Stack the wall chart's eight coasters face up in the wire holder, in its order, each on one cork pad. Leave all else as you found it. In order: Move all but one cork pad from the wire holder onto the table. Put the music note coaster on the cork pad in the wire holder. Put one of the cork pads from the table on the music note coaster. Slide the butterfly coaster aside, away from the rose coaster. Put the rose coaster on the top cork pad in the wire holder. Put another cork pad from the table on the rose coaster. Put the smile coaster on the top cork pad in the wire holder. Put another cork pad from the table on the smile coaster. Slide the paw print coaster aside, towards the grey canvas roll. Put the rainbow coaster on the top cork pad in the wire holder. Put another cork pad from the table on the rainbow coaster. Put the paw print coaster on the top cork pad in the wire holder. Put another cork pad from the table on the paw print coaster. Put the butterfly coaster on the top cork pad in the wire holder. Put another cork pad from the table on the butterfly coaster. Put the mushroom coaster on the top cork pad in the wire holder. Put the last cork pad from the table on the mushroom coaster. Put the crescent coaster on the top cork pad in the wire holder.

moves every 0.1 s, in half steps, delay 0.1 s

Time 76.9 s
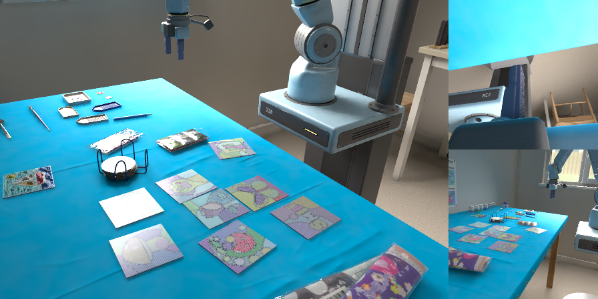C528 R472575541500600500443500582072e530468537

hold
R496502488500502500500
R490508467500508500500
R480514442500514500500
R472518418500518500500
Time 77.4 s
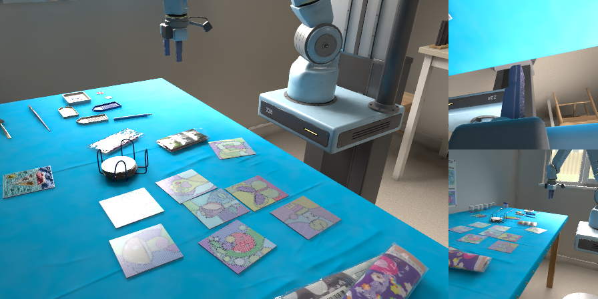C528 R470577534500600500448500586072e528469533

R469520405500520500500
R467522402500522500500
R468522403500524500500
R468522403500522500500
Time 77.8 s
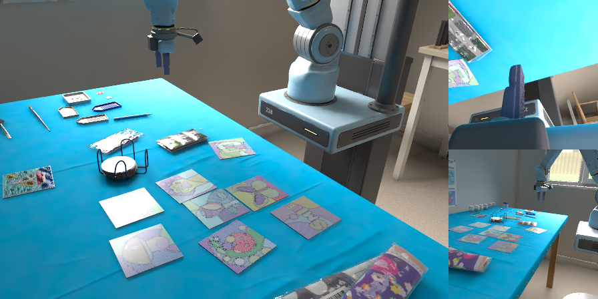C528 R463581513500600501463500593072e521475521

R469520405498522501500
R468522403498522501500
R468522403500522500500
R467522402500522500500
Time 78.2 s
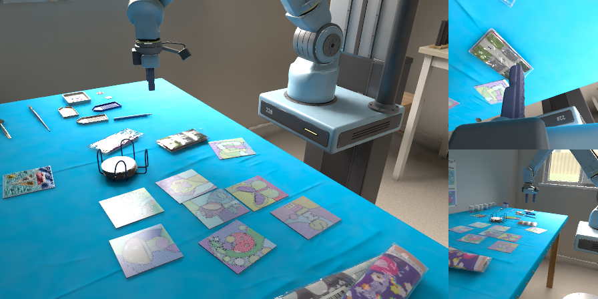C528 R456586492500600501479500598072e516483508

R469520405498522501500
R468520403498522501500
R468522403500522500500
R468522403499522498500
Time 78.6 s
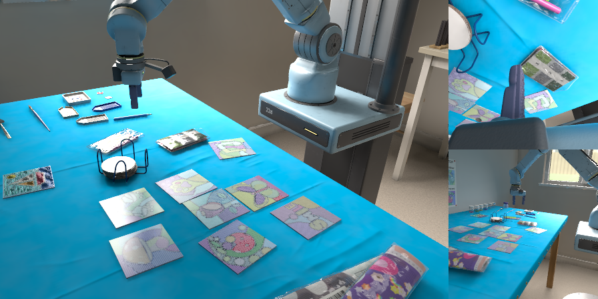C528 R449590471500600501496499600072e512494494

R468522406499522498500
R467522404498524501500
R468524403498524501500
R468520406500522500500
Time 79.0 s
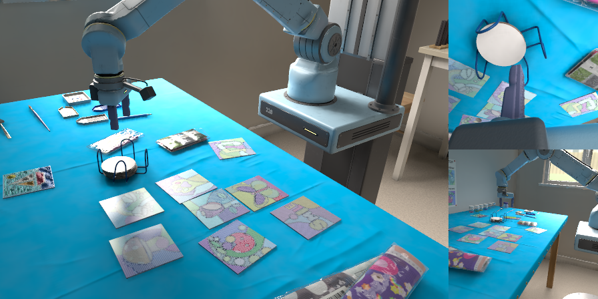C528 R442595450500600500514500599072e508510482

R470518419500518500500
R477516437498514501500
R486508463498508501500
hold
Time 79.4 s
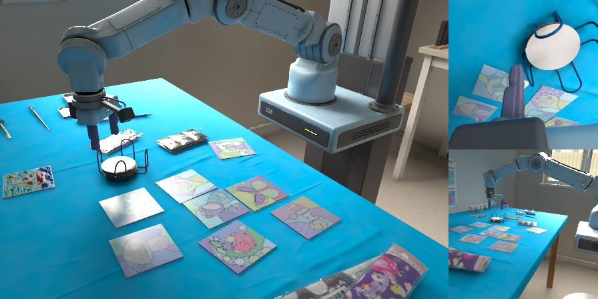C528 R437598436500600500524500597072e504526476

hold
hold
hold
R497512510500502500500
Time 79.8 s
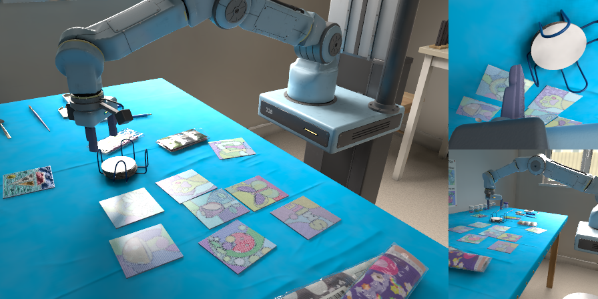C528 R437598436500600500524500597072e504526476

R496528518
R497546515
R499556506
R498554501
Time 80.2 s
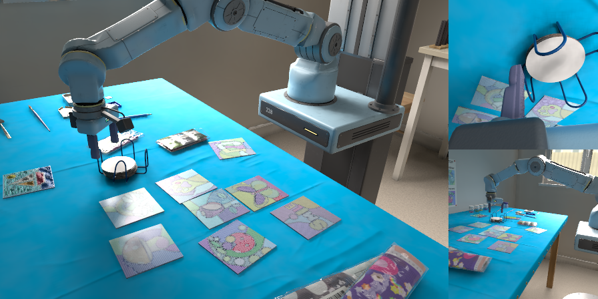C528 R436607438500600500525500597072e502529476

R498544501
R500536500
R504528499
R509518498
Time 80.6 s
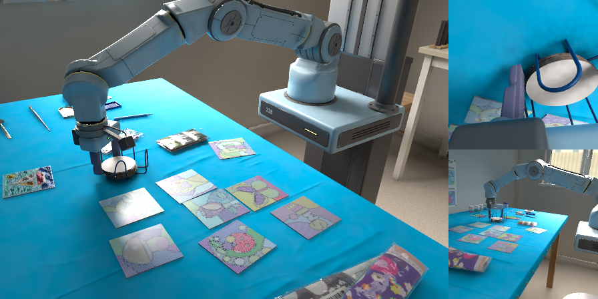C528 R436615438500600500525500597072e501533476

R512506496
R514500495
R513500497
R506500501
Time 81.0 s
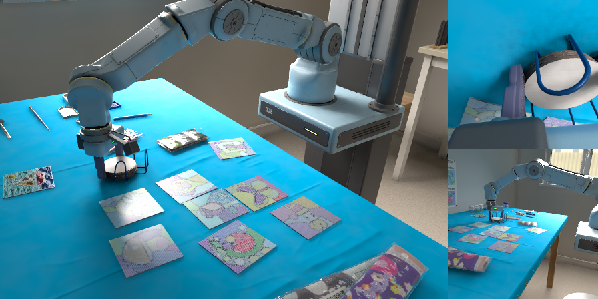C528 R439616438500600500525500597072e503531475

R497500502
R494500502
hold
hold
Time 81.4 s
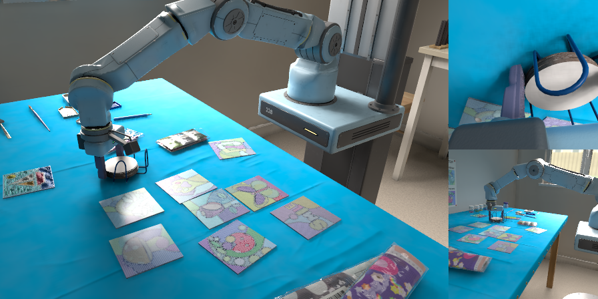C528 R438616438500600500525500597072e502532475

R500500500500500500495
hold
hold
R500500500500500500497
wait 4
R501486502
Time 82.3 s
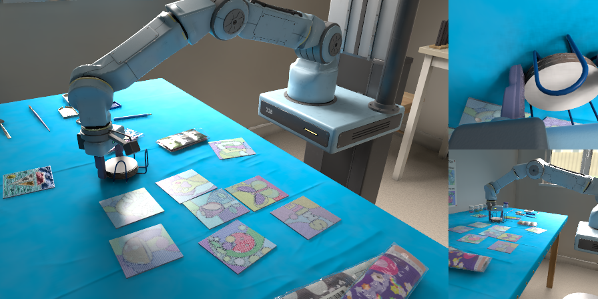C528 R438616438500600500525500597069e502532475

R502470503
R501452502
R500444500
R501440504
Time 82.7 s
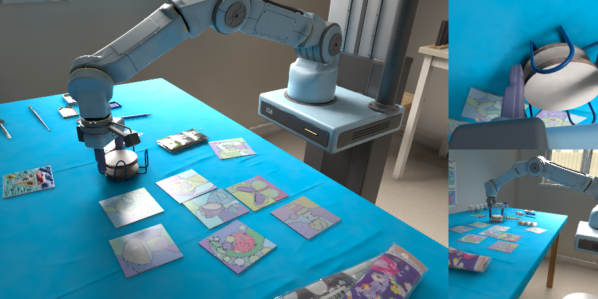C528 R439609438500600500525500597069e504526476

R505448514500498500500
R511470537500494500500
R517490565500492500500
R523498586500492500500
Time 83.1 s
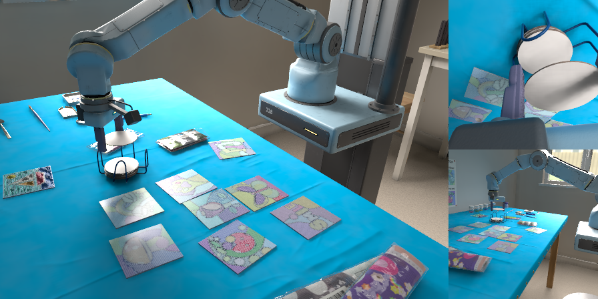C528 R440600444500600500522500598069e507515480

R526500596500490500500
R528502602500488500500
R528500605500488500500
R528500602502488499500
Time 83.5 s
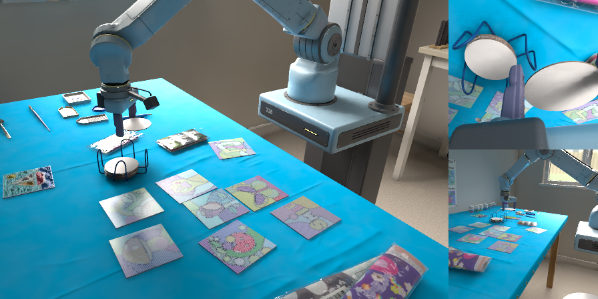C528 R446600465500600499515501599069e508501491

R528504602502488499500
R528512602500490500500
R528518602500490500500
R526526599500490500500
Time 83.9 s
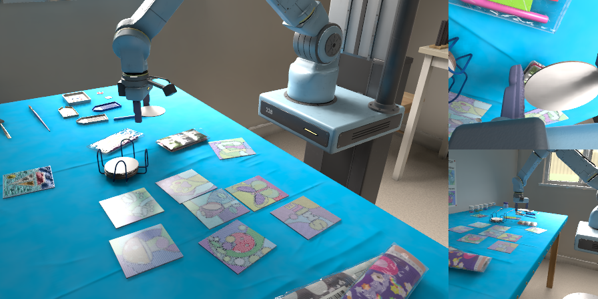C528 R453602488500600499506501600069e508493503

R526532599500490500500
R526534596500490500500
R525532592502490499500
R522526577502492499500
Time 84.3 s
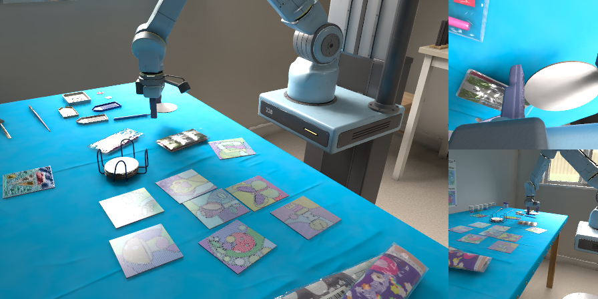C528 R459609509500600499498501600069e503491516

R514518555500494500500
R508510529
hold
hold
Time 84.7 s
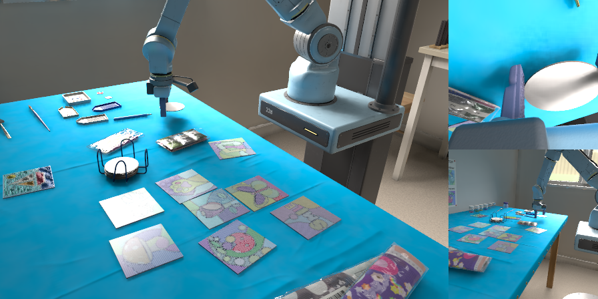C528 R461612519500600499495501600069e502491521

R500500500
R498498497
R494486479
R488472459501504502500
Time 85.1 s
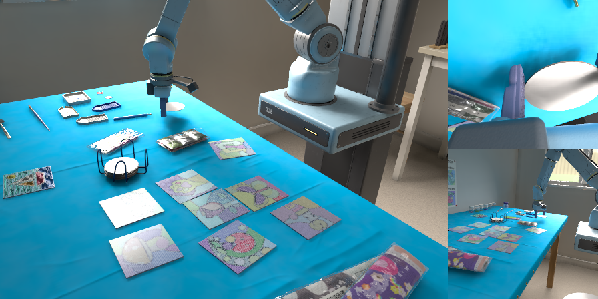C528 R461612518500600499495501600069e502490520

R481458433501508502500
R474450414500510500500
R471460401499510498500
R470480396500510500500
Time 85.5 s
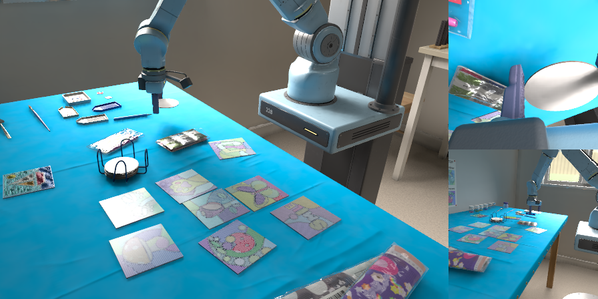C528 R456602503500600500501500600069e508489509

R468492393502512499500
R470498392500512500500
R468500393500512500500
R468500390500512500500
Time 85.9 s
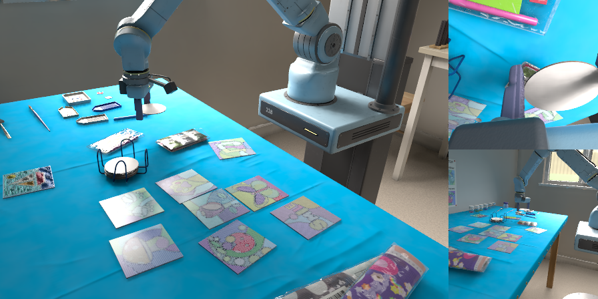C528 R449601480500600500509500600069e508498495

R470500392500512500500
R468500393498512501500
R467500392498512501500
R470502399500510500500
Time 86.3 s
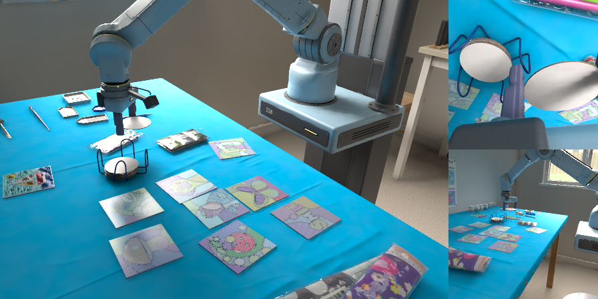C528 R442600455500600500518500598069e506511483

R476500417499510498500
R482500438497508500500
R488498469
R494500489
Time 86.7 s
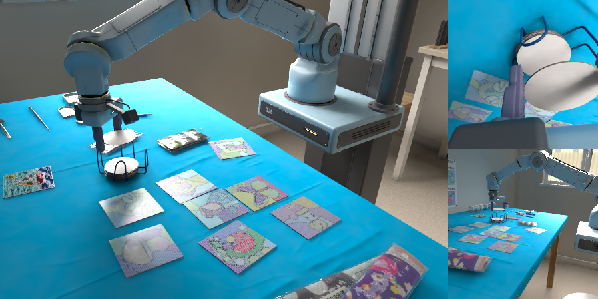C528 R438600439500600500525500597069e504523477

hold
hold
R500516500
R500532500
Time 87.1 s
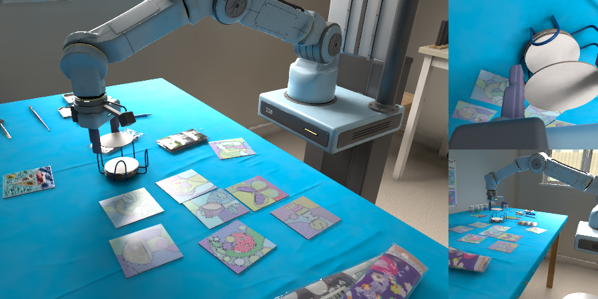C528 R437601439500600499525501597069e504524477

R500544500
R500546500
R500546500
R500538500
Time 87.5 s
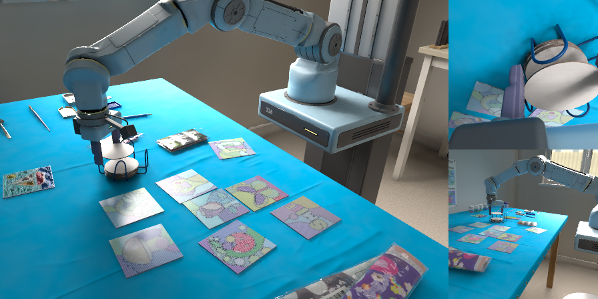C528 R437610439500600500525500597069e502529476

R501528502
R500518500501500502503
R500510500
R502504499
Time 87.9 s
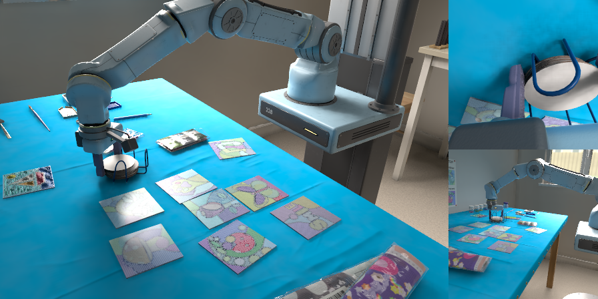C528 R437616439500600500525500597071e502532476

R505498496
R511494494
R515494493
R514496495
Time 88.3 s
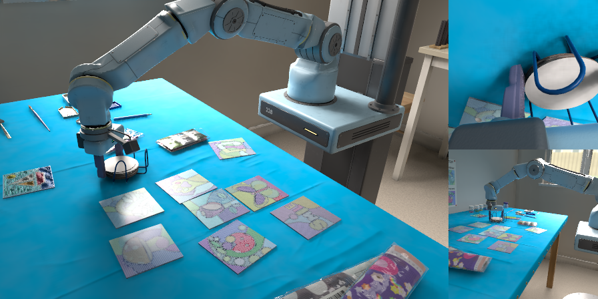C528 R439615438499600500525500597072e503530475

R503498498
R492502503
R488508504
R491510502
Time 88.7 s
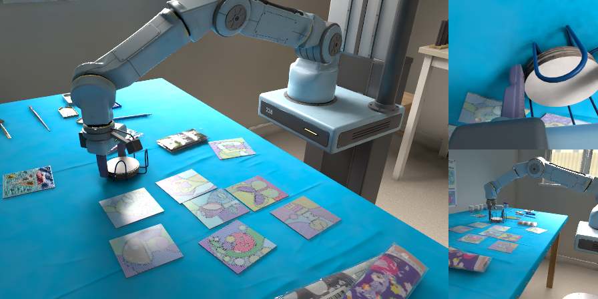C528 R439615438499600500525500597072e503531475

hold
hold
hold
R503486500
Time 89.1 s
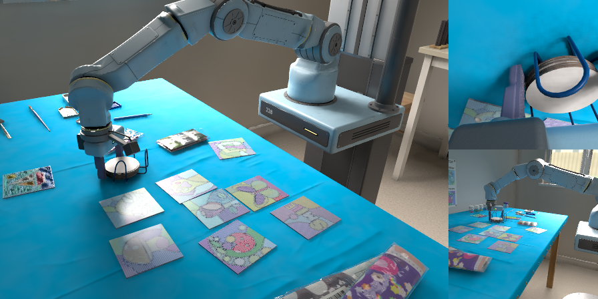C528 R438616438499600500525500597072e502532475

R506474498
R512476496
R515492496
R503502500
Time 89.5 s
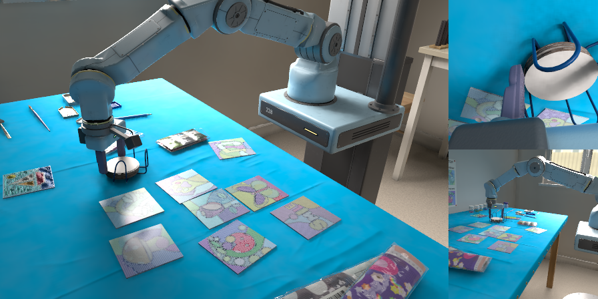C528 R440612437499600500525500597072e504528475

R487508503
R487518503
R498524501
R510516497
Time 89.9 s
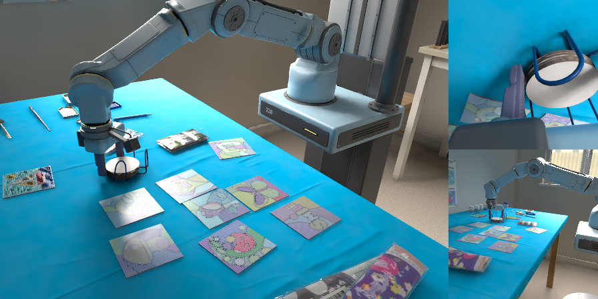C528 R439616438500600500525500597072e503531475

R515506496
hold
hold
hold
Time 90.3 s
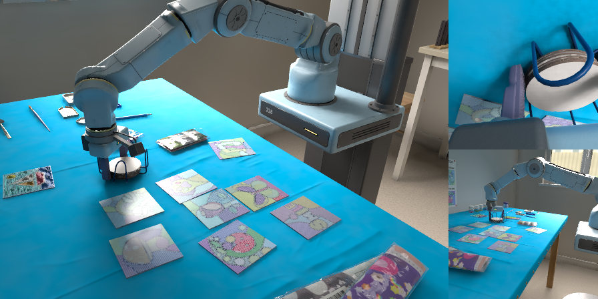C528 R441616437499600500525500597072e504530474

R500500500
R498500501
R494500502
R492500503
R495500504
hold
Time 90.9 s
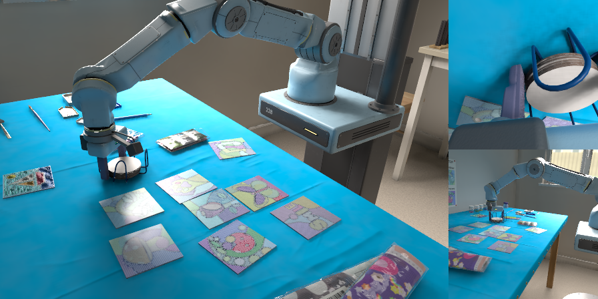C528 R440616438499600500525500597072e503530475

hold
R502500499500500500495
hold
hold
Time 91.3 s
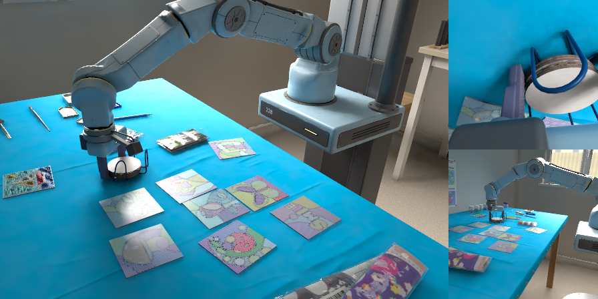C528 R440616438499600500525500597067e503530475

hold
R502500496500492500505
R505500494500486500500
hold
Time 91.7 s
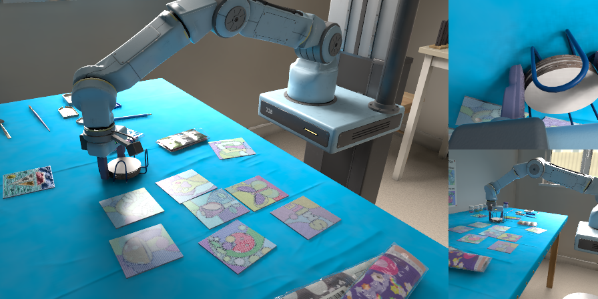C528 R440616437499600500521500598071e503530475

R502498499
hold
hold
hold
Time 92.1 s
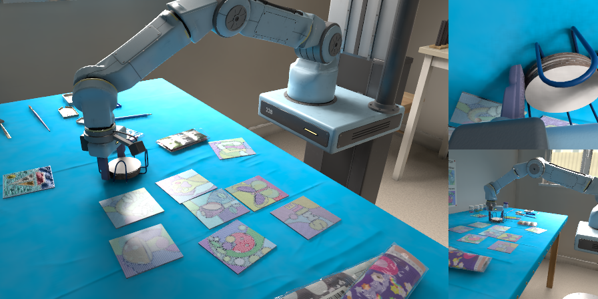C528 R440616437499600500519500598072e503530475

hold
R500502500
R502502499500500500495
hold
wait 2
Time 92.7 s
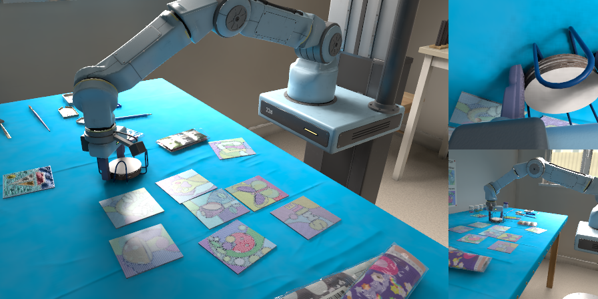C528 R441616437499600500519500598067e504530474

hold
hold
R500500500499500498505
hold
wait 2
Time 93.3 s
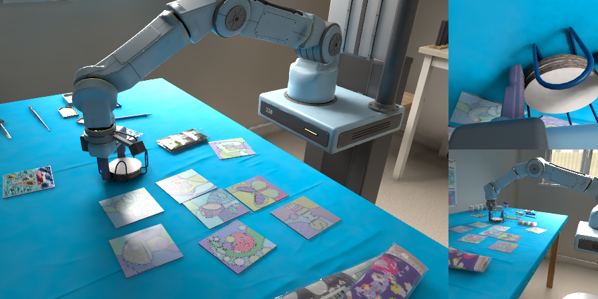C528 R441616437500600500519500598072e503530475

R502500499500496500500
R504500495500490500500
R504500492500484500500
R507500492500482500500
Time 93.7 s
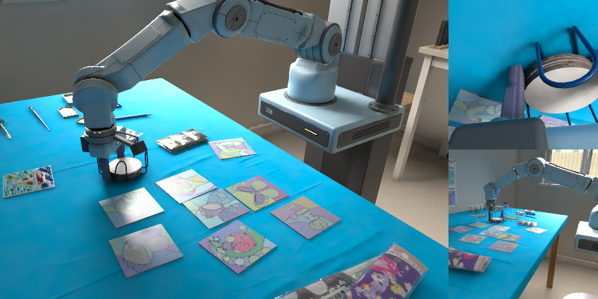C528 R441616436500600500512500599072e503530475

R508500497500486500500
hold
R500500500
hold
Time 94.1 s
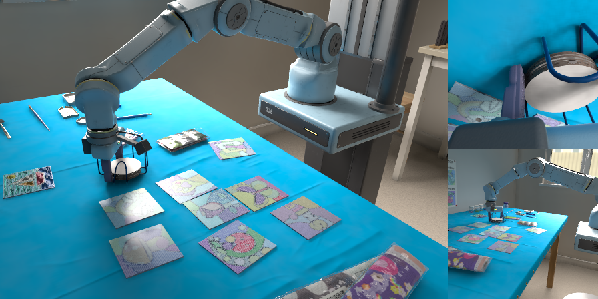C528 R442616435500600500506500600072e504530475

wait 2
R500498500
hold
R500498500500498500495
R500500500
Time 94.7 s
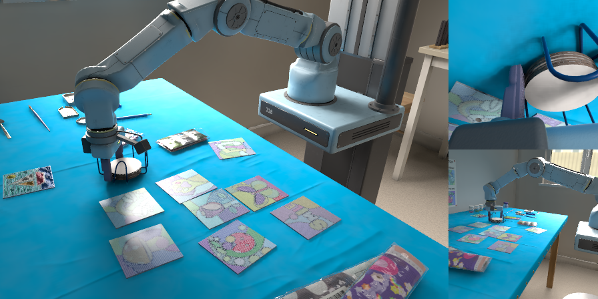C528 R442616435500600500505500600071e504530475

hold
hold
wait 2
R500500500500500500505
hold
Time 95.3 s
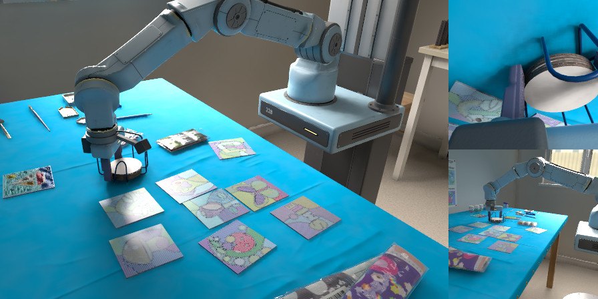C528 R442616435500600500505500600067e503530475

hold
hold
R500500500500508500500
R498500501500518500500
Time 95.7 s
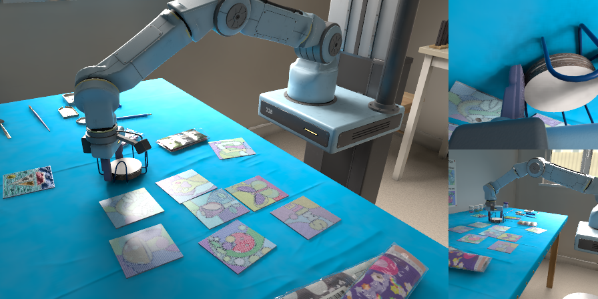C528 R442616435500600500506500600072e504530475

R498500501500520500500
R498500501
hold
hold
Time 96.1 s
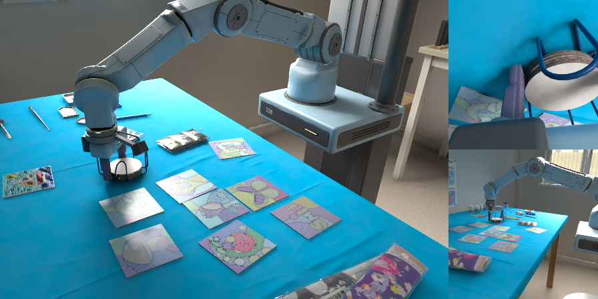C528 R442616436500600500516500599072e504530474

R498502501
hold
hold
R500500500500500500495
hold
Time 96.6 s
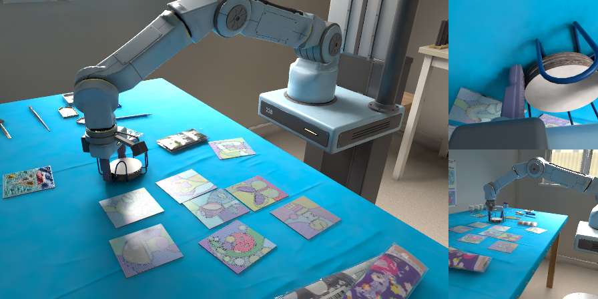C528 R442616436500600500516500599072e504530474

hold
R500500500500500500497
hold
hold
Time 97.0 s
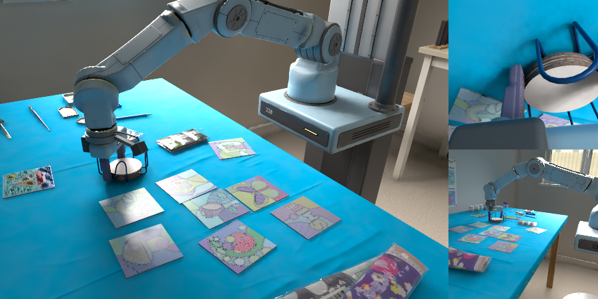C528 R442616436500600500516500599068e504530474

hold
hold
R498490504
R493478508
R493460508
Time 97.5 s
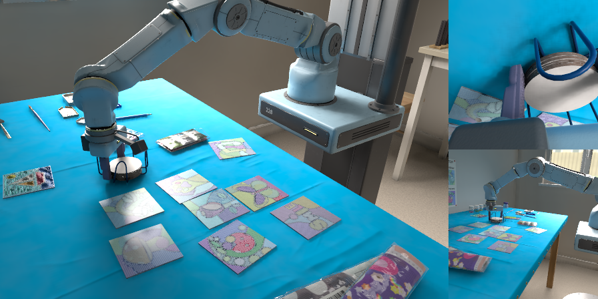C528 R441614437500600500516500599068e504529475

R495448504
R498440501
R500446500
R500466500
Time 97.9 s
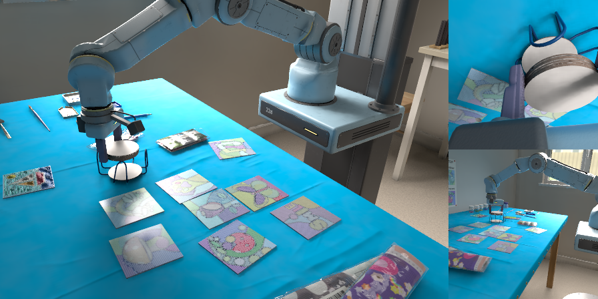C528 R440602437500600500516500599068e505522477

hold
hold
R500500500
R502500503
R506500524500498500500
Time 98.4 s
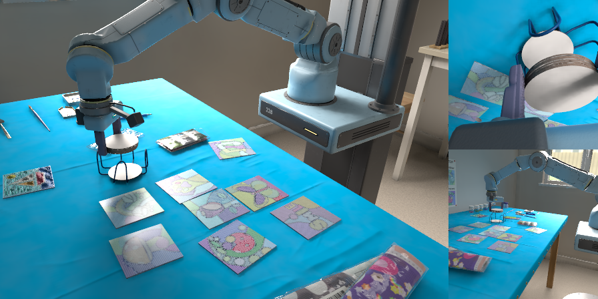C528 R440601437500600500516500599068e505521477

R514498550500496500500
R520498581500494500500e516436528
R525498597500492500500
R526498609501492502500
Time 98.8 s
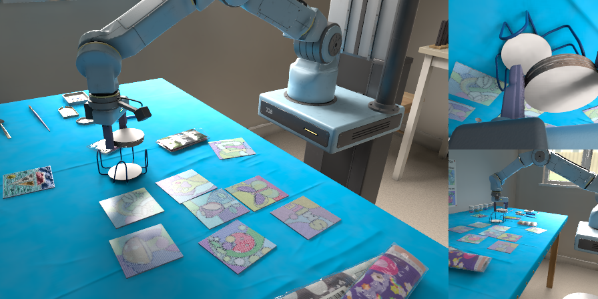C528 R444601451500600500512500599068e508509483

R526500609500492500500
R529500609500492500500
R528498608502490499500
R529498609502490499500
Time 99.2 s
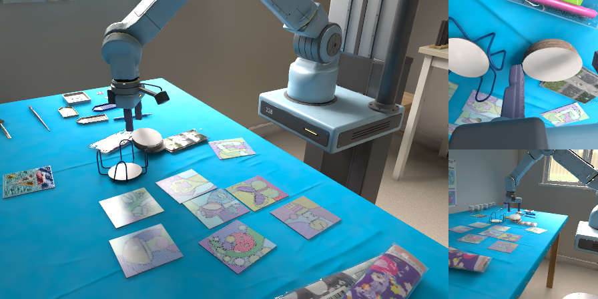C528 R450601474500600499506501600066e509496495

R525500604500492500500
R517502568
R506500524
hold
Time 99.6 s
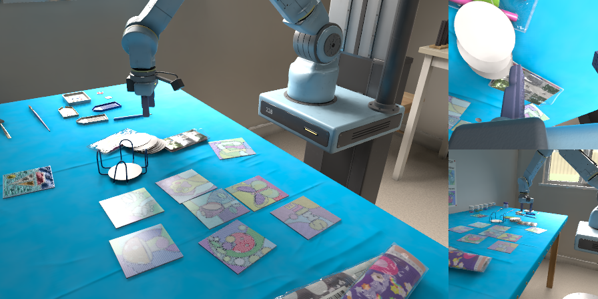C528 R455601492500600499502501600066e509491504

hold
R500500500
hold
hold
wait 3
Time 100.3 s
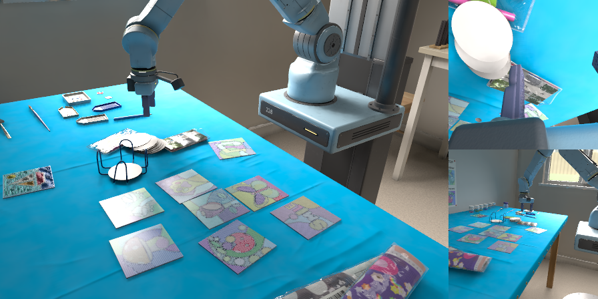C528 R454601492500600500502500600066e509491503

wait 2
R489506496500508500462
R477512490500518500500
R471518485500526500500
R467520483500532500500
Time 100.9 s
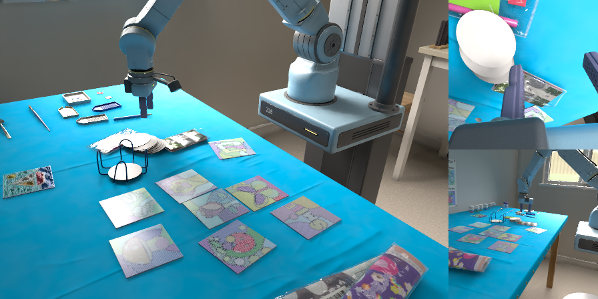C528 R451602490500600500511500599044e507495501

R462520484500532500500
R462520484500532500500
R464520483500532500500
R464520483500532500500
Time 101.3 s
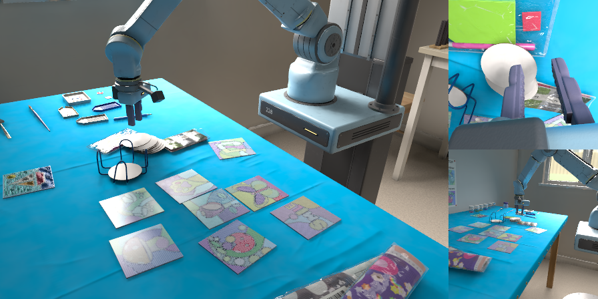C528 R443607487500600500535500594028e503503496

R467518487500528500500
R474514490500522500500
R487508493500514500500
hold
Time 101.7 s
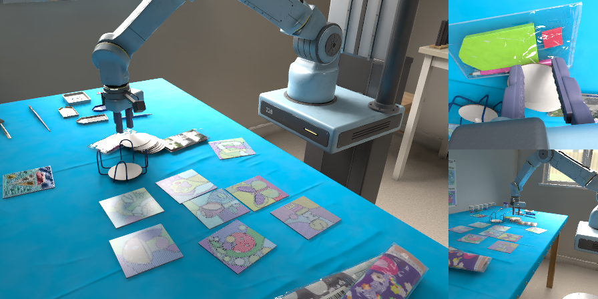C528 R437610484500600500552500586028e500509493

R500500500
hold
R500502500
R499512498
R500524497
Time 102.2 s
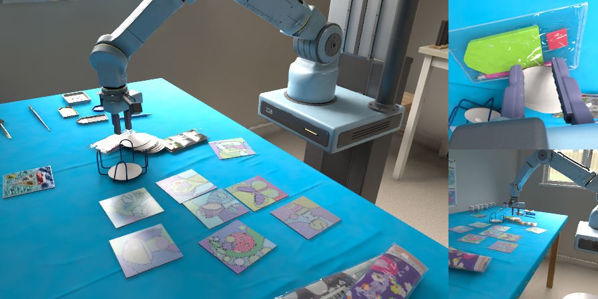C528 R437611484500600500553500585028e500510493

R506522495
R514510492
R517502489
R519500488
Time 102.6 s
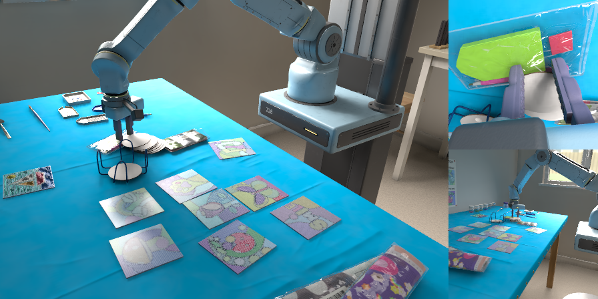C528 R438614482500600500553500585028e500511491

R517500489
R515500491500500500522
R508500494
R503500498
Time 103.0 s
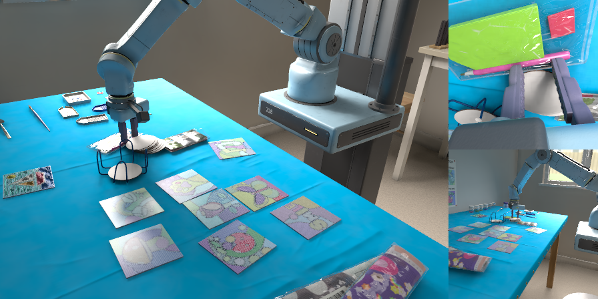C528 R442614480500600500553500585035e502510490

hold
hold
R501500494
R500500487
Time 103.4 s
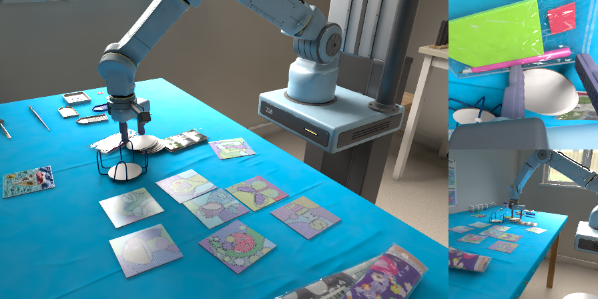C528 R442614480500600500553500585050e502510489

R499500486
R500500487
hold
R500500497
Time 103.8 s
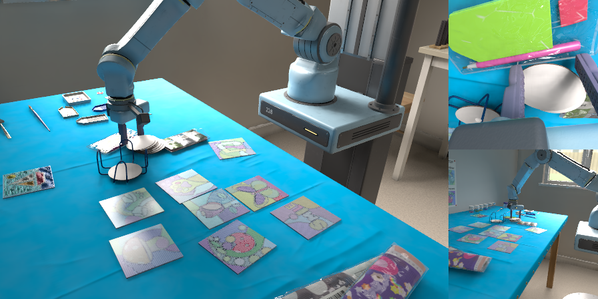C528 R442614477500600500553500585050e503510488

hold
hold
hold
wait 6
R500500500500500500510
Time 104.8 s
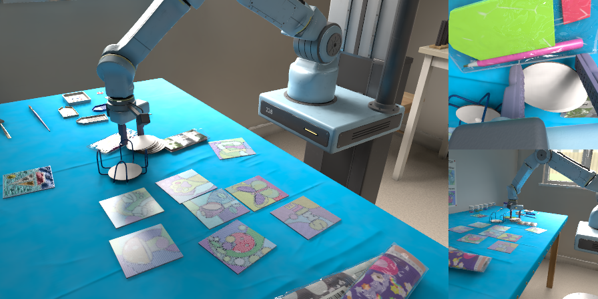C528 R442614477500600500553500585050e503510488

hold
hold
hold
hold
R496500495
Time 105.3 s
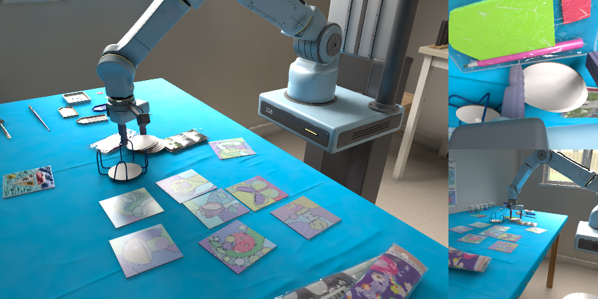C528 R442614477500600500553500585060e503510488

R490502487
R495506486
R503510490500500500492
R511510494500508500500
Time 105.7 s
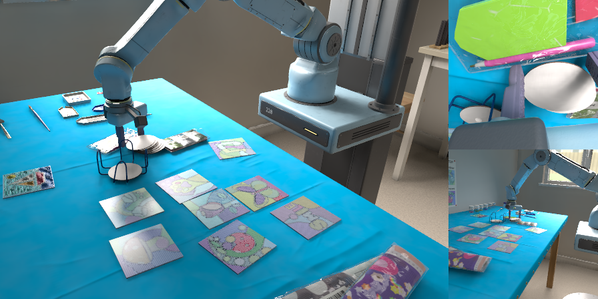C528 R441616475500600500553500585056e502512487

R516510501500518500488
R518506504500524500500
R519502505500528500500
R523502500500528500500
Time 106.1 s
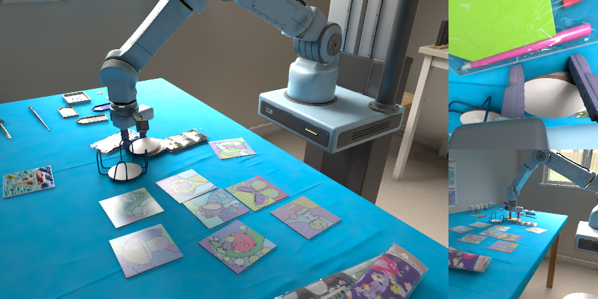C528 R445617475500600500566500575044e504512485

R526502495500526500492
R523500490500520500500
R521500484500508500494
R520500480500496500500
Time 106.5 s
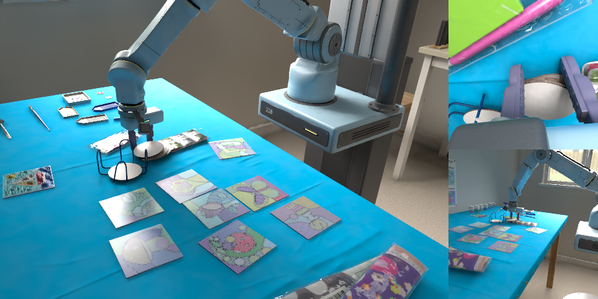C528 R450617473500600500576500565032e508510482

R518500474500486500500
R515500471500478500500
R514500472500472500500
R514500472500470500500
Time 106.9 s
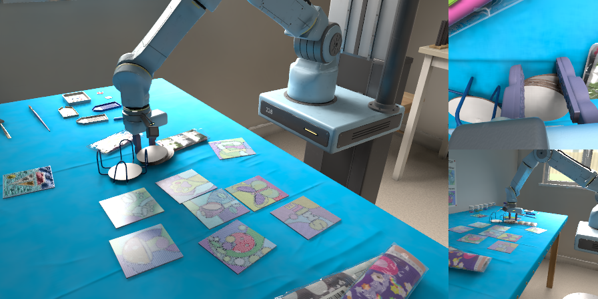C528 R454617467500600500565500576032e510509480

R515500471500470500500
R518500471500468500500
R518500474500468500500
R520500477500468500500
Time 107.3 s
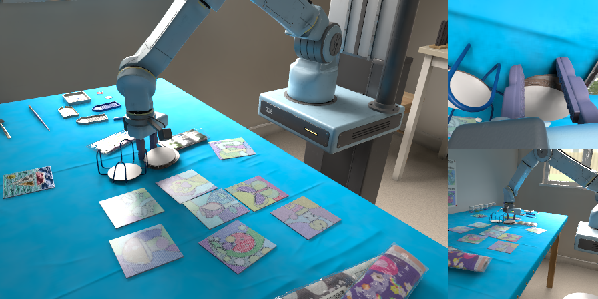C528 R457617461500600500545500589032e512509479

R524500479500468500500
R525500480500472500500
R525500483500476500500
R527500486500480500500
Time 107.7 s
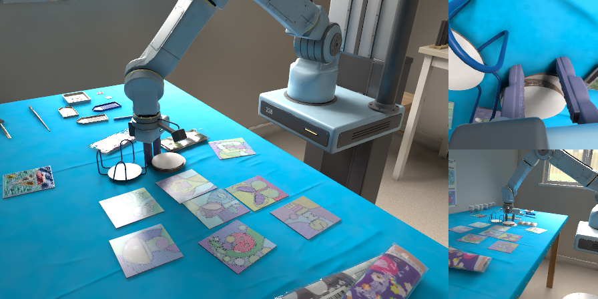C528 R462617457500600500525500597032e514507478

R528498491500482500500
R518498494500488500500
R509500498
hold
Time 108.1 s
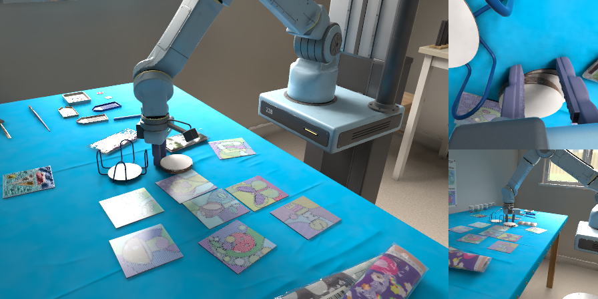C528 R467617455500600500516500599032e516505478

hold
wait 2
R498488497500496500500
R496478495500490500518
R500476490500478500500
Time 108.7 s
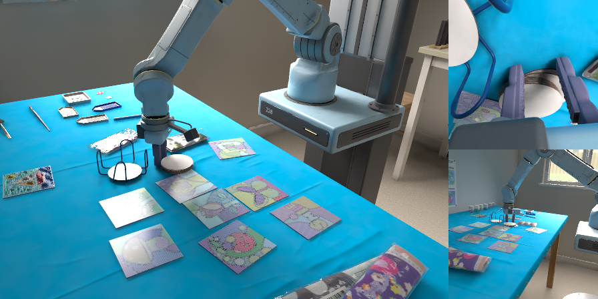C528 R466615455500600500514500599032e516504479

R503482485500466500500
R508490481500462500500
R510498477500462500500
R509500475498462501500
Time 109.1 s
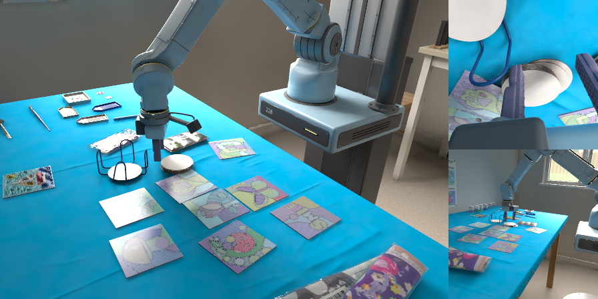C528 R467612452500600500490500599050e516503480

R507500477498462501500
R508500478500462500500
R508500478500462500500
R508500478500462500500
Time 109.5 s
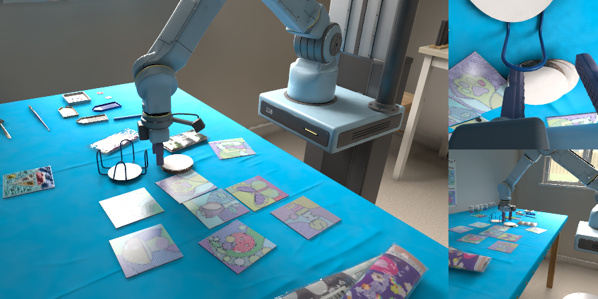C528 R469612447500600500461500592050e516504480

R507502479500466500500
R505514486500480500500
R502522496
R504522502500498500500
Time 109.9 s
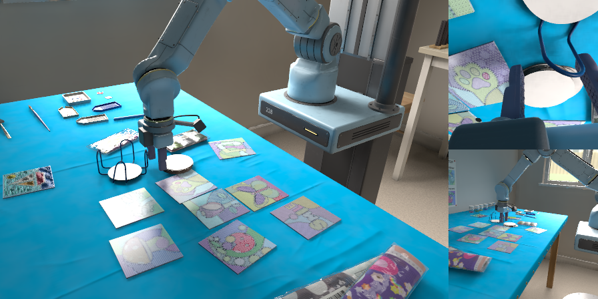C528 R470614443500600500444500583050e514506479

R508516504
R512508509
R516502511
R516500511
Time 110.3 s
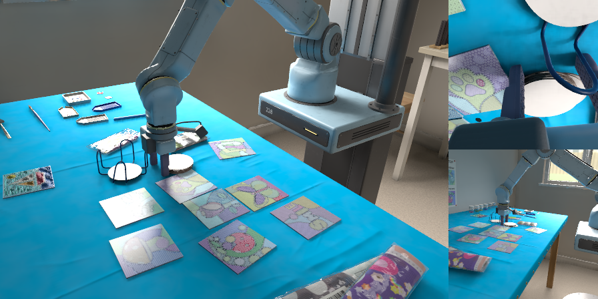C528 R472617444500600500443500582050e515506479

R516500511
R513500510
R514500512
R513500510
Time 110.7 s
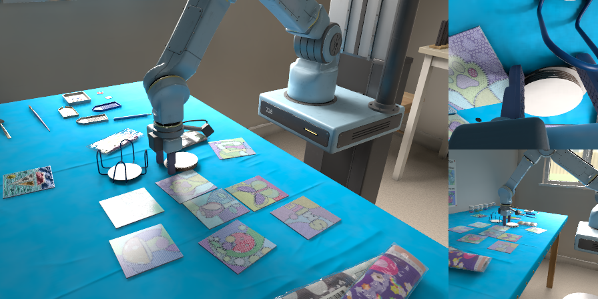C528 R476617447500600500443500582050e516503480

R513500510
R509500505
hold
hold
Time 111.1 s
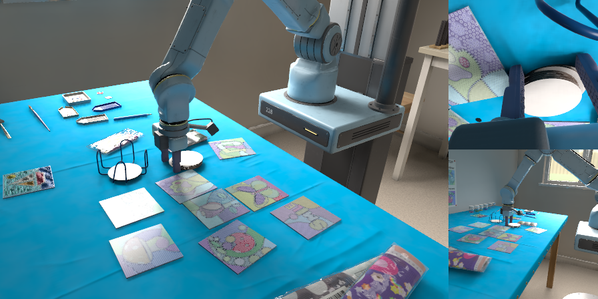C528 R478617448500600500443500582050e516502480

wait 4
R500498500
R502496499
R504496502
R508498504
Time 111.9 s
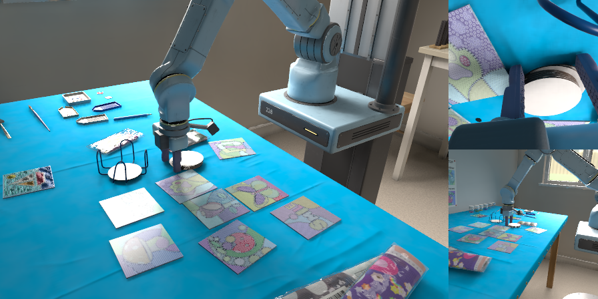C528 R478617448500600500443500582050e517502480

R509500505
R509500505
R505498504
R501496502
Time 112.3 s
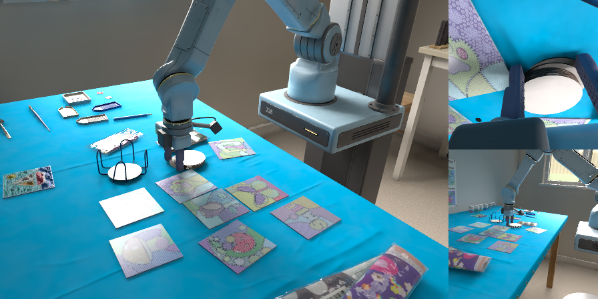C528 R480616449500600500443500582050e518501481

hold
R498500501500500500486
hold
R500500503
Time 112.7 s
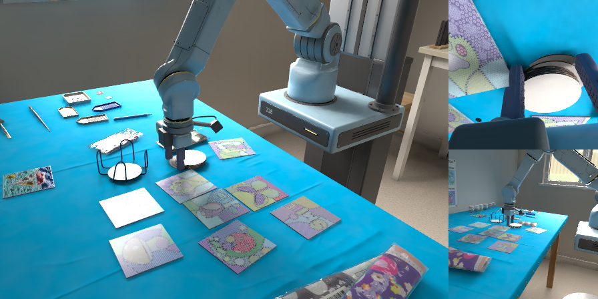C528 R480616450500600500443500582043e518500481

R505498506
R509496508
R512496509
R512496509
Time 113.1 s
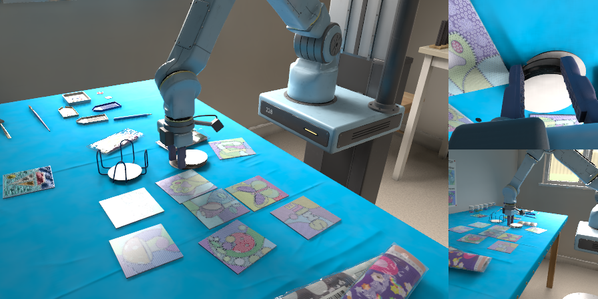C528 R481615451500600500443500582036e518499482

R512496509
R513496507
R513496507
R512496509
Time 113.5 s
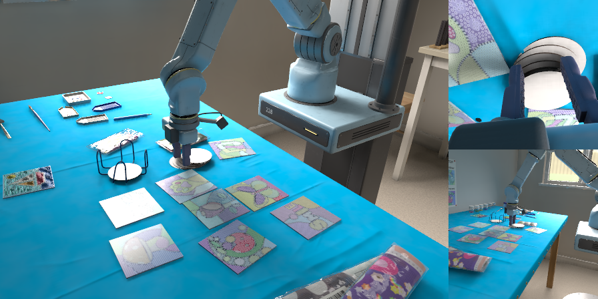C528 R484615453500600500443500582036e520497482

R512494509
R512494509
R516490511
R515484509500498500524
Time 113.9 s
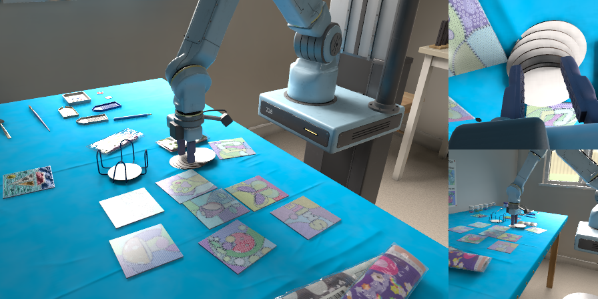C528 R487613455500600500443500582036e521494484

R496480498500488500500
R476478486500476500500
R464480477500468500500
R462482474500466500500
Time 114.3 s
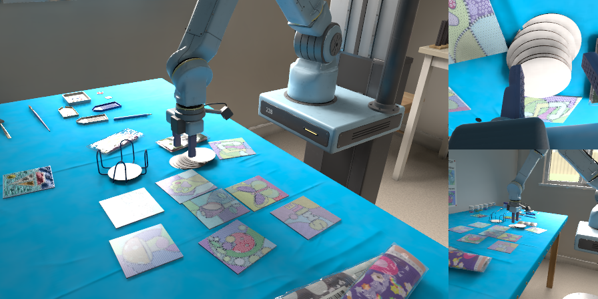C528 R484609453500600500434500575060e520493486

R462484474500464500500
R460486475500464500500
R462488474500464500500
R461490472500464500500
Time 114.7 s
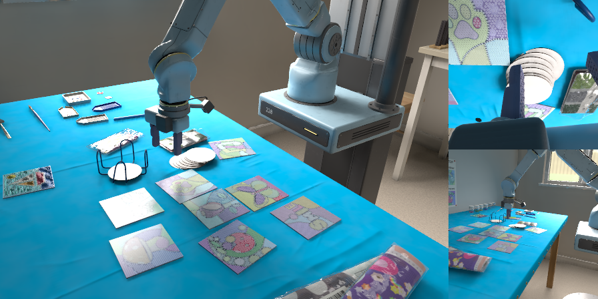C528 R476606448500600500416500554060e515497487

R459492473498464501500
R460492475498466501500
R459492473500466500500
R461490472500464500500
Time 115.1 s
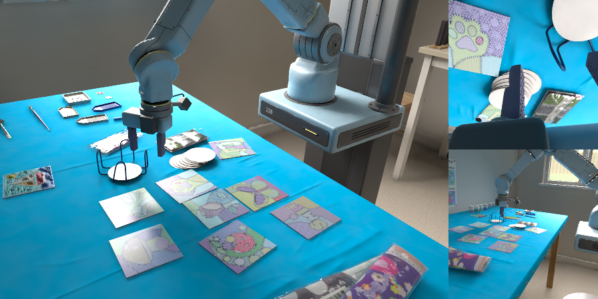C528 R467604442500600500405500530060e510502487

R459492473500464500500
R462492474500464500500
R466492479498468501500
R471494482498474501500
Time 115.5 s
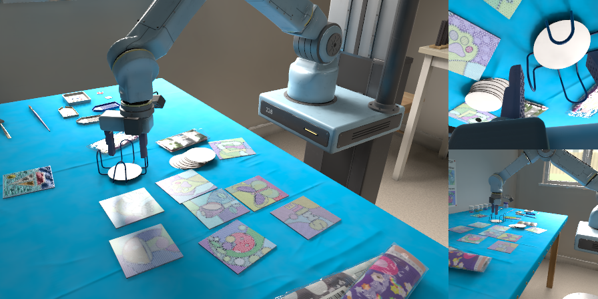C528 R459602436500600500400500503060e505509486

R484496489500486500500
hold
hold
hold
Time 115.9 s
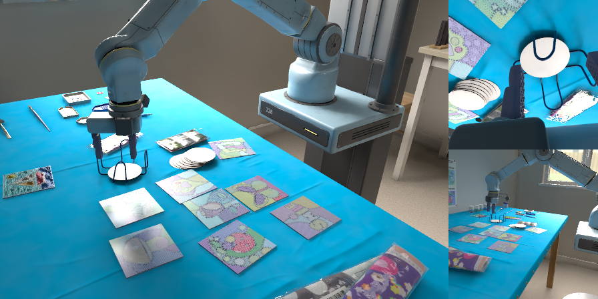C528 R456601434500600500400500493060e504511486

R502524499
R502546499
R503562500
R503560500
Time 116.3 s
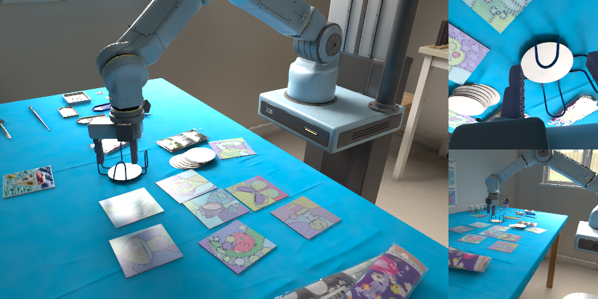C528 R456608434500600500400500494060e502515484

R503546500
R500528503
R499512511
R496504518
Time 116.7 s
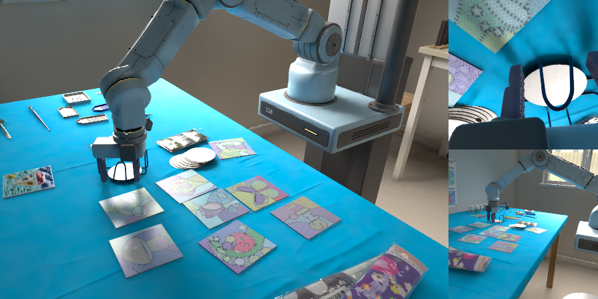C528 R457616434500600500400500494060e501519484

R495498519
R496496518
R497486510
R500470500
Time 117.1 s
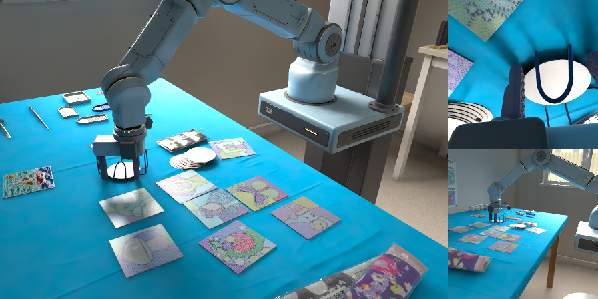C528 R456616438500600500400500494060e500516486

R502446499
R506432501500500500488
R523446513500506500500
R544472527500510500500
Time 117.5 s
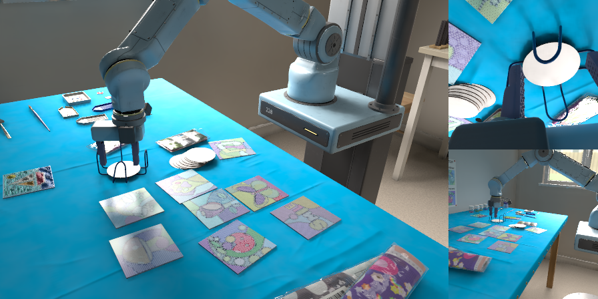C528 R457604439500600500400500494051e504508489

R567486541500516500500
R586488552500520500500
R596492559500522500500
R596496562502522499500
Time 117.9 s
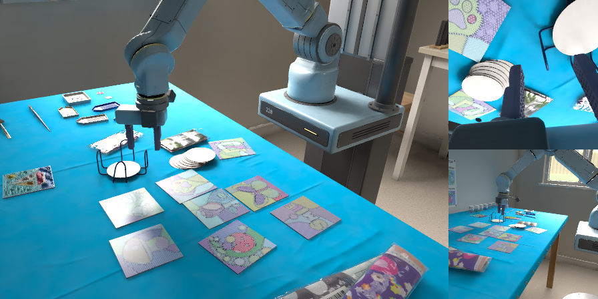C528 R473601448500600500400500507048e513493494

R596498562502522499500
R596500559500522500500
R594508559500522500500
R592518557500522497500
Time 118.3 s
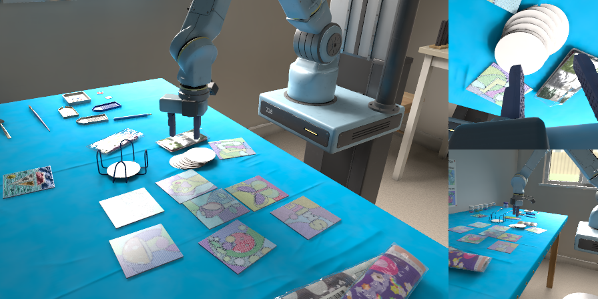C528 R493601462499600499403499524048e525482497

R591534556500522497500
R583548552502520499500
R565546541502514499500
R546536530500510500500
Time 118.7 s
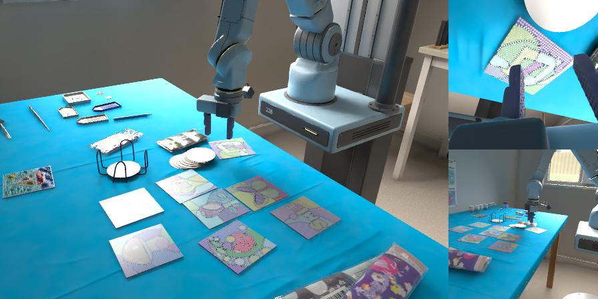C528 R512609474500600500408500539048e529482494

R525518516500506500500
hold
R500500500
hold
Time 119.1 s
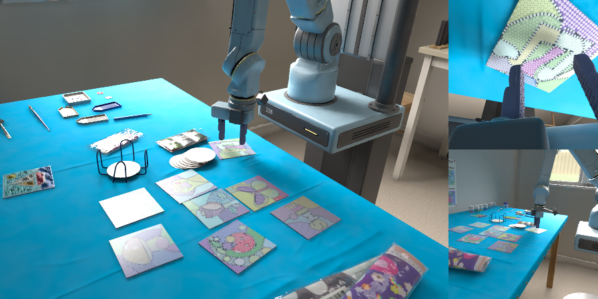C528 R517612477500600500410500543048e529482492

R499502498
R499514498
R499526498
R499526498
R503518498
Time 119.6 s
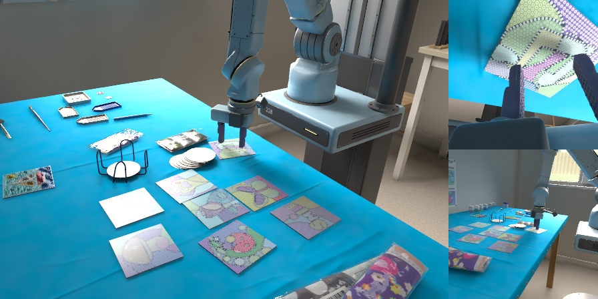C528 R517616476500600500409500542048e527486489

R520508490500496500500
R540506477500492500500
R560506463499490498500
R574506455500488497500
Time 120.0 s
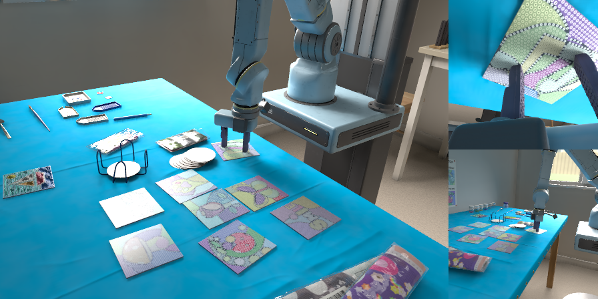C528 R522617473499600500408499539049e533486484

R582506452500488497500
R584506452499488498500
R581506455499488498500
R582506452500486497500
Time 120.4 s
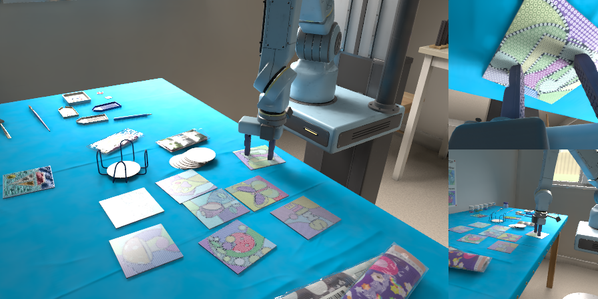C528 R538617463499600500405499531049e547486476

R582506452500486497500
R583506451500488497500
R582506452500488497500
R579506449499488498500
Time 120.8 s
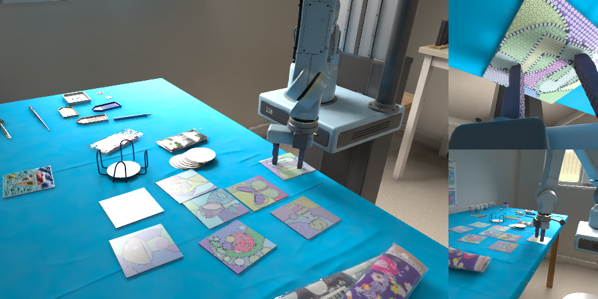C528 R554617453499600500403499523049e562487471

R576506444499492498500
R569506442500496497500
R557506446500496497500
R544504459
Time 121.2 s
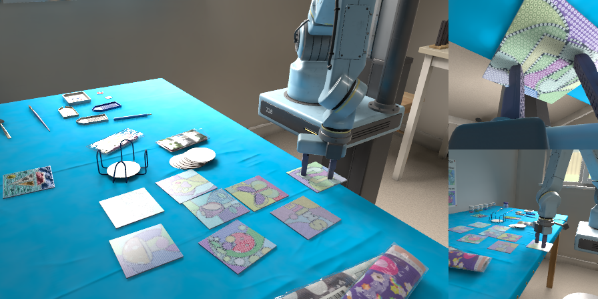C528 R569617441499600501402499518048e574490467

R528494474500500503500
R514486489501500507500
R507486499
hold
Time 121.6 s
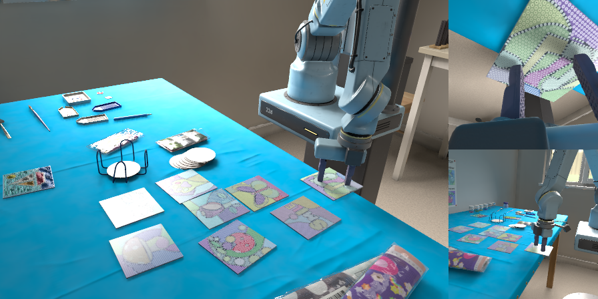C528 R574615437496600501402496517048e580489468

R500498500500500500500e490498500
R506500498502500509482e516502501
R513498497504500522500e570508502
R523498497506500534500e605514505
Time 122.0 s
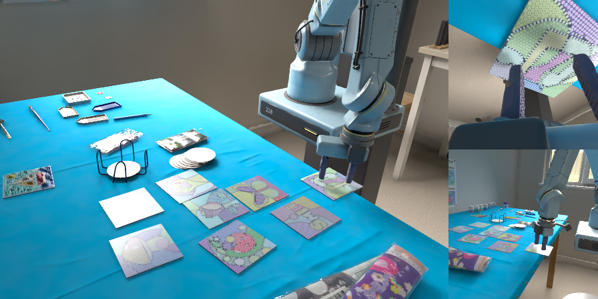C528 R575615437491600502402491517040e586490468

R526496498507500538500e615522507
R523498497508500539500e618532512
R525496496506500541500e616538516
R525498496506498541500
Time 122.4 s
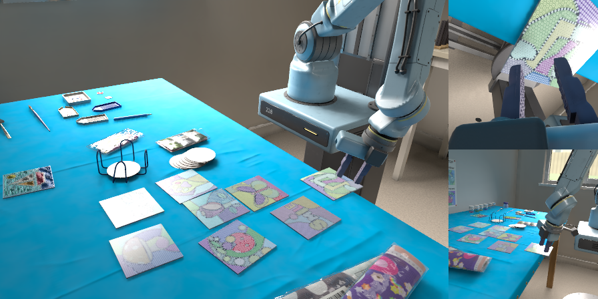C528 R580614436464593507408464516030e610496471

R523498497505500539500
R522502498507500538500
R517506499508500539500
R514510499508500539500
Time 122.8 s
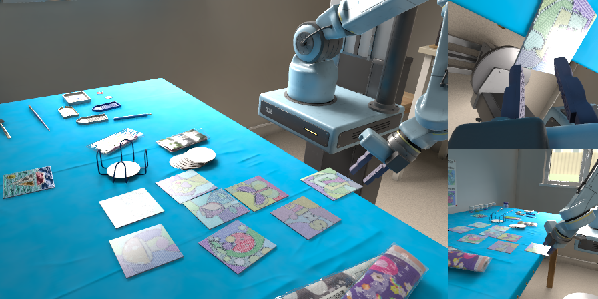C528 R585613435439579511423438514030e630508474

R513514500507500538500
R508518501505500536500
R504518499506500534500e538568496
R504514499505500526500e518548491
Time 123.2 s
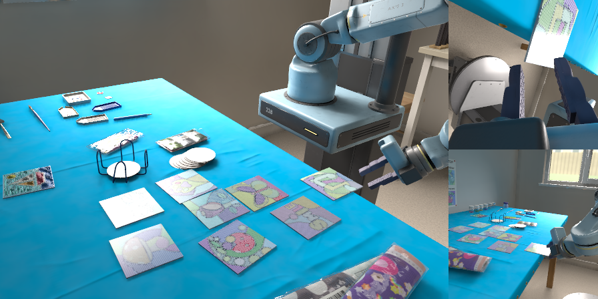C528 R587616435420558514443418510030e642523474

R502508499503500513500
hold
hold
R484506502
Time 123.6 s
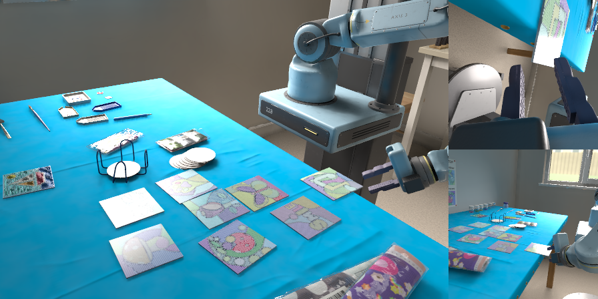C528 R588617435415550515451413509030e643527474

R469514506
R465516504
R472512504500500500492
R485500504
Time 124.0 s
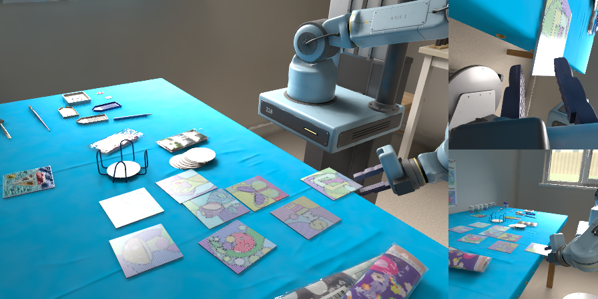C528 R582620435415550515451413509030e641528471

R494484502500500500481
R498464501
R496452501500500500485
R493440501
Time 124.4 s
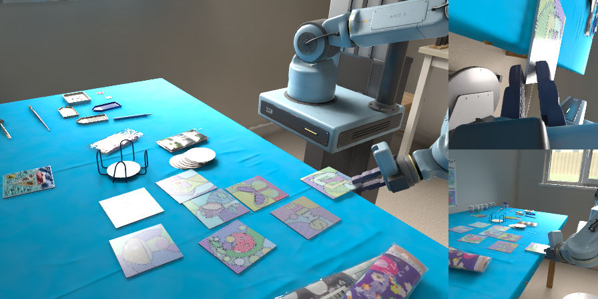C528 R580615436415550515451413509011e640522473

R487434500
R478432502
R466434501500502500500
R440442501500506500500
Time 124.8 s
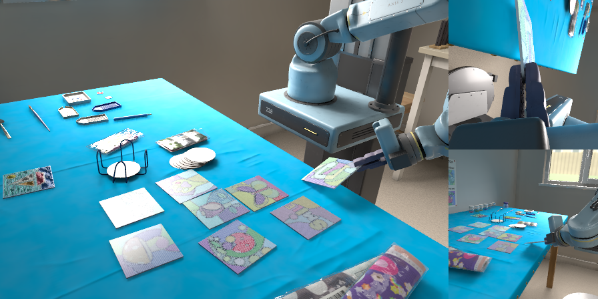C528 R576601436415550515451413509002e636511477

R416452502500510500500
R403458502500512500500
R400464501500514500500
R397470501500514500500
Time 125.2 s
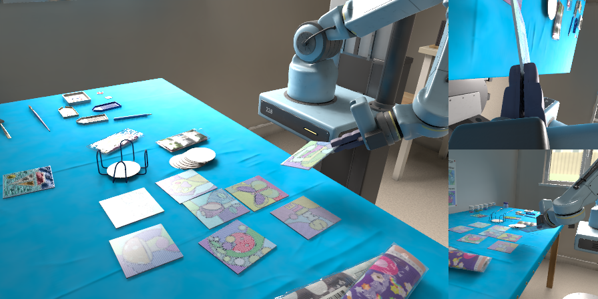C528 R558591437416550522451413513001e625504473

R394476501500514500500
R397484501500512500500
R394490501500514500500
R394496501500514500500
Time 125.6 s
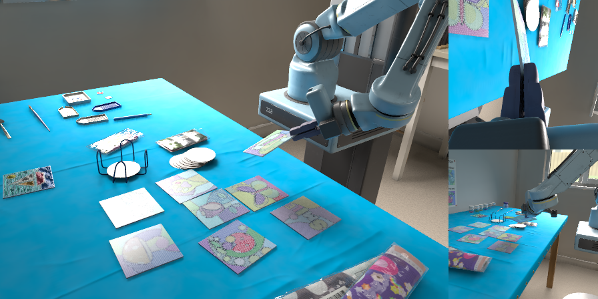C528 R535586437419550531453414518001e611503465

R394500501500514500500
R396500502498512501500
R396500502498512501500
R396500502500514500500
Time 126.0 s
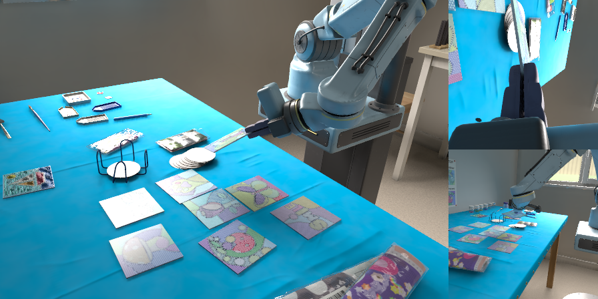C528 R512586438423550539455414523001e595507457

R394502501500514500500
R393502502500514500500
R396500502500512500500
R396500502500512500500
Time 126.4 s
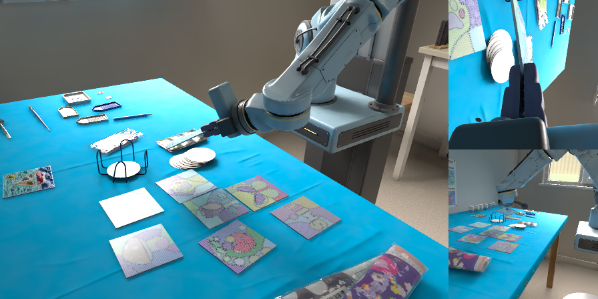C528 R489586438428551547457414527001e577512451

R394500504500514500500
R396502502498514501500
R397502501498512501500
R417500501500510500500
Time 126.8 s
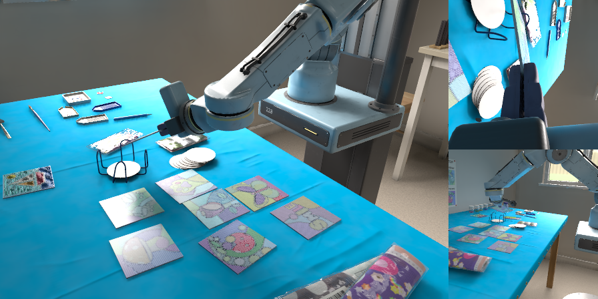C528 R467586439433551554461414532001e557520449

R440500501500508500500
R470500500
hold
hold
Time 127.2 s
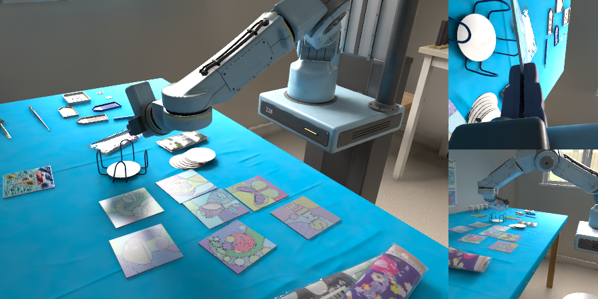C528 R456586439435551557462414534001e549524450

R500500500
R500504500
R501524502501500502500
R501546502
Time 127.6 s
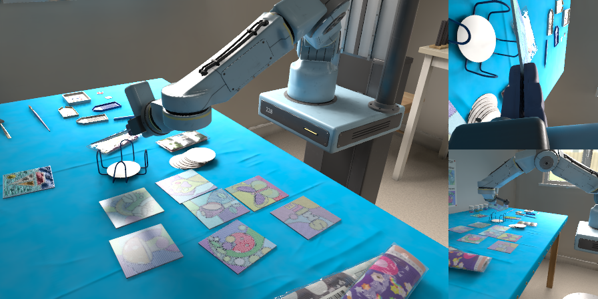C528 R456587439435550557462414533001e549525449

R501556502503498500500
R500552503
R498542504
R498528504500500500514
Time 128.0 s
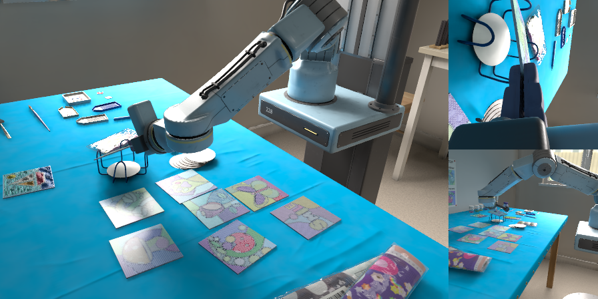C528 R456598439434549557462413532001e548532447

R498514501
hold
hold
hold
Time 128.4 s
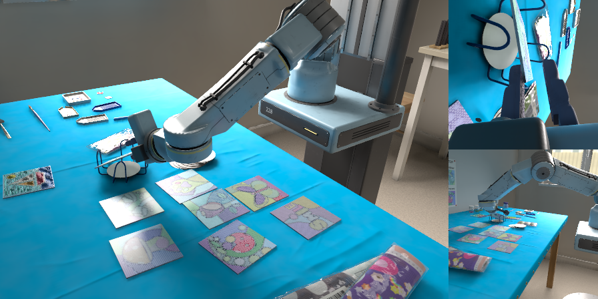C528 R455601439434549557462413532020e548534447

R500500500
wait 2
R505514496494500492514
R509530493485500484500
R509542493481500479500
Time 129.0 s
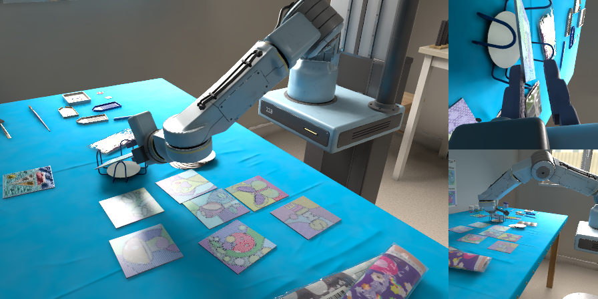C528 R456604439437556554457417536027e546532448

R510544490479500476500
R515540486476500473500
R518530484476500473500
R523514480476500473500
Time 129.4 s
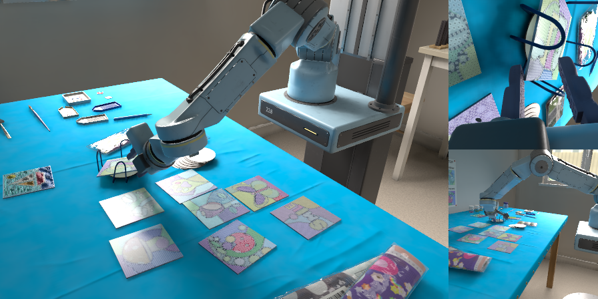C528 R459613436450575544443433548034e538527452

R526500478476500473500
R524478482478502474500
R523464490478502474538
R532466508478504479500
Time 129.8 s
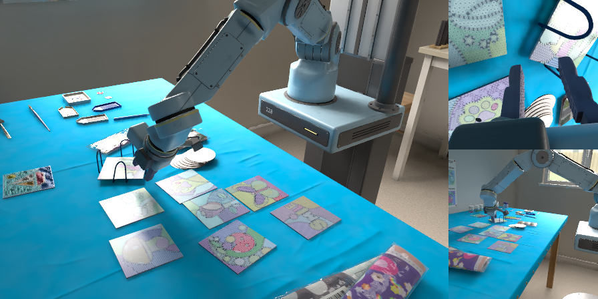C528 R465610432467589530432455559034e532516460

R549478528481508482500
R568490546481512482500
R578496558481516482500
R584500566481518482500
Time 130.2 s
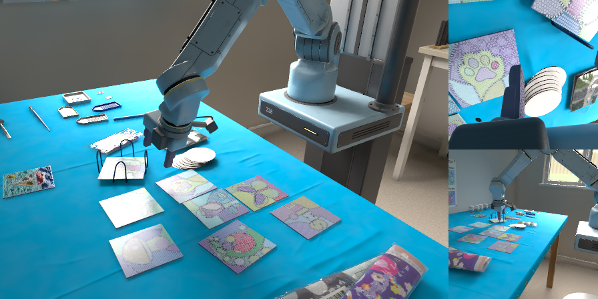C528 R478607442481597518433474570072e532501470

R583504565481516482500
R582508563481516482500
R579512563482516483500
R564510549486512485500
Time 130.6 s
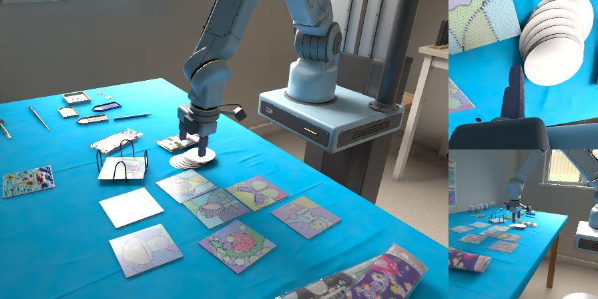C528 R496609456495600505440493580072e531489482

R545508536489508489500
R525506519
R506502505499502498500
hold
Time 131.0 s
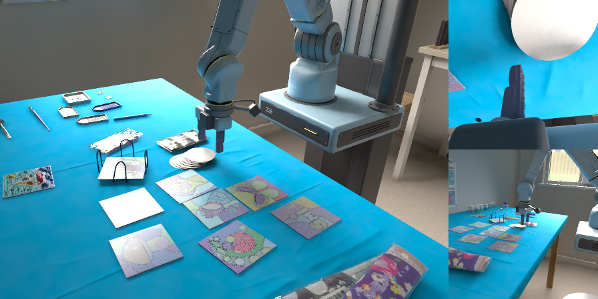C528 R503610460500600500444500583072e529487487

hold
R499514498499502498500
R499528498
R493528498499502498500
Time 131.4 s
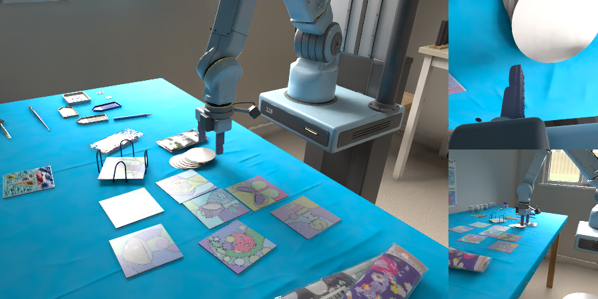C528 R502613460500600500445501583072e527489486

R491518495500502500500
R492508496
hold
hold
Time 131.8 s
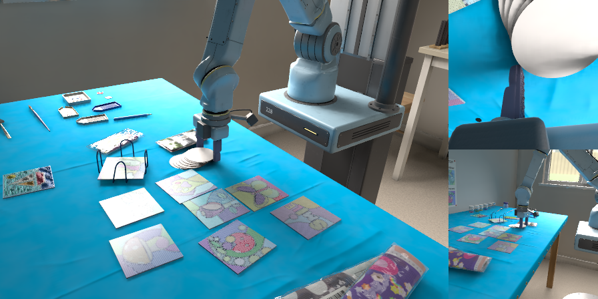C528 R501615459500600500445501584072e525491484

R499498498500500500496
hold
R500500500
hold
hold
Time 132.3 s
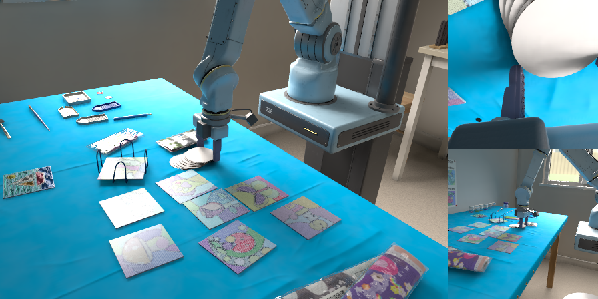C528 R501615459500600500445501584069e525491484

hold
hold
R500480500
R497460500
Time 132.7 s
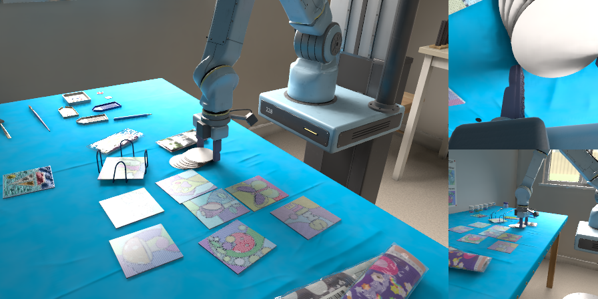C528 R501614459501600500445501584069e526490485

R494448499500502500500
R487448493500504500500
R463464481500510500500
R437484471500518500500
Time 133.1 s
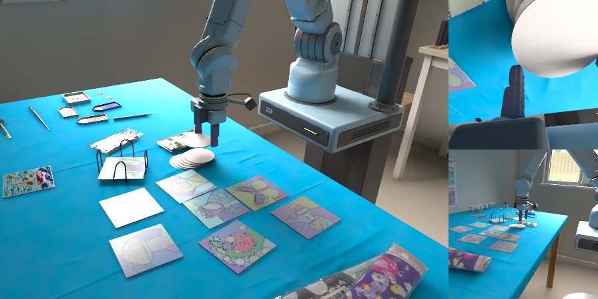C528 R497603457500600499449501586069e529485489

R418494462502526499500
R410496459500528500500
R405496455500528500500
R403496456500528500500
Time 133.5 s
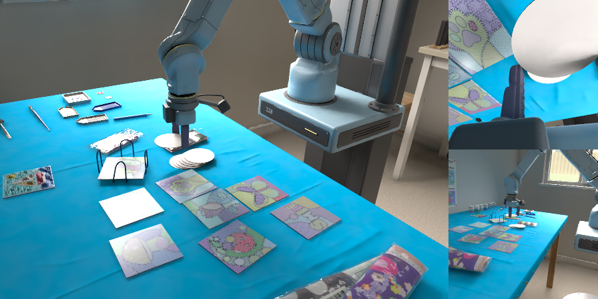C528 R478602449501600500467500594069e522493484

R402496455500530500500
R409498457500528500500
R429498467500522500500
R446498476500516503500
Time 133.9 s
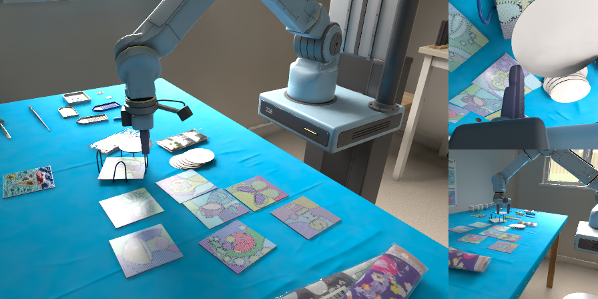C528 R459601439501600500486500599069e514506479

R473498488500508503500
hold
R499500498
hold
R500504500
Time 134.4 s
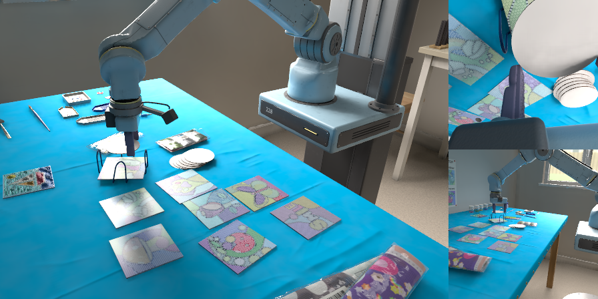C528 R455601438500600500490500599069e512509478

R500520500499502498500
R500538500
R500552500500500500500
R500554500
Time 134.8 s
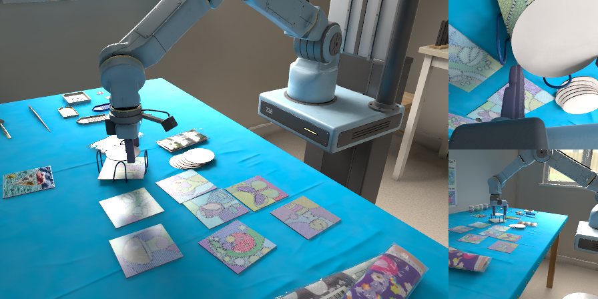C528 R455608438500600500491500600069e510513477

R500540500
R500524500500500500503
hold
hold
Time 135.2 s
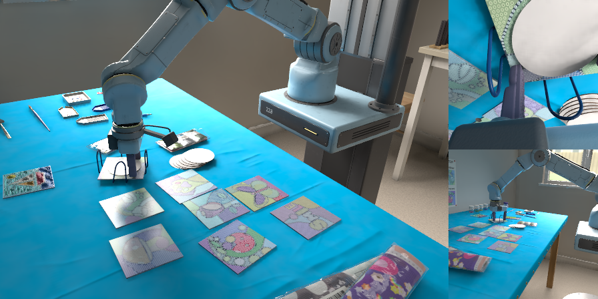C528 R455615438500600500490500600072e509517476

hold
hold
hold
R503488500
R506472501
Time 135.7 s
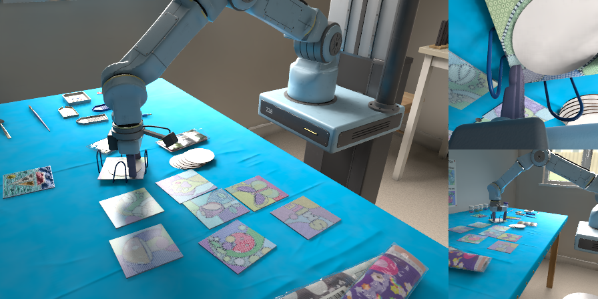C528 R455614438500600500490500600072e509516476

R506450501
R507436499500500500476
R524448494
R544468489
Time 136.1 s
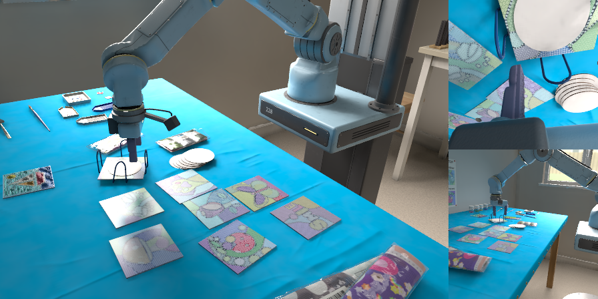C528 R458602438500600500491500600061e514508478

R569486482
R591494477500498500500
R600498476
R602500474
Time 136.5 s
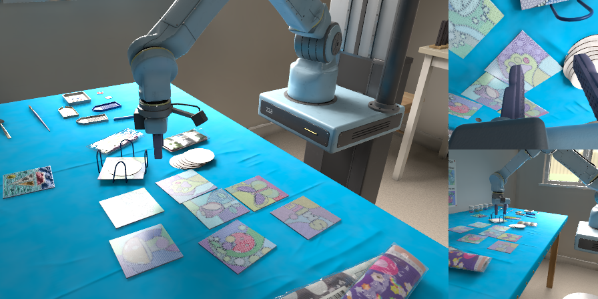C528 R476600433500600500490500599048e525500475

R603498476e567474481
R604498475
R604500475500498500500
R602500474
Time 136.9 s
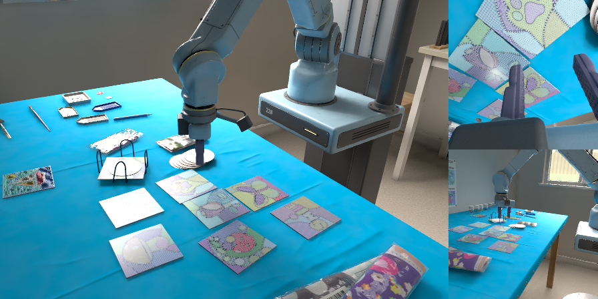C528 R498600428500600500489500599048e539494472

R603502476502498499500
R598508477
R582526479
R562542485
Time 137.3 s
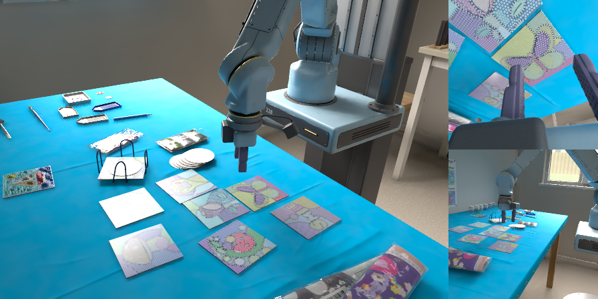C528 R519603423500600500488500599048e551493468

R537550492
R520548497
R509530498
hold
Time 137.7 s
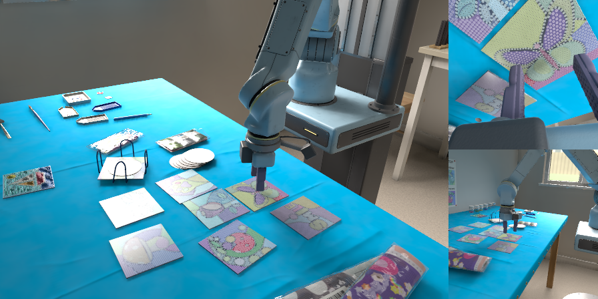C528 R525612422500600500488500599048e552498464

hold
hold
R497514500
R497528500500498500500
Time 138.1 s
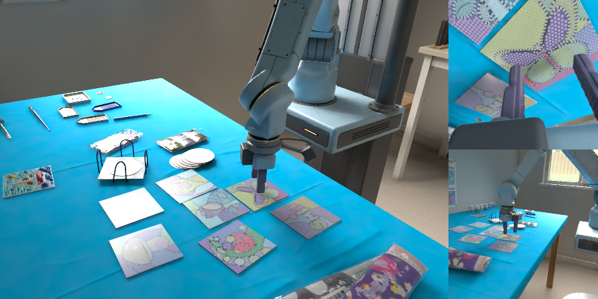C528 R525613422500600500488500599048e552498463

R498528501
R499518506
R504510525
R507506548
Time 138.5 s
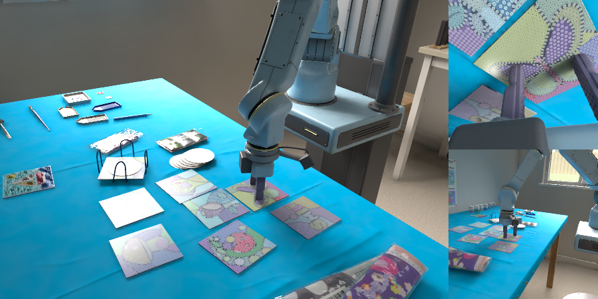C528 R525617423500600500487500599047e551500463

R511506573
R513506589
R515504597
R515504597
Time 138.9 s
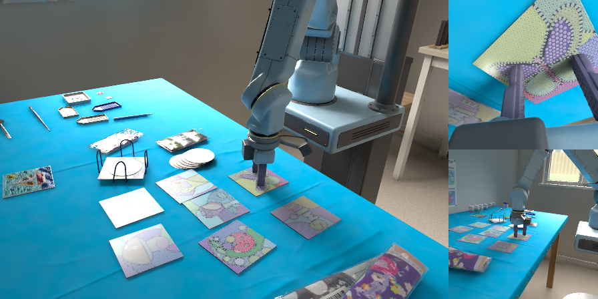C528 R527617441500600500487500599047e548493469

R515504597
R513504596
R512504584499500498500
R511502563
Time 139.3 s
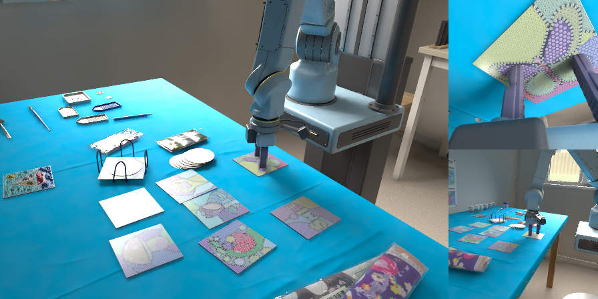C528 R530617460500600500487500599047e543488477

R506494534500498500500
R498484504500494500500
R488484474500480500500
R480492455500470500500
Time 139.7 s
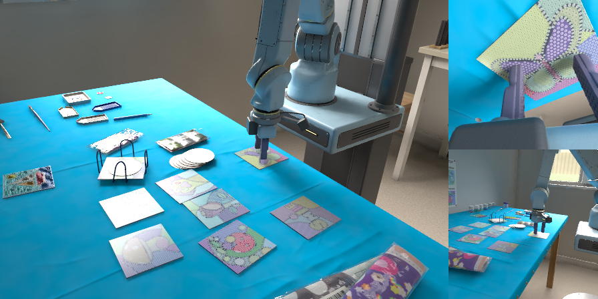C528 R529614462500600500481500598048e543485479

R477498447500464500500
R477498447500462500500
R476498446500460500500
R476498443498460501500
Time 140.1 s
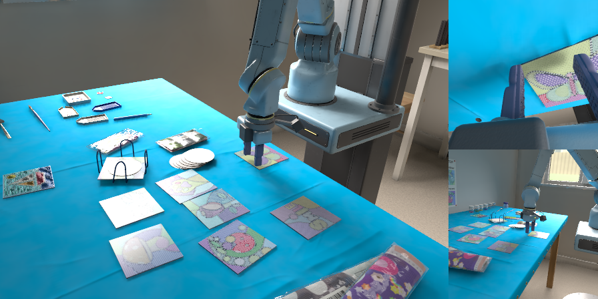C528 R524614450500600500454500589048e542488476

R477498444498462501500
R476498446500462500500
R476498446500462500500
R477498444500462500500
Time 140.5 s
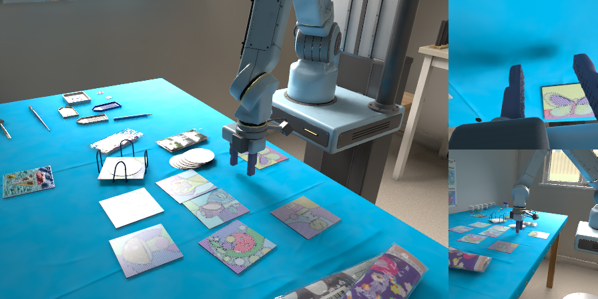C528 R519613438500600500430500571048e539493474

R477498444500462500500
R476498446499462498500
R476498446497462500500
R477498447498462501500
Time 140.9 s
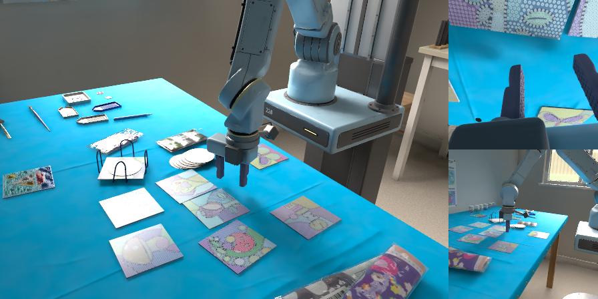C528 R514613426501600500412501548048e534498471

R477498447500462500500
R476498446500464500500
R478498452498468501500
R482498461498472501500
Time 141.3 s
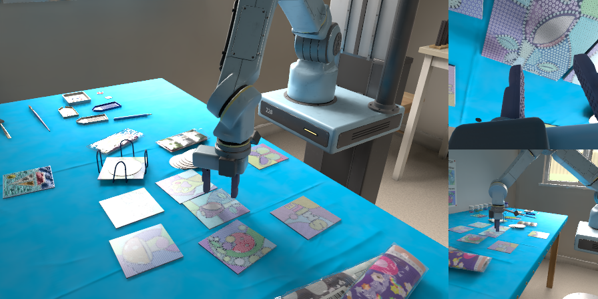C528 R509613414500600500403500522048e530505468

R491498479500484500500
R497500492
hold
hold
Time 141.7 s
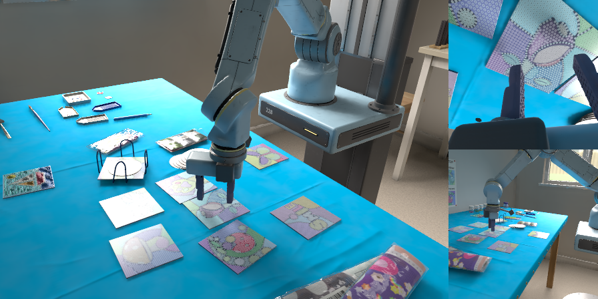C528 R508612412500600501401500515048e529507467

R501514502
R501526502498500501500
R501526502
R504518502
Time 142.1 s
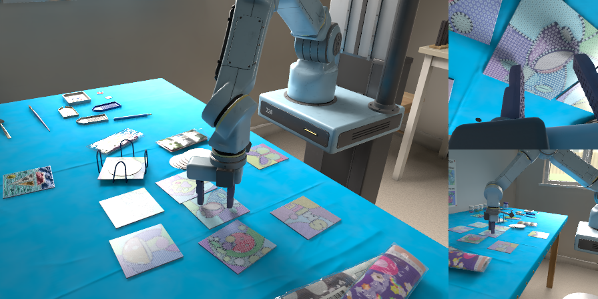C528 R508616412500600500401500515048e528509466

R520510513
R541506527
R559506540
R574506549500498497500
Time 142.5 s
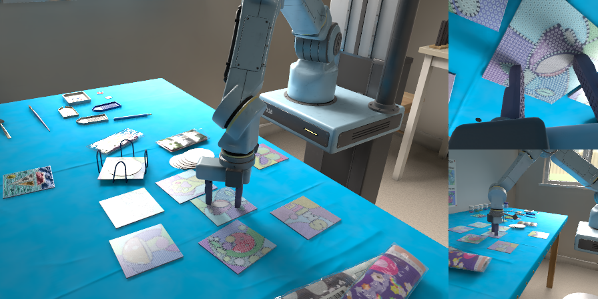C528 R515617417499600499401499515048e532504467

R579506553
R582506553
R582506553
R583504555
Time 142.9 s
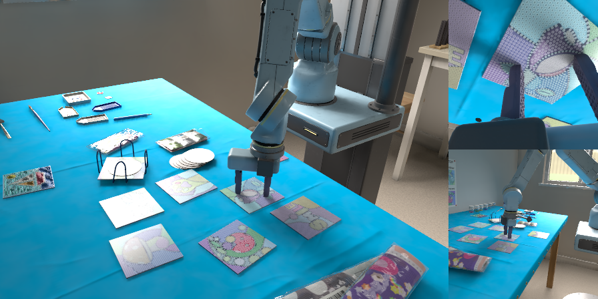C528 R531617427499600499401499514048e541497469

R581504556502498499500
R580506554
R580504554
R580504554
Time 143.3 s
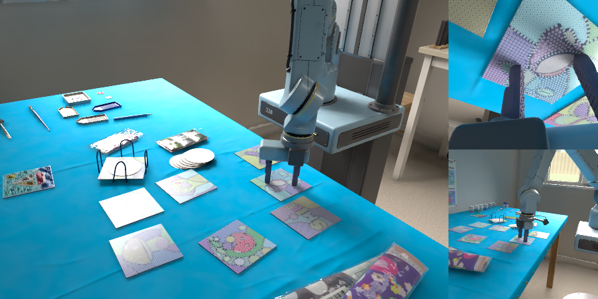C528 R548617439499600499401499513048e553491470

R579504540
R580504522
R577504488
R572504462500502497500
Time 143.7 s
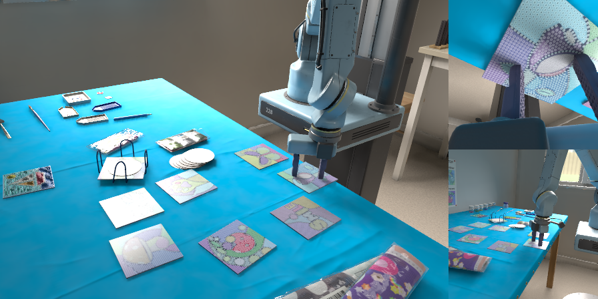C528 R564617443499600500401499514048e565489469

R563504454
R549502462500502500500
R530494477501502504500
R518484491502500509490
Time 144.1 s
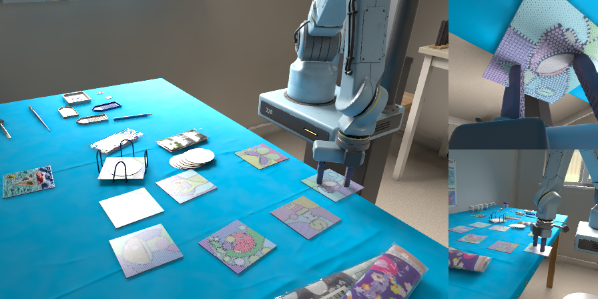C528 R575617435498600500401498515048e574491467

R515482496503500520482e569494507
R520490497504500532500e598504505
R526496498507500538500e615516505
R525496496506500541500e620526508
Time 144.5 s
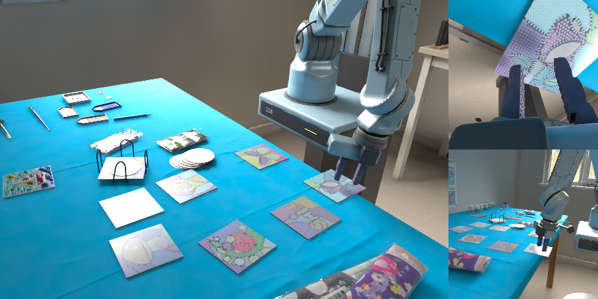C528 R579614435477597504404477515030e593491468

R525496496506500541500
R525496496505500539500
R523496497505500539500
R522500498505500539500
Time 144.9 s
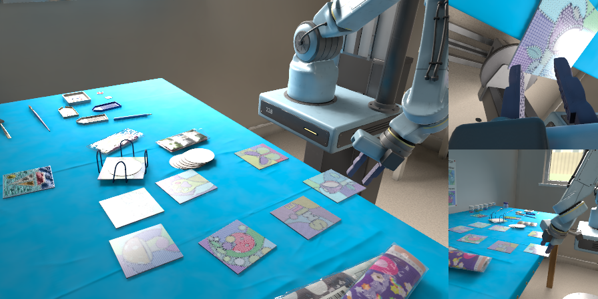C528 R584612434450586507415450513030e616499471

R519504498505500539500
R516506498507500538500
R512512499507500538500
R510518500507500538500
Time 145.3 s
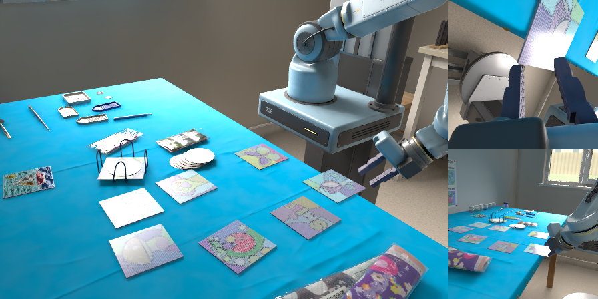C528 R587614433428568511433427511030e632512473

R509518498505500536500
R504514499504500532500
R503510500503500518500
hold
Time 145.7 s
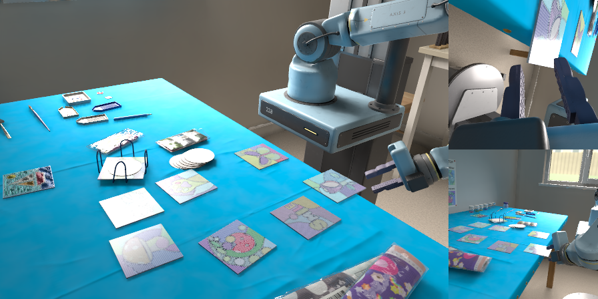C528 R589617433415550513450414508030e641525473

hold
hold
R485510504
R471520505501498502500
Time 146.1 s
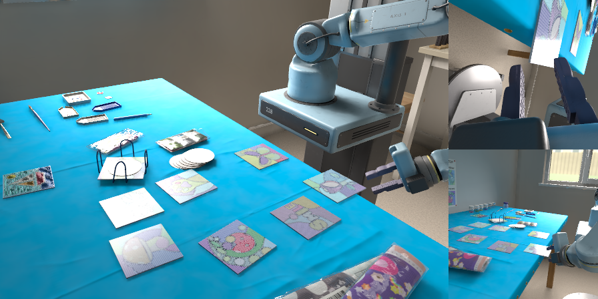C528 R588617433415551513450414508030e641526473

R466522506
R472516504500500500492
R482500503
R493482501500500500480
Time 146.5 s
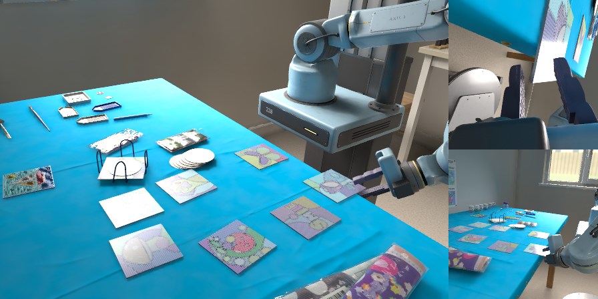C528 R582620434414550513451413507022e640528471

R497464500
R497452500500500500486
R493440501
R488432501
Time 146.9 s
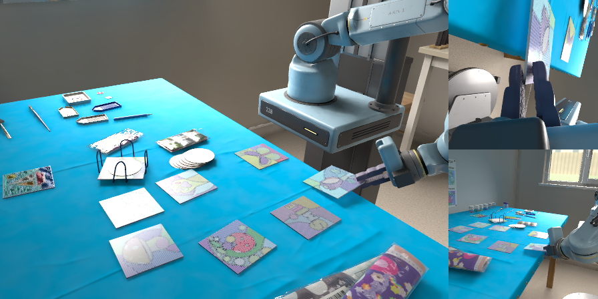C528 R581610434414550513451413507007e639520473

R478430502
R464432503499502498500
R438440502499506498500
R418452502500510500500
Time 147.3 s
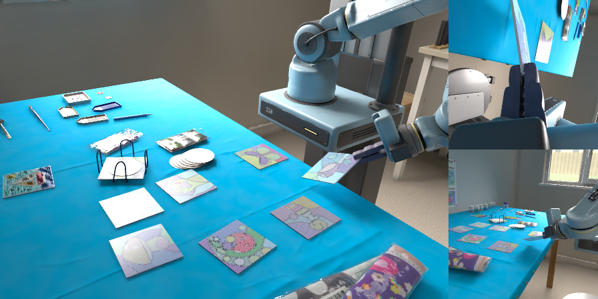C528 R572596435415550515451413508001e633508476

R403460502500514500500
R398462503500514500500
R398470503500514500500
R398476503500514503500
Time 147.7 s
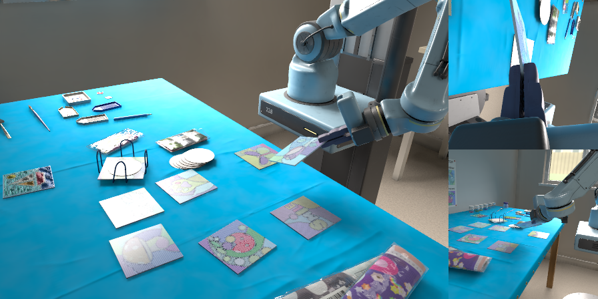C528 R551588436417550523451414513001e621502471

R393484502500514503500
R396490502500514500500
R396496502500514500500
R393498502500514500500
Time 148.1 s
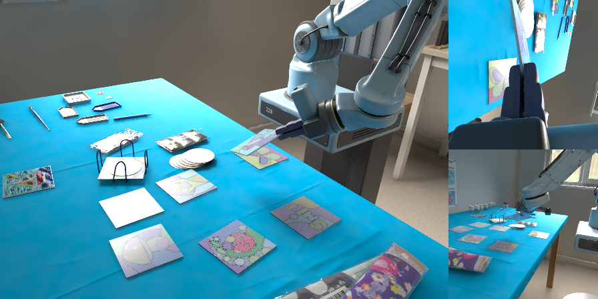C528 R528586436420550533454413519001e607503463

R393500502500514500500
R394502504500514500500
R394502504500514500500
R394500504500514500500
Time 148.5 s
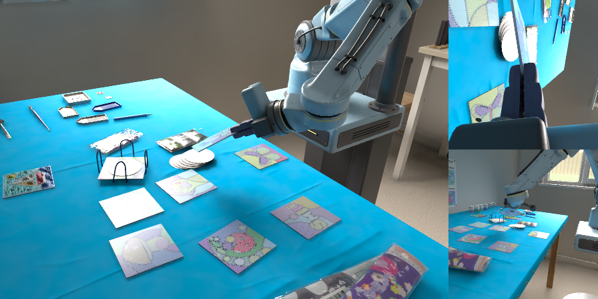C528 R505586437424550541456413523001e590507456

R394500504498514501500
R396500502498514501500
R394500504500512500500
R394502504500512500500
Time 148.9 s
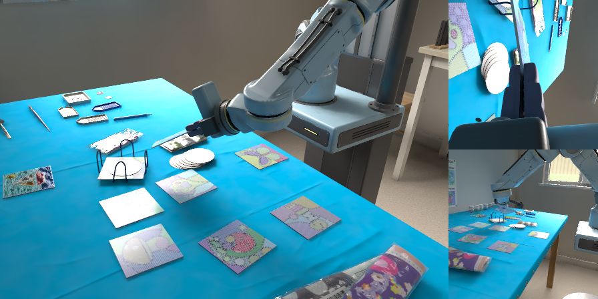C528 R481586438429550549459413528001e571513451

R397502504500514500500
R398500503500514500500
R417500504498510501500
R441500502498508501500
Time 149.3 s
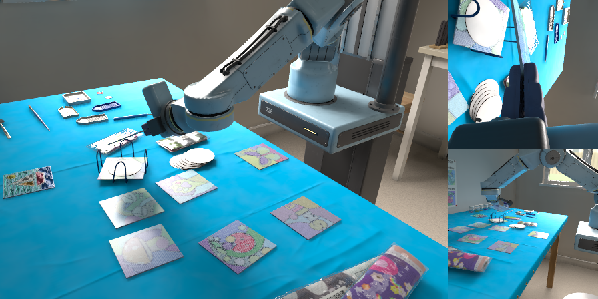C528 R460586438434550556462414532001e553521450

R470500500
hold
hold
hold
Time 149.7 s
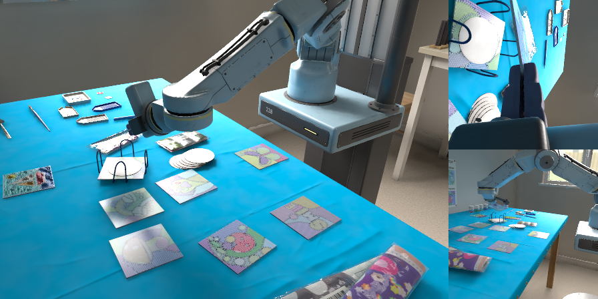C528 R456586438435550557462413533001e549523450

R500520503
R498540504
R498550504503498500500
R498544504
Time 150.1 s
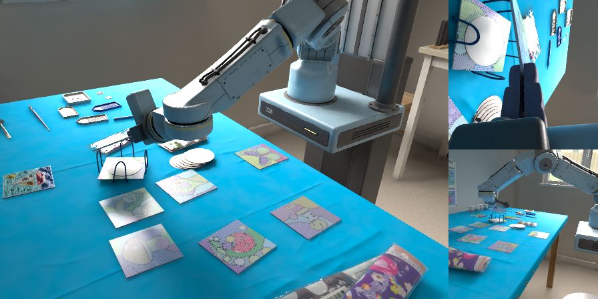C528 R456593439434550557462413532001e548527448

R498534504
R498526504500500500514
R498512501
hold
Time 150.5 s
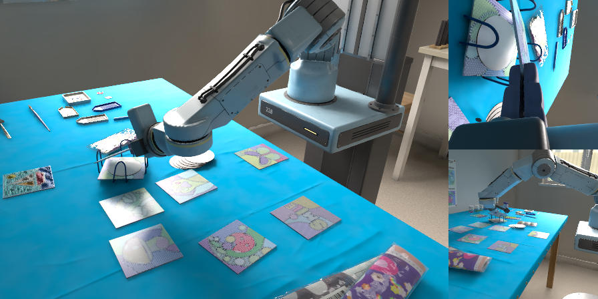C528 R455598440434549557462413532011e548531447

hold
R500500500
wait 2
R505514496494500492514
R509530493487500483500
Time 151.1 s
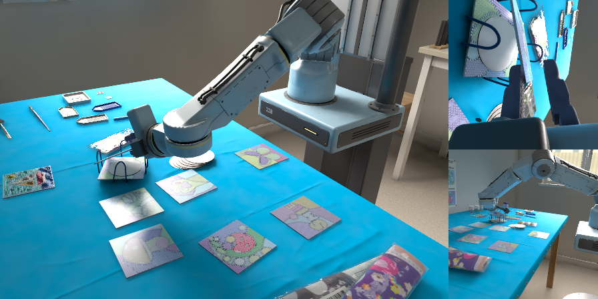C528 R455599439434550556462413532020e547531448

R509540493481500479500
R511544491479500476500
R515540486476500473500
R518532484476500473500
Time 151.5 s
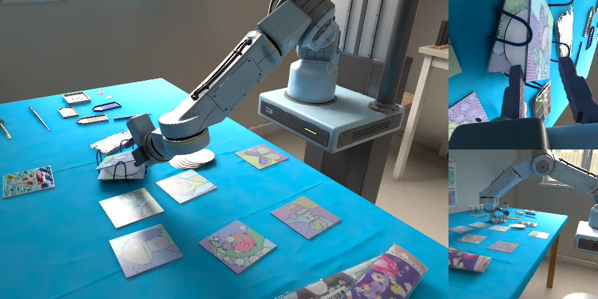C528 R458608438444568548448426543034e540526452

R523518480476500473500
R526502478476500473500
R524480482476502476500
R523466490476502476538
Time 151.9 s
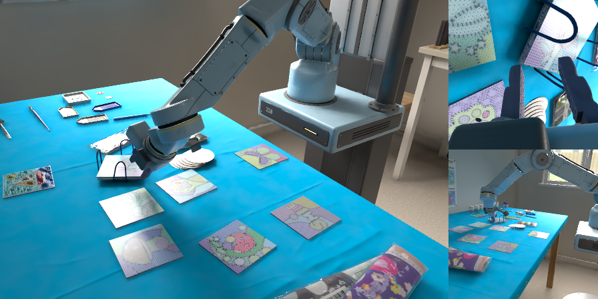C528 R463610433460585535435447555034e533518458

R533470507480504477500
R547486525483508481500
R564500544481514482500
R575508558481518482500
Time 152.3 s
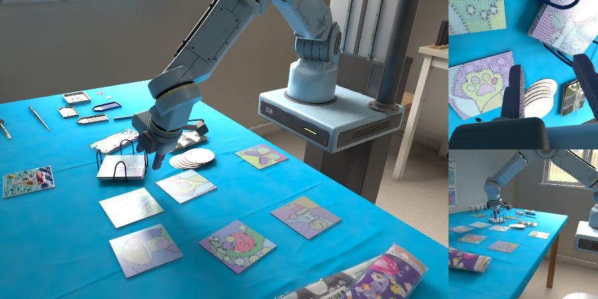C528 R471606436475594522431466565061e531504467

R582510563481518482500
R586512565480518480500
R580512564481518482500
R578512561482518483500
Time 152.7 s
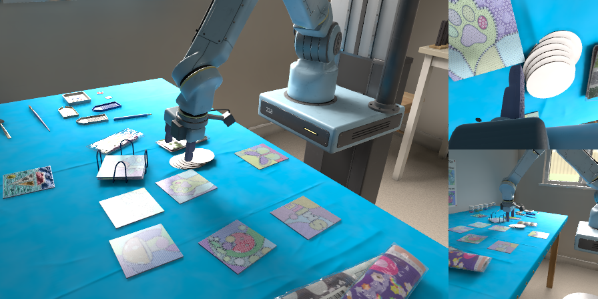C528 R489608450490599510438486577072e530492479

R562508548485514487500
R545506536489510489500
R523504517
R506502505
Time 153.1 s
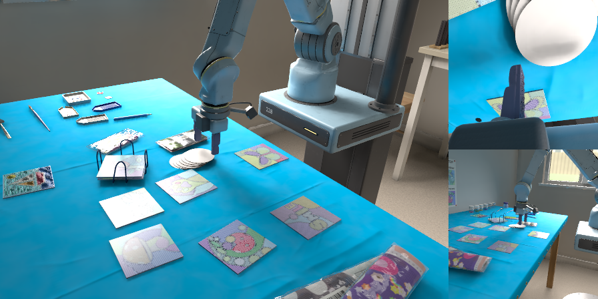C528 R501610460500600500445500584072e528487486

hold
hold
R500500500
R500502500
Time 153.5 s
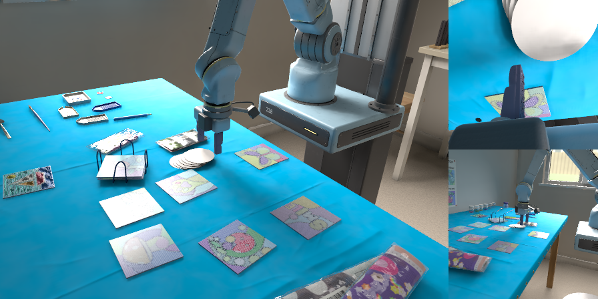C528 R502610460500600500445500584072e528487486

R501514502499494498500
R501526504497490500500
R497526502497490500500
R493516498500494500500
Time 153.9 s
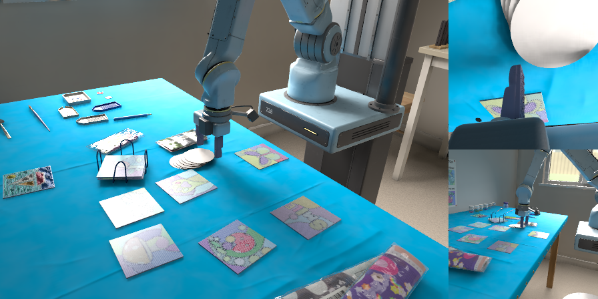C528 R502615460500600499441501580072e524490486

R492508496
hold
hold
R500500500500500500496
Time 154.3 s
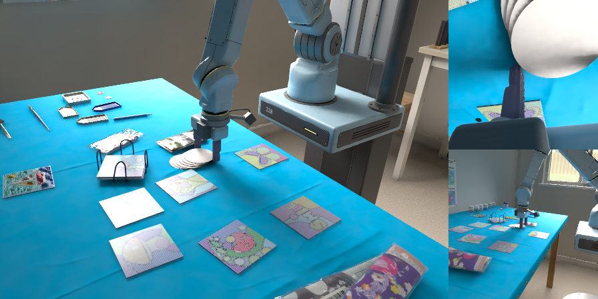C528 R501616460500600500440501580072e524491485

hold
hold
hold
R500480500
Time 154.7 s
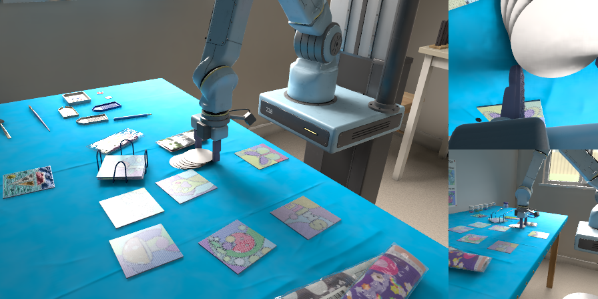C528 R501616460500600500440501580068e524491485

R499460498
R496446498
R487446493500504500500
R462462484500512500500
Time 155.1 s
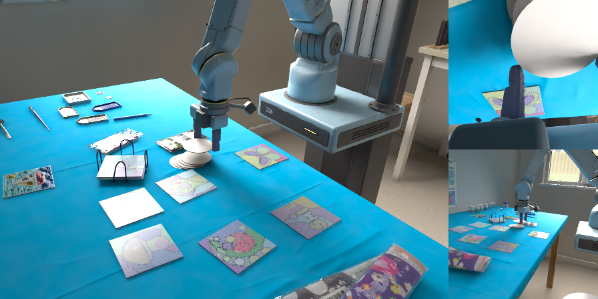C528 R499605459500600499441501581068e528485490

R438482472500520500500
R419494461500528500500
R410496456500532500500
R403496453500534500500
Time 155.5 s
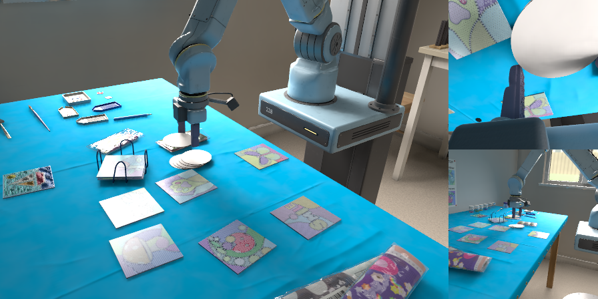C528 R483603451500600499457501590068e523490487

R402496455500534500500
R405496455500534500500
R409496457500532500500
R426496463500526500500
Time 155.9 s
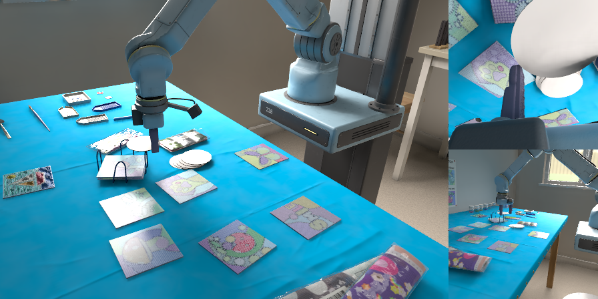C528 R463602441500600500481500598068e515503481

R448498475500518500500
R473498488498510501500
hold
hold
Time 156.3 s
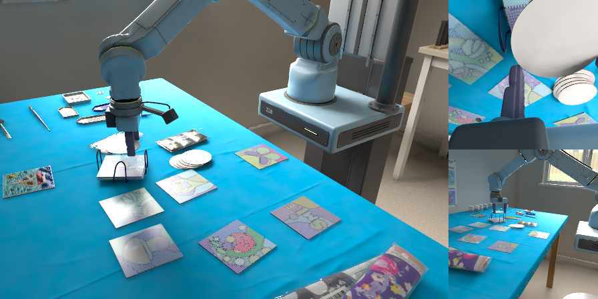C528 R455601438500600500490501600068e512509479

hold
R499520498
R499538498
R499552498
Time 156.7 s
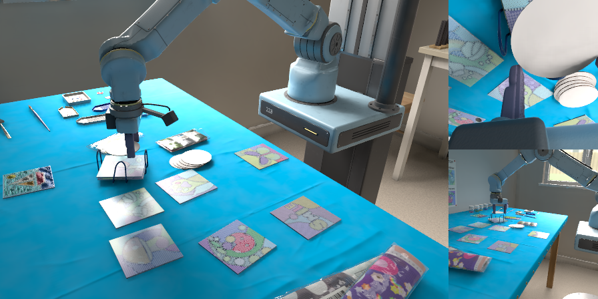C528 R455605438500600500490500600068e511511478

R500548500
R500536500
R500522500501500502503
hold
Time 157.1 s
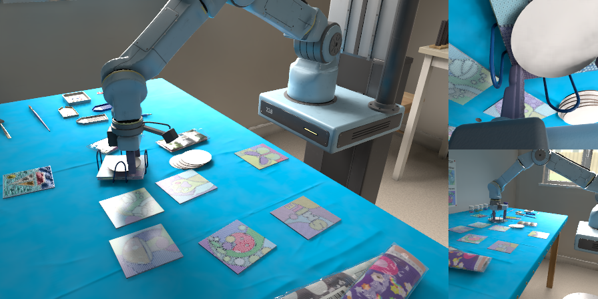C528 R455613438500600500490500599069e509516476

hold
R500500500
hold
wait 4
R503486500
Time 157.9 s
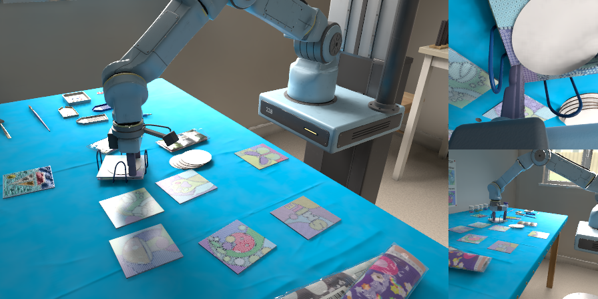C528 R455614438499600500490500599072e509516476

R506472501
R506452501
R509442498502496499476
R524452492502490499500
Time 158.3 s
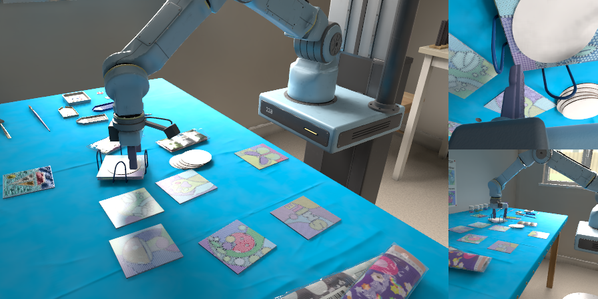C528 R456606438499600500490500599071e512510478

R543472484500482500500
R566490477500474500500
R583494474500468500500
R592498469500464500500
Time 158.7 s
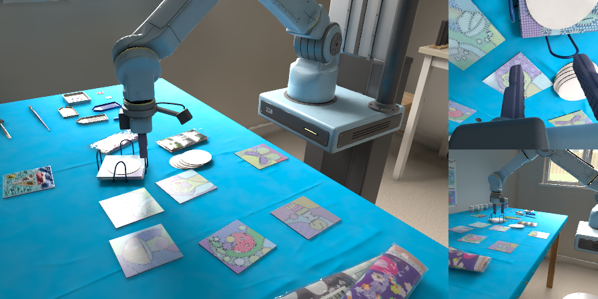C528 R467601434500600500474500597048e519503477

R591500470500462500500
R591500470500462500500
R592500469500464500500
R592500469500464500500
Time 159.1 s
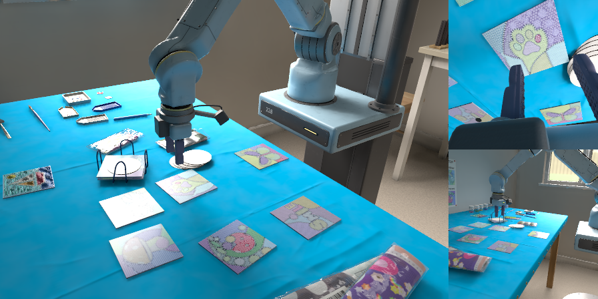C528 R487600428499600500448500586047e529497475

R591502470500464500500
R589500471500464500500
R591500470500464500500
R591500470500464500500
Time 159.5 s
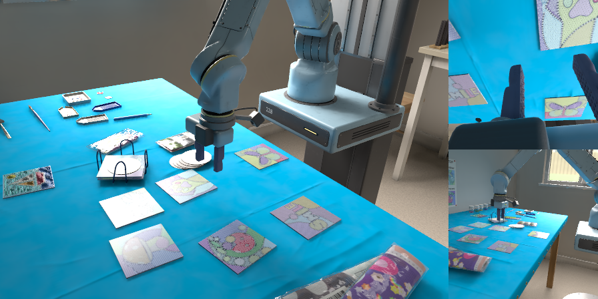C528 R507601421499600500427500568047e537494472

R591500470500464500500
R591500470500464500500
R591500470502464499500
R592504469502464499500
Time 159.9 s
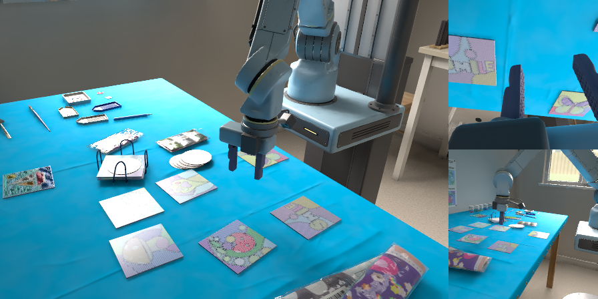C528 R527601415499600500411499546047e546493469

R591512470499464498500
R585532472499466498500
R576548477500470500500
R558550480500478500500
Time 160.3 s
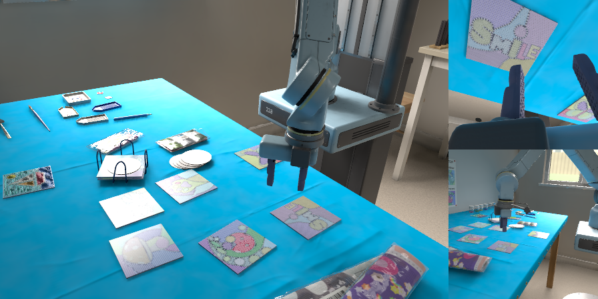C528 R545605409500600500402500521047e553497463

R540540487500484500500
R518524494
hold
hold
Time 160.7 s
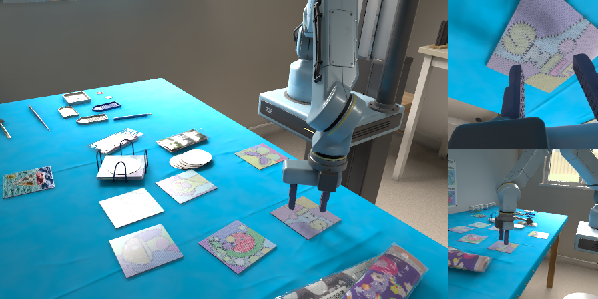C528 R553613406500600501401500512047e556501460

R498498501
hold
hold
R498514501
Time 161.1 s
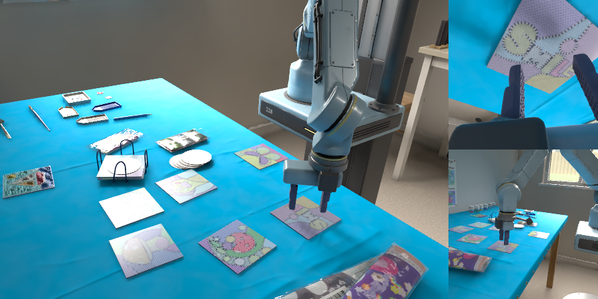C528 R553613406500600500401500512047e556501460

R498526501
R498526501
R504518505
R517510522
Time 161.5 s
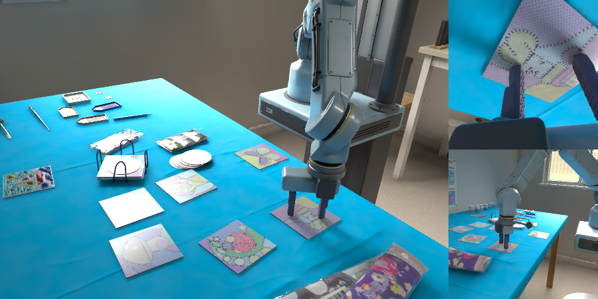C528 R553617407500600500401500512048e555504458

R533506546
R550506568
R560506580
R566506588
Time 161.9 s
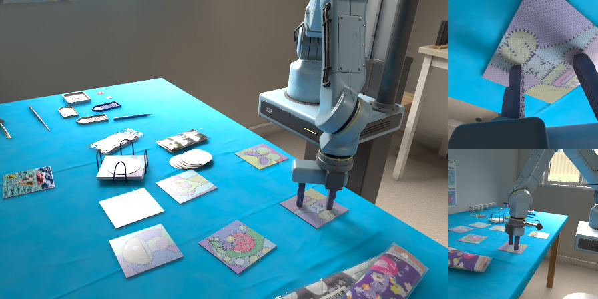C528 R562617419499600500401499512048e562497462

R564504587
R556504578
R544502560
R528494536502498503500
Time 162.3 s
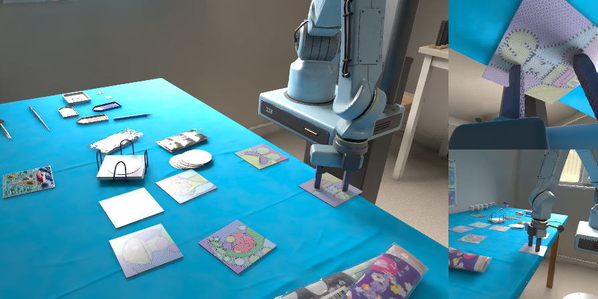C528 R573617435499600500401499512048e571491466

R517484512502498509490
R517484499502500522482
R523492497504500535500e612506507
R528496496505500539500e620518508
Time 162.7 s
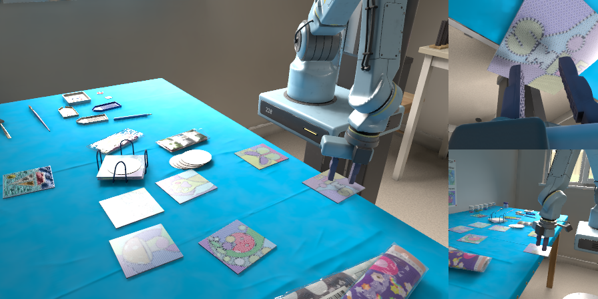C528 R577614436484599502402484511029e587490468

R524496494505500539500
R526494495505500539500
R525494496505500539500
R523496497503500540500
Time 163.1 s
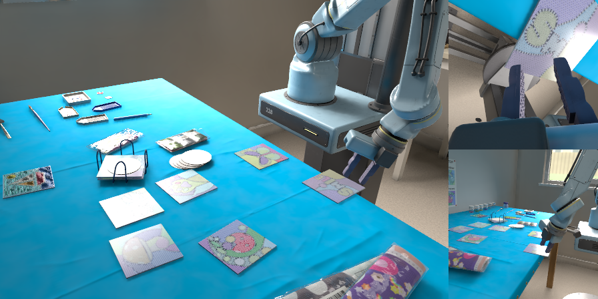C528 R582613435457590505411456511029e611496471

R522500496503500540500
R520504497505500539500
R516508498507500538500
R512512499505500539500
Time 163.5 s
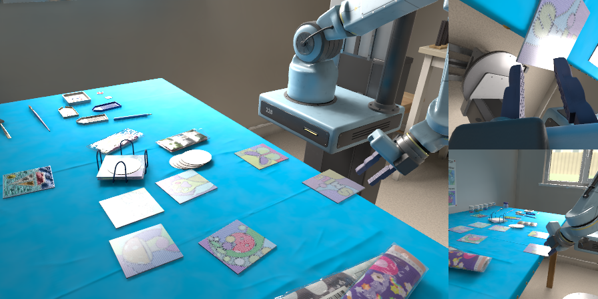C528 R587613434432573508427432509029e630508474

R509516498505500539500
R507516499504500535500
R506516501503500530500e537562499
R504510499502500519500
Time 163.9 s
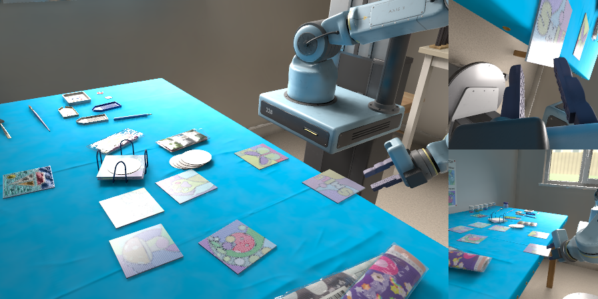C528 R588616434415552510448415506029e641523474

hold
hold
hold
R484510502
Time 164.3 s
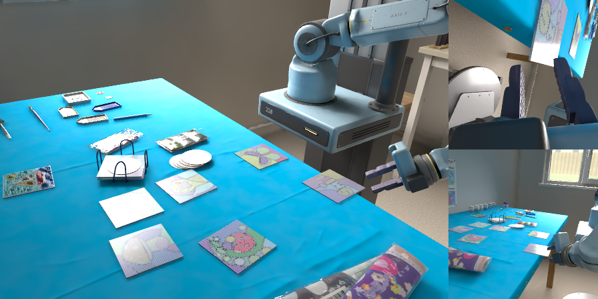C528 R589617434414550510450413506029e642525474

R467520503
R462522504
R470514503500498500492
R484500502
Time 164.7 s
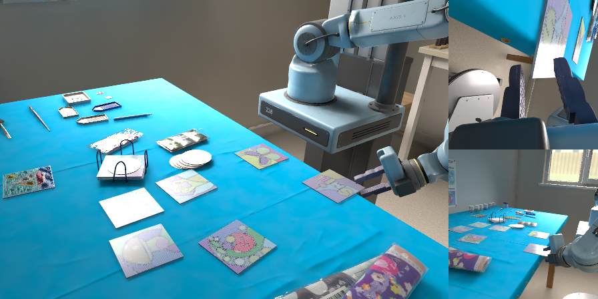C528 R582620434414550510450413506029e641527471

R496484501500500500481
R497464500
R494450499500500500486
R493442501
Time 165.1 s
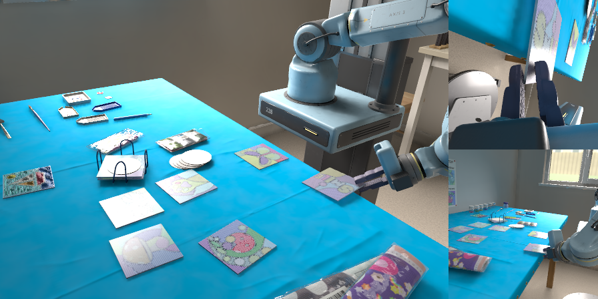C528 R580613434414550510450413506010e639522473

R488434501
R478430502
R466432501500502500500
R440440501499508498500
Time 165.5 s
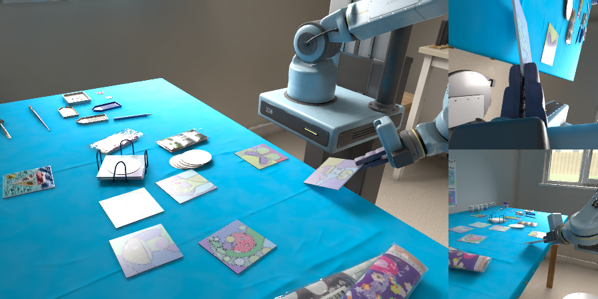C528 R576599435414550511451413506002e635510477

R416452502500512500500
R403460502500512500500
R401464503500514500500
R398468503500514500500
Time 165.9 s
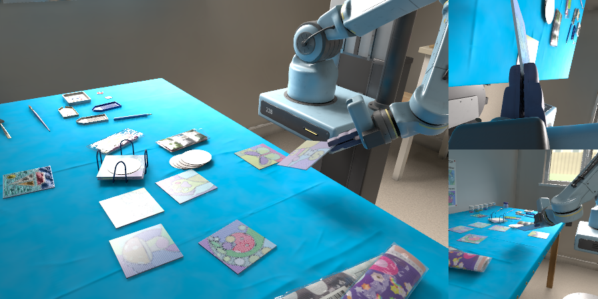C528 R556590436416550519451414511001e624503473

R396474502500514500500
R396484502500516500500
R393490502501516502500
R396498502501514502500
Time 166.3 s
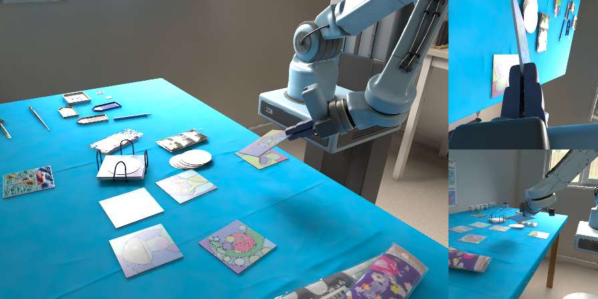C528 R533586436418550529452414516001e610502466

R394500504498514501500
R396500502498514501500
R396500502500516500500
R393500502500516500500
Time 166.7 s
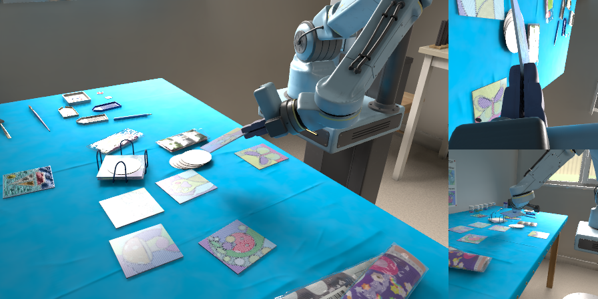C528 R510586437422550538455413522001e595506458

R391500503500514500500
R394500504500514500500
R394500504500514500500
R394502504500514500500
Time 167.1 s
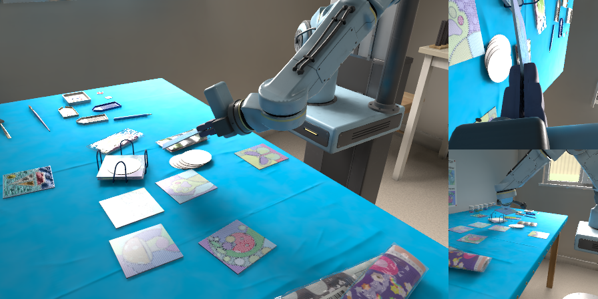C528 R487586438427550546458413526001e576511452

R394502504500516500500
R394500504498516501500
R397500504498514501500
R417500504500510500500
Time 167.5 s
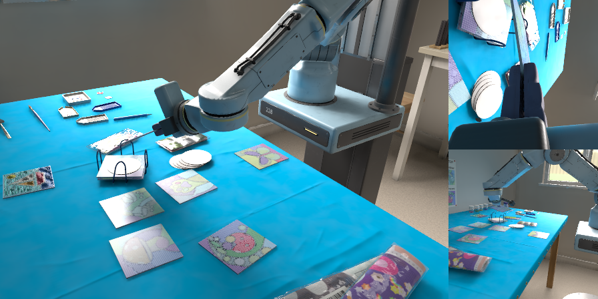C528 R464586438433550555461413532001e556519450

R441500502500508500500
R468500502
R492500499
hold
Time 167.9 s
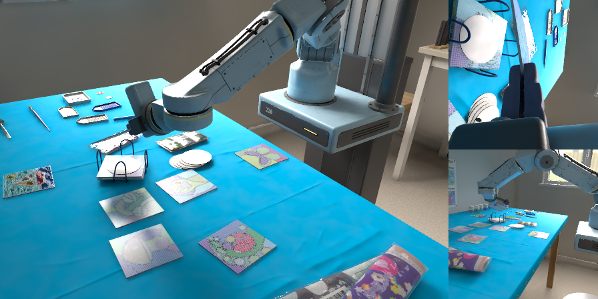C528 R456586439435550557462413533001e549523450

hold
R500520503
R498538504500498500500
R498544504
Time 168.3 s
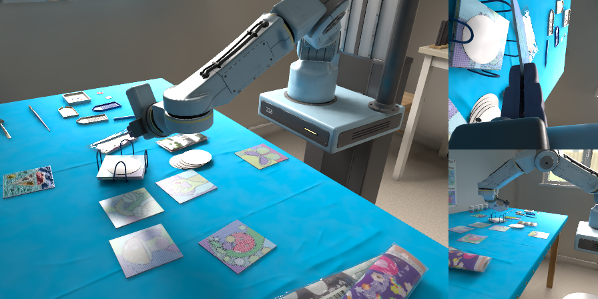C528 R456590439434550556462413532001e549525449

R498538504
R497532502
R497524502500500500514
R498512501
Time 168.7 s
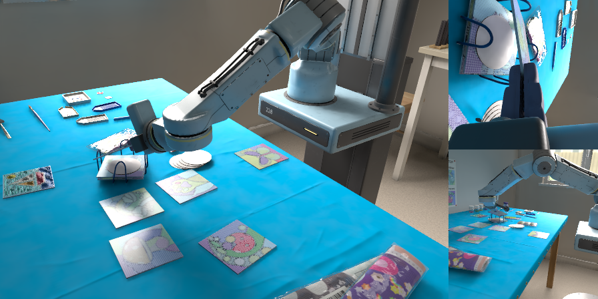C528 R455597439434550556462413532007e547529448

hold
R500500500
hold
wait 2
R505514496491500492514
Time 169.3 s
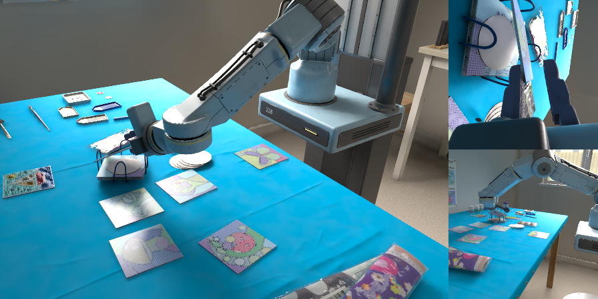C528 R455597440434550556462413532020e547530448

R509530493485500484500
R509540493481500479500
R510544490479500476500
R515540486478500474500
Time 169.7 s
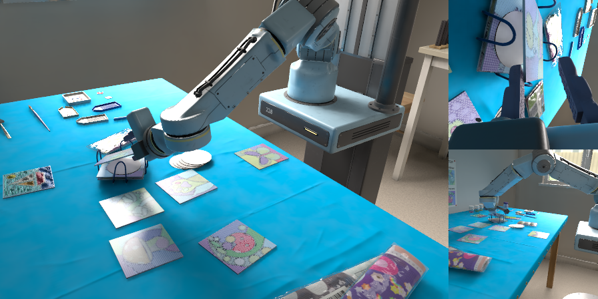C528 R457604438441563550452423541034e542526451

R519532483476500473500
R524518482476500473500
R523502480478500474500
R524482482478500474500
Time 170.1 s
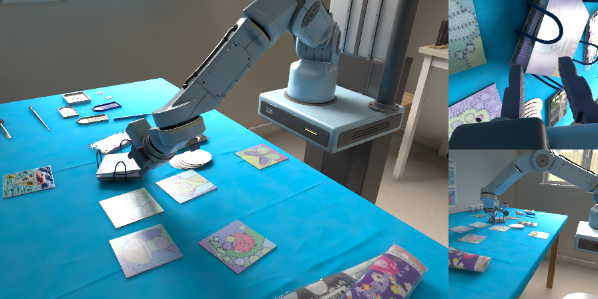C528 R461610434455581537438442553034e535520457

R521468488478500474538
R529470505478504479500
R543484523480506480500
R561502543483510481500
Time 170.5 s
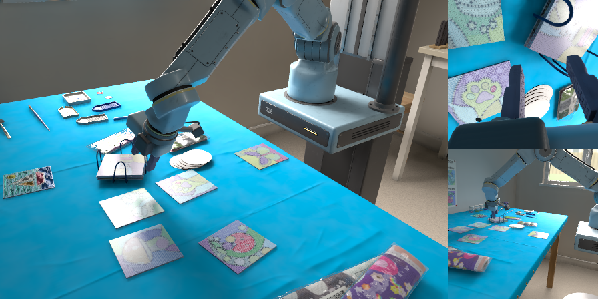C528 R467605434471593524431462562054e531507466

R572512558483512481500
R581516562483514481500
R580514564483514481500
R580516564481514482500
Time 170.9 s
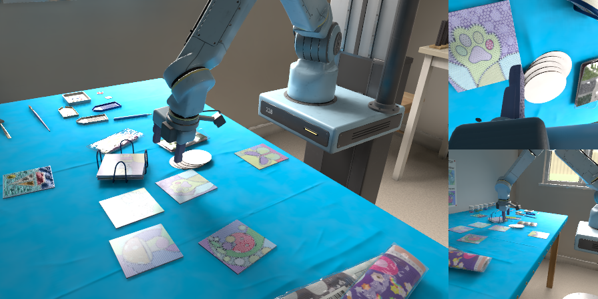C528 R484608446486598513433481572072e530495476

R576516562482512483500
R561512549486510485500
R545508536490508487500
R522504518
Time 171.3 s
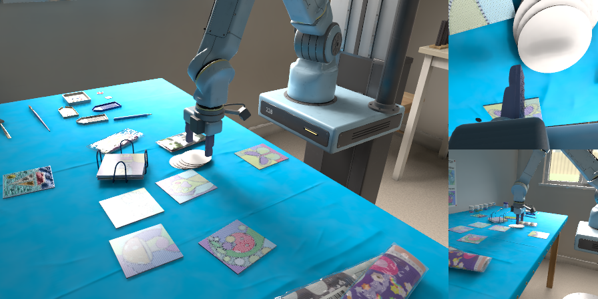C528 R498610458498600501439498579072e527488486

R506502505
hold
R500500500500500500500
hold
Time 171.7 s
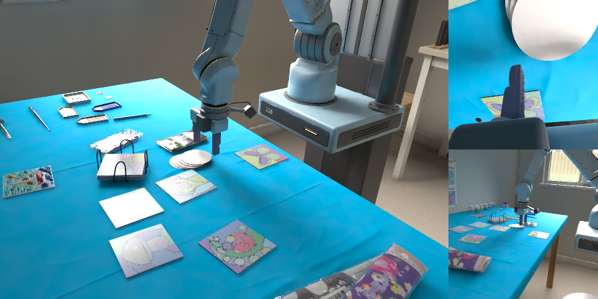C528 R500611460500600500440500580072e526488487

hold
R500516500499498498500
R497528500499496498500
R493526498
R492516496500498500500
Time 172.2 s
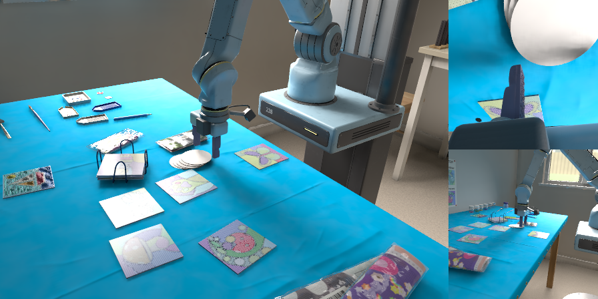C528 R500615460501600500438501579072e523491486

R495508496
R496502498
hold
hold
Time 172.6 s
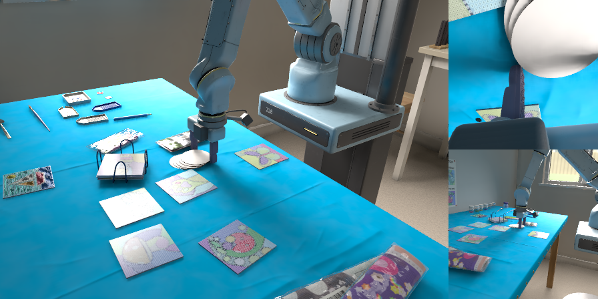C528 R499616459501600500438501578072e522492485

R500500500500500500496
hold
hold
hold
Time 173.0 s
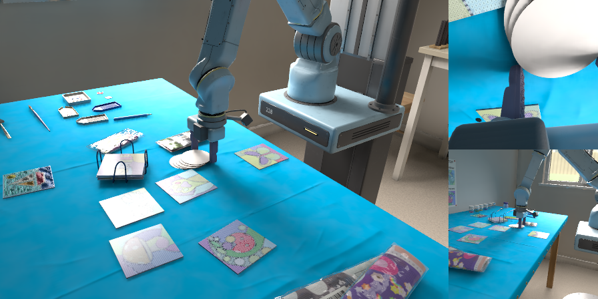C528 R499616459501600500438501578069e522492485

hold
R496482498
R491464495500502500500
R468452484500512500500
R444452473500522500500
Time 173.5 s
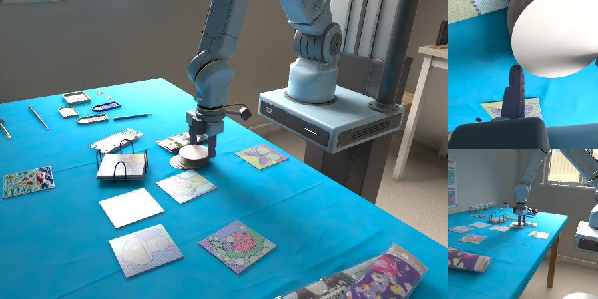C528 R496610457500600500441501580069e524489487

R425454465500528500500
R417458461500532500500
R406472457500534500500
R406490457500536500500
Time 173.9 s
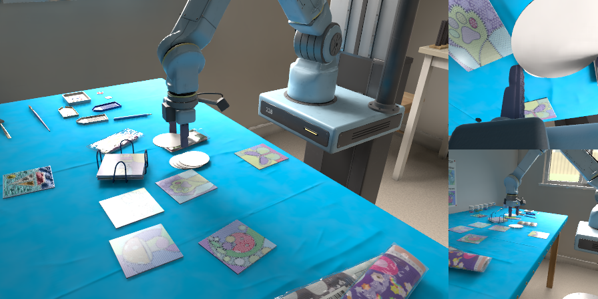C528 R478601449500600500461501592069e521492486

R402500455500538500500
R407504455500534500500
R426504463500528500500
R448504475500520500500
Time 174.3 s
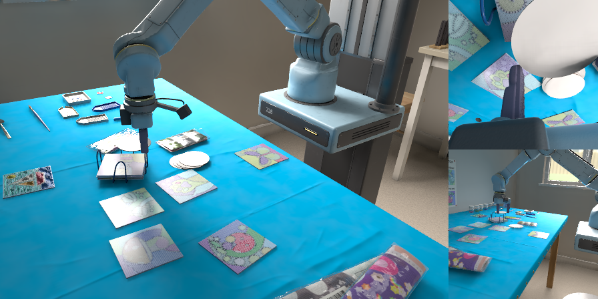C528 R458601440501600500485500599069e513506480

R473500488
R492500496
R500500500500502503500
hold
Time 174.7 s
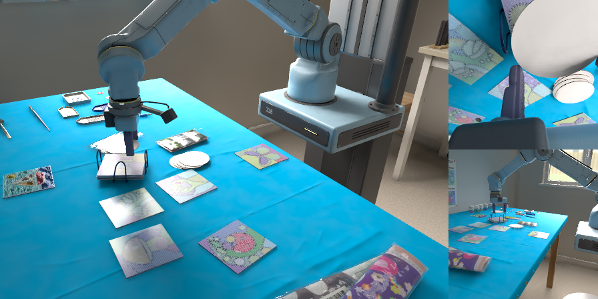C528 R455601438500600500490500600069e512509479

R500500500500500500500
hold
R500500500
hold
R500502500
R500518500
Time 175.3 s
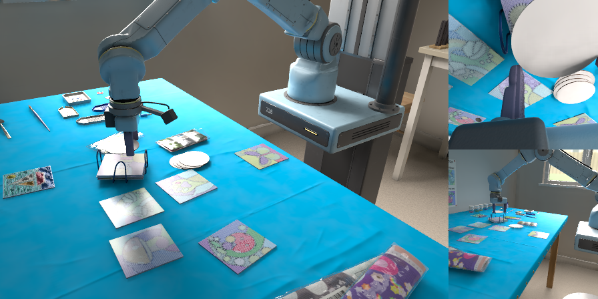C528 R455601438500600500490500600069e512509479

R500534500
R500542500
R500542500
R500532500
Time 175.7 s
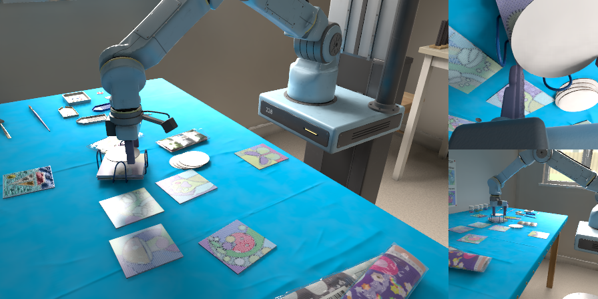C528 R455608438500600500490500599069e510514477

R500520500500500500503
R500510500
hold
hold
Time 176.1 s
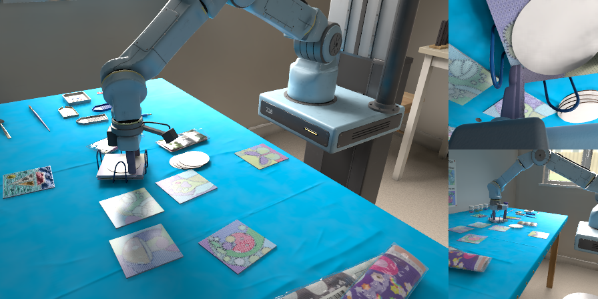C528 R455612438500600500490500599072e509515477

hold
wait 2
R503486500
R506472501
R507454499
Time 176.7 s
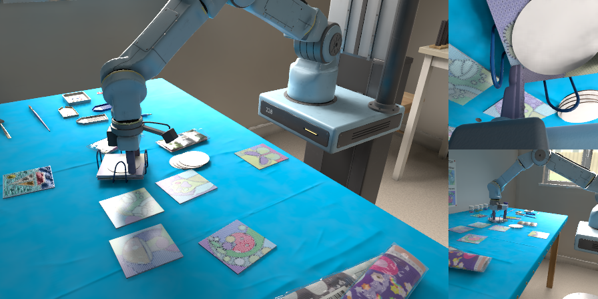C528 R455610438500600500490500599072e510513477

R510446497500500500476
R530458490
R553478480
R575496470
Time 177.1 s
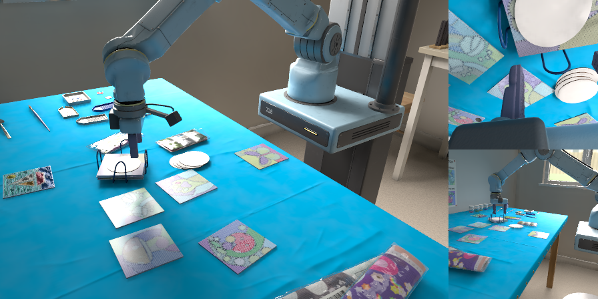C528 R460601436500600500490500600053e516506477

R590506466
R590528466
R579548472
R557552479
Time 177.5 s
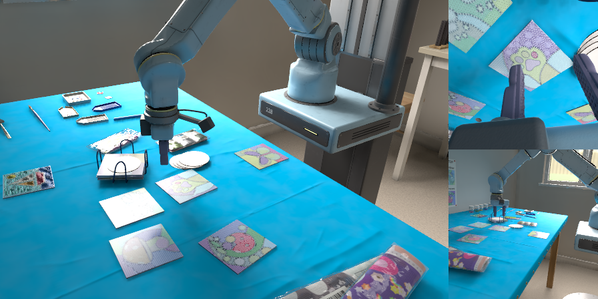C528 R479605429500600500490500600048e526503472

R539544485
R519524493
R506508498
hold
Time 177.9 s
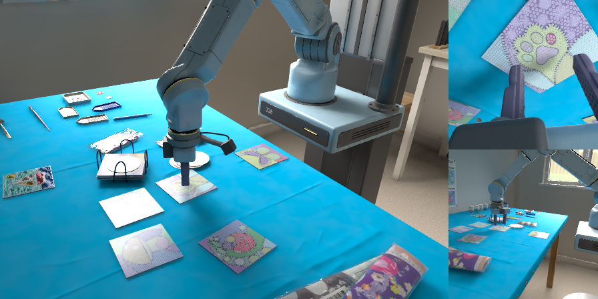C528 R486612427500600500490500600048e527506469

hold
R500512500
R500524500
R500526500
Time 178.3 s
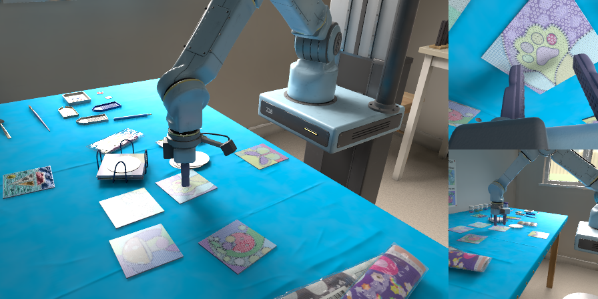C528 R486614427500600500490500600048e527507468

R500518497
R505510484500506500500
R514506466500514500500
R540506464499512498500
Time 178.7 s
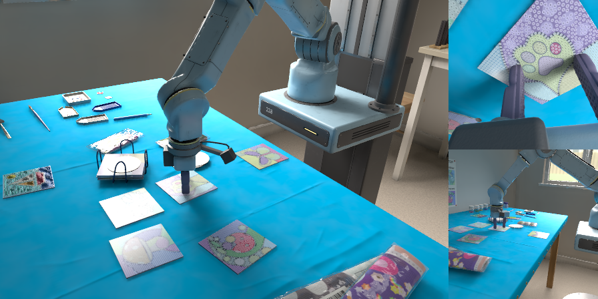C528 R486617425500600500493500600048e528510465

R568506473
R587506485499498498500
R601506493500494500500
R602506497500492500500
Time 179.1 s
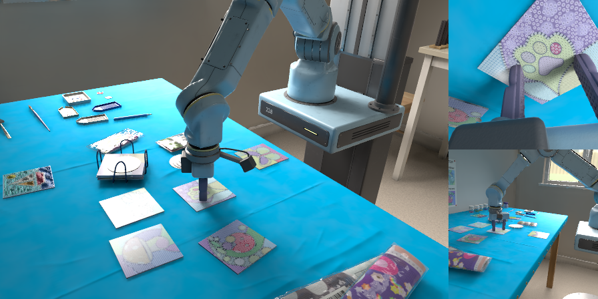C528 R500617420500600500496500600048e538507462

R601506493499492498500
R598506480499494498500
R593506463499496498500
R588506447
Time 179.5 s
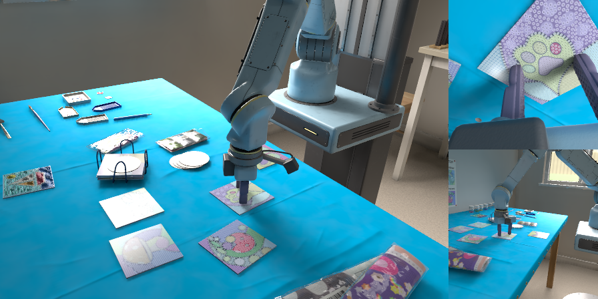C528 R521617417499600500491500600048e551504460

R581506438
R577506433
R573506431
R573506428
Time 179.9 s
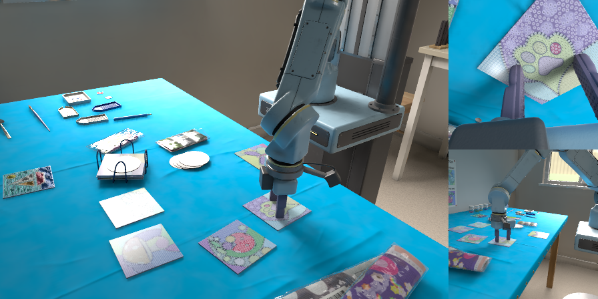C528 R537617404500600500490500600048e562509454

R573506431
R563506441
R547504456
R525496473499498498500
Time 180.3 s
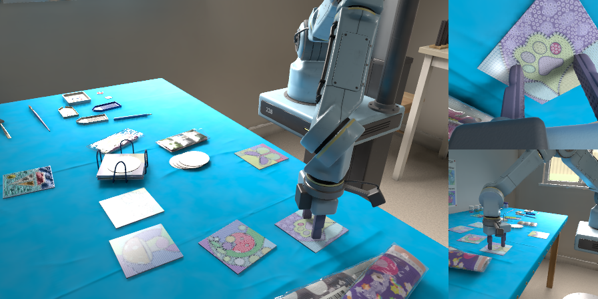C528 R551617390500600500490500600048e570516450

R501486492499496498500
R468484507499486498500
R443490514500476500500
R425498518498470501500
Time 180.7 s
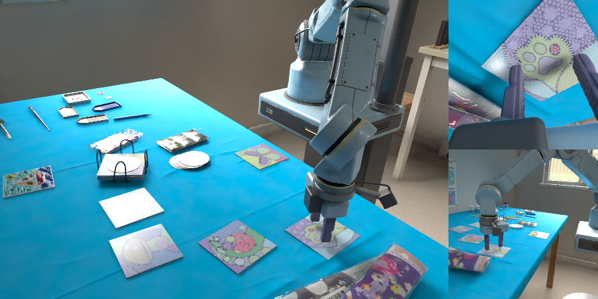C528 R548614389500600500483500598048e566514451

R419498520498466501500
R413498522500464500500
R413498522500464500500
R416498522500464500500
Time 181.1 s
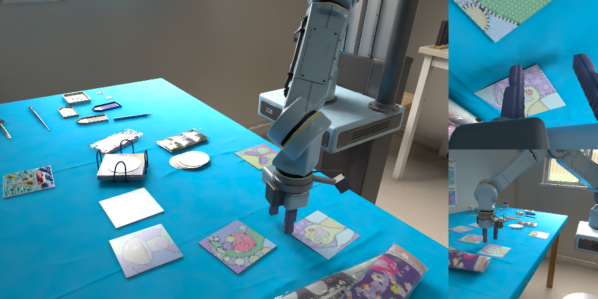C528 R530614394500600500458500591048e552513454

R412496523500464500500
R413498522500464500500
R413498522500464500500
R413498522498464501500
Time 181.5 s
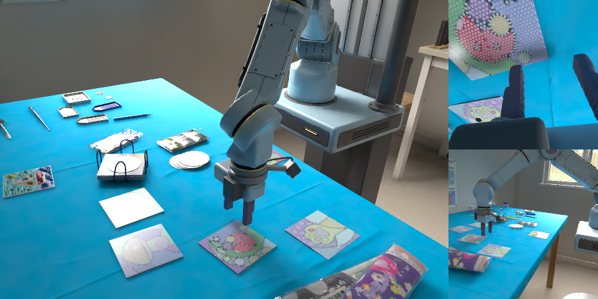C528 R511614398500600500435500576048e538515458

R414498523498464501500
R414498523500464500500
R413498522500464500500
R413500522500466500500
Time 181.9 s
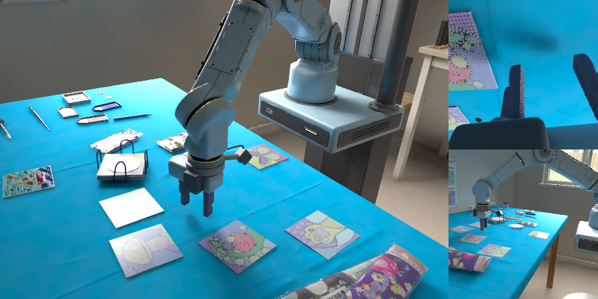C528 R493613403500600500417500555048e525518463

R412498523498464501500
R416498522498464501500
R419498522500466500500
R431500518500472500500
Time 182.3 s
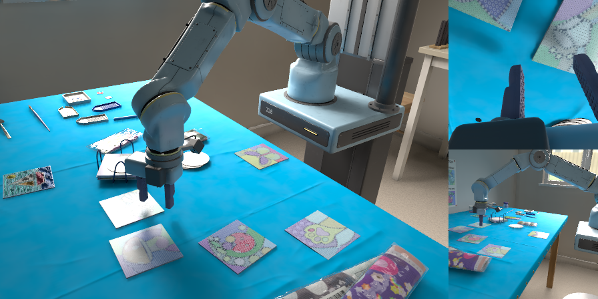C528 R474613408500600500405500531048e513525468

R448500515500480500500
R473498508500488500500
hold
hold
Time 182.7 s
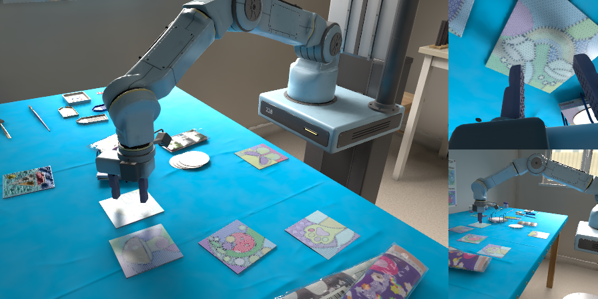C528 R465613411501600500402501518048e510528469

hold
R500514497
R500526497498502501500
R502528499
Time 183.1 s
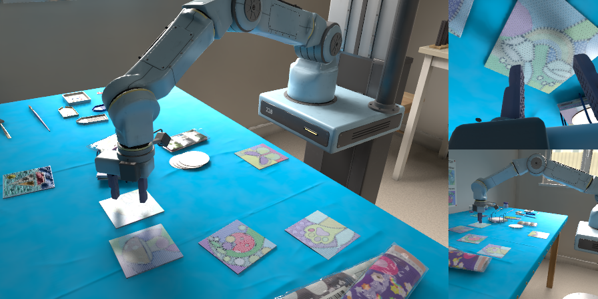C528 R465614410500600500402500518048e509530469

R504518502
R521508507500504500500
R543506517500508500500
R570506525502514499500
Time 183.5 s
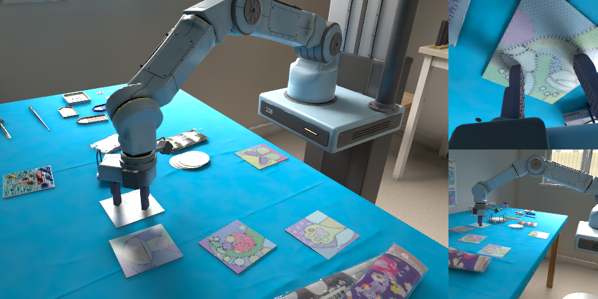C528 R468617411499600499402499521048e511526469

R586506530502516499500
R592506530502518499500
R591506533500518497500
R590506531500514497500
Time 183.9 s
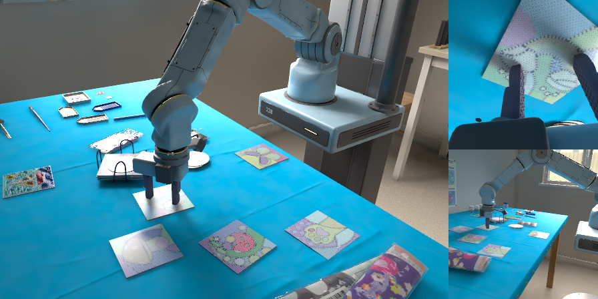C528 R485617417499600500405499533048e520512470

R593506529502510499500
R595506525
R596506522500500497500
R597506521500496497500
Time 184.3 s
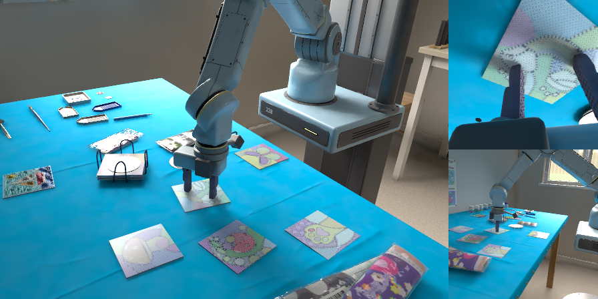C528 R504617423499600500408499538048e530503469

R597506518502492499500
R596506517502492499500
R597506518500492497500
R596506519500492497500
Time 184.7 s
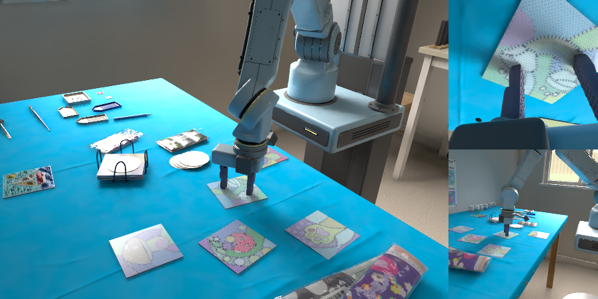C528 R524617427499600500406499534048e541497468

R597506518502492499500
R596506517502492499500
R597506518500492497500
R595506518500492497500
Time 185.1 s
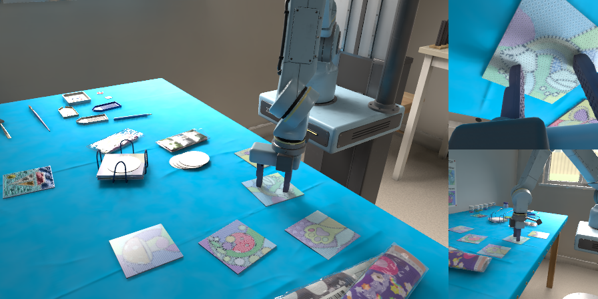C528 R543617431499600500404499528048e553493467

R597506518500490500500
R596506519500490500500
R595506518500492497500
R579506514500494497500
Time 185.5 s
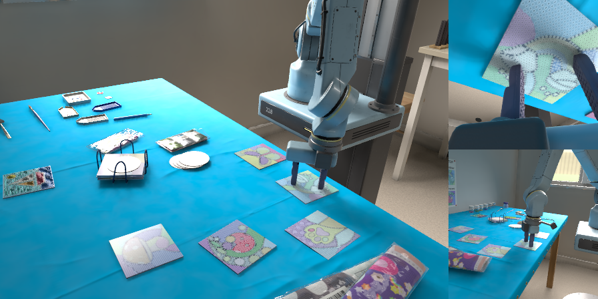C528 R563617435499600500402499522048e567491466

R563504512502494499500
R539494508502496503500
R520486503503500510490
R519484498504500522482
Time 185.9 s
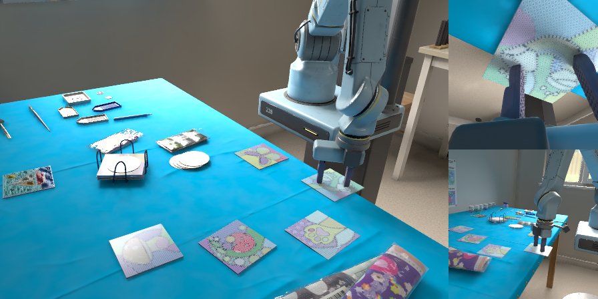C528 R574616436497600501402497519048e578490467

R522490496507500532500e605508508
R524496494507500538500e615520507
R522496496507500538500
R526494495508500539500
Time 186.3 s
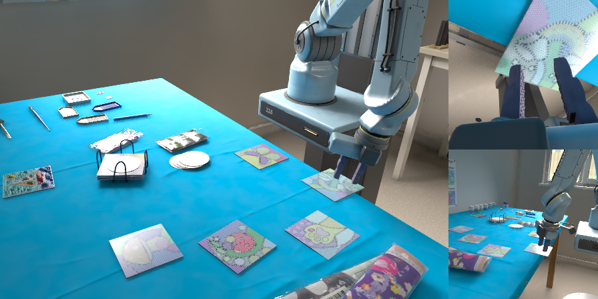C528 R578614435473596505405473518030e601493469

R524496494508500539500
R524498494507498538500
R522498496508498539500
R519502495508500539500
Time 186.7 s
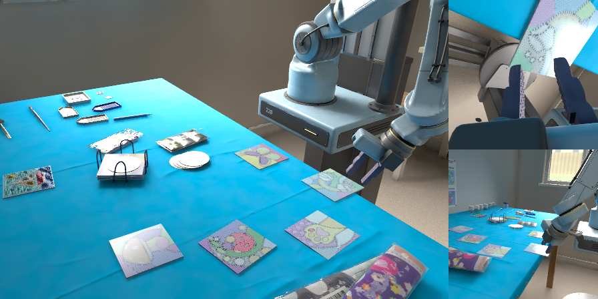C528 R584613434447584510417446516030e622503472

R518508497507500538500
R513512497507500538500
R509516498507500538500
R506518498507500535500
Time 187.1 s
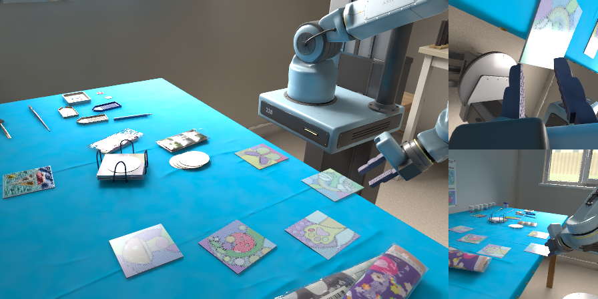C528 R587614433425565514436424512030e637518473

R506516501506500531500
R503508500502500519500
R500504500
hold
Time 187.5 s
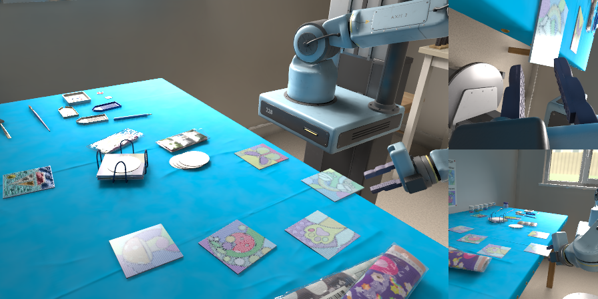C528 R588616433415550516451413510030e643527474

hold
R485510504502498499500
R472520506
R468522507502498499500
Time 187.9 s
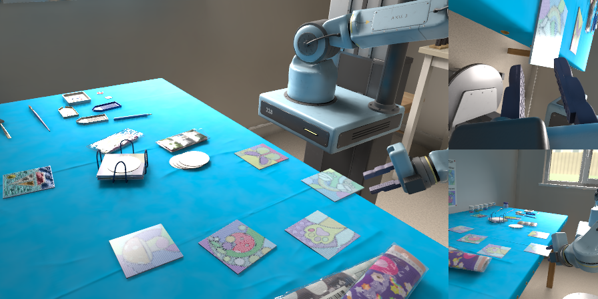C528 R586618434415550515451413509030e642528473

R472516506500498500492
R482500503
R494482499500500500482
R497464500
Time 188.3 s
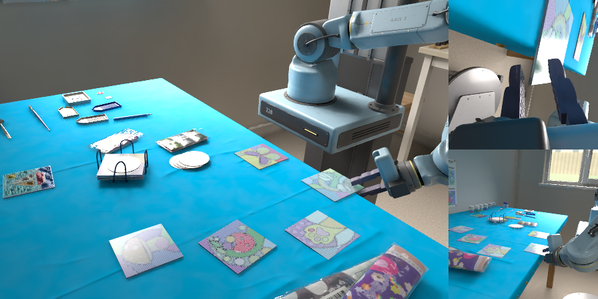C528 R581620435415550515451413509019e641528472

R496452501500500500485
R493440501
R488436501
R477430503
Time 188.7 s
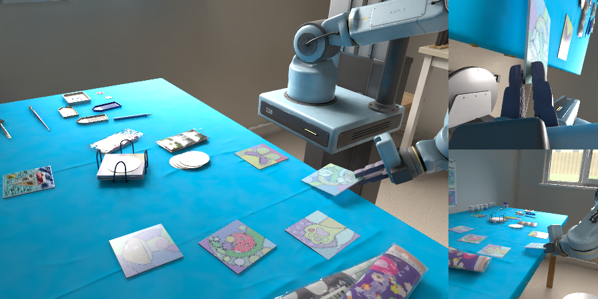C528 R579608435415550515451413509006e639518475

R464430503500502500500
R441442502500506500500
R416450502500510500500
R404460503500512500500
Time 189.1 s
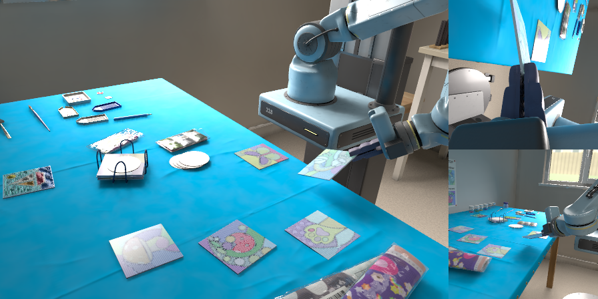C528 R569595436415550517451413510001e632508476

R400462501500514500500
R397468501500514500500
R396474502500514500500
R396484502500512500500
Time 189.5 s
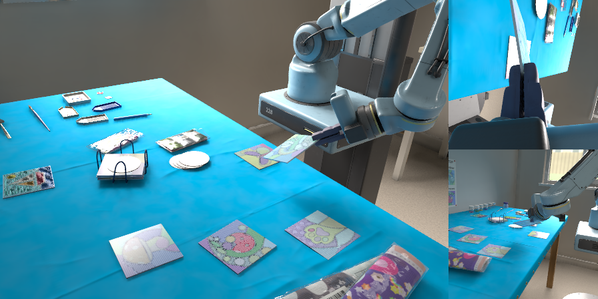C528 R547587436418550526452414515001e619504469

R397492501500512500500
R393496502500514503500
R394498504501514502500
R396500502500512500500
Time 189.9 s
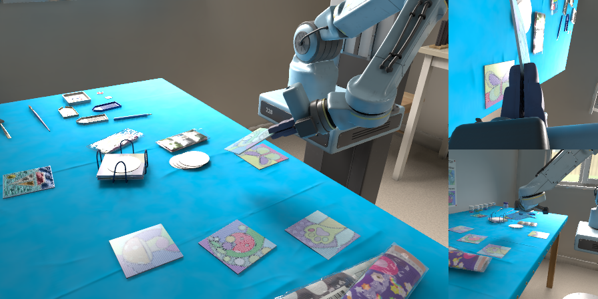C528 R524585437421550535454413520001e605506461

R396500502500512500500
R393500502500514500500
R394500504500514500500
R392500505498514501500
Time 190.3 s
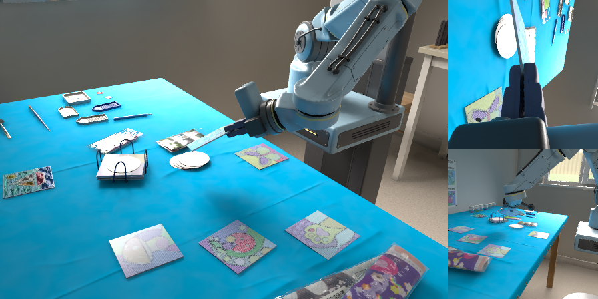C528 R501585437425550543456413524001e587510454

R396500502498514501500
R394500501500514500500
R394502504500512500500
R394500504500512500500
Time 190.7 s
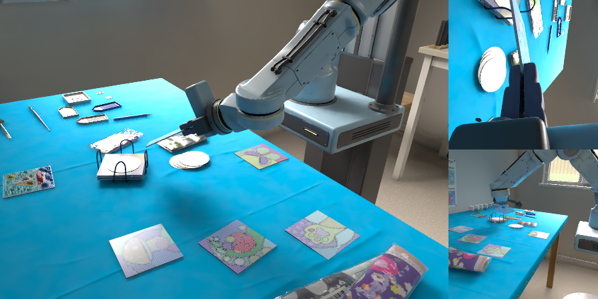C528 R478585438430550551459413529001e568516450

R401500503500512500500
R418500502498510501500
R441500502498508501500
R468500502
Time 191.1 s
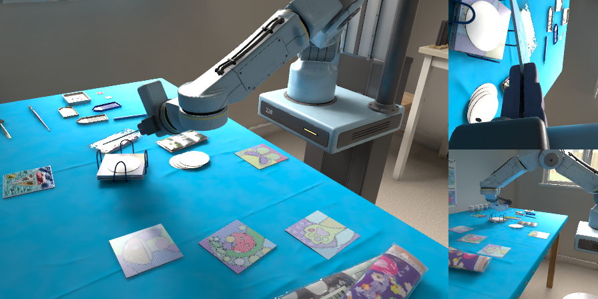C528 R459585439434550556462413532001e551523449

hold
hold
hold
R500518500
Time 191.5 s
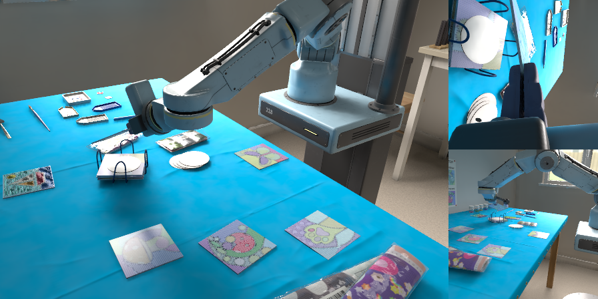C528 R456585439435550557462413533001e550524449

R500536503
R498542504503498500500
R497534502
R498530501
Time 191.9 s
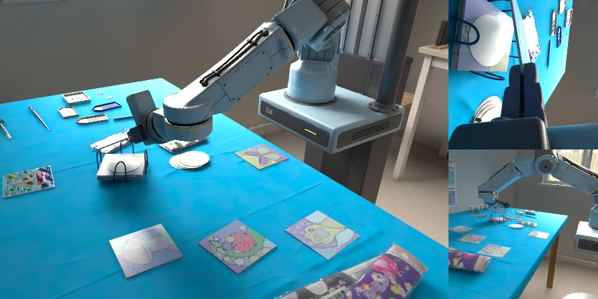C528 R456592439434549557462413531001e549529448

R497522502500500500514
R500512503
hold
hold
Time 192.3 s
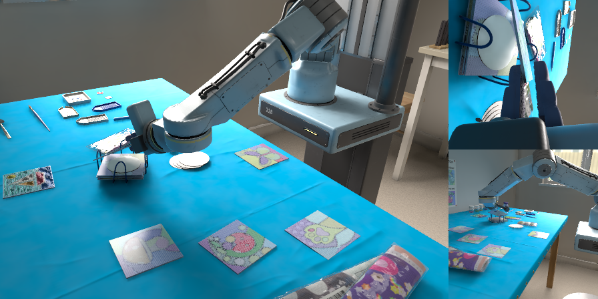C528 R455596440434549557462413531020e549531447

hold
hold
R504514495492500493514
R507530492485500484500
R509538493481500479500
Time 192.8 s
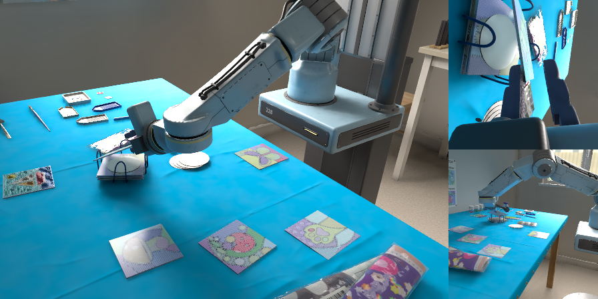C528 R456598439436554555459416534022e547529448

R511542491479500476500
R516540488478500474500
R518532484478500474500
R523518480478500474500
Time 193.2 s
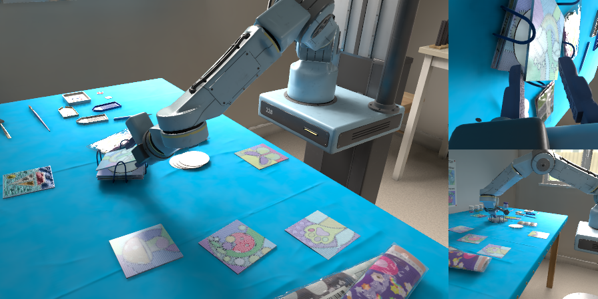C528 R459607437447572545445431547034e540524452

R524504479476500473500
R521482481478502474500
R521466488478502474500
R528472504480502477500
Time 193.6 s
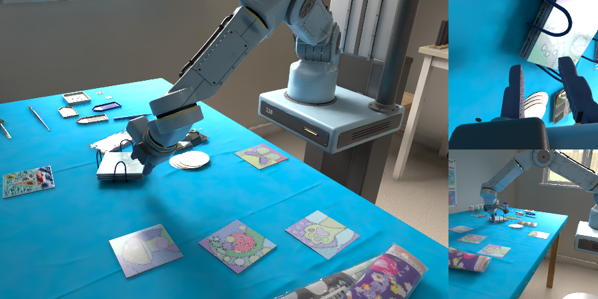C528 R464607432463587532434451557034e533515460

R539484521481504479538
R558502539481508482500
R571514556481512482500
R579520563480512480500e501444544
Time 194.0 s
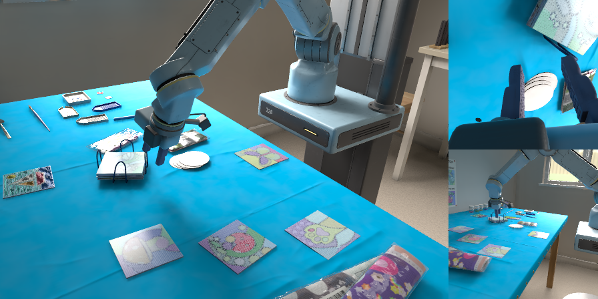C528 R474605439478596519431470566047e532501469

R576520562480512480500e494448548
R579520563481512479500
R574518559483512481500
R561516549486510485500
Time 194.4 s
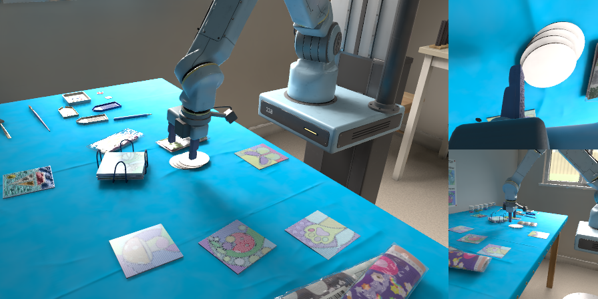C528 R491610452493600506434491575072e530491480

R541510534490506490500
R523506517
hold
R500500500499500498500
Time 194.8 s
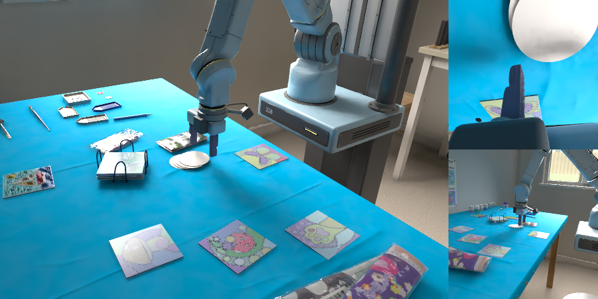C528 R499611459499600500437499578072e527489485

hold
hold
R502516499
R500528500500498500500
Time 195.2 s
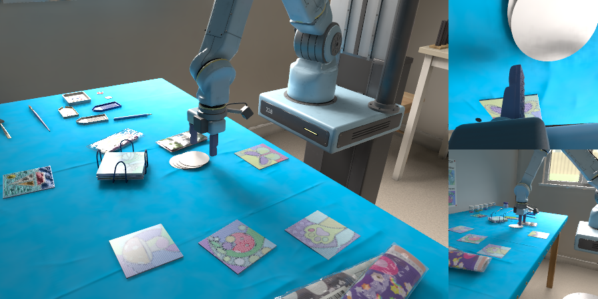C528 R499612459500600499437500578072e526490485

R494526499
R492516496499498498500
R492508496
hold
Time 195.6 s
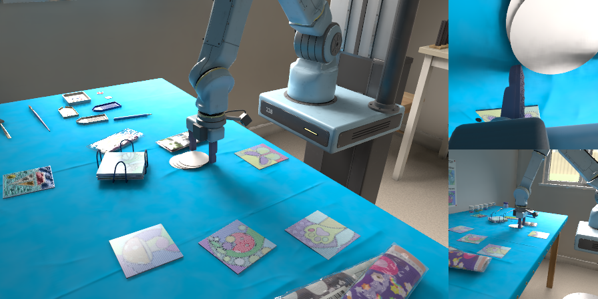C528 R498617458501600499436501577072e523493484

hold
R500500500500500500496
hold
hold
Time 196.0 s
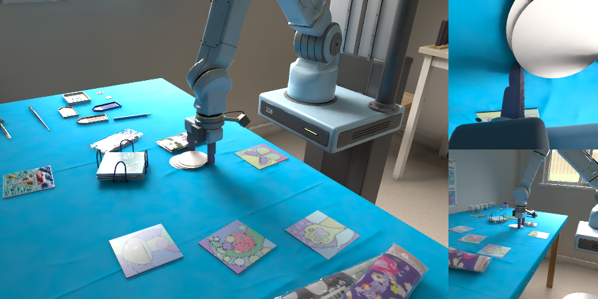C528 R497617458501600499436501577068e523493484

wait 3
R499500498500500500504
R498500497
hold
hold
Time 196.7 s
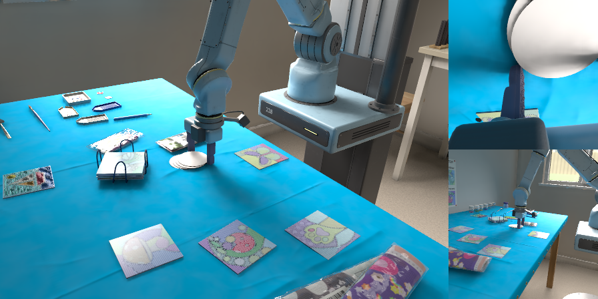C528 R497617458501600499436501577072e523493484

R500500500500500500496
hold
hold
R500500500500500500497
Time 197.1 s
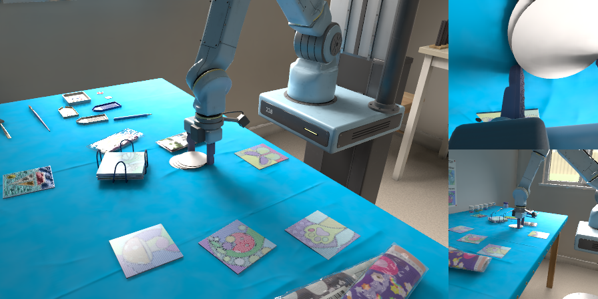C528 R497617458501600499436501577069e523493484

hold
R501500502500500500496
R501500502500500500509
hold
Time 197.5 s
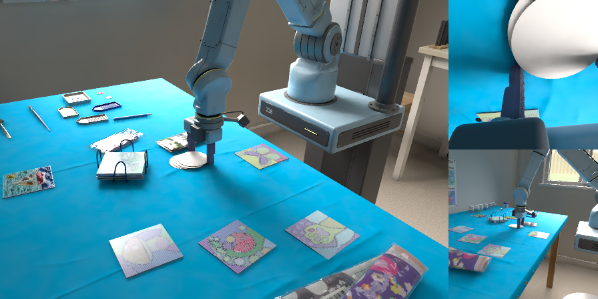C528 R497617458501600499436501577068e523493484

R499496498
R498482497
R491464495501504502500
R469454486501514502500
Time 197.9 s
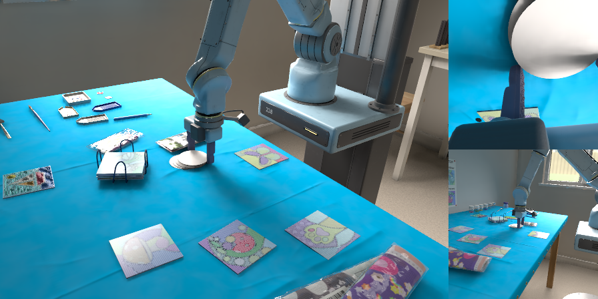C528 R497614458501600499436501577069e525491485

R443450476502522499500
R424452468502528499500
R415454462500534500500
R413470459500536500500
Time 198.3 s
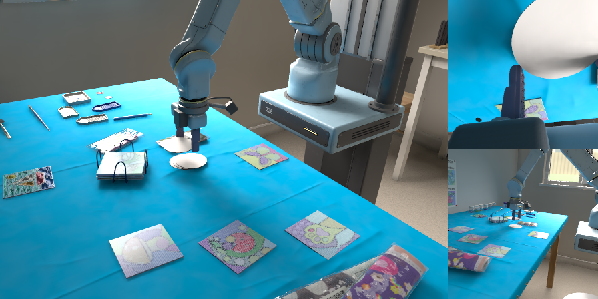C528 R484603452500600500451500587069e524491485

R406488457500536500500
R407500458500536500500
R411504460500536500500
R430504468498528501500
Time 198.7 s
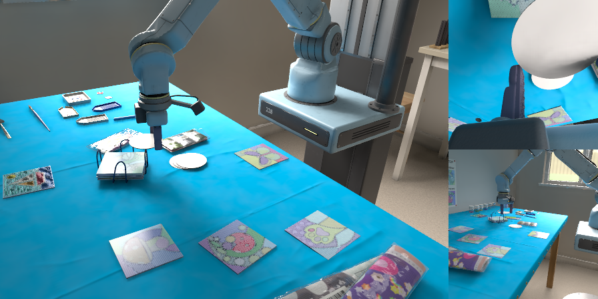C528 R464601443501600500477500597069e516503479

R446504476500520503500
R473502488500512500500
R491500495500504500500
hold
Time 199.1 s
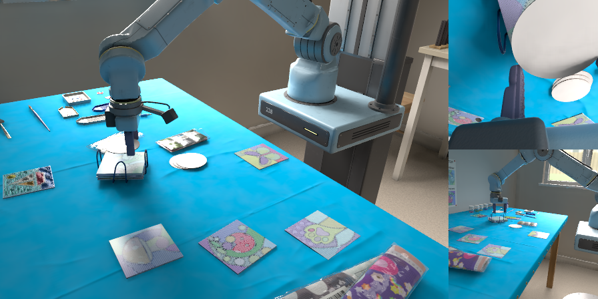C528 R455601438501600500490500600069e513510477

hold
R500516500
R500532500
R500540500
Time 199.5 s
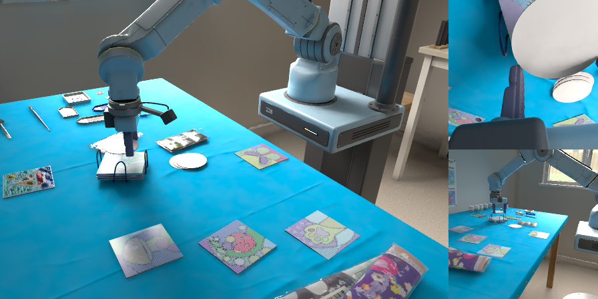C528 R455603438500600500490500599069e512511476

R501538502
R500528500
R500518500500500500510
R500510500
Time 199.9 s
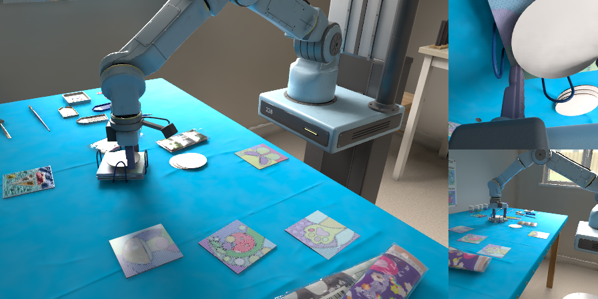C528 R455610438500600500489500599069e511515475

hold
hold
hold
R503486500
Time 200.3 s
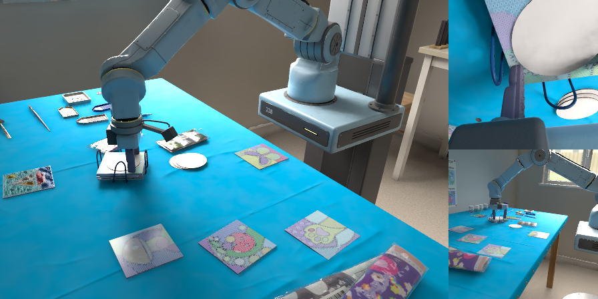C528 R455611438500600500489500599072e511515475

R506472501
R509460498
R515456493500496500476
R538462483500486500500
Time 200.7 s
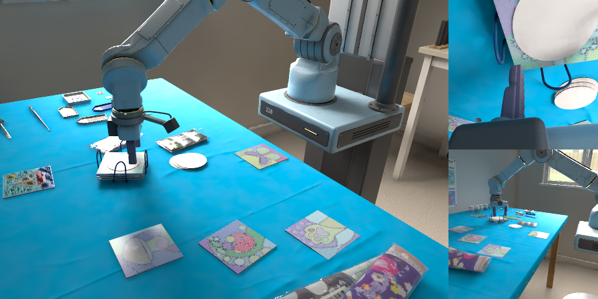C528 R457604438500600500488500599071e514510476

R563478474500476500500
R581492465500468500500
R592496459500464500500
R595498457500462500500
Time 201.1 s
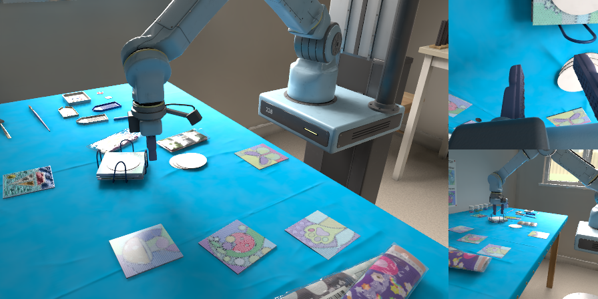C528 R473601431500600500467500594048e523503474

R597500458500462500500
R595500459500464500500
R595500459500464500500
R595500459500464500500
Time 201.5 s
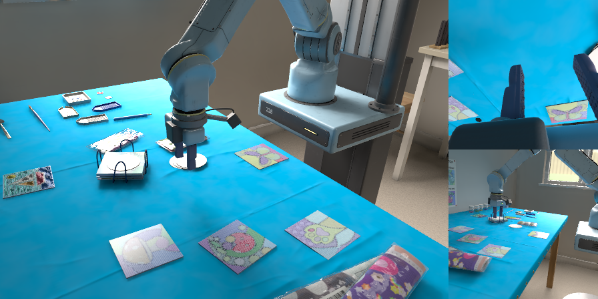C528 R494601422500600500442500582048e533499471

R595500459500464500500
R592500459500464500500
R594500458500464500500
R595500459500464500500
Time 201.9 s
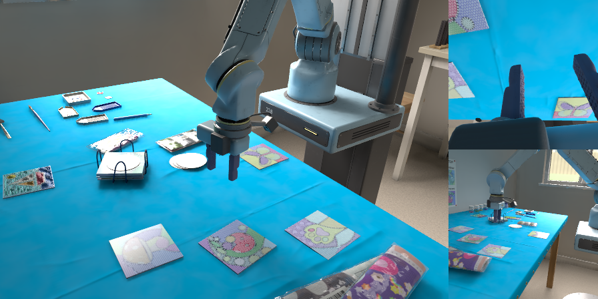C528 R514601413500600500422500563048e542497468

R598500460500464500500
R595500459500464500500
R595500459500464500500
R593504461500464500500
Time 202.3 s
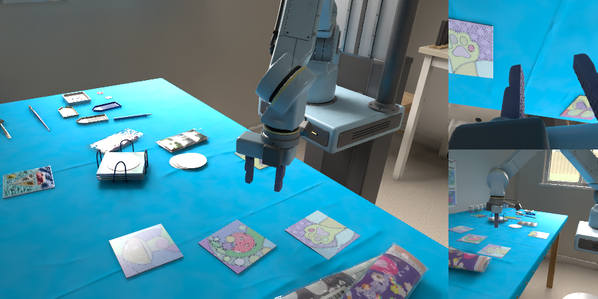C528 R535601404499600500408499539048e552498464

R595512459499464498500
R583532464499468498500
R571546468500472500500
R553550477500480500500
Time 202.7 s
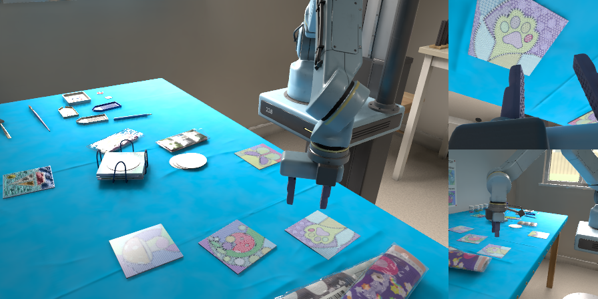C528 R553607396500600500401500515048e559504458

R536542485500488500500
R518524494500494500500
R506508498
hold
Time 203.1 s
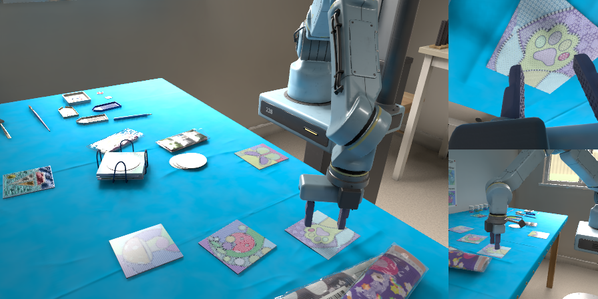C528 R558613394500600500400500509048e562508454

hold
R498512501
R498522501
R500524500
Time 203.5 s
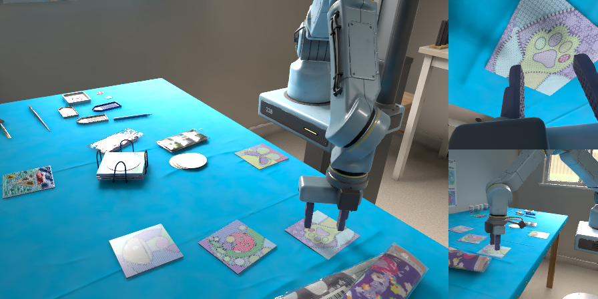C528 R558615394500600500400500509048e561510454

R501518502
R514510515
R529506534
R545504551
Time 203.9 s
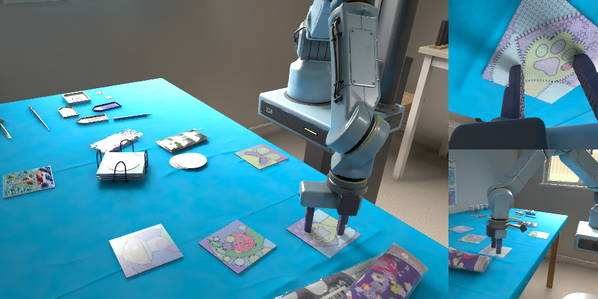C528 R561617397499600500400499509048e563508454

R553504562
R558504569
R558504569
R559504570
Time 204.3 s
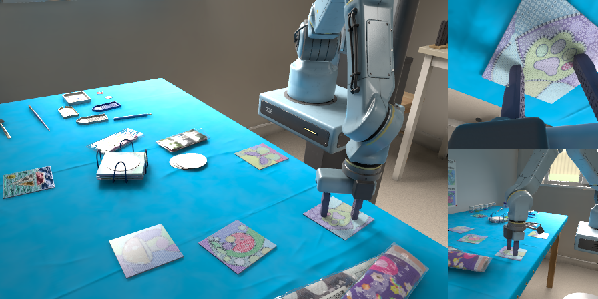C528 R572617411499600500400499509048e570501459

R559504566
R548504556
R537502545502502499500
R522494526502502503500
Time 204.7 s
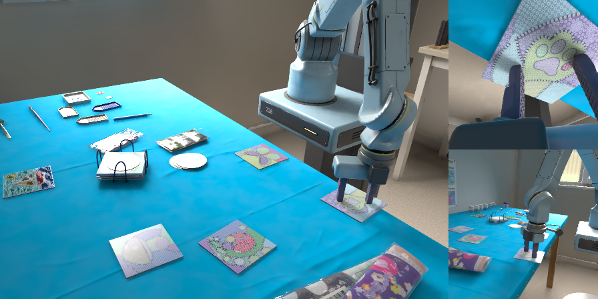C528 R582617422499600500400499509048e578496462

R515484509502500509490
R517484499502500522482
R520492497503500533500
R528496496505500539500
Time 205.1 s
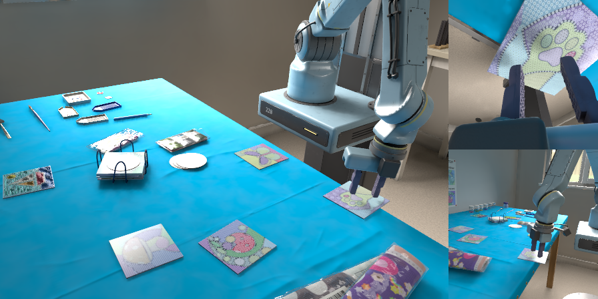C528 R586614423484599501402484510030e593495465

R525494496505500539500
R525494496503500540500
R523496497503500540500
R526498498503500540500
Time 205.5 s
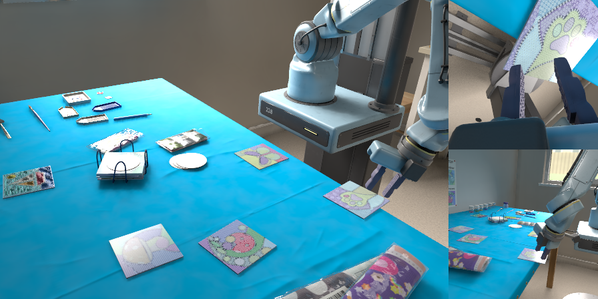C528 R591613422456590504411456509030e616502468

R523498497503500540500
R519502498504500538500
R516508498504500538500
R513514497505500539500
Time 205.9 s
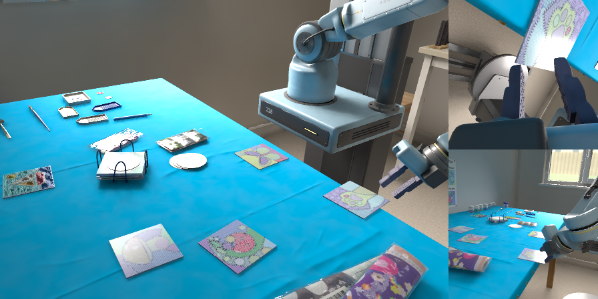C528 R595613421433574507427432508030e632514471

R510516497505498539500
R506516498503498536500
R504516502502500532500
R503510500502500519500
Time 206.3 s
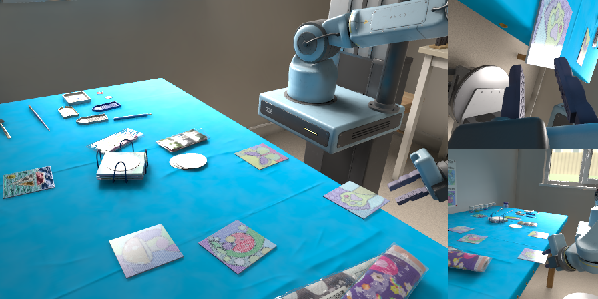C528 R597616421415553508448415505030e643530473

R500504500
hold
R501500502500500500500
R497500500
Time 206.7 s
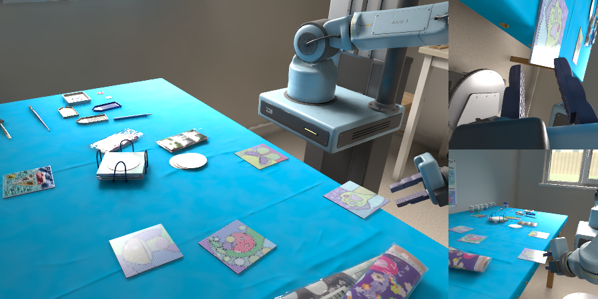C528 R598617421414550508450414505030e644532473

R484510502
R471518502
R467520503
R471516502500500500492
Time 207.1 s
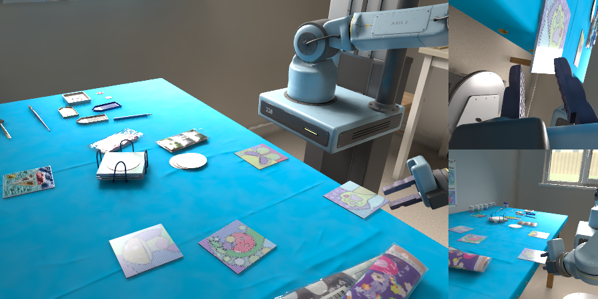C528 R592619422414550508450414505030e643533471

R484502502
R494484502500500500481
R498464501
R497450500500500500485
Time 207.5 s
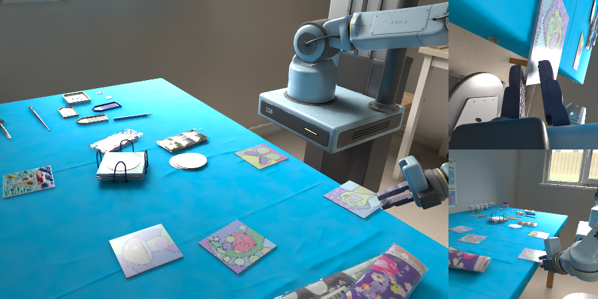C528 R590617422414550508450413505012e642531471

R492440499
R487434500e493452518
R478430502
R467434503500502500500
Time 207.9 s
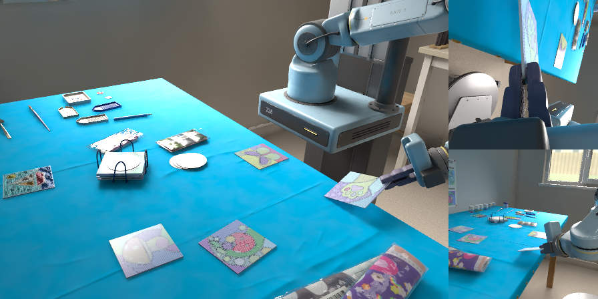C528 R587602422414550508451413505002e640520475

R441444505500508500500
R416452509500512500500
R405460511500512500500
R403464512500512500500
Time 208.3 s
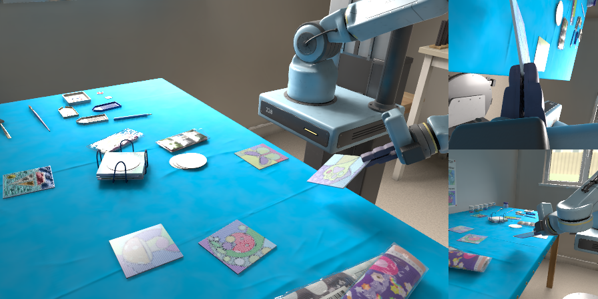C528 R571592424415550514451413508001e632511473

R400468511500514500500
R397474511500514500500
R396482512500514500500
R394488514501514502500
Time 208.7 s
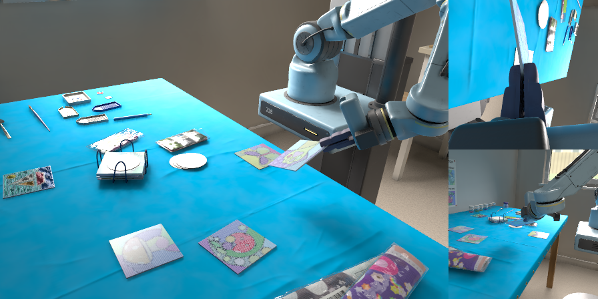C528 R549586427417550523451414514001e620506468

R396494512501514502500
R396498512500514500500
R396498512500514500500
R396500512498514501500
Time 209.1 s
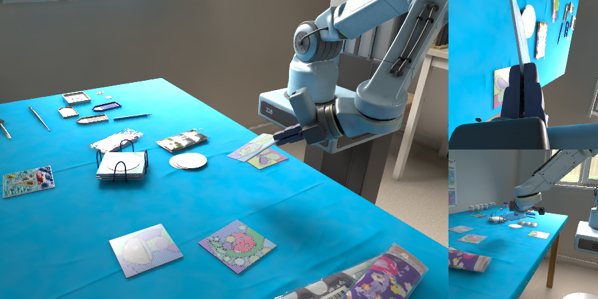C528 R526585430420550533453413518001e607507460

R397500511498514501500
R399500513500514500500
R394500514500514500500
R394500514500514500500
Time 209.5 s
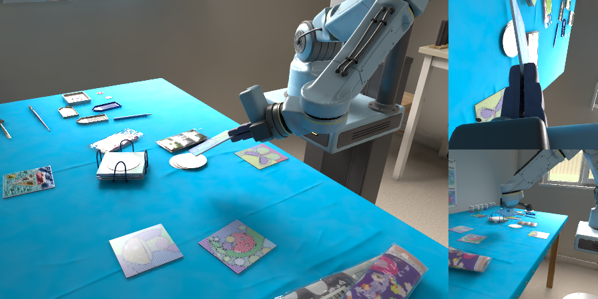C528 R503585433424550541456413524001e591511454

R399500513500514500500
R399500513500514500500
R396500512500514500500
R395500515498514501500
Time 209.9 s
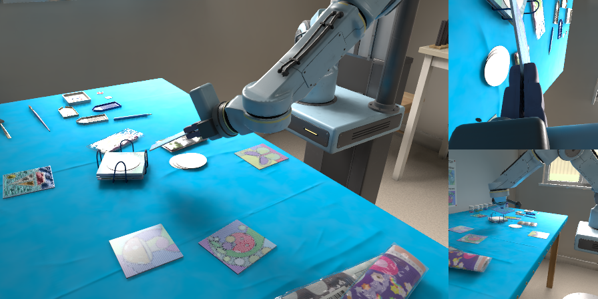C528 R480585435429550549459413528001e572516450

R399502513498514501500
R401500513500514500500
R417500511500512500500
R443500508500508500500
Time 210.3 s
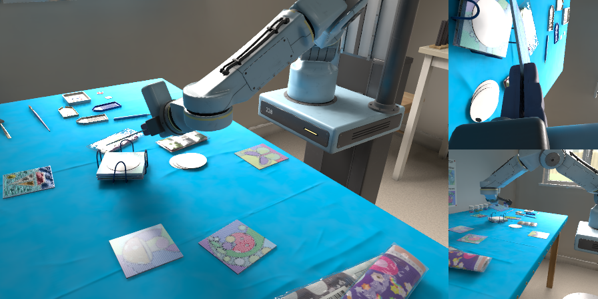C528 R460586438434550556462414532001e554523449

R470498503
hold
hold
hold
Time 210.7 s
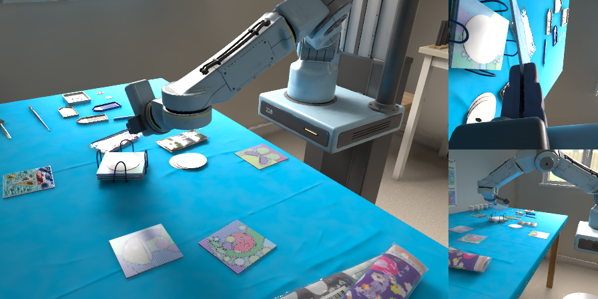C528 R456585439435550557462413533001e550524449

R498518501
R498534504
R498538504
R500530503500498500500
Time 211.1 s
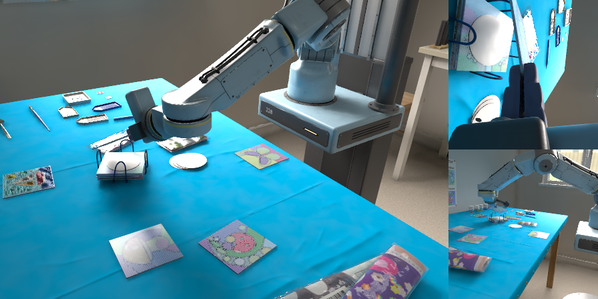C528 R456591439435550557462413533001e549527448

R498526501
R497520502500500500514
R498510501
hold
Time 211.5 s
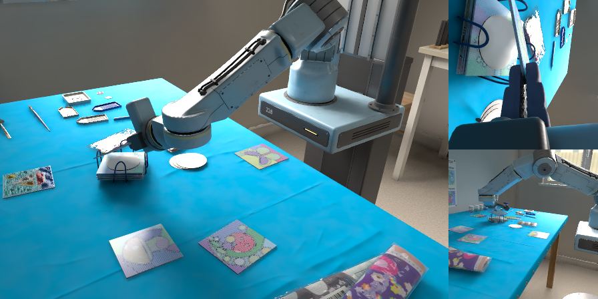C528 R455595440435550557462413532015e549530448

hold
hold
hold
R505516496494500492514
R509534493487500483500
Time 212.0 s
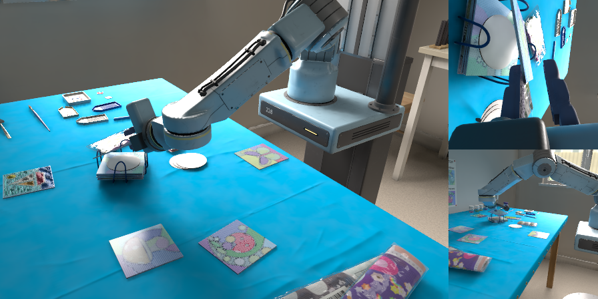C528 R456596439436552556460415534022e548529448

R509544493480500477500
R513546490476500473500
R518540484475500471500
R521528478475500471500
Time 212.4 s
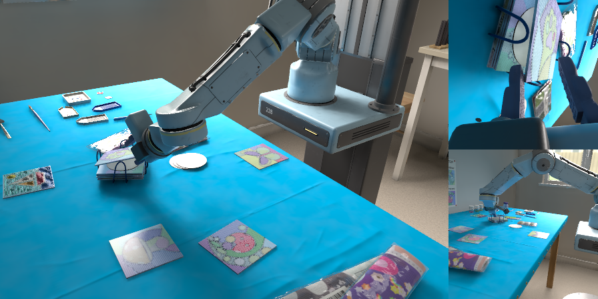C528 R459606437448572546445430546034e541525452

R526510478474500472500
R525492480474502472500
R526474485475504474500
R525468493476508476538
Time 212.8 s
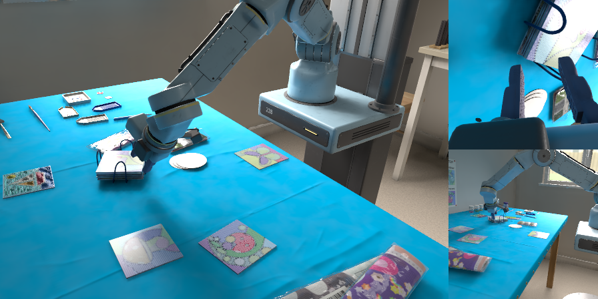C528 R464605433464588531434453558034e534515459

R532480508478518482500
R538498523482528486500
R545512529481532489500
R544514531483534491500e508470517
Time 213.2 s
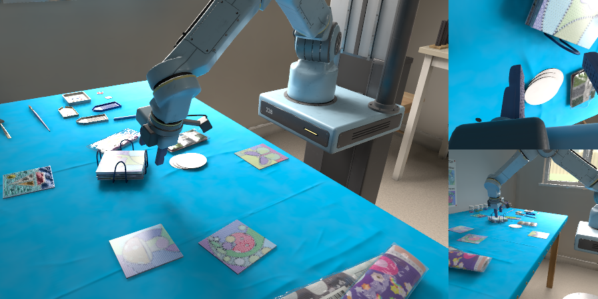C528 R472604436479595522442470576070e532506466

R546516530485534491500
R546516530485534491500
R546516533484534492500
R544516531484534492500
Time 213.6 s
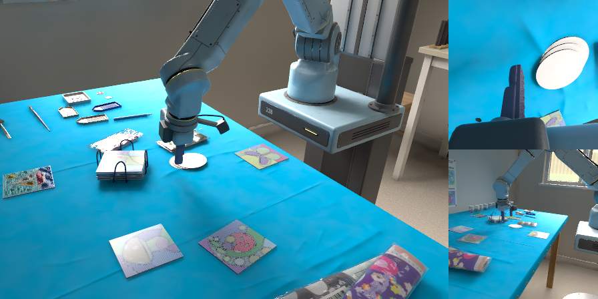C528 R482608443490599514463483591072e534500469

R546516530483534491500
R543514530483534491500
R539514528487530493500
R533510523489524493500
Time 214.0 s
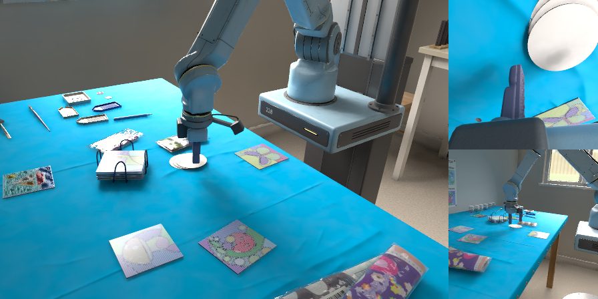C528 R492611450498600503486497599072e532495475

R518506514494514495500
hold
hold
hold
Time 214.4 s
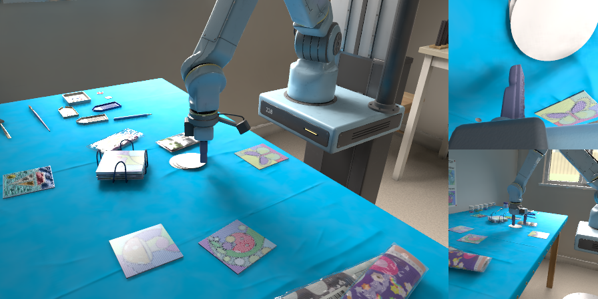C528 R494612451500600500493500600072e531493477

R501514502500494500500
R501528502498490501500
R497526502497490500500
R491516502499494498500
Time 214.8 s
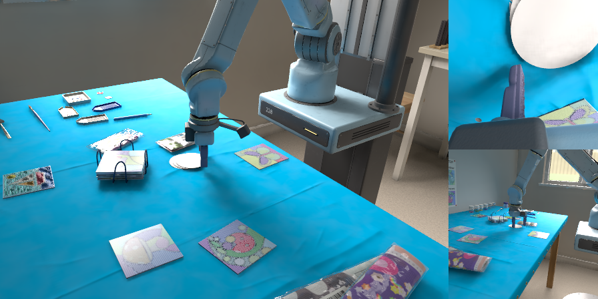C528 R494616452500600499487501599072e528496477

R493508501
R497504500
hold
R497500500500500500496
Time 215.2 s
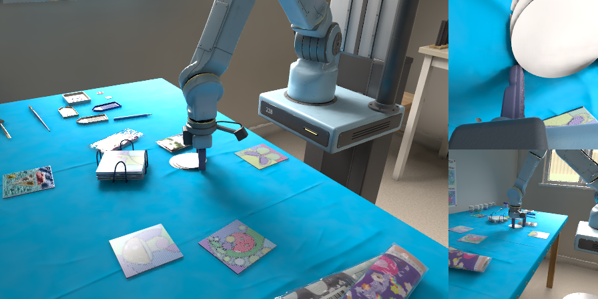C528 R493617452501600499486501599072e527497477

hold
hold
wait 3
R499482498
R493464498
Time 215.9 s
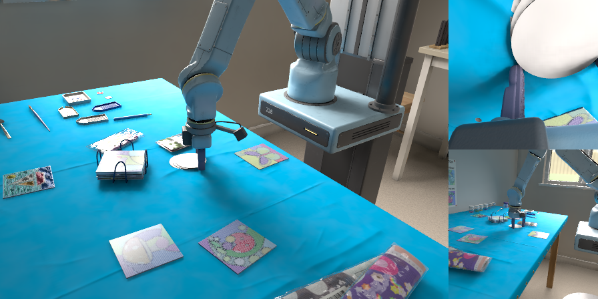C528 R493617452501600499486501599069e527496477

R473454491501502502500
R451454482
R434452477500504500500
R426452476500504500500
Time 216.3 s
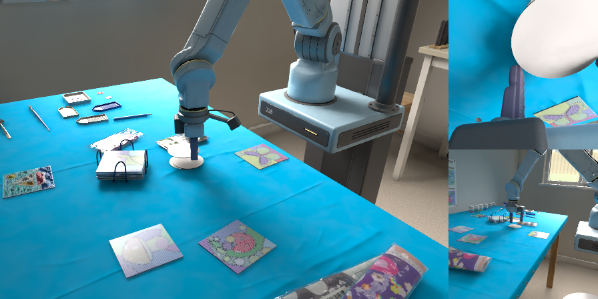C528 R485607449500600500487500599069e528494479

R421466473500504500500
R420484471500504500500
R415498472500506500500
R412504472500506500500
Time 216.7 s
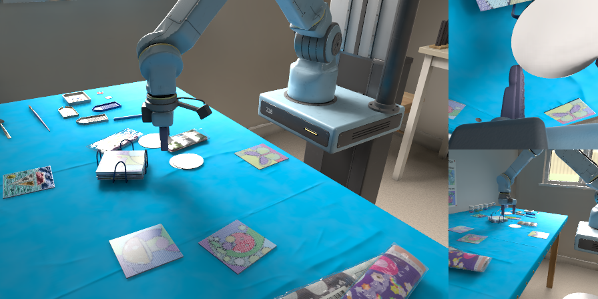C528 R468600443500600500491500600069e520502478

R430504475500504500500
R451502482
R474502492
R490502497
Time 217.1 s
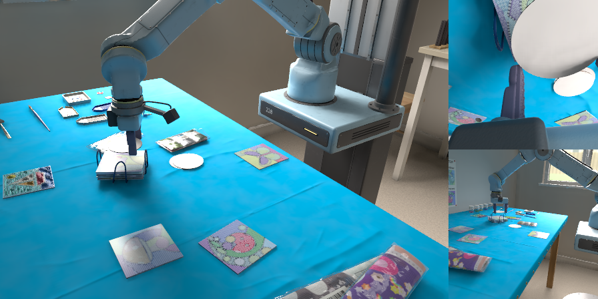C528 R454601438500600500493500600069e513510476

hold
hold
hold
R500524500500502500500
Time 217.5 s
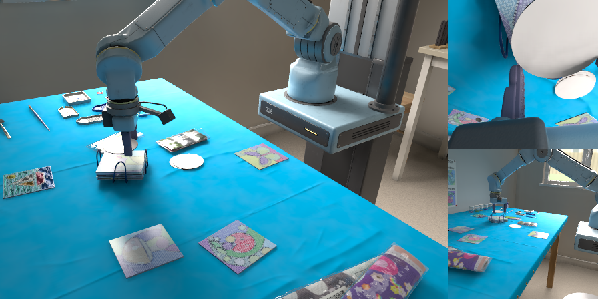C528 R454601438500600500493500600069e513511476

R500546500
R500546500
R501528502498500501503
R501514502
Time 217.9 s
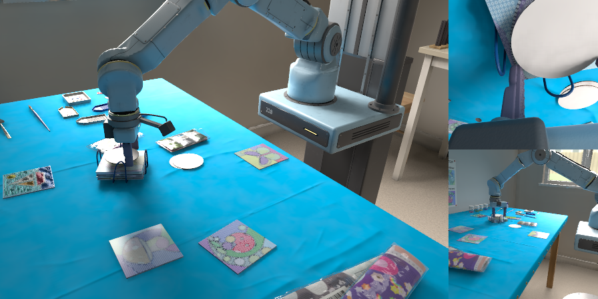C528 R454609438500600500494500600069e512515475

hold
hold
hold
R503488500
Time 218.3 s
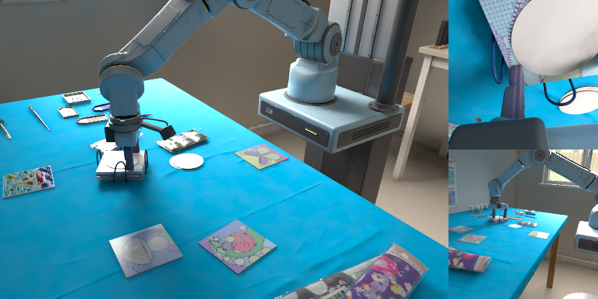C528 R454610438500600500494500600072e511515475

R506474501
R511464501500496500500
R516466505500492500476
R538480513500482500500
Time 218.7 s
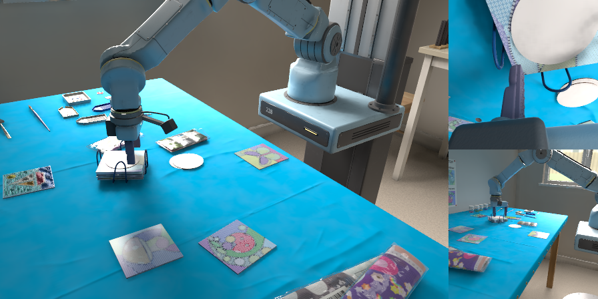C528 R456604438500600500492500600072e514509476

R560500522500472500500
R572508525500466500500
R575508528500464500500
R578510528500462500500
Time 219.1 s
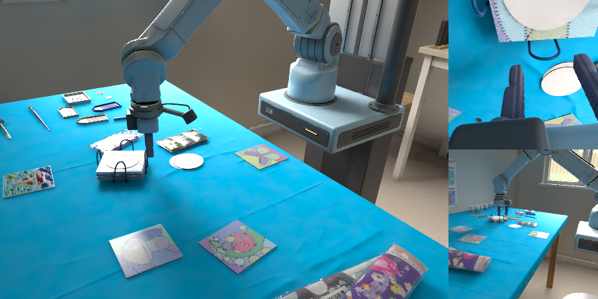C528 R469604443500600499471501596048e520499480

R576510527500462500500
R576508527500464500500
R578508528502464499500
R578510528503464500500
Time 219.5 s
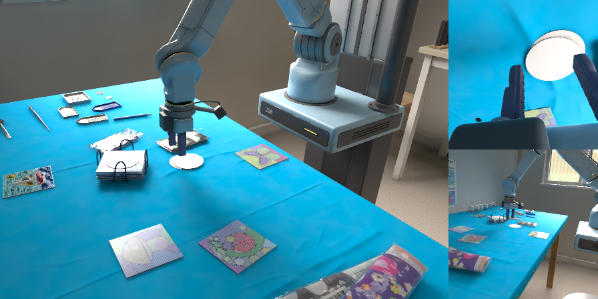C528 R486606450500600499445501584048e525492483

R575510528501464502500
R578508528500462500500
R576508527500462500500
R579510527500462500500
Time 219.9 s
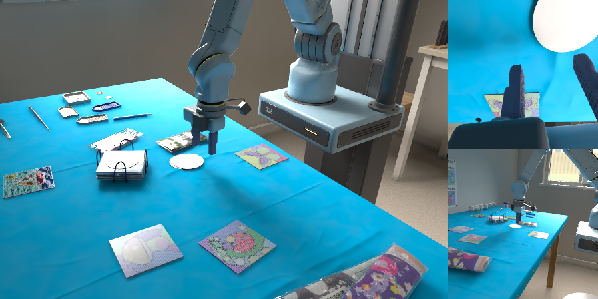C528 R502608456500600500424500565048e530486486

R578510528500464500500
R575510528500464500500
R576510527500464500500
R578510528502464499500
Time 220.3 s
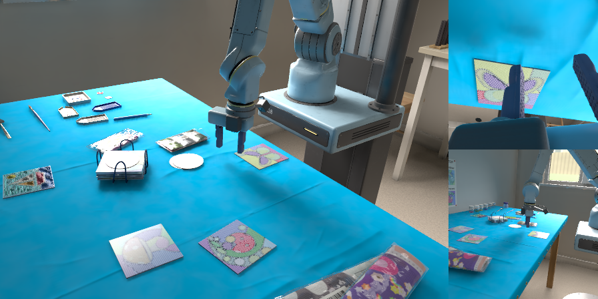C528 R519610462499600500409500541048e536483486

R575508528502464499500
R563506522500470500500
R547506519500478500500
R526504510499488498500
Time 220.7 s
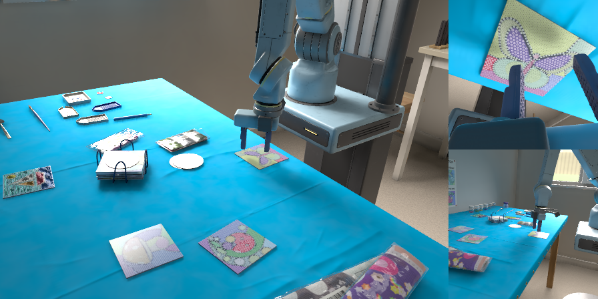C528 R534612467500600500402500518048e543482483

hold
R500500500500500500500
hold
hold
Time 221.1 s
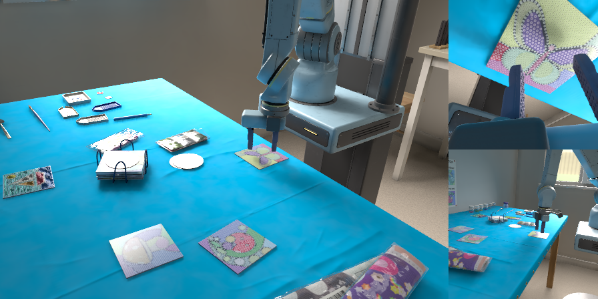C528 R536612468500600500401500515048e543482483

R498514501
R498526501
R499526498
R502518496
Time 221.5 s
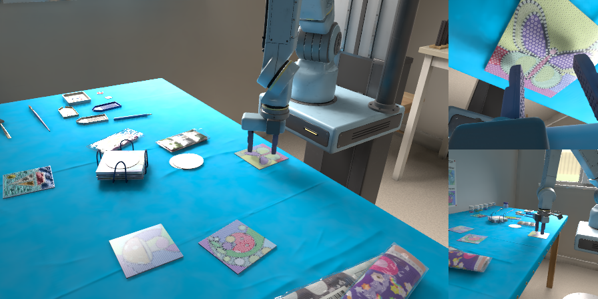C528 R536616468500600500401500515048e541485480

R517508487
R535506473
R553506457
R565506447500498497500
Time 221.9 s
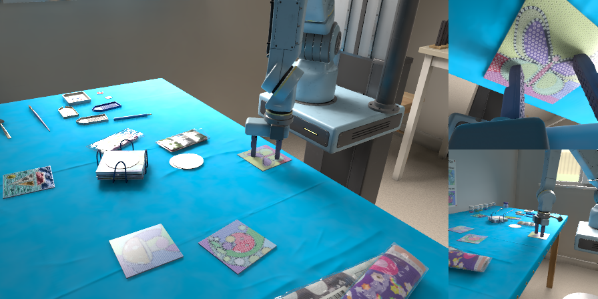C528 R540617464499600500401499515048e548486476

R572506442
R572506442
R573506441
R572506442
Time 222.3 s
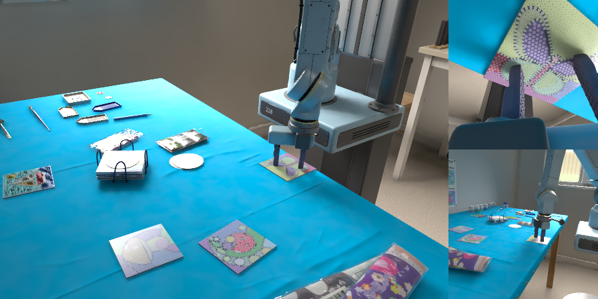C528 R555617452499600500401499514048e561487471

R573506441
R570506443
R560506451
R546504465
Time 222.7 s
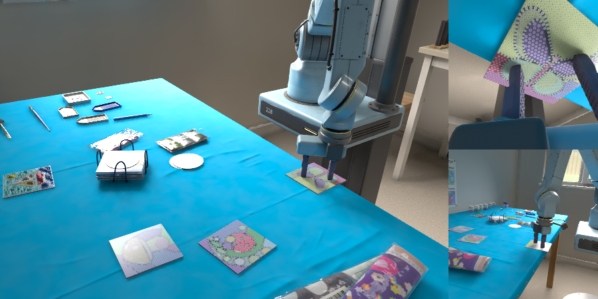C528 R569617440499600500401499514048e573490467

R530494480501500502500
R515486491501500507500
R506486498
hold
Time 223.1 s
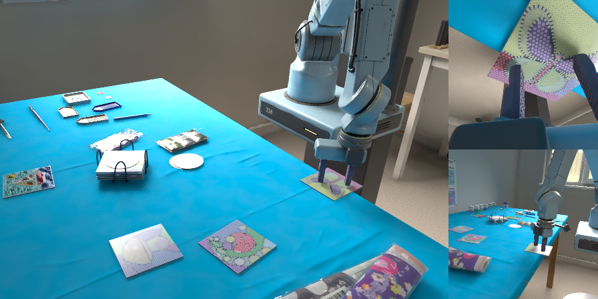C528 R574615437496600500401496514048e580489468

Re488498501
R504498499502500509482e514502499
R514498499506500524500e567506501
R526496498506498534500e604514503
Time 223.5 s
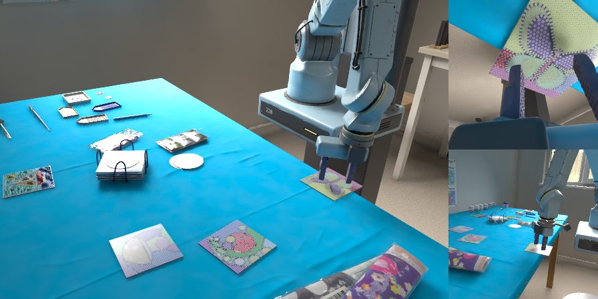C528 R575614437491600502401491514044e585490468

R525496496505500539500e619522509
R523496497505500539500
R525496496505500539500
R525496496505500539500
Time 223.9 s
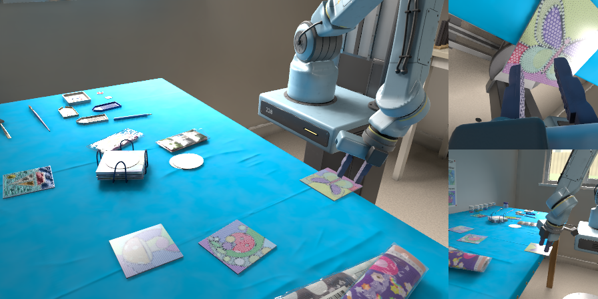C528 R580613436464593505408464513030e609495471

R523498497506500541500
R523500497506500541500
R519504498505500539500
R514508499505500539500
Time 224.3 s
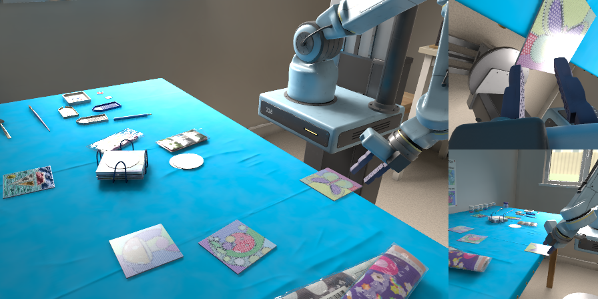C528 R585613435439578509422438511030e629507474

R512514499505500539500
R507516499505500536500
R504518499506500534500e536566495
R504514499505500526500e518548491
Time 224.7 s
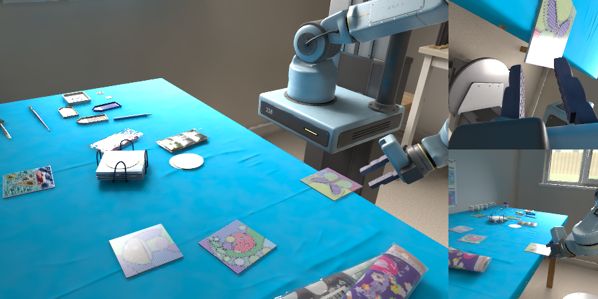C528 R587615435419558512443418509030e641522475

Re506522495
R500502500500500503500
hold
hold
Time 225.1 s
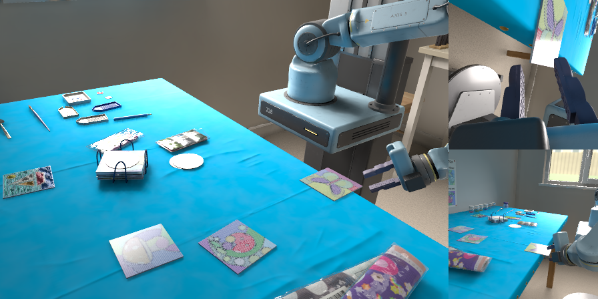C528 R588617434414550513451413508030e642526474

R484510505
R469518509
R463520508
R469514506500500500492
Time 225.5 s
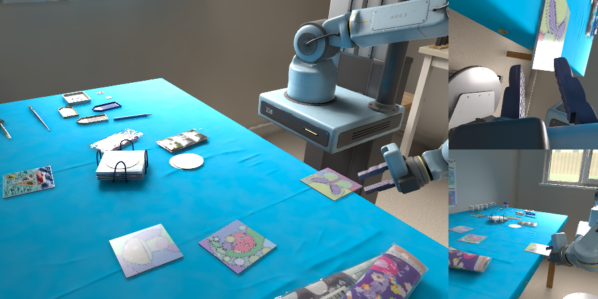C528 R583619435414550513451413508030e641527472

R482500503
R496484501500498500480
R499466498
R496450501500500500486
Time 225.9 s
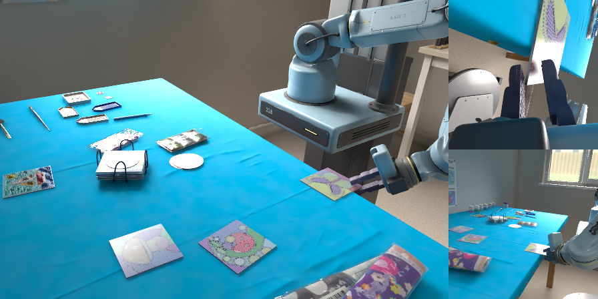C528 R580618436414550512451413507013e641525473

R491440502
R487434500
R478430502
R466430501500502500500
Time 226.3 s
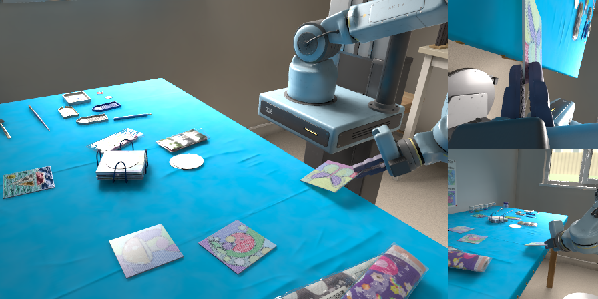C528 R578604436414550512451413507003e638513477

R440440501500506500500
R417452501500510500500
R402458500500514500500
R402464500500514500500
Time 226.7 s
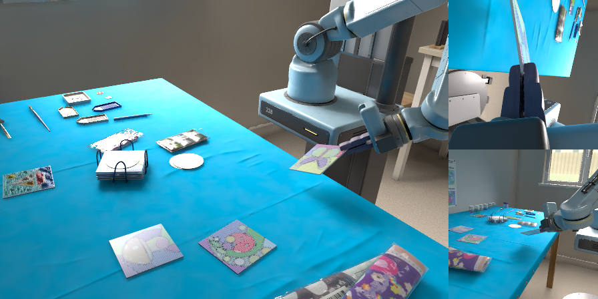C528 R563592437415550517451413510001e628505475

R400470501500514500500
R398476503500514500500
R394482501500514500500
R394490501500514500500
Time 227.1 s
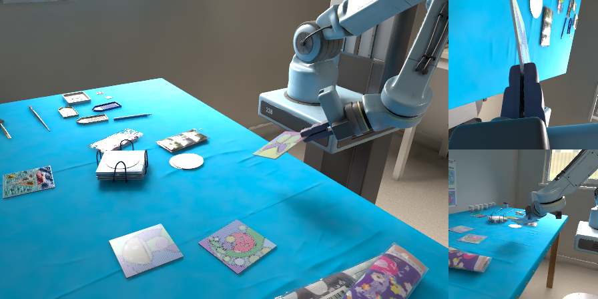C528 R541586437418550527452414515001e615502468

R394496501500514500500
R393500502498514501500
R393500502498514501500
R397500501500514500500
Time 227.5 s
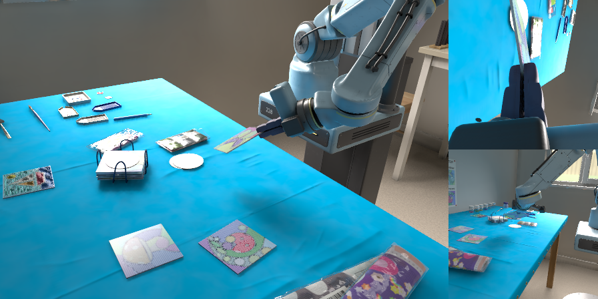C528 R518586438421550535454414521001e599505459

R397500501500514500500
R396500502500514500500
R393500502500516500500
R393500502500514500500
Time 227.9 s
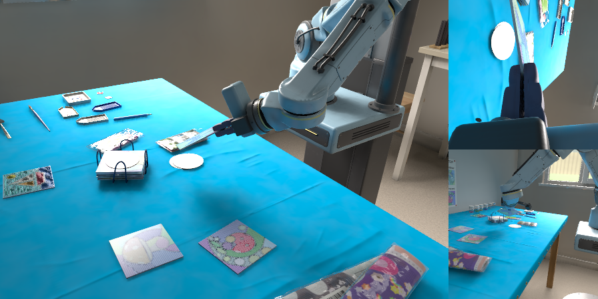C528 R495585438426550544456414525001e581510453

R394500501498514501500
R396500502498514501500
R396500502500514500500
R400500501500514500500
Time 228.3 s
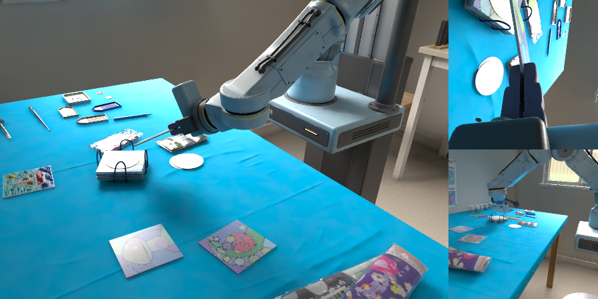C528 R472585438431550552460414530001e561517450

R418500502500510500500
R441502502500508500500
R470500500
hold
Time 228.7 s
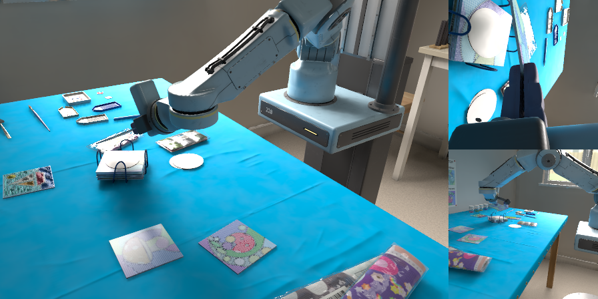C528 R456586439435550557462414533001e549523450

hold
hold
R498514501501500502500
R500528503
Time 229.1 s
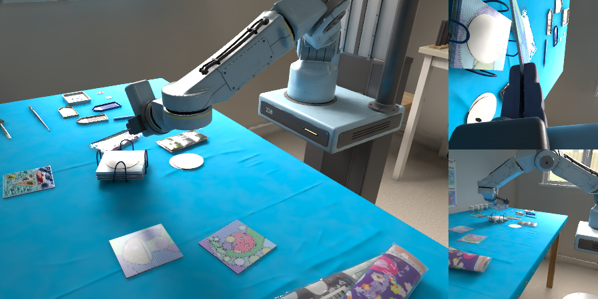C528 R456586439435550557462414533001e549524450

R500534503501500502500
R500526503
R498522504
R497518502500500500514
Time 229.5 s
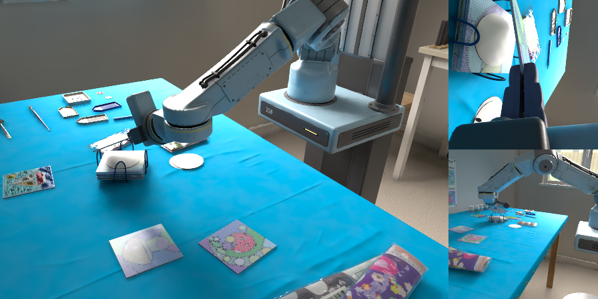C528 R456592439435549557463413533001e549528448

R498510501
R500504500
hold
hold
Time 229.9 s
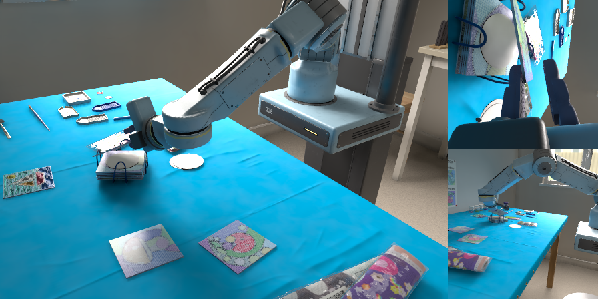C528 R455594440435549557463413533020e548529448

hold
R505514496494500492514
R508530494486500485500
R509540493481500479500
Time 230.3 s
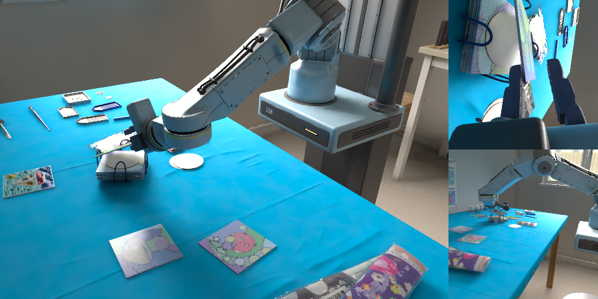C528 R456597439437555555459417537033e546528449

R511544489479500476500
R515540486478500474500
R519532483476500473500
R523516480476500473500
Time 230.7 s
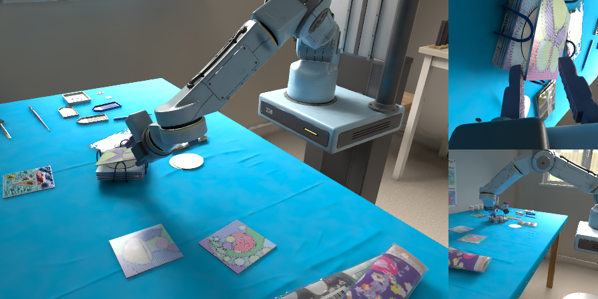C528 R460606436450574544444433549034e539523453

R524502479475500474500
R522482483476500476500
R520466487477502477500
R522472498480512480500
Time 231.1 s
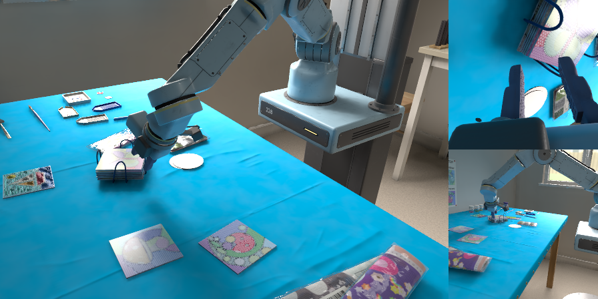C528 R464603432465589530434454560034e533513461

R526488510481522485538
R528502516484528489500
R532508521485532494500
R532516521485534494500
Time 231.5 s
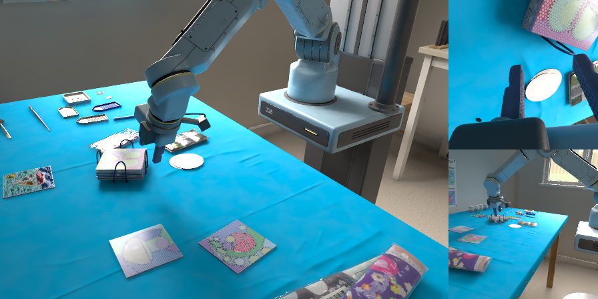C528 R470603435478595524444468577061e532507465

R530514522485534494500
R530514522488532494500
R533514523488532494500
R530514522487532493500
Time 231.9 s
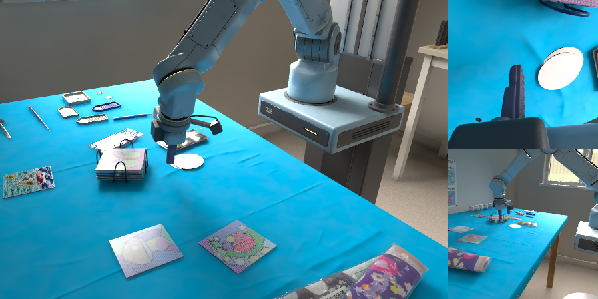C528 R477606440487598518465479591072e532503468

R530514522487534493500
R530514522486534495500
R533514523486532495500
R531514524485532494500
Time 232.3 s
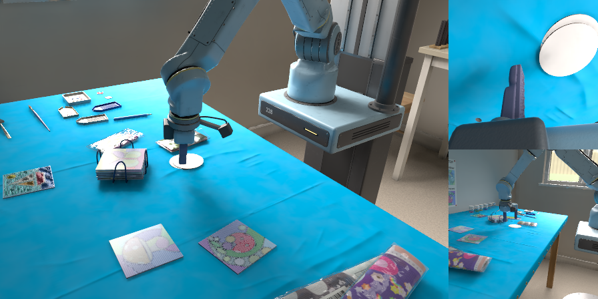C528 R484609445494599510488490599072e531499472

R530514522487532493500
R527512519488528494500
R522510516489524496500
R513506510493516498500
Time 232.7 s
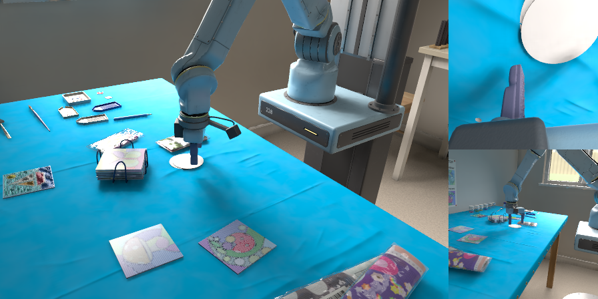C528 R490612450499600501510499600072e530495476

hold
hold
hold
R501514502500490500500
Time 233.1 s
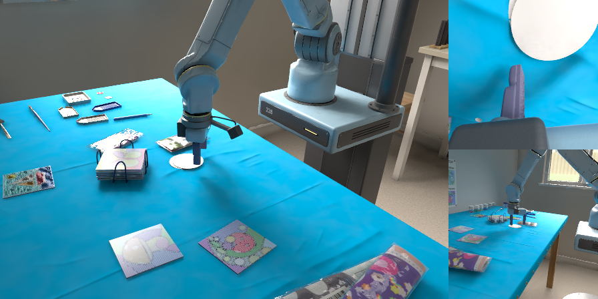C528 R490612450500600500512500599072e529495476

R504526505500482500500
R499526506500484500500
R492516503500490500500
R493508501500494500500
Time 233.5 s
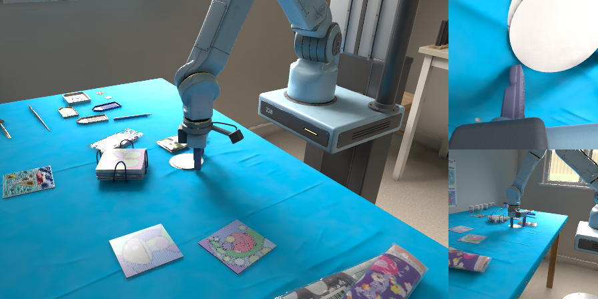C528 R490617451500600500501500600072e526498476

R496502501
hold
hold
R500500500500500500496
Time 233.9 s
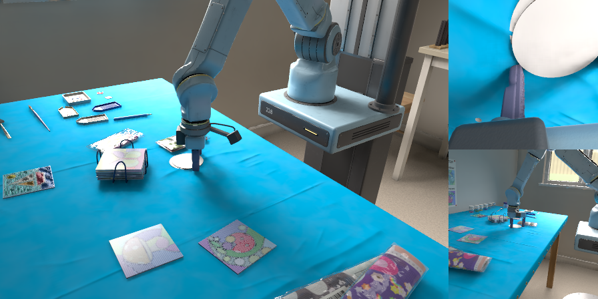C528 R490617451500600500500500600072e526498476

hold
hold
R500500500500500500497
hold
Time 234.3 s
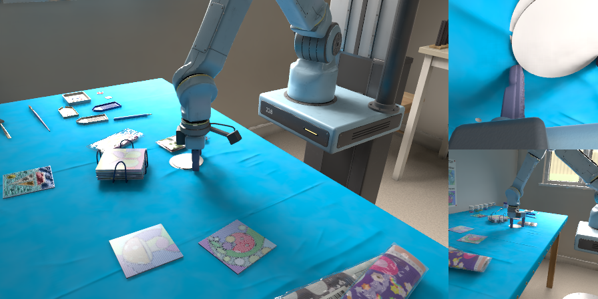C528 R489617451500600500500500600069e526498476

R500500500500500500496
R500500500500500500508
R500498500
R496480498
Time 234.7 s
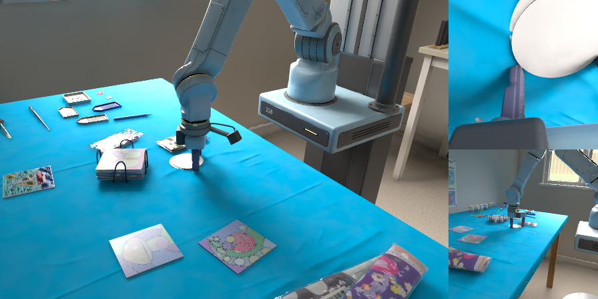C528 R489617451500600500500500600069e526498476

R486460495
R463446488500498500500
R437440478500496500500
R422446472500496500500
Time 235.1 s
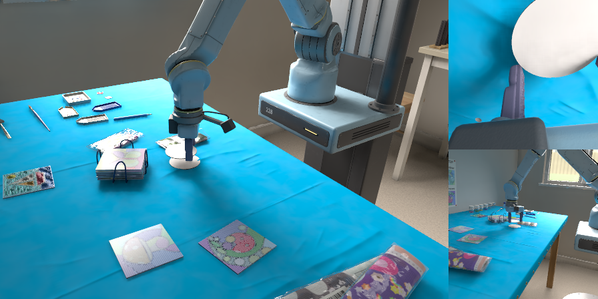C528 R482606448500600500499500600069e526495479

R418458470500496500500
R407478468500494500500
R404496468500494500500
R417504471500496500500
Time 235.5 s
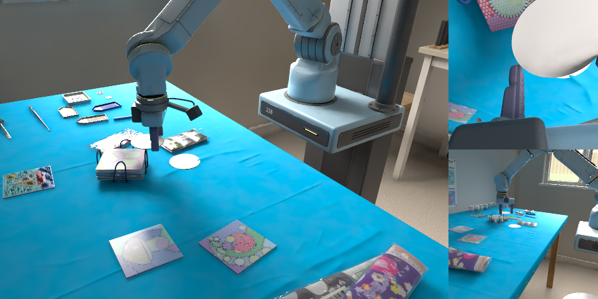C528 R462601441500600501495499600069e517503478

R437504478
R467502487498498501500
R489502496
hold
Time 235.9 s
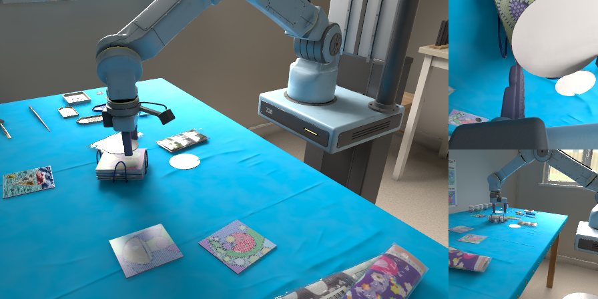C528 R454601438500600500493500600069e512510478

hold
R500520500
R500540500
R500542500
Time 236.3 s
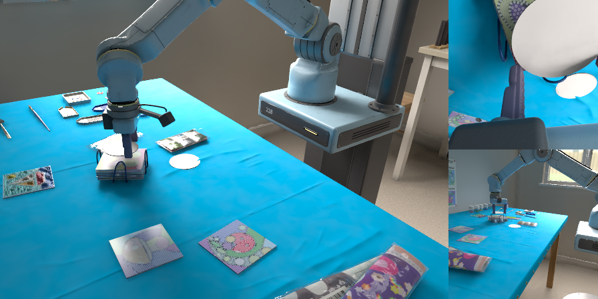C528 R454605438500600500493500600069e511512477

R502526499500502500510
R502512499
R500504500
hold
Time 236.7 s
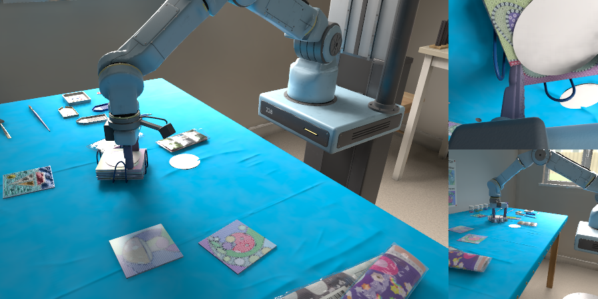C528 R454609438500600500494500600072e511514476

hold
hold
R503486500
R506474498500498500500
R509470488498492501500
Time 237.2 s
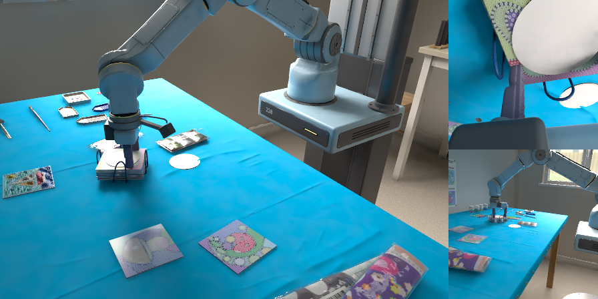C528 R454607438500600500494500600072e511512476

R510474477497486502476
R516484462495478506500
R521496448493468508500
R523502439493464508500
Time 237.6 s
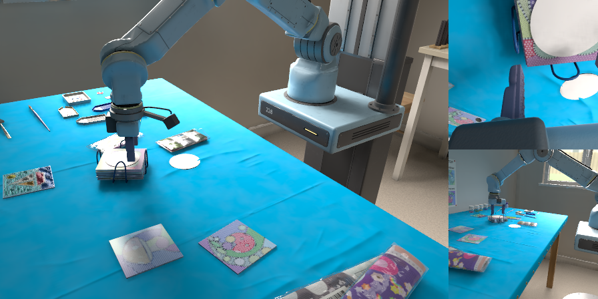C528 R457603432497600497480502598057e514511475

R523502439493464508500
R525500440493464508500
R523502442493464508500
R523502439492464509500
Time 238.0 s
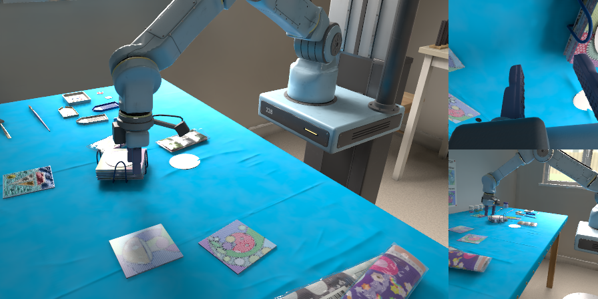C528 R462603419493599491454505589048e516513472

R525500440492464509500
R523500442493464508500
R522502440493464508500
R523504442493464508500
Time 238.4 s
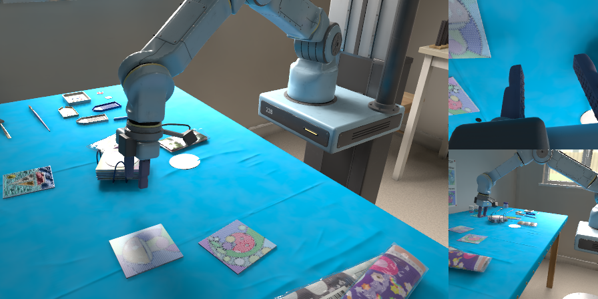C528 R467603406491598484431505572048e518516469

R525502440492464509500
R523504442492464509500
R523510442492464509500
R523520442493464508500
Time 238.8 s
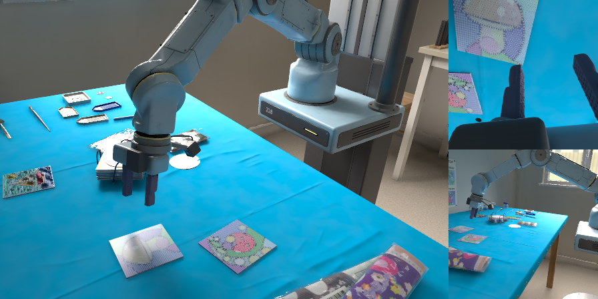C528 R472604393490597476414504551048e518521465

R523530442493466508500
R519532453493472508500
R515528463495478506500
R507518479497488502500
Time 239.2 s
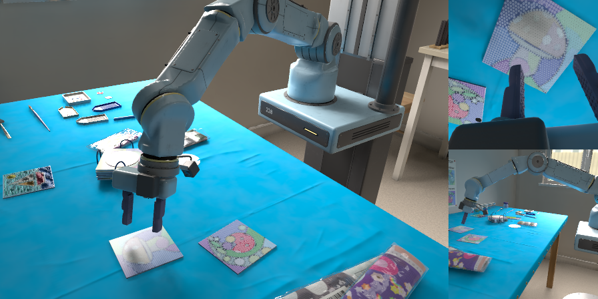C528 R477610381491595470404500528048e519531461

R502508493
hold
R500500500500500500500
R500502500
R501512502
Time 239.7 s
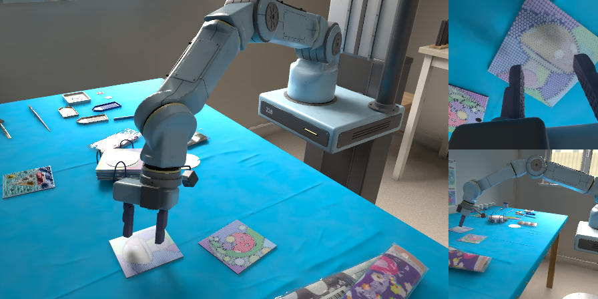C528 R478612379492595469403500525048e518532461

R501524502
R501526502
R501518504502500499500
R506510524509498498500
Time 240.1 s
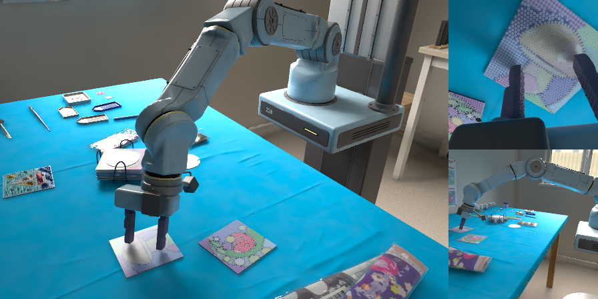C528 R478616380492595469403500525048e518534461

R511508547519496495500
R519508571529494492500
R528508585535494490500
R541508589534496491500
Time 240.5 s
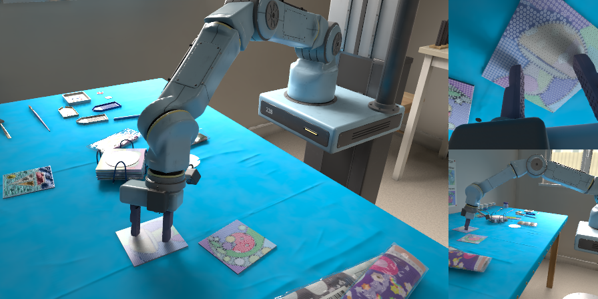C528 R481617391496599483402499522048e519528462

R556508586528498494500
R570508575516500495500
R580506564
R586506560503502498500
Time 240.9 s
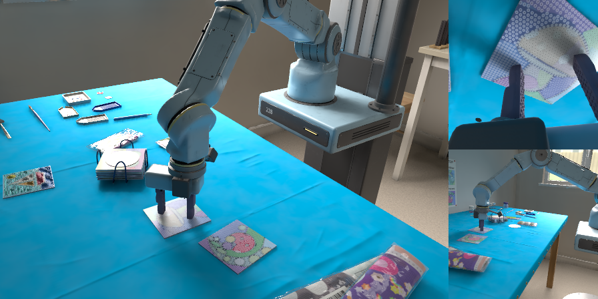C528 R493617408499600499402499521048e525514465

R588506555503504498500
R587506554
R591506556502502499500
R590506551502502499500
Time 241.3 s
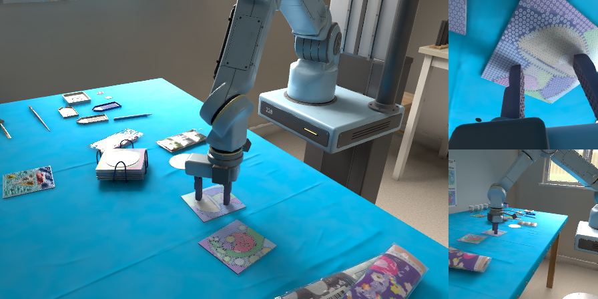C528 R511617419499600500403499523048e534503467

R594506549
R595506541500502497500
R597506531
R601506526
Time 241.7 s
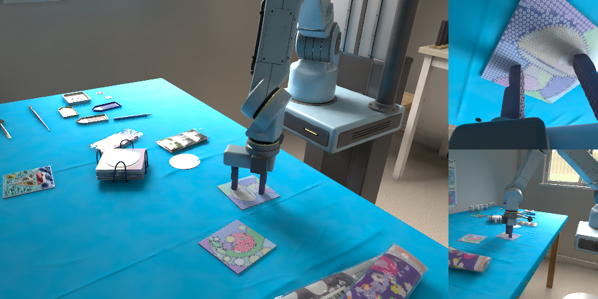C528 R530617429499600499403499524048e545496468

R606506522
R604506520
R600506519502500499500
R600506519
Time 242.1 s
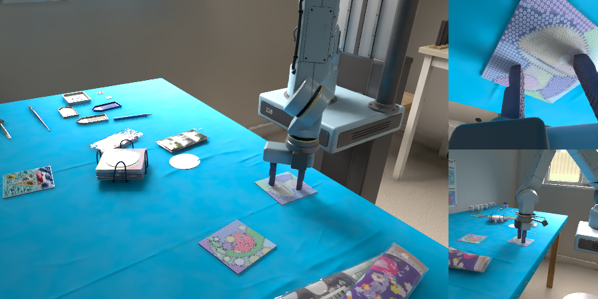C528 R551617433499600499403499524048e560492466

R600506519500498497500
R586506517
R568504513502500499500
R542494508502500503500
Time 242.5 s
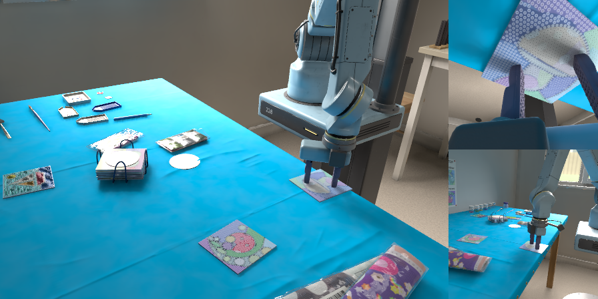C528 R570617436499600500403499523048e573491467

R522486503505500509490
R519484498506500521482
R521490494507500532500e609510507
R525494493509500538500e619522507
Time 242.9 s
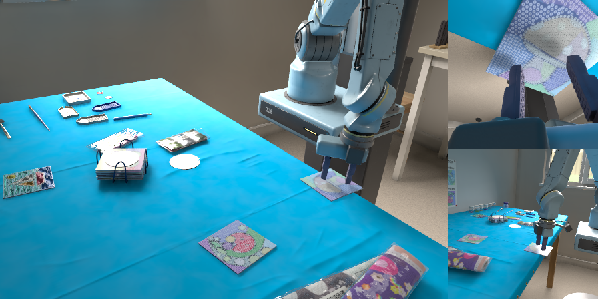C528 R575614437488599503404488523031e590490468

R524496494511500540500
R525496493509500538500
R525496493508500539500
R522498493508500539500
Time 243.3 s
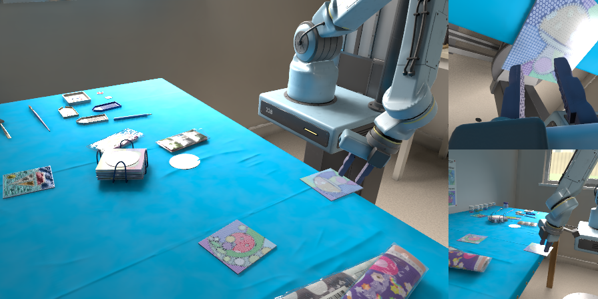C528 R580613435461591510411459522030e614498471

R521498494509500538500
R519502495509500538500
R515508496509498538500
R513514497509498538500
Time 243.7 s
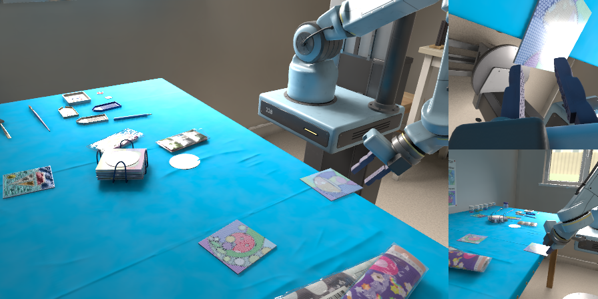C528 R585613434436575516427434518030e631511473

R509516498509500538500
R507516499510500535500
R504516499506500528500
R502510499503500518500
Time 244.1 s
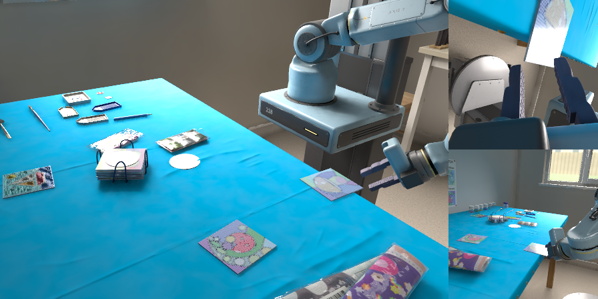C528 R587616433418554520447416513030e642527473

R502504499
hold
hold
R485510504
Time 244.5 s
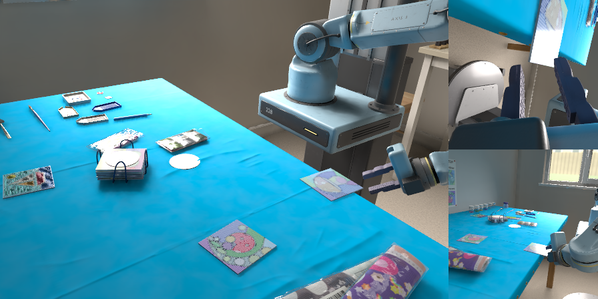C528 R587617433416550520451413512030e643529473

R469518506
R465520507
R472516506500500500492
R485500504
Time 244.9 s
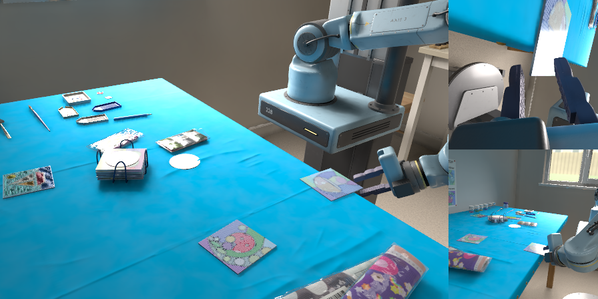C528 R581620434416550520451414512030e641531471

R494482502500500500480
R497464500
R497452500500498500486
R493442501
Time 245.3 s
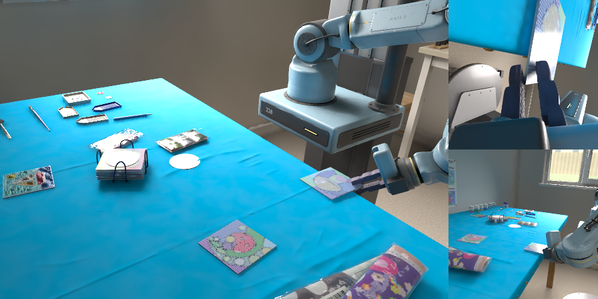C528 R580615434416550520451413512011e641525472

R488434501500500500500
R477430503
R465430504500502500500
R441440502500506500500
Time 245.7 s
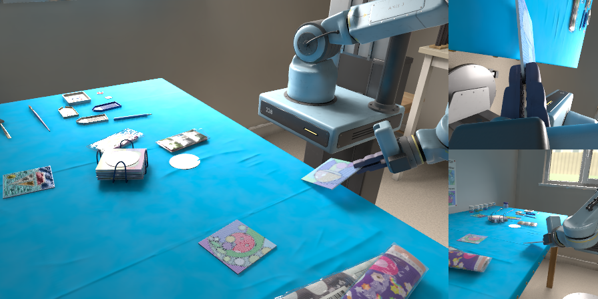C528 R576601435416550520452413511002e637514476

R417452501500510500500
R403458502500510500500
R400462501500510500500
R398470503500512500500
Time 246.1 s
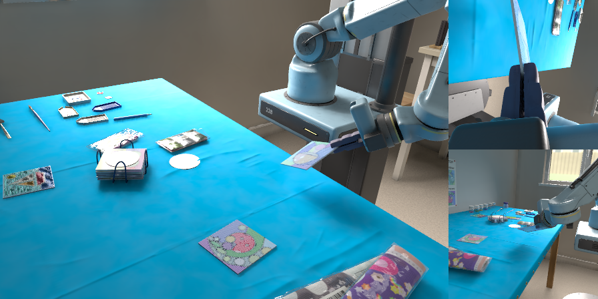C528 R558590436417550526452413515001e626507472

R396476502500512500500e447494468
R398482503500512500500
R398490503498512501500
R393496502498512501500
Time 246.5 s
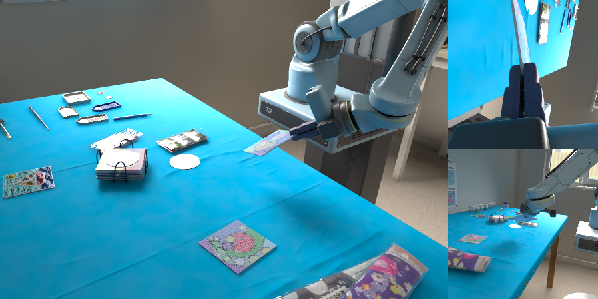C528 R536586437420550534454414519001e614506464

R396500502500512500500
R396500502500512500500
R394500504500512500500
R394500504500512500500
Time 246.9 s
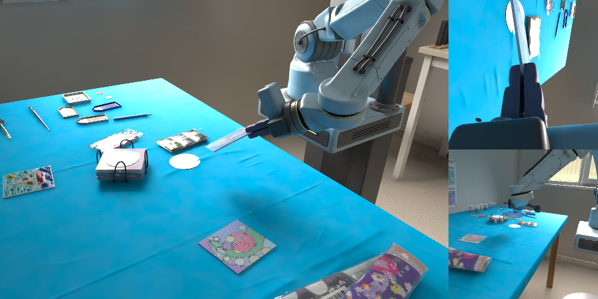C528 R512585437424550541456414524001e597509456

R394500501500512500500
R397500501500512500500
R396500502498512501500
R397500504498512501500
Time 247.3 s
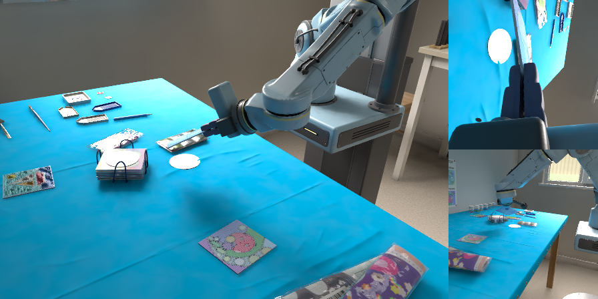C528 R489585438428550548458414528001e578514450

R397500504500512500500
R397500504500510500500
R398500503500510500500
R418500502500510500500
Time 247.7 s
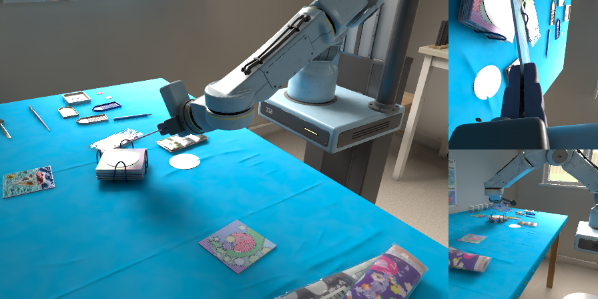C528 R467585438433550554461414531001e558521448

R441502502500506500500
R468500502
hold
hold
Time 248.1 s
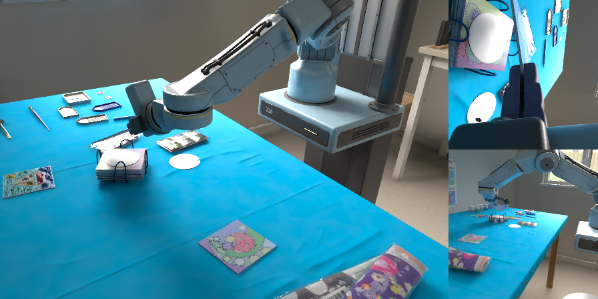C528 R456586439435550557462414533001e551525449

hold
R500516503501500502500
R498534504
R498538504
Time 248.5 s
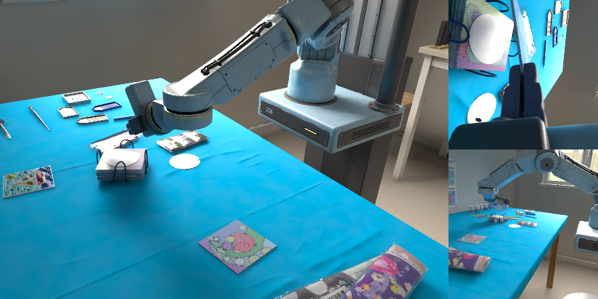C528 R456588439435550557462413532001e551527448

R498528504500500500514
R498514501
hold
R500500500
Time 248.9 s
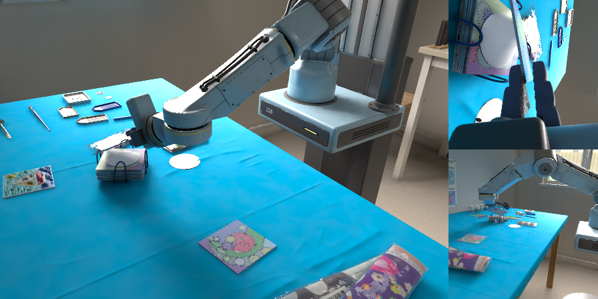C528 R455593440434549557462413532020e550529447

hold
hold
R505516496494500492514
R509532493485500484500
R511542491481500479500
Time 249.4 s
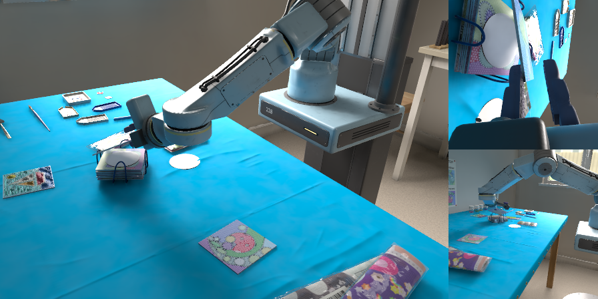C528 R456595439436554555459416535025e548528448

R513542490479500476500
R515540486476500473500
R518530484476500473500
R523516480476500473500
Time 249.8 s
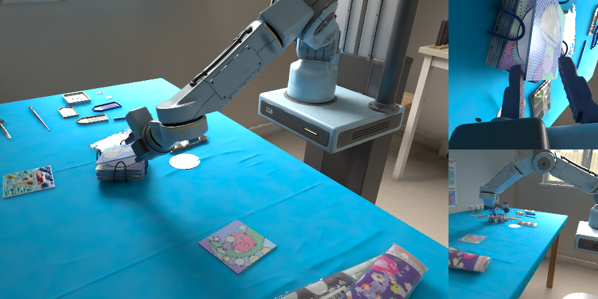C528 R459604437448573545445431547034e541523452

R526500478476500473500
R524480482476502473500
R520468490476504476538
R522476503478512482500
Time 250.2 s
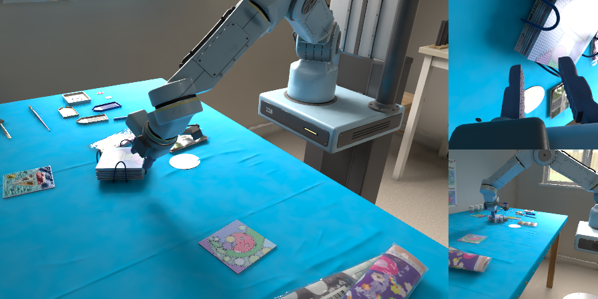C528 R464603432464588531434453558034e535513460

R528492514481522485500
R534508521483530488500
R534514527484532492500
R535518526485532494500
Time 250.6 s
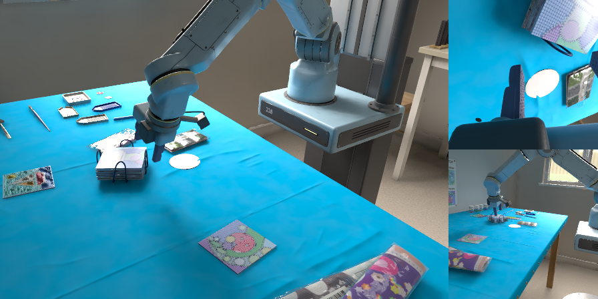C528 R470602436478595523441469575072e533506465

R534520527487534493500
R532520528485534491500
R534518527485532491500
R535518529487532493500
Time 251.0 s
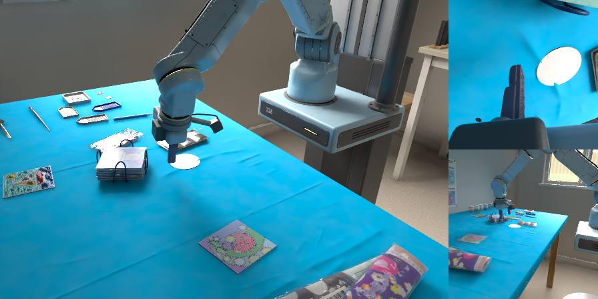C528 R478606442488598516461481590072e533501469

R535518526485532494500
R534518527484534492500
R532518528485532491500
R530516525487528493500
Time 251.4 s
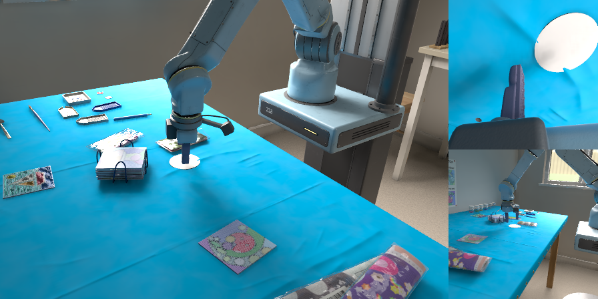C528 R485610448496600506484493598072e531497473

R526514520491524495500
R515506509495514496500
R504502502
hold
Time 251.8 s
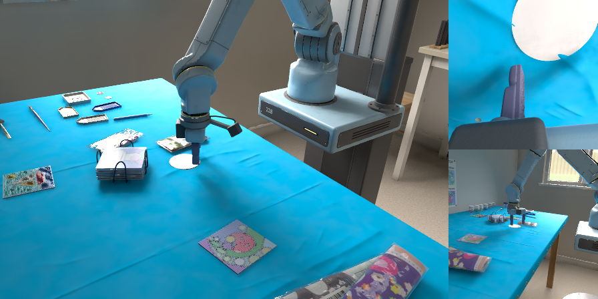C528 R490613451500600501498500600072e529496476

R500500500500500500500
R500502500
R497514500497504500500
R496524498497508500500
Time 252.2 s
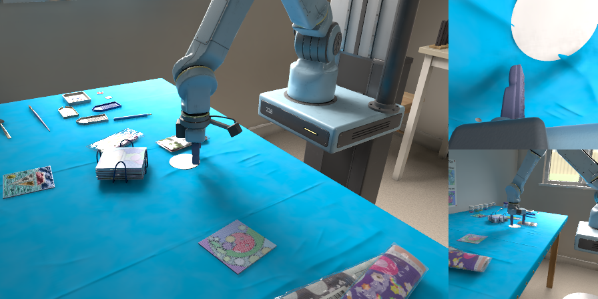C528 R489614451500600500499500600072e528496476

R490520500497506500500
R487512500
R490508503500502500500
R497508500
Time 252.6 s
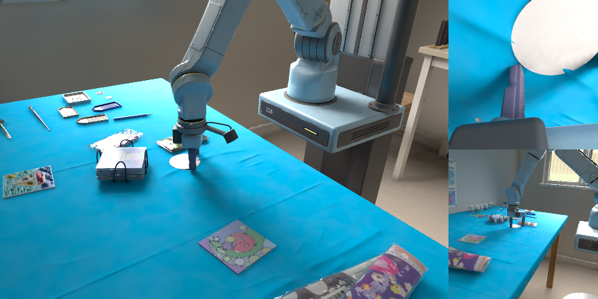C528 R487617451500600498503502600072e526499476

hold
R500508500500500500496
hold
hold
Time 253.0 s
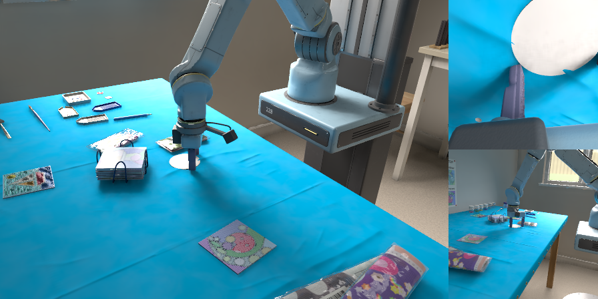C528 R487617451500600498503502600068e526499475

hold
R500502500503500500504
R500498500
R499498498
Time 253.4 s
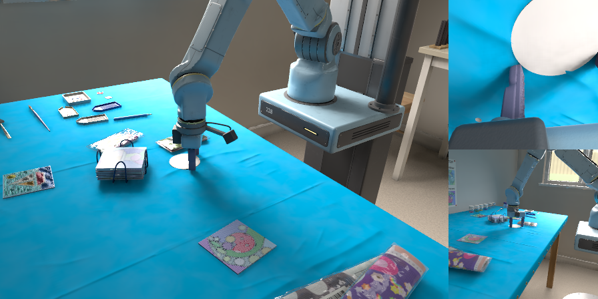C528 R487617451500600500503500600072e527499475

hold
R499502498
R499504498
R500506500
R500508500502500499496
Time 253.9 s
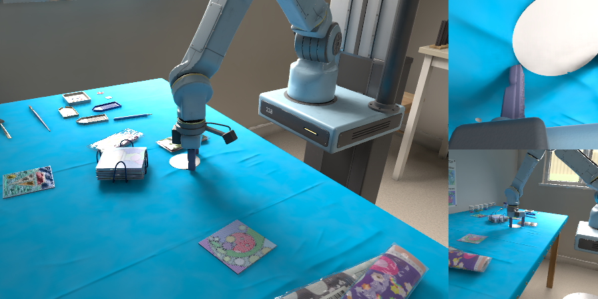C528 R487617451500600500503500600072e526499475

hold
hold
R500508500500498500497
hold
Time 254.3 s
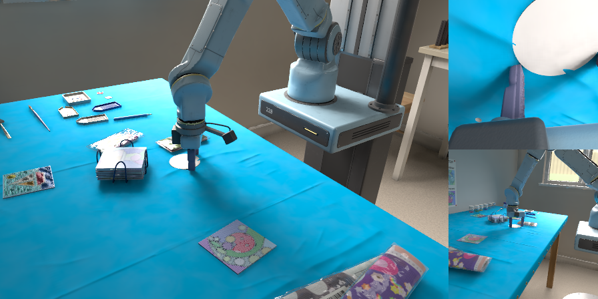C528 R487617451500600500503500600069e527499474

R500508497500500500496
hold
hold
hold
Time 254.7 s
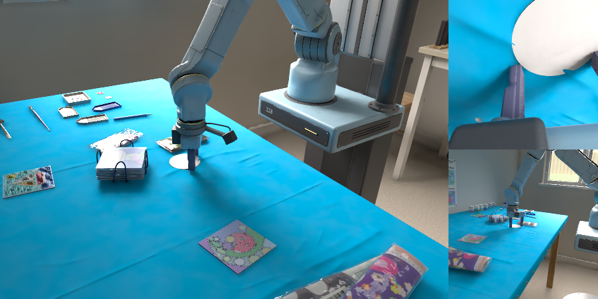C528 R487617451500600501503499600064e527499474

R500500500497498500507
R500496500
R501494502
R503494500
R506498498
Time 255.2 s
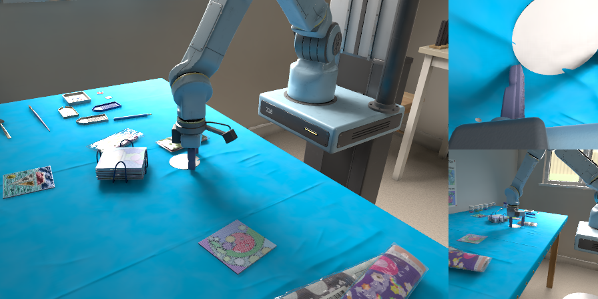C528 R487616451500600500502500600071e527498475

R509502498
hold
hold
R500500500
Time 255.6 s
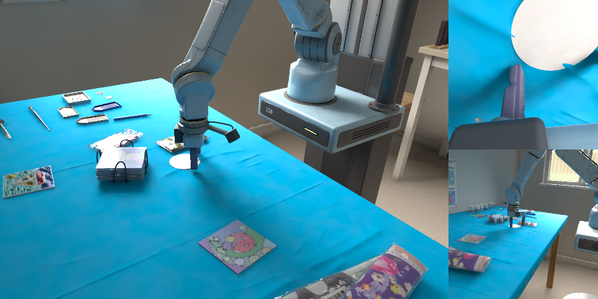C528 R489616451500600500502500600071e527498475

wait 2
R500506500
R500510500
hold
R500502500
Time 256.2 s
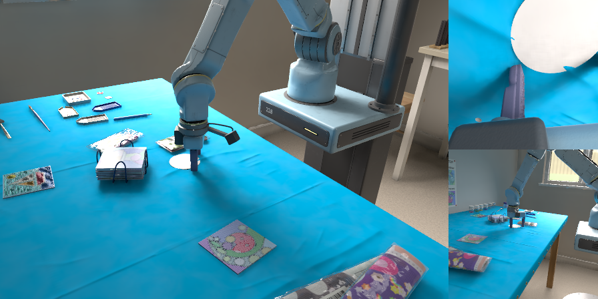C528 R489617451500600500502500600071e527499474

R497502500
R494502499
R493502501
R494502499
hold
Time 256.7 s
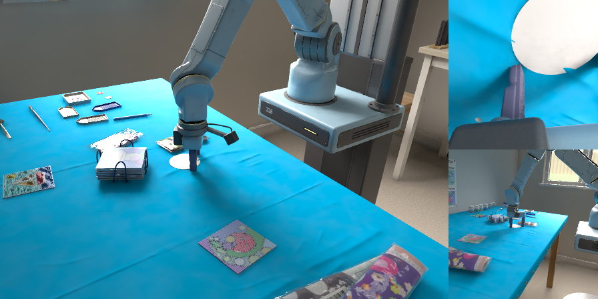C528 R488617451500600500503500600071e527499474

R497502500
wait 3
R496502498
hold
hold
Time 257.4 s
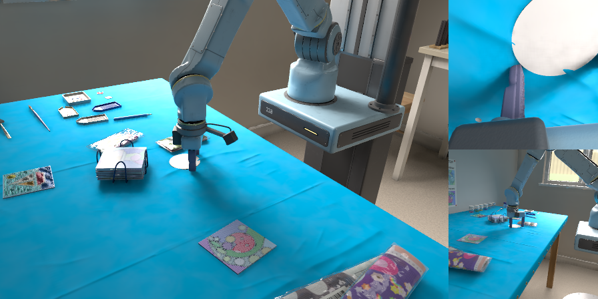C528 R487617451500600500503500600072e527500474

R497502500497500500496
hold
hold
R500502497498498501500
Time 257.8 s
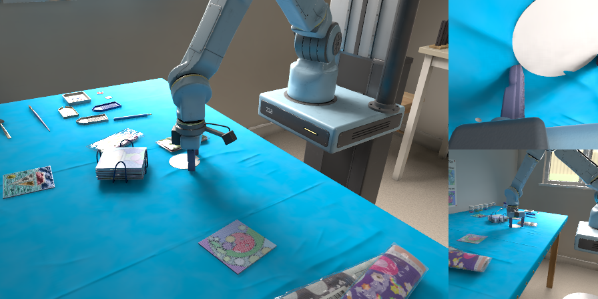C528 R487617451501600500504500600069e526500475

hold
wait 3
R499500498
hold
R499496498
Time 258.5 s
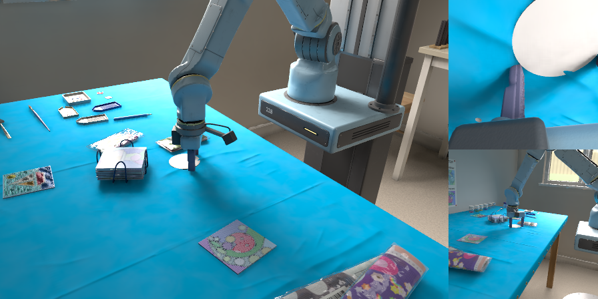C528 R487617451500600500503500600069e526499474

R496480498e510490503
R489458496
R471438489500498500500
R451430482500496500500
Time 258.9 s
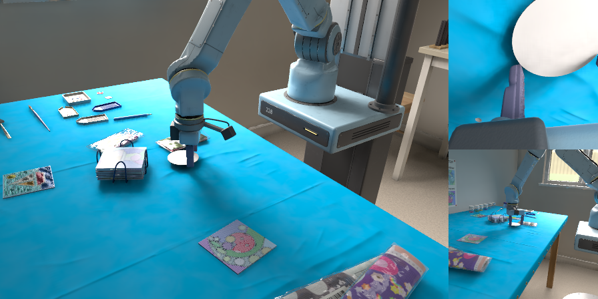C528 R485611450500600499503501600069e529496476

R431442473500494500500
R418466470500494500500
R409490467502492499500
R407500465500492500500
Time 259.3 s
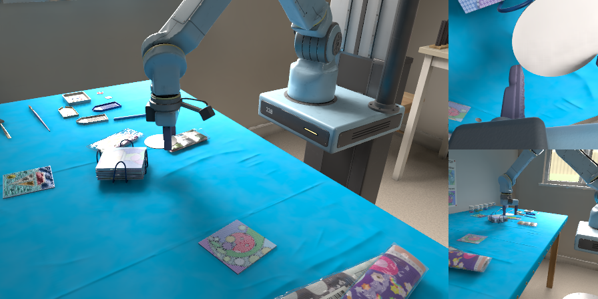C528 R470600444500600500498500600069e522501477

R421506470500494500500
R442504477500496500500
R470502488
hold
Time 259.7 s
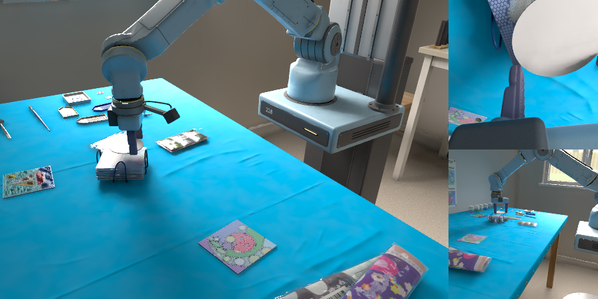C528 R454601438501600501494500600069e514511475

R500500500498500501500
hold
hold
R498518501
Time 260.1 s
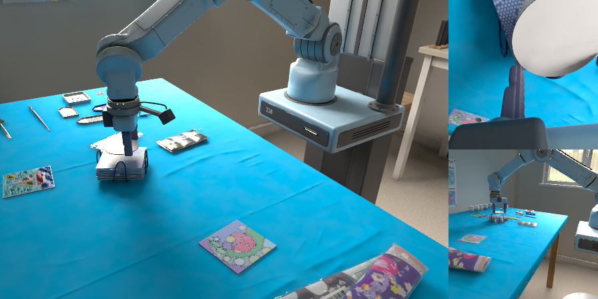C528 R454601438500600500494500600069e514511475

R498534501
R500536500
R500522500500500500503
R500510500
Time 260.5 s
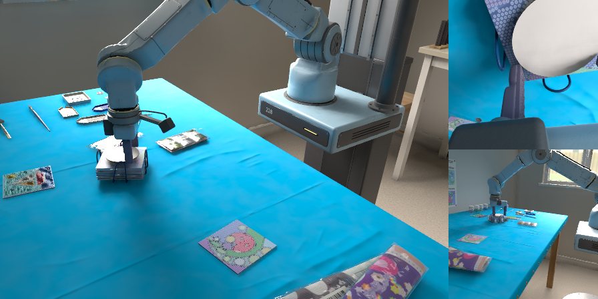C528 R454607438500600500494500600069e513514474

R500504500
hold
hold
hold
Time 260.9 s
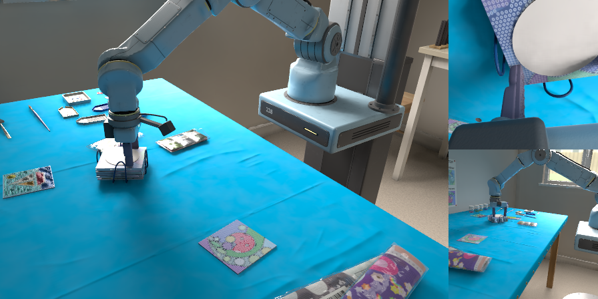C528 R454608438500600500494500600072e513514474

hold
R503486500
R507472499500498500500
R517470489500490500500
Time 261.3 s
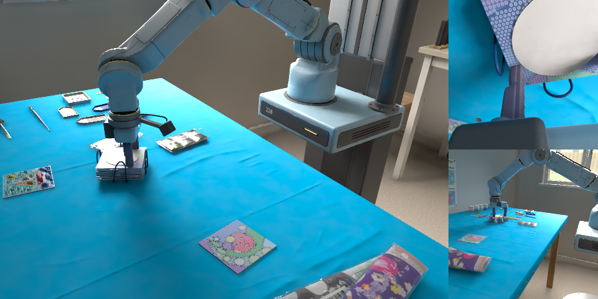C528 R454606438500600500493500600072e514512475

R527478476500482500476
R543484464500472500500
R554490456500464500500
R556492452501462502500
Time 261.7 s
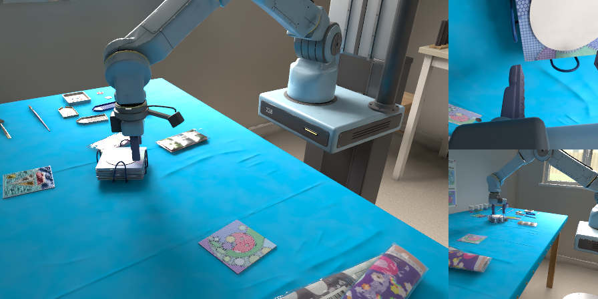C528 R462601432500600500477500597056e518509473

R558496450500462500500
R559498452500462500500
R559498452500462500500
R557498453500462500500
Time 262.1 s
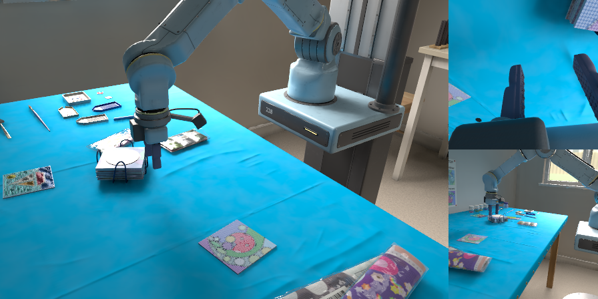C528 R474601422500600501450500587048e524507469

R558500450500460500500
R556502452500462500500
R559502452500462500500
R557500453498462501500
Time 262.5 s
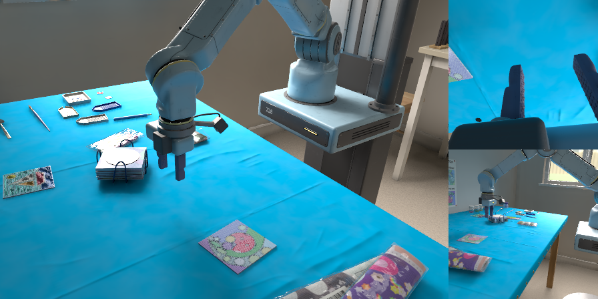C528 R487601411500600501427499569048e530508466

R559500452497462500500
R559504452499462498500
R556508454500462500500
R558516450500462500500
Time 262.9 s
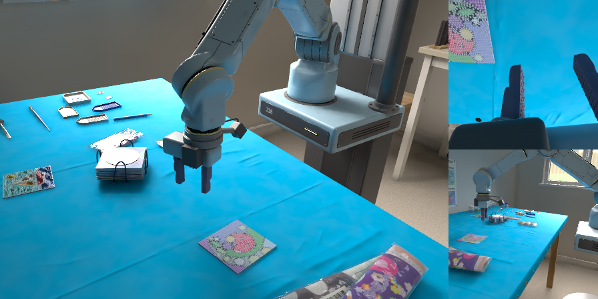C528 R499601401500600500410500545048e534510462

R557522453500462500500
R559536452500462500500
R556540454500464500500
R548540460500468500500
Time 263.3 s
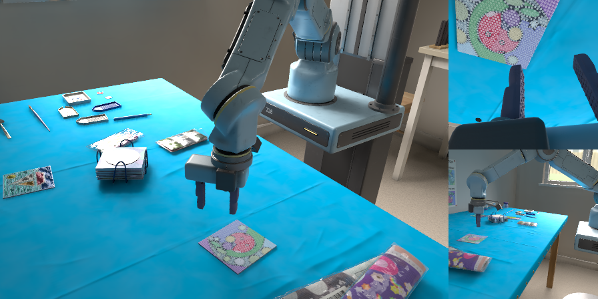C528 R512607391500600501401500517048e539518455

R535532470498476501500
R521518484498488501500
hold
hold
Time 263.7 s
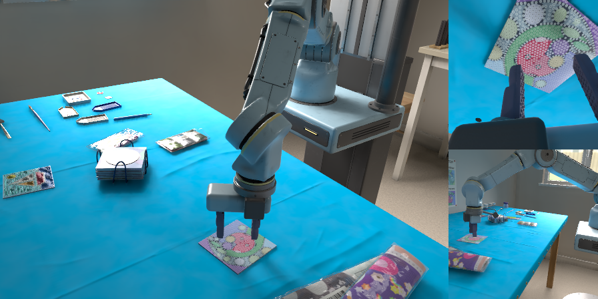C528 R519613385499600500400499502048e541523453

hold
R499512498500500497500
R499524498
R498526501
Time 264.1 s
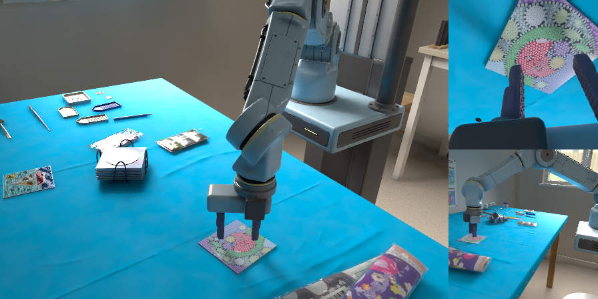C528 R518614385500600500400500502048e540525452

R504516502
R519508515
R540506532
R561506549
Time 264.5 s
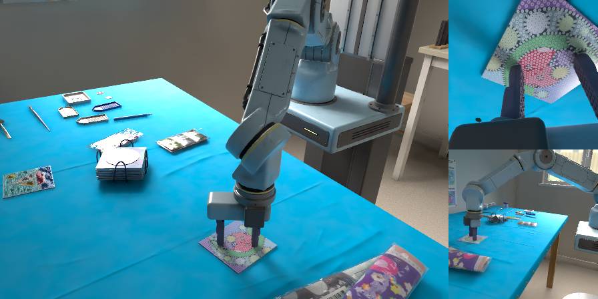C528 R521617387500600500400500502049e542521453

R572506558
R580506564
R579506566
R579506566
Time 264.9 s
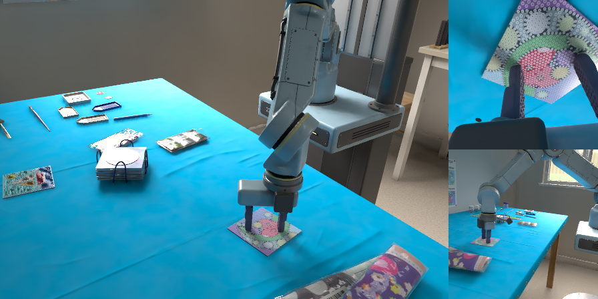C528 R535617399499600500400499502049e550508457

R579506566
R579506566
R581506566
R581506566
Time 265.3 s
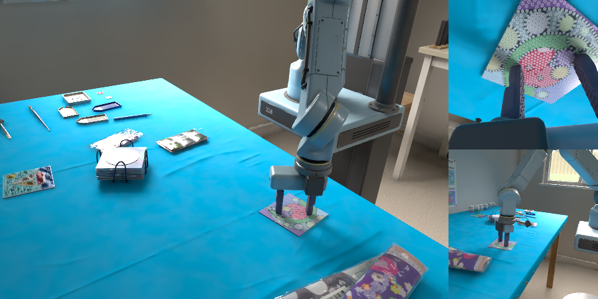C528 R551617413499600499400499502049e559499461

R579506566
R579506566
R577506564
R566506555
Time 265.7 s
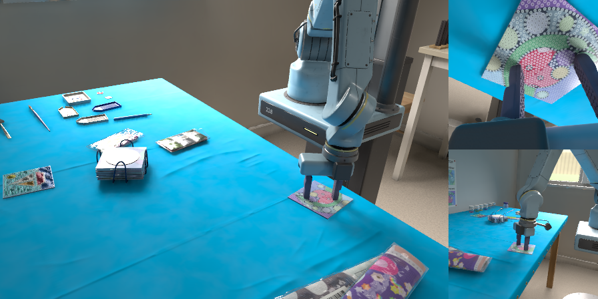C528 R567617426499600499400499503049e570493464

R551504544502500499500
R534494527502500503500
R519484511502500506500
R507486502501500504500
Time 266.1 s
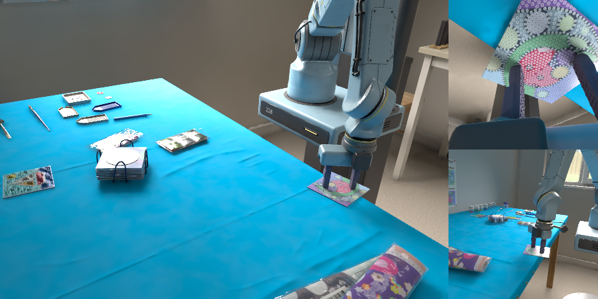C528 R577616434497600500400497502048e579490467

Re495496504
R499500498e477500500
Re473500498
Re474500500
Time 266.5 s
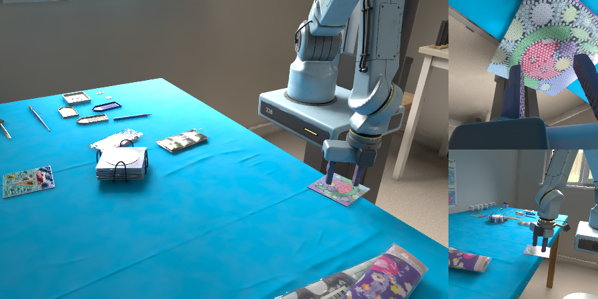C528 R577615434496600500400496503048e576490467

Re474500500
R506498501500500510482e507500499
R516496501501500524500
R526496498500500536500e609506504
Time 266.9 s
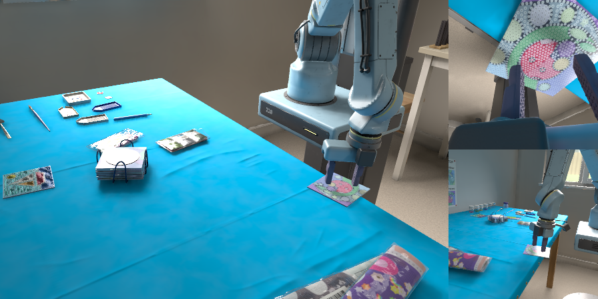C528 R578614434491600501400491503045e579490467

R526496498501500540500
R524496499501500540500
R526496498501500540500
R524496499501500540500
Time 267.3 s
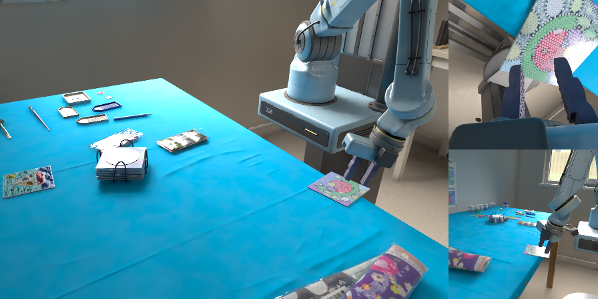C528 R583613433463593501407463502030e603494469

R524498499501500540500
R522500498501500540500
R517504499501500540500
R516510501502500539500
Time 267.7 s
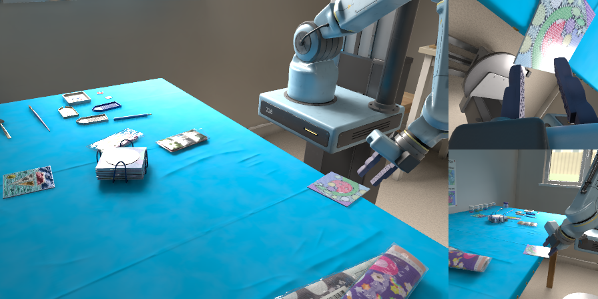C528 R588613433437578501422437502030e623504472

R511514501502500539500
R507518499501500537500
R507518499501498534500
R504512499501498524500
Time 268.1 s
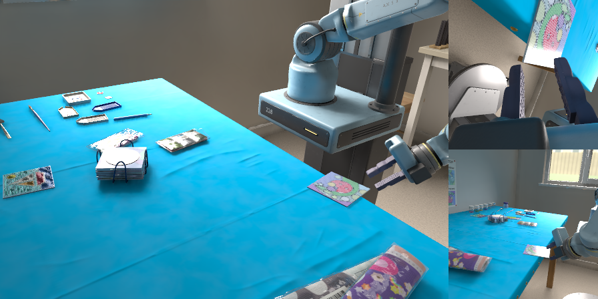C528 R590615433418557502443418502030e637518473

R503506500500500513500
hold
hold
hold
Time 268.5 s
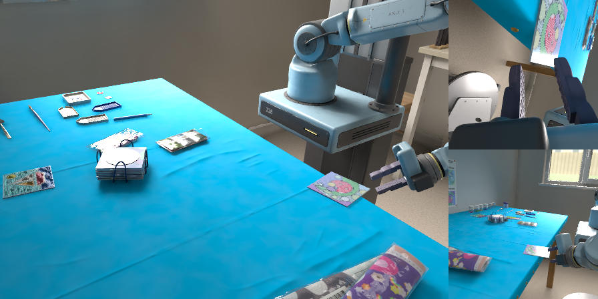C528 R591617433413550502450413501030e640522473

R483510501
R467518500
R464520500
R471516502500500500492
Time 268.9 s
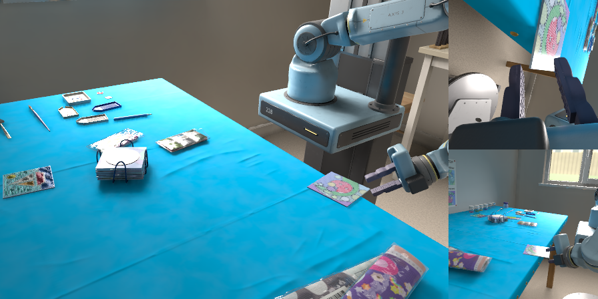C528 R586619433413550502450413501030e638524471

R483500501
R493482498500500500480
R499464498
R496452501500500500486
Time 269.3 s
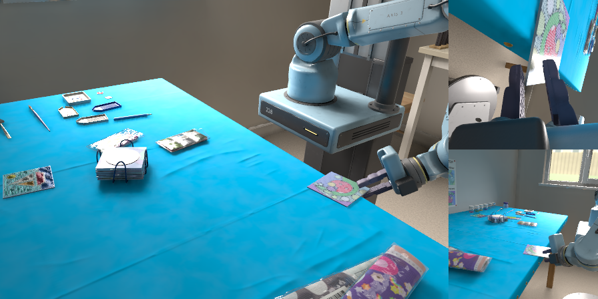C528 R583618432413550502450413501013e637521471

R493442501
R487434500
R477432500
R464430500500502497500
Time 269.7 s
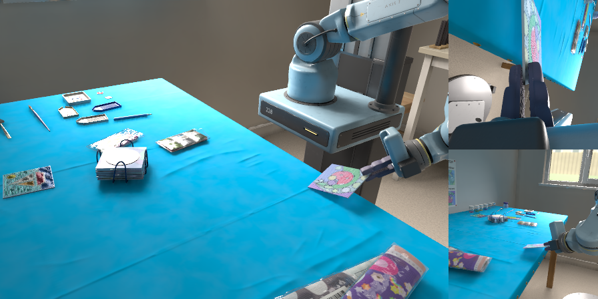C528 R581605433413549502451413501003e633510475

R438438502500508497500
R414452503500514500500
R401460503500516503500
R398464503501516502500
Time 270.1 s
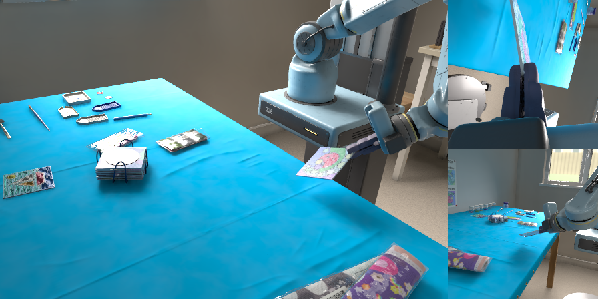C528 R566592433414550509450414505001e623501474

R397468504500516500500
R392476505500518500500
R392484505498518501500
R391490503498516501500
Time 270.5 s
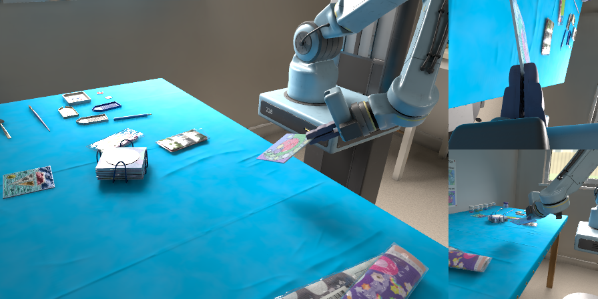C528 R543586435416550520451414511001e610498468

R392494505500516500500
R392500505500518500500
R391502506500518500500
R391500506500518500500
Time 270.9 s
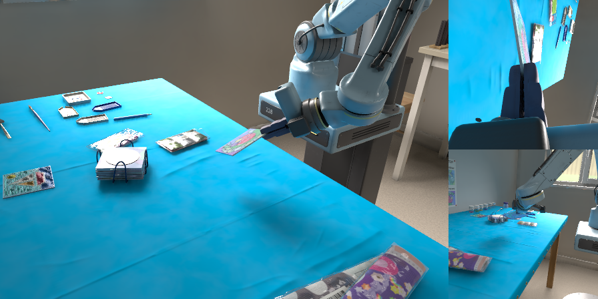C528 R520586436419550531453414518001e595501461

R392498505500518500500
R394500504500516500500
R392500505500516500500
R392500505500516500500
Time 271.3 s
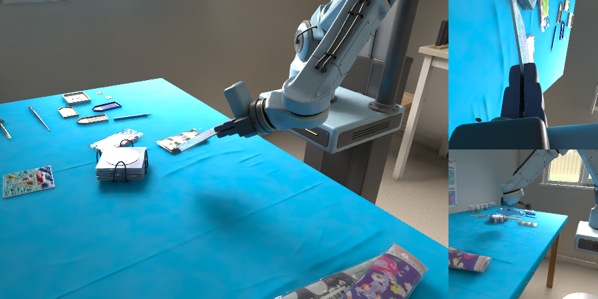C528 R496585437424550541455414524001e577506455

R394500506498516501500
R391502506498518501500
R394502506500518500500
R398500506500516500500
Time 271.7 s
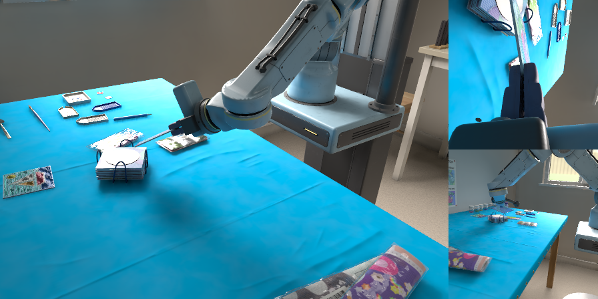C528 R473585438430550551459414530001e558514452

R415500505500514500500
R440500504500510500500
R470500500
hold
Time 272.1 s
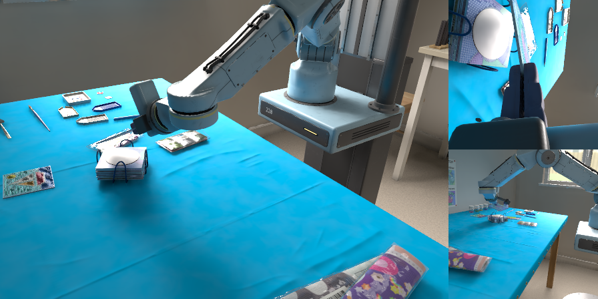C528 R456586439435551557462414533001e546521452

hold
hold
hold
R498514501501500502500
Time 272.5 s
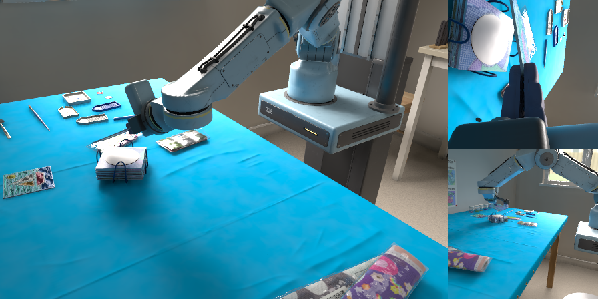C528 R456586439435551557462414533001e546521452

R496528505
R496532505
R496524505500500500514
R498512501
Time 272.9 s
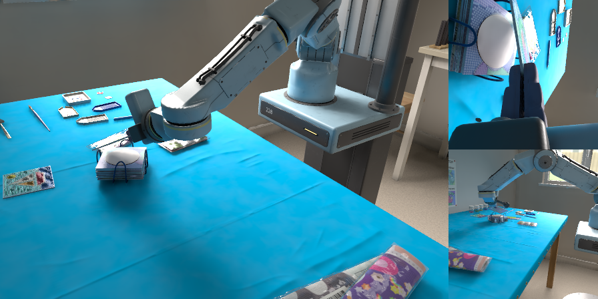C528 R455591440435550557462413533005e545524451

hold
hold
hold
hold
R505516496494500492514
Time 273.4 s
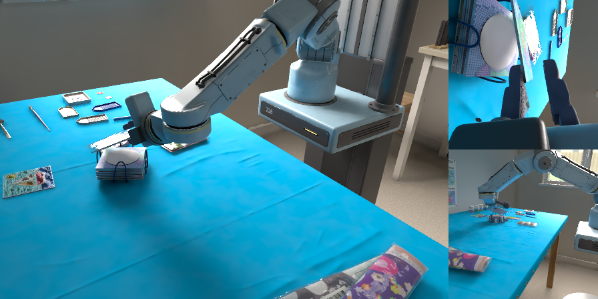C528 R455592440435550557462413533020e545525450

R509534493485500484500
R511544491481500479500
R513544490479500476500
R516538485476500473500
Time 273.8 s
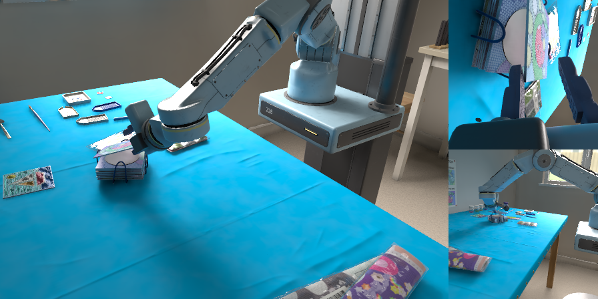C528 R457600438443566550450425543034e540522453

R519528483475500471500
R524514479475500471500
R526496478475500471500
R523468477476500473500
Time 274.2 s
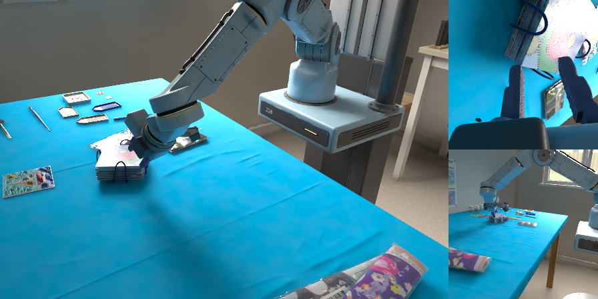C528 R462604433459584536437446555034e533515460

R523444480476500473538
R532424473479500476500
R539414465481500479500
R536426467486500485500
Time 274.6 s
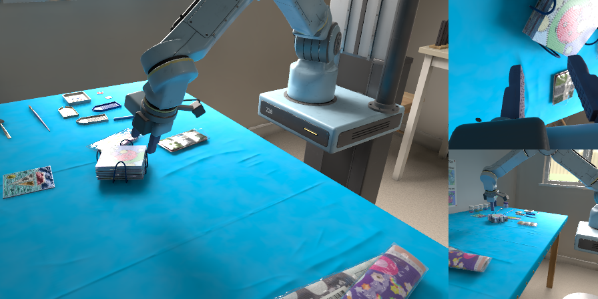C528 R469589427475594522429467562055e530503469

R524446479491500489500
R514472489
R505492496499500498500
hold
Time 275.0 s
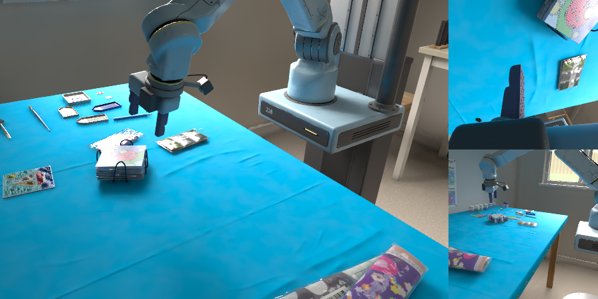C528 R473582424480596518427473563072e531499471

hold
hold
hold
hold
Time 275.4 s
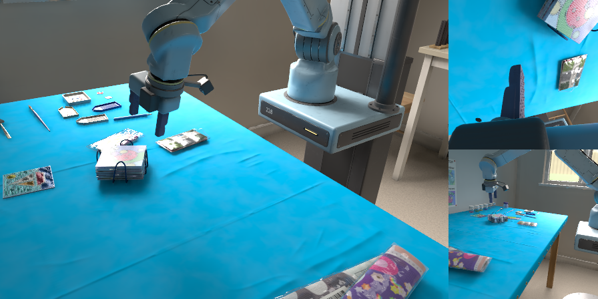C528 R473582424480596518427473563072e531499471

hold
hold
hold
hold
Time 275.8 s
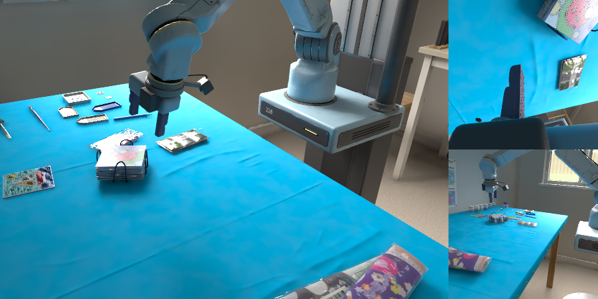C528 R473582424480596518427473563072e531499471

done
